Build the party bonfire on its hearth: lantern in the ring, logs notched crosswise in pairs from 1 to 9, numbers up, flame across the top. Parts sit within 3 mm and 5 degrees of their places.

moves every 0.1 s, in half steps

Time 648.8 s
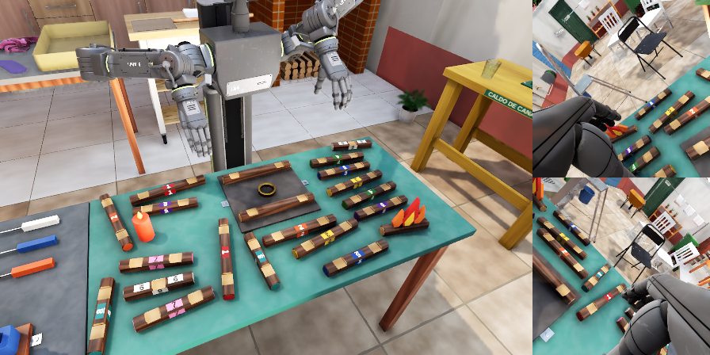C541 R463619425500600500548500412081t513490603i518589604m503590605r489590602l476588586e383586475 L547594446500600500452500588081t513510603i518411604m503410605r489410602l476412586e569549536

R500498503 L501498504m500501500r500501500
R494496499500502500500t500506501i500494501m500494500r500494500l500496502 L504496502500504500500t500494501i500506501m500506500r500506500l500504502
R487490492500506500500t500511501i500489501m500488500r500488500l500491504 L506490501500508500500t500489501i500511501m500512500r500512500l500509504
R473490482500512500500t500511501i500487501m500488500r500488500 L510498498500518500500t500488501i500513501m500512500r500512500
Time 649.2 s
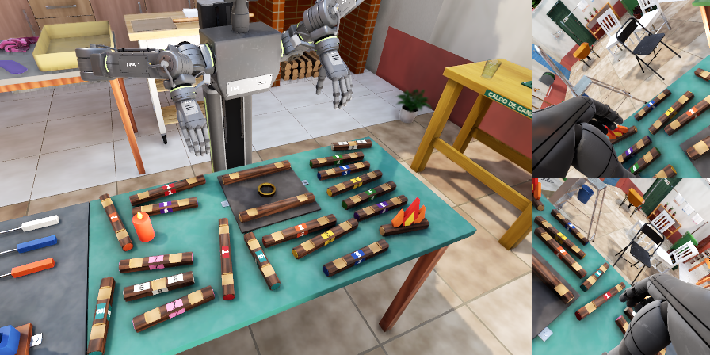C541 R462618424500600500546500411070t513498605i518580606m503581605r490581602l476581589e382587475 L548594445500600500454500589070t513502605i518420606m503419605r490419602l476418589e569550536

R460494472500518500500t500505500i500496500m500495500r500496500l500495503 L514514495500526500500t500488500i500511500m500512500r500512500l500505503
R451506466498522501500t500504500i500497500m500496500r500496500l501496502 L517538493498534501500t500488500i500511500m500512500r500512500l501507502
R450518464498522501500t500503500i500499500m500499500 L521560492498540501500t500489500i500510500m500511500r500511500l501511502
R449528465498522501500t500508500i500496500m500497500 L523576491498542501500t500495500i500501500m500501500r500505500
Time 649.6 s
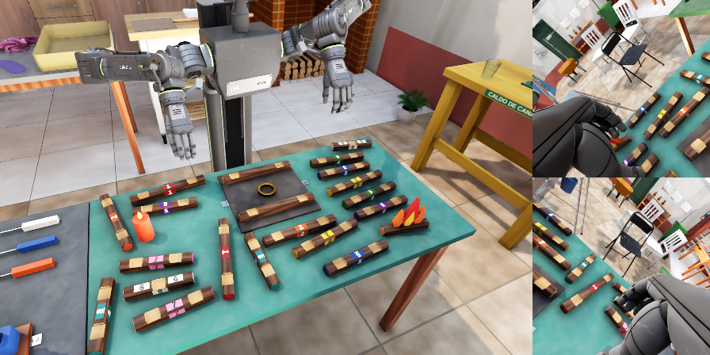C541 R455619419500600500537500407061t513503605i518576606m503576605r490576602l477577591e381589476 L550599444500600500469500595045t513490605i518432606m503432605r490432602l477427591e575554536

R450534467500522500500t500501500i500501500m500499500 L523584491500544500500t500499500i500501500m500502500l500503500e547556494
R450534467500522500500t500505500i500498500m500498500 L525584490500546500500i500501500r500501500l500503500e543558492
R450536467500522500500t500498500i500500499m500499500 L523584491500546500500t500496500i500505500m500503500
R451536466498520501500 L523584491500546500500t500498500i500502500m500502500
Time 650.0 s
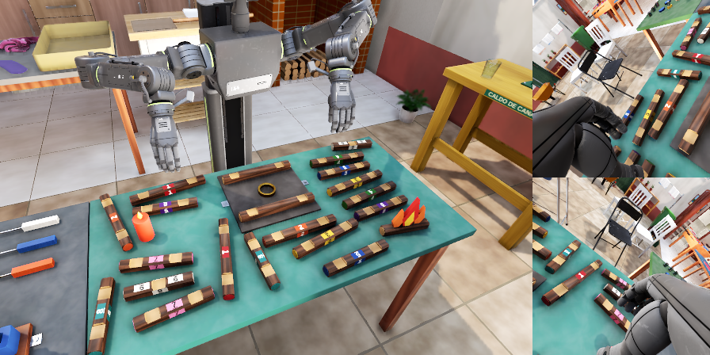C541 R446625412501600500524500403055t513506605i518574605m503575605r490575602l477576591e379593477 L554614442500600501498499600040t513487605i518435606m503434605r490434602l477433592e583564535

R451536466498520501500i500501500 L526586492498546501500t500497500i500502500
R451534466498522501500 L525586490498546501500t500499500
R451534466500522500500 L525586490498546501500
R450534467498522501500 L525584490500546500500e519576482
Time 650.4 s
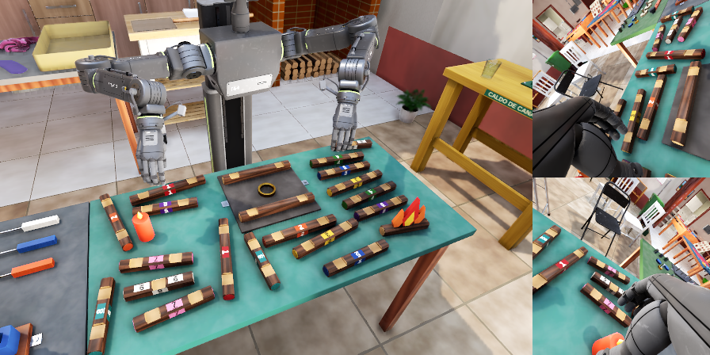C541 R438631405501600500512500401058t513505605i518575605m503575605r490575602l477576591e377596478 L558628440500600500524500597037t513486605i518436606m503435605r490435602l477433592e589576533

R450534467498522501500 L525584490499546498500
R450534467498522501500 L525584490499546498500i500499500
R451534466500520500500 L523586491498546501500
R451534466500520500500 L523586491498546501500
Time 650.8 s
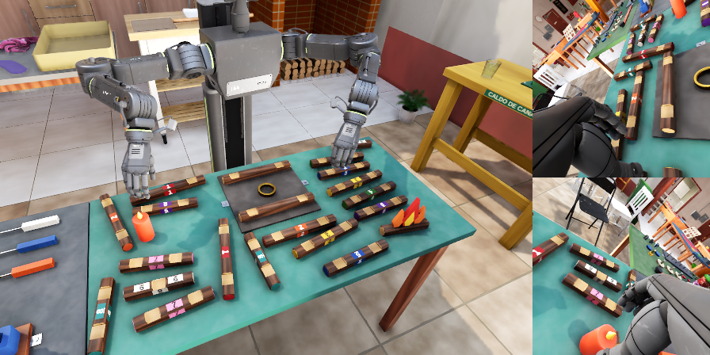C541 R430637399500600500500500400058t513505605i518575605m503575605r490575602l477576591e377597479 L562642438500600500548500588038t513486605i518435606m503435605r490435602l477433592e591589530

R453534467498520501500 L523586491498546501500t500501500
R457536469498520501500 L523582491500544500500
R463538475498516501500 L521578492500542500500
R473534482500512500500e503508490 L519570492499538498500
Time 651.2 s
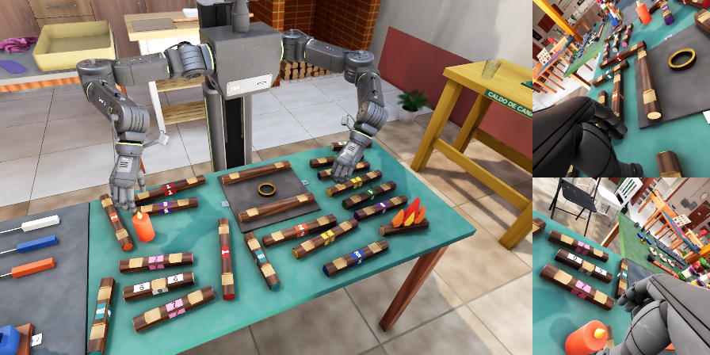C541 R423644394500600500490500401058t513505605i518575605m503575605r490575602l477576591e378598478 L566656436499600501568500573039t513486605i518435606m503435605r490435602l477433592e588602525

R483526490 L515558494499532498500
R492516496500504500500 L512544496497524500500
L509530499500516500500
L506516501500510500500
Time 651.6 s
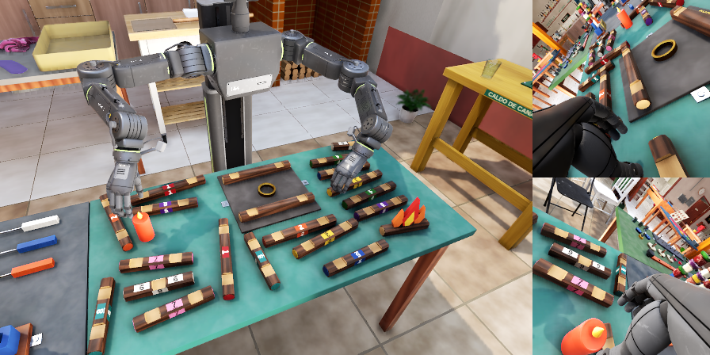C541 R421647393500600500487500401058t513505605i518575605m503575605r490575602l477576591e378599477 L568663435500600500578500563039t513486605i518435606m503435605r490435602l477433592e584609521

hold
hold
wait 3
R501496504
R502496506 L501496504
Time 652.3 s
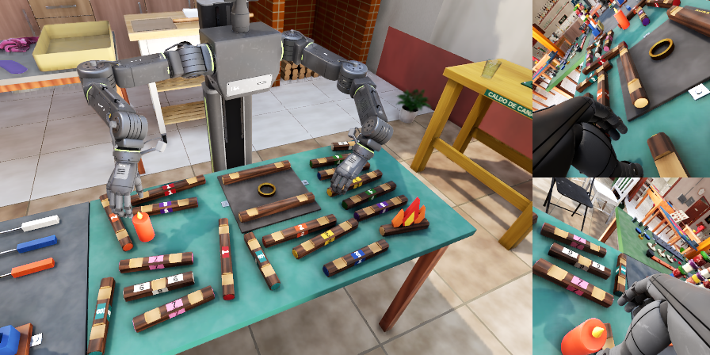C541 R421647393500600500487500401058t513505605i518575605m503575605r490575602l477576591e378599477 L568664435500600500579500562039t513486605i518435606m503435605r490435602l477433592e583610520

hold
R501496504
hold
hold
R501500502
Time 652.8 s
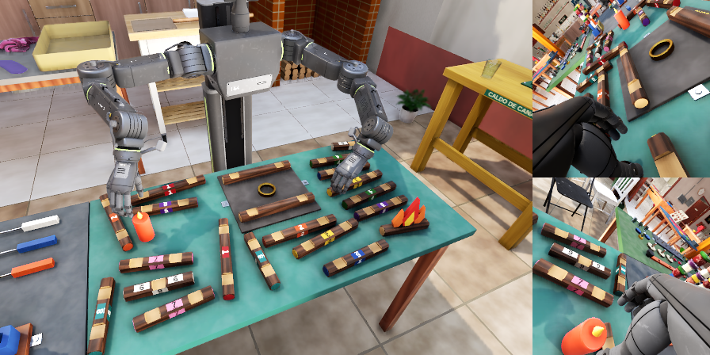C541 R421646393500600500487500401058t513505605i518575605m503575605r490575602l477576591e378599478 L568664435500600500579500562039t513486605i518435606m503435605r490435602l477433592e583610520

R502510503
R504526502
R504544502498502501500
R502558503
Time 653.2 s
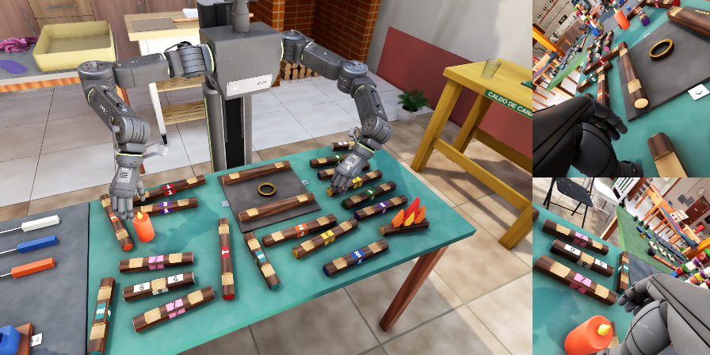C541 R421650393500600500487500401058t513505605i518575605m503575605r490575602l477576591e378600477 L568664435500600500578500562039t513486605i518435606m503435605r490435602l477433592e583610520

R501560502
R500556503500500500500
R500544503
R501532504
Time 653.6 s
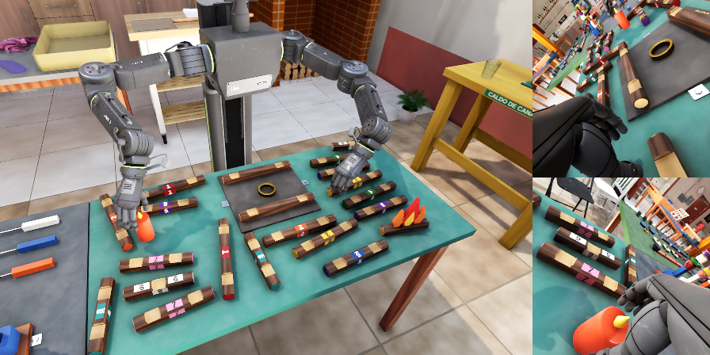C541 R421660393500600500487500401058t513505605i518575605m503575605r490575602l477576591e379601476 L568664435500600500578500562039t513486605i518435606m503435605r490435602l477433592e583610520

R501518504
hold
hold
R501498502
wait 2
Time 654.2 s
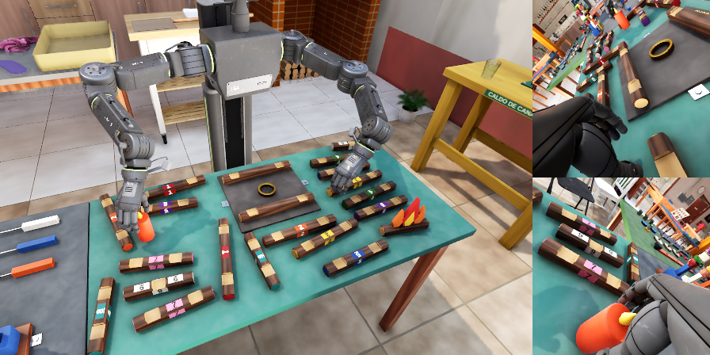C541 R421662393500600500487500401058t513505605i518575605m503575605r490575602l477576591e379601476 L568664435500600500578500562039t513486605i518435606m503435605r490435602l477433592e583610520

Rt500504500i500495500m500495500r500495500l500494500
hold
Rt500504500i500495500m500495500r500495500l500495500
Rt500504500i500495500m500495500r500495500l499495500
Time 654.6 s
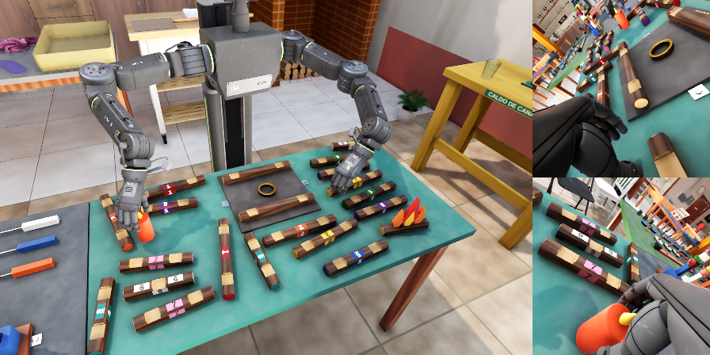C541 R421662393500600500487500401048t513508605i518569605m503569605r490570602l477570592e379601476 L568664435500600500578500562039t513486605i518435606m503435605r490435602l477433592e583610520

Rt500504500i500495500m500495500r500495500l500494500
Rt500504500i500495500m500495500r500495500l500495500
Rt500504500i500495500m500495500r500495500l500495500
Rt500504500i500499500m500495500r500495500l500495500
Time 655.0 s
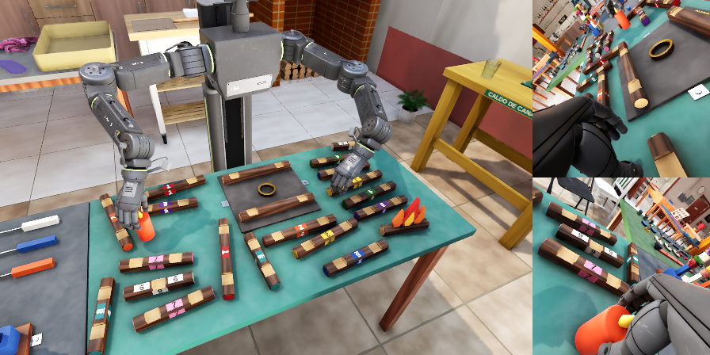C541 R421662393500600500487500401040t513511605i518565606m503563606r490563602l477562592e379601476 L568664435500600500578500562039t513486605i518435606m503435605r490435602l477433592e583610520

Rt500499500m500497500r500495500l500495500
Rt500505499i500497499m500499499r500496500l500499500
Rt500510499i500495499m500498499
Rt501514498i500494499
R500488503m500497499
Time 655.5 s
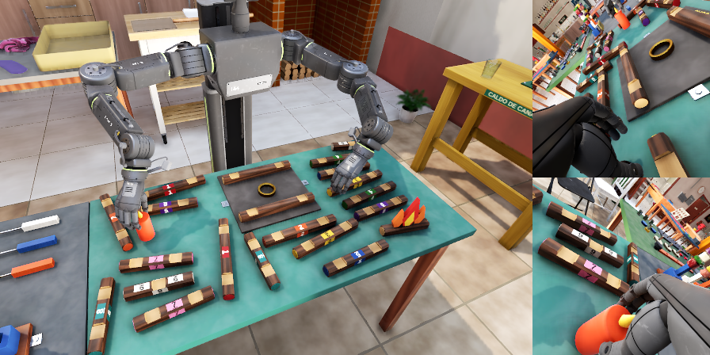C541 R421662393500600500487500401038t513513604i518564605m503563605r490559602l477560592e379601476 L568664435500600500578500562039t513486605i518435606m503435605r490435602l477433592e583610520

R501472504t501513498i500492499m500495499r500498500l500499500
R507450507
R521430512
R546420527
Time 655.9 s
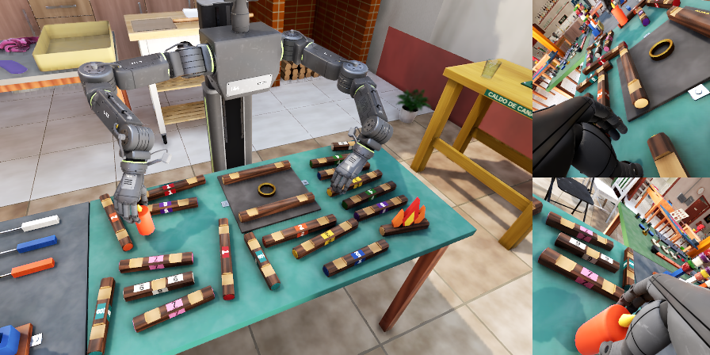C541 R423654394500600500487500401038t513513604i518564605m503563605r490557602l477559592e379600477 L568664435500600500579500562039t513486605i518435606m503435605r490435602l477433592e583610520

R576426542
R602440558
R619458565
R625474571
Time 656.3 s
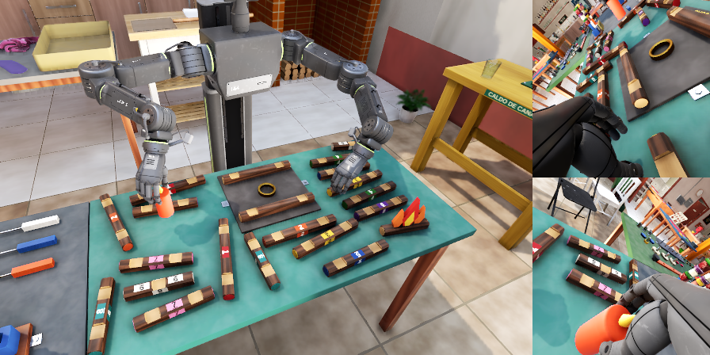C541 R436646401500600499487499401038t513513604i518564605m503563605r490557602l477559592e381598474 L568664435500600500578500562039t513486605i518435606m503435605r490435602l477433592e583610520

R629486573
R631494575e563466446
R633498575e579448442
R631500575e593428445
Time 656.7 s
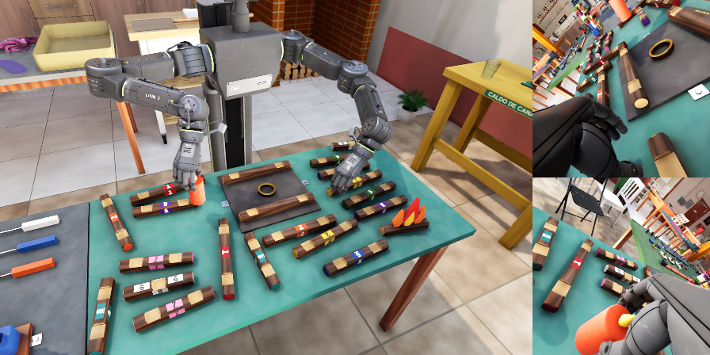C541 R460644414500600499487499401038t513513604i518564605m503563605r490557602l477559592e390593466 L568664435500600500578500562039t513486605i518435606m503435605r490435602l477433592e583610520

R631498575e611412449
R628498574e627402458 Le498496497
R627496572e641402467
R627496572e652408479
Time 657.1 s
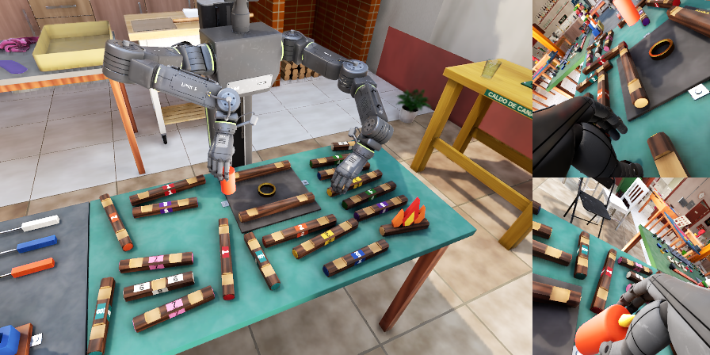C541 R481645426500600499487499401038t513513604i518564605m503563605r490557602l477559592e409578459 L568664435500600500578500562039t513486605i518435606m503435605r490435602l477433592e583609520

R627498572e655420491
R623504570e656432503
R615510566e645456508
R594522554e620484504
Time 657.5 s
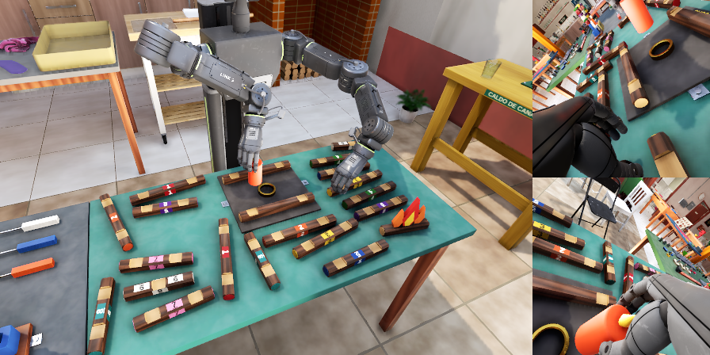C541 R501646437499600499486499401038t513513604i518564605m503563605r490557602l477559592e435566458 L568664435500600500578500562039t513486605i518435606m503435605r490435602l477433592e583609520

R568538541e591510497
R542544525
R521538512
R509526506
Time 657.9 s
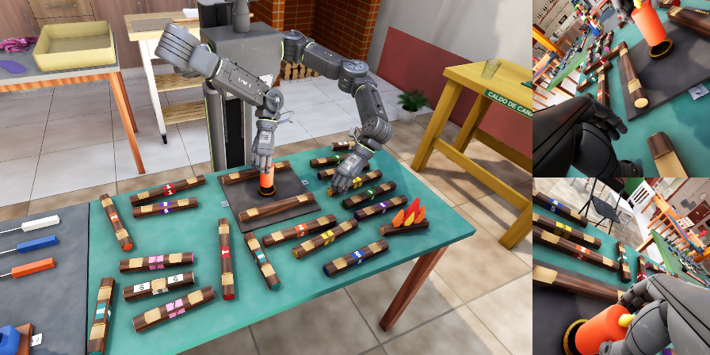C541 R508652441499600500486500401038t513513604i518564605m503563605r490557602l477559592e447567458 L568664435500600500579500562039t513486605i518435606m503435605r490435602l477433592e583609520

hold
hold
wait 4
R496500501
hold
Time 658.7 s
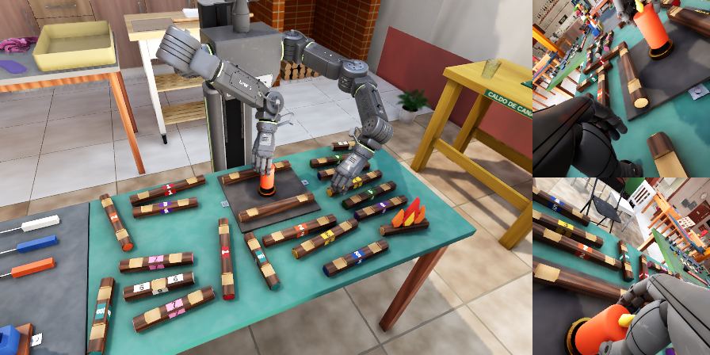C541 R508654441500600500487500401038t513513604i518564605m503563605r490557602l477559592e448569457 L568664435500600500578500562039t513486605i518435606m503435605r490435602l477433592e583609520

hold
R498498501
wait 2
R499506498500498500500
R501514494
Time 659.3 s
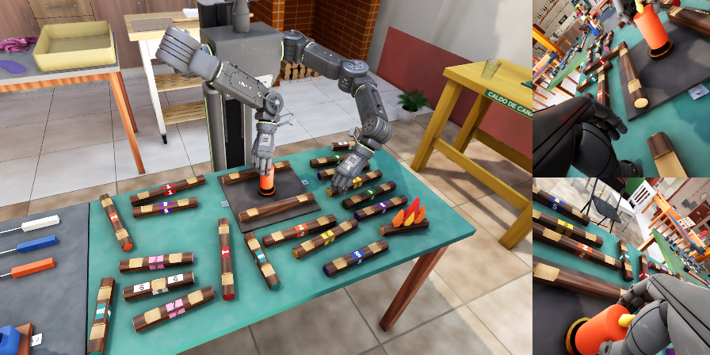C541 R508654441500600500487500401038t513513604i518564605m503563605r490557602l477559592e448569457 L568664435500600500578500562039t513486605i518435606m503435605r490435602l477433592e583609520

R501524494
R500528497
R498528501497500500500
R500524503
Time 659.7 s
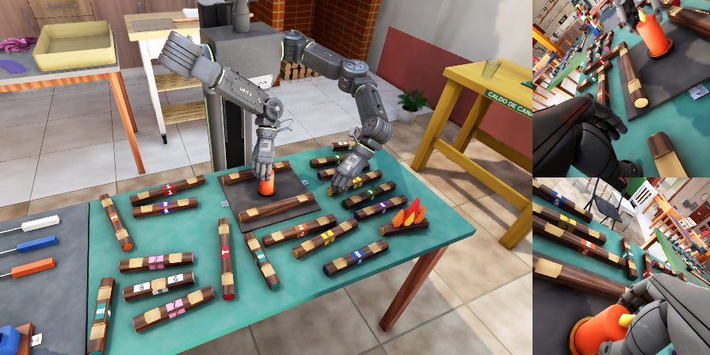C541 R508659440500600499487499401038t513513604i518564605m503563605r490557602l477559592e449572456 L568664435500600500578500562039t513486605i518435606m503435605r490435602l477433592e583609520

R500516503
R500508503
hold
hold
hold
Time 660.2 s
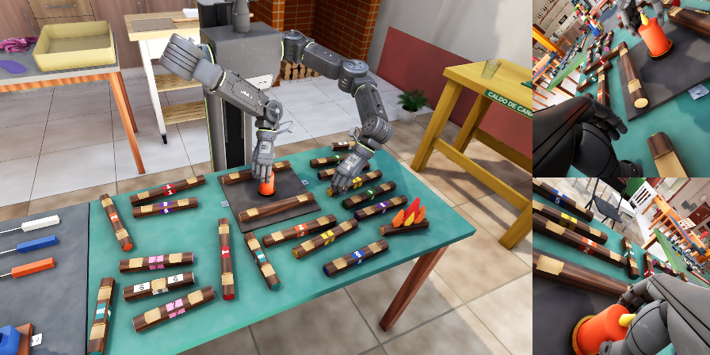C541 R508660440500600499488499401039t513513605i518565605m503564605r490557602l477559592e450573456 L568664435500600500578500562039t513486605i518435606m503435605r490435602l477433592e583609520

Rt500509499i499494499m501496499
Rt500503500i500498500m500499500
Rt500499500i500501500m500501500r500501500l500501500
Rt500499500i500501500m500501500r500502500l500502500
Rt500498500i500502500m500502500r500503500l500503500
Rt500498500i500502500m500503500r500503500l500503500
Rt500495500i500505500m500506500r500507500l500507500
Rt500493500i500508500m500509500r500515500l500514500
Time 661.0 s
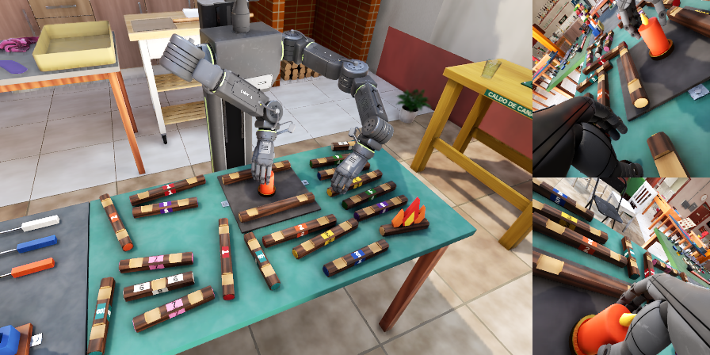C541 R508661440500600499488499401048t513508605i518569605m503569606r490563602l477566592e450573456 L568664435500600500578500562039t513486605i518435606m503435605r490435602l477433592e583609520

Rr500512500
Rr500509500
hold
hold
R498496501l500501500
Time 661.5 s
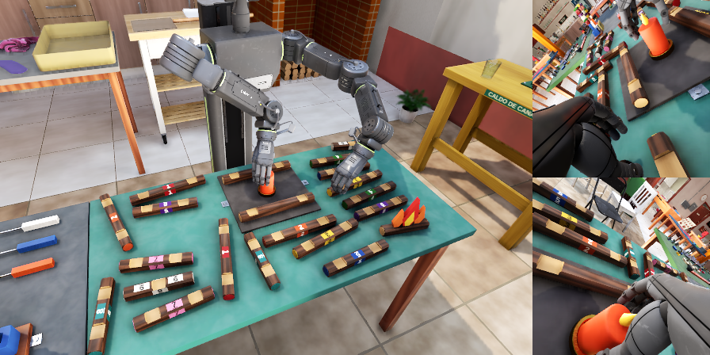C541 R508661440500600499488499401058t513504605i518575605m503575606r490575603l477576591e450573456 L568664435500600500578500562039t513486605i518435606m503435605r490435602l477433592e583609520

R498482501
R498464501e491478509
R496438501500496500500e476462514
R488420501500492500500e461454518
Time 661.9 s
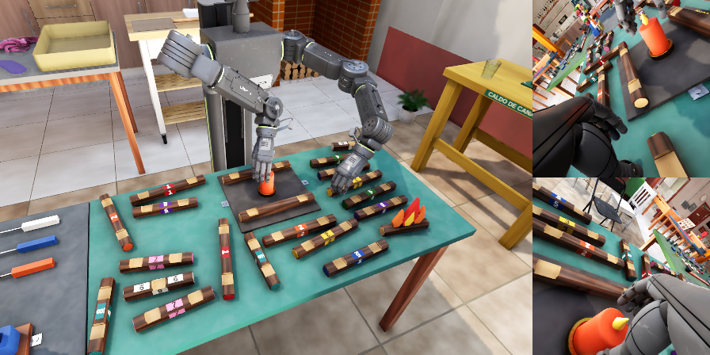C541 R508656440500600499488499401058t513504605i518575605m503575605r490575603l476577591e448570457 L568664435500600500579500562039t513486605i518435606m503435605r490435602l477433592e583609520

R473424500500480500500
R456442499500468500500
R446466499500458500500
R443484503503452500500
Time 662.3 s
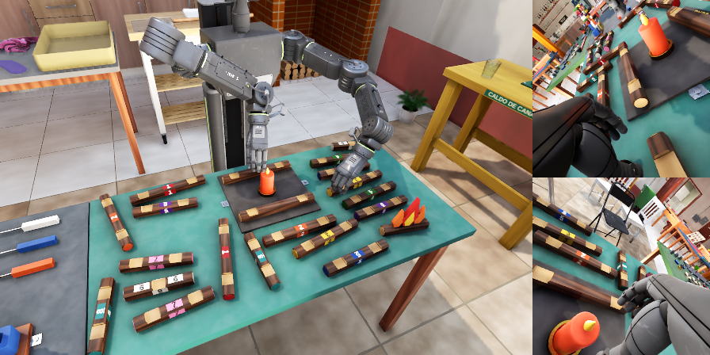C541 R503646440500600499503499400058t513504605i518575605m503575605r490575603l476577591e435564459 L568664435500600500579500562039t513486605i518435606m503435605r490435602l477433592e583609520

R446494506503452500500
R449498511501452502500e395536503
R455500517500452500500e396550502
R462500522500452500500e400560504
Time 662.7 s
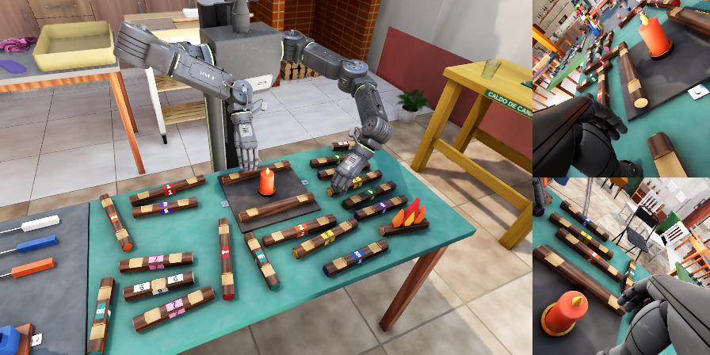C541 R494645441500600500530500405058t513504605i518575605m503575605r490575603l476577591e418569459 L568664435500600500578500562039t513486605i518435606m503435605r490435602l477433592e583609520

R468500525500452500500e410560507
R475500530500452500500e422558511
R481498535500452500500e433554513
R487500544500452500500e443550513
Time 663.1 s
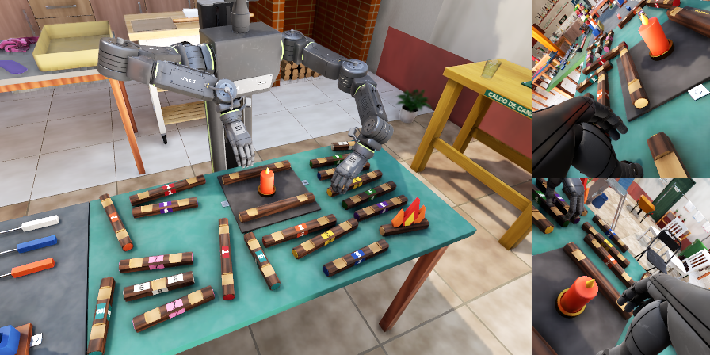C541 R490645445500600500555500416058t513504605i518575605m503575605r490575603l476577591e404578461 L568664435500600500579500562039t513486605i518435606m503435605r490435602l477433592e583609520

R492500547500452500500e455546512
R497502551500454500500e462542509
R502512552500456500500
R504522551500458500500
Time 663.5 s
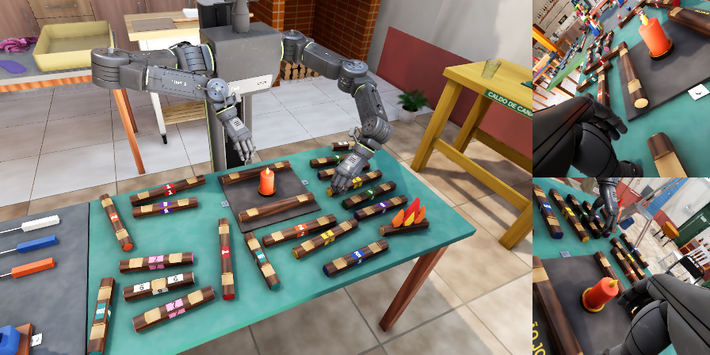C541 R489645452500600499573500432058t513504605i518575605m503575605r490575603l476577591e397585463 L568664435500600500578500562039t513486605i518435606m503435605r490435602l477433592e583609520

R506530547500464500500
R506528540502470499500
R505522531502480499500
R502514520502486499500
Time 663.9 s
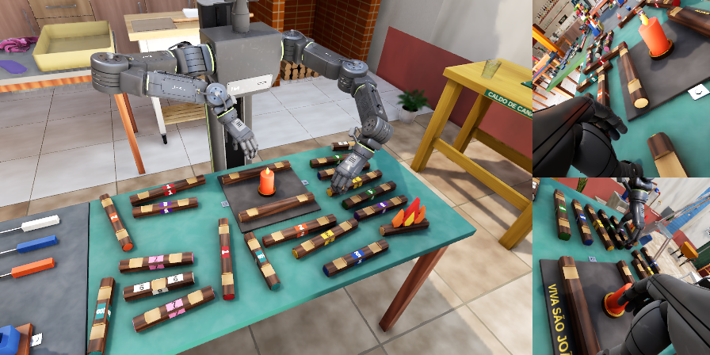C541 R490650459500600500586500449058t513504605i518575605m503575605r490575603l476577591e396588463 L568664435500600500578500562039t513486605i518435606m503435605r490435602l477433592e583609520

R501508512500492500500
hold
hold
hold
B500500499
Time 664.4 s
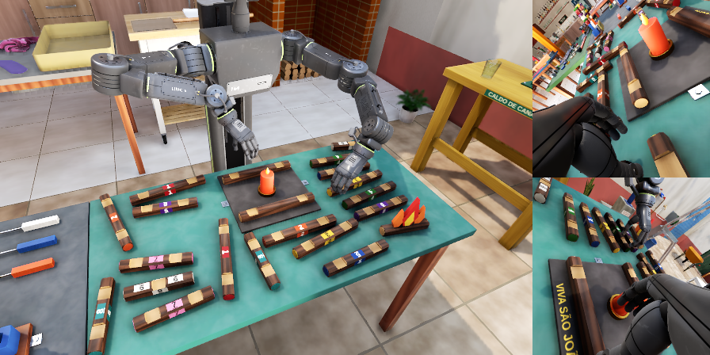C541 R490651461500600500588500452058t513504605i518575605m503575605r490575603l476577591e396588462 L568664435500600500578500562039t513486605i518435606m503435605r490435602l477433592e583609520

B503499493
B507496480
B512493465
B516490451
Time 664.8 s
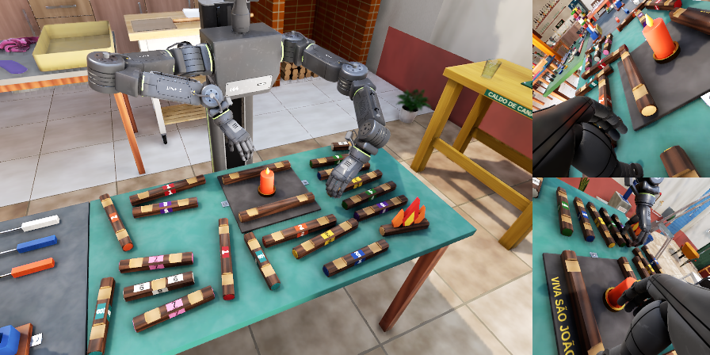C541 R486651459500600500586500449058t513504605i518575605m503575605r490575603l476577591e391588464 L563663430500600500581500559039t513486605i518435606m503435605r490435602l477433592e580609512

B521488440
B523486431
B525485426
B525484424
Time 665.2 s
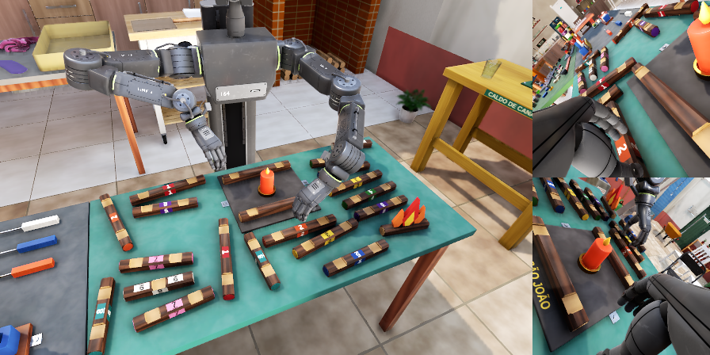C541 R463651447500600500573500432058t513504605i518575605m503575605r490575603l476577591e372588471 L532664403500600501591500541039t513486605i518435606m503435605r490435602l477433592e567609482

B525485424
B524485428
B522487435
B519489446
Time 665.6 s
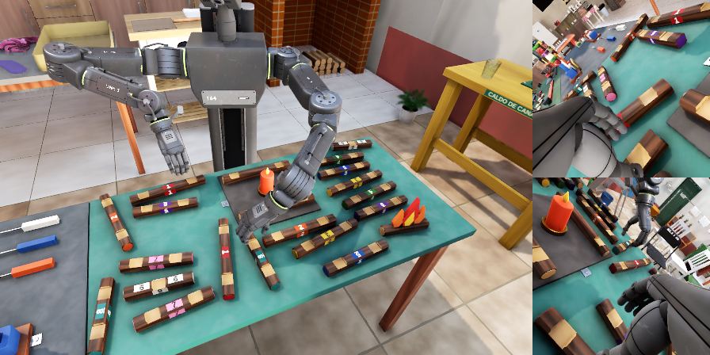C541 R437651440500600500558500418058t513504605i518575605m503575605r490575603l476577591e354588483 L496664383500600501598500521039t513486605i518435606m503435605r490435602l477433592e547609453

B514492457
L505498504498500501500 B510494471
B505497486
L503498505
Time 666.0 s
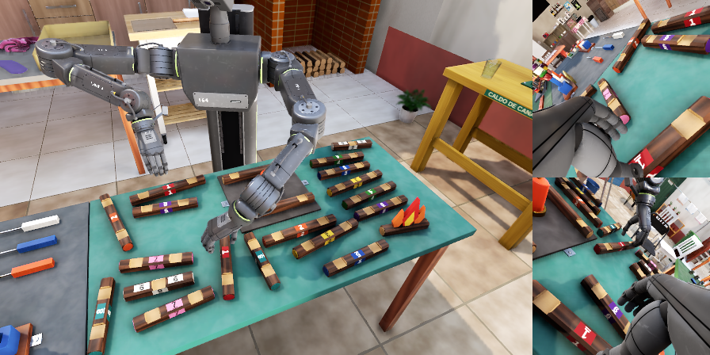C541 R425651439500600500550500413058t513504605i518575605m503575605r490575603l476577591e346588489 L478664376500600500599500512039t513486605i518435606m503435605r490435602l477433592e536609442

hold
hold
hold
R500500500
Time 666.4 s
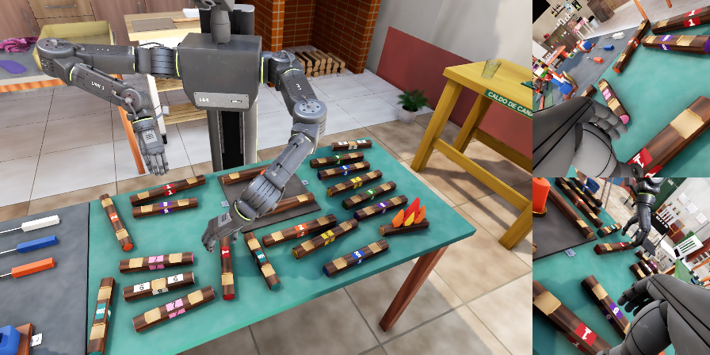C541 R425651439500600500550500413058t513504605i518575605m503575605r490575603l476577591e346588489 L479664377500600500599500512039t513486605i518435606m503435605r490435602l477433592e536609442

hold
hold
R504508502t500502500i499498500m500498500r500499500l500497501
R506518501t500507500i499495500m500495500r500493500l500494501
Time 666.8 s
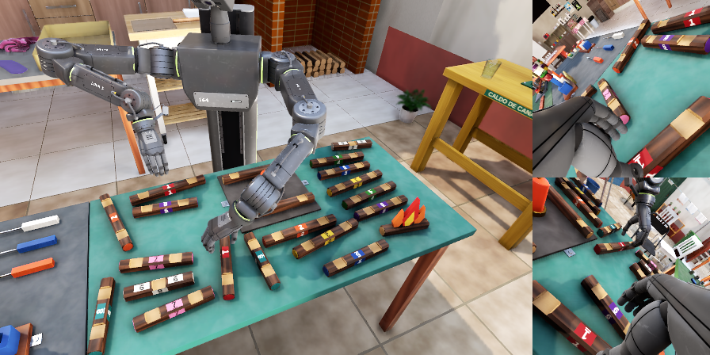C541 R425652439500600500550500413058t513504605i518574605m503574606r490575603l476576591e346588489 L479664377500600500599500512039t513486605i518435606m503435605r490435602l477433592e536609442

R506534501t500510500i500495500r500490500
R504546499t500505500i500495500m500495500r500496500l500496500e506534481
R504550499t500504500i500495500m500495500r500496500l500497499e506538481
R504548499t499500500i500499500m500499500l500497499
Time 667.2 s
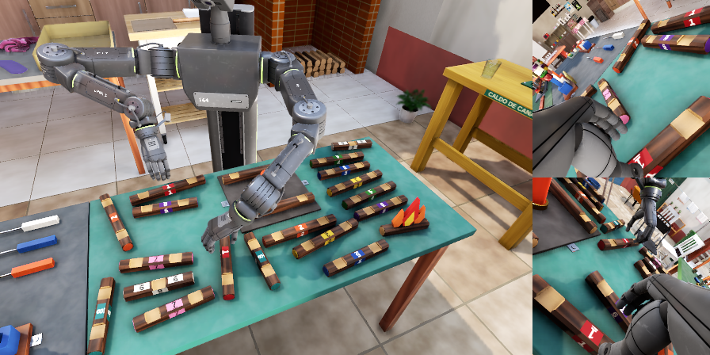C541 R426658439500600500550500413044t513512605i518568605m503568606r490567603l477569592e347592486 L479664377500600500599500512039t513486605i518435606m503435605r490435602l477433592e536609442

R503538500t500506500i500497500m500499500l500498500
R504528502t500501500m500498500
Rt500503500
Rt500499500
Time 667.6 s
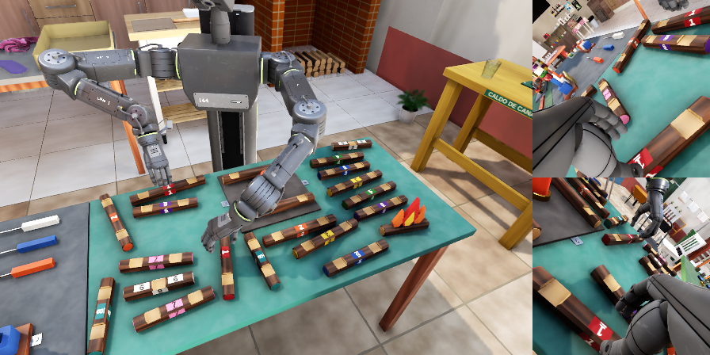C541 R427664439500600500550500413038t513515605i518565605m503566606r490565603l477567592e348596485 L479664377500600500599500512039t513486605i518435606m503435605r490435602l477433592e537609442

hold
hold
L506514498
L511530495
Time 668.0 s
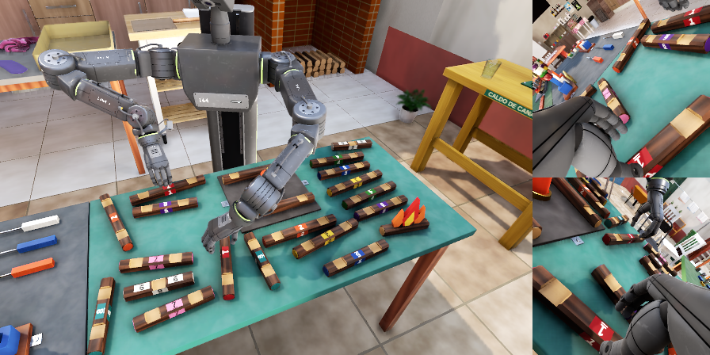C541 R427664439500600500550500413039t512514605i518565605m503565606r490565603l477567592e348596485 L479665377500600500599500512039t513486605i518435606m503435605r490435602l477433592e536610442

L511546495
L508552497
L504546499
L503536500
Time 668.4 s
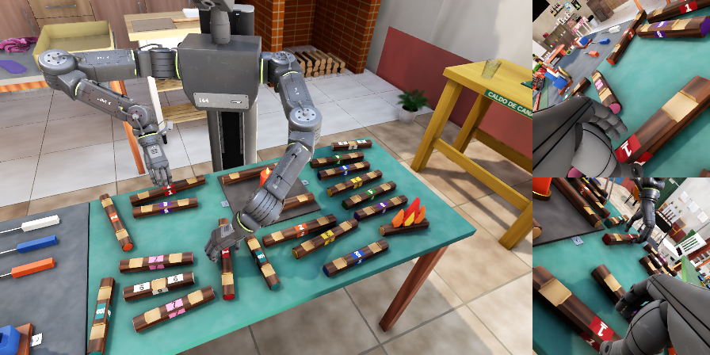C541 R427664439500600500550500413039t512514605i518565605m503565606r490565603l477567592e348596485 L480673375500600500599500512039t513486605i518435606m503435605r490435602l477433592e534614442

L501522502
hold
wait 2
L502498503
hold
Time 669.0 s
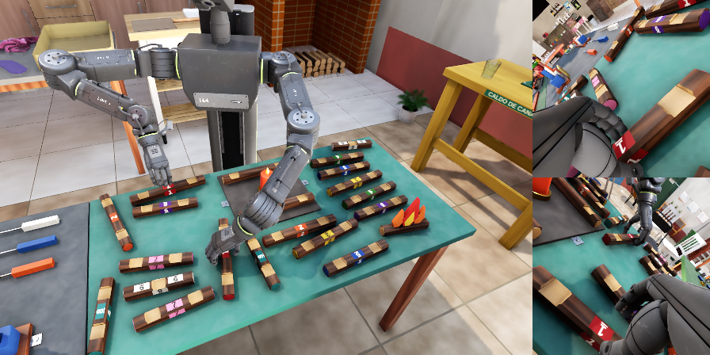C541 R427664439500600500550500413039t512514605i518565605m503565606r490565603l477567592e348596485 L480675375500600500599500512039t513486605i518435606m503435605r490435602l477433592e533616442

Lt500495500i500506500m500505500r500505500l500505500
hold
Lt500495500i500506500m500505500r500505500l500505500
Lt500495500i500507500m500505500r500505500l500505500
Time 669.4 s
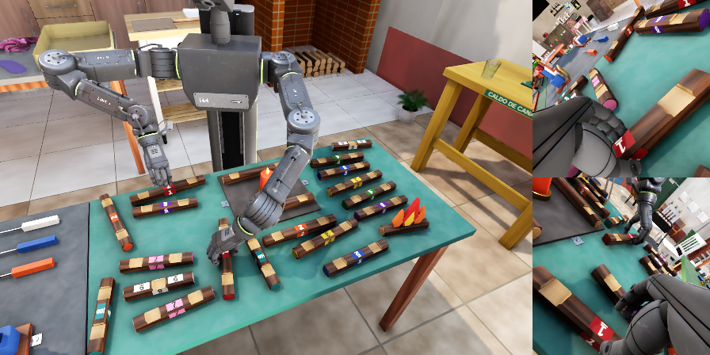C541 R427664439500600500550500413039t512514605i518565605m503565606r490565603l477567592e348596485 L481675375500600500599500512029t513482605i518441606m503440605r490439602l477438592e533616442

Lt500495500i500507500m500505500r500505500l500505500
Lt499500500i500501500m500505500r500505500l500505500
Lt500498500i500502499m500501500r500506500l500505500
Lt500492498i500506498r500507500l500506500
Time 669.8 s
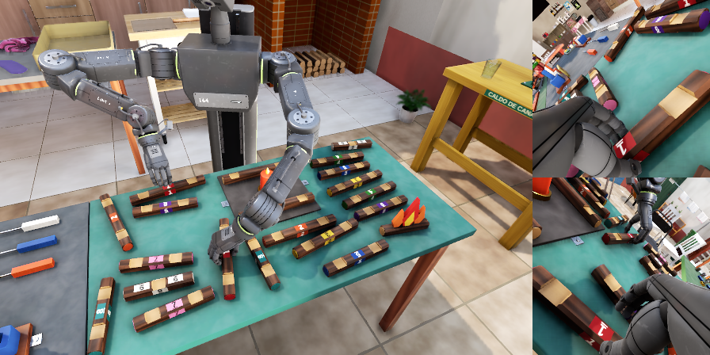C541 R427664439500600500550500413039t512514605i518565605m503565606r490565603l477567592e348596485 L481675375500600500599500512026t513482605i518444606m503444606r489446603l477445592e533616442

Lt501487497i500508498m500501499r500501499
Lt501484496i500509498m500503499r500503499
L500490503
L501474504r500502499
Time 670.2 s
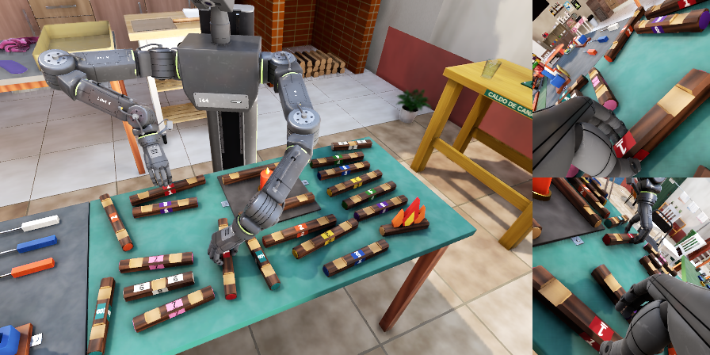C541 R427664439500600500550500413039t512514605i518565605m503565606r490565603l477567592e348596485 L480674375500600500599500512024t513480605i518444606m503444605r489446603l477449592e533616442

L501452509500498500500t500486497r500503499
L505430521e542454505
L509422548500496500500
L514426578500492500500
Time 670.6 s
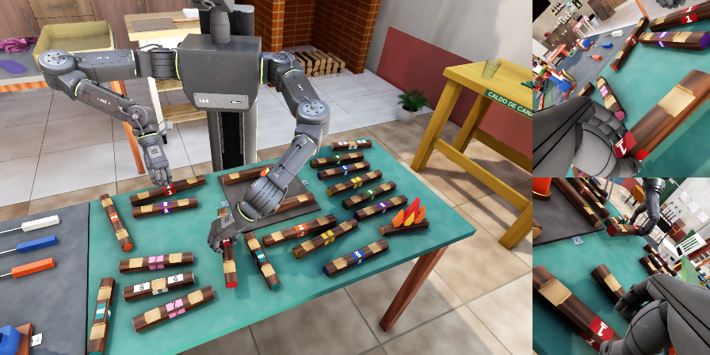C541 R427664439500600500550500413039t512514605i518565605m503565606r490565603l477567592e348596485 L481664379500600500599500514024t513481605i518444606m503444605r489446602l477449592e540610443

L517438608500490500500
L520448623501488502500
L520458630501488502500e600450552
L520472633503488500500
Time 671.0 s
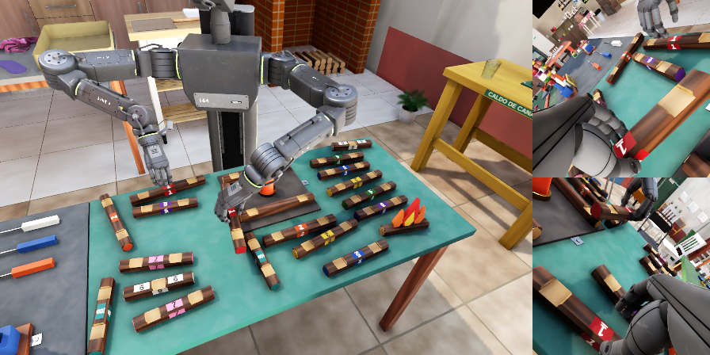C541 R427664439500600500550500413039t512514605i518565605m503565606r490565603l477567592e348596485 L484656398500600499598500521024t513481605i518444606m503444605r489446602l477449592e558601450

L519484635503486500500
L520494637503486500500
L518502634501488502500e563482556
L518512627501488502500e557490553
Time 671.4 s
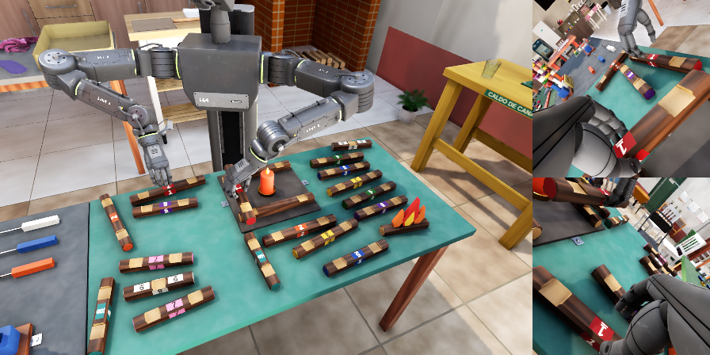C541 R427664439500600500550500413039t512514605i518565605m503565606r490565603l477567592e348596485 L487655420500600499596500528024t513481605i518444606m503444605r489446602l477449592e571596460

L515526605501490502500e540498540
L511540578
L507544549503496500500
L504538527
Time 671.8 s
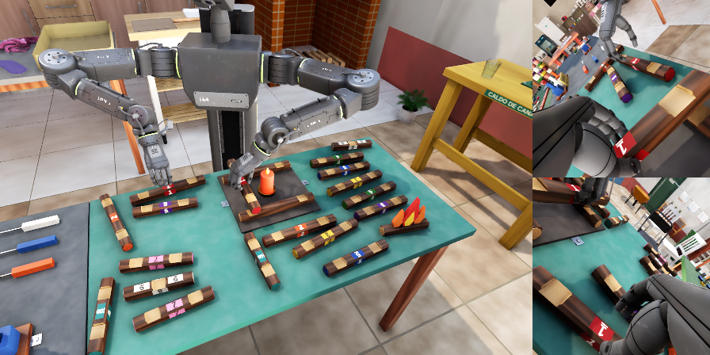C541 R427664439500600500550500413039t512514605i518565605m503565606r490565603l477567592e348596484 L489661432500600500595501532024t513481605i518444606m503444605r489446602l477449592e577596466

L501526512
hold
hold
hold
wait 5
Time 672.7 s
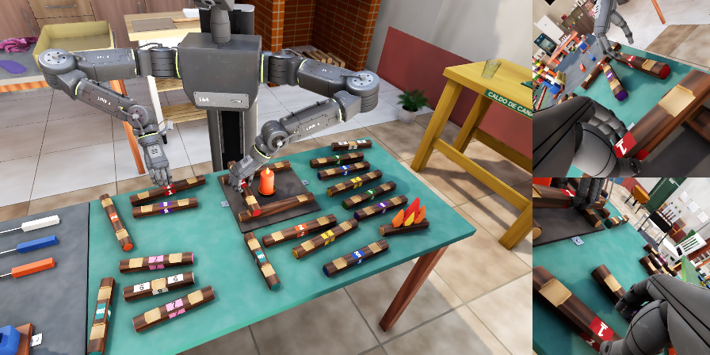C541 R427664439500600500550500413039t512514605i518565605m503565606r490565603l477567592e348596484 L489664433500600500595500532024t513481605i518444606m503444605r489446602l477449592e577598465

R500514500500498500500 L497506500
R502530499 L496512498
R502546499 L496518498
R500552500 L499520498
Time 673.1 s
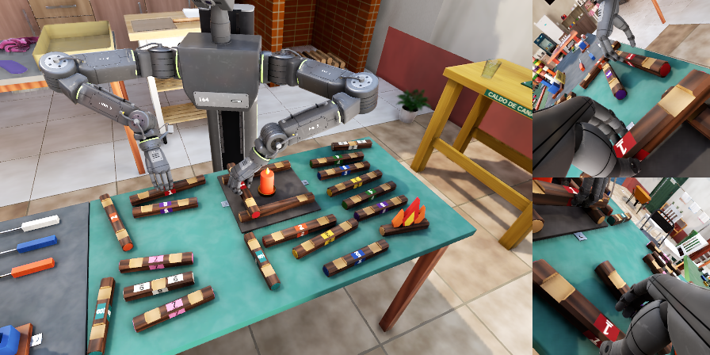C541 R427669438500600500551500414039t512514605i518565605m503565606r490565603l477567592e348597483 L488666432500600500595500532024t513481605i518444606m503444605r489446602l477449592e576599465

R501546502 L501520502
R500534503 L500516503
R501520504 L500510503
hold
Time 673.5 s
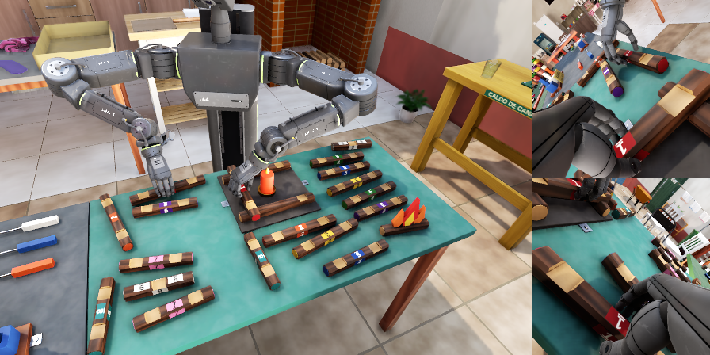C541 R427674438500600500551500414039t512514605i518565605m503565606r490565603l477567592e349601482 L488668432500600500595500532024t513481605i518445606m503445605r489446602l477449592e576600464

hold
R500500500
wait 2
Rt500505500i500495500m500494500r500494500l500496500 Lt499493498i499504499m500501499r501501500
Lt499500500i500501500m500501500r500501500
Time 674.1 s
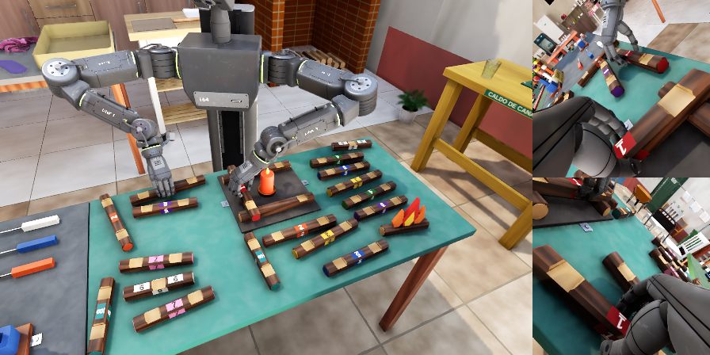C541 R427675438500600500551500414034t513516605i518562605m503562606r490562603l477565592e349601482 L488668432500600500595500532024t513482605i518445606m503445605r489446603l477449592e576600464

Rt500505500i500495500m500494500r500494500l500496500 Lt500501500i500499500m500499500r500499500l500499500
Rt500505500i500495500m500494500r500494500l500496500 L501502502t500501500i500498500m500498500r500498500l500498500
Rt500504500i500495500m500494500r500494500l500495500 Lt500501500i500497500m500497500r500497500l500497500
Rt500500499i500495500m500499500r500494500l500495500 Lt500502500i500497500m500496500r500497500l500496500
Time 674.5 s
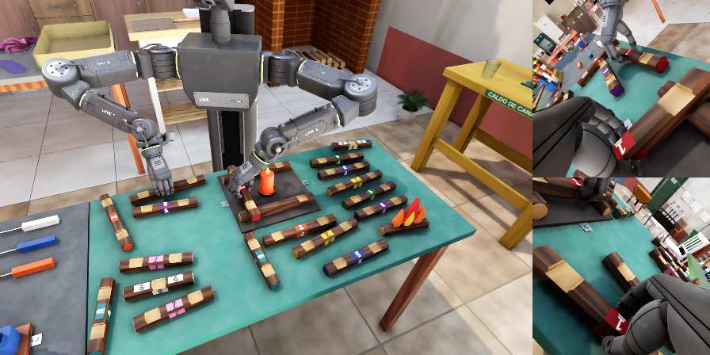C541 R427675438500600500551500414025t513519605i518557606m503556606r490556603l476559592e349601482 L488669432500600500595500532029t513484605i518442606m503442605r489444603l477446592e576600464

Rt500504499i500499500m500499499r500498499l500493500 Lt500506499i500492499m500492500r500491500l499488500
Rt501510498i500498499m500498499r500498499 Lt500503499m500494500l500488500
Rt501516497i500496499m500497499 Lt500501500m500496500l500491500
Rt501514497 Li500499500
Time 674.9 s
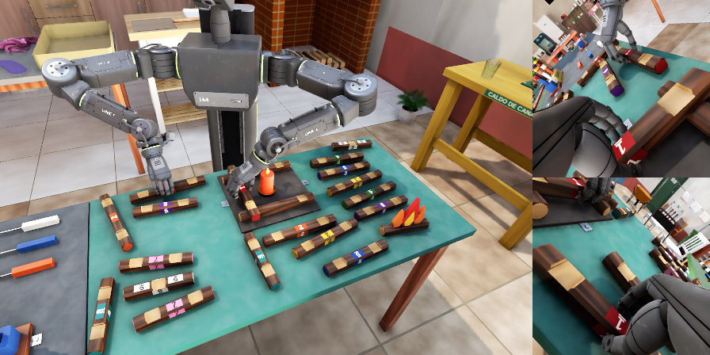C541 R427675438500600500551500414024t513521605i518557606m503556606r489555603l476553592e349601482 L488669432500600500595500532039t513487604i518435605m503436605r489435603l477434592e576600464

R501490502i500494499m500495499l501499500 L500492503
R501474502t500513497i500493498m500495498 L501478502
R507452503500496500500 L507458500500498500500
R520430503501492502500 L517440496500494500500
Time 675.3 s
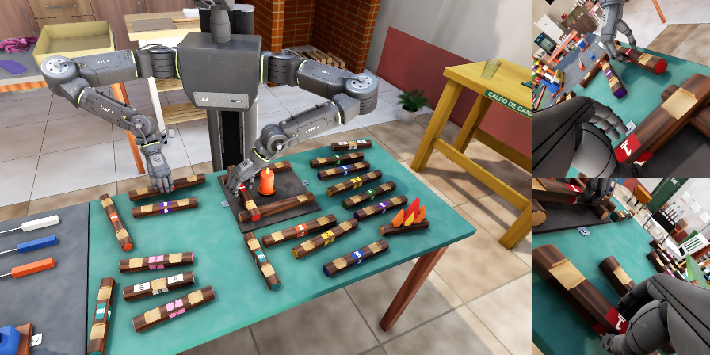C541 R427670438500600500551500414023t514521605i518557605m503556605r489555602l477553592e349600482 L489665432500600500594500533039t513487605i518435605m503435605r489435603l477434592e576599465

R543420506500482500500e518448480 L529430492500490500500e522468528
R575422509500470500500e537442455 L542428487500486500500
R598432512500458500500e556440437 L553430482500482500500
R611438512500452500500e567444428 L559434480500480500500
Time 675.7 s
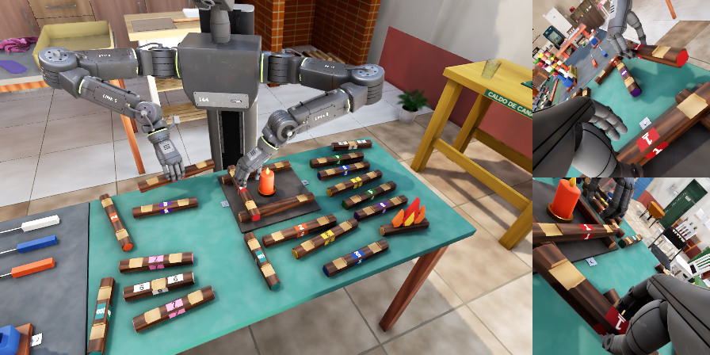C541 R439658440500600500565500424023t514520605i518557605m503556605r489555602l477553592e353591477 L495654429500600500591500540039t513487605i518435605m503435605r489435603l477434592e581595471

R617440513500450500500e577442429 L559434480500478500500
R615442514500450500500t498513497e585442433 L559434480500478500500
R615442514500452500500e587442439 L559434480502478499500
R615442514499452498500e591446446 L559434480500478500500
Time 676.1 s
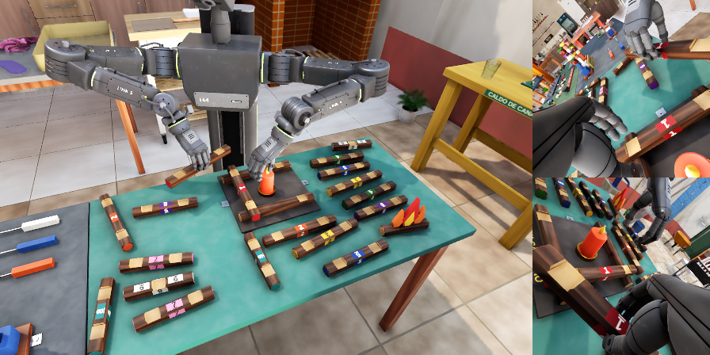C541 R458649442499600500584501445024t513520605i518557605m503556605r489555602l477553592e366582466 L505643426500600500586500551039t513487605i518435605m503435605r489435603l477434592e586593479

R617440513500452497500 L561438479500478500500
R615442514500450497500 L566442478500478500500
R614446513499450498500 L570454478499476498500
R614454513499450498500 L576468473499474498500
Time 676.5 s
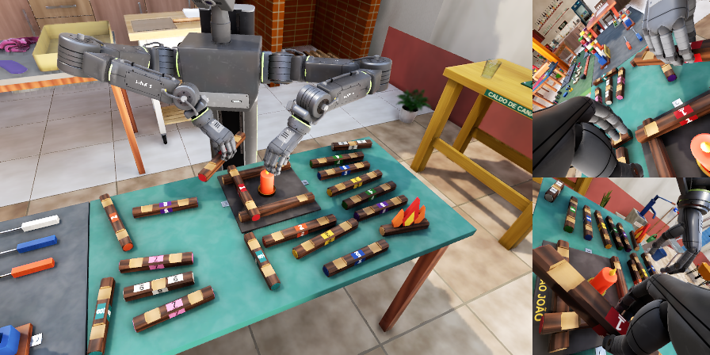C541 R477640444499600500596501471024t512520605i518557605m503556605r489555602l477553592e382575458 L516634422499600500578500562039t513487605i518435605m503435605r489435603l477434592e589592485

R614466513499450498500 L579484474499470498500
R614480513502452499500 L583492471500470500500
R614490513502452499500e604542456 L583496471500470500500
R612496514500452497500e606548463 L584498470500470500500
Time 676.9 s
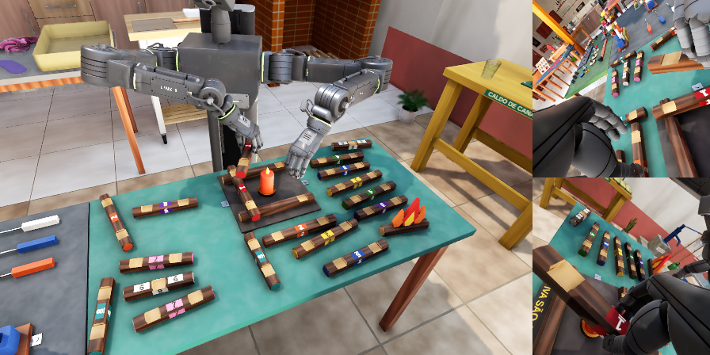C541 R493637445499600500600501494024t512520605i518557605m503556605r489555602l477553592e398578451 L528633417499600500568501573039t513487605i518435605m503435605r489435603l477434592e592595491

R612502514500450497500e610554469 L584498470499470498500
R612510514499450498500e618560476 L583498471500470497500
R607534513499454498500e614582481 L583500471499470498500
R596566511499458498500e607602489 L583502471499470498500
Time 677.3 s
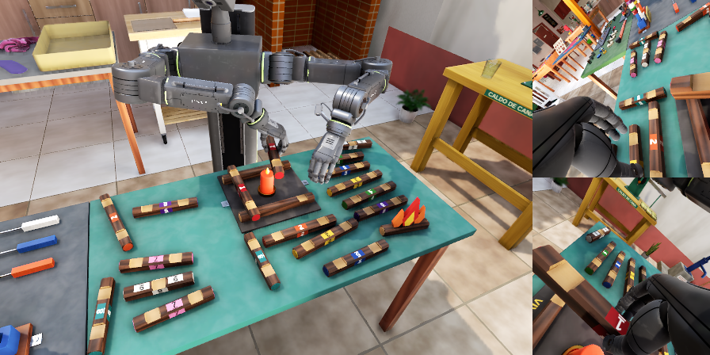C541 R512638447499600500597501522024t512520605i518557605m503556605r489555602l477553592e417587446 L542633412499600500555500583039t513487605i518435605m503435605r489435603l477434592e593597495

R583592510499464498500e595620497 L579508474499472498500
R570602509499470498500e583620507 L567512477499474498500
R555598508499476498500e571600514 L552512483499480498500
R536588506499484498500e552580515 L536510489500486500500
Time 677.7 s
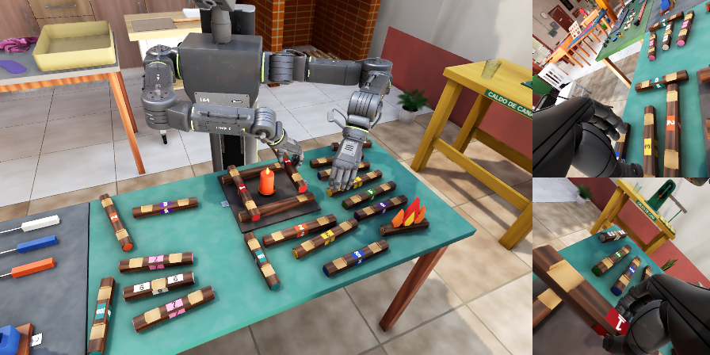C541 R526655449500600501591500542024t512520605i518557605m503556605r489555602l477553592e432606447 L555635408500600500541500591039t513487605i518435605m503435605r489435603l477434592e594598497

R520570503497490500500e532564514 L520506493500492500500
R507550503e517550510
R501530502e506538508 L500500500
Re505518504
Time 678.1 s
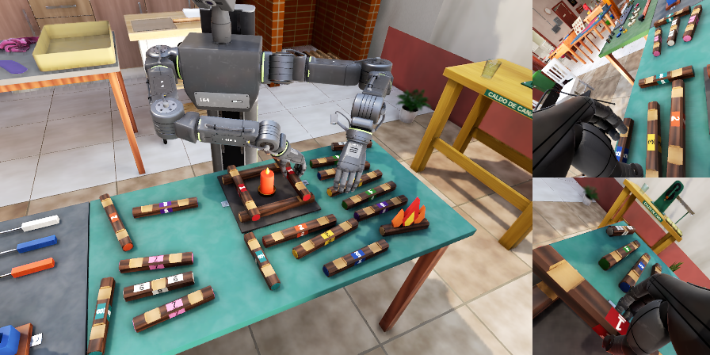C541 R528664449500600500590500545024t512520605i518557605m503556605r489555602l477553592e435614448 L557636407499600500539500592039t513487605i518435605m503435605r489435603l477434592e594598497

R498506501500500500500
hold
hold
R497498502
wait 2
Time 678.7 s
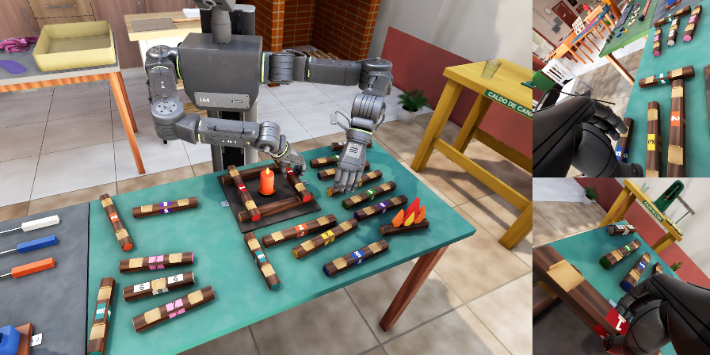C541 R528664449500600500590500545024t512520605i518557605m503556605r489555602l477553592e435616449 L557636407499600500539500592039t513487605i518435605m503435605r489435603l477434592e594598497

hold
L497498502
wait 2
R501502502498500501500
R503508500
R504514499498500504500 L498498504
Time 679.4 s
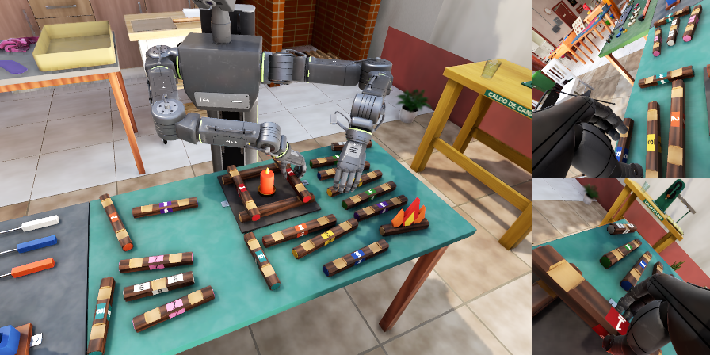C541 R528665449499600499590501545024t512520605i518557605m503556605r489555602l477553592e436616449 L557636407499600500539500592039t513487605i518435605m503435605r489435603l477434592e594598497

R503516500
R498516501
R498514501
hold
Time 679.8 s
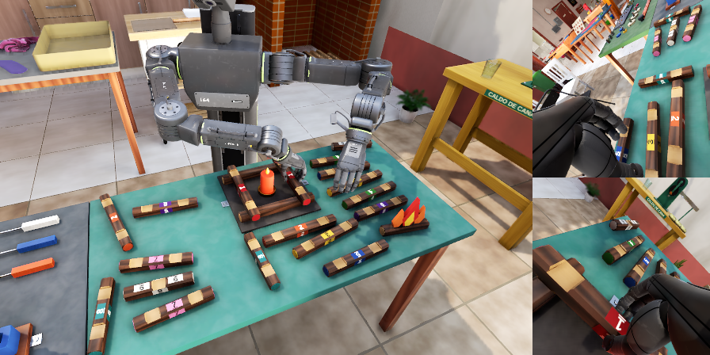C541 R529668448498600499590503544024t512520605i518557605m503556605r489555602l477553592e437617449 L557636407499600500539500592039t513487605i518435605m503435605r489435603l477434592e594598498

hold
R498500504
hold
hold
hold
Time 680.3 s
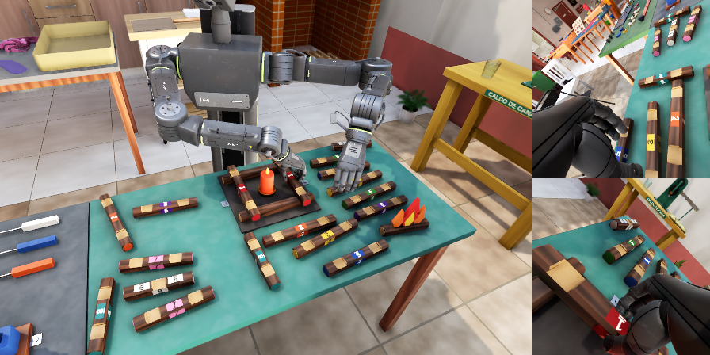C541 R529668448498600499589502545025t513519605i518557606m503556605r489555603l477553592e437617450 L557636407499600500539500592039t513487605i518435605m503435605r489435603l477434592e594598498

R498500501t500507499i500497500m500498500r500499500
Rt501500500i500500501m500499500r500499500
Rt500499500i500501500m500501500r500501500l500501500
Rt500499500i500502500m500502500r500502500l500502500
Rt500498500m500503500r500503500l500503500
Rt500497500i500503500m500503500r500503500l500504500
Rt500494500i500506500m500506500r500509500l500509500
Rt500496500r500507500l500510500
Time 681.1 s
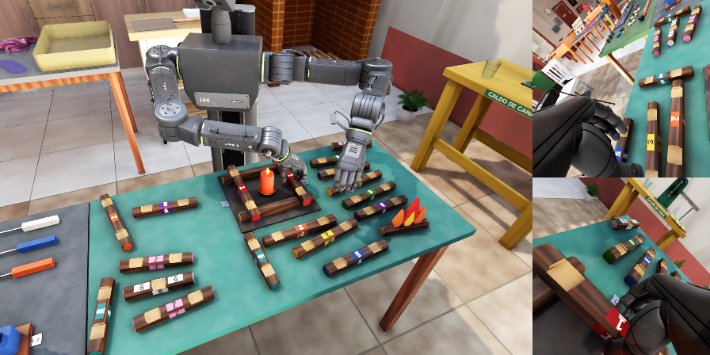C541 R529669448498600499590503545036t512514605i518563606m503562605r489563603l477560592e437617450 L557636407499600500539500592039t513487605i518435605m503435605r489435603l477434592e594598498

Rt500498500m500504500l500509500
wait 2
Rt500501500
R497490502 L496494501499498498500
R498472501 L490490500499492498500
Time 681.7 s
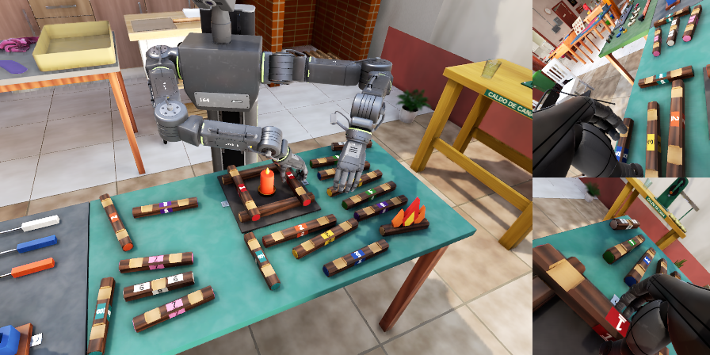C541 R529668448498600499589503545038t512514605i518565606m503565605r489565603l477567592e437617450 L557636407500600500539500592039t513487605i518435605m503435605r489435603l477434592e594598498

R495454493500506500500 L483488497500486500500
R493438476500514500500 L477492494500480500500
R485434454500526500500 L473502492500478500500
R480436433500538497500e472456488 L470514492500476500500
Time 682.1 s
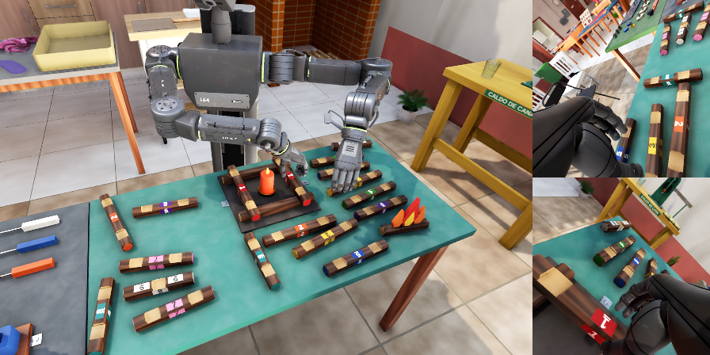C541 R528661446497600499591503541038t512514605i518565606m503565605r489565603l477567592e436613448 L555635406500600500531500595039t513487605i518435605m503435605r489435603l477434592e594597496

R474450421499546498500 L468526493500474500500
R469468414499550498500 L468532493500474500500
R465484412500552500500 L470534492500474500500
R462492412500552500500 L470534492500474500500
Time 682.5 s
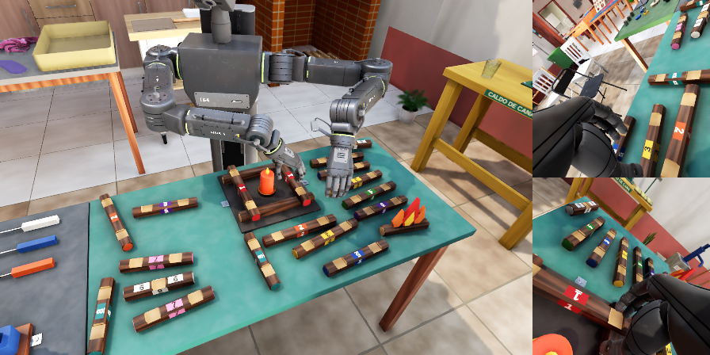C541 R524654431498600500599502513038t512514605i518565606m503565605r489565603l477567592e430607446 L549640404500600500515500599039t513487605i518435605m503435605r489435603l477434592e592597492

R460498411500552500500 L470534492499474498500e487492468
R456498413499552498500 L468536493499474498500e486492466
R451498417499552498500 L470536492499474498500e484492463
R447498417499550498500 L468536493500474500500e484496463
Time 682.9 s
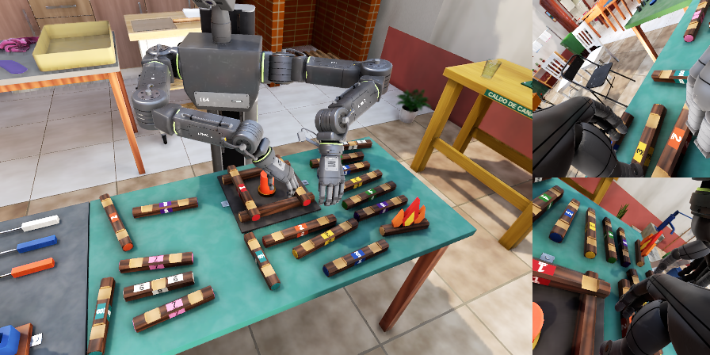C541 R517653417498600501599502483038t512514605i518565606m503565605r489565603l477567592e425605445 L545646403500600500501500600039t513487605i518435605m503435605r489435603l477434592e590595487

R445498421497550500500e473500497 L470534492498474501500e478494459
R442498424497550500500 L471534493498474501500e480500461
R437498427498552501500 L471534493500474500500e478502459
R432498431500552500500 L470534492500474500500e472500453
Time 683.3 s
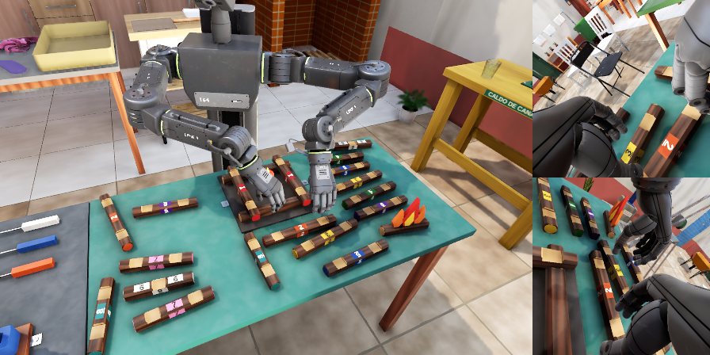C541 R508653404499600501590501456038t512514605i518565606m503565605r489565603l477567592e420604445 L540652401500600500486500599039t513487605i518435605m503435605r489435603l477434592e587595481

R428498436500552500500 L470536492500474500500
R424498441499552498500 L470536492499474498500
R420496446497552500500 L471536493499474498500
R417498451498550501500 L474540494500478500500
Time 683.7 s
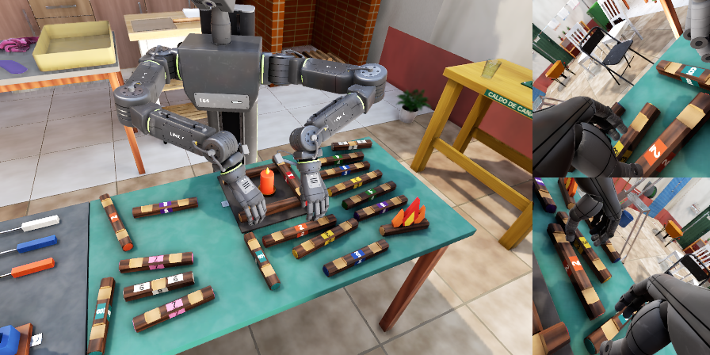C541 R498653394499600501575501434038t512514605i518565606m503565605r489565603l477567592e414602445 L536657400500600500473500596039t513487605i518435605m503435605r489435603l477434592e583595473

R413498456498550501500 L480536497500484500500
R411498460500550500500 L486530498500490500500
R407498468500552500500e455486505 L493520500
R403498473500552500500e451484507
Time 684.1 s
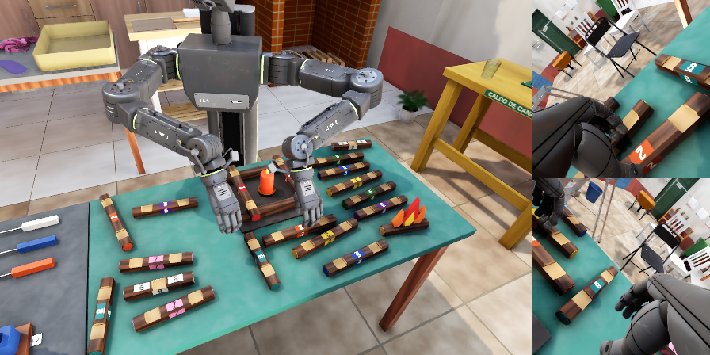C541 R482653385500600501551501414038t512514605i518565606m503565605r489565603l477567592e406601445 L533664399500600500464500593039t513487605i518435605m503435605r489435603l477434592e580597469

R400498480498552501500e452480509
R399498485498552501500
R397498492498552501500
R396496497500552500500
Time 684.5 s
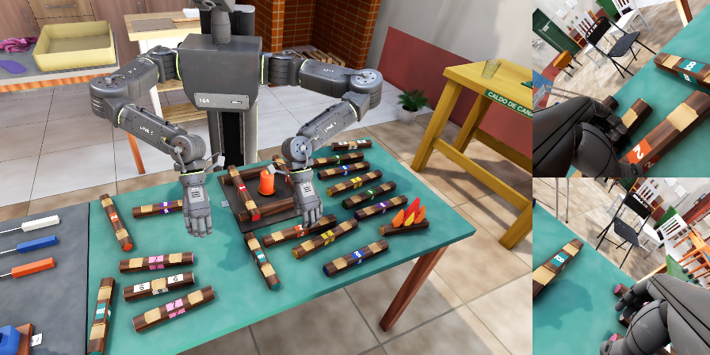C541 R466653382500600501523501403038t512514605i518565606m503565605r489565603l477567592e398598447 L533664399500600500464500593039t513487605i518435605m503435605r489435603l477434592e580598469

R391498505500550500500
R389500509500550500500e447480518
R387500516500550500500
R387498520500552500500
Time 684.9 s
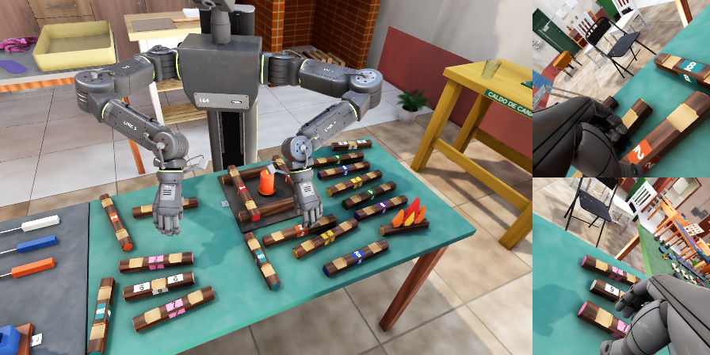C541 R448653383500600500494500400038t512514605i518565606m503565605r489565603l477567592e388595450 L533664399500600500464500593039t513487605i518435605m503435605r489435603l477434592e580597469

R386500529500552500500e441488527
R386498533501552502500e449472528
R386498539501550502500e456450531
R387500545501552502500e460446533
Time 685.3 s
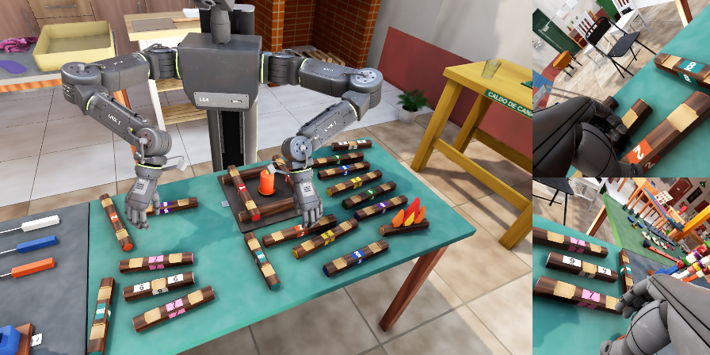C541 R430653387501600500466500406038t512514605i518565606m503565605r489565603l477567592e378591455 L533664399500600500464500593039t513487605i518435605m503435605r489435603l477434592e579597469

R387506548500552500500e461452535
R386520553501552502500e461466535
R390534555501550502500e460486533
R399542554501546502500e459506529
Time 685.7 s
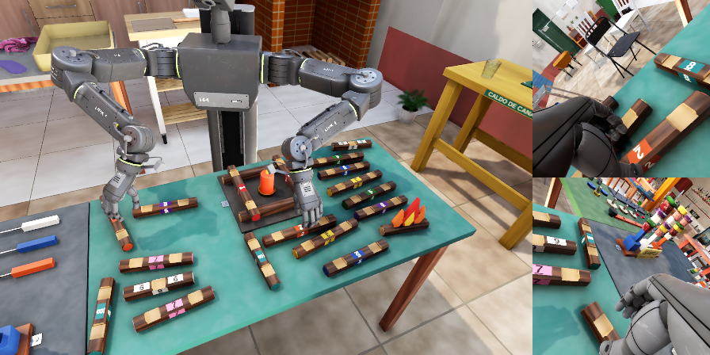C541 R411656395500600500440500420038t512514605i518565606m503565605r489565603l477567592e371585461 L533664399500600500464500593039t513487605i518435605m503435605r489435603l477434592e579597469

R414542551501540502500e464512525
R429538545501534502500
R446530535501526502500
R461520525500518500500
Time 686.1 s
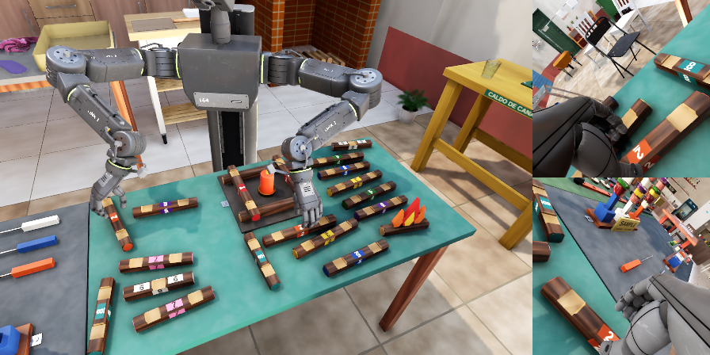C541 R398662402500600500425500434038t512514605i518565606m503565605r489565603l477567592e365587465 L533664399500600500464500593039t513487605i518435605m503435605r489435603l477434592e579597469

R477512516500512500500
hold
hold
hold
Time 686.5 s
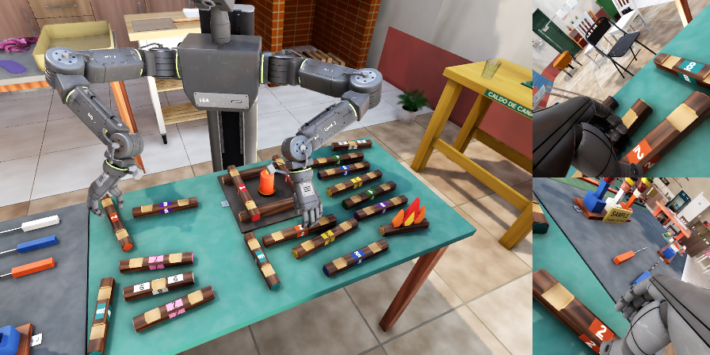C541 R396664404500600500421500438038t512514605i518565606m503565605r489565603l477567592e364588466 L533664399500600500464500593039t513487605i518435605m503435605r489435603l477434592e579597469

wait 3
L501498502
hold
hold
L502514499500498500500
L503528498
L503544498
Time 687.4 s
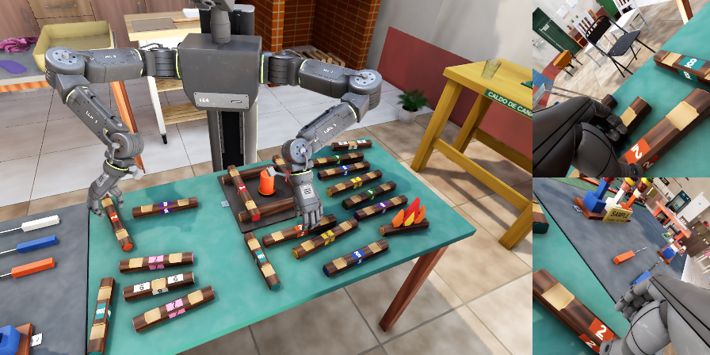C541 R396664404500600500421500438038t512514605i518565606m503565605r489565603l477567592e364588466 L533667398500600500463500593039t513487605i518435605m503435605r489435603l477434592e579598468

L503550498
L500546500498500501500
L501534502
L500520503
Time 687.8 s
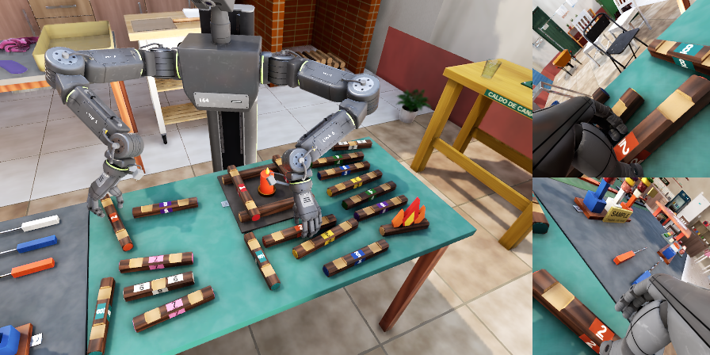C541 R396664404500600500421500438038t512514605i518565606m503565605r489565603l477567592e364588466 L534674398500600500463500593039t513487605i518435605m503435605r489435603l477434592e578601467

hold
hold
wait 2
Lt500494500i500504500m500505500r500506500l500504500
hold
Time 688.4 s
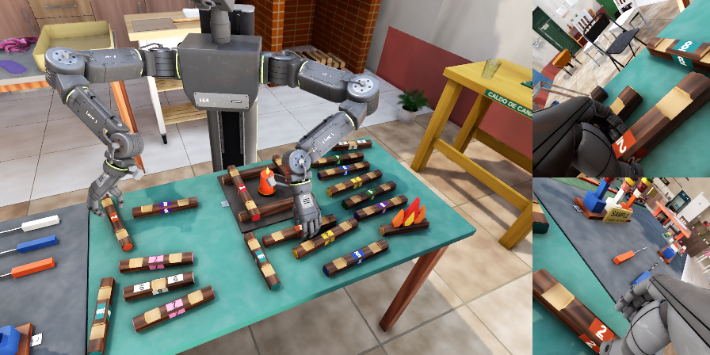C541 R396664404500600500421500438038t512514605i518565606m503565605r489565603l477567592e364588466 L534675398500600500463500593038t513486605i518436605m503436605r489435603l477434592e578602467

Lt500494500i500505500m500505500r500506500l500504500
Lt500495500i500504500m500505500r500506500l500505500
Lt500495500i500504500m500505500r500506500l500505500
Lt500500499i500504500m500505500r500501499l500505500
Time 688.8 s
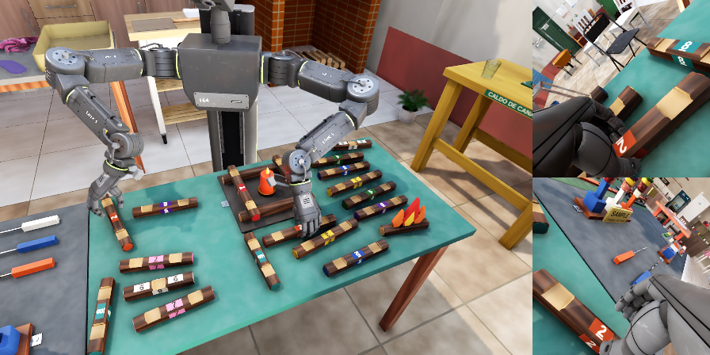C541 R396664404500600500421500438038t512514605i518565606m503565605r489565603l477567592e364588466 L534675398500600500463500593026t513480605i518442605m503442606r489443603l476441592e578602467

Lt500500499i500502500m500499499l501505500
Lt500493498m500501499r501502499
Lt500487497i500502499m500501499r500501500
Lt501484497i500504499m500504499r500501500l500501500
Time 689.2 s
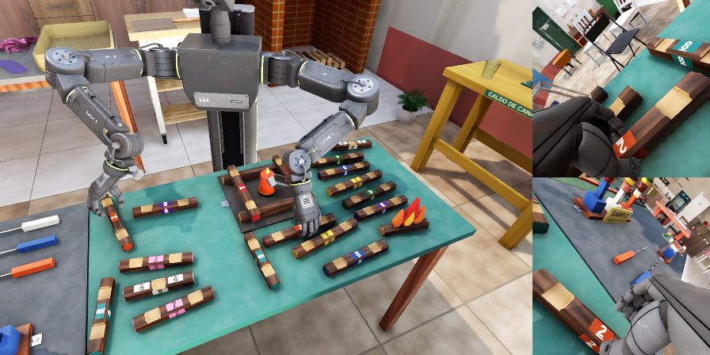C541 R396664404500600500421500438038t512514605i518565606m503565605r489565603l477567592e364588466 L534675398500600500463500593025t513480604i518442605m503443605r489444602l477446592e578602467

L500490500t501486497i500505498r500502500
L500474500i500506499
L496454505t500488498m500505499
L490432514r500503499e507470510
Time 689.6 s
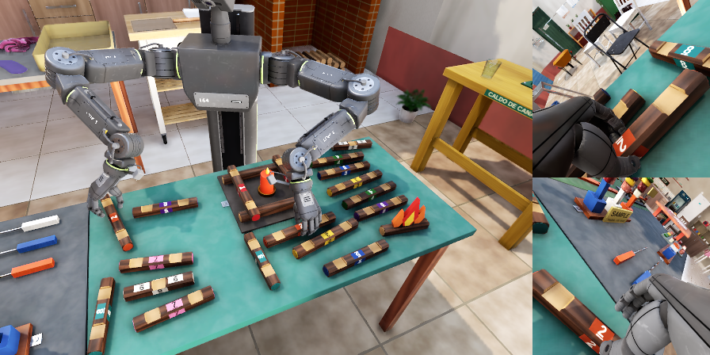C541 R396664404500600500421500438038t512514605i518565606m503565605r489565603l477567592e364588466 L534672398500600500463500593024t514478604i518442605m503443605r489444603l477446592e579601467

L479422532500502500500t499488497i499507498e505466511
L464422552
L450430572500504500500
L441436580500506500500e499460506
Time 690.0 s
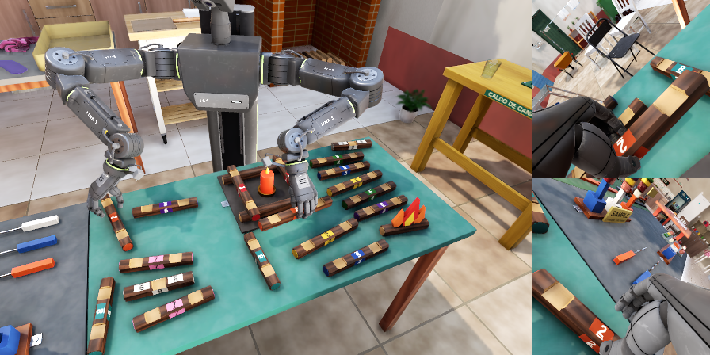C541 R396664404500600500421500438038t512514605i518565606m503565605r489565603l477567592e364588466 L529660405500600499464501593023t514479605i517442605m503443605r489444602l477446592e580596470

L439448584e489444498
L439464584502506499500e480442489
L448492576e476452483
L460520558e477476477
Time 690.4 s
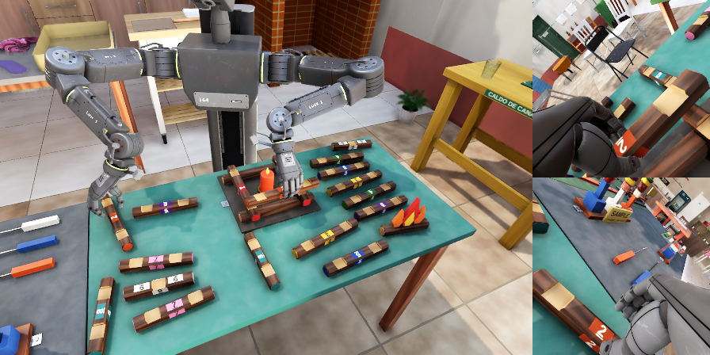C541 R396664404500600500421500438038t512514605i518565606m503565605r489565603l477567592e364588466 L519653417500600499467501594023t514479605i517442605m503443605r489444602l477446592e578588469

L476534536503502500500e481492479
L487536519e485504482
L495526511
R500498503 Lt498488497i500506499
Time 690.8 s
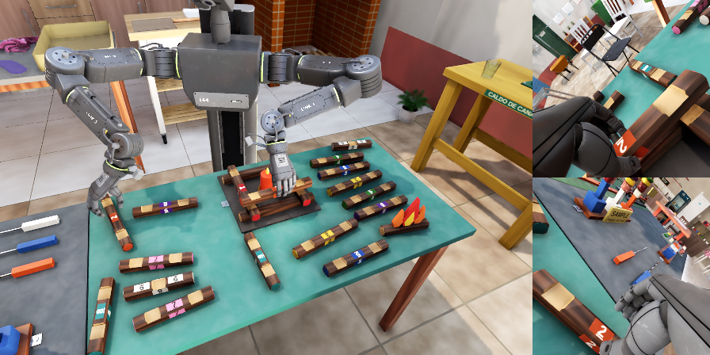C541 R396664404500600500421500438038t512514605i518565606m503565605r489565603l477567592e364587466 L516659422500600500468500595023t514479605i517442605m503443605r489444602l477446592e576587466

L500504503
hold
hold
R500514503 L500502500500504500500
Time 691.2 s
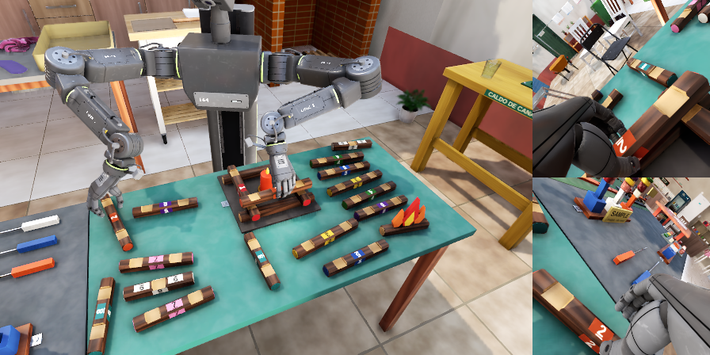C541 R396664404500600500421500438038t512514605i518565606m503565605r489565603l477567592e364587466 L516660422500600500468500595023t513479605i517442605m503443605r489444602l477446592e576587466

R500528503 L502508499500506500500
R500544503 L502514499
R498550501 L502518499
R498546501 L500518500
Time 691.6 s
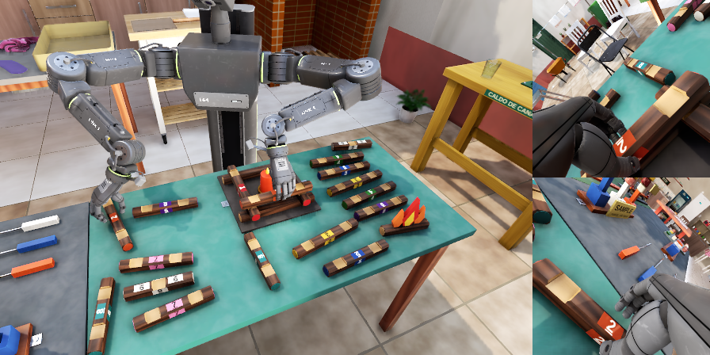C541 R396670404500600500421500438038t512514605i518565606m503565605r489565603l477567592e364591465 L516662422500600500470500595023t513479605i517442605m503443605r489444602l477446592e576589466

R498536501 L500516500
L500510503
R501508502500500500500 L500504503498500501500
hold
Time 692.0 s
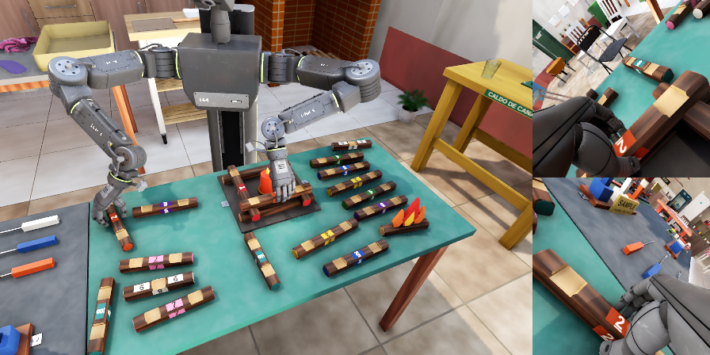C541 R395675404500600500421500438038t512514605i518565606m503565605r489565603l477567592e365593464 L516664421500600500470500595023t513479605i517442605m503443605r489444602l477446592e576590466

L501500502
hold
hold
Rt500506500i500494500m500495500r500494499l500497500 Lt499494498i500503499m500502499r500501500
Lt500499500i500499500m500501500r500500501
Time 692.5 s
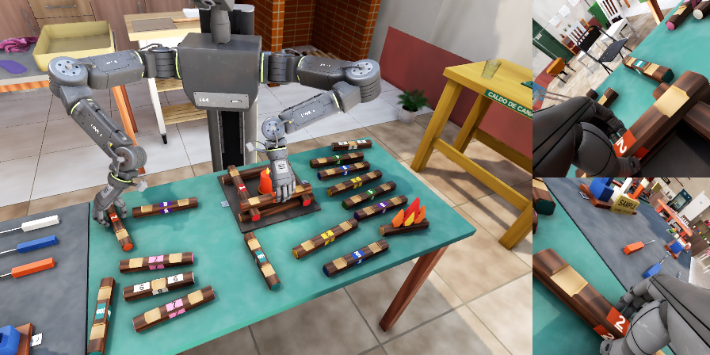C541 R395675404500600500421500438033t512517605i518562606m503562606r489562602l477566592e365593464 L516664421500600500470500595024t513480605i517442605m503443605r489444602l477446592e576590466

Rt500506500i500494500m500494500r500494500 Lt500501500m500499500r500499500l500499500
Rt500506500i500493500m500494500r500495500l500497500 L500500503t500501500i500498500m500498500r500498500l500498500
Rt500506500i500495500m500494500r500495500 Lt500502500i500498500m500497500r500497499l500497500
Rt500502499i500497499m500499499r500494500l500496500 Lt500502500i500497500m500497500r500497500l500496500
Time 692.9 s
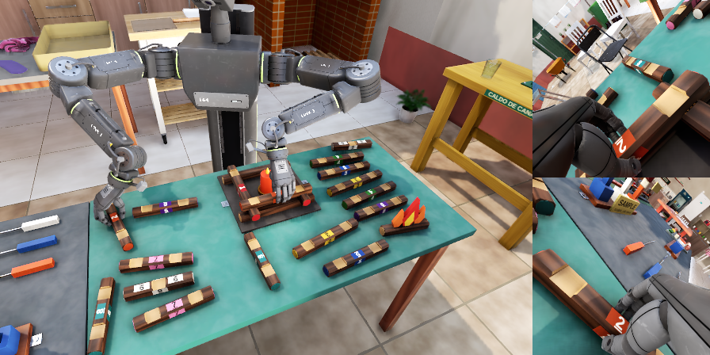C541 R395675404500600500421500438025t512519606i518557606m503557606r489556602l477562592e365593464 L516664422500600500470500595029t513482605i517440605m503441605r489442602l477444592e576590466

Rt501508498i500496499m500499499r500497500l500492500 Lt500506500i500494500m500494500r500493500l500490500
Rt501513496i500494498r500499500l500491500 Lt500505500i500496500l500490500
Rt501516496i499493498m501497499r501498499 Lt500503500
Lm501499500
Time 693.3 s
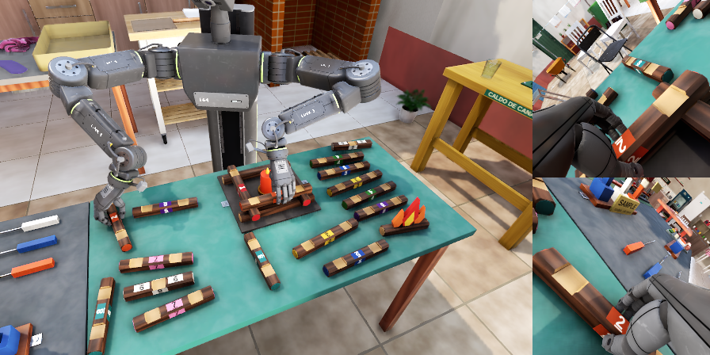C541 R395675404500600500422500438024t513521605i518557606m503557605r489556603l477554592e365593464 L516664422499600500470500595038t513486605i517435605m503436605r489436602l477434592e576590466

R500490503t500513497 L501492502
R500474503r500498499 L500482503
R506450508500498500500m500497499e494470512 L496468501500502500500
R516430516500494500500e491460516 L490456497500504500500e498474504
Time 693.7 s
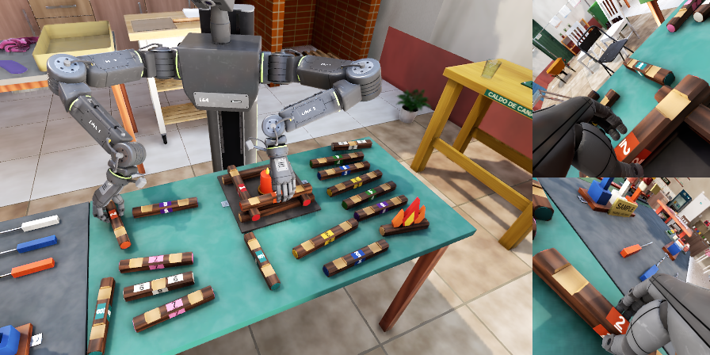C541 R396670404500600500422500438024t513521605i517557606m504557605r489556602l477553592e364592464 L516661421500600500471500596038t513486605i517435605m504435605r489435602l477433592e576589466

R537422535500484500500e497446517 L483452493500508500500
R561426560500472500500e503436518 L474454487500514500500
R583436581500464500500e513426515 L466462483500518500500r501500500
R596442589500458500500e522426511 L462468480500520500500
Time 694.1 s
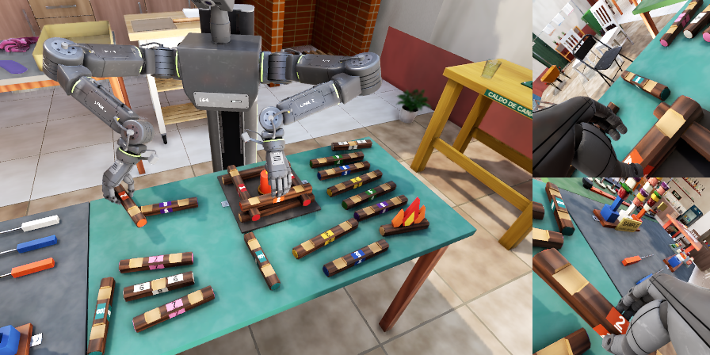C541 R406659414500600499432499427024t513521605i517557606m504557605r489556602l477553592e364582468 L511654419500600500478500598039t513486605i517435605m504435605r489435602l477433592e575585466

R603448591500456500500e535422505 L458472478500520500500
R604452593502456499500e547424501 L456476479500520500500
R609460592503456500500e549436493 L456478479500520500500
R614474589503454500500e566442483 L459480480498520501500
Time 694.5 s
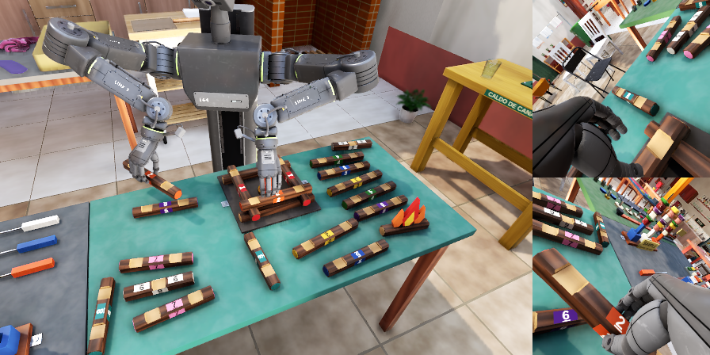C541 R420652426500600499449499414024t513521605i517557606m504557605r489556602l477553592e370570468 L505651416500600501488499599039t513486605i517435605m504435605r490435602l477433592e571582463

R619486585502452499500e585448475 L458484478498520501500
R623496582502452499500e596458467 L458490478498520501500
R627498577502450499500e605470465 L458494478500520500500
R631500572502450499500e619466471 L458498478500520500500
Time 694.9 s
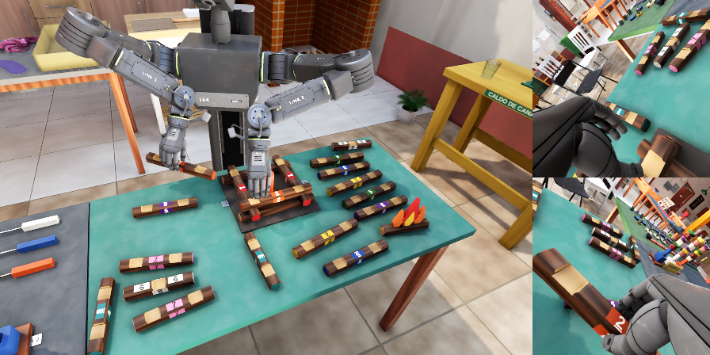C541 R442650441499600499477499403024t513521605i517557606m504557605r489555602l477553592e385562463 L498649411500600500501500600039t513486605i517435605m504435605r490435602l477433592e566580460

R634500565502450499500e623474473 L456500479500520500500
R637500560502452499500e615492473 L457504481498520501500
R640500553502452499500e608508473 L459508480498520501500
R641500548502452499500e603514476 L460512482497520500500
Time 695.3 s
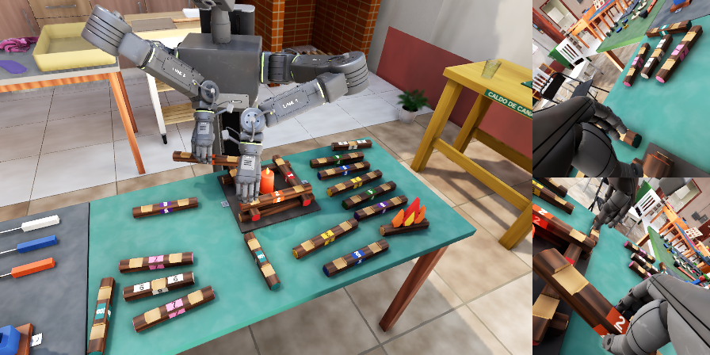C541 R464650450499600500504500400024t513521605i517557606m504557605r489555602l477553592e404559459 L491650408500600500512500599038t513486605i517435605m504435605r490435602l477433592e562581456

R642500542500452497500e603514484 L466512483497516500500
R644500541500452497500e593530479 L473510490500512500500
R640504536500454497500t499514496i501493498r500499500e576564466 L484506494500508500500
R631512533500456497500e558596454
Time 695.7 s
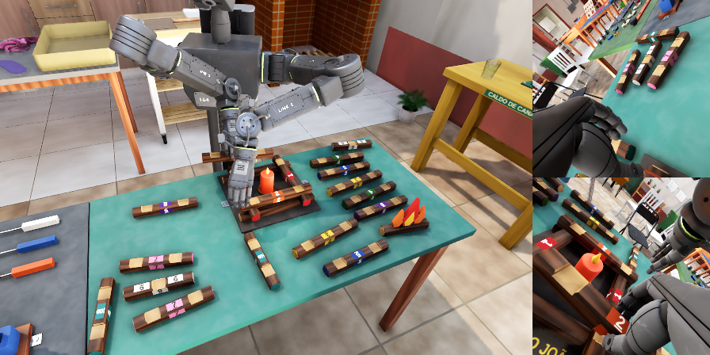C541 R487651456499600500530500405024t513521605i518557606m504557605r489556602l477553592e421563456 L487652405500600500519500598038t513486605i517435605m504435605r490435602l477433592e558581454

R608524525500464497500e545612453
R579538518500474497500e533610460
R550544512500484497500e520596469 L497498502
R527540508e509572479
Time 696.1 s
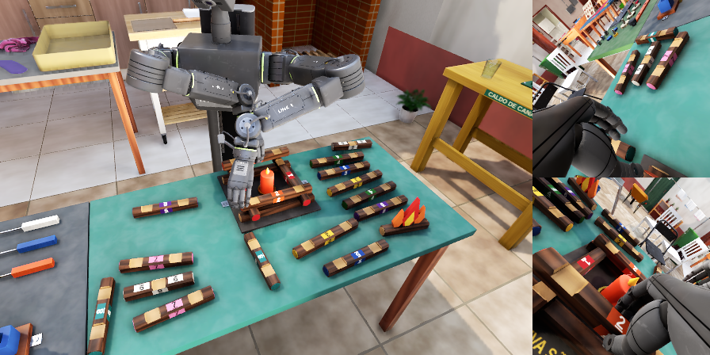C541 R500657459499600500543500410024t512521605i518557605m504557605r489556603l477553592e428580449 L487652405500600500519500598038t513486605i517435605m504435605r490435602l477433592e558582454

R511528505e500550486
hold
hold
hold
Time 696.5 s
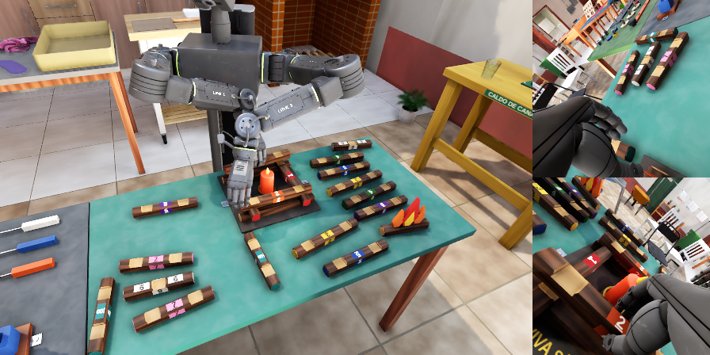C541 R501659459500600500544500410024t512521605i518557605m504557605r489556603l477553592e428586448 L487652405500600500519500598038t513486605i517435605m504435605r490435602l477433592e558581454

hold
R501504502501502502500e500512497
R500510500501504504500e505522497
R500518500t501513497r501497499e500534493
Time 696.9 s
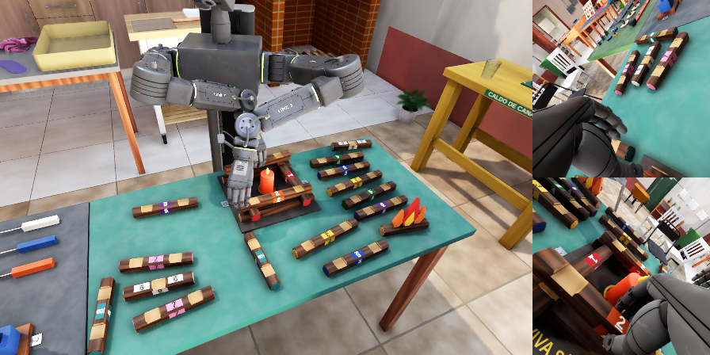C541 R501660459499600500543501410024t512521605i518557605m504557605r489556603l477553592e428588447 L487652405500600500519500598038t513486605i517435605m504435605r490435602l477433592e558582454

R500520500e497538492
R500520500e498538494
R498518501e497536495
hold
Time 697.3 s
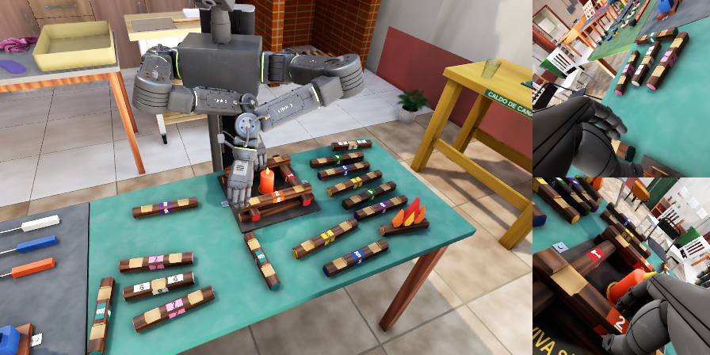C541 R501664459498600500543501410024t513521605i519557605m504557605r490556602l477553592e428594446 L487652405500600500519500598038t513486605i517435605m504435605r490435602l477433592e558581454

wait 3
Rt500507499i500497500m500498500r500499500
Rt500501500i500500501m500499500r500500501
Rt500499500i500501500m500501500r500501500l500501500
Rt500499500i500501500m500502500r500502500l500502500
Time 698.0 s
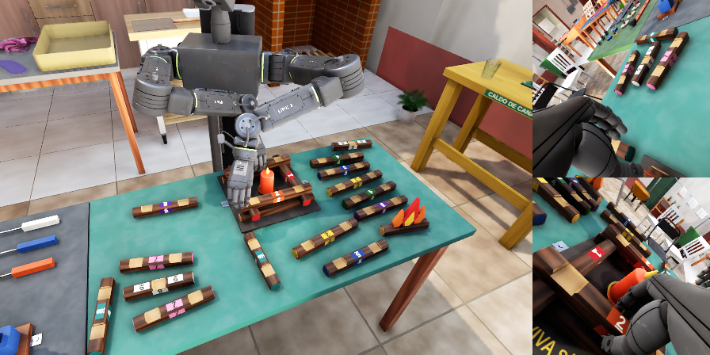C541 R501664459498600500543501409026t513519605i519558606m504558605r490557603l477553592e428595446 L487652405500600500519500598038t513486605i517435605m504435605r490435602l477433592e558582454

Rt500498500i500502499m500503500r500503499l500503500
R500500503t500497500i500503500m500503500r500503500l500504500
Rt500494500i500506500m500505500r500507500l501509500
Rt500496500i499505500l500510500
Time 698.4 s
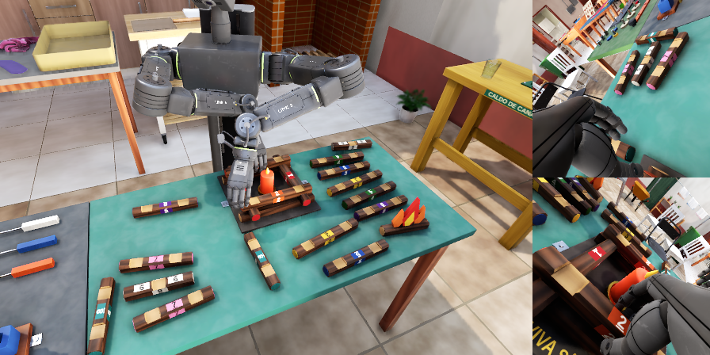C541 R501664459498600500543501410035t513515605i519563606m504562605r490563602l477561592e428595446 L487652405500600500519500598038t513486605i517435605m504435605r490435602l477433592e558582454

Rm500503500l500509499
hold
hold
hold
R497490502
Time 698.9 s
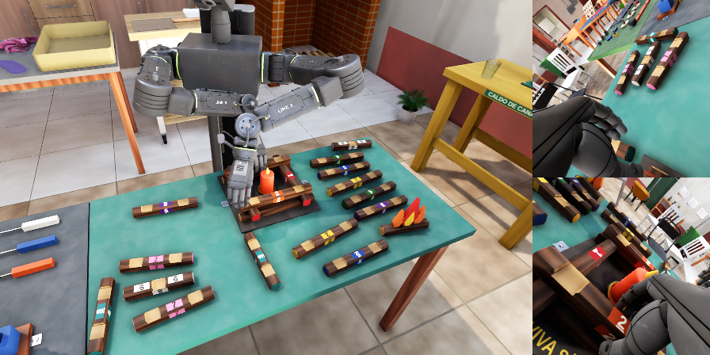C541 R501664459498600500543501410038t513514605i518565605m504564605r490565602l477567591e428595446 L487652405500600500519500598038t513486605i517435605m504435605r490435602l477433592e558582454

R496474501
R484456494500502500500e476466500
R467444484500504500500
R438446468500508500500e432440504
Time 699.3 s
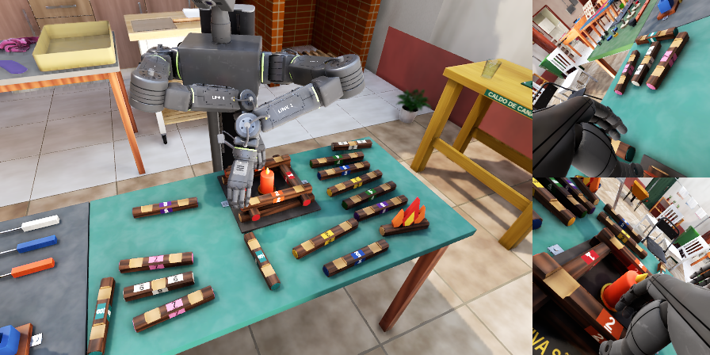C541 R500660458498600500542501409038t513514605i518565605m504564605r490565602l477567591e425591446 L487652405500600500519500598038t513486605i517435605m504435605r490435602l477433592e558582454

R411460453500512500500e409426510
R390476440500516500500e391432515
R380488433500518500500e379454519
R379496429500518500500e373480521
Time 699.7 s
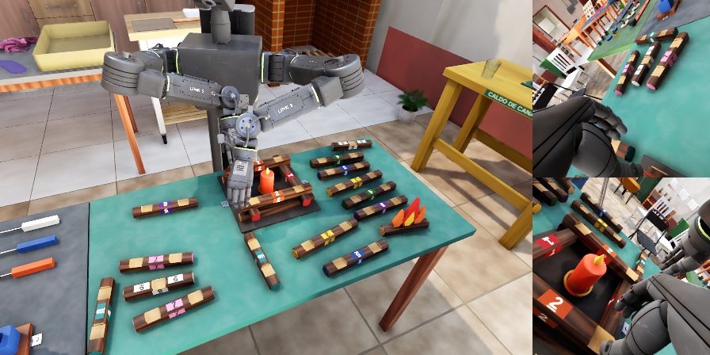C541 R484654449498600501535501406038t513514605i518565605m504564605r490565602l477567591e409581448 L487652405500600500519500598038t513486605i517435605m504435605r490435602l477433592e558582454

R381498425500518500500e376496526
R383500421500518500500e381500532
R387498416500520500500e389502536
R391498410498520501500e404504538
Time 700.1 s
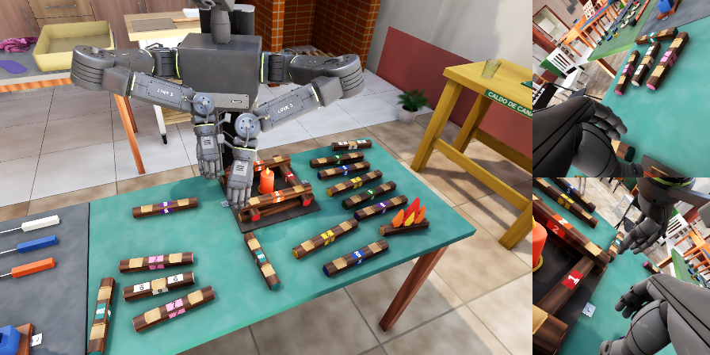C541 R465654435499600501525501403038t513514605i518565605m504564605r490565602l477567591e389580453 L487652405500600500519500598038t513486605i517435605m504435605r490435602l477433592e558582454

R395498405498520501500e416508537
R401500401497518500500e431510534
R406500395497518500500
R411500391497518500500
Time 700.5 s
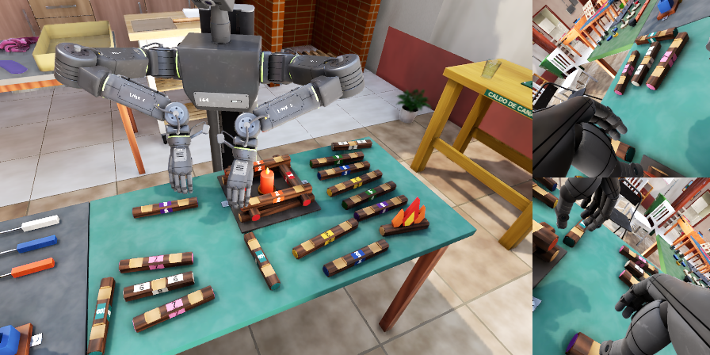C541 R448654419500600501515501401038t513514605i518565605m504564605r490565602l477567591e376581459 L486652405500600500519500598038t513486605i517435605m504435605r490435602l477433592e558581454

R416500388498520501500
R422510386500518500500e493516500
R428524387500518500500
R435534389497516500500
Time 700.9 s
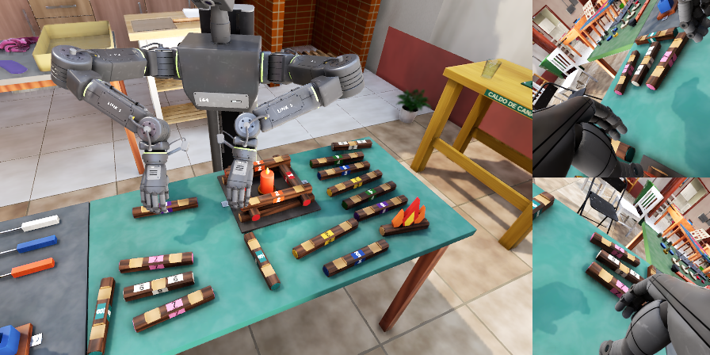C541 R437655402500600501506501400038t513514605i518565605m504564605r490565602l477567591e373584460 L486652405500600500519500598038t513486605i517435605m504435605r490435602l477433592e558581454

R441538395497516500500
R450538408497514500500
R460534423498512501500
R471526442498510501500e528520480
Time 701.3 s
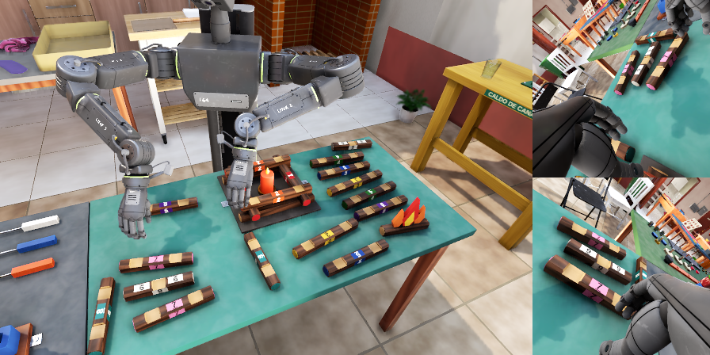C541 R426662384500600501496501400038t513514605i518565605m504564605r490565602l477567591e376590457 L486652405500600500519500598038t513486605i517435605m504435605r490435602l477433592e558581454

R481518459e523516484
R490510475
hold
hold
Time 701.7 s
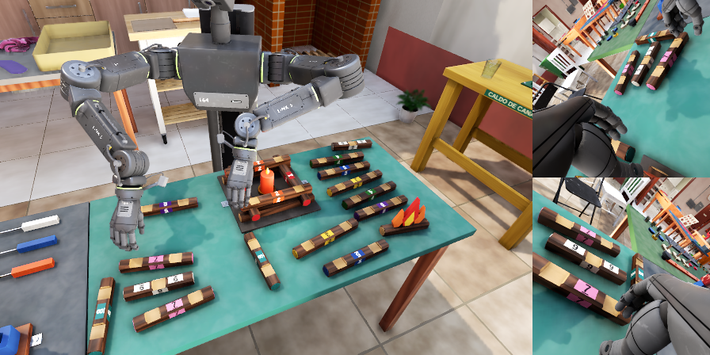C541 R423664378500600501493501400038t513514605i518565605m504564605r490565602l477567591e378592455 L486652405500600500519500598038t513486605i517435605m504435605r490435602l477433592e558581454

hold
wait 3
R502498503
hold
hold
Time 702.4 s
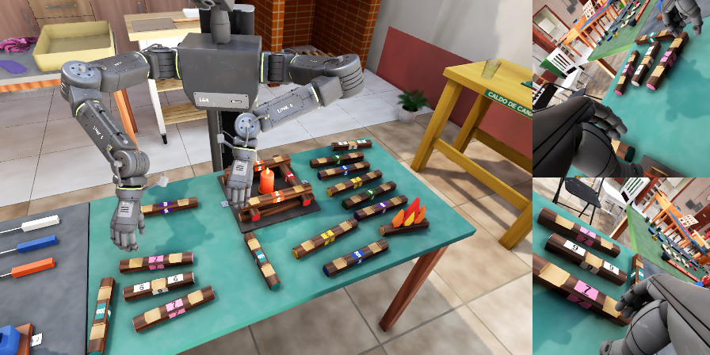C541 R424664378500600500493500400038t513514605i518565605m504564605r490565602l477567591e378592455 L486652405500600500519500598038t513486605i517435605m504435605r490435602l477433592e558581454

hold
B500500501
B500502507
B499505518
B499509532
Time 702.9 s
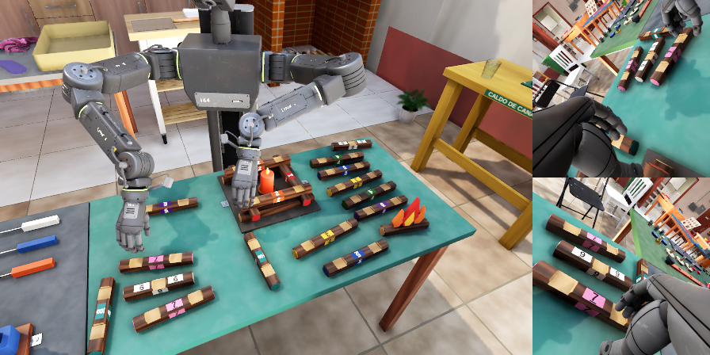C541 R428664377500600500496500400038t513514605i518565605m504564605r490565602l477567591e381592453 L490652406501600500517500599038t513486605i517435605m504435605r490435602l477433592e561581456

B498513545
B498516556
R504498502 B497518565
B497520572
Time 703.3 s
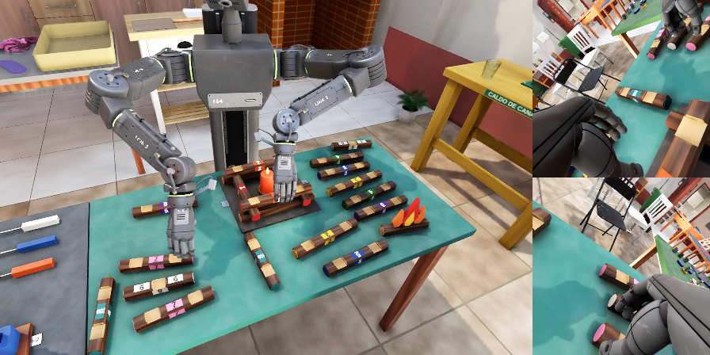C541 R464664373500600500514501401038t513514605i518565605m504564605r490565602l477567591e401592441 L520652413500600500499500600038t513486605i517435605m504435605r490435602l477433592e578581472

B496521576
B496522578
B496522578
B497521576
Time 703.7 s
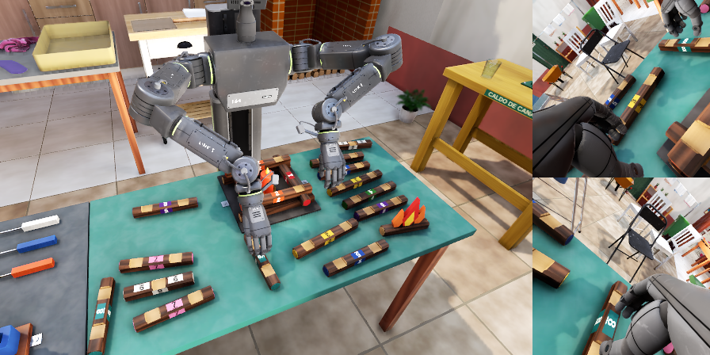C541 R510664378500600500535500406038t513514605i518565605m504564605r490565602l477567591e433592430 L556652429500600500477500597038t513486605i517435605m504435605r490435602l477433592e599581499

B497519570
B497517562
B498515553
B499512542
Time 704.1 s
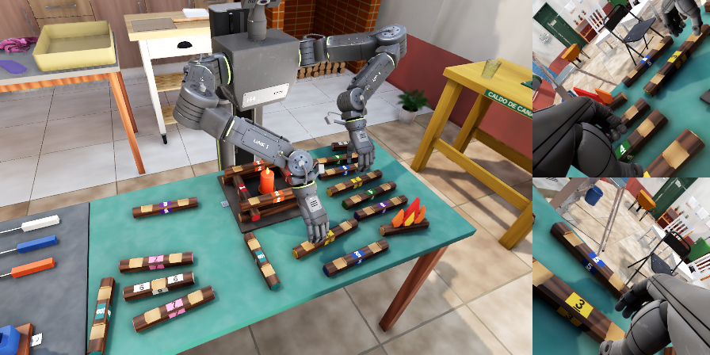C541 R544664389499600500551500414038t513514605i518565605m504564605r490565602l477567591e461592427 L580652447500600500460500592038t513486605i517435605m504435605r490435602l477433592e611581525

B499508529
B499504515
hold
hold
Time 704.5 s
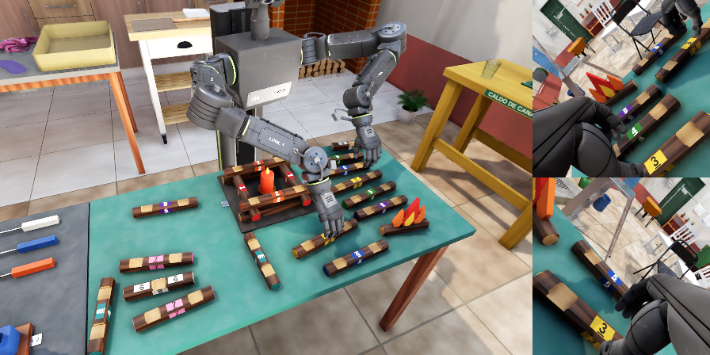C541 R551664392500600500554500416038t513514605i518565605m504564605r490565602l477567591e469592427 L585652452500600500457500590038t513486605i517435605m504435605r490435602l477433592e614581533

hold
hold
hold
L501508504
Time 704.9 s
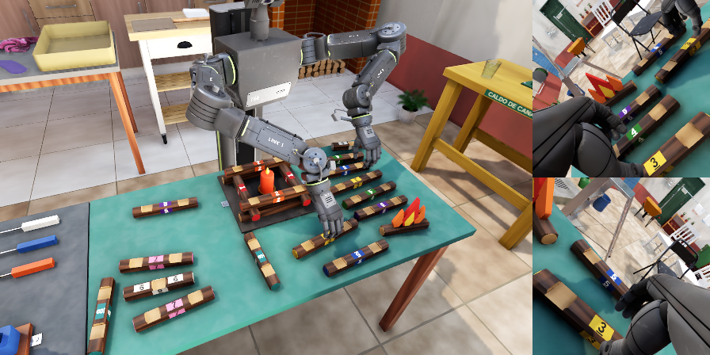C541 R551664392500600500554500416038t513514605i518565605m504564605r490565602l477567591e469592427 L585652452500600500457500590038t513486605i517435605m504435605r490435602l477433592e614581533

L501518504
L501534504
L502546503
L501550504498498501500
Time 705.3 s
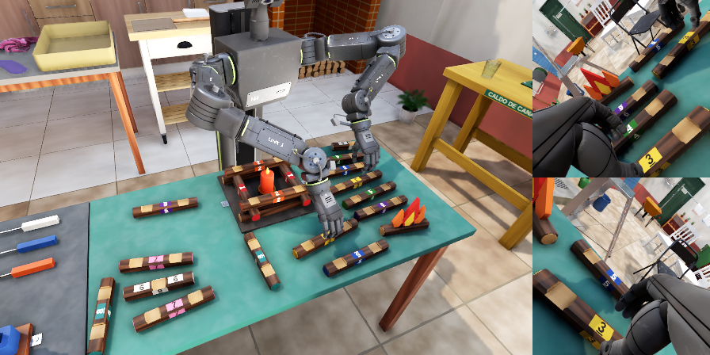C541 R551664392500600500554500416038t513514605i518565605m504564605r490565602l477567591e469592427 L585656452500600500457500590038t513486605i517435605m504435605r490435602l477433592e614584533

L501550504
L501538504
L501528504
hold
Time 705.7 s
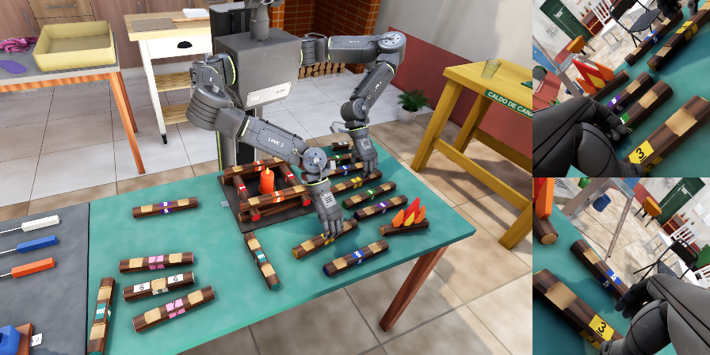C541 R551664392500600500554500416038t513514605i518565605m504564605r490565602l477567591e469592427 L586663452500600500456500590038t513486605i517435605m504435605r490435602l477433592e615589532

hold
hold
hold
R501512502
R504528499
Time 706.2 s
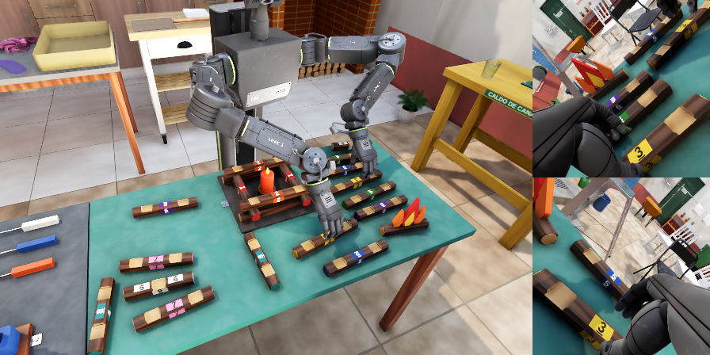C541 R551664392500600500554500416038t513514605i518565605m504564605r490565602l477567591e469592427 L586664453500600500456500590038t513486605i517435605m504435605r490435602l477433592e615589531

R504544499499498498500
R503550498
R500544500
R498534501
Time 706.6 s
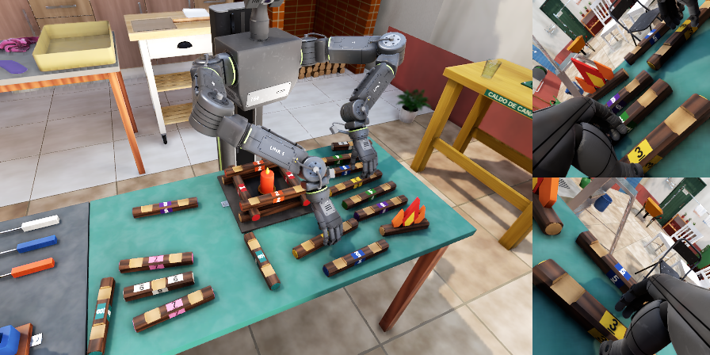C541 R552672392500600500555500417038t513514605i518565605m504564605r490565602l477567591e471597426 L586664452500600500456500590038t513486605i517435605m504435605r490435602l477433592e615589531

R500520503
hold
hold
hold
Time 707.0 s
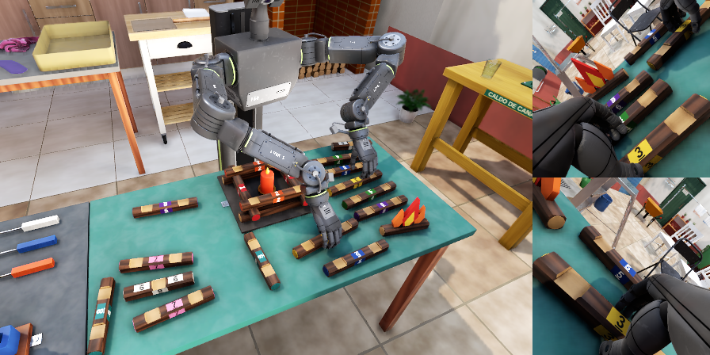C541 R552675392500600500555500417038t513514605i518565605m504564605r490565602l477567591e471599426 L586664453500600500456500590038t513486605i517435605m504435605r490435602l477433592e615589532

hold
Rt500507500i500495500m500495500r500495500l500493500
hold
Rt500507500i500494500m500495500r500495500l500494500
Rt500506500i500494500m500495500r500495500l500495500
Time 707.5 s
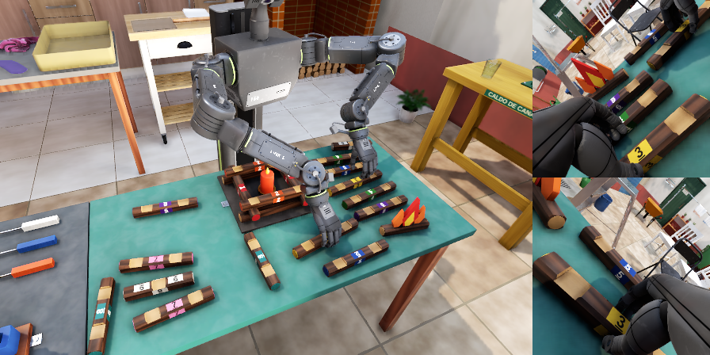C541 R552675392500600500555500417026t513520605i518559606m504559605r490560602l477560591e471599426 L586664453500600500456500590038t513486605i517435605m504435605r490435602l477433592e615589531

Rt500503500i500494500m500495500r500495500l500495500
Rt500502499i500498499m500499499r500494500l500495500
Rt500508498i500497499
Rt501514496i500496498m500499499r500499499
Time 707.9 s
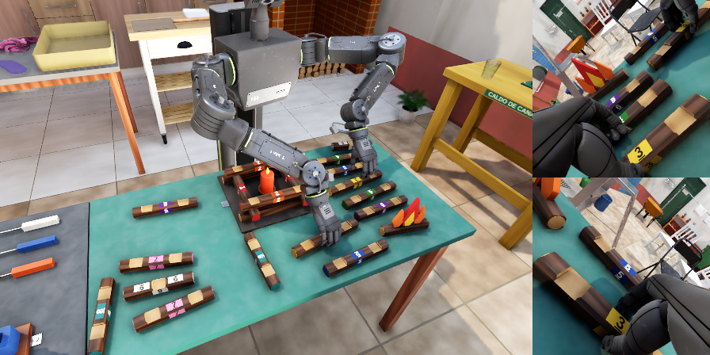C541 R552675392500600500555500417025t513520605i518558605m504558605r490556603l477555591e471599426 L586664453500600500456500590038t513486605i517435605m504435605r490435602l477433592e615589531

Rt501515496i500494499m500497500r500498499
hold
R498488501m500497499r500498499
R498474501t500512497i499493498
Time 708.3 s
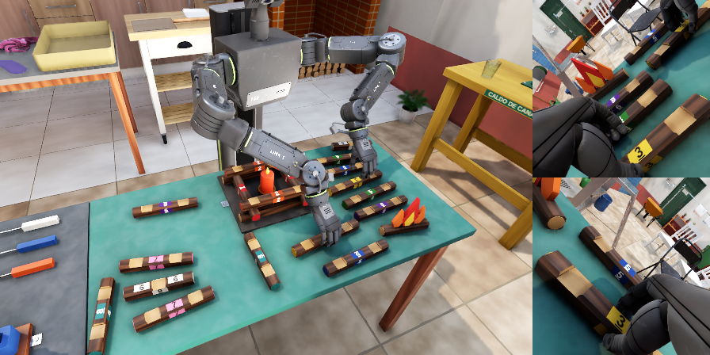C541 R552674392500600500555500417024t513522604i518558606m503558605r490557602l477554591e471599426 L586664452500600500456500590038t513486605i517435605m504435605r490435602l477433592e615589531

R496450505500498500500e491468501
R493428515500492500500
R486420529500482500500
R479422544500470500500
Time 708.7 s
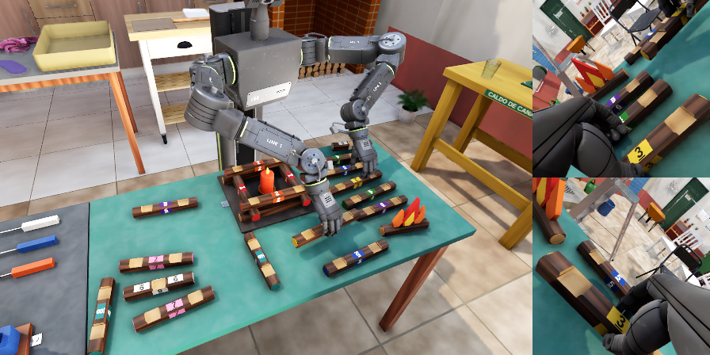C541 R551664394500600500560500420024t513522604i517558605m503558605r490556602l477554591e468593426 L586664453500600500456500590038t513486605i517435605m504435605r490435602l477433592e615589531

R473432556500460500500
R469438563500454500500
R468442566500450500500e439466506
R469442568500450500500
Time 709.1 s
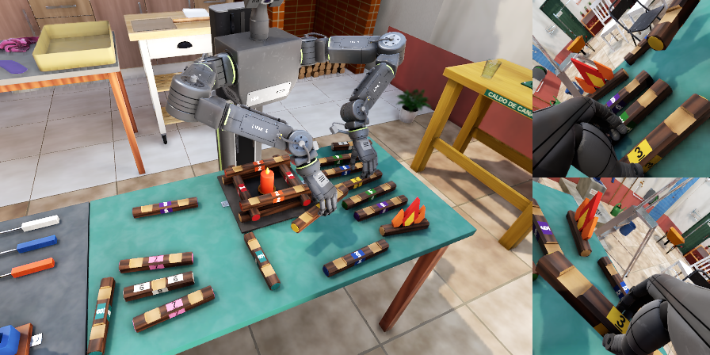C541 R546654404500600499578499437024t513522604i517558605m503558605r490556602l477554591e457587427 L586664452500600500456500590038t513486605i517435605m504435605r490435602l477433592e615589531

R469446568501450502500
R469452568501450502500
R468464569501450502500
R468478569502450499500t499512497m500497499r500499500
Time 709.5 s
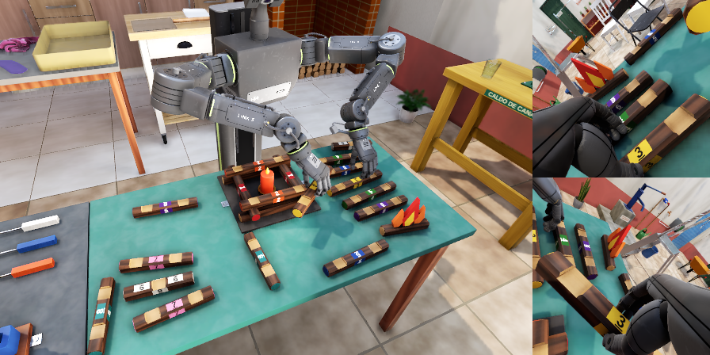C541 R541647415500600499592500461024t513522604i517558605m503558605r490556602l477554591e448583428 L586664452500600500456500590038t513486605i517435605m504435605r490435602l477433592e615589531

R469490568502450499500
R469496568502450499500e465508505
R469500568501450502500
R469500568501452502500
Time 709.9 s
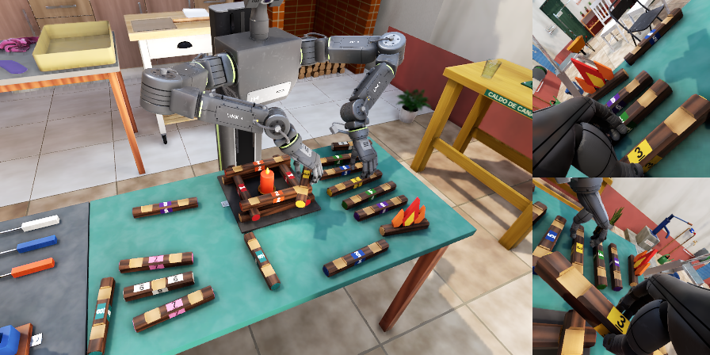C541 R537646424501600499599499485024t513522604i517558605m503558605r489557602l477554591e441584429 L586664452500600500456500590038t513486605i517435605m504435605r490435602l477433592e615589531

R469500568501452502500
R469500568500452500500
R469500568500450500500
R468500569500450500500
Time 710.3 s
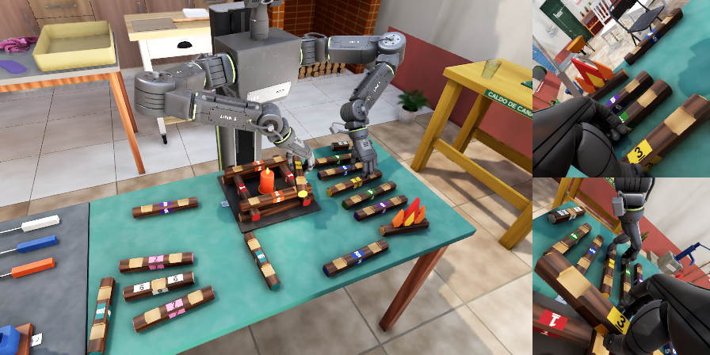C541 R532646435500600499599500512024t513522604i517558605m503558605r489557602l477554591e436586430 L586664452500600500456500590038t513486605i517435605m504435605r490435602l477433592e615589531

R469502568503452500500
R470510562501454502500e488514501
R476522553501462502500e499514498
R482540540500470500500e502518496
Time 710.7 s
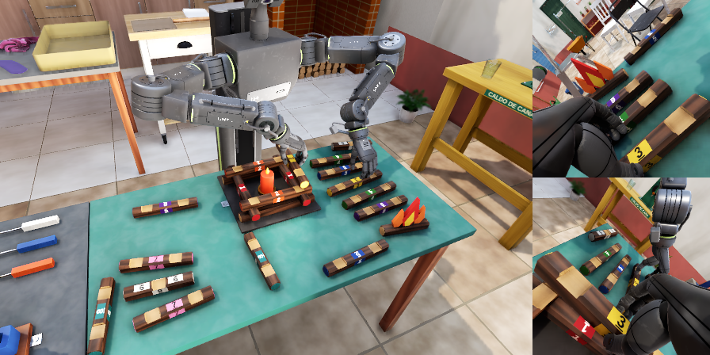C541 R527648445500600499592500539024t513522604i517558605m503558605r489557602l477554591e433589430 L586664452500600500456500590038t513486605i517435605m504435605r490435602l477433592e615589531

R488546525502482499500
R493542515502490499500
R496528508
hold
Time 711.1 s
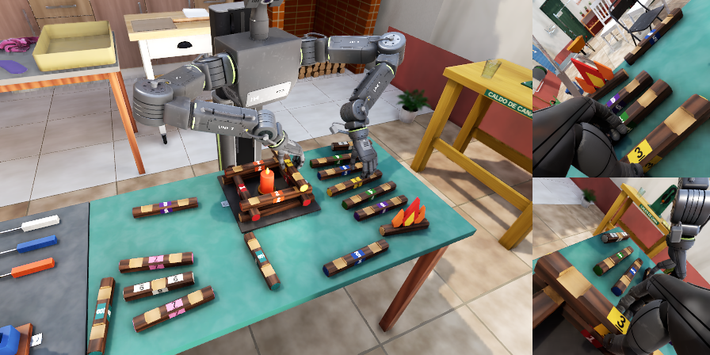C541 R526654448500600500590499544024t513522604i517558605m503558605r489557602l477554591e434592430 L586664452500600500456500590038t513486605i517435605m504435605r490435602l477433592e615589531

Rt498512497m500496499r500498499
R500500503
hold
hold
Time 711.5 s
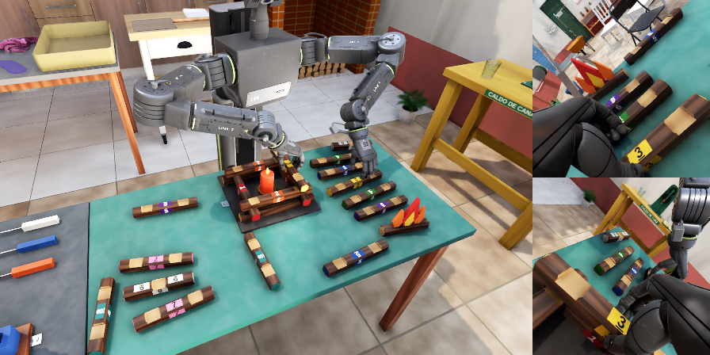C541 R525655448500600500590500544024t511522604i517558605m503558605r489557602l477554591e434592430 L586664452500600500456500590038t513486605i517435605m504435605r490435602l477433592e615589531

R503504500501500502500 L502514499
R503510500501502502500 L503528498e495512486
R503516500 L503544498502500499500
R503518500 L502550499
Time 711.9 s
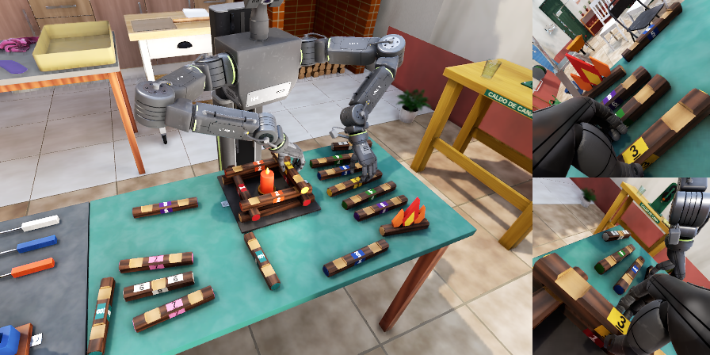C541 R526657448500600501590500544024t511522604i517558605m503558605r489557602l477554591e435593429 L586668452500600500456500590038t513486605i517435605m504435605r490435602l477433592e615591530

R500518500t501512497r501498500 L500546500
R498516501 L498536501
R500510503
hold
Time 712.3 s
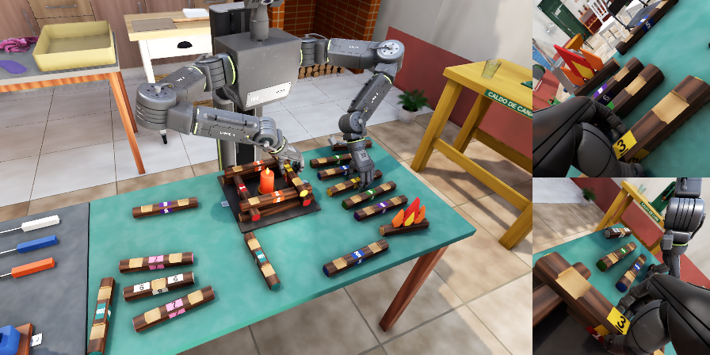C541 R526659447500600501590500544024t512521605i517558605m503557605r490557602l477554591e435594429 L586675452500600501456500590038t513486605i517435605m504435605r490435602l477433592e614595528

hold
L500500503
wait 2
R500502503t500506499i500497500m500498499r500499500 Lt500494500i500505500m500505500r500505500l500504500
Rt500501500i500500501m500500501r500500501
Rt500499500i500501500m500501500r500501500l500501500 Lt500494500i500505500m500505500r500505500l500504500
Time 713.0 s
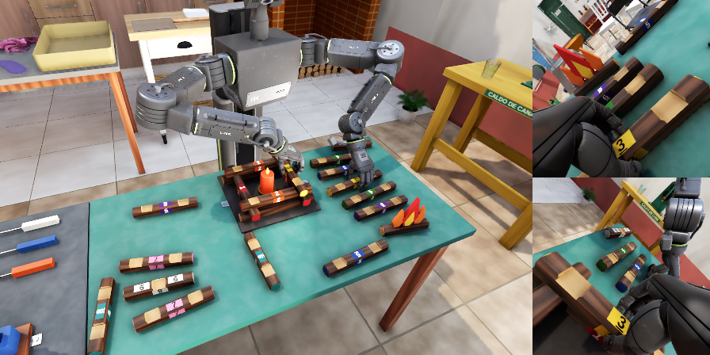C541 R526660448500600501590500544025t512520605i517558606m503558605r490557603l477554591e435594429 L586675452500600500456500590031t513482605i517439605m504439605r490439602l477436592e614595528

Rt500499500i500502500m500502500r500502500l500502500 Lt500495500i500505500m500505500r500505500l500504500
Rt500498499i500502499m500502499r500503499l500503500 Lt500495500i500505500m500505500r500505500l500504500
Rt500497500i500503500m500503500r500503500l500504500 Lt500499500i500501500m500501500r500506500l500505500
Rt500494500i500505500m500505500r500506500l500510500 Lt500494498i500501499r500502500l500506500
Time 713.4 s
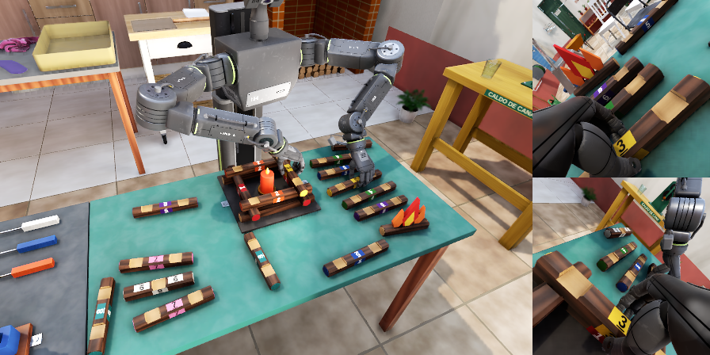C541 R526660448500600501590500544030t512518604i517561605m503560605r490560602l477557591e435594429 L586675452500600500456500590025t513481605i517442606m504443606r490444603l477441592e614595528

Ri500504500 Lt500488497i500503499m500501499
R500498500t501497500 Lt500485496i500506499m500503499r500502499
Lt500487497
R498490501 L500490500i500507499m500504499
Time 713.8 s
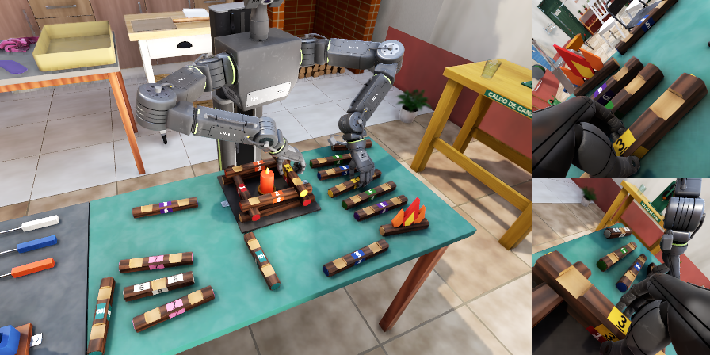C541 R526660447500600501590500544038t512514605i517565605m503564605r490565602l476566591e435594429 L586675452500600500456500590024t513478605i517442605m504442605r490444603l477446592e614595528

R498478501 L500474500i500507498
R496460498500502500500 L493450500500502500500
R490442490e484476509 L483430500500508500500e497452510
R481432479500506500500 L463420496500518500500
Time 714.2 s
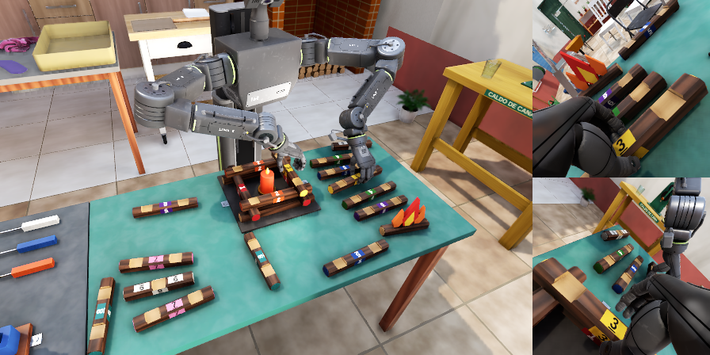C541 R526655447500600501590500543038t513514605i517565605m503564605r490565602l476566591e434593430 L585669452500600500457500590024t513479605i517442605m504443605r490444602l477446592e614592529

R473430468500508500500 L440424491500530500500
R468434461500510500500 L420432487500540500500
R466436455500510500500 L411440484500546500500
R464438452500510500500 L408442484500548500500e473458472
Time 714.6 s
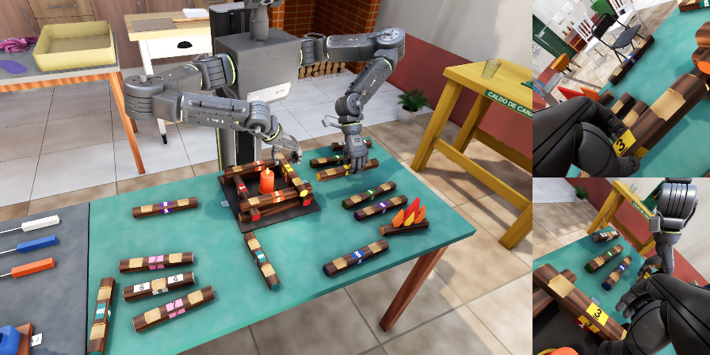C541 R522645442500600501592500539038t513514605i517565605m503564605r490565602l476566591e427590433 L576658450500600500472500596024t513479605i517442605m504443605r490444602l477446592e612584528

R464438452500512500500 L406442485498548501500
R460446450498512501500 L406442485498548501500
R457456445498514501500 L406444485498548501500
R453470440498514501500 L406446485500548500500
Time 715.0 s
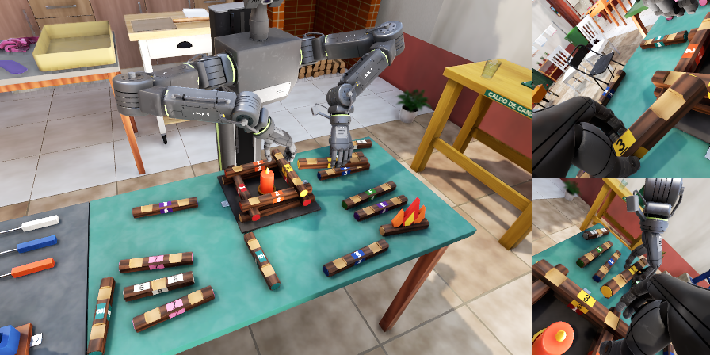C541 R515635432500600501595500532038t513514605i517565605m503564605r490565602l476566591e421590436 L559648447501600500503500600024t513479605i517442605m504443605r490444602l477446592e607578523

R452482436500514500500 L406452485500548500500
R451492434500516500500 L406464485501548502500e462480460
R448498434500516500500 L406478485500548503500
R450500435498516501500 L408488487500548503500
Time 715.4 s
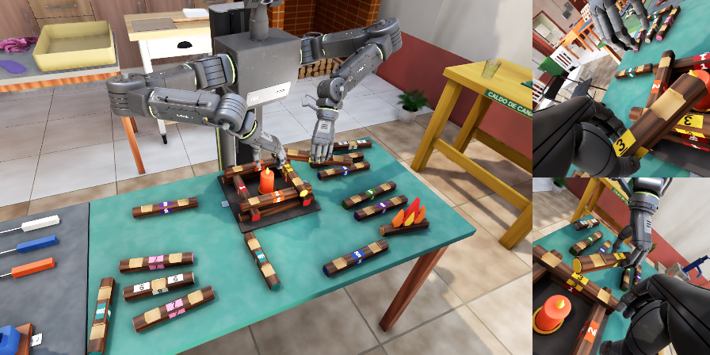C541 R508633422500600501597499525038t513514605i517565605m503564605r490565602l476566591e415592439 L546642444501600500526499596024t513479605i517442605m504443605r490444602l477446592e601574517

R450498435498516501500 L408494487498548501500
R450498435498516501500e484504511 L409498486498548501500
R451498434498516501500e487502509 L406498485500548500500
R448498434498516501500e492502506 L406498485500548500500
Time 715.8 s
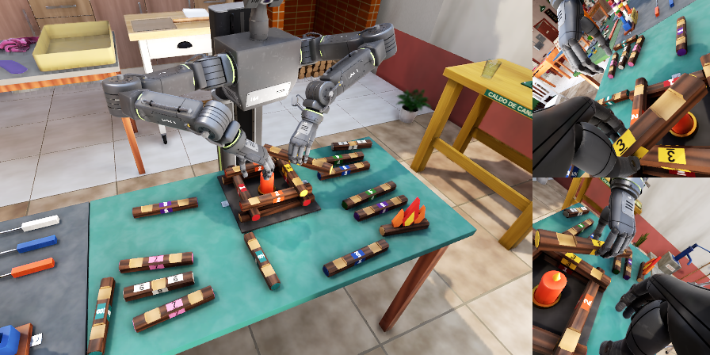C541 R498633409500600501599500515038t513514605i517565605m503564605r490565602l476566591e412593441 L529641441500600500554500584024t513479605i517442605m504443605r490444602l477446592e595577508

R448498434498516501500e493502505 L406498485498548501500t499487497
R448500434498516501500 L408500487498548501500
R451504434498516501500 L409500486498546501500
R455508439498516501500 L408504487498546501500
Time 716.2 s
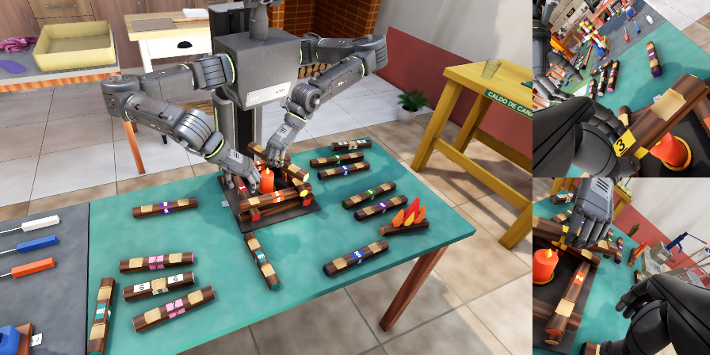C541 R490633398500600500600500506038t513514605i517565605m503564605r490565602l476566591e411594442 L513641437501600500575499566024t513479605i517442605m504443605r490444602l477446592e587583499

R459512445498514501500 L408512487498548501500
R467512460498510501500 L410524487498546501500e432586448
R476510473 L416534488498544501500e432598455
R487506485500504500500 L429544489500536500500e433592464
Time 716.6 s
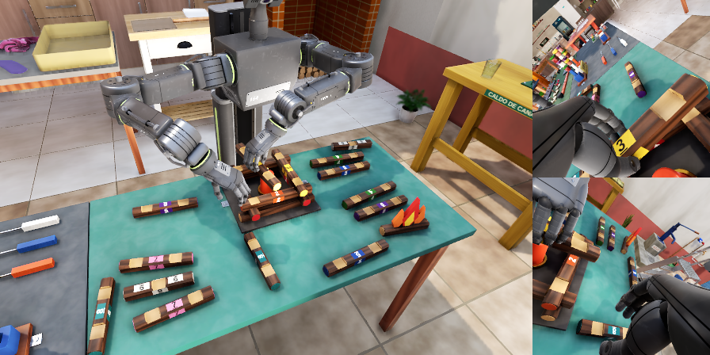C541 R484635390500600500600500500038t513514605i517565605m503564605r490565602l476566591e411595442 L498645435500600500589500545024t513479605i517442605m504443605r490444602l477446592e577595491

L447552494500528500500e444570476
L466550497500518500500
R500498503 L483540500
L494526502
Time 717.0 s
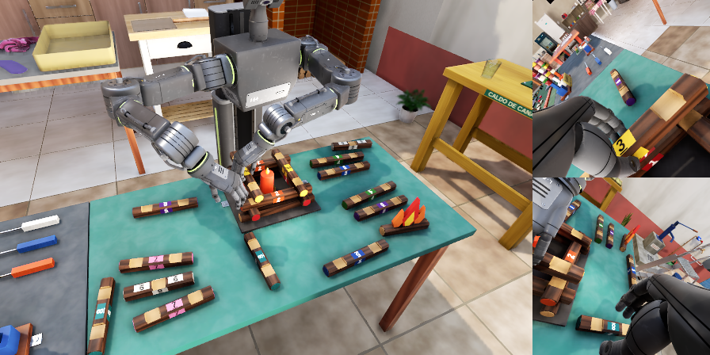C541 R483636389500600501600500499038t513514605i517565605m503564605r490565602l476566591e411596442 L491652433501600500594499533024t513479605i517442605m504443605r490444602l477446592e569604488

L500514503498500501500
hold
hold
hold
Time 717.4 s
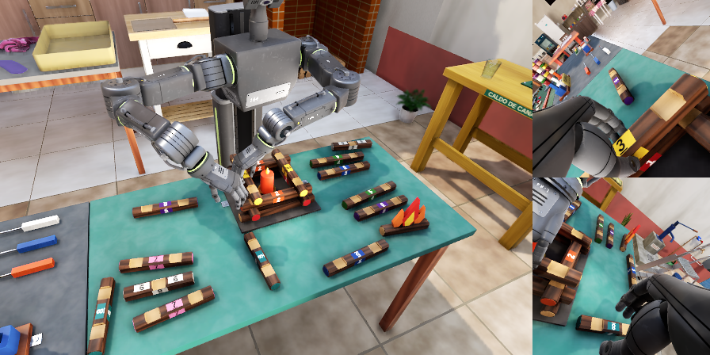C541 R483636389500600500600500499038t513514605i517565605m503564605r490565602l476566591e411596442 L491655433500600500595500532024t513479605i517442605m504443605r490444602l477446592e569606488

hold
hold
hold
L502496503
hold
hold
L501498504
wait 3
L501504502500502500500
L501510502
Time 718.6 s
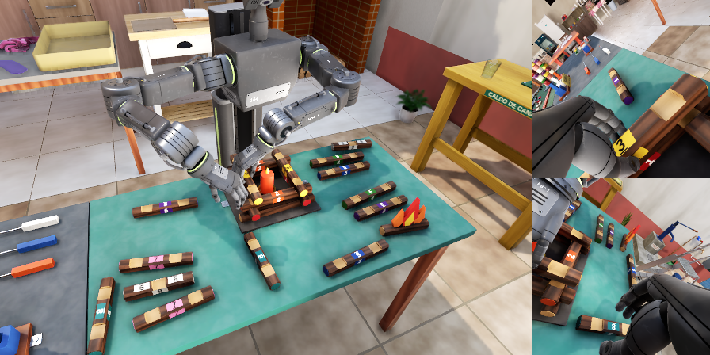C541 R483636389500600500600500499038t513514605i517565605m503564605r490565602l476566591e411596442 L491655433500600500595500532024t513479605i517442605m504443605r490444602l477446592e569606488

L500516500
L501518502500502500500e492526499
L501518502e492528499
L500516503e493530500
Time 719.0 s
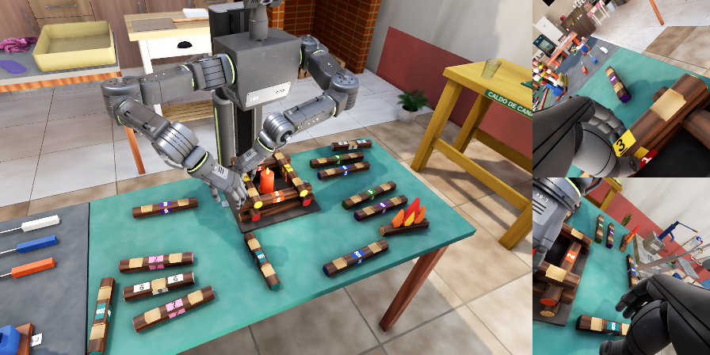C541 R483636389500600500600500499038t513514605i517565605m503564605r490565602l476566591e411595442 L491659433500600500595500531024t513479605i517442605m504443605r490444602l477446592e569609488

L500512503
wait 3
Lt499494499i500503500m500501500r500502499
Lt501500500i500500501m500501500r500501500
Lt500501500i500499500m500499500r500499500l500499500
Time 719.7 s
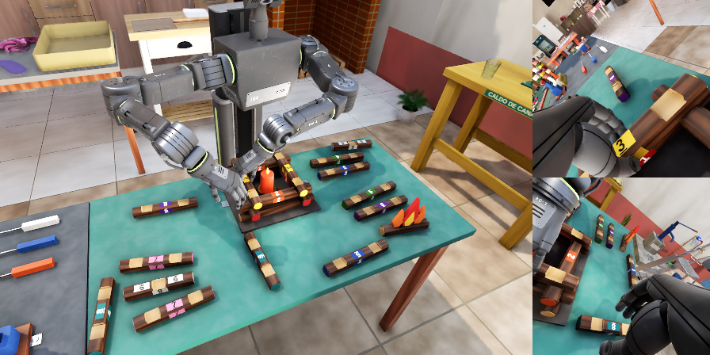C541 R483636389500600500600500499038t513514605i517565605m503564605r490565602l476566591e411595442 L491660433500600500595500531025t513480605i517442606m503443606r489444602l477446592e569611488

Lt500501500i500498500m500498500r500498500l500498500
Lt500502500m500497500r500497500l500497500
Lt500502500i500497500m500497500r500496500l500496500
Lt500506500i500494500m500494500r500493500l500490500
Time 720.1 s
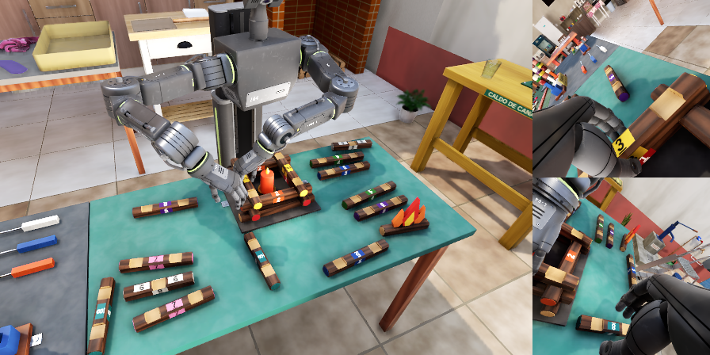C541 R483636389500600500600500499038t513514605i517565605m503564605r490565602l476566591e411595442 L491660433500600500595500531030t513482605i517440606m503440606r489441602l477443592e569611488

Li500496500l500490500
Lt499503500m500497500
hold
hold
hold
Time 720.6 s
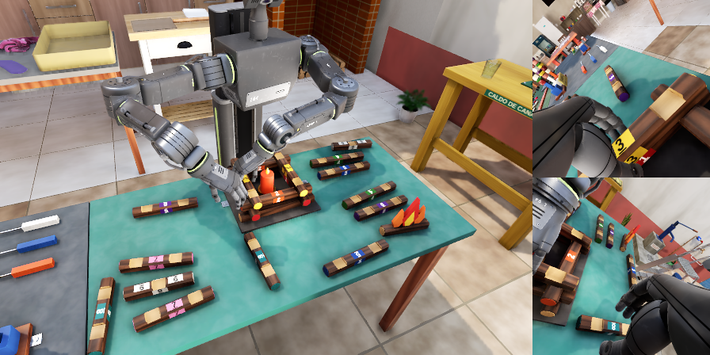C541 R483636389500600500600500499038t513514605i517565605m503564605r490565602l476566591e411595442 L491660433500600500595500531038t512486605i517436606m503435606r489435602l477433592e569611488

R509494506498502501500 L502490503
R520490511498506501500 L502474503
R541484520499510498500 L510452508500496500500
R561480528499516498500 L522432514500492500500
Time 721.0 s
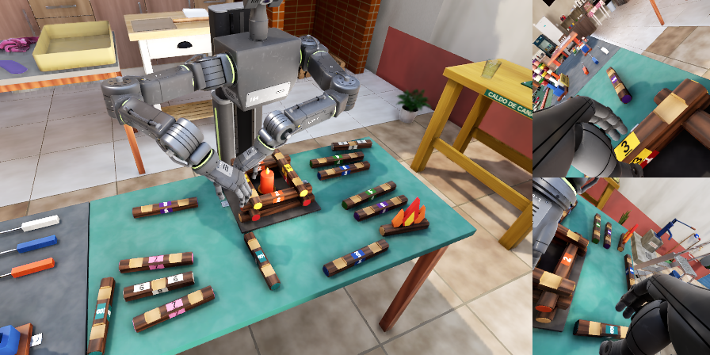C541 R487634390500600500600500495038t513514605i517565605m503564605r490565602l476566591e411595441 L492655433500600500595500532038t512486605i517436606m503435606r489435602l477433592e569610488

R580482537499520498500e519478489 L542416525500486500500
R593488542500524500500 L563406534500480500500
R599492548500526500500 L580406541500474500500
R603496550500526500500 L589408547500470500500e590432552
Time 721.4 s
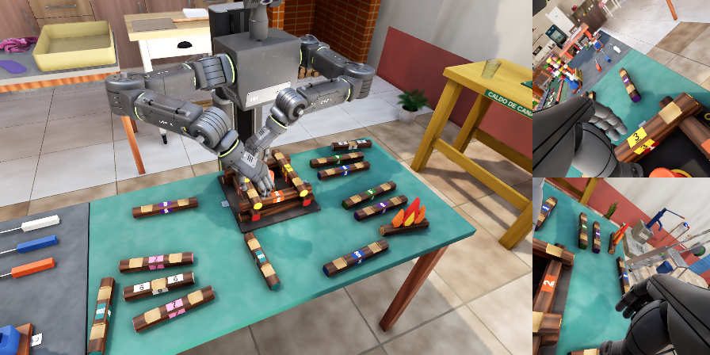C541 R500633396499600500599501483038t513514605i517565605m503564605r490565602l476566591e415591439 L500643437500600500591500541038t512486605i517436606m503435606r489435602l477433592e580601492

R603498550499528498500 L598426553500466500500
R605498549499528498500 L609450558500462500500
R604498547500528497500 L617474562502458499500
R605498549500526497500e576460473 L624490565503458500500
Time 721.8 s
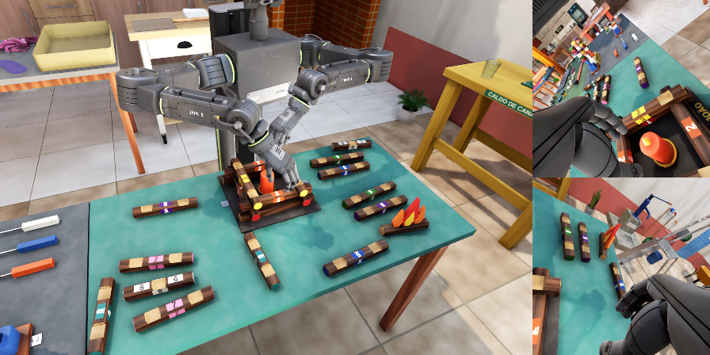C541 R519633404499600500594500466038t513514605i517565605m503564605r490565602l476566591e424586435 L519633447500600499579500561038t512486605i517436606m503435606r489435602l477433592e596593504

R604506547500526497500e588458475 L625496566503458500500
R601514546499526498500 L626500565503458500500
R599526548500528500500 L625500566502456499500
R598532546500528500500 L625500564502456499500e568494621
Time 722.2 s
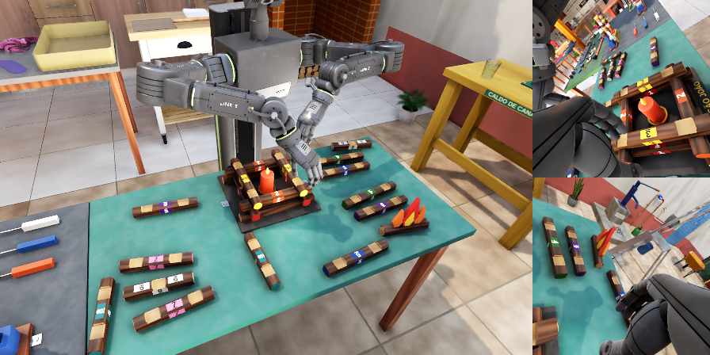C541 R535636411499600500588500453038t513514605i517565605m503564605r490565602l476566591e439580431 L540633458500600500562500578038t512486605i517436606m503435606r489435602l477433592e610591521

R597538544500526500500 L624500565502456499500
R597538544499526498500 L624500565500458500500
R595540545499526498500 L625500566500458500500
R595540545499526498500e618504501 L626500565502458499500
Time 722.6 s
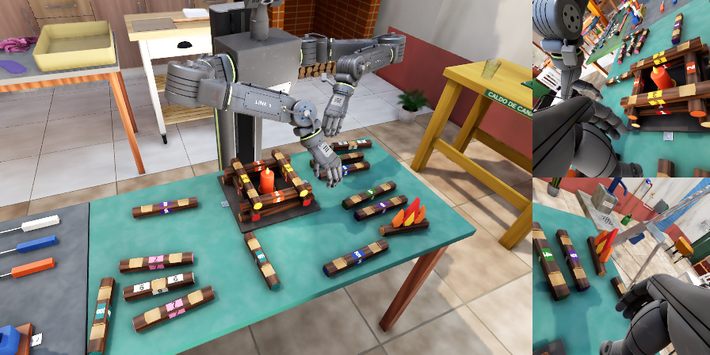C541 R551642418499600500580501440038t513514605i517565605m503564605r490565602l476566591e457579429 L560632468500600499542501591038t512486605i517436606m503435606r489435602l477433592e619592542

R594540544499526498500e619508507 L626502565502456499500
R594540544499526498500e621516513 L624502565502456499500
R594540544499526498500e619520519 L624502565502456499500
R594542544499526498500e619526527 L622500563502456499500
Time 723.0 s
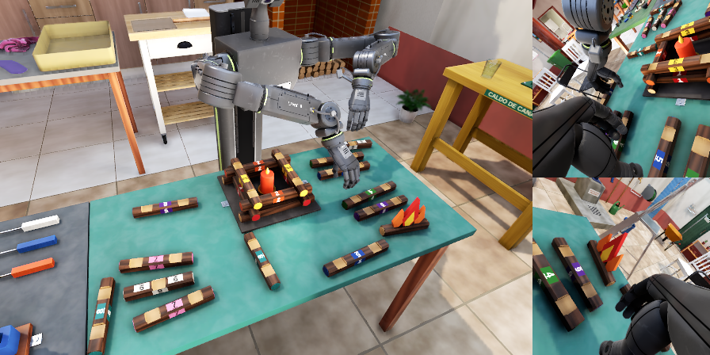C541 R567649425499600500570500429038t513514605i517565605m503564605r490565602l476566591e476580431 L580633478500600499519501598038t512486605i517436606m503435606r489435602l477433592e622594564

R594540544499524498500e617528535 L622500563502458499500
R593540542500524497500e614536540 L622498563500458500500
R593540542500524497500e612540548 L619500561500458500500
R590540542499524498500 L612502558500460500500
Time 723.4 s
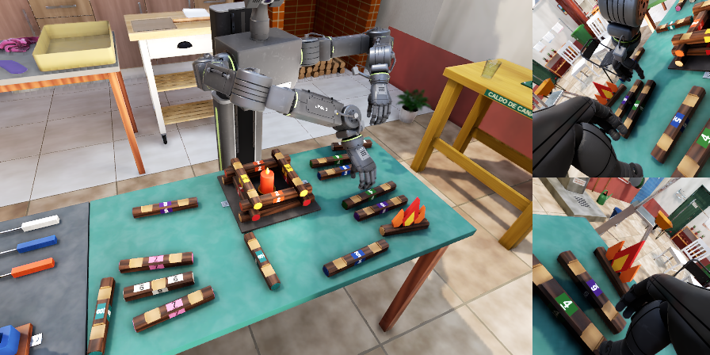C541 R581655431500600500561500421038t513514605i517565605m503564605r490565602l476566591e495585437 L598633487499600499498501600038t512486605i517436606m503435606r489435602l477433592e619598582

R580538537499522498500 L597506552502464499500
R565538530499518498500e575560545 L581512543502470499500
R547534521499514498500e552562532 L559514532502478499500
R528530512e531552520 L539514521502486499500
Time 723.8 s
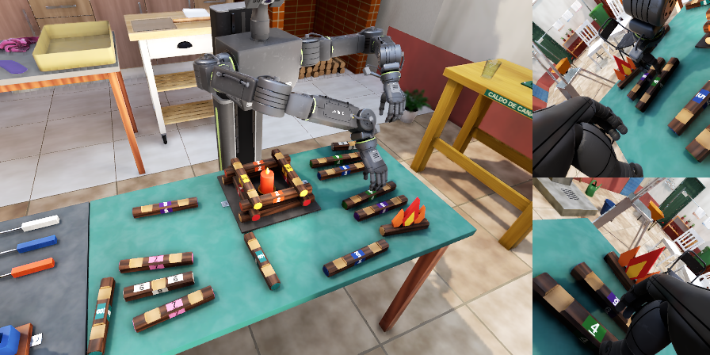C541 R594662437500600500552500414038t513514605i517565605m503564605r490565602l476566591e508594445 L614635495499600500478500598038t512486605i517436606m503435606r489435602l477433592e616600592

R512520506e517536510 L524508513500492497500
R502512503500502500500
hold
hold
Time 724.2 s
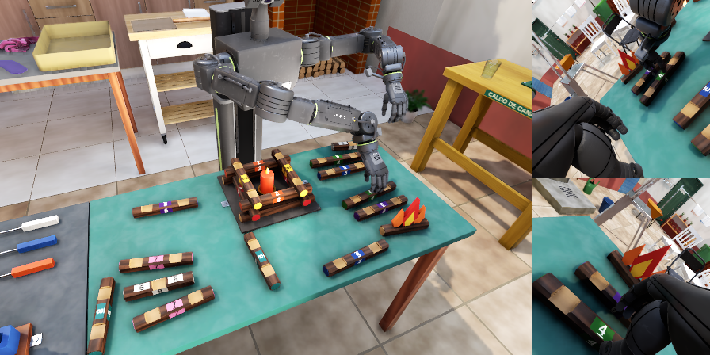C541 R595664438499600500550500414038t513514605i517565605m503564605r490565602l476566591e510598446 L616636497500600500476500597038t512486605i517436606m503435606r489435602l477433592e615601594

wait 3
L496498501
R496496498 L494498499
L493498497
hold
hold
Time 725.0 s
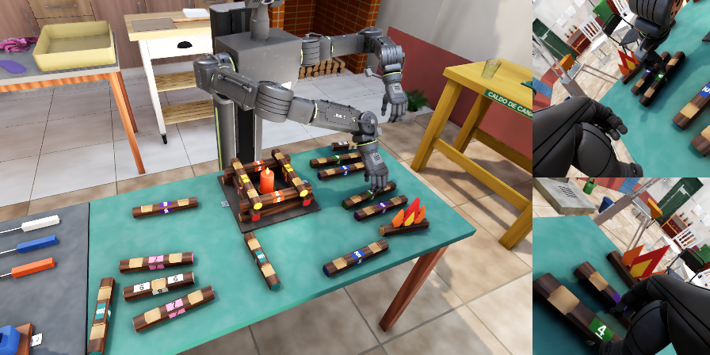C541 R595664437499600500550500414038t513514605i517565605m503564605r490565602l476566591e510598446 L616636496500600500476500597038t512486605i517436606m503435606r489435602l477433592e615601593

hold
R498514501e500522500
R498528501500500497500e499542498 Le500500497
R500544500e496558498
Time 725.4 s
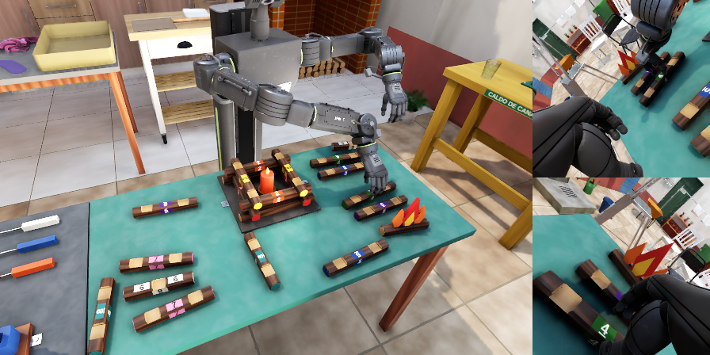C541 R595667438500600500550500414038t513514605i517565605m503564605r490565602l476566591e510601446 L616636496500600500476500597038t512486605i517436606m503435606r489435602l477433592e615601593

R499550498e501562502
R497546500e500556503
R496536501e503544505
R496520501e502528503
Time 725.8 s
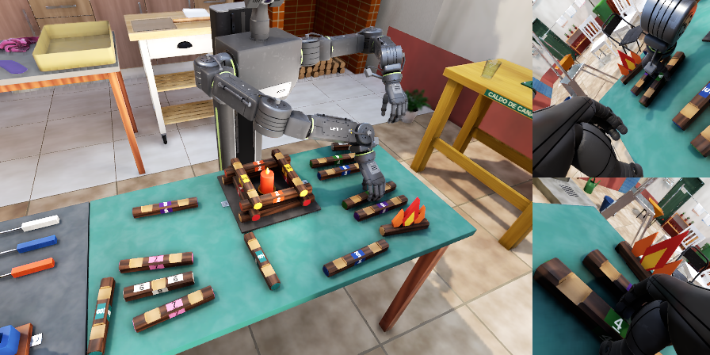C541 R595674437500600500550500414038t513514605i517565605m503564605r490565602l476566591e510610445 L616636496500600500476500597038t512486605i517436606m503435606r489435602l477433592e615601593

hold
hold
hold
Rt500504500i500498500m500498500r500497500l500496500
Rt500506500i500495500m500495500r500495500l500494500
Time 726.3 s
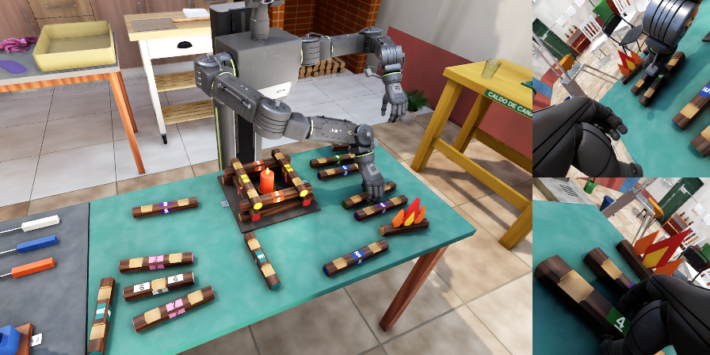C541 R595675437500600500550500414035t513516605i517564605m503563605r490563603l476564591e510611446 L616636496500600500476500597038t512486605i517436606m503435606r489435602l477433592e615600593

Rt500506500r500494500l500494500
Rt500505500i501495500m500495500r500494500l500494500
Rt500504500i501495500m500495500r500494500l501494500
Rt500501500i500495500r500494500l501495500
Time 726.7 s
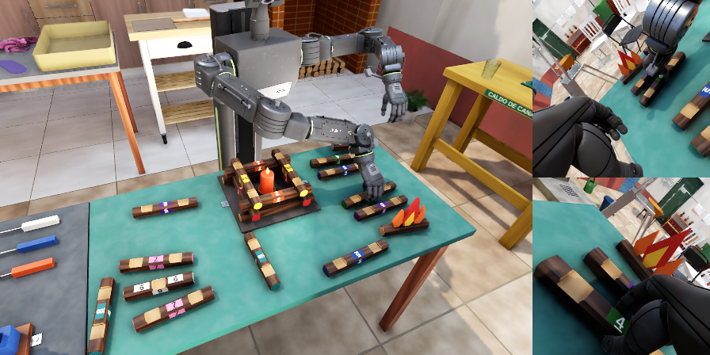C541 R595675437501600500550500414026t513520605i518558605m503557605r490556603l477556591e510611446 L616636496500600500476500597038t512486605i517436606m503435606r489435602l477433592e615600593

Rt500502499i500499500m501500500r500499499l500498500
Rt500508498i500499499r500498499
Rt500513497i500497499m500499499
Rt500514497i500495499r500499500
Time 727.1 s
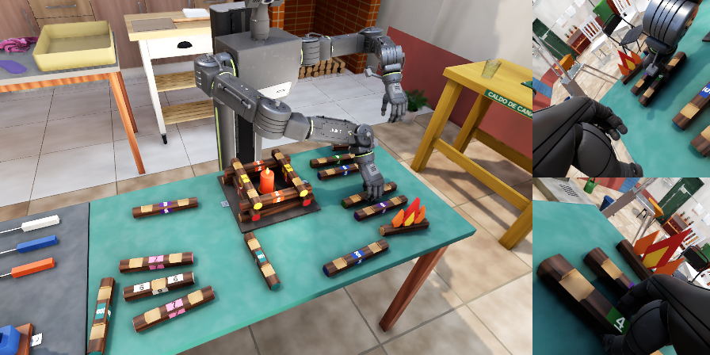C541 R595675437500600500550500414025t513521604i518558605m504558605r490556602l477555591e510611446 L616636496500600500476500597038t512486605i517436606m503435606r489435602l477433592e615600593

R498496501t500512497i500494499m500497499 L496498501
R498482501i499493498r500498499l500499500 L486494498501500502500
R494464499r500497499e495492493 L474490494504498502500
R484440491500502500500 L458496488
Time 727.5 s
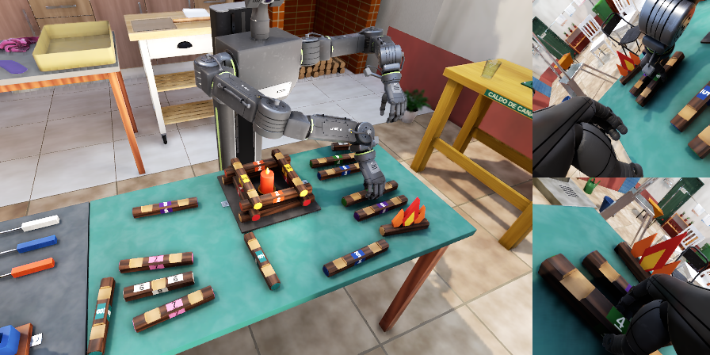C541 R595672437501600500550500414024t513522604i517558605m503558605r490556602l476554591e509610445 L614635496499600501476499597038t512486605i517436606m503435606r489435602l477433592e615600592

R467424481r500498500 L446504486506500501500
R439422465e445444453 L442518484508500501500
R410430448500502500500e422422445 L442528484508500501500
R389440439e404412443 L444536483507500503500
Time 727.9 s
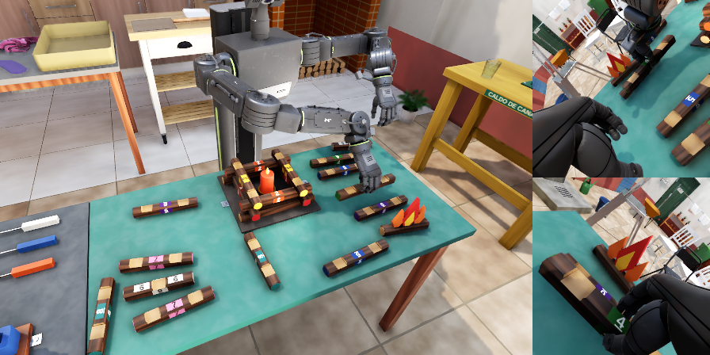C541 R585660431501600499549499413024t513522604i517558605m503558605r489556603l476554591e501602438 L605638493499600505475495597038t512486605i517436606m503435606r489435602l477433592e617599587

R378444437501504502500e394414450 L444538483507500503500
R371444444e383430455 L445538485507500503500
R368444451501504502500e376444462 L446538486507500503500
R364444463e371442473 L445538485506500501500
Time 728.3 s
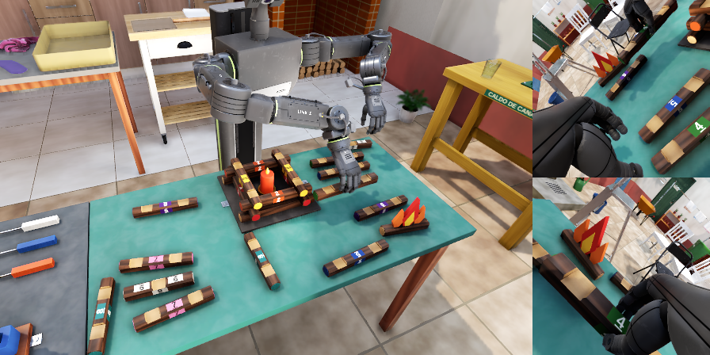C541 R565651422501600500548499412024t513522604i517558605m503558605r489556603l476554591e483590430 L596645490497600509475491596038t512486605i517436606m503435606r489435602l477433592e620600580

R361446473501504502500e370438486 L444540486506500501500
R360448486t499511497m500497499r500497499e369446494 L445538485506500501500
R358452497501504502500e364462500 L446538486507500503500
R355466509e361482507 L446540486507500503500
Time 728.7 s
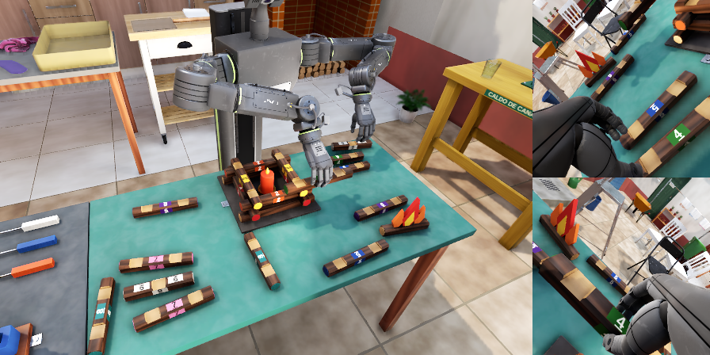C541 R546644419501600500546499411024t513521604i517558605m503558605r489556602l476554591e461581428 L589651488496599512475488596038t512486605i517436606m503435606r489435602l477433592e621601572

R355482519e360498513 L445540485507500503500e506504435
R364500525501502502500 L446540486507498503500
R377514527501504502500 L449540487506498501500
R406532522 L456540489506500501500
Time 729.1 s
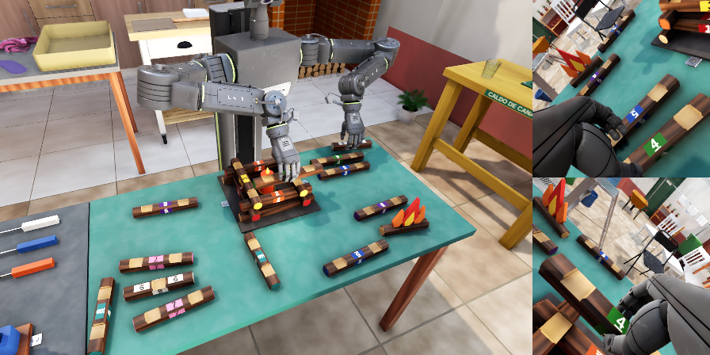C541 R521643422501600500545499411024t513521604i517558605m503557605r489556602l476554591e439582430 L579658485495599516475483595038t512486605i517436606m503435606r489435602l477433592e622602562

R434544517 L464540491
R464544511 L475534493503500500500
R483536507 L485526496
R493520505
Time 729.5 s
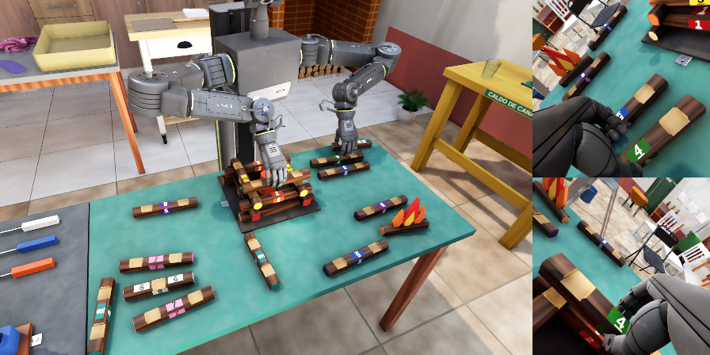C541 R515649424500600500544500410024t513521604i517558605m503557605r489556602l476554591e431587431 L575663484495598518475481595038t512486605i517436606m503435606r489435602l477433592e622605555

Rt498511497i501494499
hold
hold
hold
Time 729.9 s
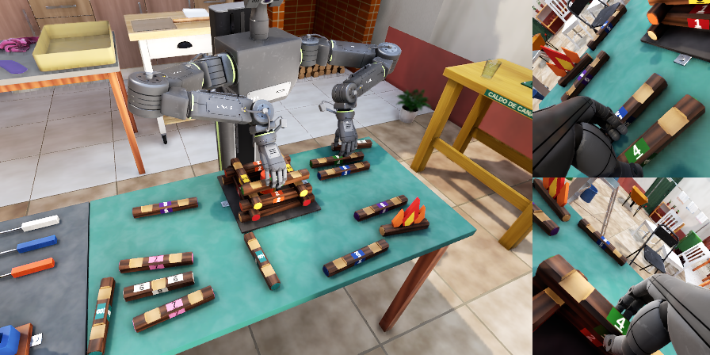C541 R515650424500600500544500410024t512521604i518558605m503557605r489556602l476554591e431588431 L575664484495598518475481595038t512486605i517436606m503435606r489435602l477433592e622605555

hold
L500500503
R501500502 L502500503
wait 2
R500498503
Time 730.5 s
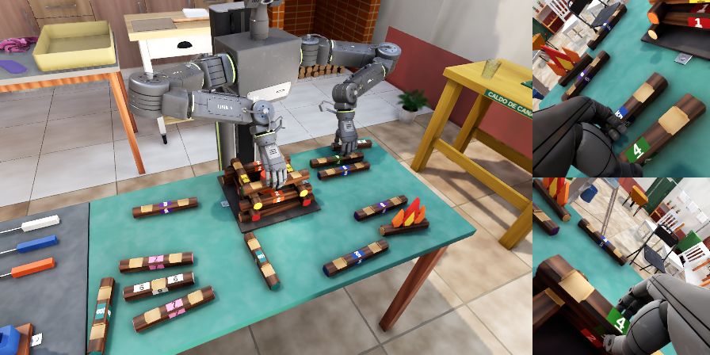C541 R515651424500600500544500410024t512521604i518558605m503557605r489556602l476554591e432588431 L575664484495598518475481595038t512486605i517436606m503435606r489435602l477433592e622605555

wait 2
R501502502 L498514501
R501508502501502502500 L500528500501500502500
R501516502 L500544500
R501518502 L503550500
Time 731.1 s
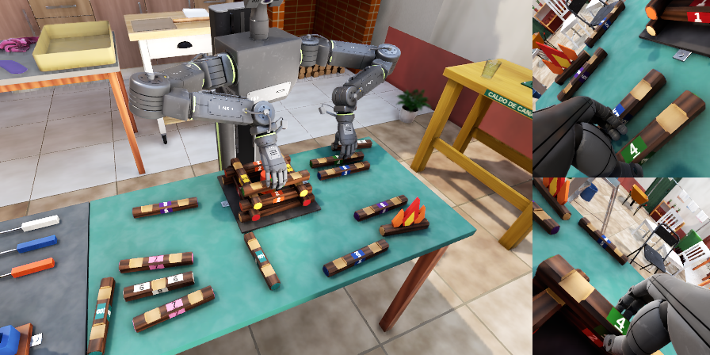C541 R515652424500600501544501410024t512521604i518558605m503557605r489556602l476554591e433588431 L575668484494598518475481595038t512486605i517436606m503435606r489435602l477433592e622607555

R501518502 L500546503
R498516501e506502498 L500536503
Rt500512498i499494499r501497499 L498520501e499502491
R498504501 Le499496491
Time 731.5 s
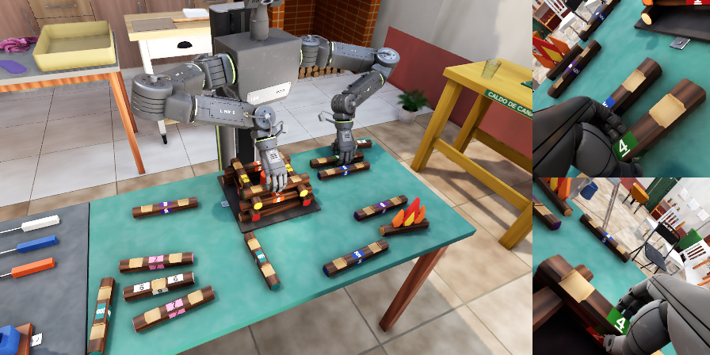C541 R515655424499600501543501410024t512521604i518558605m503557605r489556602l476554591e433589430 L576675484494598519475480595038t512486605i517436606m503435606r489435602l477433592e621610554

hold
hold
hold
Rt500509498i500496499m500498500r500498499 Lt500495500i500504500m500504500r500503500l500501500
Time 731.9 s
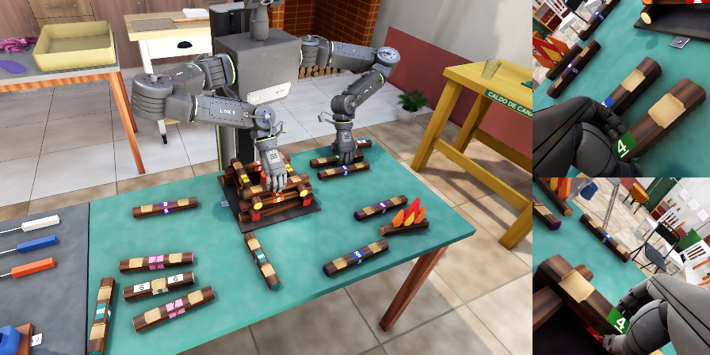C541 R515655424499600501544501410024t512521605i517558605m503557605r490556602l476554591e433589430 L575675484494598519475481595038t512486605i517436606m503435606r489435602l477433592e621609554

Rt500503500i500499500m500499500r500499500 Lt500492500i500506500m500506500r500505500l500504500
Rt500499500i500501500m500501500r500501500l500501500 Li500506500m500506500r500505500
Rt500499500i500501500r500501500l500502500 Lt500493500i500506500m500506500r500505500l500504500
Rt500498500i500502500m500502500r500502500l500503500 Lt500499499i500501499m500506499r500505500l500504500
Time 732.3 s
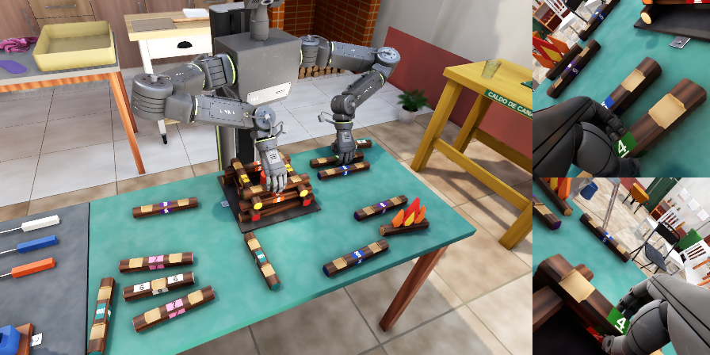C541 R515655424499600501543501410027t512519605i517559605m503558605r490557602l476555591e434589430 L575675484494598519475481595026t512480605i517442606m503442606r489441602l476437592e621609554

Rt500498500i500503500m500503500r500503500l500503500 Lt500495498i500503499m500501499r500507500l500508500
Rt500494500i500506500m500506500r500507500l500507500 Lt501489497i500504499m500501499l500508500
Ri500504500l500509500 Lt501485496i500506499m500501499r500502499
Rt500497500l500508500 Lm500502499r500503499
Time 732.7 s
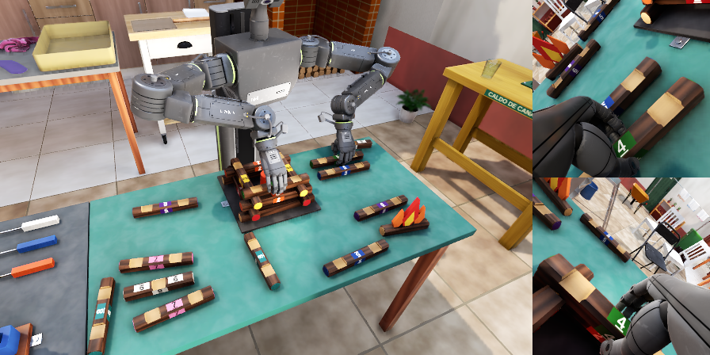C541 R515655424499600501543501410037t512515605i517564605m503564605r490563602l476562592e434589430 L575675484494598519475481595025t513479604i517442605m503442605r489444603l476445592e621609554

Rr500502500 Lt501487497i500507499m500503499
R498496501 L500496503
R498486501 L500482503t500488497i500507498
R497472500 L498464501
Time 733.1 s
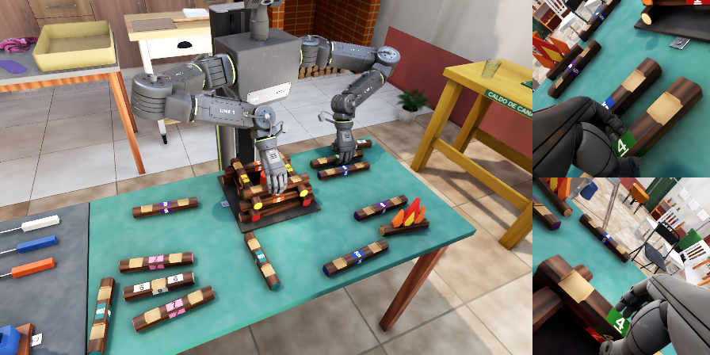C541 R515654424499600501543501410038t512514605i517564605m503565605r490565602l476567592e433589431 L575674484494598519475480595024t513479604i518442605m503442605r489444603l476446592e622609554

R493456490500496500500 L490438497
R486446476500492500500 L478416493
R478446459499486498500l501500500 L452402484
R472454446499484498500 L428396475499498498500e481402418
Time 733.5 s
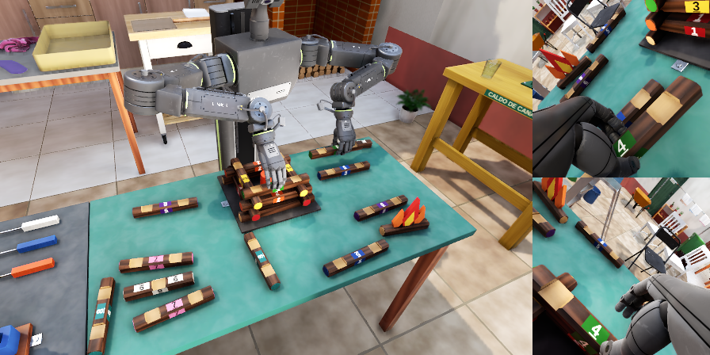C541 R513646420499600501548501412038t512514605i517564605m503565605r490565602l477567592e428587433 L571660482494598518475481595024t513479604i518442605m503442605r489444603l476446592e622604552

R467462440499482498500 L411394470e465368398
R464468435500480500500 L403398466499498498500e448346395
R464468435500480500500 L393414465499496498500e428352394
R464468435500480500500 L384434459497496500500e406364390
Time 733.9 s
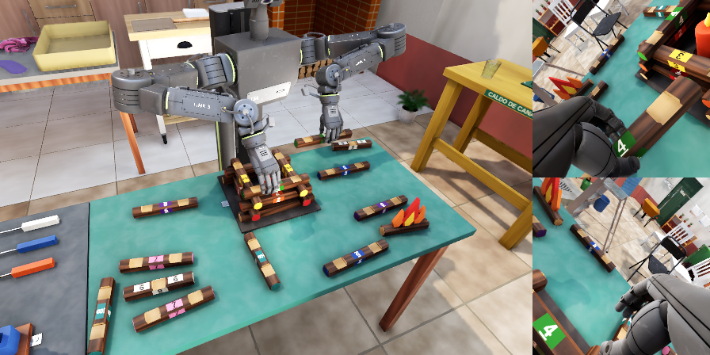C541 R508641409499600501557501418038t512514605i517564605m503565605r490565602l477567592e420588437 L555645476495598517473482595024t513479604i518442605m503442605r489444603l476446592e615582535

R465468436497480500500 L375462458497496500500e394398384
R465468436497480500500 L367480454e382422385
R467470435497480500500 L363494454498496501500t498488497r501504499e373444389
R467470435499480498500 L362498453496496501500e372464397
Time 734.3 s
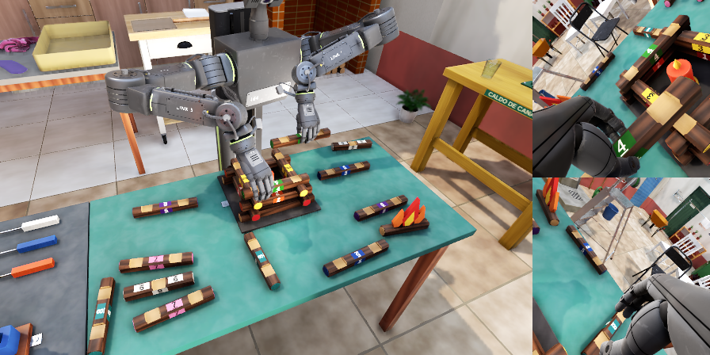C541 R503637399500600500565501424038t512514605i517564605m503565605r490565602l477567592e415589439 L536641469495598517472483594024t513479604i518442605m503442605r489444603l476446592e596567516

R466474434500480500500 L362498453496496501500e373484406
R466478434499480498500 L365500453496496501500e379506414
R465490432498480501500 L372506458e398542418
R466500434497480500500 L385516461497498502500e416562425
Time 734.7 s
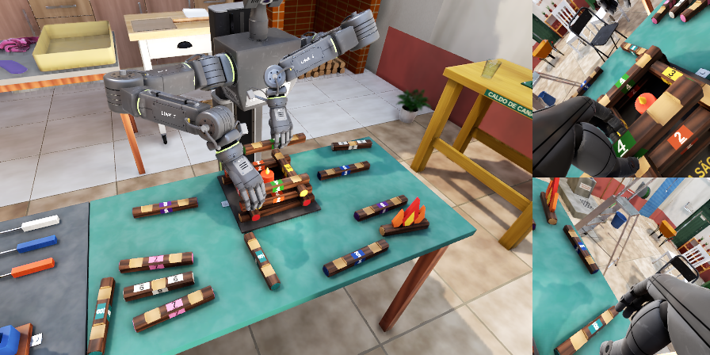C541 R497633386500600501574500433038t512514605i517564605m503565605r490565602l477567592e414590440 L512642460495599515469484594024t513479604i518442605m503442605r489444603l476446592e576566501

R469508439498480501500 L413532470497498502500e433566439
R476512448497484500500 L440542481e453564455
R481510462498488501500 L469542490e475558468
R486508476498492501500 L486534498e492550479
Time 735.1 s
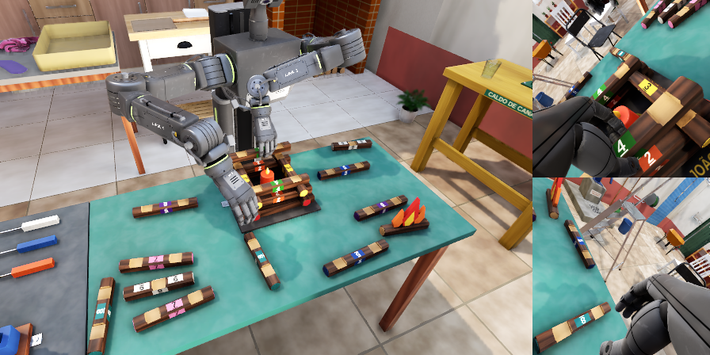C541 R492635378500600500580500440038t512514605i517564605m503565605r490565602l477567592e416591439 L502649456495599514468485594024t513479604i518442605m503442605r489444603l476446592e567576492

Le499532488
hold
L500502503
hold
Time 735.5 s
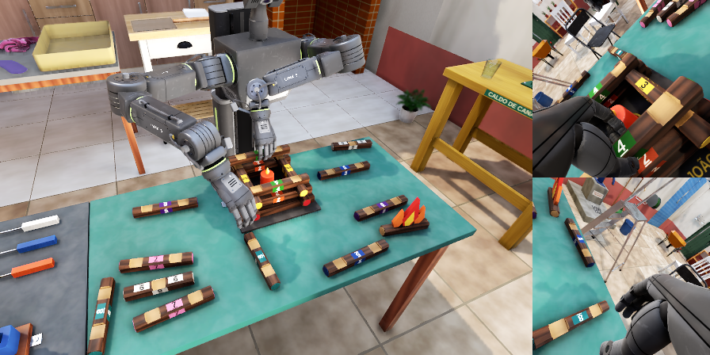C541 R492636376500600500581500441038t512514605i517564605m503565605r490565602l477567592e416591438 L501650456494599514468485594024t512479604i518442605m503442605r489444603l476446592e567580491

hold
R501498502
hold
L502498503
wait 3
L501504502498500497500
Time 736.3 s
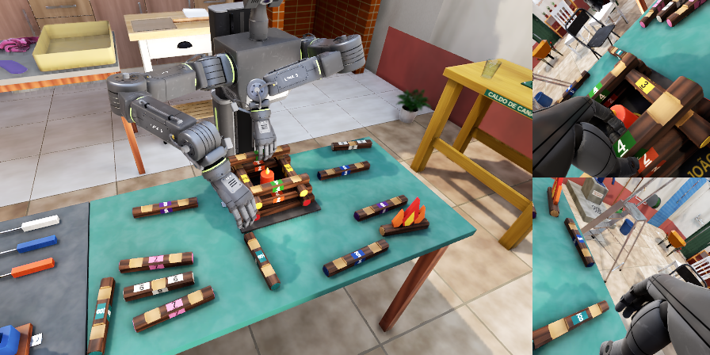C541 R492636376500600500581500441038t512514605i517564605m503565605r490565602l477567592e416591438 L502651456494599514468485594024t512479604i518442605m503442605r489444603l476446592e567580491

L500508500498500494500r501505498
L500514500e493516493
L500518500e499526491
L501520502e506536491
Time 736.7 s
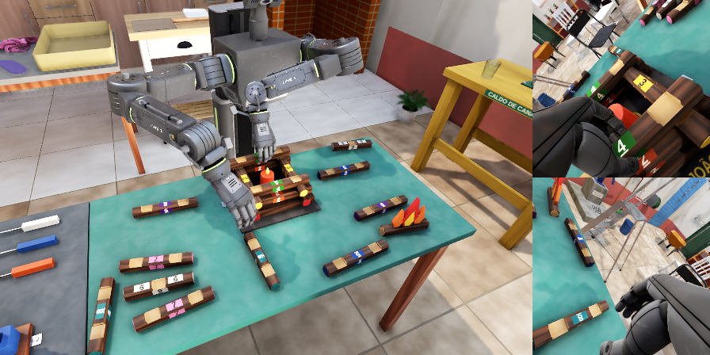C541 R492636376500600500581500441038t512514605i517564605m503565605r490565602l477567592e416591438 L502653456497599513468487594024t513479604i518442605m503442605r490444602l476446592e566581490

L502518503e507532493
Le504526495
hold
hold
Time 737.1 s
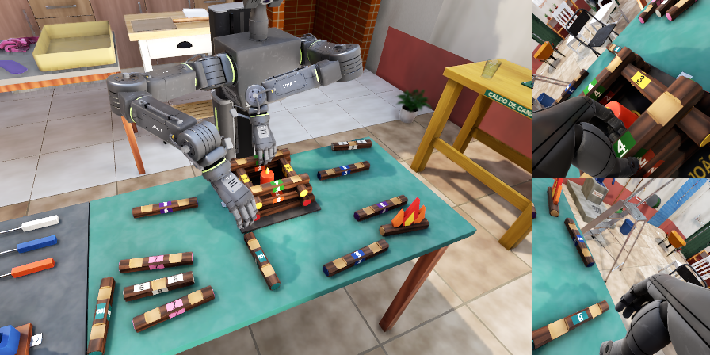C541 R492636376500600500581500441038t512514605i517564605m503565605r490565602l477567592e416591438 L502655456497599513468487594024t512479604i518442605m503442605r490444602l476446592e567586489

hold
Lt499491498i500505499m500501500r500503499
Lt500497500i500502500r500501500
L500500503t500501500i500499500m500499500r500499500l500499500
Lt500501500i500499500m500499500r500499500l500498500
Lt500501500i500498500m500498500r500498500l500497500
Lt500502500i500497500m500497500r500497500l500497500
Lt500506500i500495500m500495500r500493500l500493500
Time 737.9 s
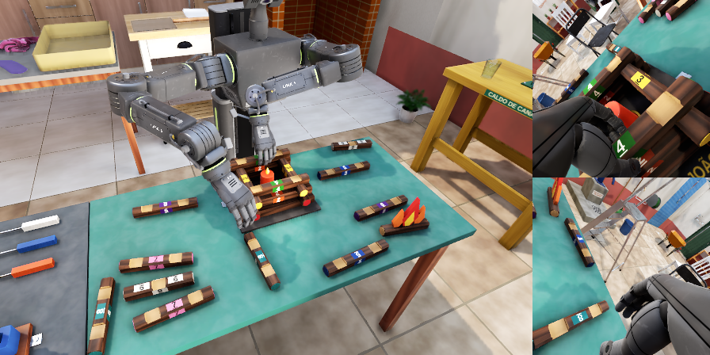C541 R492636376500600500581500441038t512514605i517564605m503565605r490565602l477567592e416591438 L502655456497599513468487594030t513482605i518439605m503439605r490441602l476443592e567586489

Lt500505500r500493500l500490500
Lm500497500
hold
R502498503 L501496502
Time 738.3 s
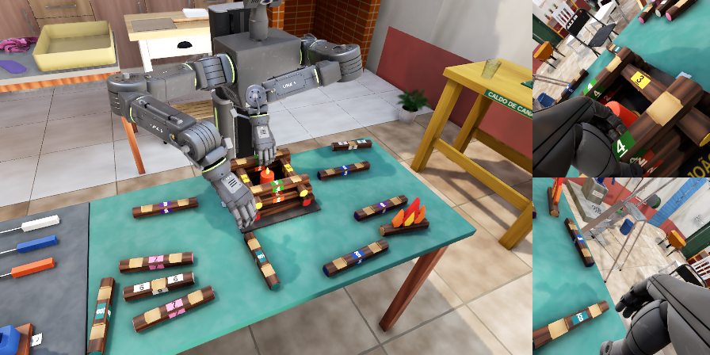C541 R492636376500600500581500441038t512514605i517564605m503565605r490565602l477567592e416591438 L502655456497599513468487594038t512486605i518435605m503436605r490435602l476433592e567586489

R515494504500502500500 L502482503l501500500
R534488503500506500500 L508466504
R561490504500510500500 L527448508497502500500e527466518
R584496502500514500500 L552444512e551458530
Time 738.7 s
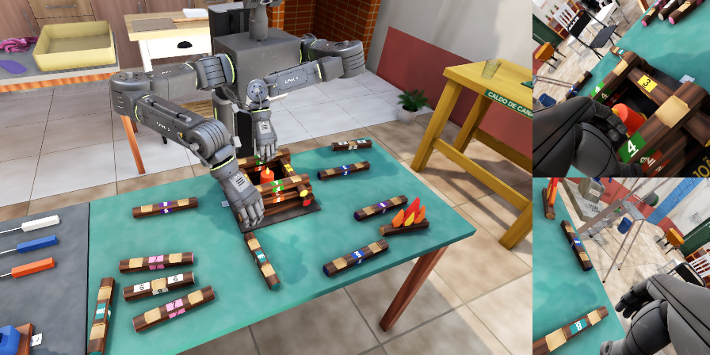C541 R498635376500600500579500439038t512514605i517564605m503565605r490565602l477567592e419590437 L504650456497599512468487594038t512486605i518435605m503435605r490435602l477434592e569584490

R604514503499516498500 L586452515494502499500e572444547
R616530502499520498500 L613470521494500499500e580428566
R623542502499520498500 L631488523494500499500e579414581
R626548502499522498500 L638500526494500499500e579426589
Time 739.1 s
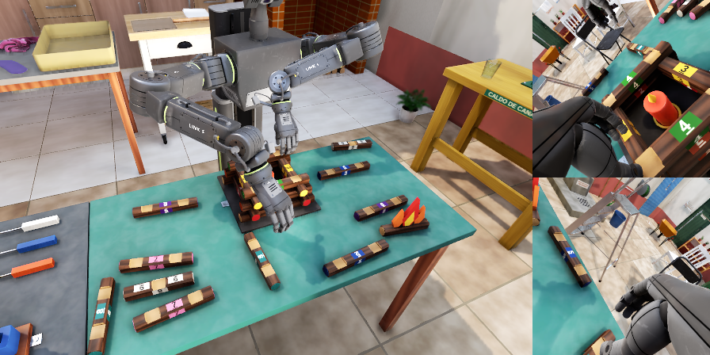C541 R516640376500600500572500430038t512514605i517564605m503565605r490565602l477567592e433586431 L522645459497600509469491595038t512486605i518435605m503435605r490435602l477434592e581573500

R629548502499520498500 L636514527494500499500e583460583
R629550502499522498500 L634530528495500496500e591496578
R629552502498520501500 L633542526495500496500e598532573
R628552501498522501500 L632550525495500496500
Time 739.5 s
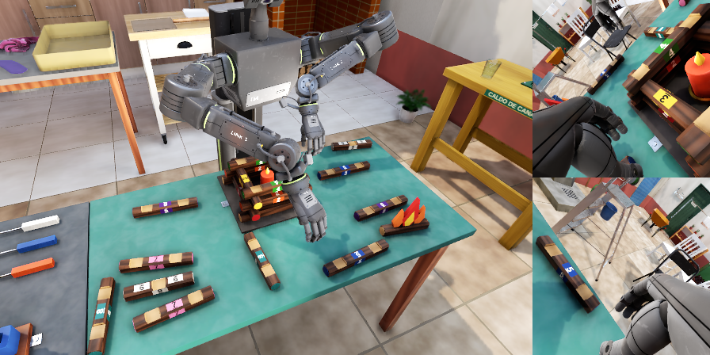C541 R537648376500600501563501423038t512514605i517564605m503565605r490565602l477567592e453587427 L544650463498600506469494595038t512486605i518435605m503435605r490435602l477434592e595569513

R628550501497522500500 L629552524493500497500
R626548502499522498500e644538514 L628552525493500497500
R620546501499520498500e642546525 L622548524
R610544501499518498500e638552533 L611544522494500499500e563550590
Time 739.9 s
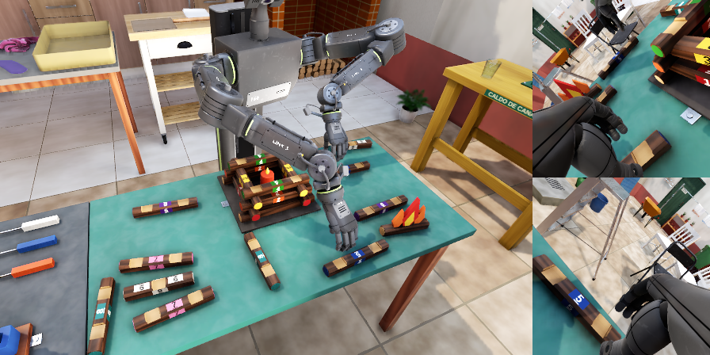C541 R558656376500600501554501416038t512514605i517564605m503565605r490565602l477567592e477592428 L565658466499600502469497595038t512486605i518435605m503435605r490435602l477434592e610577528

R592542502497516500500 L596538518496500498500e552558581
R570540502497512500500 L578532516496500498500e543560572
R546534502497508500500 L557522511e532552556
R526526502 L537514508e519538538
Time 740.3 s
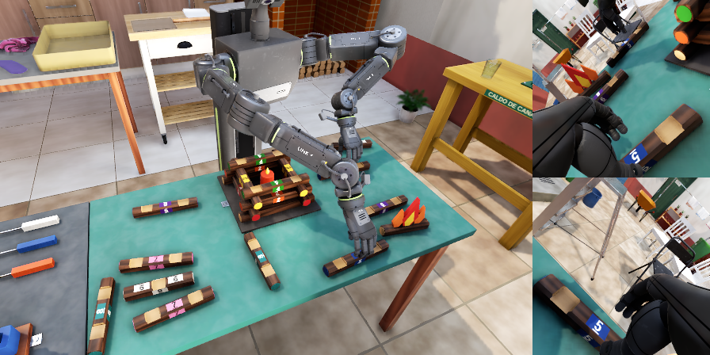C541 R569663376499600500548501412038t512514605i517564605m503565605r490565602l477567592e493600434 L578664469499600500469499595038t512486605i518435605m503435605r490435602l477434592e617586540

R511514502499502498500 L518506505499500498500
L507502503
R498500501
hold
hold
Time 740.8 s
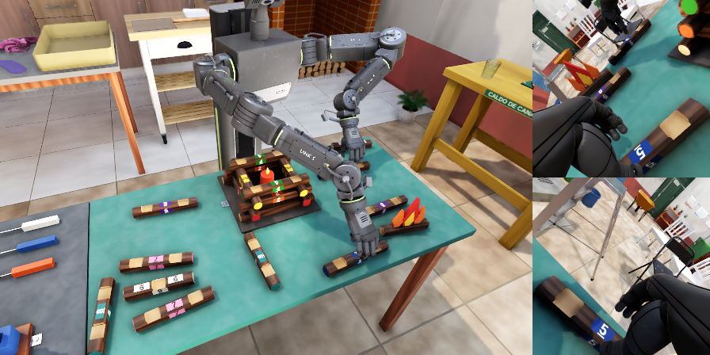C541 R571664376500600500548500412038t512514605i517564605m503565605r490565602l477567592e496602435 L579664469500600500469500595038t512486605i518435605m503435605r490435602l477434592e619589543

hold
hold
R494498502 L496498498
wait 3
L497500502
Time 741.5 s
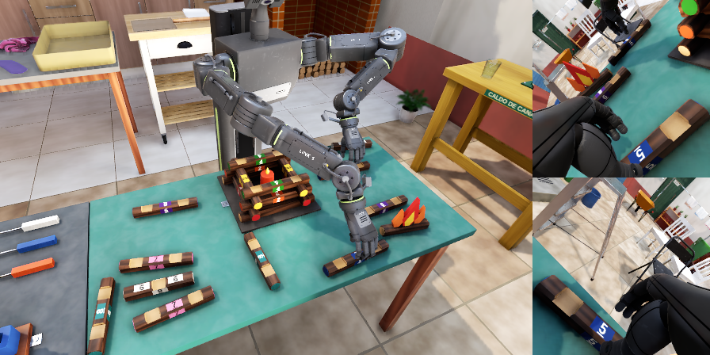C541 R570664376500600500548500412038t512514605i517564605m503565605r490565602l477567592e495602435 L579664469500600500469500595038t512486605i518435605m503435605r490435602l477434592e619589543

hold
hold
R498512501500502500500
R500526500
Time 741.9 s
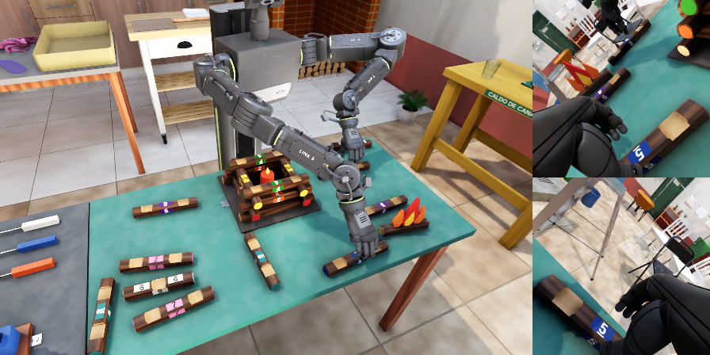C541 R570665376500600500547500412038t512514605i517564605m503565605r490565602l477567592e496603435 L579664469500600500469500595038t512486605i518435605m503435605r490435602l477434592e619589543

R500542500
R500550500
R498544501
R497536502
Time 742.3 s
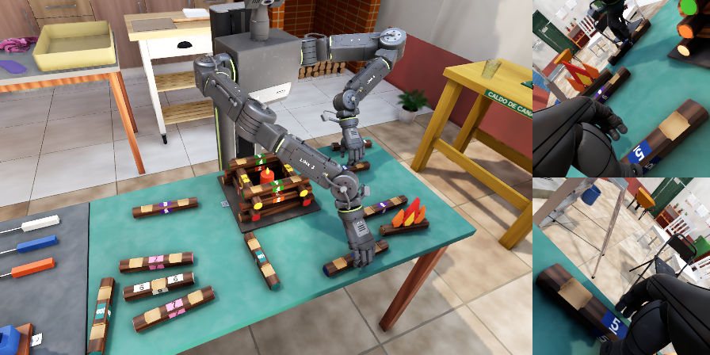C541 R571673375500600500547500412038t512514605i517564605m503565605r490565602l477567592e498608437 L579664469500600500469500595038t512486605i518435605m503435605r490435602l477434592e619589543

hold
L498498501
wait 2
Rt501504499i500497500m500498500r500497500l500497500
Rt501507499i500495500m500495500r500495500l500495500
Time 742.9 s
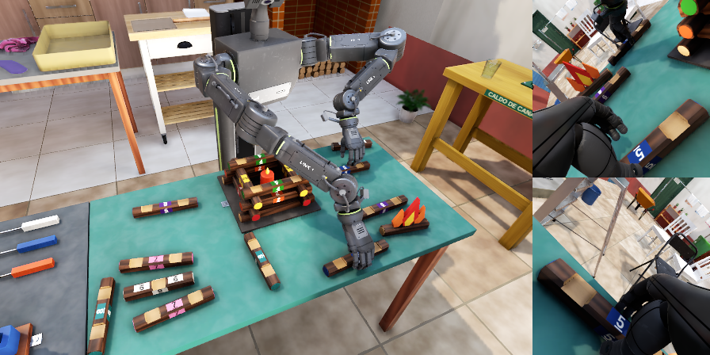C541 R571675375500600500547500412037t512515605i517564605m503564605r490565602l477566592e499610437 L579664469500600500469500595038t512486605i518435605m503435605r490435602l477434592e619589543

Ri500495500r500495500l500495500
Rt500504500i500494500m500495500r500495500l500495500
Rt500503500i500494500m500495500r500495500l500495500
Rt500498500i500499500m500495500r500495500l500495500
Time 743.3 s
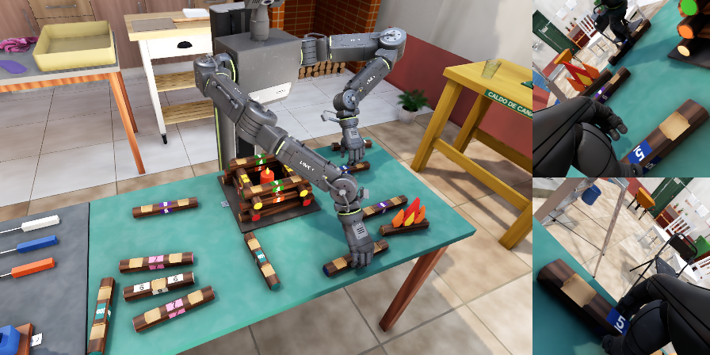C541 R571675375500600500547500412026t513520604i517558606m503558605r490558602l477559592e499610437 L579664469500600500469500595038t512486605i518435605m503435605r490435602l477434592e619589543

Rm500495500r500495500l500495500
Rt500505499i500496499m500501500r500495500l500495500
Rt500511498i500494498m500501499r500497500
Rt501516497i500492498m500500499
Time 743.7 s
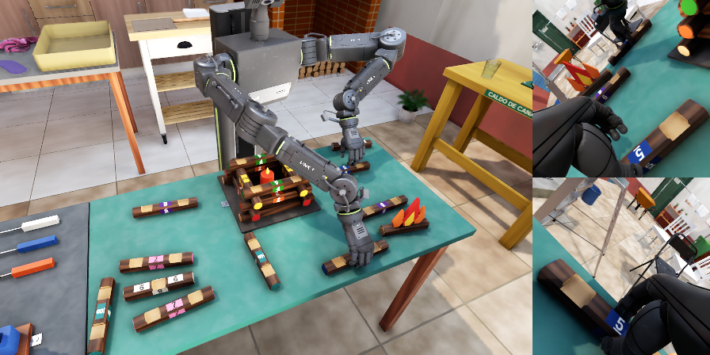C541 R571675375500600500547500412025t513519604i517556605m503557605r490554603l477553592e499610437 L579664469500600500469500595038t512486605i518435605m503435605r490435602l477434592e619589543

R497496502t501514497m500498499r500498499
R497482502t500513497r500497499
R496464505t500512497
R491438511499496498500
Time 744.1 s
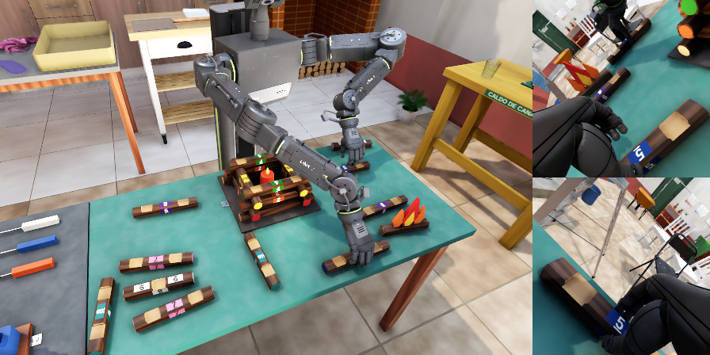C541 R571673375500600500547500412024t513520604i517557605m503557605r489555603l477553592e498609437 L579664469500600500469500595038t512486605i518435605m503435605r490435602l477434592e619589543

R484422523499488498500e452430473
R470420541500476500500e427416466
R458428559500464500500
R450436572501456502500
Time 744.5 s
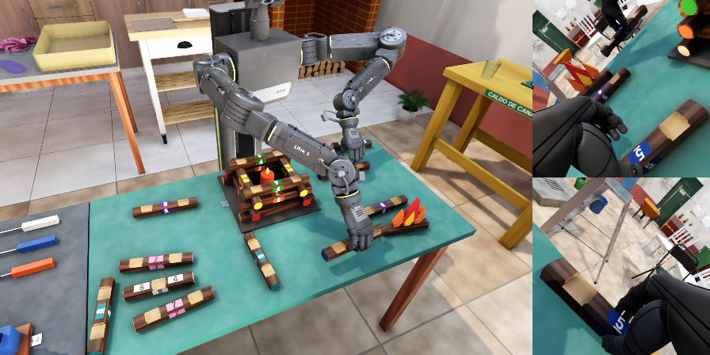C541 R567661380500600499556499417024t513520604i517557605m503557605r489555603l477553592e488596431 L579664469500600500469500595038t512486605i518435605m503435605r490435602l477434592e619589543

R447440578502454499500
R447442581503452500500
R449442580503452500500
R449442580501452502500e413468495
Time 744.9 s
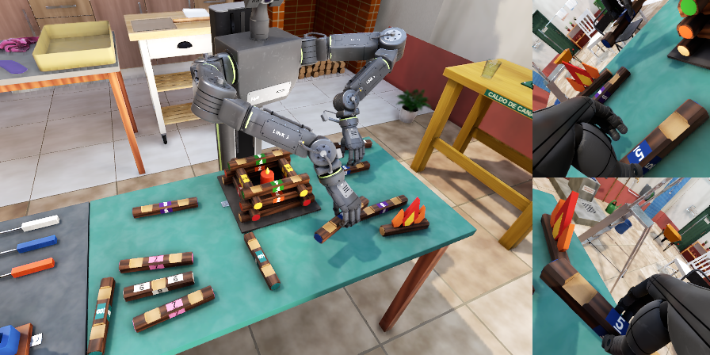C541 R559652393500600499575499434024t513520604i517557605m503557605r489555603l477553592e471587428 L579664469500600500469500595038t512486605i518435605m503435605r490435602l477434592e619589542

R449444580500452500500e417470500
R449444580500452500500e422472504
R449444580503452500500
R449448580503452500500t499512497
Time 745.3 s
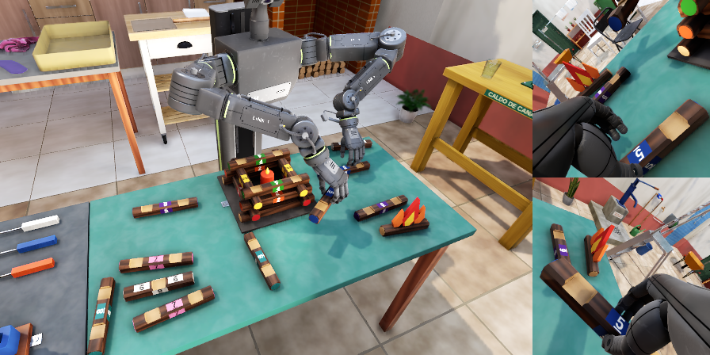C541 R552644404500600499589499453024t513520604i517557605m503557605r489555603l477553592e457582428 L579664469500600500469500595038t512486605i518435605m503435605r490435602l477434592e619589543

R450456579503450500500
R450470579501450502500
R449482577501452502500
R449492577500452500500e446514506
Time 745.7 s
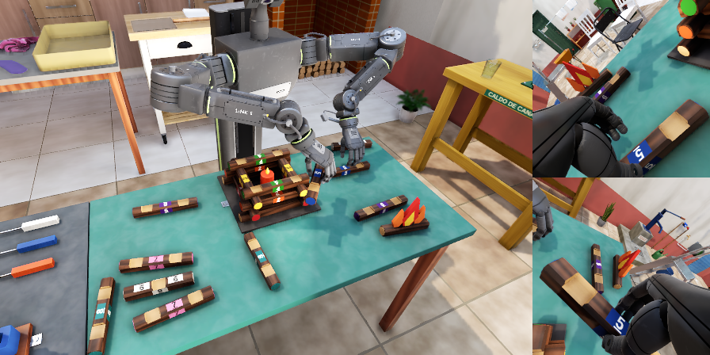C541 R543637418500600499598500482024t513520604i517557605m503557605r489555603l477553592e446583429 L579664469500600500469500595038t512486605i518435605m503435605r490435602l477434592e619589543

R449496577502452499500e451514507
R449498577502452499500
R449500580501452502500
R449500580501452502500
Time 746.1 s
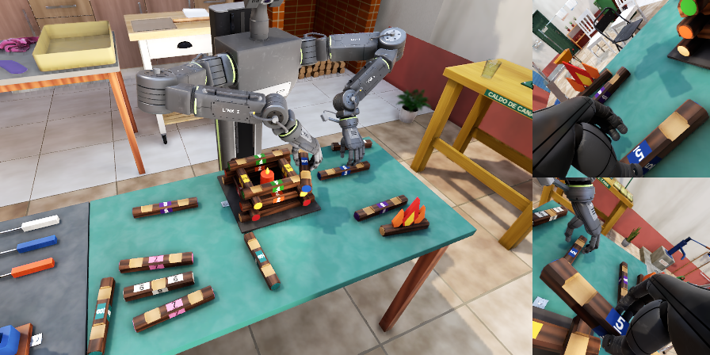C541 R534637430501600499600499509024t513520604i517557605m503557605r489555603l477553592e437585430 L579664469500600500469500595038t512486605i518435605m503435605r490435602l477434592e619589543

R450500579501452502500
R452506575501454502500
R457516567501458502500t498511497
R465532554501466502500e482518503
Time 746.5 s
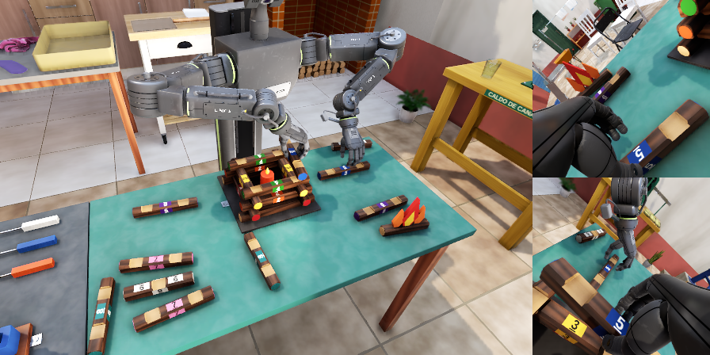C541 R526638442500600499594500534024t513520604i517556605m503557605r489555603l477553592e431588431 L579664469500600500469500595038t512486605i518435605m503435605r490435602l477434592e619589542

R476544539502476499500e493520500
R487544524502486499500e499514498
R494536512
R496520505
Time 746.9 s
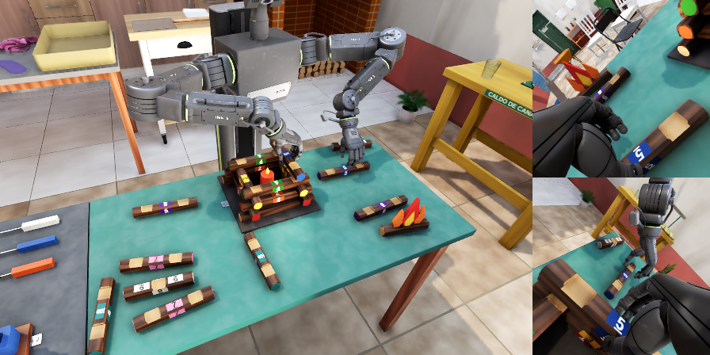C541 R523645447500600500590500544024t512520604i517556605m503556605r489555603l477553592e430591431 L579664469500600500469500595038t512486605i518435605m503435605r490435602l477434592e619589542

hold
hold
hold
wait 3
R501500502t500512498r501496498
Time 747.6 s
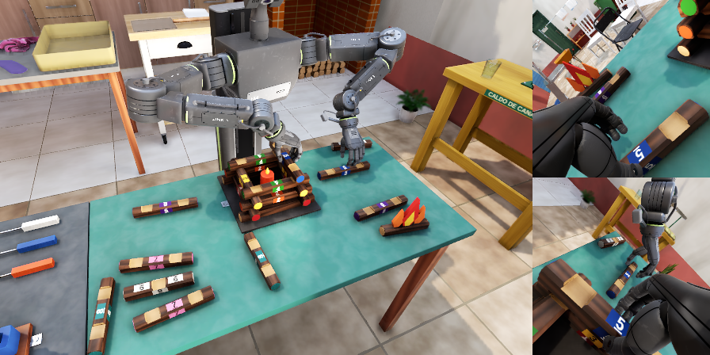C541 R523646447501600500590500544024t512520604i517556605m503556605r489555603l477553592e430591431 L579664469500600500469500595038t512486605i518435605m503435605r490435602l477434592e619589542

hold
hold
Ri500494499r500498499
hold
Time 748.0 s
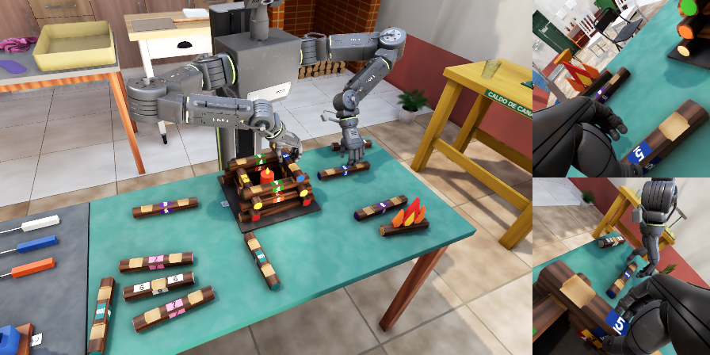C541 R523646447500600500590500544024t512519605i517556605m503556605r490554602l477553592e430591431 L579664469500600500469500595038t512486605i518435605m503435605r490435602l477434592e619589542

hold
R503502500500500507500 L500514500
R506508501501500512500 L502528499
R506514501 L503544500
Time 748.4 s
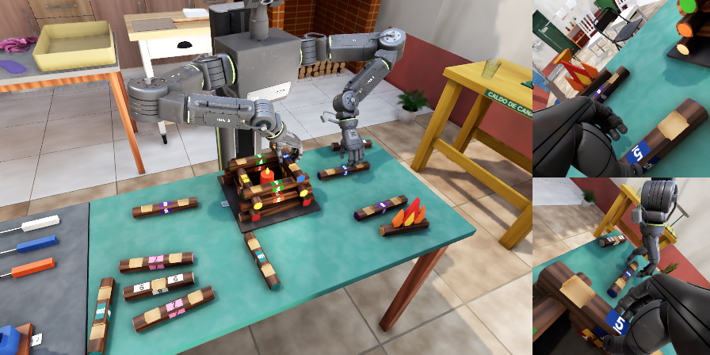C541 R524647447498600500590502544024t512520605i518556606m503556605r489555602l477553592e432591431 L579666469500600500469500595038t512486605i518435605m503435605r490435602l477434592e619590542

R504516502 L503550500
R501516502 L501544502
R500514503 L498534501
L497520502
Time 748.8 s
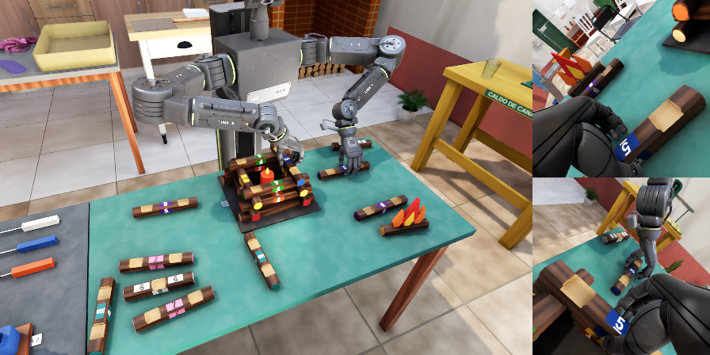C541 R524650447495600500590504544024t512520605i518556606m503556605r489555602l477553592e433592430 L579673468500600500470500595038t512486605i518435605m503435605r490435602l477434592e619595540

R500504503 L500510503
hold
L501500502
hold
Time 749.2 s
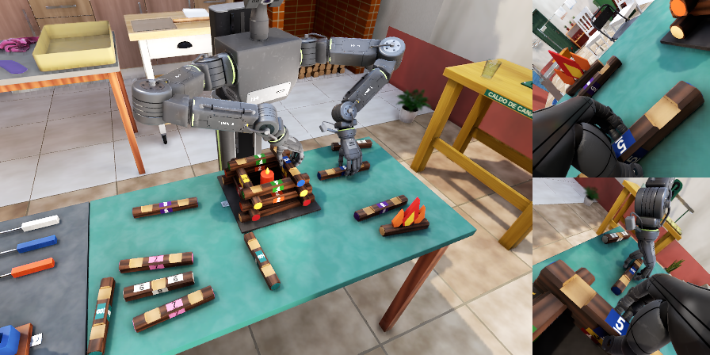C541 R524650447495600500590504544024t512520605i518556606m503556605r489555602l477553592e434592430 L579675469500600500469500595038t512486605i518435605m503435605r490435602l477434592e619596540

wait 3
Rt501512497i499493498r501499500 L501498502
hold
hold
Rt500506499i500496499m500499500 Lt500494500i500505500m500505500r500505500l500503500
Rt500500501i501500500m500499500r499500500
Rt500499500i501501500m500501500r499501500l500501500 Li500505500m500505500r500506500
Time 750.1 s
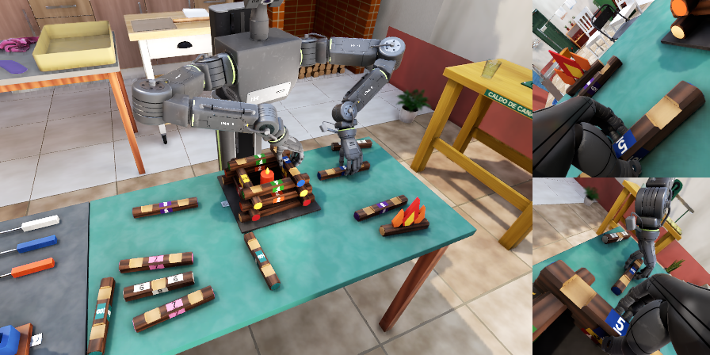C541 R524650447495600500590504544025t512519605i517556606m503556605r490555602l477553592e434592430 L579675468500600500469500595031t513483605i518439605m503439605r490438602l477436592e619596540

Rt500499500i500502500m500502500r500502500l500502500 Lt500495500i500505500m500505500r500506500l500503500
Rt500499499i500502500m500503500r500503500l500503500 Lt500495500i500505500m500505500r500506500l500503500
Rt500498500i500503500m500504500r500503500l500504500 Lt500500499i500501500m500505500r500506500l500503500
Rt500495500i500507500m500506500r500508500l500510500 Lt500495499i500502500m500501500r500501499l500507500
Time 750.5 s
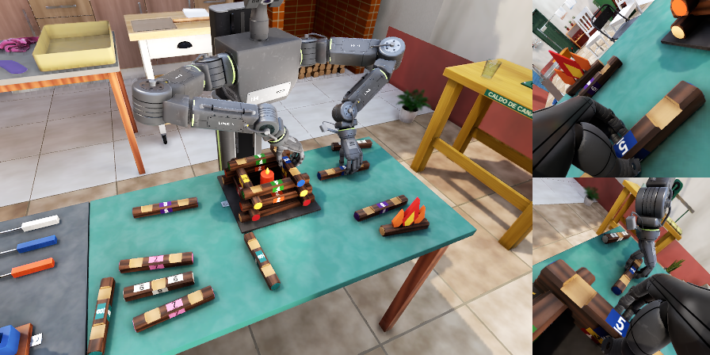C541 R524650447495600500590504544031t512516605i517560606m503560605r490559602l477557592e434592430 L579675468500600500469500595026t513482605i518443606m503444606r490445603l477440592e619596540

Rt500496500l500511500 Lt501490498i500503499m500500499r500502499l500507500
Rt500498500i500504500 Lt501485496i500506498m500501498
Lr500501500
R498490501 L500490503t500487497i500508498m500504499l500502500
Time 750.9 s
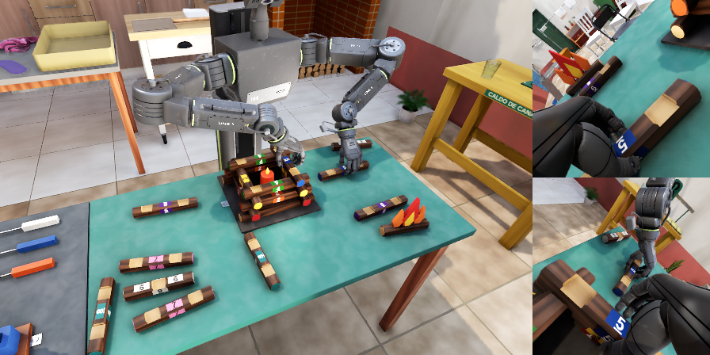C541 R524650447495600500590504544038t512514605i517565606m503564605r490565602l477566592e434592430 L579675469500600500469500595024t513479604i518442605m503443605r490444602l477446592e619596540

R498474501 L500474503e500478503
R487456499500506500500 L494450499500502500500r500502499
R471442493500516500500 L486428498500506500500
R448446488500526500500 L466410490500516500500
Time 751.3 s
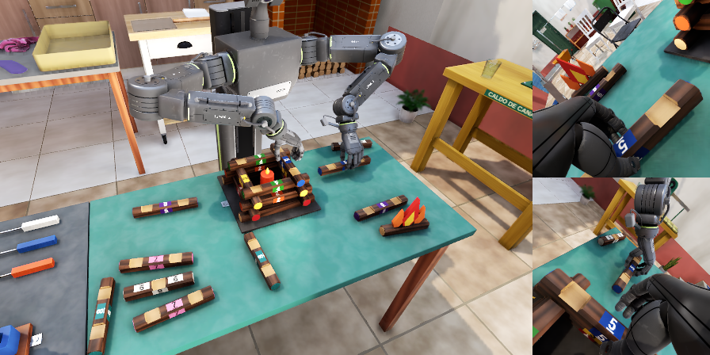C541 R522643446495600501592504539038t512514605i517565606m503564605r490565602l477567592e431590431 L579667468500600500471500596024t513479604i518443605m503443605r490444602l477447592e619592541

R426462481500538500500 L442402480500528500500e480432485
R412480476499544498500 L421400470500540500500e472428471
R406492473499548498500 L408402467500546500500e468430464
R403496473499550498500 L404404465500548500500e462430460
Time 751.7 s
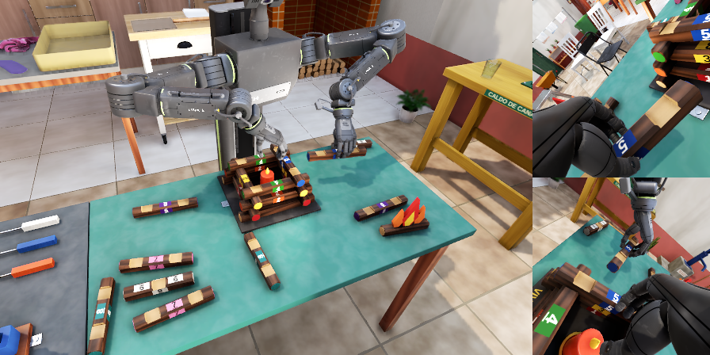C541 R508640442497600501599503516038t512514605i517565606m503564605r490565602l477567592e415593439 L566651463500600500492500600024t513479604i518443605m503443605r490444602l477447592e615581538

R402498476500550500500 L405406466500550500500e458432461
R402498476500550500500 L405418466498550501500e456440458
R402498476500550500500 L407436465498550501500e458460451
R404498475500550500500 L407460465498548501500e460478443
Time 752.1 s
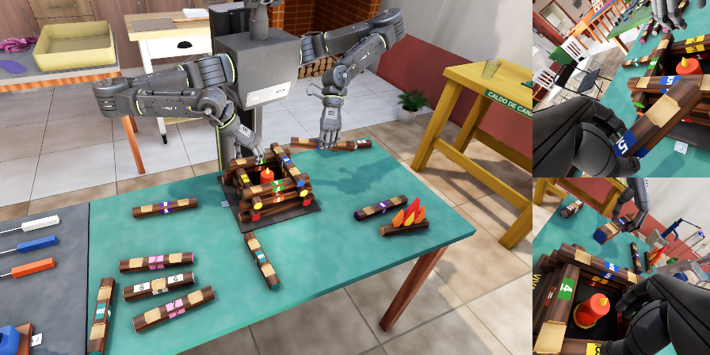C541 R492640437498600502599502487038t512514605i517565606m503564605r490565602l477567592e399601452 L551638457500600500520500598024t513479604i518443605m503443605r490444602l477447592e608570531

R404500475498550501500 L407480465498548501500e460494435
R404500475498550501500 L405492466498548501500e457504432
R404500475498550501500 L405498466498550501500e457512432
R404500475498550501500 L405498466500550500500e456518431
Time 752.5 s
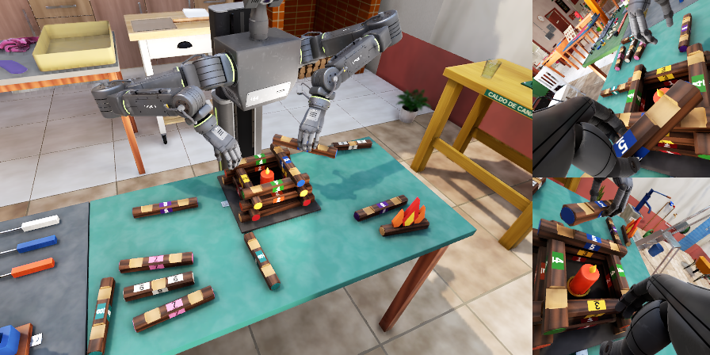C541 R478640433499600502593502463038t512514605i517565606m503564605r490565602l477567592e389611468 L537637452501600500543500590024t513479604i518443605m503443605r490444602l477447592e601570520

R404504475498550501500 L407500465500548500500t499487497r500501500e455526429
R404514475498550501500e474526589 L407498465498548501500e453534430
R404530475498550501500 L408500467500548503500e452542431
R402544476498550501500 L408500467500548503500e447546432
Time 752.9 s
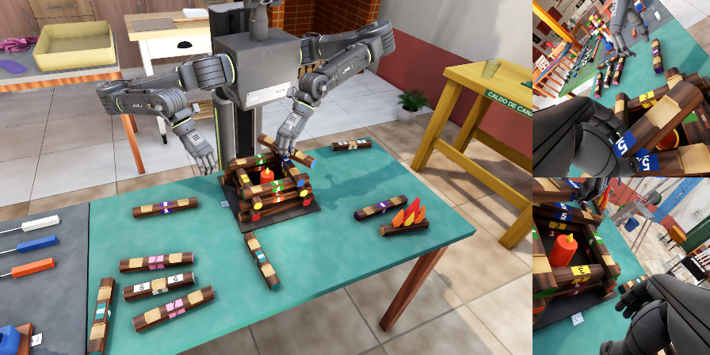C541 R461643428500600502577501436038t512514605i517565606m503564605r490565602l477567592e385617483 L520637445500600500569499573024t512479604i518443605m503443605r489444602l477447592e594574508

R402552476498550501500 L408498467498548501500
R402556476498550501500 L407498465498548501500
R404556475498550501500 L405498466498550501500
R407554475498548501500e501518560 L408502467498548501500e426576440
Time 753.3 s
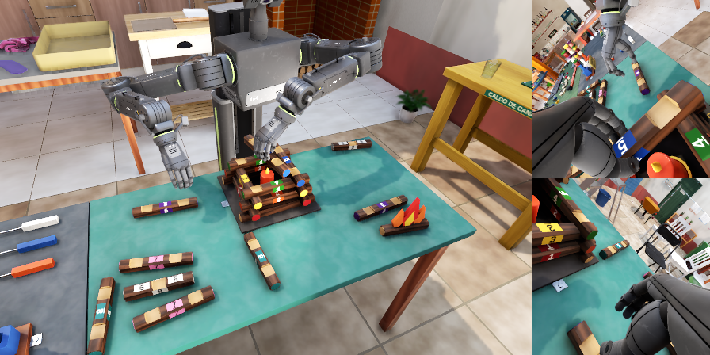C541 R447651424501600501558501419038t512514605i517565606m503564605r490565602l477567592e383620496 L507637439500600500584500554024t512479604i518443605m503443605r489444602l477447592e584583497

R413550478497546502500e503518549 L415508469498546501500e422574445
R423548481498540501500e505518538 L432520477498536501500
R438544485498532501500e504512527 L455538485498524501500
R454540491498524501500e504512519 L477546494
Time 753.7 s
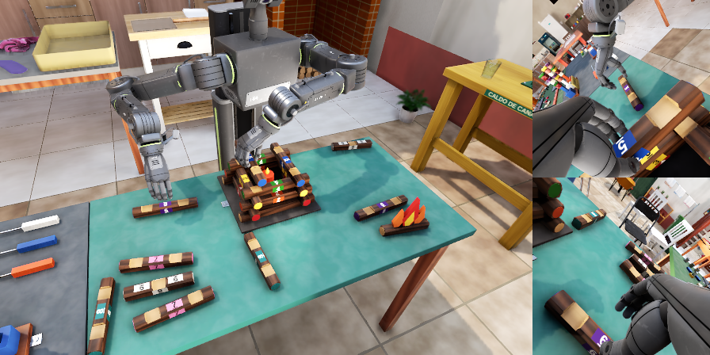C541 R432660419501600501536500407038t512514605i517565606m503564605r490565602l477567592e384623504 L494641434500600500594500533024t512479604i518443605m503443605r489444602l477447592e573594490

R472532495498516501500 L490542500
R486522498 L498528501
hold
hold
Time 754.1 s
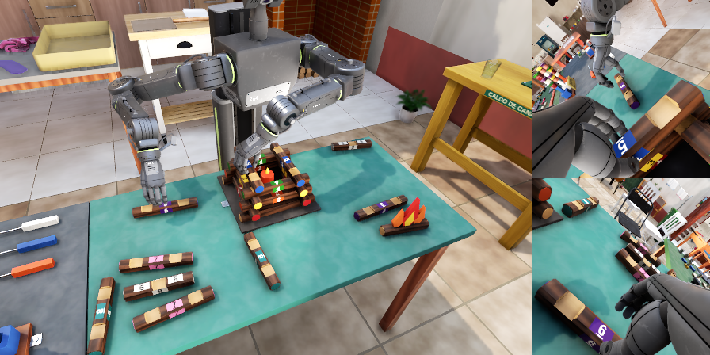C541 R430664418500600500531500405038t512514605i517565606m503564605r490565602l477567592e384624505 L493646434500600500595500532024t512479604i518443605m503443605r489444602l477447592e571597489

L501500504
R501498504
hold
R501500504
R501512502 L501504502499500498500
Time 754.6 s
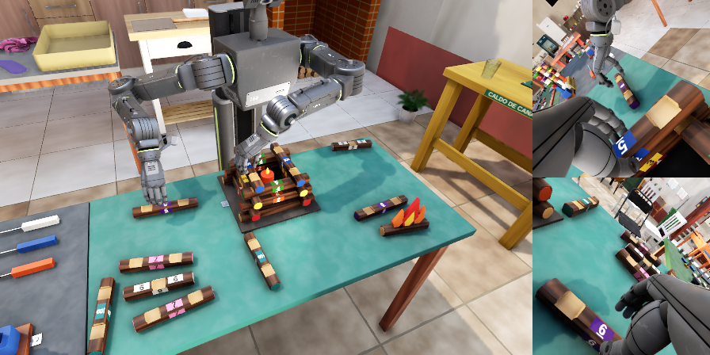C541 R430664419500600500531500405038t512514605i517565606m503564605r490565602l477567592e384624505 L493646434500600500595500533024t512479604i518443605m503443605r489444602l477447592e571597489

R501528502 L500510500499498496500e492516496
R503542500 L500516500
R503546500 L501518502
R501542502e497492492 L501518502
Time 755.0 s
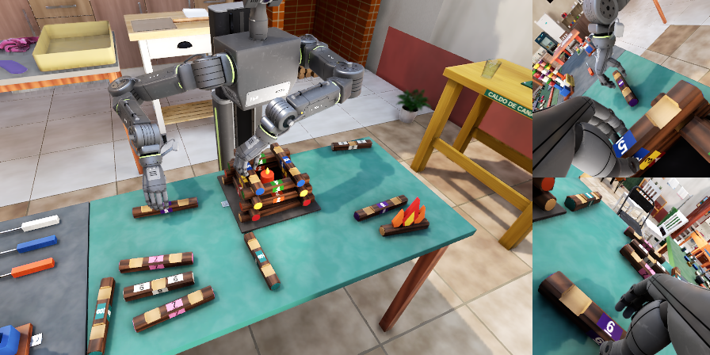C541 R430670418500600500531500405038t512514605i517565606m503564605r490565602l477567592e384624505 L493648434502600500594499533024t512479604i518443605m503443605r489444602l477447592e571600489

R500532503e495486493 L501516502
R500520503e495486493 L500510503
hold
hold
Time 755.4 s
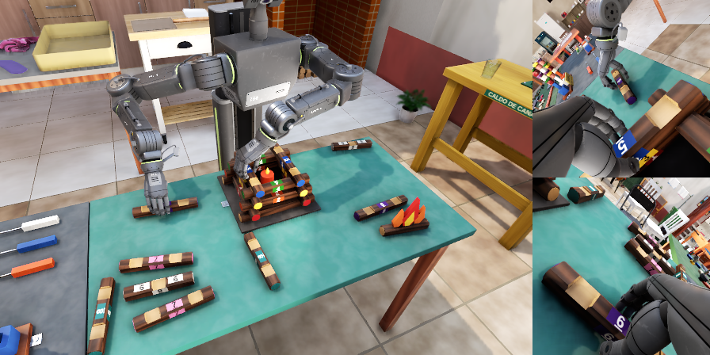C541 R430675418500600500531500405038t512514605i517565606m503564605r490565602l477567592e383622504 L493650434502600500594499533024t512479605i518443605m503443605r489444602l477447592e571601488

hold
hold
Rt500507500i500494500m500496501r500495500l500495500 Lt500493499i499503500m500502500
Lt500499500i500500501m500500501r500500501
Rt500507500i500494500m500495501r500495500l500495500 Lt500501500i500499500m500499500r500499500l500499500
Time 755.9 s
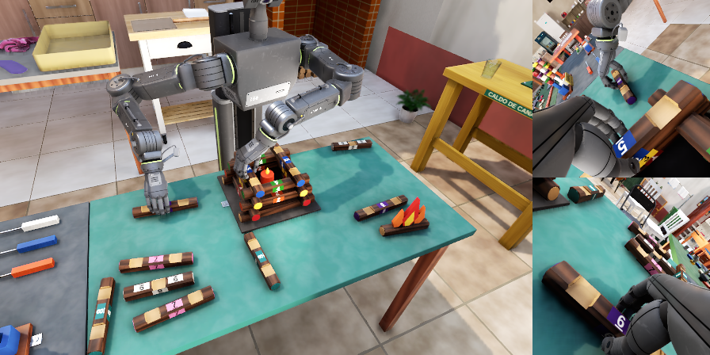C541 R430675418500600500531500405029t512519605i517560606m503561606r490561602l477562592e383622504 L493650434502600500594499533026t512481605i518442606m503443606r489443603l477447592e571601488

Rt500506500i500494500m500494500r500495500l500495500 Lt500501500i501498500m500498500r500498500l500498500
Rt500505500i500494500m500494500r500495500l500495500 Lt500502499i500498499m500497499r500497499l500497500
Rt500501499i500498499m500498499r500494500l500494500 L502500503t500502500i500497500m500497500r500496500l500496500
Rt501507498i500497499r500494500l500495500 Lt500505500i500495500m500494500r500493500l501491500
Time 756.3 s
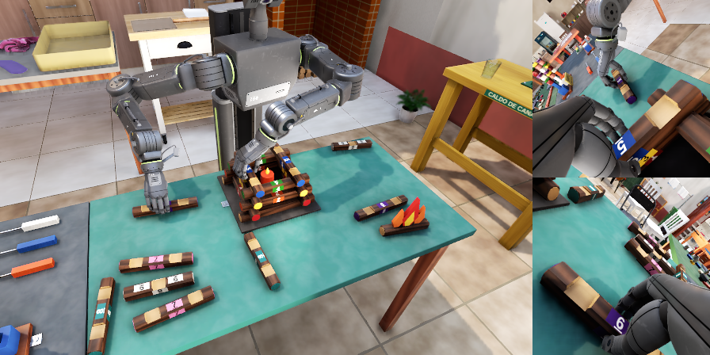C541 R430675418500600500531500405025t512519605i518557606m503557606r490556603l477556592e383622504 L493651434502600500594498533031t512483604i518439605m503439605r489440602l477443592e571601488

Rt501513497i500495499m500498499r500499499 Ll500490500
Rt501516496i500493498r500498499 Lt501503500l500491499
Rm500497499 Lt501501500i499499500
Rt500513497r500498499
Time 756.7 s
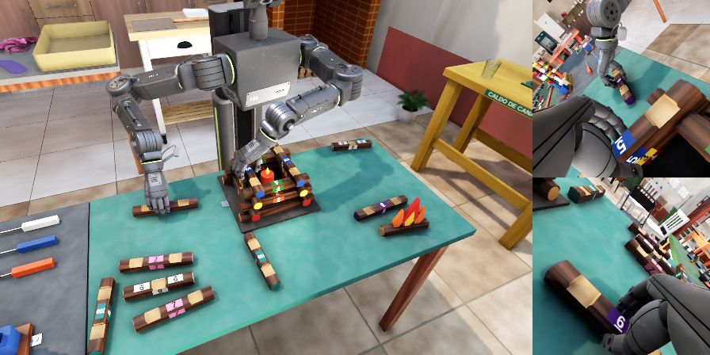C541 R430675418500600500531500405023t513521605i518558605m503557605r489556602l477553592e383622504 L493651434502600500594498533038t513486605i518436606m503435606r489435602l477433591e571601489

hold
R501490502 L501490502
R501474502r500499500 L501474502
R506454501 L513456501500494500500
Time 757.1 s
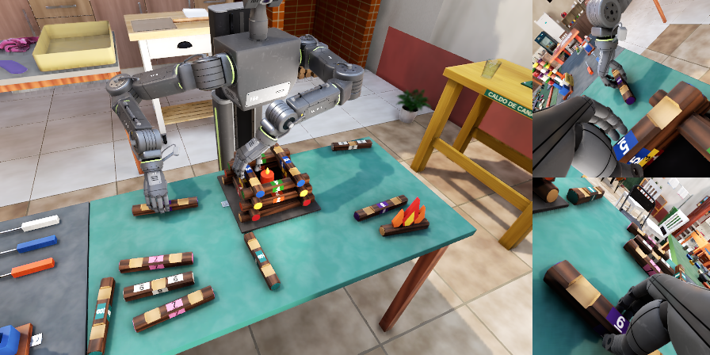C541 R430674418500600500531500405024t513521605i518558605m503557605r489556602l477553592e383622504 L493649434502600500594498533038t513487605i517436606m503435606r489435602l477433591e571601489

R513434501e498488490 L532442500500486500500
R531424495e498488472 L557444497500474500500
R551424489501498502500e497490451 L581460494500464500500
R569432481501496502500e500488427 L599478492500458500500
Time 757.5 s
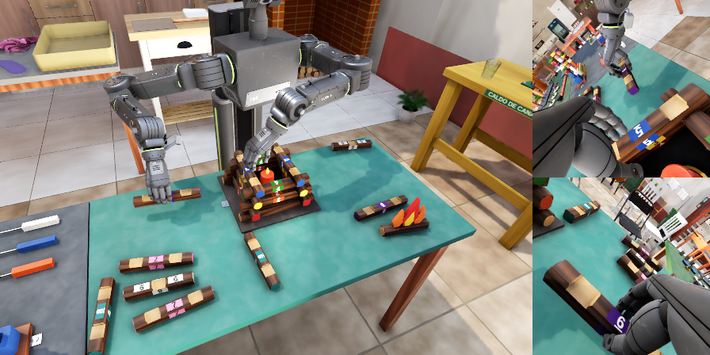C541 R435661417500600500531500405024t513521605i518558605m503557605r489557602l477553592e383620501 L503641433502600500588498547038t513487605i517436606m503435606r489435602l477433591e577595491

R580438478500496500500 L608492490500454503500
R586440479500496500500 L609494492500454503500
R587440481500496500500 L609498492500454500500
R589440484500496500500 L609498492500454500500
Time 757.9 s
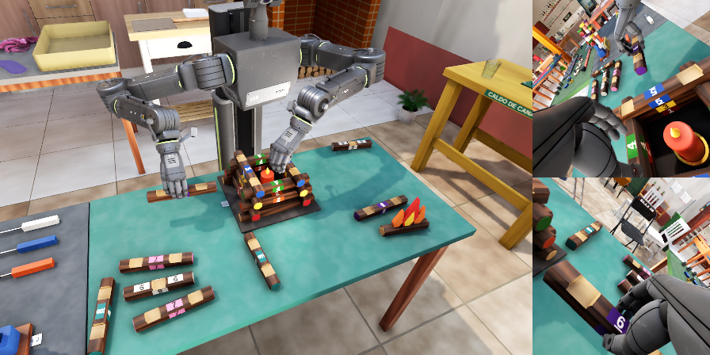C541 R449652413500600501534501406024t513521605i518558605m503557605r489557602l477553592e384617486 L521640431501600500573499568038t513487605i517436606m503435606r489435602l477433591e589591498

R588442487498496501500 L609498492500452500500
R588440490497496500500 L609498492500452500500
R589440494499496498500 L609498492500452500500
R588440497499494498500t499513496m501497499r501497499 L611498491500452500500
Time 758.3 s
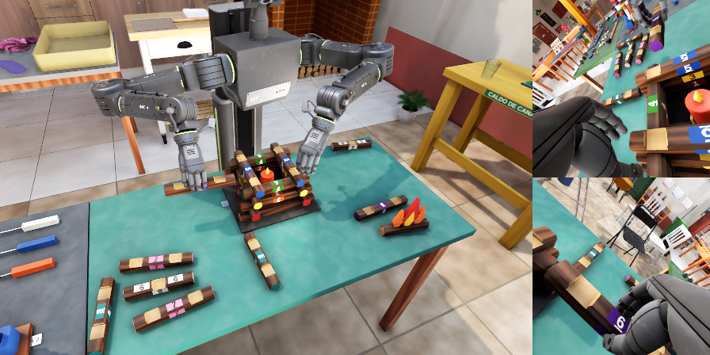C541 R463642411500600500536500407024t513521605i518558605m503557605r489557602l477553592e388611471 L538640429500600500552500585038t513487605i517436606m503435606r489435602l477433591e597589506

R589440501 L609498492500454500500e534486537
R591446507500494500500 L609502492500454500500e530488535
R592454513 L609506492499454498500e525488532
R597466520500494500500 L609518492499452498500
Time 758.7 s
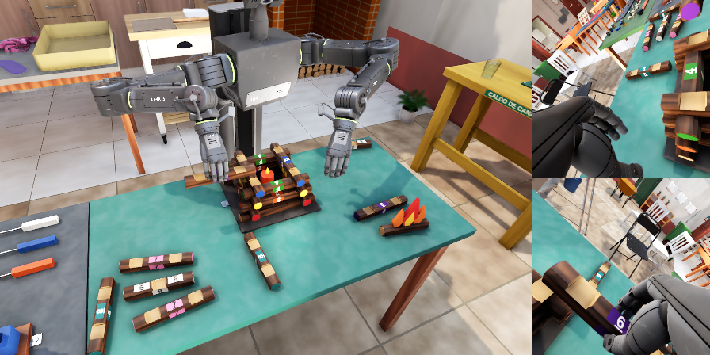C541 R478634412499600500538500408024t512521604i518557605m504557605r490556602l477553592e396603457 L556641427500600500528500596038t513487605i517436606m503435606r489435602l477433591e602587512

R599480526 L609532492499452498500
R601490532499494498500 L611544491500452500500
R600496538 L611550491500452500500
R600498542499494498500e581446438 L608552490500454500500
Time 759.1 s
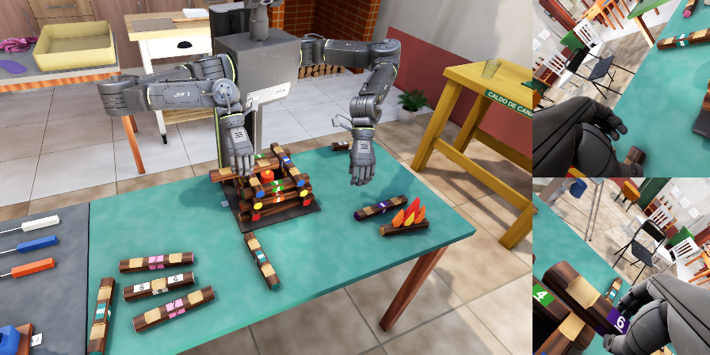C541 R494633417500600500541500409024t512521604i518557605m504557605r490556602l477553592e407596445 L574648425500600501501499600038t513487605i517436606m503435606r489435602l477433591e606590516

R598498546500494500500e590434444 L609552492499454498500
R594502547500494500500e593424455 L605552493499454498500
R589510547e596424462 L600550493499456498500
R572524540500496500500e584436473 L589546494499462498500
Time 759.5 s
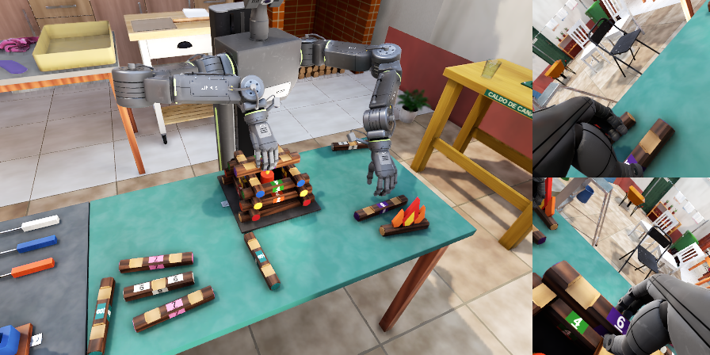C541 R508633423499600500543500410024t512521604i518557605m504557605r490556602l477553592e422585436 L590656424500600501478499598038t513487605i517436606m503435606r489435602l477433591e608594517

R547538528e563454482 L573544495499468498500
R523544516e539476490 L551538496499478498500
R507538507e520494493 L530532498499486498500
R501526504e508504494 L514522500500492500500
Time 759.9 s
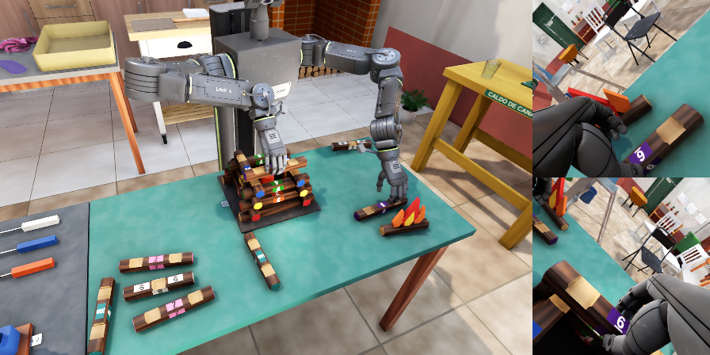C541 R514640427499600500544500410024t512521604i518557605m504557605r490556602l477553592e431579434 L600663423500600500464500593038t513487605i517436606m503435606r489435602l477433591e608598516

Re502506496
hold
hold
hold
R502504499502502499500 L501512502497500500500
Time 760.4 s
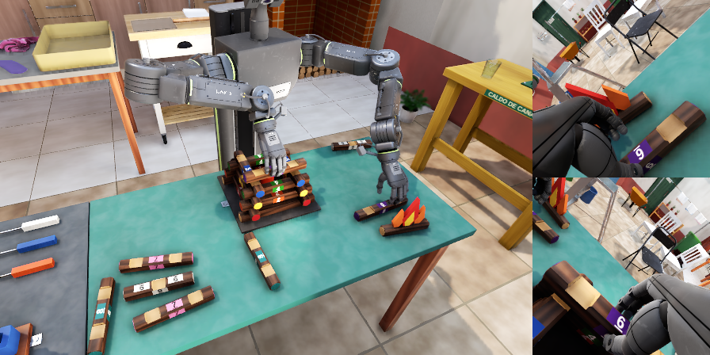C541 R514642427499600500544500410024t512521604i518557605m504557605r490556602l477553592e431580434 L600664423500600501462499593038t513487605i517436606m503435606r489435602l477433591e607599516

R502510496503504500500 L502528499
R502516496t501513497r500498499 L502544499
R502518499 L500550500
R500518503 L501544502e492522489
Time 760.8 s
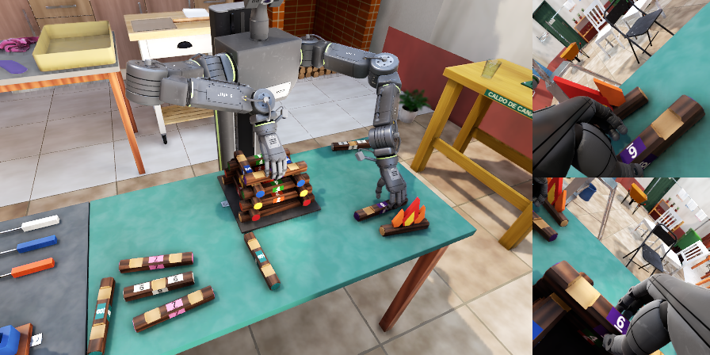C541 R514644426499600501543501410024t513521604i518557605m504557605r490556602l477553592e432581433 L601670422500600500462500593038t513487605i517436606m503435606r489435602l477433591e607602515

R500516503 L500534503
L500520503
hold
hold
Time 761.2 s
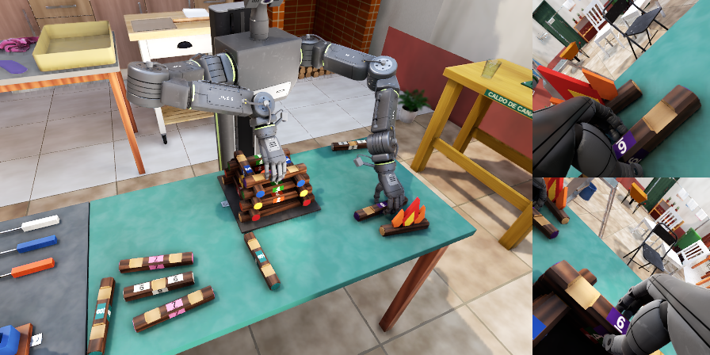C541 R514646426499600501543501410024t513521604i518557605m504557605r490556602l477553592e432581433 L601675422500600499462501593038t513487605i517436606m503435606r489435602l477433591e606604514

hold
R500500503
hold
Rt500507499i500497500m500499500r500499500 Lt500494500i500506500m501506500r500505500l500506500
Rt500499500i500499500m500499500r500499500
Ri500501500m500501500r500501500l500501500 Lt500494500i500506500m500506500r500506500l500506500
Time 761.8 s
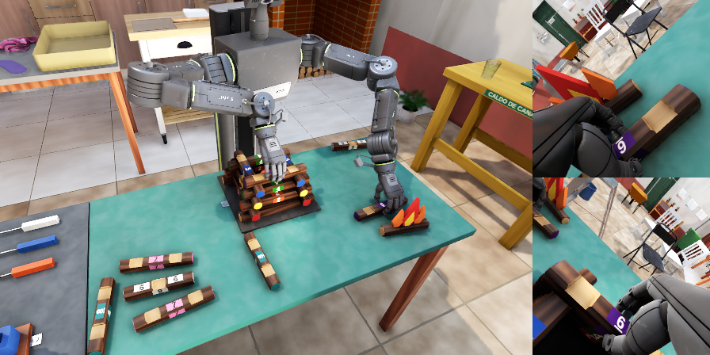C541 R514646426499600501543501410025t513520605i518558606m504557605r490556602l477553592e432581433 L601675422500600499462501593030t513483605i517440606m504439606r489438602l477437591e606604514

Rt500499500i500502500m500502500r500502500l500502500 Lt500495500i500506500m500506500r500506500l500506500
Rt500498500i500502500m500503500r500503500l500503500 Lt500496500i500504500m500506500r500506500l500505500
Rt500497500i500503500m500503500r500503500l500504500 Lt500499500i500502500m500501500r500506500l500505500
Rt500495500i500505500m500505500r500506500l500510500 Lt500494499i500503499m500500499r500505500l500505500
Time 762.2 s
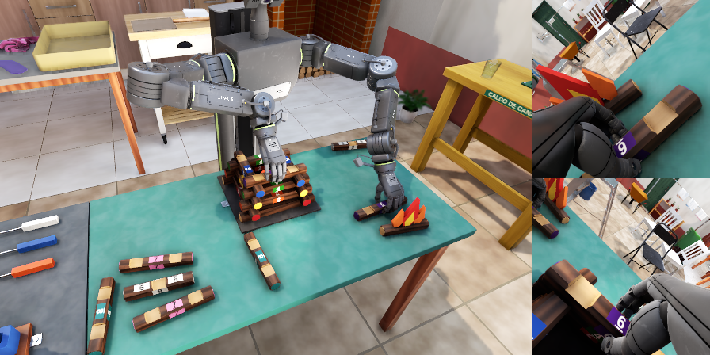C541 R514646426499600501543501410030t513518605i518560606m504560605r490559602l477556592e432581433 L601675422500600499462501593025t513481605i517443606m503444606r489445603l477444591e606604514

Rl500510500 Lt501488497i500505498m500501498r500502499
Rm500503500r500504500 Lt501485496i500507498m500503498r500503499
Lm500503499
Lt500488497r501502499
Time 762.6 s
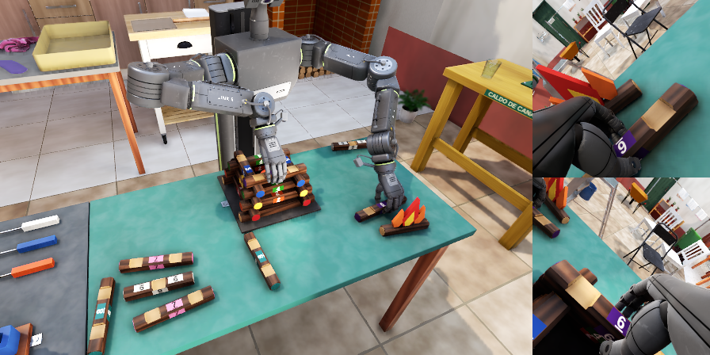C541 R514646426499600501543501410038t513514605i518564606m504564605r490565602l476566592e432581433 L601675422500600499462500593024t514480605i517443606m503444605r489445603l477447591e606604514

Lr501503499
R500492503 L500490503t499488497i500508498
R498476501 L500474503r500502499
R489458495 L495450503
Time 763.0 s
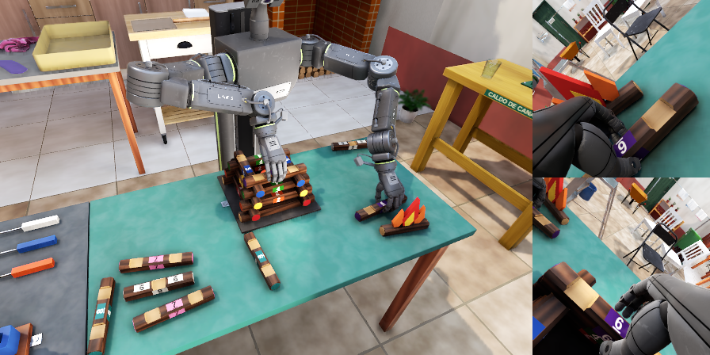C541 R514644426499600501543502410038t513514605i518564606m504564605r490565602l476566592e432581433 L601673422500600500462500593024t514480605i518443606m503444605r490445602l477447591e606604514

R474444484500502500500e463486521 L486428508
R455440471500504500500 L462416515
R436444457500506500500 L434414524
R422456447500508500500 L410418532e499442508
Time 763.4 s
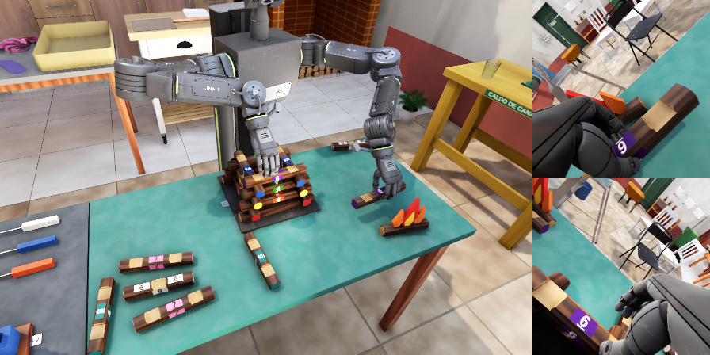C541 R507635421499600501541502409038t513514605i518564606m504564605r490565602l476566592e423580437 L594660425500600499462501593024t513480605i518443606m503444605r489445602l477447591e608597517

R411468440500508500500 L398420535500502500500
R410486438500508500500 L394422537
R410508438498508501500 L393424539
R411526440498508501500 L393424539501502502500
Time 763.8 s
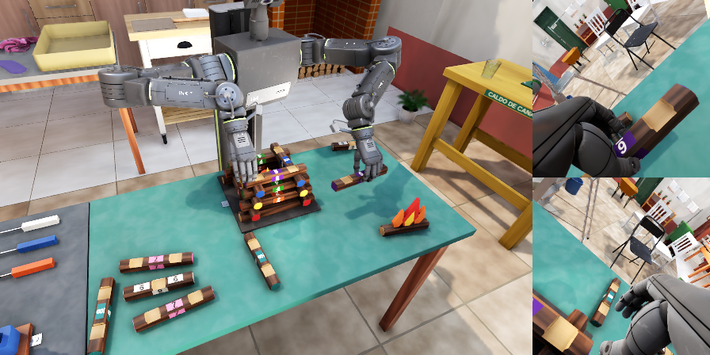C541 R493633410500600502537501407038t513514605i518564606m504564605r490565602l476566592e410589443 L577648430500600499463501593024t513480605i518443606m503444605r489445602l477447591e607588517

R413538442498508501500 L392424537e472446485
R413540442498508501500 L390426538503504500500
R413540442498508501500 L388428539
R413540442498508501500 L385442542e451438476
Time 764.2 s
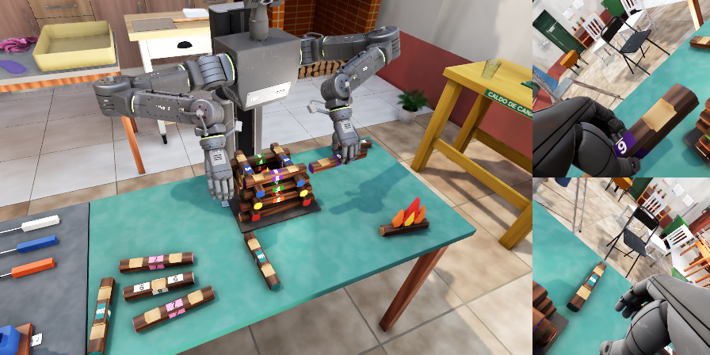C541 R478640400500600501533501406038t513514605i518564606m504564605r490565602l476566592e401599450 L559636436500600500464501593024t513480605i518443606m503444605r489445602l477447591e602579515

R414540440497508500500 L381462542500502500500e440434471
R414540440498508501500 L375480544500502500500e424426468
R413542442498508501500 L373492545e419438464
R413542442498508501500 L373498545501504502500e419454461
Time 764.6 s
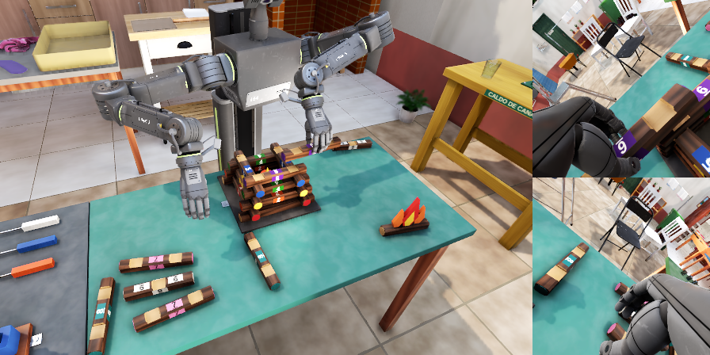C541 R464647390500600501529501404038t513514605i518564606m504564605r490565602l476566592e396605456 L539632442501600499465501594024t513480605i518443606m503444605r489445602l477447591e591568510

R413540442497508500500 L373500545e410458463
R415540442497508500500 L373500545e401456467
R415540442498508501500 L373500545500502500500e405476462
R415540442498508501500 L377502545500502500500e419512451
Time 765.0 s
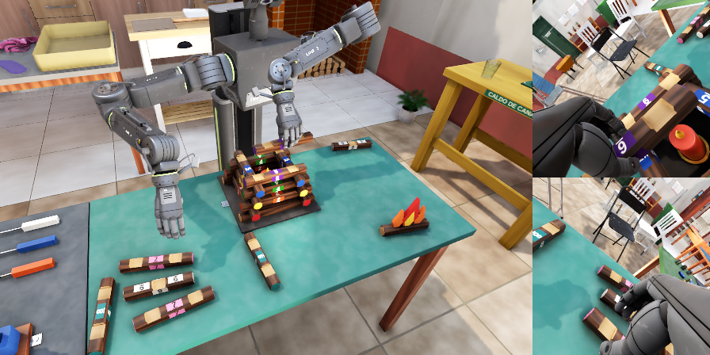C541 R450654379500600501525501403038t513514605i518564606m504564605r490565602l476566592e394608459 L518632449501600499467501594024t513480605i518443606m503444605r489445602l477447591e576561504

R417538444498508501500 L385508542e430530449
R426536450e503488490 L408522535501502502500
R440536459498506501500 L438538524
R456532472 L469546515t498488497r500501500
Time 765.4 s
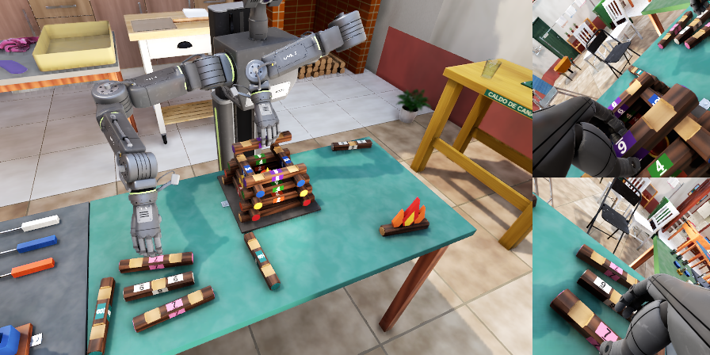C541 R438661371500600501521501402038t513514605i518564606m504564605r490565602l476566592e395607458 L503637454501600500467500595024t513480605i518443606m503444605r489445602l477447591e565566496

R473526482 L487542506
R487518492 L498528504
hold
Lt500488497i500507498r501503499
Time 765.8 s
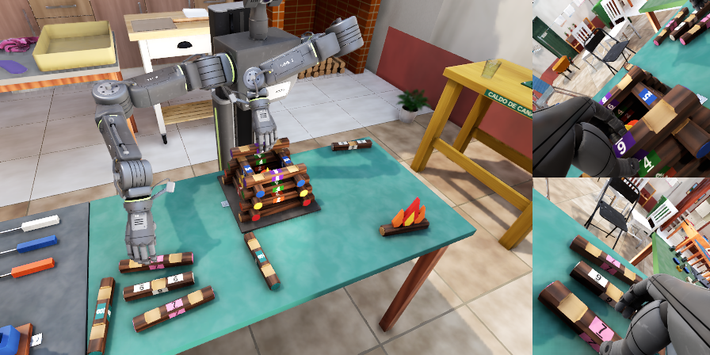C541 R436664369500600500520500402038t513514605i518564606m504564605r490565602l476566592e396606457 L502641454500600500468500595024t512480604i518444605m503444605r489444603l477447591e563569494

R500500503
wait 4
R502496503
L502498503
R502496503
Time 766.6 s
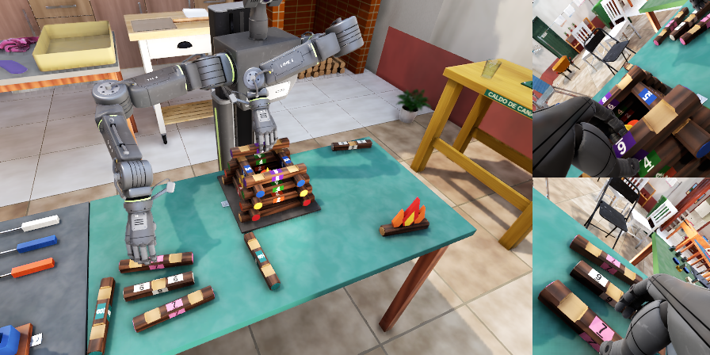C541 R436664369500600500520500402038t513514605i518564606m504564605r490565602l476566592e396606457 L502641454500600500468500595024t512480604i518444605m503444605r490444602l477447591e563569494

R502496503
hold
Lt501487497r500502499
hold
R500500503 L500500503
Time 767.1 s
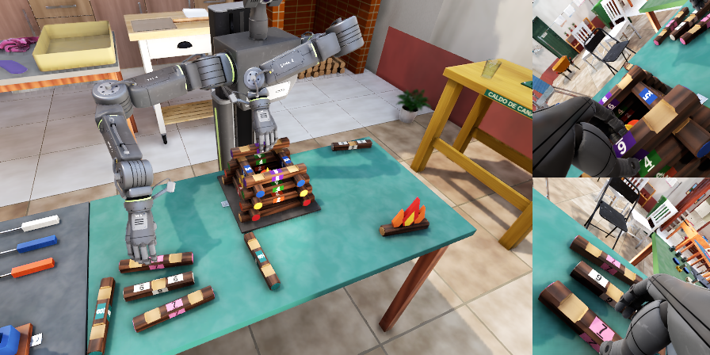C541 R436664369500600500520500402038t513514605i518564606m504564605r490565602l476566592e396606457 L503641454500600500468500595024t513480604i518444605m503444605r490444602l477447591e564569494

R501512502 L501504502500498500500
R501526502499502498500 L502510499500496500500
R501540502 L502516499
R501548502 L500518500e498524490
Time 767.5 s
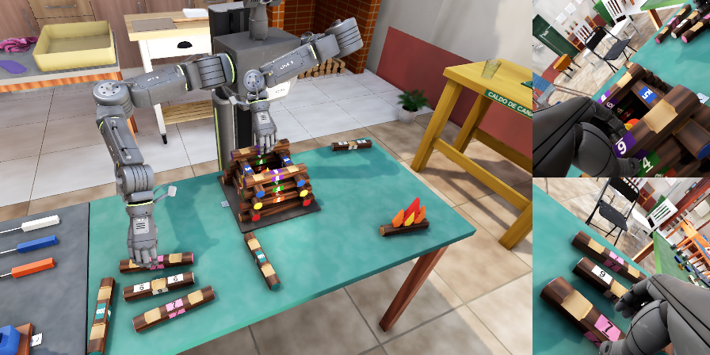C541 R436668369500600500520500402038t513514605i518564606m504564605r490565602l476566592e396606456 L503643454500600500466500594024t513480604i518444605m503444605r490444602l477447591e563569494

R500544503 L500518503e501532487
R500534503 L500516503e504534488
R500518503 L500512503e501524492
Le498516494
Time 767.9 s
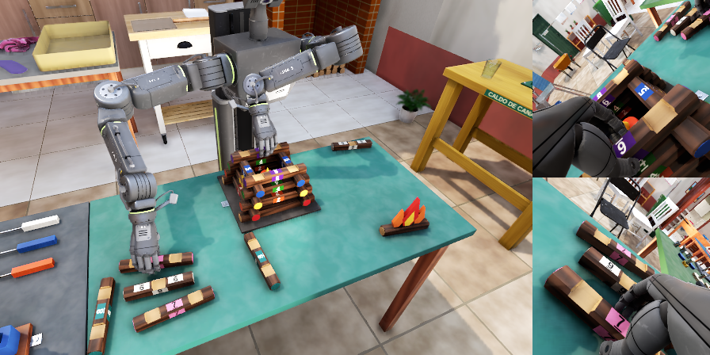C541 R436674369501600500520500402038t513514605i518564606m504564605r490565602l476566592e397606455 L503646454500600500466500594024t513480604i518444605m503444605r490444602l477447591e564574492

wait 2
Lt502487497r500501500
hold
Rt500507500i500494500m500495500r500495500l500495500 Lt501494499i500503500m500501500
R501498502 Lt499500500i500501500m500501500r500501500
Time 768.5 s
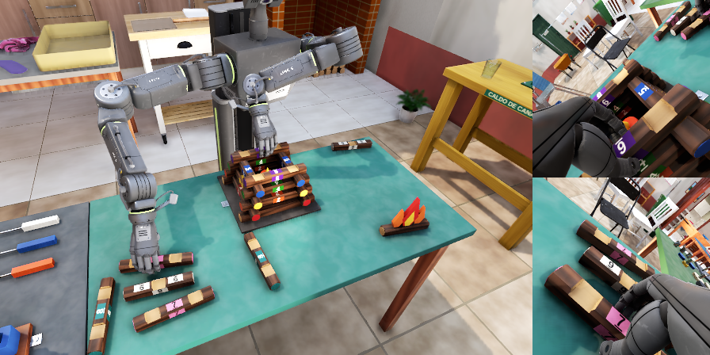C541 R436675369501600500520500402036t513515605i518563606m504563605r490564602l476565592e397606455 L503646454500600500466500594024t513480604i518443605m503444605r490444602l477447591e564575492

Rt500506500i500494500m500495500r500495500l500495500 Lt500501500i500499500m500499500r500499500l500499500
Rt500505500i500494500m500495500r500495500l501495500 Lt500502500i500498500m500498500r500498500l500498500
Rt500500499i500498500m500495500r500495500l501495500 Lt500502500i500498500m500497500r500497500l500497500
Rm500494500r500495500l500495500 Lt500502500i500497500m500497500r500497500l500496500
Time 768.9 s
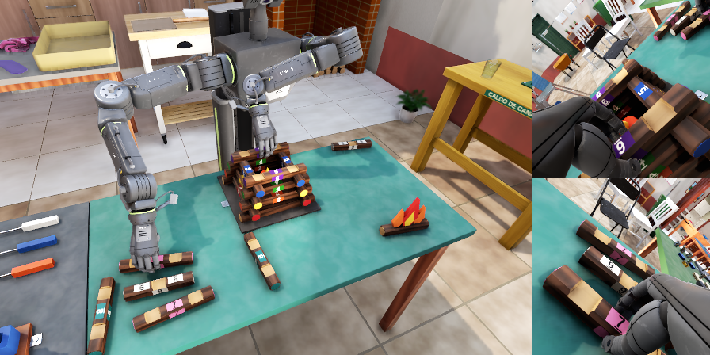C541 R436675369501600500520500402026t513519605i518558606m504557606r490557602l477558592e398606454 L503646454500600500466500594028t513482605i518441606m503441605r490442602l477445591e564575492

Rt500506499i500496499m500500499r500494500l500495500 Lt500504500i500494500m500494500r500493500l500490500
Rt501513498i499494499m500500499r500496500 Ll500490500
Rt501517497i499493498m500500499r499500500 Ll500492500
Rm500498499r500499499
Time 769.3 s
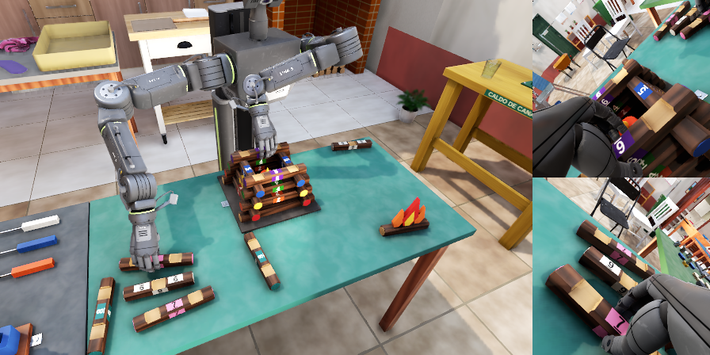C541 R436675369501600500520500402024t513520605i517557606m504557605r489555603l477553592e397606454 L503646454500600500466500594038t512486605i518436606m503436605r490436602l476435592e564575492

Rt500514497m500497499r500498499
Rt500513497i500491498
R501490504r500498499 L501490502
R501474504 L502478503
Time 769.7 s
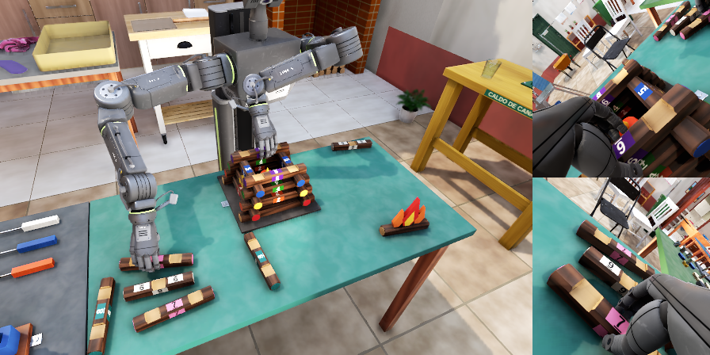C541 R436674369501600500520500402024t513521605i517557606m503557605r489555602l477553592e397606455 L503646454500600500466500594038t512486605i518435606m503436605r490435602l476434592e564575492

R504450509500498500500 L504458499
R511428516500492500500 L509442496500504500500
R524418537500482500500e476504529 L521440488499512498500
R537422560500470500500 L531458478499522498500
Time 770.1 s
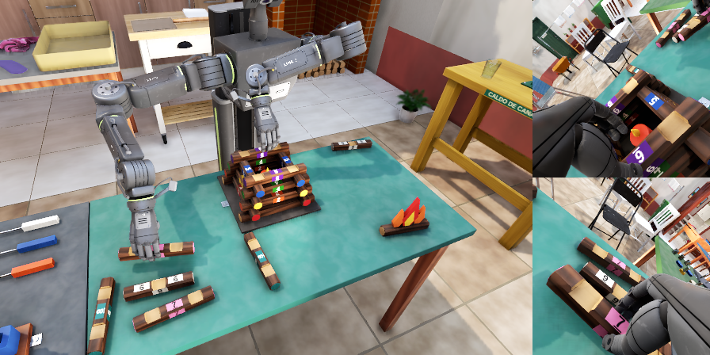C541 R438664372501600500525500403024t513521605i517557606m504557605r489555602l477553592e395607458 L504637452501600500469500595038t512486605i518435606m503436605r490435602l476434592e567571494

R547432582500460500500 L541476471498528501500
R556438590500454500500 L546492465498530501500e554502521
R558442593500452500500 L548496464498532501500e550500523
R560442592500452500500t499513497i500492498r501499500 L548498464500532500500e548502523
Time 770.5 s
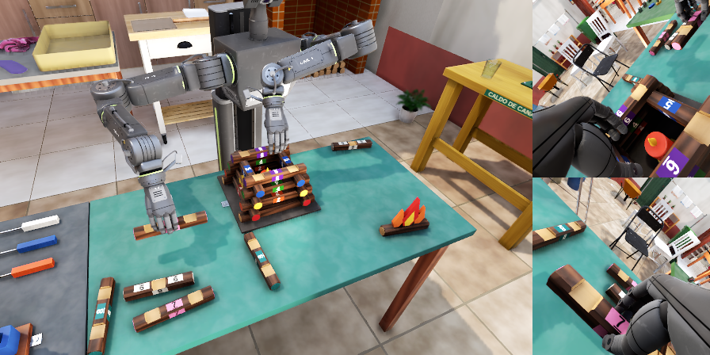C541 R447654386500600499548499412024t513521605i517557606m504557605r489555602l477553592e390609466 L512636446500600500486500599038t512486605i518435606m503436605r490435602l476434592e575571498

R562444591500450500500 L548498464500532500500e548512520
R565442589502450499500 L548498464500532500500e547518518
R566442588502450499500 L548498464498532501500e547520518
R568442587502452499500 L548498464498532501500
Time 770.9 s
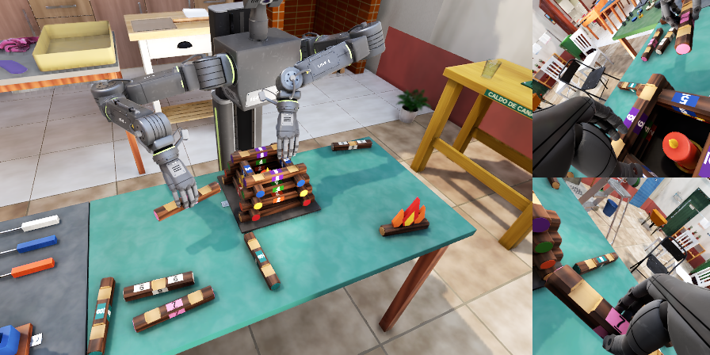C541 R457644400500600499570499429024t512521605i518557606m504557605r490556602l477553592e389610469 L519636440500600500505500600038t512486605i518435606m503436605r490435602l476434592e583573501

R571444584502452499500 L548498464498532501500
R573444580502452499500 L548498464499532498500
R577442578501450502500 L548500464499532498500
R577442575501450502500 L547500462499532498500
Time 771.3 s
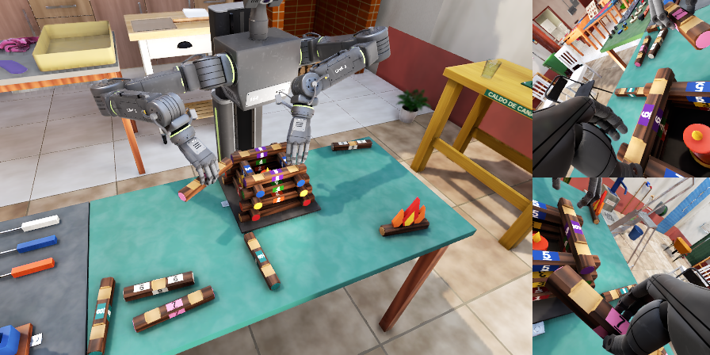C541 R468635413500600499586500450024t512521605i518557606m504557605r490556602l477553592e389609468 L527636434501600500523500597038t512486605i518435606m503436605r490435602l476434592e590577504

R581446573502450499500 L547500462498532501500
R581454570502452499500 L548500464498532501500
R584466568502452499500 L548508464498532501500
R588478566502452499500 L548520464500532500500
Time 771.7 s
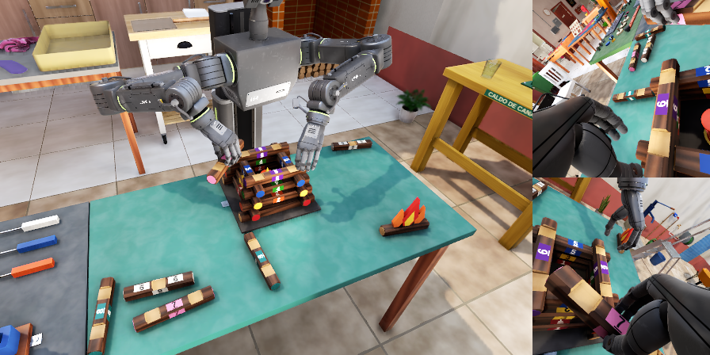C541 R481628424500600499597500475024t512521605i518557606m504557605r490556602l477553592e393605460 L535636427500600500540500592038t512486605i518435606m503436605r490435602l476434592e594583505

R591490563502450499500 L548536464500532500500
R591496561502450499500 L548546464500532500500
R595498558502452499500 L546556465497532500500e501566487
R595498555500452500500 L546560465497532500500e494568485
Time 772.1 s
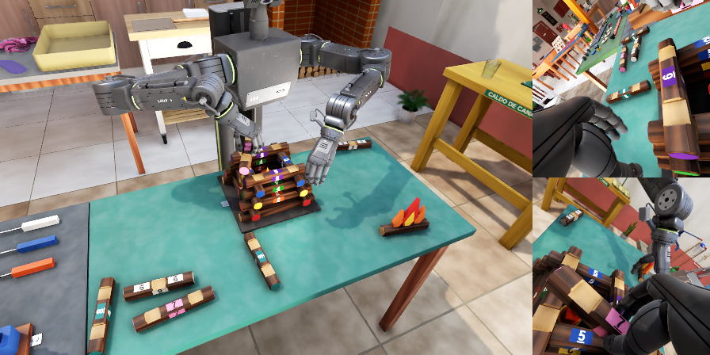C541 R496628433500600500600500502024t512521605i518557606m504557605r490556602l477553592e401599450 L542644421500600500556500583038t512486605i518435606m503436605r490435602l476434592e595593503

R597500554500452500500e579452432 L545560463497532500500e486566480
R598500553500452500500 L548560464500532500500
R596504550502454499500 L547560462499532498500
R594510547502456499500 L548560464499532498500
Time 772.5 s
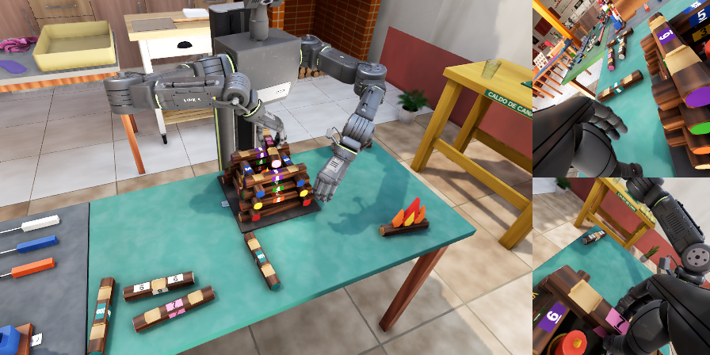C541 R511628441499600500596501529024t512521605i518557606m504557605r490556602l477553592e415591439 L550654414500600500570500571038t512486605i518435606m503436605r490435602l476434592e592604500

R579524540502462499500 L543556467497530500500
R560538529500472497500 L538550471499528498500
R537546521500482497500 L529540479499522498500
R519540513e524506488 L520528486499516498500
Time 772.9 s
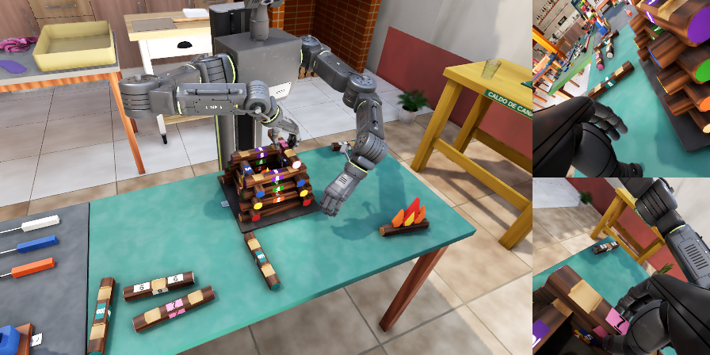C541 R521634445500600500590500543024t512521605i518557606m504557605r490556602l477553592e426590433 L556662409500600500580500560038t512486605i518435606m503436605r490435602l476434592e584612495

R509528509500496500500 L513516494
hold
hold
L502500503500500500500
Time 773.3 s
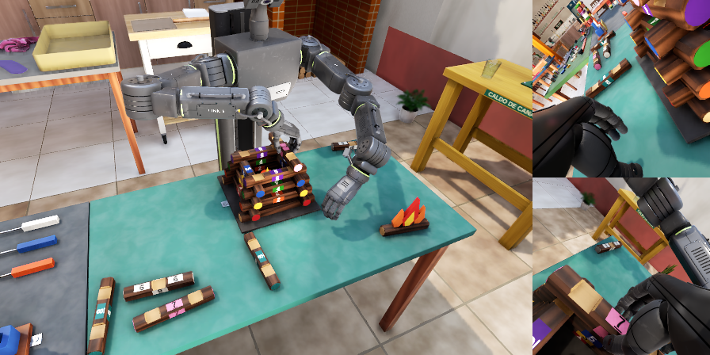C541 R521637446500600500590500544024t512521605i518557606m504557605r490556602l477553592e428590432 L557664408500600500582500558038t512486605i518435606m503436605r490435602l476434592e581613494

hold
L500498503
hold
hold
hold
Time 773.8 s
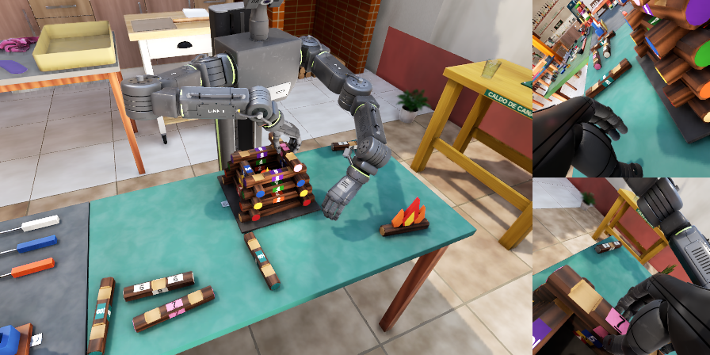C541 R521637446500600500590500544024t512521605i518557606m504557605r490556602l477553592e428590432 L557664408500600500582500558038t512486605i518435606m503436605r490435602l476434592e580613493

hold
hold
L499498506
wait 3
R501504502500502500500t501513497r500497499
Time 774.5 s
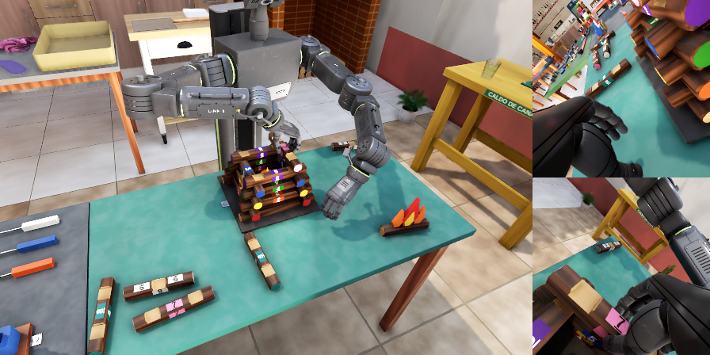C541 R521637446500600500590500544024t512521605i518557606m504557605r490556602l477553592e428590432 L557664408500600500582500558038t512486605i518435606m503436605r490435602l476434592e581613494

R501508502500504500500
R501514502
R502518503
R502518503
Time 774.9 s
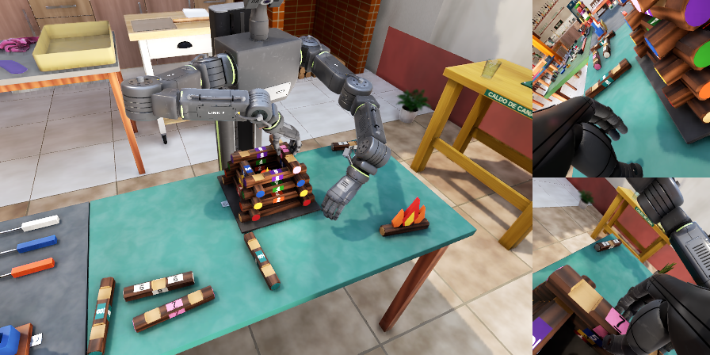C541 R521639446500600500590500543024t513521605i518557606m504557605r490556602l477553592e428591432 L557664408500600500582500558038t512486605i518435606m503436605r490435602l476434592e581613494

R502516503
R500510503
hold
hold
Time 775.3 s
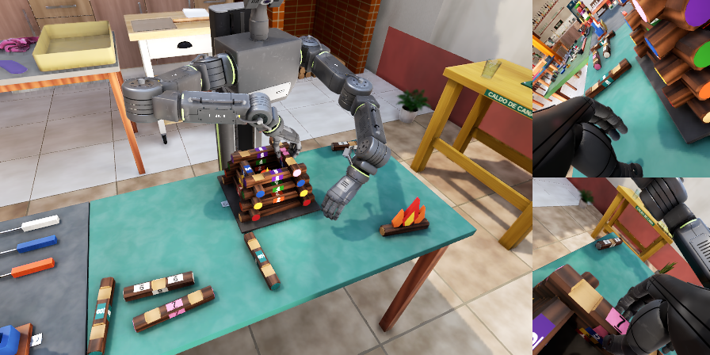C541 R522641446500600500590500543024t513521605i518557606m504557605r490556602l477553592e428592432 L557664408500600500582500558038t512486605i518435606m503436605r490435602l476434592e581613494

Rt500510498i500494499m500498500r500499499
Rt500503500i500498500m500499500r500499500
Rt500499500i500501500m500501500r500501500
Rt500499500i500501500m500501500r500501500l500502500
Rt500498500i500502500m500502500r500502500l500503500
Rt500498500i500502500m500503500r500503500l500504500
Rt500495500i500506500m500506500r500506500l500507500
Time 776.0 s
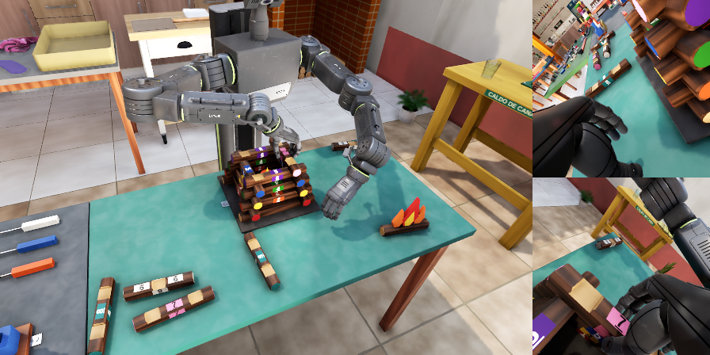C541 R521641446500600500590500543030t512518605i518560606m503560605r490559602l477557592e428592432 L557664408500600500582500558038t512486605i518435606m503436605r490435602l476434592e581613493

Rt500495500r500507500l500511500
Rr500505500
Rt500499499i500501499
hold
hold
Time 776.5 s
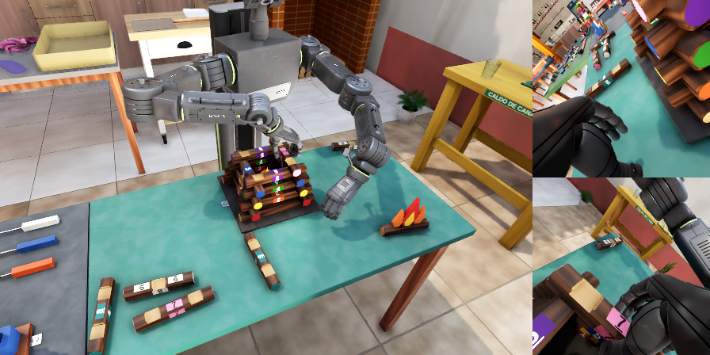C541 R521641446500600500590500543038t512514605i518564605m503564605r490565602l477567592e428592432 L557664408500600500582500558038t512486605i518435606m503436605r490435602l476434592e581613494

R502496503
R501482502
R503464498500502500500
R509446481500510500500
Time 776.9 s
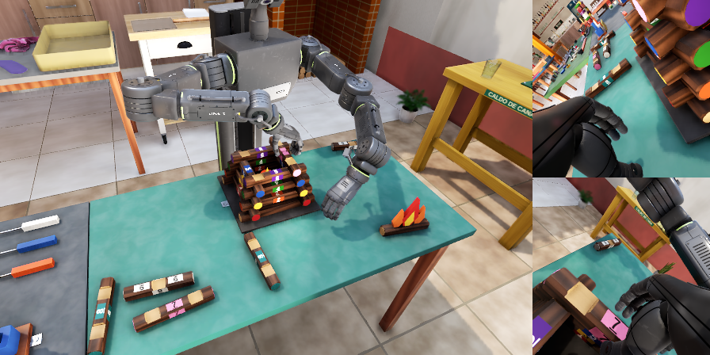C541 R522638445500600500591500542038t512514604i518565605m503564605r490565602l477567592e428591432 L557664408500600500582500558038t512486605i518435606m503436605r490435602l476434592e581613494

R516436460500520500500
R523438432500532500500e514470500
R528450412500542500500
R531482398498548501500
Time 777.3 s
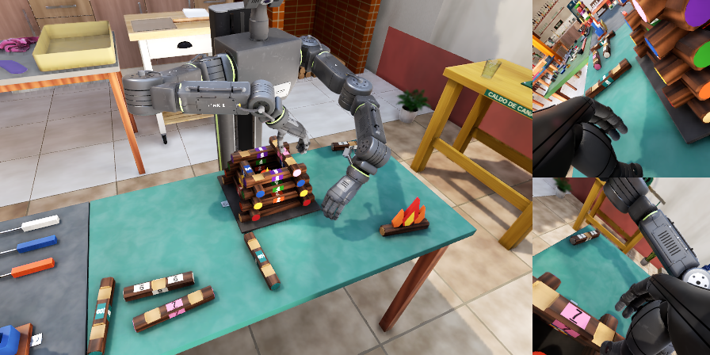C541 R525629434500600501597500525038t512514604i518565605m503564605r490565602l477567592e429587432 L557664408500600500582500558038t512486605i518435606m503436605r490435602l476434592e581613493

R529516392498550501500
R525542392498550501500
R519556391497552500500
R510560393497552500500e526512489
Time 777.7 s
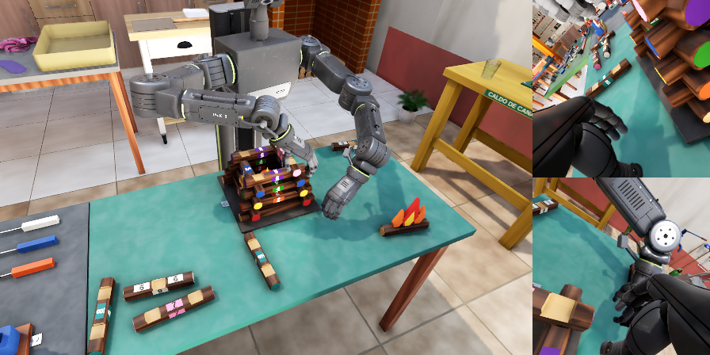C541 R529634418499600501600501501038t512514604i518565605m503564605r490565602l477567592e434588431 L557664408500600500582500558038t512486605i518435606m503436605r490435602l476434592e581613494

R503562393497552500500e525510490
R496562393497550500500
R489562393497550500500
R479562393497552500500
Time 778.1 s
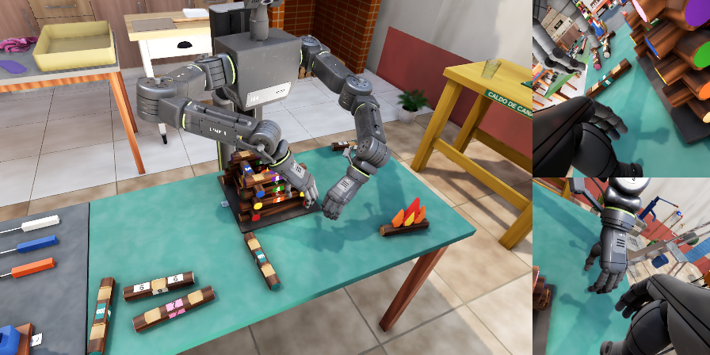C541 R529645398500600501595501469038t512514604i518565605m503564605r490565602l477567592e437590429 L557664408500600500582500558038t512486605i518435606m503436605r490435602l476434592e581613494

R471564396497552500500
R464562396497552500500
R458562398497550500500e523518491
R455558402497548500500e521520492
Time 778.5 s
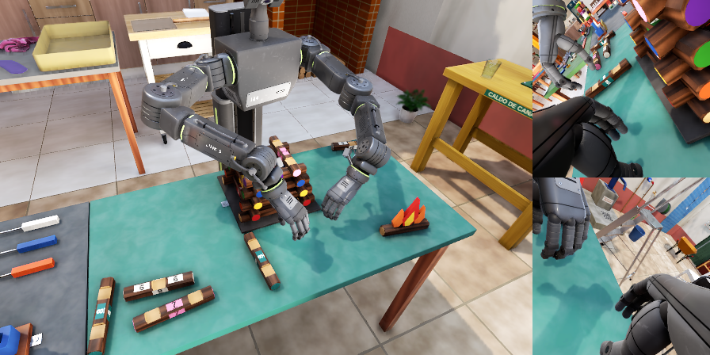C541 R524655380500600501582500443038t512514604i518565605m503564605r490565602l477567592e439593428 L557664408500600500582500558038t512486605i518435606m503436605r490435602l476434592e581613494

R457552411497544500500e526518492
R463544426498538501500
R466538441498530501500
R476526458498522501500
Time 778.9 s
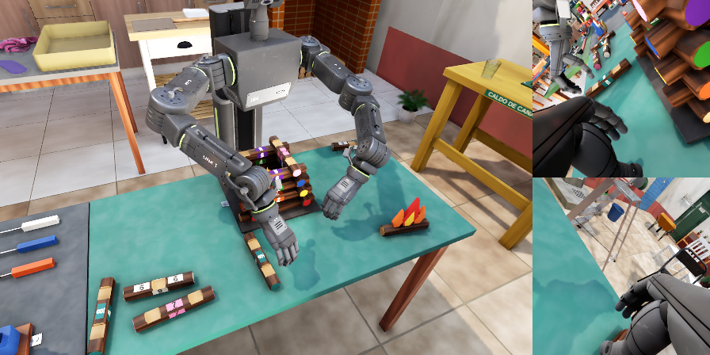C541 R518662368500600501569500427038t512514604i518565605m503564605r490565602l477567592e443596427 L557664408500600500582500558038t512486605i518435606m503436605r490435602l476434592e581613494

R483518473498516501500
R490510485
hold
hold
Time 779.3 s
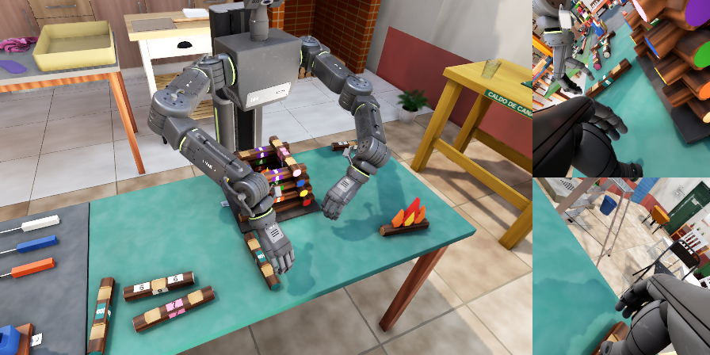C541 R516664365500600501565500424038t512514604i518565605m503564605r490565602l477567592e444597427 L557664408500600500582500558038t512486605i518435606m503436605r490435602l476434592e581613494

hold
hold
B501496497
B504486488
B508471476
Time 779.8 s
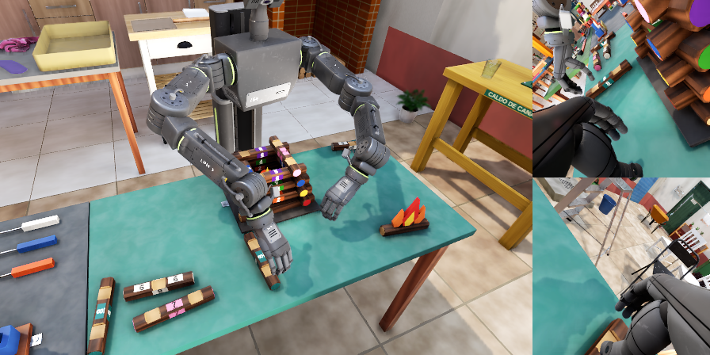C541 R513664364499600500564500423038t512514604i518565605m503564605r490565602l477567592e441597425 L555664407500600500582501557038t512486605i518435606m503436605r490435602l476434592e579613491

B511458464
B513449457
B514446455
B513449458
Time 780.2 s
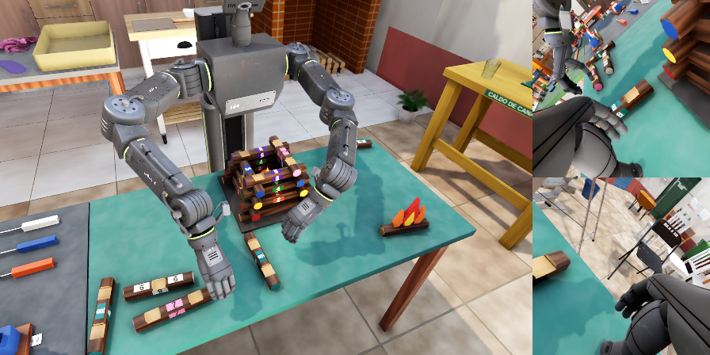C541 R477665346500600501555500416038t512514604i518565605m503564605r490565602l477567592e414597417 L524664384500600500588500547038t512486605i518435606m503436605r490435602l476434592e558613466

B510458465
B507472475
B504487488
hold
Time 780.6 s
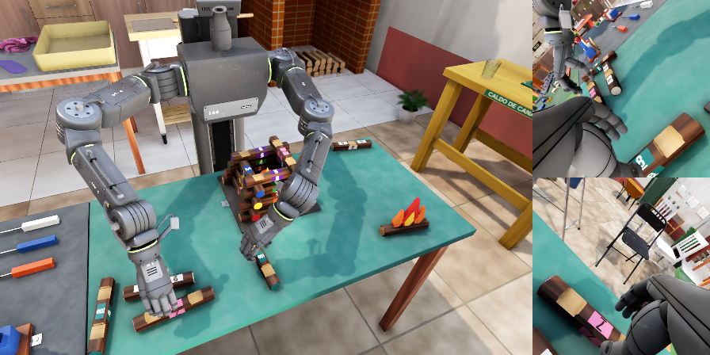C541 R452665338500600501548500412038t512514604i518565605m503564605r490565602l477567592e395597414 L502664372501600500592499540038t512486605i518435606m503435605r490435602l476434592e544613452

hold
hold
R496500501
hold
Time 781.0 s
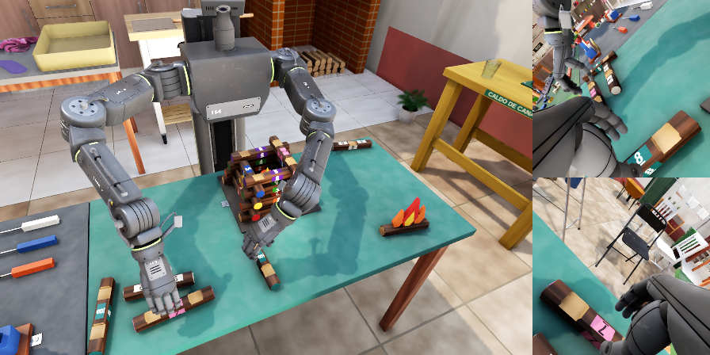C541 R454664339500600500548500412038t512514604i518565605m503564605r490565602l477567592e396597414 L503664373500600500592500540038t512486605i518435606m503435605r490435602l476434592e543613452

hold
hold
R507510503
R508526501
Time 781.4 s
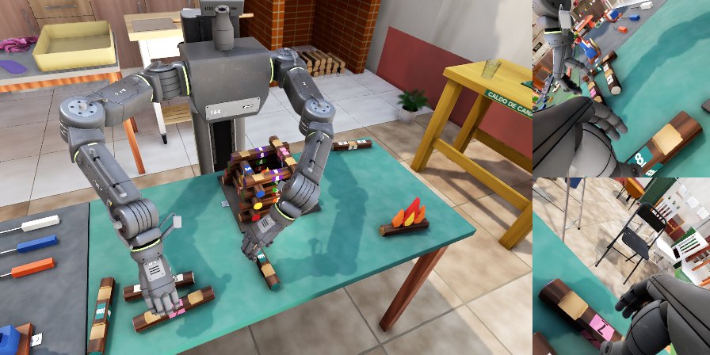C541 R454665339500600500548500412038t512514604i518565605m503564605r490565602l477567592e396597414 L503664373500600500592500540038t512486605i518435606m503435605r490435602l476434592e543613452

R509542499
R507548500
R506542501
R502532503 L501498504
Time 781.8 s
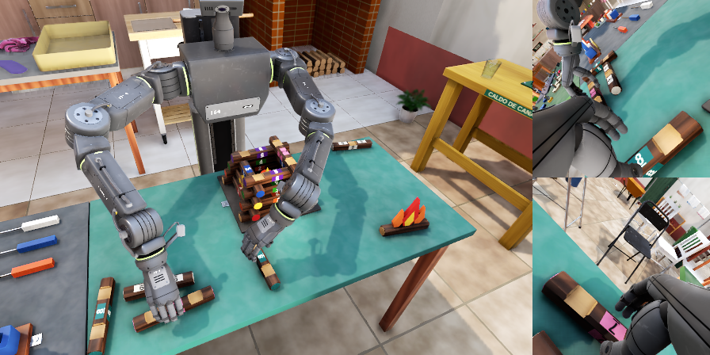C541 R455672338500600501548501412038t512514604i518565605m503564605r490565602l477567592e398601412 L503664373500600500592500540038t512486605i518435606m503435605r490435602l476434592e543613452

R501518504
hold
hold
hold
hold
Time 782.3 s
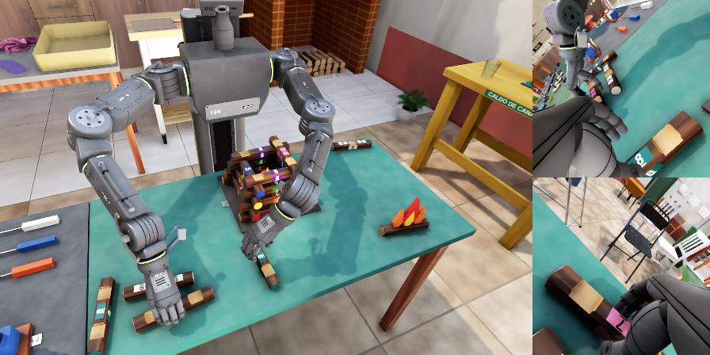C541 R455674338500600500548500412038t512514604i518565605m503564605r490565602l477567592e399602412 L503664373500600500592500540038t512486605i518435606m503435605r490435602l476434592e543613452

hold
Rt500505500i500496500m500495499r500495500l500495500
R502498503
Rt500505500i500496500m500495500r500495500l500495500
Rt500504500i500496500m500496500r500495500l500495500
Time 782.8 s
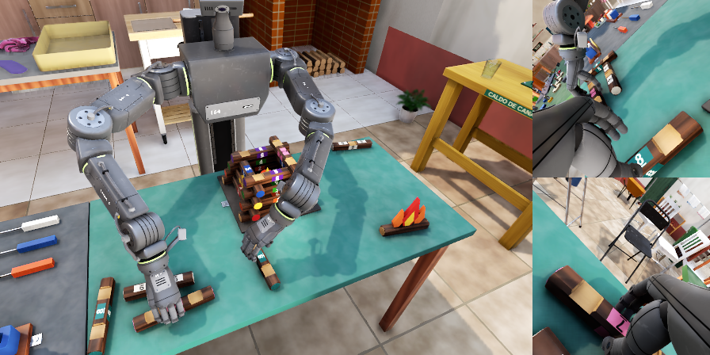C541 R455675338500600500548500412028t513519604i518560605m503559605r490560602l477561592e399602412 L503664373500600500592500540038t512486605i518435606m503435605r490435602l476434592e543613452

Rt500503500i500496500m500496500r500495500l500495500
Rt500503500i500496500m500498500r500495500l500495500
Rt500499500i500496500m500501500r500495500l500495500
Rt500504500i500499500m500499500r500499500l500497500
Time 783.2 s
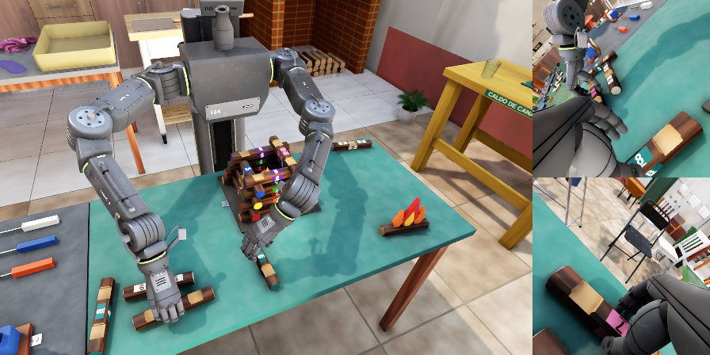C541 R455674338500600500548500412027t513518605i518557605m503558605r489555603l477555592e399602412 L503664373500600500592500540038t512486605i518435606m503435605r490435602l476434592e543613452

Rt501509498i500498499r500499499
Rt501514497i499496499m500497499r500498499
R500490503r500498499
R500472503i500493499m500496499l500499500
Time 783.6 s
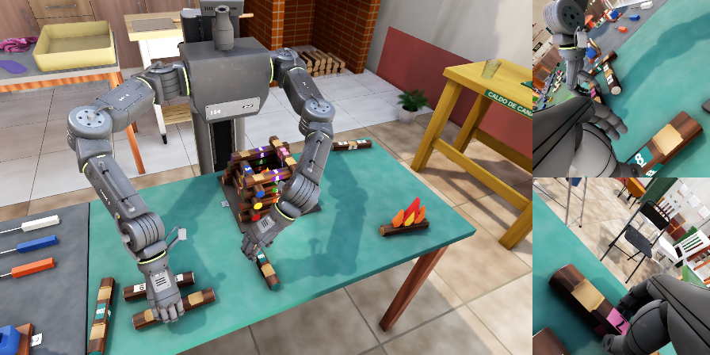C541 R455674338500600500548500412024t513521604i517558605m503557605r489556602l477554592e399602412 L503664373500600500592500540038t512486605i518435606m503435605r490435602l476434592e543613452

R502450510499496498500
R504428524499492498500t499511497e475464513
R507418551500480500500
R508420585500468500500
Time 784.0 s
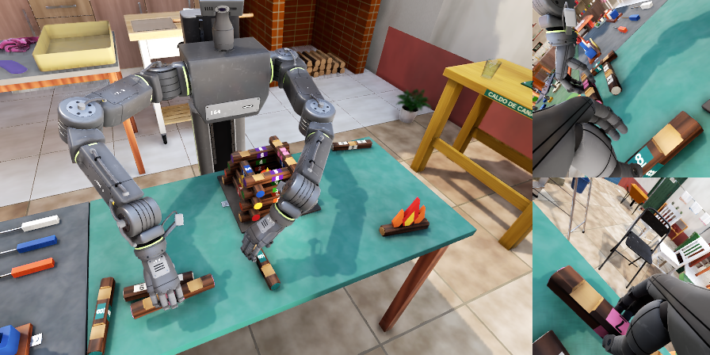C541 R456663342500600500553500416024t513521604i518557606m503557605r489556602l477553592e395597414 L503664373500600500592500540038t512486605i518435606m503435605r490435602l476434592e543613452

R510428612500456500500
R514434627500450500500
R516438631501448502500
R520438630501448502500e447482540
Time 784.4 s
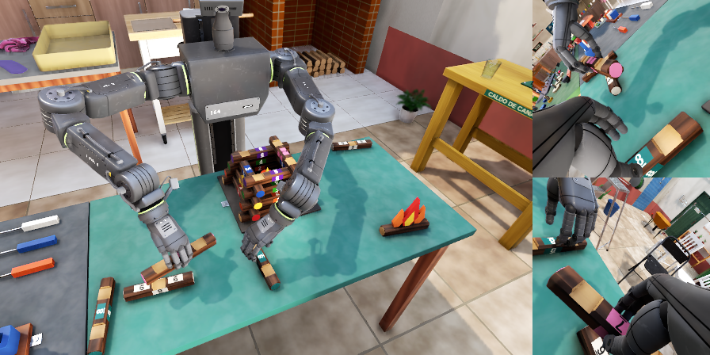C541 R457654359500600499571499430024t513521604i518557606m503557605r489556602l477553592e383594421 L503664373500600500592500540038t512486605i518435606m503435605r490435602l476434592e543613452

R525438629501448502500
R531438627502446499500
R535438627503446500500
R540440623503446500500
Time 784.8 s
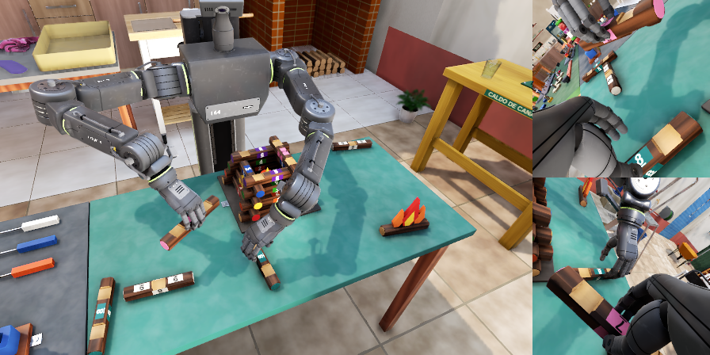C541 R462643382500600499590500457024t513521604i518557606m503557605r489556602l477553592e376592426 L503664373500600500592500540038t512486605i518435606m503435605r490435602l476434592e543614452

R545438620501448502500
R551438618500448500500
R557440616502446499500e519472489
R562442613503446500500
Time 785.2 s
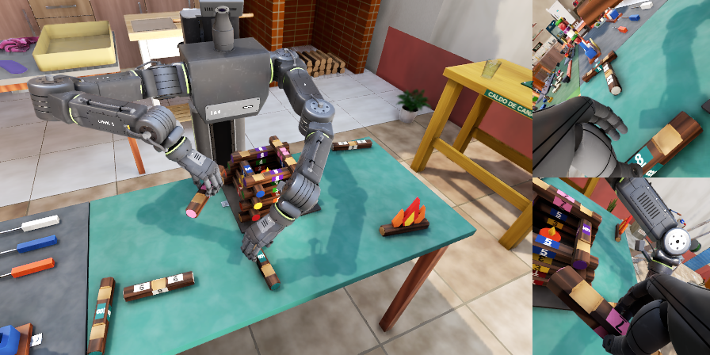C541 R470633401500600499599500485024t513521604i518557606m503557605r489556602l477553592e376589427 L503664373500600500592500540038t512486605i518435606m503435605r490435602l476434592e543613452

R568450611503446500500
R571466609501448502500
R576482608502448499500
R581492605502448499500e579478459
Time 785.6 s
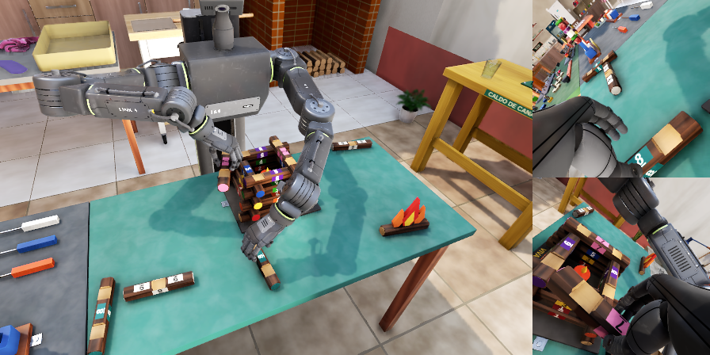C541 R481628418499600499599501514024t513521604i518557606m503557605r489556602l477553592e384584422 L503664373500600500592500540038t512486605i518435606m503435605r490435602l476434592e543613452

R581500602502448499500e586478459
R578510594502452499500
R565524579502460499500
R549540559502470499500
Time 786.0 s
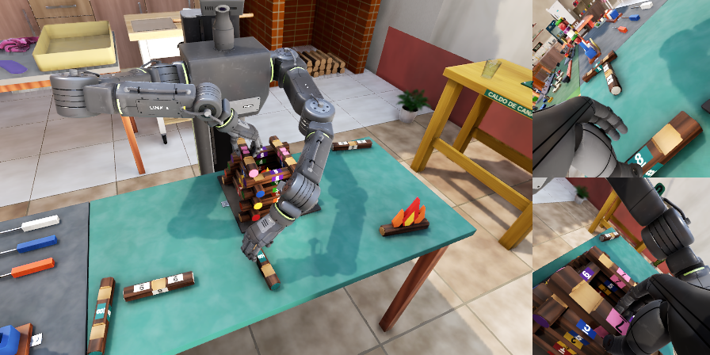C541 R492630431499600500593501537024t513521604i518557606m503557605r489556602l477553592e398581416 L503664373500600500592500540038t512486605i518435606m503435605r490435602l476434592e543613452

R532544539
R518540522500490500500
R508528511
hold
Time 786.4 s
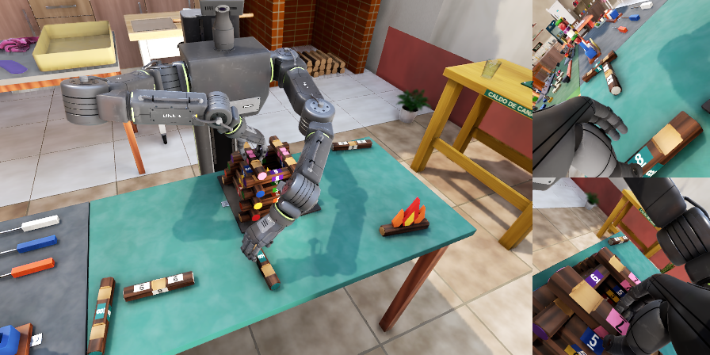C541 R496637435499600500590501544024t513521604i518557606m503557605r489556602l477553592e403583413 L503664373500600500592500540038t512486605i518435606m503435605r490435602l476434592e543613452

hold
hold
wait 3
R501504502503500500500 L504512502
R501510502504500502500t498512497i499493498r501499500 L508528501
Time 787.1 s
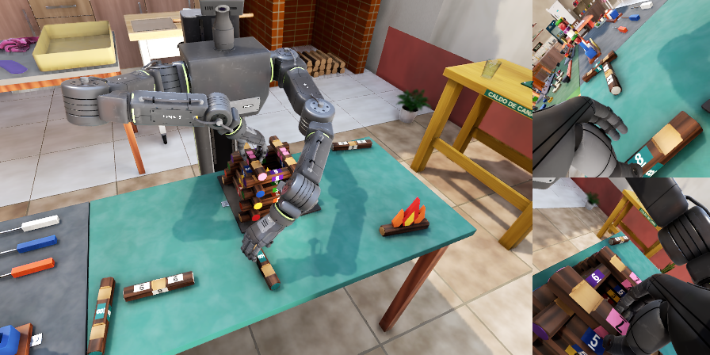C541 R496637435499600500590501545024t513521604i518557606m503557605r489556602l477553592e404584413 L503664373500600500592500540038t512486605i518435606m503435605r490435602l476434592e543613452

R501516502 L510544500
R501518502 L508550501
R501516502 L504544502
R501514502e502500499 L502536503
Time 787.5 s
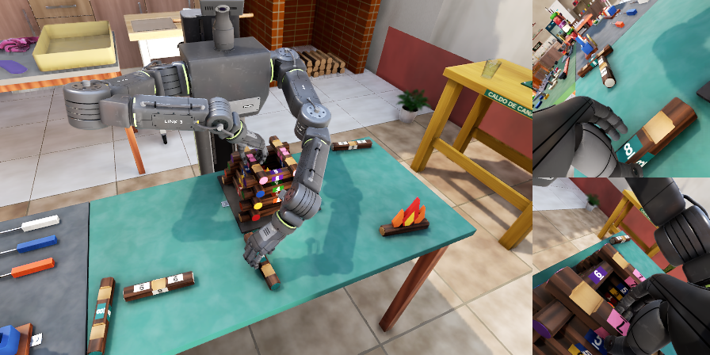C541 R496640435498600502590501545024t511521604i517557605m503557605r490557602l477553592e404585413 L504672372500600500592500540038t512486605i518435606m503435605r490435602l476434592e540617452

R500510503
Rt501511498
hold
hold
Rt500509498i500495499m500497499 Lt500496500i500504500m500503500r500503500l500504500
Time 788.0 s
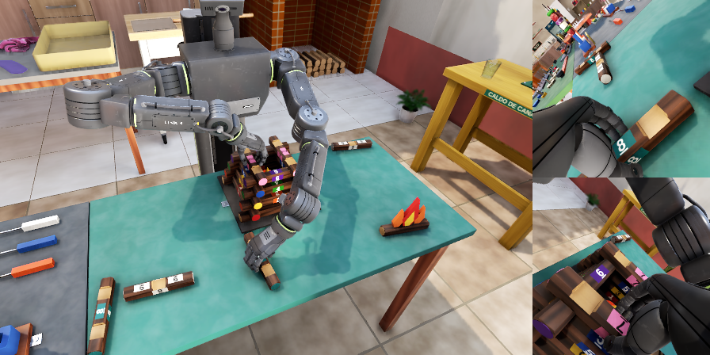C541 R496641435499600502590500544024t512521604i517557605m503557605r490556602l477553592e404585413 L505675372500600500592500540038t512486605i518435606m503435605r490435602l476434592e539619451

Rt500503500i500498500m500499500r500499500 Lt500493500i500506500m500505500r500505500l500506500
Rt500499500i500501500m500501500r500501500l500501500 Li500506500m500505500r500505500l501506500
Rt500499500i500501500m500502500r500502500l500502500 Lt500495500i500506500m500505500r500505500l501506500
Rt500498500i500502500m500502500r500503500l500503500 Lt500495500i500506500m500505500r500505500l500505500
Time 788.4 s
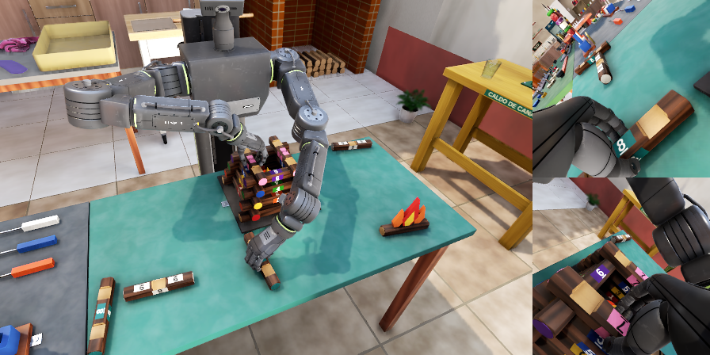C541 R496641435499600502590501545026t512519605i517558605m503558605r490557603l477554592e404585413 L505675372500600500592500540027t513480605i518441606m503440605r490440602l477440592e539619451

R501500502t500498500i500502500m500503500r500503500l500503500 Lt500501500i500502500m500505500r500505500l500505500
Rt500495500i500505500m500506500r500507500l500507500 Lt500497499i500503499m500501500r500507500l500505500
Rt501496500i500505500l500511500 L501500504t501491498i500505498m500500499r500505500
Lt501485497i499507498m500500499r500501499
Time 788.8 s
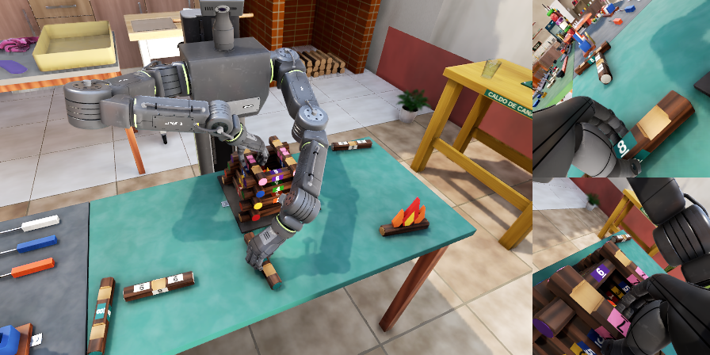C541 R496642435498600502590501545036t512515605i517563606m503563605r490564603l476562592e405585413 L505675372500600500592500540025t513481605i518444605m503443605r489446603l477447592e539619451

Lt501484496m500502499r500502499
R500496503 L501496504
R500482503 L501484504t500487496i500508498r500502499
R498464501500502500500 L501466504t500487497
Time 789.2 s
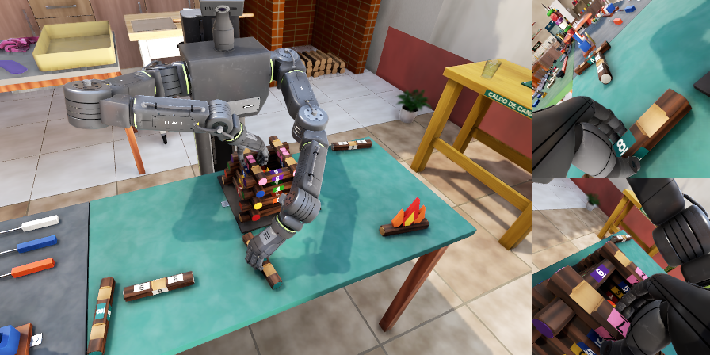C541 R496641435498600502590501545038t512514605i517564606m503565605r490565603l476567592e404585413 L505674372500600500592500540024t513479604i517443606m503443605r489445603l477447592e539619451

R493448493500510500500 L506444508500496500500
R485440482500522500500 L516428513500492500500
R473452468500534500500 L537426521500482500500e581460521
R464470459500542500500 L553436531500474500500e598460532
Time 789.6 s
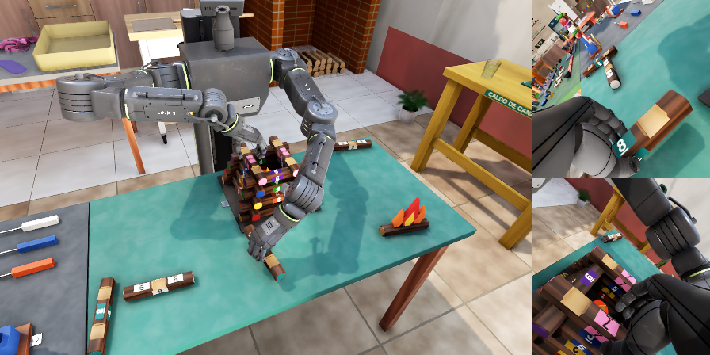C541 R494632432499600502593500536038t512514605i517564606m503565605r490565603l476567592e400582415 L507665373500600500590500544024t513479605i518443606m503443605r489445602l477447592e547614453

R459486453500548500500 L564446538501468502500
R458494451500550500500 L569454542501466502500
R457498449500552500500e449494528 L567456543501464502500
R457498449498552501500 L564458543500464500500
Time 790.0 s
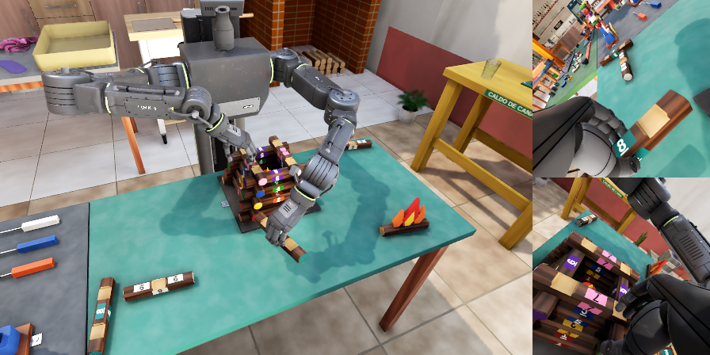C541 R487631424500600503600500509038t512514605i517564606m503565605r490565603l476567592e390581420 L517657379500600500580500560024t513479605i518443606m503443605r489445602l477447592e564608461

R456500451498550501500 L559456542500464500500
R456498451498550501500 L554456543500464500500
R454498449498550501500 L550458543501466502500t499487497
R457498449498552501500 L545456544501466502500e548460547
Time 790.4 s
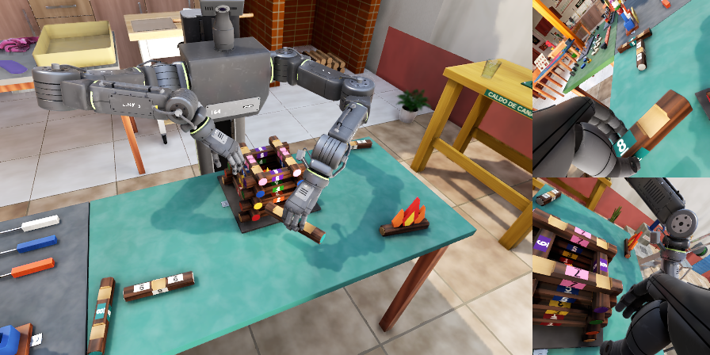C541 R480631415500600502598500480038t512514605i517564606m503565605r490565603l476567592e382581424 L526650386500600500566500575024t513479605i518443606m503443605r489445602l477447592e575602469

R456498448498552501500 L538458544500464500500e541458545
R457498449497552500500 L532456546500464500500e535456544
R454500449497552500500 L526458548500464500500e531456544
R456500451498550501500 L519456548500464500500
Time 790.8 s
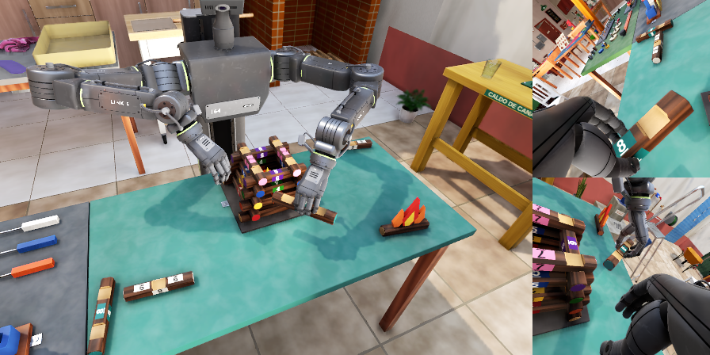C541 R473631407501600502590500455038t512514605i517564606m503565605r490565603l476567592e377582428 L532644392500600500552500586024t512479605i518443606m503443605r489444602l477447592e582595478

R457498449498550501500 L512456548500464500500
R457498449498550501500 L506456550501464502500
R457498449498552501500 L498458550501466502500
R456498448498552501500e493496507 L492458552500466500500
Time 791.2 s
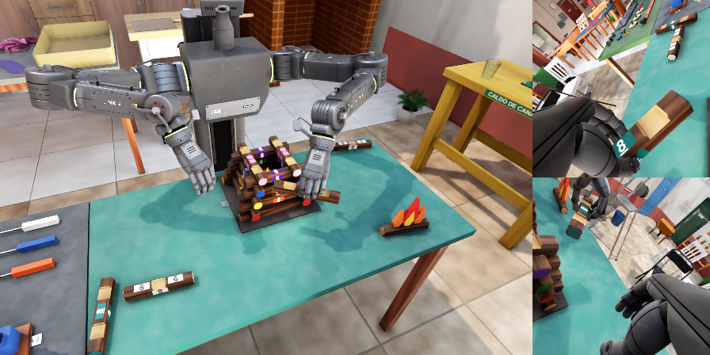C541 R465631398501600501571500429038t512514605i517564606m503565605r490565603l476567592e374584430 L534636401500600500531501595024t512479605i518443606m503443605r489444602l477447592e585588484

R456498448498552501500 L484458553500464500500
R456498448498550501500 L479456554502464499500
R456498451498550501500 L473456556503464500500
R456500451500552500500 L467458555502464499500e489456505
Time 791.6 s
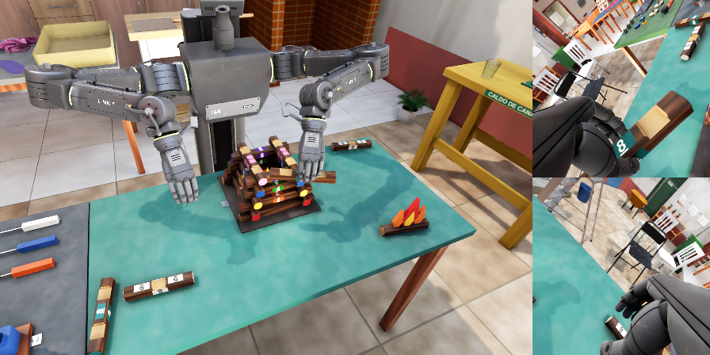C541 R458631389501600501547500412038t512514605i517564606m503565605r490565603l476567592e374584430 L531629409500600500511500599024t512479605i518443606m503443605r489444602l477447592e586583487

R456498451498552501500 L461462556500464500500e486456500
R457498449498552501500 L455466558500466500500e476444497
R457498449498550501500 L451478559500466500500e469432497
R457498449498550501500 L449488560500466500500e452418494
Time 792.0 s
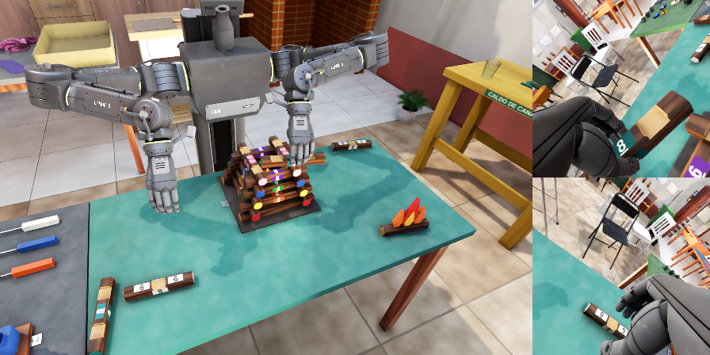C541 R451631380501600501520500402038t512514605i517564606m503565605r490565603l476567592e374583430 L524624418500600499491501600024t512479605i518443606m503443605r489444602l477447592e583574488

R457500449498550501500 L448504558501464502500e440412491
R454498449498552501500 L450518557501466502500e430414488
R457498449498552501500 L459534546501472502500e436434482
R457498449500552500500 L471542532502480499500e452464477
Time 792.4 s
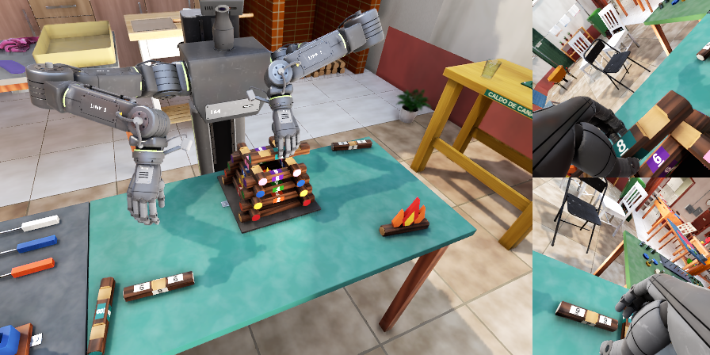C541 R444631371501600500491500400038t512514605i517564606m503565605r490565603l476567592e377582428 L515626427500600500473500596024t512479605i518443606m503443605r489444602l477447592e573560486

R457500449500552500500e528478485 L487540519e471490476
R459502448498550501500e531474485 L494530509e487504482
R457514449498550501500e533480481 L499518506e495504489
R458528451498550501500e536494478
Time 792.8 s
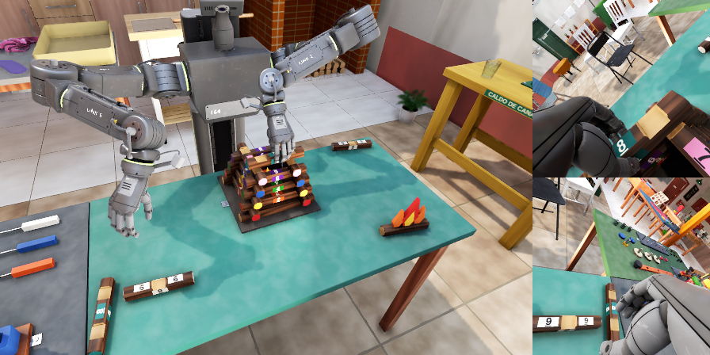C541 R437632362501600500463501407038t512514605i517564606m503565605r490565603l476567592e381579426 L513632429500600500468500595024t512479605i518443606m503443605r489444602l477447592e569559483

R456544451498552501500e539502472
R456552451500552503500e544508469
R457556449500552503500e547512467
R457556449498550501500e549518466
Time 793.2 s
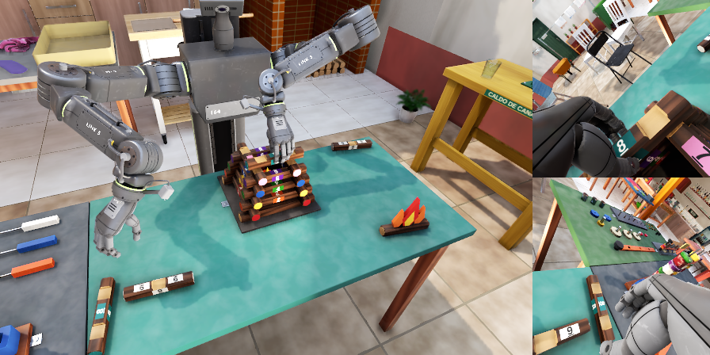C541 R430640354501600500437501422038t512514605i517564606m503565605r490565603l476567592e388580421 L513632429500600500468500595024t512479605i518443606m503443605r489444602l477447592e569559483

R457556449498550501500e551524464
R457556449498550501500e555530464
R457558449498552501500e560538463
R458558451498550501500e565540464
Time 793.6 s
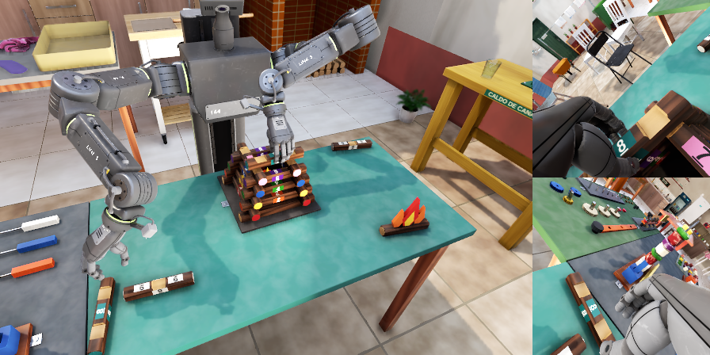C541 R422649345500600500418500443038t512514605i517564606m503565605r490565603l476567592e396584416 L513632429500600500468500595024t512479605i518443606m503443605r489444602l477447592e569559483

R459554453498548501500
R463550458498544501500
R470544465498536501500
R477542474498528501500
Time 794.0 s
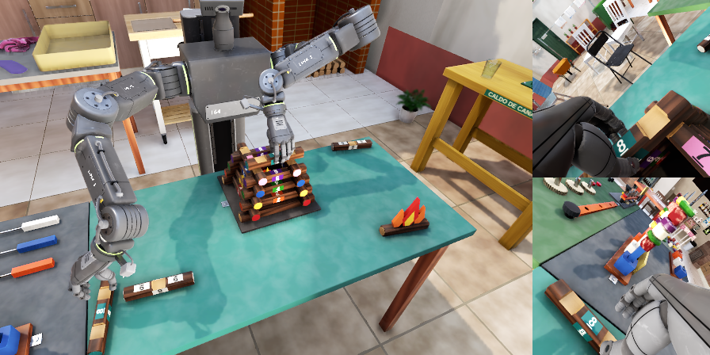C541 R416658337500600500406500466038t512514605i517564606m503565605r490565603l476567592e406592411 L513632429500600500468500595024t512479605i518443606m503443605r489444602l477447592e569559483

R484536484500520500500
R491528491
R496518498
Lm500503499r501502499
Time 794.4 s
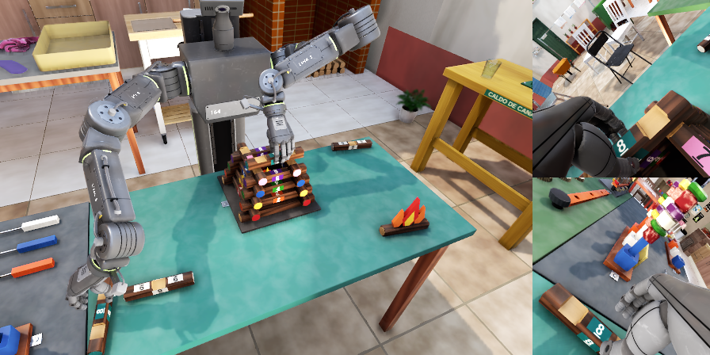C541 R414663334500600501403500475038t512514605i517564606m503565605r490565603l476567592e411597409 L513632429500600500468500595024t512479605i518443606m503443605r489444602l477447592e569559483

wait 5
L501500502
R500496503
hold
hold
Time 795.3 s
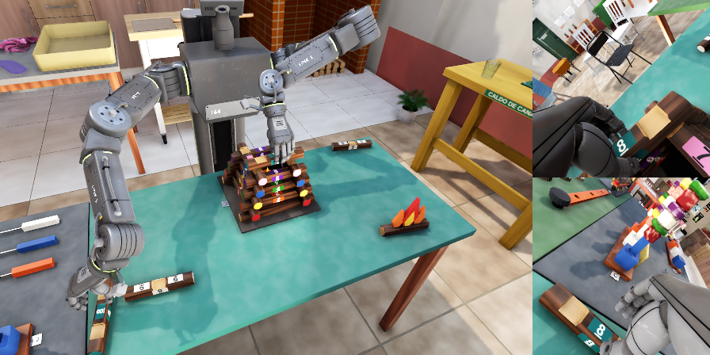C541 R414664334500600500403500475038t512514605i517564606m503565605r490565603l476567592e411598409 L513633429500600500468500595024t512479605i518443606m503443605r490444602l477447592e569559483

hold
R501512502497502500500 L502504499500498503500
R501528502 L500510497499496506500
R501544502 L502516496499496506500
R501548502 L502518499
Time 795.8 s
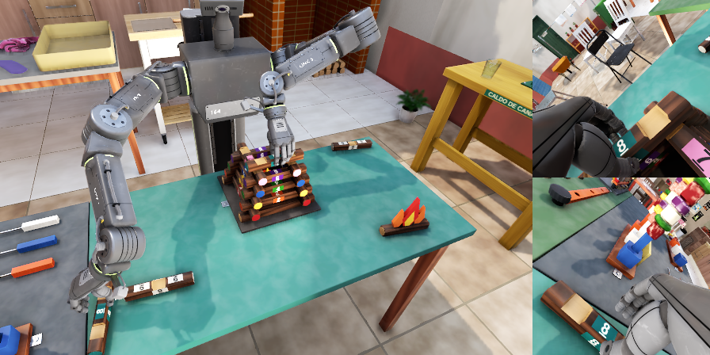C541 R414667334500600500403500475038t512514605i517564606m503565605r490565603l476567592e412600409 L513634428499600500467500594024t512479605i518443606m503443605r490444602l477447592e570561482

R501544502 L501520502500498503500
R501532502 L500518503
R501518502
hold
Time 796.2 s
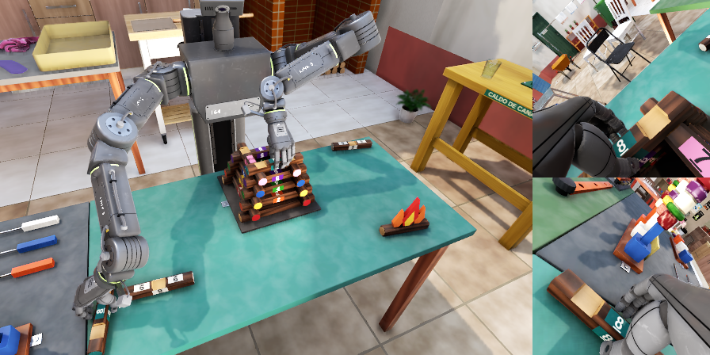C541 R414674334500600500403500476038t512514605i517564606m503565605r490565603l476567592e414604409 L513637428497600500466499594024t512479605i518443606m503443605r490444602l477447592e570562481

Li500507499m500503499r500501500
R501500504
hold
hold
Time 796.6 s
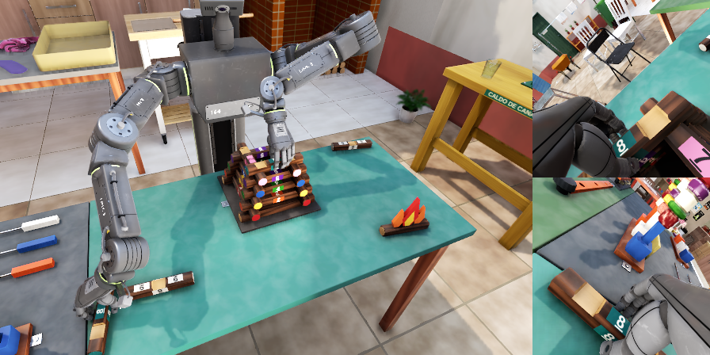C541 R414675334500600499403500475038t512514605i517564606m503565605r490565603l476567592e414605409 L513637428497600500466499594024t512479605i518443606m503443605r490444602l477447592e570562481

Rt500507500i500495500m500495500r500495500l500495500 Lt500494499i500504499m500502499r500501500
Lt501500500i500500499m500501500r500501500
Rt500506500i500494500m500495500r500494500l500495500 Lt500501500i500499500m500499500r500499500l500499500
Rt500505500i501494500m500495500r500494500l501495500 Lt500501500i500498500m500498500r500498500l500498500
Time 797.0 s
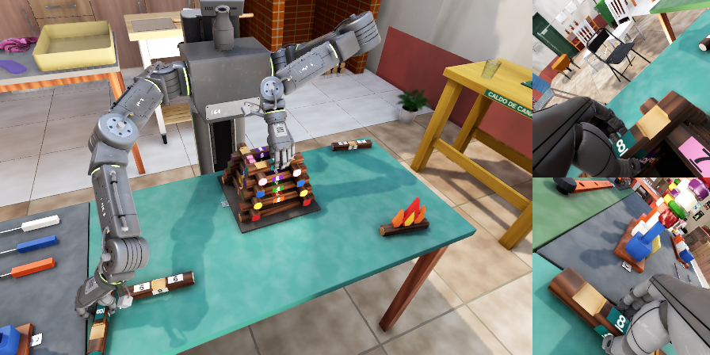C541 R414675334500600499403500476026t512520605i517559606m503559605r490559603l476562592e414605409 L513637428497600500466499594027t512481605i518442606m503443605r490443602l477447592e570562481

Rt500505500i501494500m500495500r500494500l501495500 Lt500502500i500498500m500497500r500497500l500497500
Rt500500499i500499500m500497500r500494500l500495500 Lt500503500i500497500m500497500r500496500l500496500
Rt501506498i500497499m500500499r500498499l500495500 Lt500505500i500493500m500494501r500493500l500490500
Rt501512497i499495498m500499499r500498499l500496500 Li500495500l500489500
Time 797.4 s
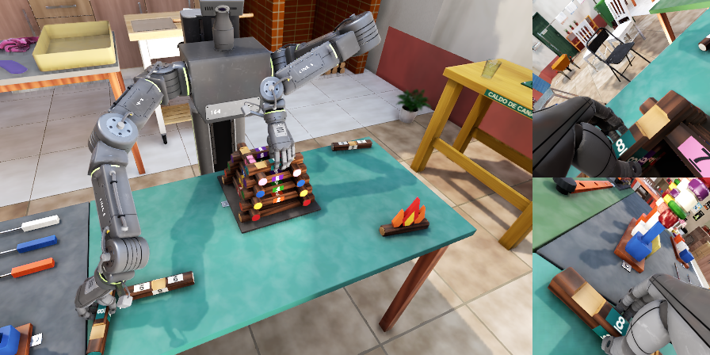C541 R414675334500600499403500476025t513520604i518557606m503557605r490556603l477555592e414605409 L513637428497600500466499594035t512485605i518437606m503437605r490437602l477439592e570562480

Rt501516496i500493498
Rt500514497m500498499r500499500
hold
Rr500498499
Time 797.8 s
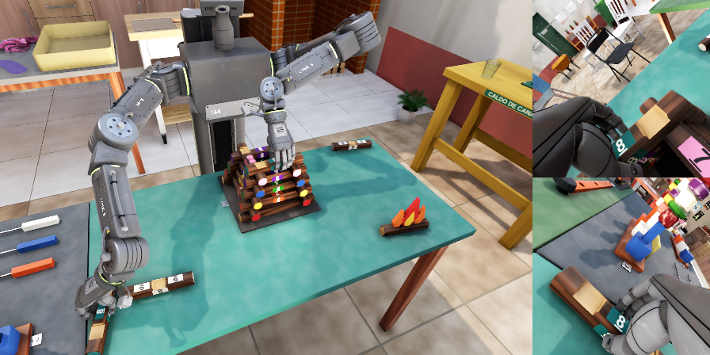C541 R414675334500600499403500476024t513521604i518557605m503558605r490556603l477554592e414605409 L513637428497600500466499594039t512486605i518435606m503435606r490435602l477433592e570562480

R500486503 L502492503
R501470504 L502476503
R504448509500496500500e488462501 L513460505
R513428518500492500500e476440507 L533446509500502500500
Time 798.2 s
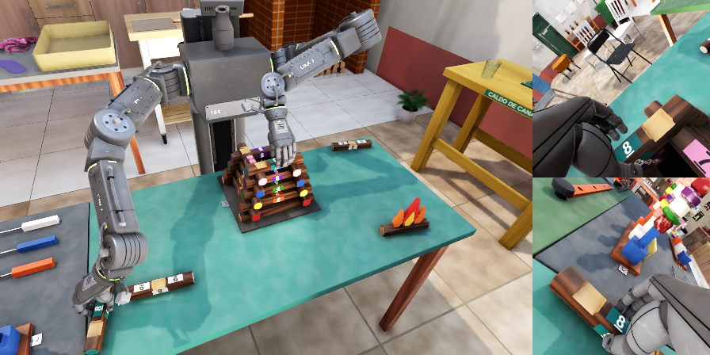C541 R414672334500600499403500475024t513521604i518557605m503557605r490556602l477554592e412602409 L514634428497600500466499594039t512486605i518435606m503435606r490435602l477433592e570561482

R528418537500482500500 L559448515
R547422560500468500500 L585460521500504500500e563510586
R563428580500458500500 L602476524500504500500e571524594
R574436592500452500500e443426533 L610488525499504498500e572536599
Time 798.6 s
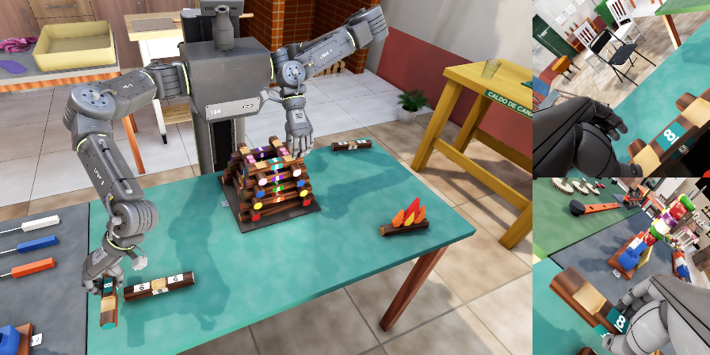C541 R422658343500600499409500458024t513521604i518557605m503557605r490556602l477554592e403589412 L528627431497600500468499595039t512486605i518435606m503435606r490435602l477433592e579562495

R579438596500450500500e455430534 L611496530499504498500e567548599
R583440598503450500500e469434532 L612502531499504498500e563556600
R584440600503448500500e477438530 L610510535500504497500e556562600
R587440603503448500500e486442529 L605520539500506497500e547570599
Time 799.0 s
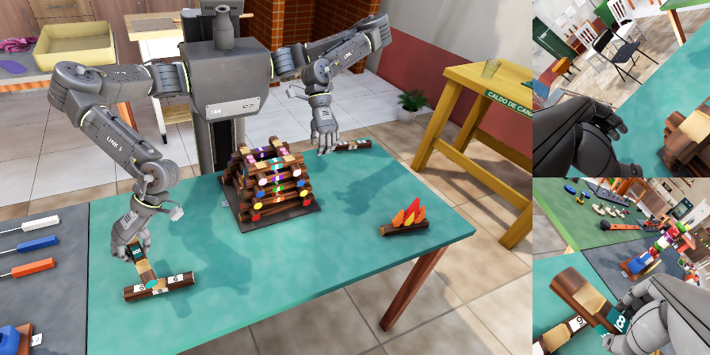C541 R433650357500600499422499437024t513521604i518557605m503557605r490556602l477554592e396578418 L544627435497600500470500595039t512486605i518435606m503435606r490435602l477433592e590570512

R587442603502450499500e492444527 L600530542e542586598
R588442604502450499500e505438528 L597536547500506500500e536598600
R586442606502450499500t499512497r500499500e516432530 L594540554
R587442607503450500500e527424532 L590542559499504498500
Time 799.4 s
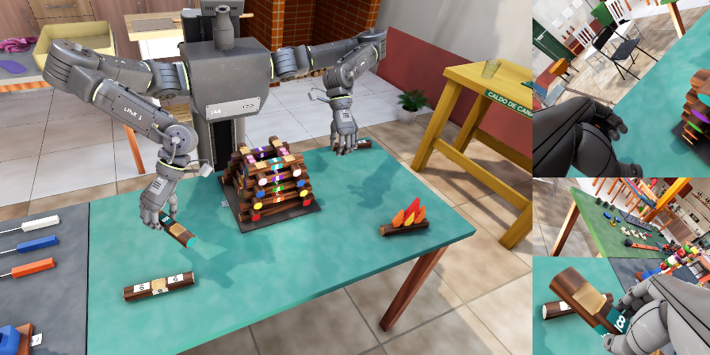C541 R449639375500600499446499416024t513521604i518557605m503558605r490557602l477554592e396568423 L562634443497600500474500596039t512486605i518435606m503435606r490435602l477433592e597585529

R587444607501452502500e534424535 L585542565500504497500
R586446608501454502500e535434532 L579542571500504497500
R586446608502454499500r500497499e532446529 L574542578500504497500
R584446610502454499500e531454527 L567542582500504497500
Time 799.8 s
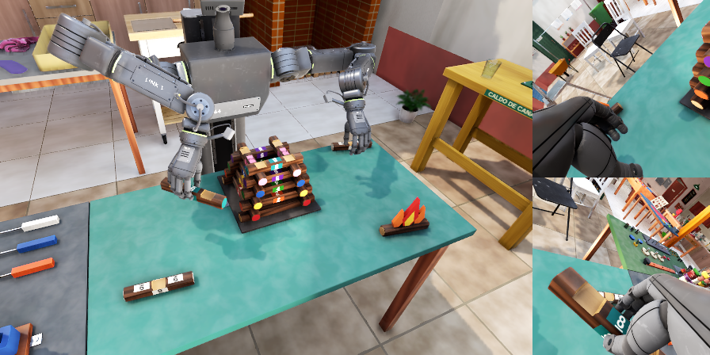C541 R463630393500600499469499405024t512521604i518557605m503558605r489557602l477554592e401557428 L575641455498600499476500597039t512486605i518435606m503435606r490435602l477433592e596602547

R585450611502454499500e540446533 L559540588500506497500e451590605
R584460612503454500500e554442538 L552540591502506499500e443572603
R586470616503454500500e560446536 L546540597e433558603
R585482618503454500500e564458528 L543538599502504499500e424556597
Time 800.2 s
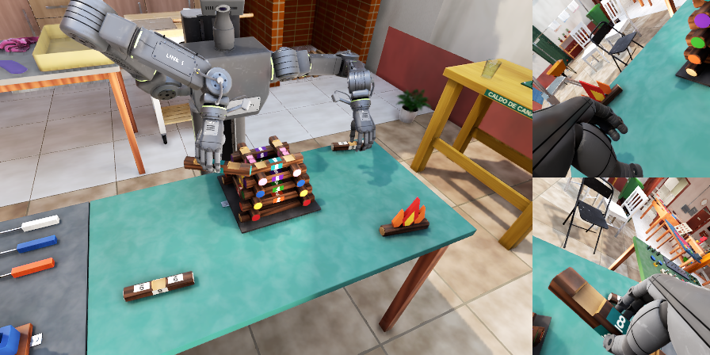C541 R477624411500600499494499400024t512521604i518557605m503558605r489557602l477554592e408547434 L584648470498600500479500598039t512486605i518435606m503435606r490435602l477433592e587616565

R585492621502454499500e568468521 L538538603500504497500
R583498622502454499500e574472519 L534536604500504497500
R582500623502454499500e580476520 L529536604500504497500
R582500623502456499500e582478523 L525536605502504499500
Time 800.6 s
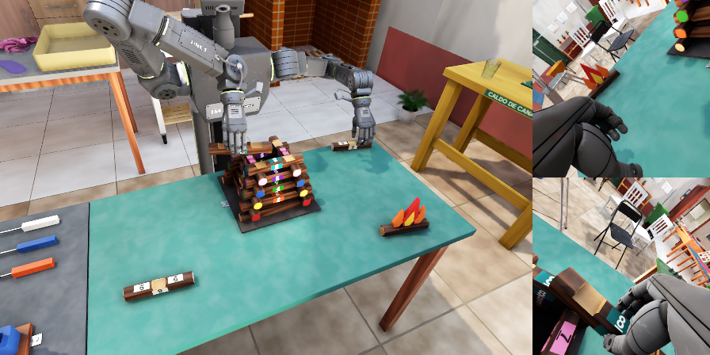C541 R490623431500600499519499402024t512521604i518557605m503558605r489557602l477554592e420542438 L590654487500600499481501598039t512486605i518435606m503435606r490435602l477433592e572625579

R577506620502458499500e584486519 L522536604502506499500e409504569
R569514613502460499500e586498511 L519536604e414492563
R557526595502466499500 L517534593502504499500e425480553
R542538571502474499500 L512534577e442476539
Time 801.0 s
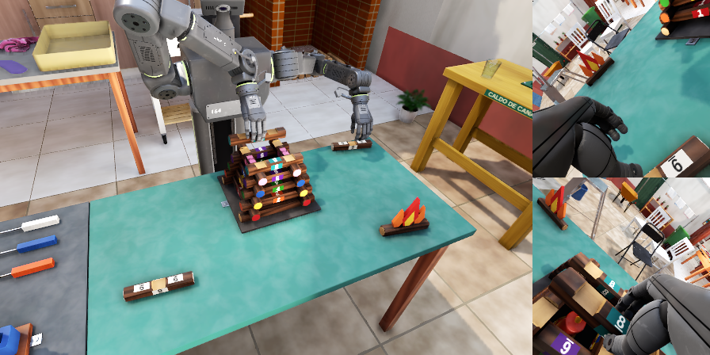C541 R501626448499600499539499408024t512521604i518557605m503558605r489557602l477554592e434540441 L593660503500600500484500599039t512486605i518435606m503435606r490435602l477433592e557625590

R528544547502484499500 L509530555500502500500e461474528
R514540527 L505526535e478472518
R505528514 L502518520e490478510
R501514504502498499500 L500510510
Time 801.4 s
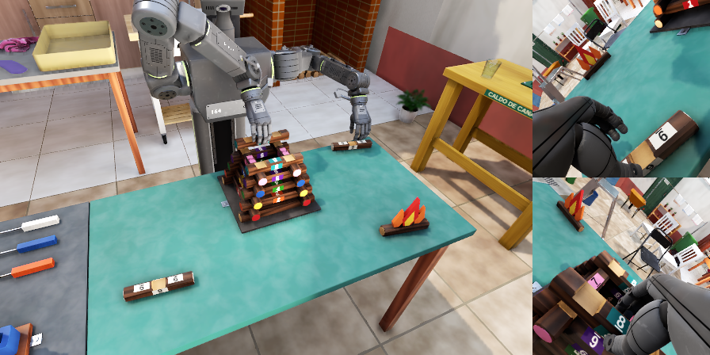C541 R504632452500600499544499410024t512521604i518557605m503558605r489557602l477554592e443542441 L594664509499600500484500599039t512486605i518435606m503435606r490435602l477433592e552621594

hold
hold
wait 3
R496500501 L496498498
R494500499
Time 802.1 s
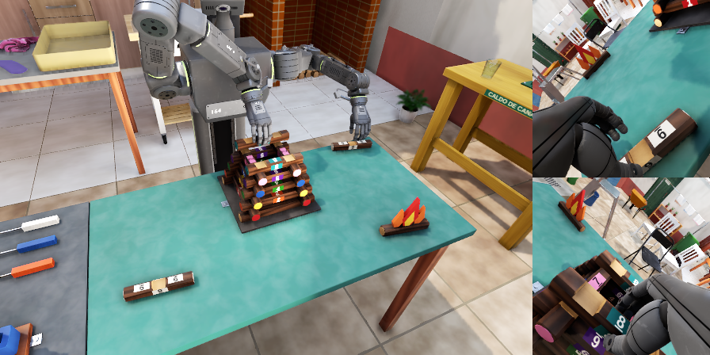C541 R504633452500600500544500410024t512521604i518557605m503558605r489557602l477554592e443542441 L594664509500600500484500599039t512486605i518435606m503435606r490435602l477433592e551620594

L496498498
hold
Rt501512497i499492498r501497499
hold
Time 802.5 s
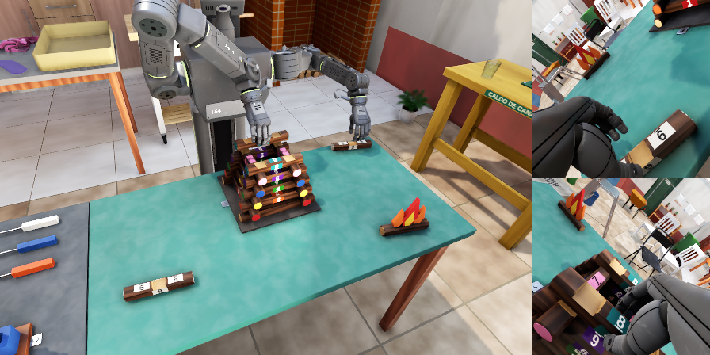C541 R504633452500600500544500410024t512521604i518557605m503558605r490557602l477554592e443542441 L594664509500600500484500599039t512486605i518435606m503435606r490435602l477433592e552620594

hold
R499504498503504500500 L499512498e507486500
R499510496506506501500 L500526497502502499500e514470502
R499516496m501498500r500499500 L502542499e520464498
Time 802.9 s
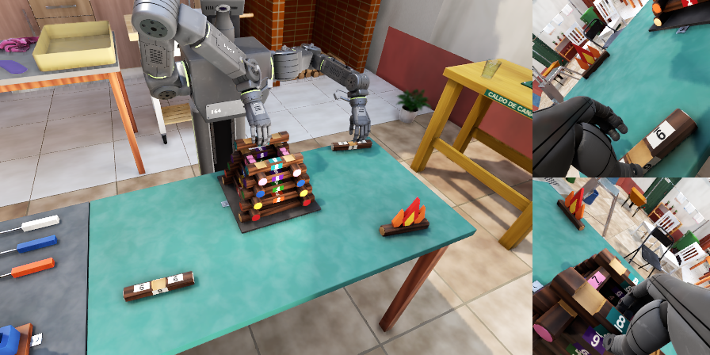C541 R504633452500600501543501410024t513521604i517557605m503558605r490556602l477554592e443543440 L594666509500600500485500599039t512486605i518435606m503435606r490435602l477433592e553619594

R498520497504502499500 L500548500e520462498
R497520500 L498544501e518468497
R497516502 L498534501e513478498
R497510502 L498520501e509486499
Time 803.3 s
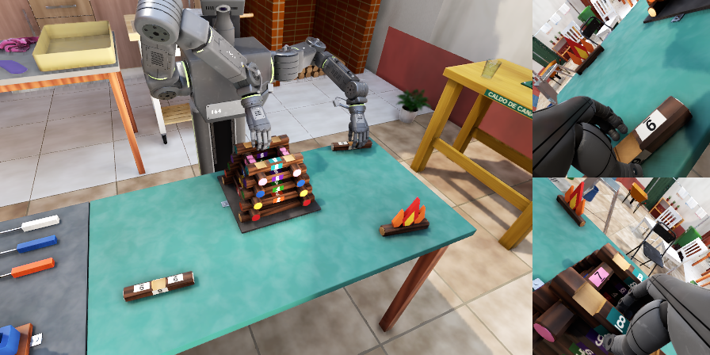C541 R504637452500600503542503409024t513521604i517557605m504558605r490557602l477554592e445545439 L595674509500600501485499599039t512486605i518435606m503435606r490435602l477433592e556613593

L498508501
hold
hold
hold
R497496502
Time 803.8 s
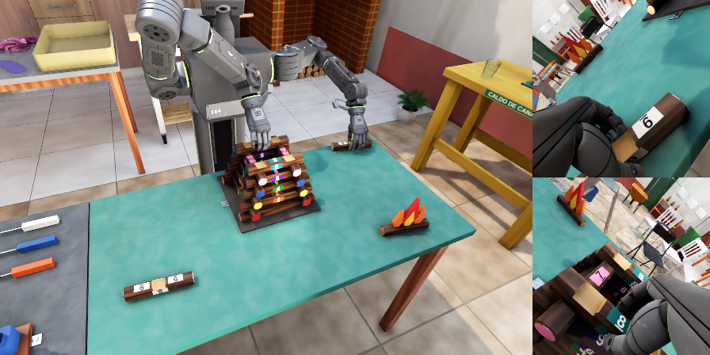C541 R504637452500600503542502409024t512521604i517557605m504558605r490557602l477554592e445545439 L595675509500600500485500599039t512486605i518435606m503435606r490435602l477433592e556612593

R497490502
R497486502
R497486502
hold
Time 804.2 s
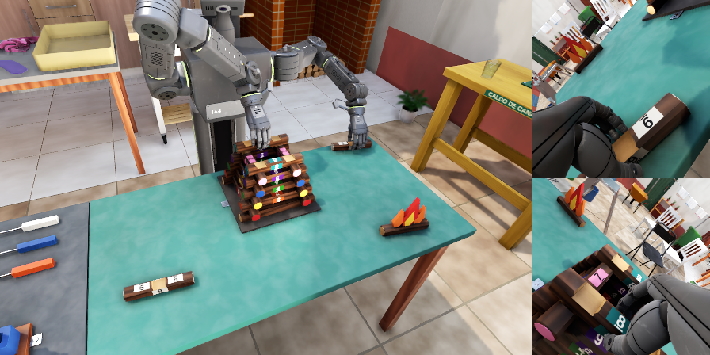C541 R504635452500600503542503409024t512521604i517557605m504558605r490557602l477554592e444544439 L595675509500600500485500599039t512486605i518435606m503435606r490435602l477433592e556612593

R498494501
hold
hold
hold
R497502500500500497500r500497499
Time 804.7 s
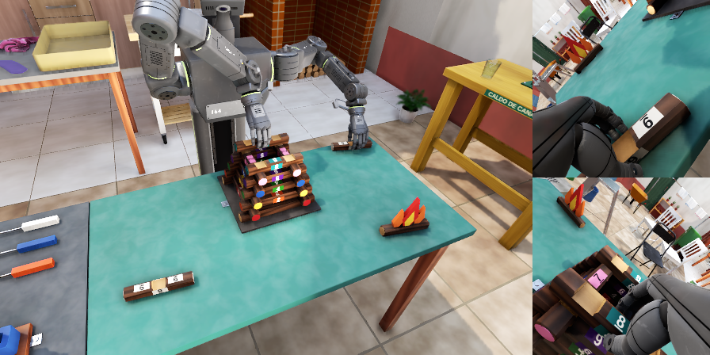C541 R504635452500600503542503409024t512521604i517557605m504558605r490557602l477554592e443544439 L595675509500600500485500599039t512486605i518435606m503435606r490435602l477433592e556612593

R496506498
R496510498501500494500
R497510500
R497510500
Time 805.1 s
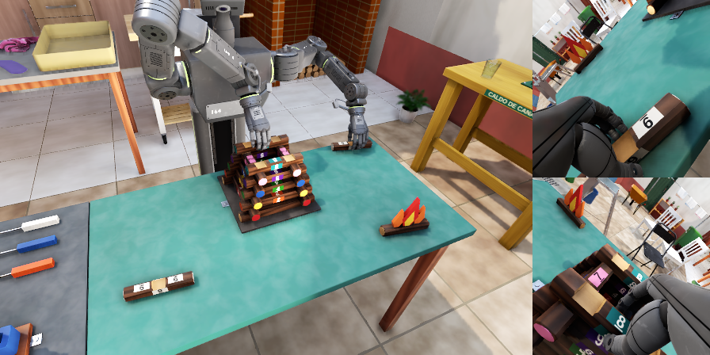C541 R504636452502600503542502409024t512521604i517557605m504558605r490557602l477554592e443545438 L595675509500600500485500599039t512486605i518435606m503435606r490435602l477433592e556612593

R498508501
hold
hold
hold
R496502501t500509498i500494499r500498499 Lt500495500i500504500m501504500r500503500l500503500
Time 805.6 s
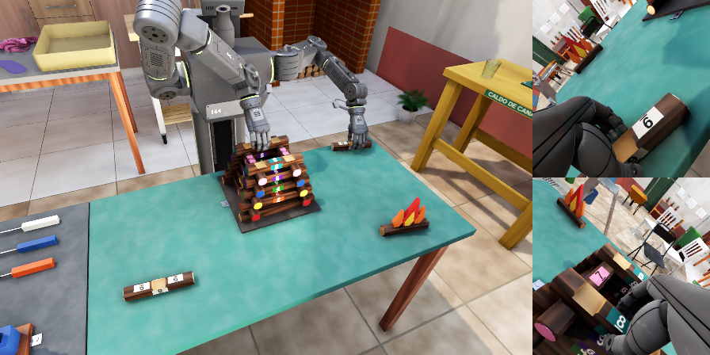C541 R504637452502600503542502409024t512521604i517557605m504558605r490557602l477554592e444545438 L595675509500600500485500599039t512486605i518435606m503435606r490435602l477433592e556612593

Rt500503500i500498500m500499500r500499500 Lt500493500i500506500m501506500r500505500l500505500
Rt500499500i500501500m500501500r500501500l500501500 Lt500493500i500506500m500506500r500505500l500505500
Rt500499500i500501500m500502500r500501500l500502500 Lt500494500i500507500m500506500r500505500l500505500
R498500501t500498500i500502500m500502500r500502500l500503500 Lt500495500i500507500m500506500r500505500l500505500
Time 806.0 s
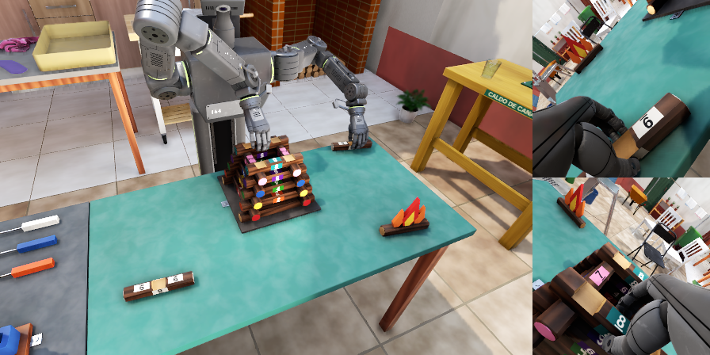C541 R503637452502600503542502409027t512519605i517559606m504559605r490558602l477555592e444545438 L595675509500600500485500599026t512480605i518441606m503442606r490441602l477439592e556612593

R498500501t500498500i500502500m500503500r500503500l500503500 Lt500498499i500503499m500501499r500507500l500507500
Rt500495500i500505500m500505500r500507500l500507500 Lt501492498i499503499m500501499r500506500l500506500
Rl500510500 Lt501486496i499505498m500501498r500502499
Lt501485496m500502499r500502499
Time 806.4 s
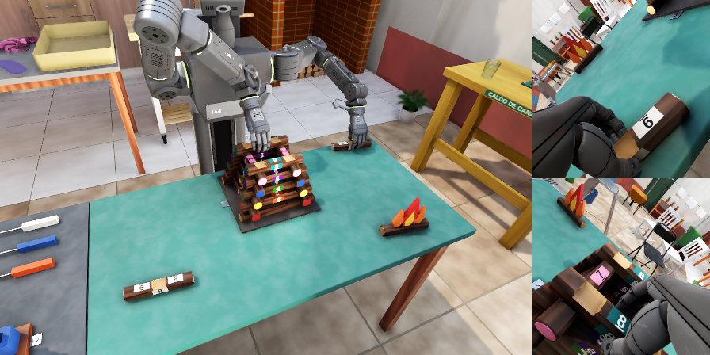C541 R504637452502600503542502409035t512516605i517563606m504564606r490564602l477562592e444545438 L595675509500600500485500599024t513480605i517443606m503443605r489445603l477446592e556612593

Li500507498m500503499
Lt500487497i500508498r500502499l500501500
Lm500504499
R497496500 L497496500
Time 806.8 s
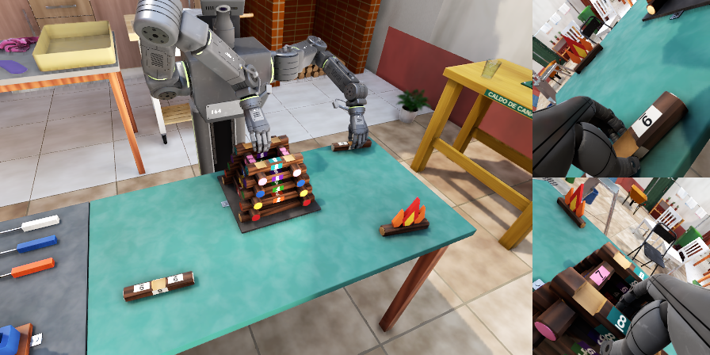C541 R504637452502600503542502409037t512514605i517564606m504564606r490565602l477566592e444545438 L595675509500600500485500599024t513479604i518442606m503443605r489444602l477447592e556612593

R497482500 L497482500
R495466496 L496464498
R483450480 L491440491499504498500
R471442459498500501500 L484424477499510498500
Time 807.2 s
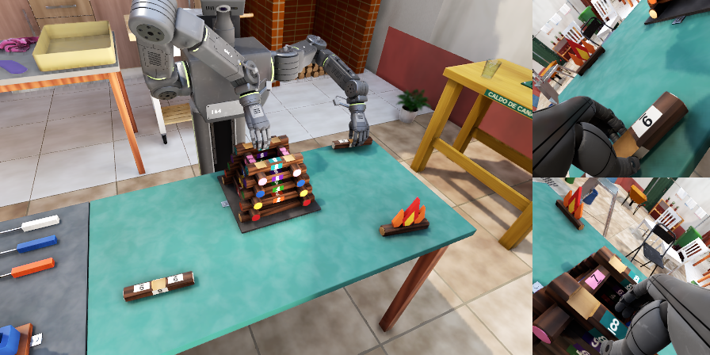C541 R503634451502600503542502409037t512514605i517564606m504564606r490565602l477566592e440544438 L595672508500600500485500599024t513479604i518442606m503443605r489444602l477448592e556611594

R452452428498502501500e397498482 L467422450500522500500e533490484
R438470404e384512474 L450428422500534500500e559494466
R429486391498504501500e379526470 L441436405500542500500e579496449
R425500386e382538471 L434442399500546500500t499487497r500501500e590494437
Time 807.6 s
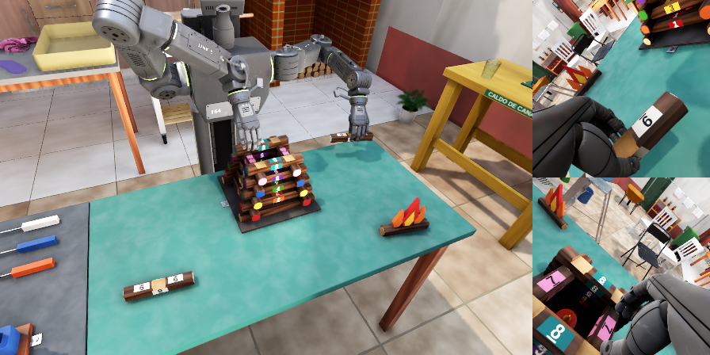C541 R495627437502600503541502409037t512514605i517564606m504564606r490565602l477566592e422545434 L588658498501600500501500600024t513479604i518442606m503443605r489444602l477448592e563609589

R425514386498504501500e392546471 L430442400500548500500e593494427
R426528388e401556470 L426442405500548500500
R427540390498504501500e402582458 L423442408498548501500
R426546391e401604457 L421444411498546501500
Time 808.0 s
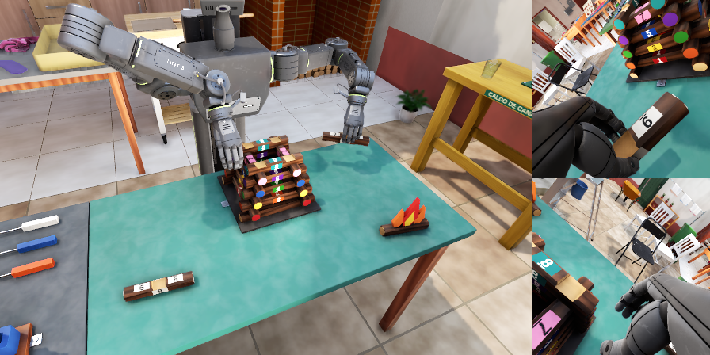C541 R484630419502600503540502408037t512514605i517564606m504564606r490565602l477566592e404554429 L577649482501600501528499596024t512479605i518443605m503443605r489444602l477448592e579608577

R426550391497504502500e404618460 L416442415498546501500
R426552391497504502500e411614474 L412442420500548500500
R427552392e419610486 L408442425500548500500
R427552392498504501500e429602496 L407442431498548501500
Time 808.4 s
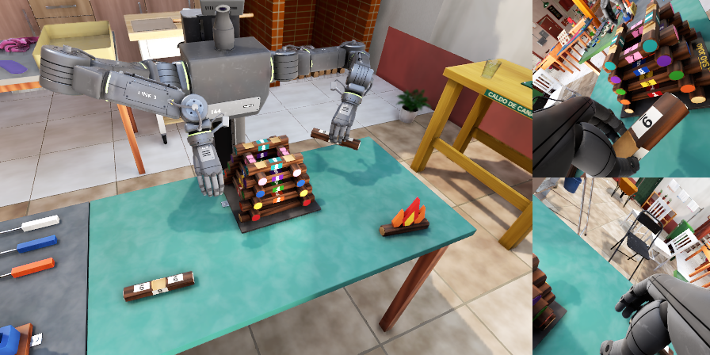C541 R472638401501600502538502408037t512514605i517564606m504564606r490565602l477566592e389573423 L563640468501600501553499585024t512479605i518443605m503443605r489444602l477448592e591604558

R429552391497504500500e439590504 L404442436498546501500m500503499r501503499
R427552392496504501500 L400442441498546501500
R429552391496504501500e466560507 L395442444500546500500
R429552391497504502500e472554505 L392442447498548501500
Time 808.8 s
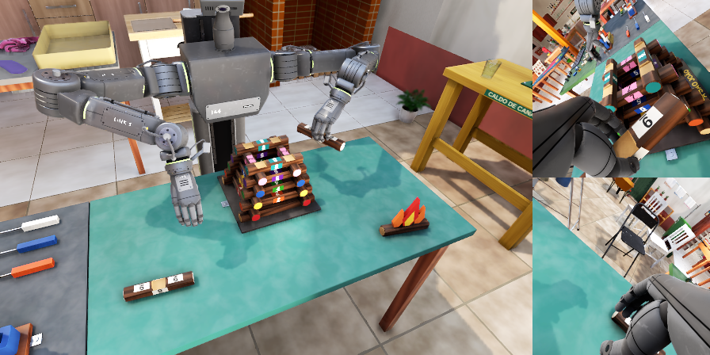C541 R461647383501600501537501407037t512514605i517564606m504564606r490565602l477566592e380586424 L548631457501600500573499568024t512479605i518443605m503443605r490444602l477448592e598598537

R429550391498504501500e486544500 L390444450500548503500
R430550393498504501500 L389448453500546503500
R434548399497504500500 L392462458500544500500
R440544408 L400482465500540500500
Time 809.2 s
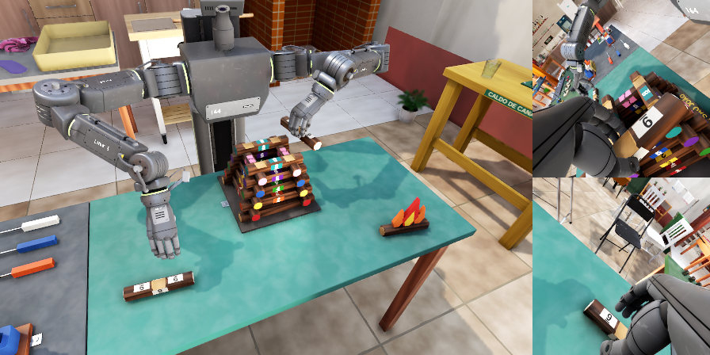C541 R450656365500600501535501406037t512514605i517564606m504564606r490565602l477566592e378592424 L530622449500600500589499547024t512479605i518443605m503443605r490444602l477448592e597591514

R450542422 L423510474498532501500
R462538439496502501500 L447532484500522503500e483500441
R477532460 L471538493e490506468
R488524479498502501500 L487532499
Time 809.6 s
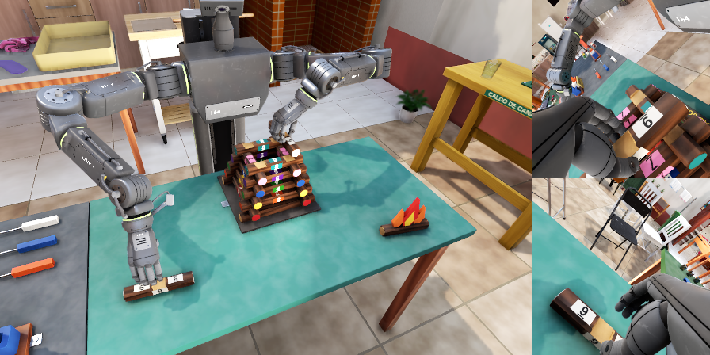C541 R442663353500600500534500406037t512514605i517564606m504564606r490565602l477566592e380595423 L519625445500600501595500533024t512479605i518443605m503443605r490444602l477448592e594590502

R496512491 L497520502
hold
R500500500
hold
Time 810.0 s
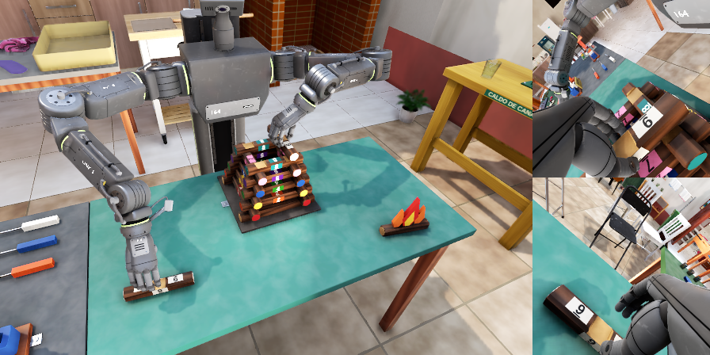C541 R442664352500600500533500406037t512514605i517564606m504564606r490565602l477566592e380596422 L519628445500600500595500532024t512479605i518443605m503443605r490444602l477448592e594591501

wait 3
R502498503 L501500504
Lt499487497m500502500r500502499
hold
hold
L501498502
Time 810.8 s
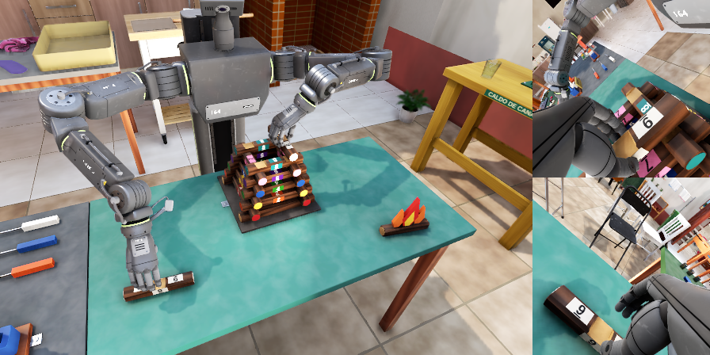C541 R442664352500600500533500406037t512514605i517564606m504564606r490565602l477566592e381596422 L519628445500600500595500532024t512479605i518443605m503443606r490443602l477448592e594591502

hold
hold
R501512502 L501504502
R503526500 L500510500500498497500
R503542500 L500516500
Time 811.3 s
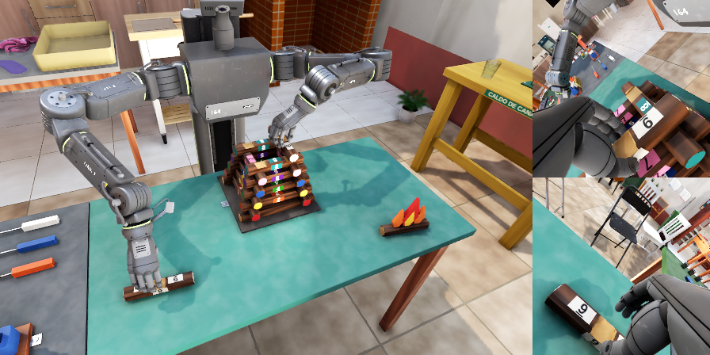C541 R442667352500600500533500406037t512514605i517564606m504564606r490565602l477566592e381596422 L519629445500600500594500533024t512479605i518443605m503443606r490443602l477448592e594591502

R501548502 L500518500
R501542502 L501518502
R500532503 L500516503
R500518503
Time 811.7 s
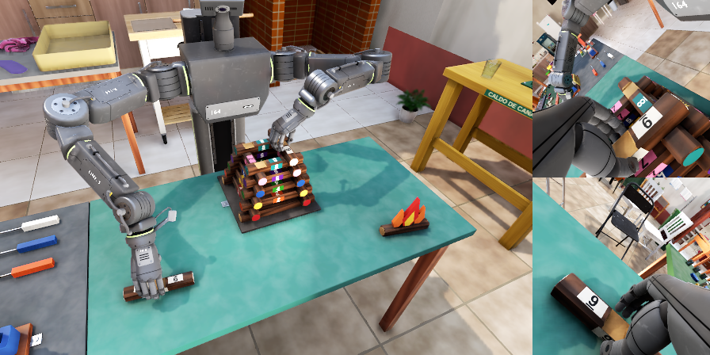C541 R442674352500600500533500406037t512514605i517564606m504564606r490565602l477566592e383599420 L519632444501600501594499533024t512479605i518443605m503443606r490443602l477448592e594593501

hold
Lm501503499r500501500
L501500502
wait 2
Rt500507500i500494500m500495500r500495500l500496500 Lt500493499i500504500m500502500
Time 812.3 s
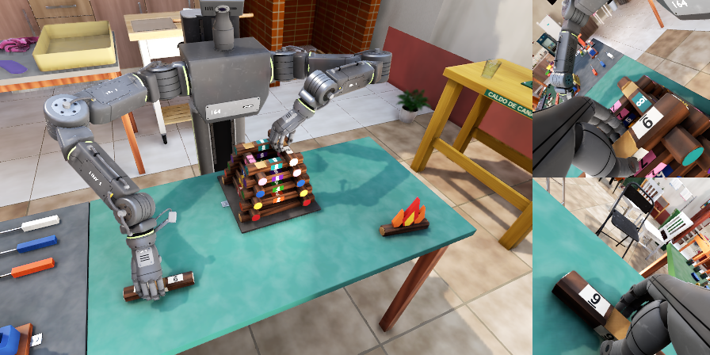C541 R442674352500600500533500406037t512515605i517564606m504564606r490565602l477566592e383600420 L519632444501600501594499533024t512479605i518443605m504443606r490443602l477448592e594593501

Lt500501500i500501500m499500500r500501500
Ri500493500m500494500r500495500l500496500 Li500499500m500499500r500499500l500499500
Rt500505500i500493500m499494500r500495500l500496500 Lt500501500i500498500m500498500r500498500l500498500
Rt501500500i500498500m499494500r500495500l500496500
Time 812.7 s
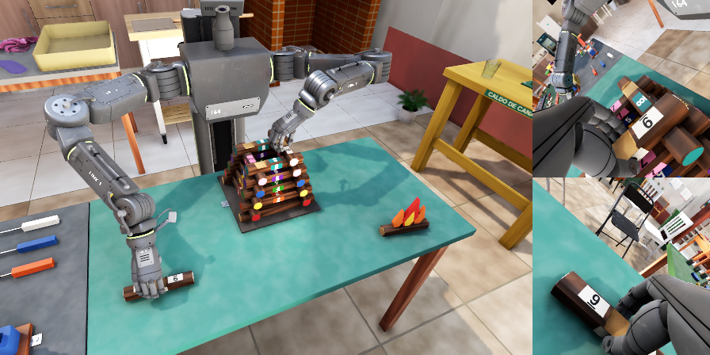C541 R442674352500600500533500406025t512520605i517557606m503557606r490558602l477561592e383600420 L519633444501600501594499533027t512481605i518441606m503441606r489442602l477446592e594593501

Rt500502499i500497499m500499499r500494500l500494500
Rt501508498i500495498r500494500l500493500
Rt501513497i500493498m500500499
Rt501515496m500497499r500498499 Li500501500
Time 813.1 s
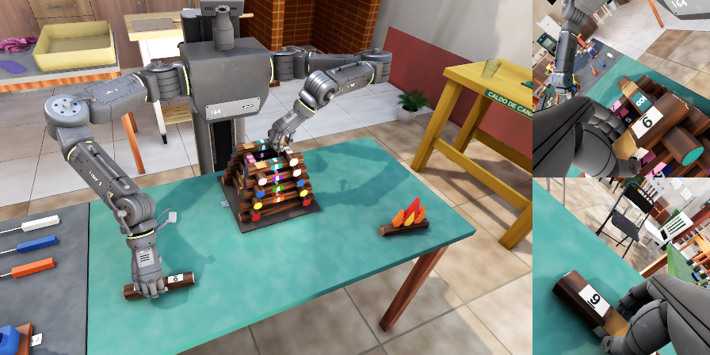C541 R442674352500600500533500406024t513520604i517556605m503557605r490554603l477553592e383600420 L519633444501600501594499533028t512481605i518440606m503440606r489441602l476446592e594593501

Rr500497499
R501490502t500514497i500493498 L500492503
R501474502t499513497i500492498r500497499 L501476502
R505452507500496500500 L510458498500496500500
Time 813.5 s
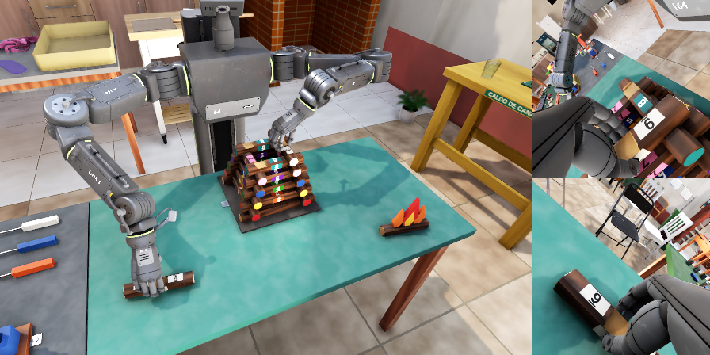C541 R442673352500600500533500406024t513520604i518557605m503556605r489555603l477553592e383599420 L519631444501600501594499533028t512481605i518441606m503440606r489441602l476446592e594592501

R509428516500492500500 L526444492500488500500
R520420532500482500500 L546446482500478500500l500499500
R535422554500470500500e480474517 L565460474500470500500m500501500l500494500
R548432572500460500500e479474519 L579476469500464500500t501499500
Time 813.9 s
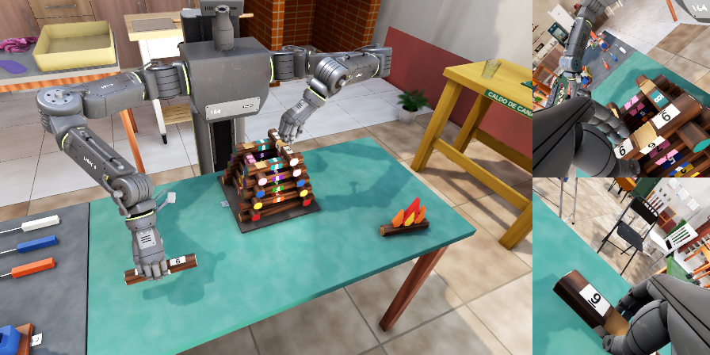C541 R446661357500600500543500410024t513520604i518557605m503556605r489555603l477553592e379596423 L527623441501600501590499544027t512481605i518441606m503441606r489441602l476442592e595590504

R555440581500454500500 L585490465498462501500i500500499m500501499e509500538
R554444584500452500500 L588496465500462500500
R555442586500452500500 L587498464500462500500
R555444586500452500500 L587498464499462498500
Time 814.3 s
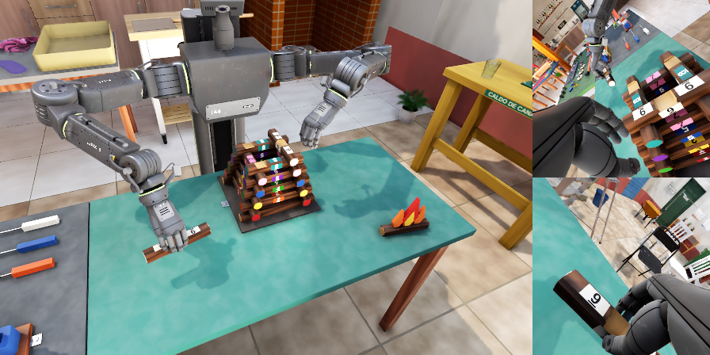C541 R454652369500600499563500422024t513520604i518557605m503556605r489555603l477553592e376592426 L539622436500600501580499560026t512480605i518441605m504442605r489441602l476440592e596590510

R555444586502452499500 L587500464499460498500
R555444586502452499500 L587500464499460498500
R556442583502452499500 L587500464500460500500
R557444585500450500500 L587498464499460498500
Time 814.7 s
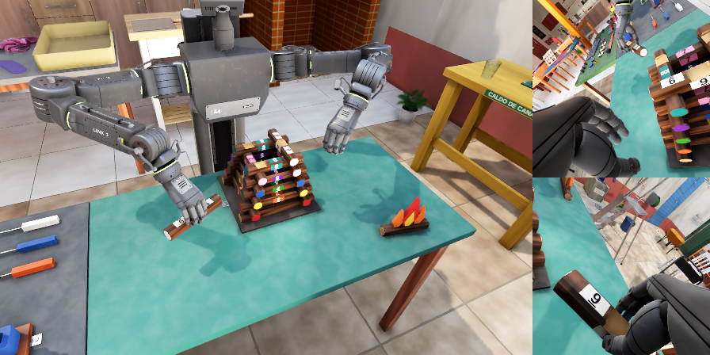C541 R462643382500600499581500441024t513520604i518557605m503556605r489555603l477553592e375590427 L553622429500600501564499577026t512480605i518441605m504442605r489441602l476440592e597592513

R557444585500450500500 L587498464499460498500
R555444586502450499500e522474489 L585498465499460498500
R555444586503452500500t498513497e525470487 L585498465499462498500
R555444586503452500500e531468485 L585498465499462498500
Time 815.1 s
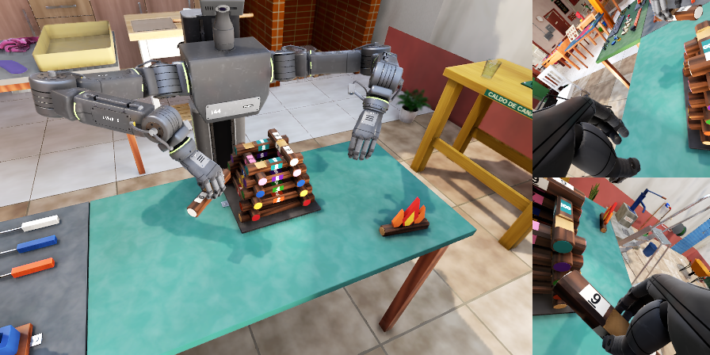C541 R471634396500600499594500466024t513520604i518557605m503556605r489555603l477553592e378586426 L568622423500600501546499589026t512480605i518441605m504442605r489441602l476440592e597592514

R555444586500452500500e535470483 L586498462499462498500
R555444586500452500500e539470482 L586502462499460498500
R554442584502452499500e545470481 L584504463499460498500
R555446586502452499500 L584514463499460498500
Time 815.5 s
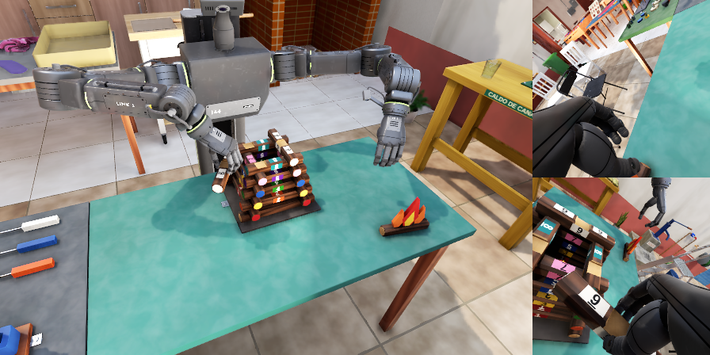C541 R481624411500600499600500495024t512520604i518556605m503556605r489555603l477553592e384581423 L584623416499600501522499598026t512480605i518441605m504442605r489441602l476440592e597592511

R557454585502452499500 L584524463499460498500e495498479
R557466585502452499500 L584536463499460498500
R556480583502452499500 L586540462497460500500
R553496583502452499500 L583542461498462497500
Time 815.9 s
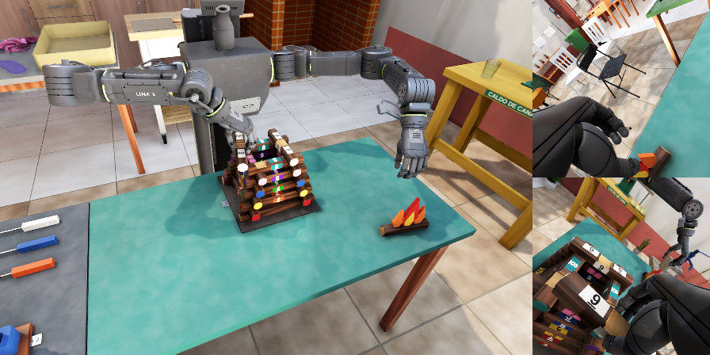C541 R491619425500600499598500522024t512520604i518556605m503556605r489555603l477553592e393577420 L598628410499600501500499600026t512480605i518441605m504442605r489441602l476440592e596592508

R551508579502454499500 L581544463498462497500
R543524568502462499500e562502476 L572542467499466498500
R530540550502472499500 L561542472499472498500
R519544533500482500500 L542536480499480498500
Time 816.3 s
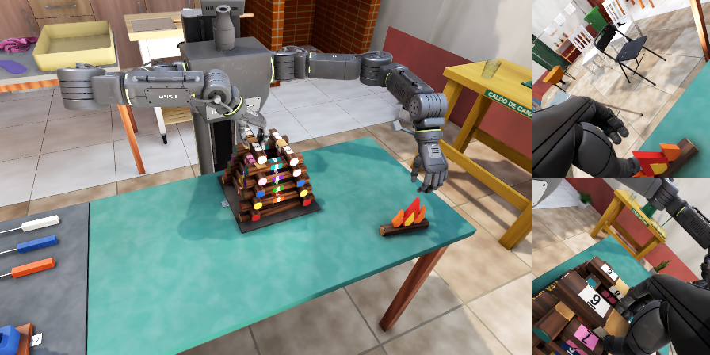C541 R497623435500600500591500542024t512520604i518556605m503556605r489555603l477553592e403577416 L610635405499600501481499598026t512480605i518441605m504442605r489441602l476440592e595594502

R508540519 L525530487499486498500
R503526508 L510520493
R500514503 L503510498
hold
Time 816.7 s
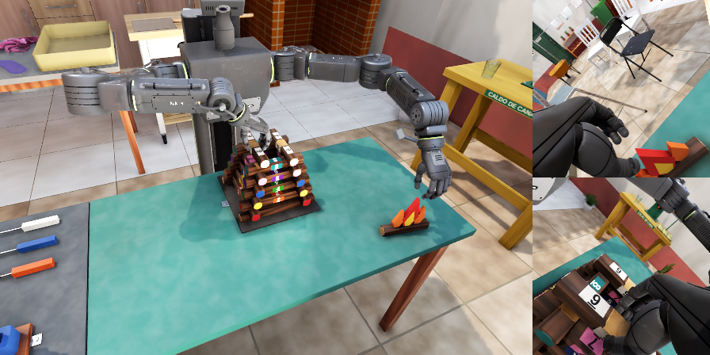C541 R498628436500600500590501544024t512520604i518556605m503556605r489555603l477553592e405579414 L613639403499600500477500597026t512480605i518441605m504442605r489441602l476440592e594596500

hold
hold
Rt500513497i499494499r501496498
hold
R496500501 L496498501
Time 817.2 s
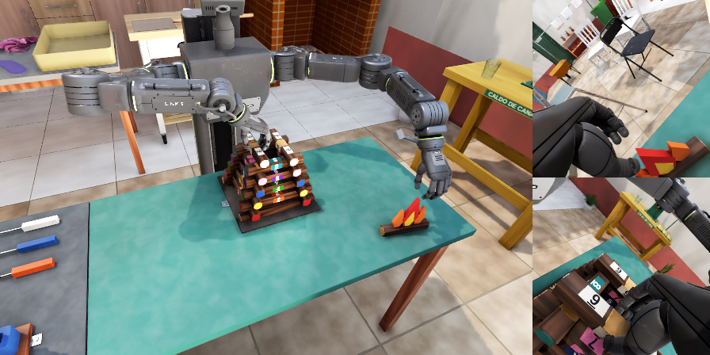C541 R498628436500600500590500544024t512520604i517557606m503556605r490555602l477553592e405579414 L613639403500600500477500597026t512480605i518441605m504442605r489441602l476440592e594596500

Rt500513497i500493498r500498499 L494496502
hold
hold
hold
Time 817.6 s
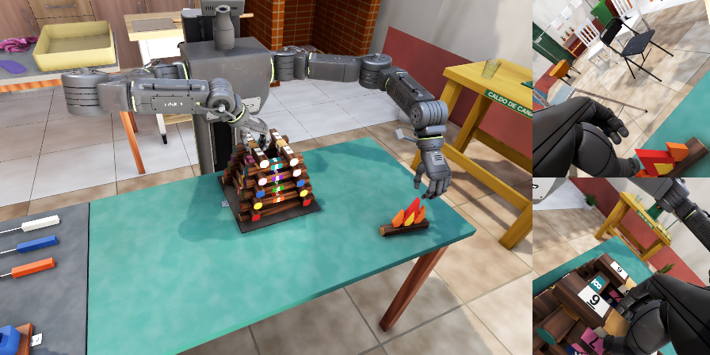C541 R498628436500600500590500544024t512520604i517556606m503556605r489555602l477553592e405579414 L612639403500600500477500597026t512480605i518441605m504442605r489441602l476440592e594596500

R500504503504500502500 L500514500
R501508502505502504500 L500530500499500498500
R501514502 L500550500
R500518500 L500562500e499520496
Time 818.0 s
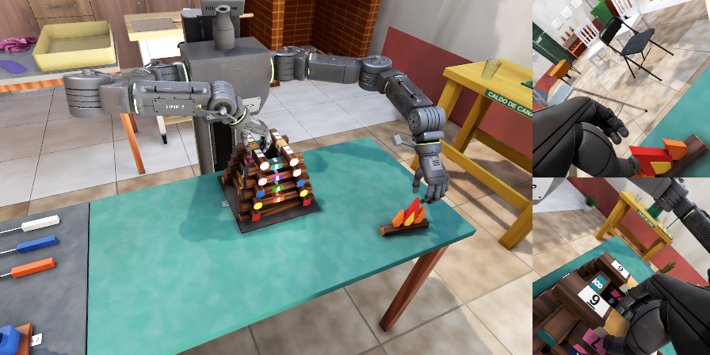C541 R498630436498600502590501544024t512520604i517556606m503556605r489555602l477553592e406580414 L613644403500600500477500597026t512480605i518441605m504442605r489441602l476440592e594597500

R498518501 L498564501e498518494
R498516501 L497558500
L498548501
L498534501
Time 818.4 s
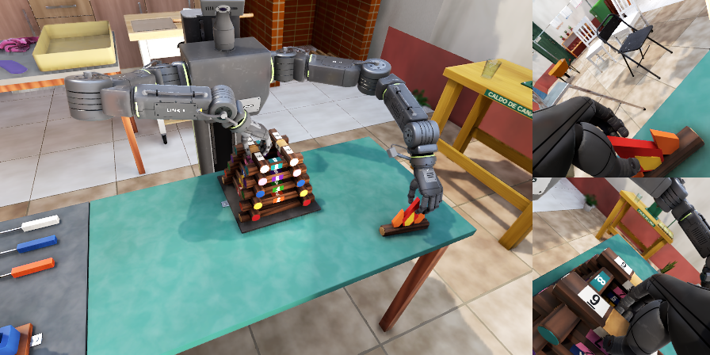C541 R498632436498600502590501543024t512520604i517556605m503556605r489555602l477553592e406581413 L613654403500600500477500597026t512480605i518441605m504442605r489441602l476440592e594600499

L498520501
hold
hold
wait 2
Rt500507499i500497500m500499500r500499500 Lt500493499i500504500m500504500r500505500l500505500
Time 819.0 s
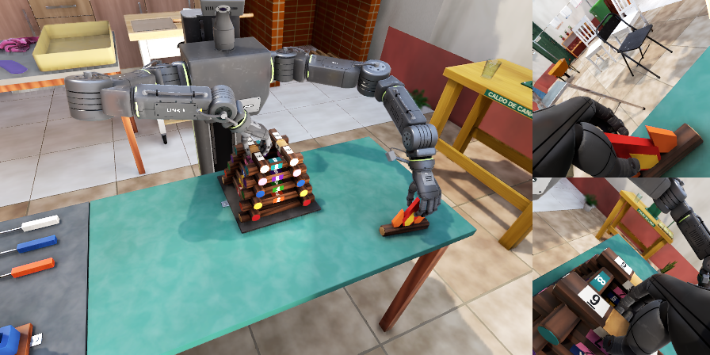C541 R498632436498600502590501543024t512520604i517556605m503556605r489555602l477553592e406581413 L613656403500600500477500597026t512480605i518441605m504442605r489441602l476440592e594601499

Rt501500500i500499500m500499500r500499500
Rt500499500i500501500m500501500r500501500l500501500 Lt500494500i500504500m500504500r500505500l501505500
Rt500499500i500502500m500502500r500502500l500502500 Lt500497500i500504500m500504500r500505500l501505500
Rt500498500i500502500m500503500r500503500l500503500 Lt500497500i500504500m500504500r500505500l500505500
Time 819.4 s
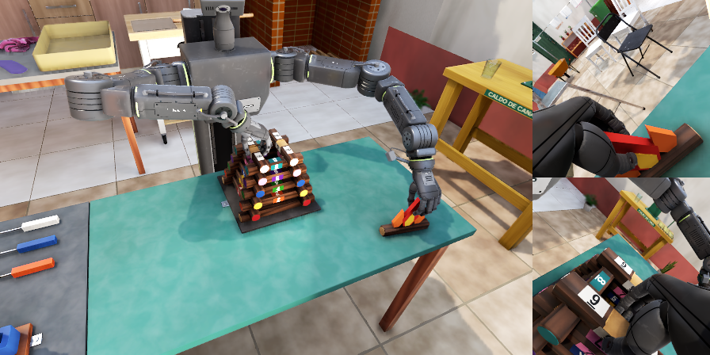C541 R498632436498600502590501543027t512518605i517558606m503557605r489556602l477554592e406581413 L613656403500600500477500597015t513473604i518446605m504446605r489447602l477446592e594601499

Rt500497500i500503500m500503500r500503500l500504500 Lt500496500i500504500m500504500r500505500l500505500
Rt500495500i500506500m500506500r500507500l500509500 Lt500496500i500504500m500505500r500505500l500505500
Rt500497500l500510500 Lt500501500i500504500m500499500r500505500l500505500
Rr500505500l500508500 Lt500496499i500501500m500500499r500502500l500501500
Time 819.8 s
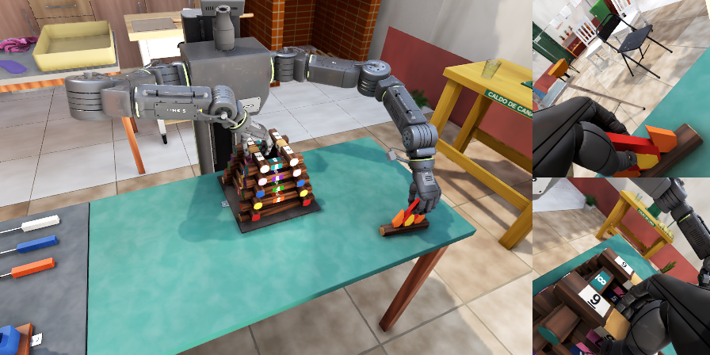C541 R498632436498600502590501543037t512514605i517563606m503563605r489563602l477563592e406581413 L613656403500600500477500597011t512473605i518450605m503450606r489454602l477453592e594601499

R498500501 Lt501490497i500502499m500501499
Lt501485495i500504498m500503499
Lt501488496
R497492502 L497488502i499507498m500505499l500501500
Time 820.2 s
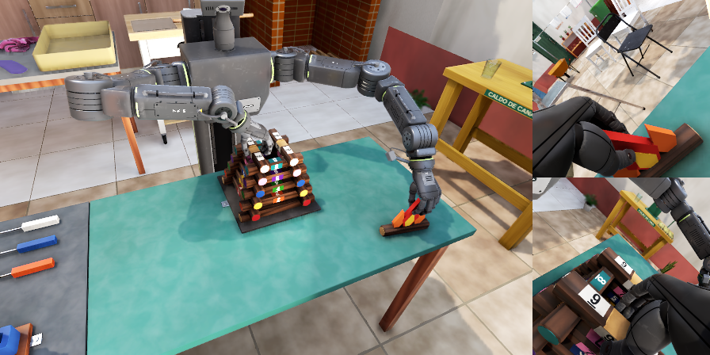C541 R498632436498600502590501543038t512514605i517565606m503564605r489565602l477566592e406581413 L613656403500600500477500597009t513470604i518449605m503448605r489454602l477452592e594601499

R497480502 L497472502m500505498r500501500
R492464496500502500500 L491450504500498500500
R483450490500506500500e482478513 L481428508
R471446476500512500500 L460414516
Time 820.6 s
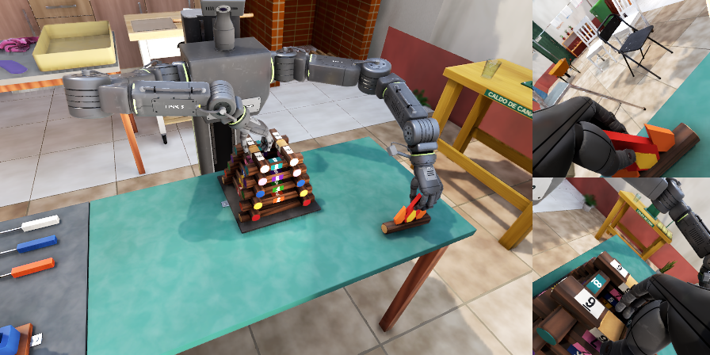C541 R498628435498600502591501542038t512514605i517565606m503564605r489565602l477566592e405580414 L612650403500600500476500597008t513470604i517449606m503449605r489455602l477453592e594599500

R458452468500516500500 L431408527500498500500
R450460460499520498500 L405410535500496500500
R446468455499522498500 L391414540
R445470453499524498500 L385418542500494500500e502460530
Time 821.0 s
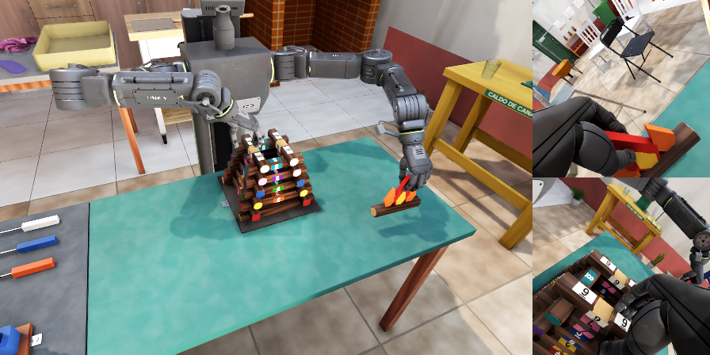C541 R491621429499600502594501533038t512514605i517565606m503564605r489565602l477566592e396578418 L599636408501600499475501597008t513470604i517449606m503449605r489455602l477453592e596593506

R445470453498524501500 L386418543
R445472453498524501500 L386420543501494502500
R445474453498524501500 L386418543
R442480453500526500500e452506529 L386420543503496500500
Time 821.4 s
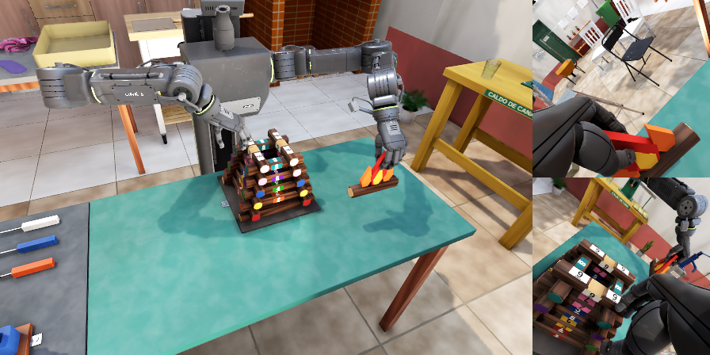C541 R482616421499600502598501520038t512514605i517565606m503564605r489565602l477566592e387580422 L581623414501600499472501596008t513470604i517449606m503449605r489455602l477453592e596587510

R441486451499526498500 L385418542503496500500e482438495
R441490451497526500500 L383418543501496502500e473416497
R441494451497526500500 L385418544501496502500e461396500
R441496451498526501500 L385420544501496502500e452388504
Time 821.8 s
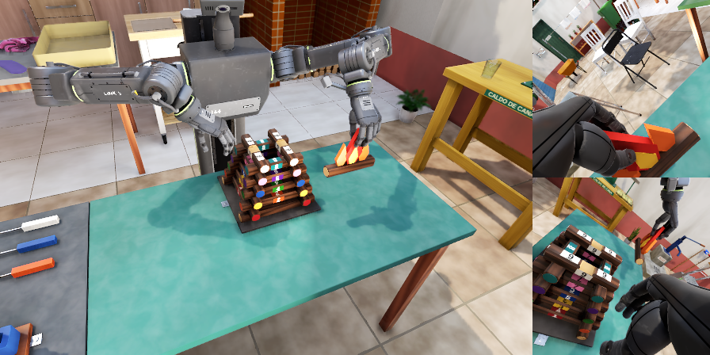C541 R473614413500600501600500505038t512514605i517565606m503564605r489565602l477566592e379581427 L563609421500600499469501595008t513470604i517449606m503449605r489455602l477453592e592575510

R441500451498526501500 L386420543503496500500e439382506
R443502450498526501500 L386420543500494500500e429382511
R443504450498526501500 L387418545500494500500e427396507
R446508455497524500500 L387420545500494500500e429410503
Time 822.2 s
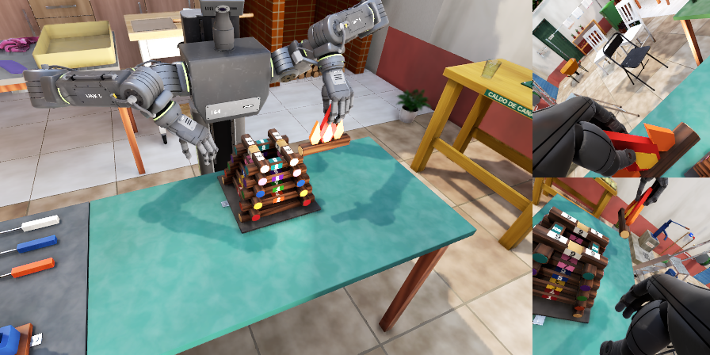C541 R463615404500600501600500490038t512514605i517565606m503564605r489565602l477566592e373585431 L544597427501600499467501594008t513470604i517449606m503449605r489455602l477453592e582557511

R452512460497520500500 L386426546t500490497e421414506
R463514468500516500500 L383454546501496502500e421424502
R474512477500512500500 L382496544501496502500e425436494
R484508487500508500500 L386536543501496502500
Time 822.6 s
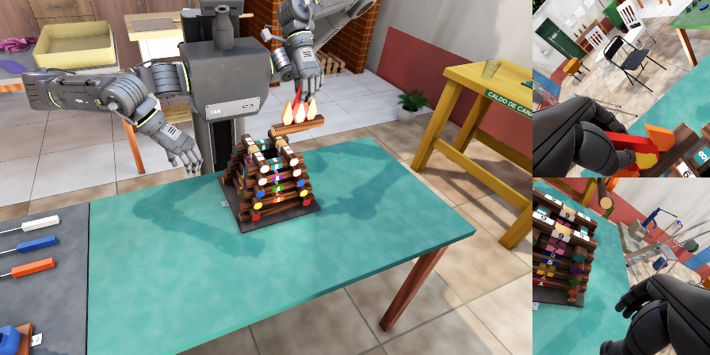C541 R457617398500600501598500480038t512514605i517565606m503564605r489565602l477566592e369588434 L525588434501600499464501593009t512471604i517449605m503449605r489455602l477453592e569544512

L398558540501496502500
R497500500498502501500 L418566533501496502500
L442566526e466490463
L465558517
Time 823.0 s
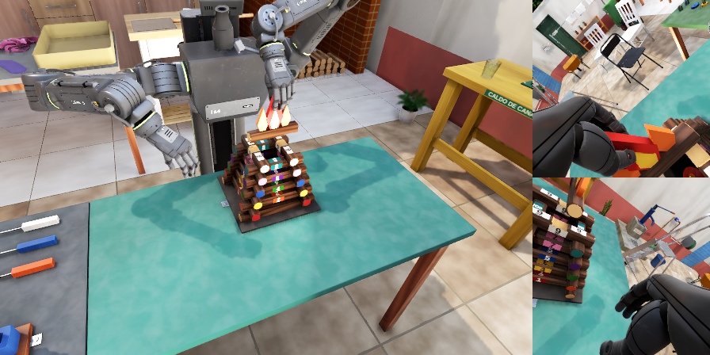C541 R455618397500600500598500478038t512514605i517565606m503564605r489565602l477566592e368588434 L510598439501600500462500592009t512471604i517449605m503449605r489455602l477453592e561539507

L482544510
L493528507
hold
hold
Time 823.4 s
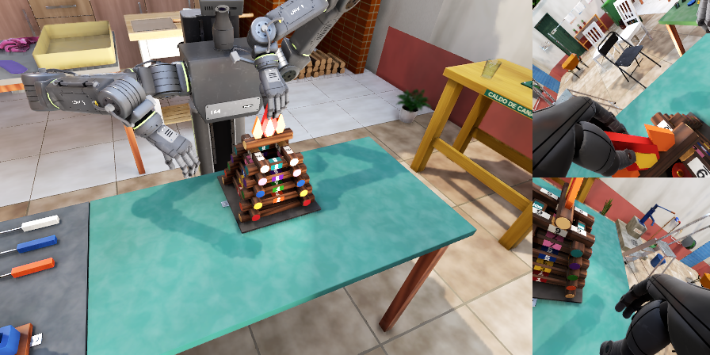C541 R455618397500600500598500478038t512514605i517565606m503564605r489565602l477566592e368588434 L508604440500600500462500592009t512471604i517449605m503449605r489455602l477453592e559539504

hold
L501498502
hold
hold
hold
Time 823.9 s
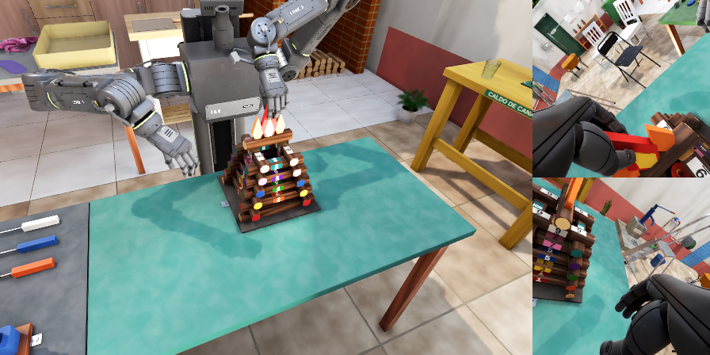C541 R455618397500600500598500478038t512514605i517565606m503564605r489565602l477566592e368588434 L508604440500600500462500592009t512471604i517449605m503449605r489455602l477453592e559539504

R502498503 L502500503
R503498505 L505500504
hold
Lt499490497
R502498503
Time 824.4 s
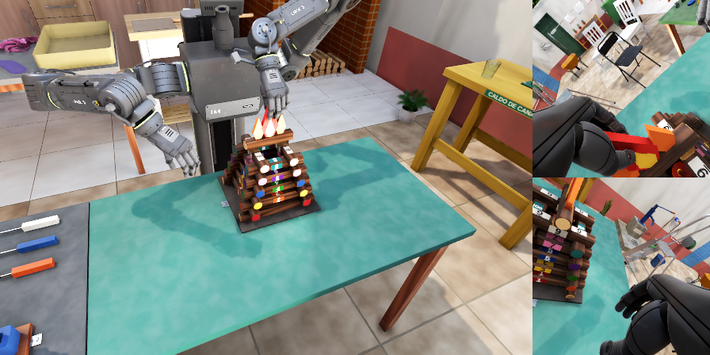C541 R456618397500600500598500478038t512514605i517565606m503564605r489565602l477566592e368588434 L508605440500600500462500592009t512471604i517449605m503449605r489455602l477453592e560539504

hold
hold
L501504502498502501500t501489496i500507497l500501500
L501508502500504503500
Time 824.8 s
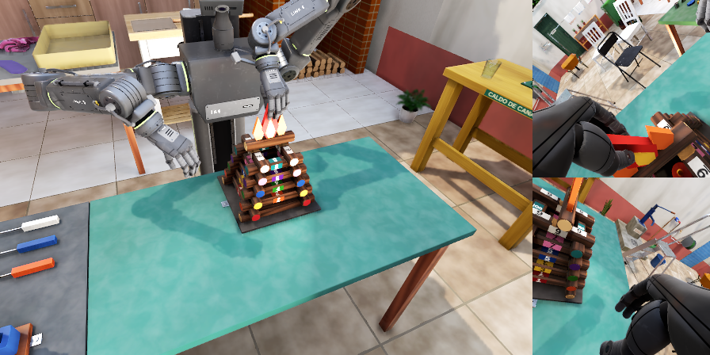C541 R456618397500600500598500478038t512514605i517565606m503564605r489565602l477566592e369588434 L508605440500600500462500593008t511470604i517450605m503449605r489455602l477454592e560539504

L501514502
L502516503
L502516503
L502514503
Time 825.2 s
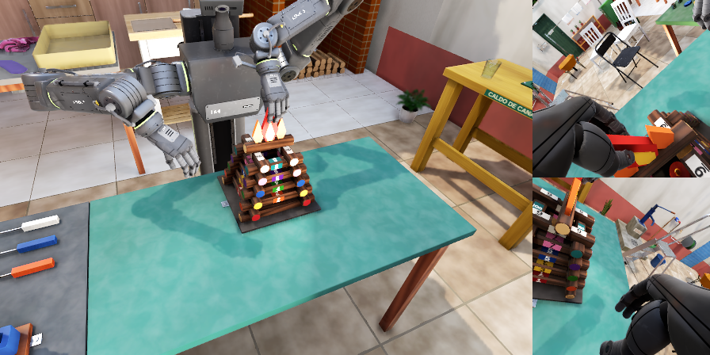C541 R456618397500600500598500478038t512514605i517565606m503564605r489565602l477566592e369588434 L508608440499600500464499593008t511470604i517450605m503450605r489455602l477454592e561540503

L501510502
hold
hold
L501504502t503489497
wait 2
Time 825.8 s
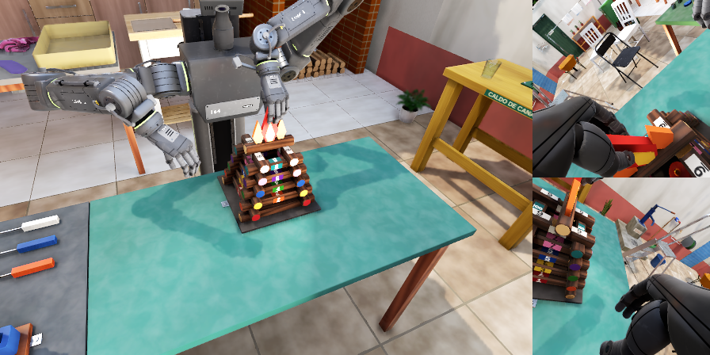C541 R456618397500600500598500478038t512514605i517565606m503564605r489565602l477566592e369588434 L508608440499600500464500593008t511471604i517451604m503450604r489455602l477454592e561541502

L501496504
L499490506
L499486506
L499484506
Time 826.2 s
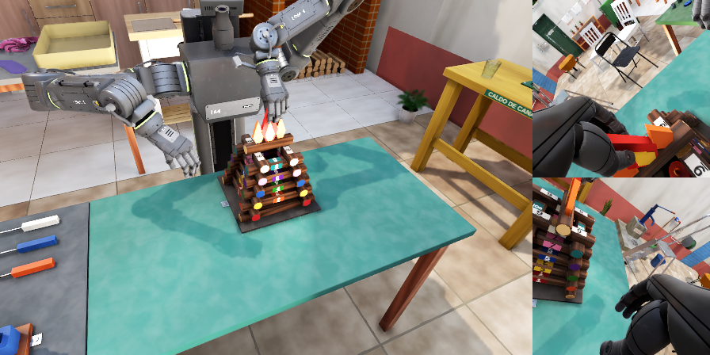C541 R456618397500600500598500478038t512514605i517565606m503564605r489565602l477566592e369588434 L508607440499600500464499593008t512471604i517450605m503450605r489455602l477454592e561540503

L501488504
hold
hold
L501498502
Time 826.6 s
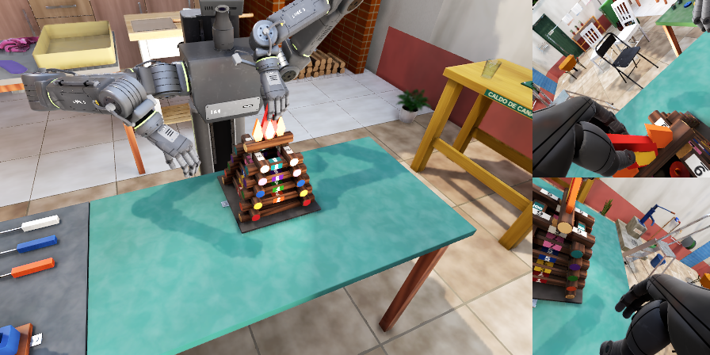C541 R456617397500600500598500478038t512514605i517565606m503564605r489565602l477566592e369588434 L508606441499600500464499593008t512471604i517450605m503450605r489455602l477454592e561540504

hold
hold
L503502500505506504500
L506506498512510506500
L506510498513510508500t503488496i500507498
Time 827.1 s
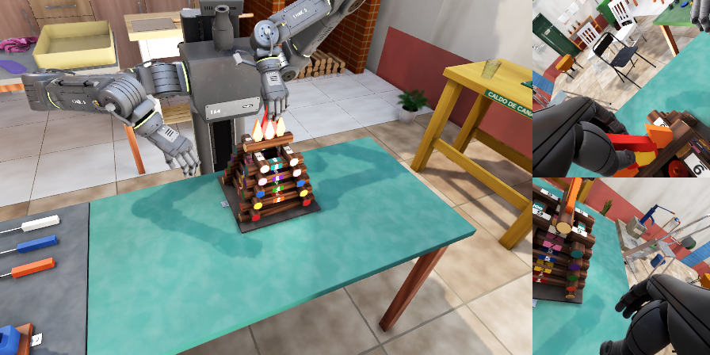C541 R456617397500600500598500478038t512514605i517565606m503564605r489565602l477566592e369588434 L508606440498600503466497594008t512471604i517450605m503450605r489455602l477454592e563541503

L504512499
L503510500
L501508502
hold
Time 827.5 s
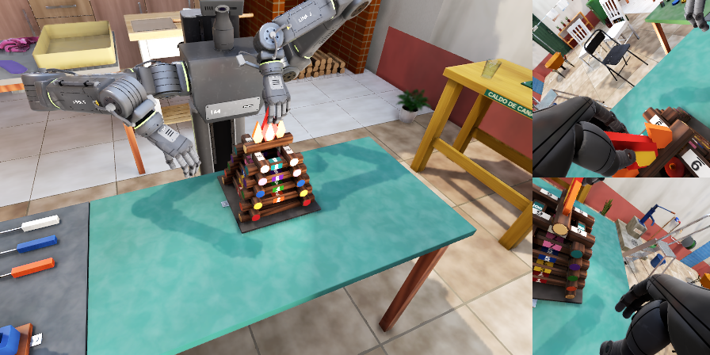C541 R456618397500600500598500478038t512514605i517565606m503564605r489565602l477566592e368588434 L509608440495600507468492595008t513470604i518449605m503450605r489455602l477454592e564543502

L502506503
L502504503
hold
hold
L501496504t501490497
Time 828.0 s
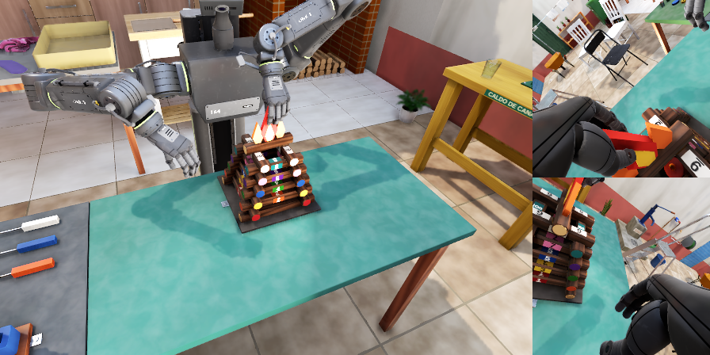C541 R456618397500600500598500478038t512514605i517565606m503564605r489565602l477566592e369588434 L508608440495600506469492595008t513470604i518449605m503450605r489455602l477454592e564543501

L499490506
L499486506
L501486504
L500488503
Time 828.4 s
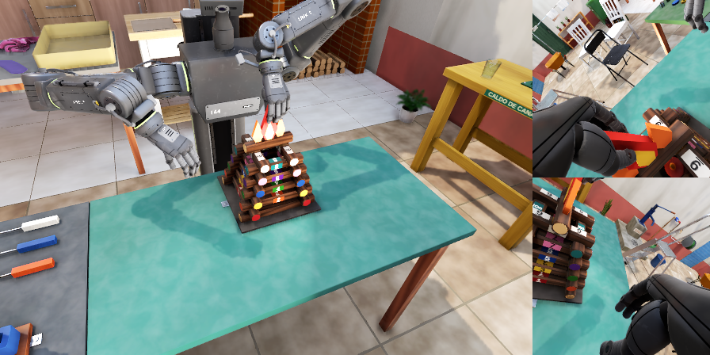C541 R456618397500600500598500478038t512514605i517565606m503564605r489565602l477566592e369588434 L508607440495600507468492595008t513470604i518449605m503450605r489455602l477454592e564543502

hold
hold
hold
hold
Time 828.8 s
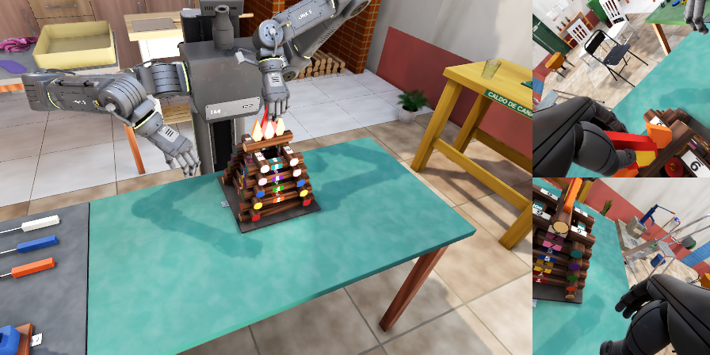C541 R456617397500600500598500478038t512514605i517565606m503564605r489565602l477566592e369588434 L508606440495600507468492595008t513470604i518449605m503450605r489455602l477454592e564543502

L505502504497504502500
L506506505495508506500
L509510506e517510510
L506512505
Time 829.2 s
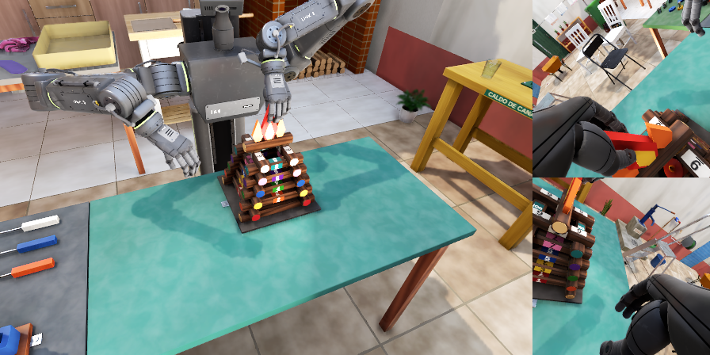C541 R456618397500600500598500478038t512514605i517565606m503564605r489565602l477566592e369588434 L509607440493600505472494596008t513470604i518449605m503450605r489455602l477454592e567544503

L502510503
L500510503
hold
hold
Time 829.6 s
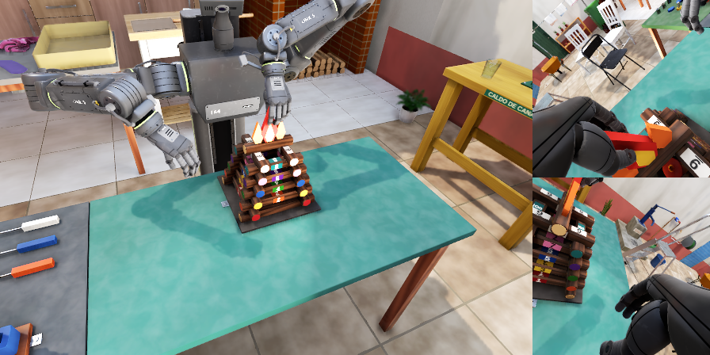C541 R456617397500600500598500478038t512514605i517565606m503564605r489565602l477566592e369588434 L509609440493600505472494596008t513470604i518449605m503450605r489455602l477454592e567544503

L502500503
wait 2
Lt500495499i500504499m500502500
Lt500501500i500501500m500501500
Li500499500m500499500r500499500l500499500
Lt500501500i500498500m500498500r500498500l500498500
Lt500501500i500497500m500497500r500497500l500497500
Lt500503500i500497500m500497500r500496500l500496500
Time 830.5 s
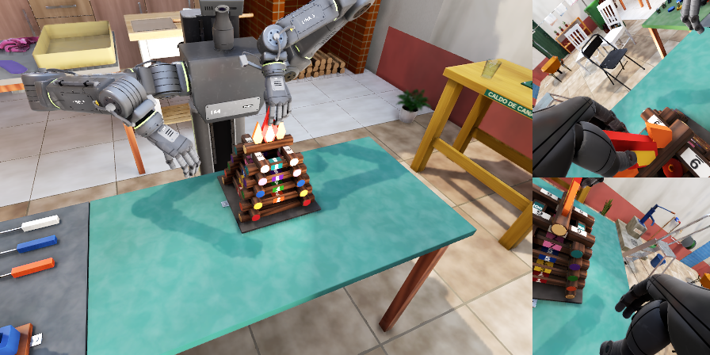C541 R456618397500600500598500478038t512514605i517565606m503564605r489565602l477566592e369588434 L509609440493600505472494596012t513472605i518447605m503449605r489454602l477453592e567544503

Lt500507500i500494500m500494500r500493499l500490500
Li500496500r500489500
Lt500505500m500496500l500492500
Ll500495500
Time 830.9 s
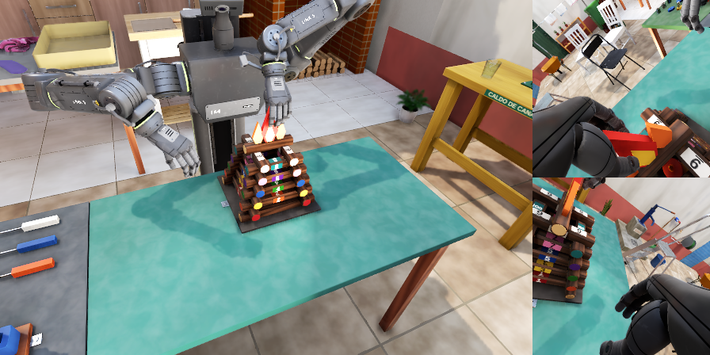C541 R456617397500600500598500478038t512514605i517565606m503564605r489565602l477566592e369588434 L509609440493600505472494596024t513479605i518442605m503443605r489443602l477442592e567544503

hold
hold
L501490502
L501474502
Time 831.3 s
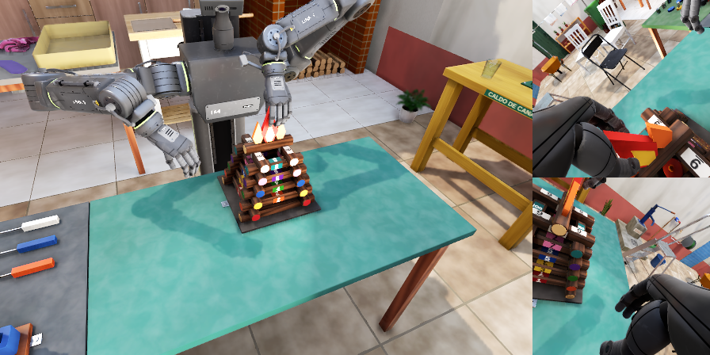C541 R456618397500600500598500478038t512514605i517565606m503564605r489565602l477566592e369588434 L509608440493600505472494596025t513480605i518442605m503442605r489441602l476439592e567544503

L502450503
L507426503i499499500
L523408498500504500500
L550398492499506498500e526510538
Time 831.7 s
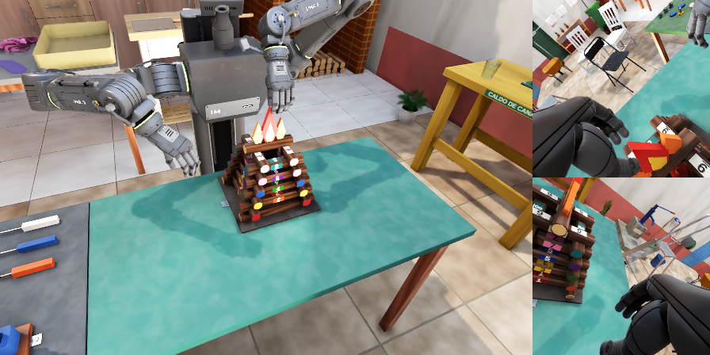C541 R456617397500600500598500478038t512514605i517565606m503564605r489565602l477566592e369588434 L511597440493600505473494596026t513480605i517441605m503442605r489441602l476439592e568544506

L582412484498510497500e542524539
L609438477498514497500e555540537
L628466474497516495500e565554533
L637486470497516495500e565562530
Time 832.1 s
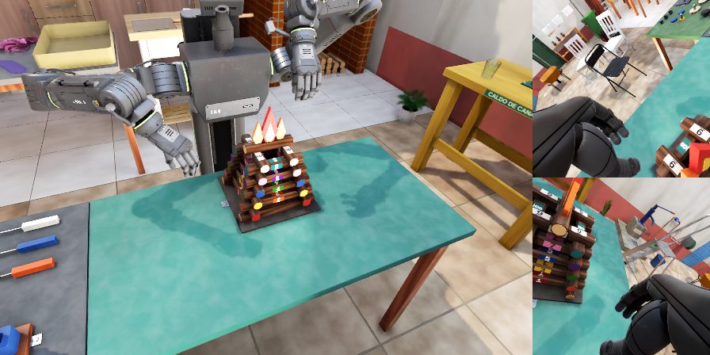C541 R456617397500600500598500478038t512514605i517565606m503564605r489565602l477566592e369588434 L525587437495600504479495598026t513480605i517441605m503442605r489441602l476439592e576550513

L640498470495516493500e560564526
L639506471495516493500e553564524
L633516473495516493500e547560521
L622526475497514495500e539556517
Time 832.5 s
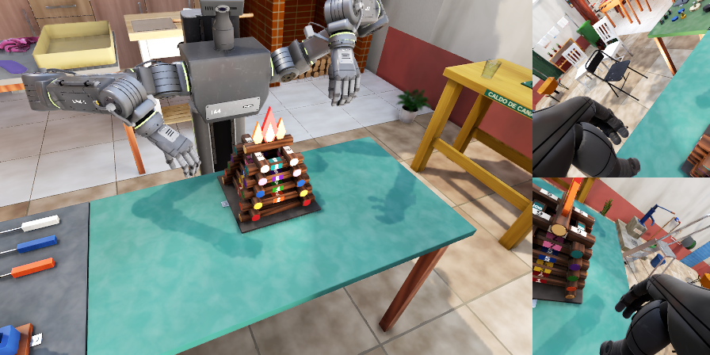C541 R456617397500600500598500478038t512514605i517565606m503564605r489565602l477566592e368588434 L551588431498600502489498599026t513480605i517441605m503442605r489441602l476439592e585560517

L606532477497512495500e532550514
L587532481495510496500e524542510
L566526486
L546518492498504497500
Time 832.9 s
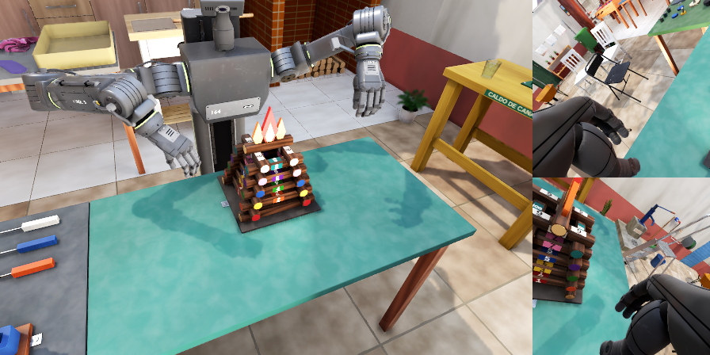C541 R456617397500600500598500478038t512514605i517565606m503564605r489565602l477566592e368588434 L564592428499600500494500600026t513480605i517441605m503442605r489441602l476439592e590567519

L528512498499504498500
hold
hold
L500498500
hold
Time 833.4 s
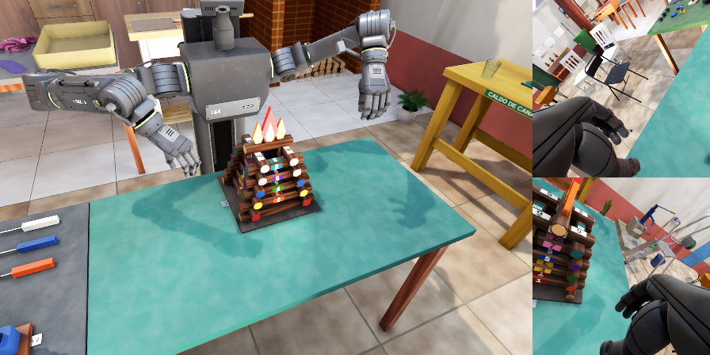C541 R456617397500600500598500478038t512514605i517565606m503564605r489565602l477566592e369588434 L568594427500600500496500600026t513480605i517441605m503442605r489441602l476439592e591569520

hold
hold
hold
hold
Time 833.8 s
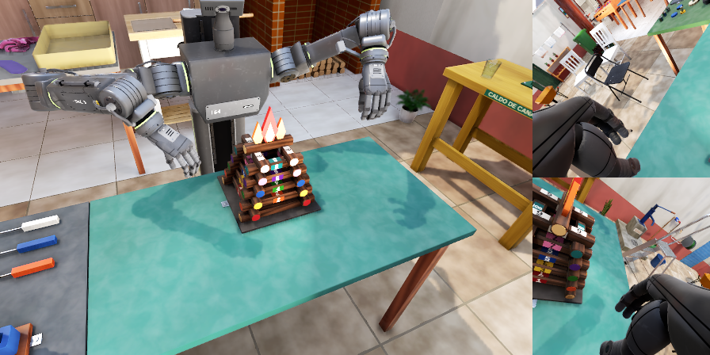C541 R456617397500600500598500478038t512514605i517565606m503564605r489565602l477566592e369588434 L568594427500600500496500600026t513480605i517441605m503442605r489441602l476439592e591569519

hold
hold
hold
hold
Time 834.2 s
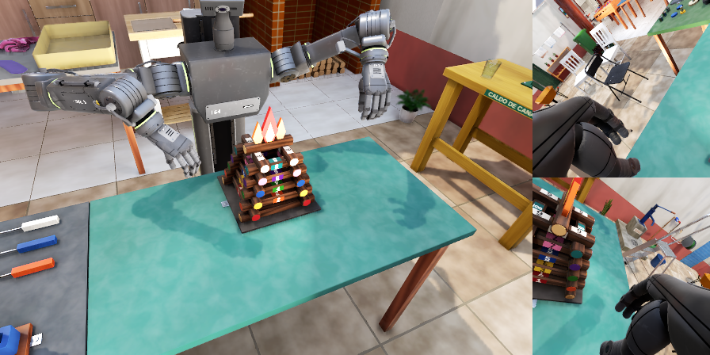C541 R456617397500600500598500478038t512514605i517565606m503564605r489565602l477566592e369588434 L568594427500600500496500600026t513480605i517441605m503442605r489441602l476439592e591569519

done
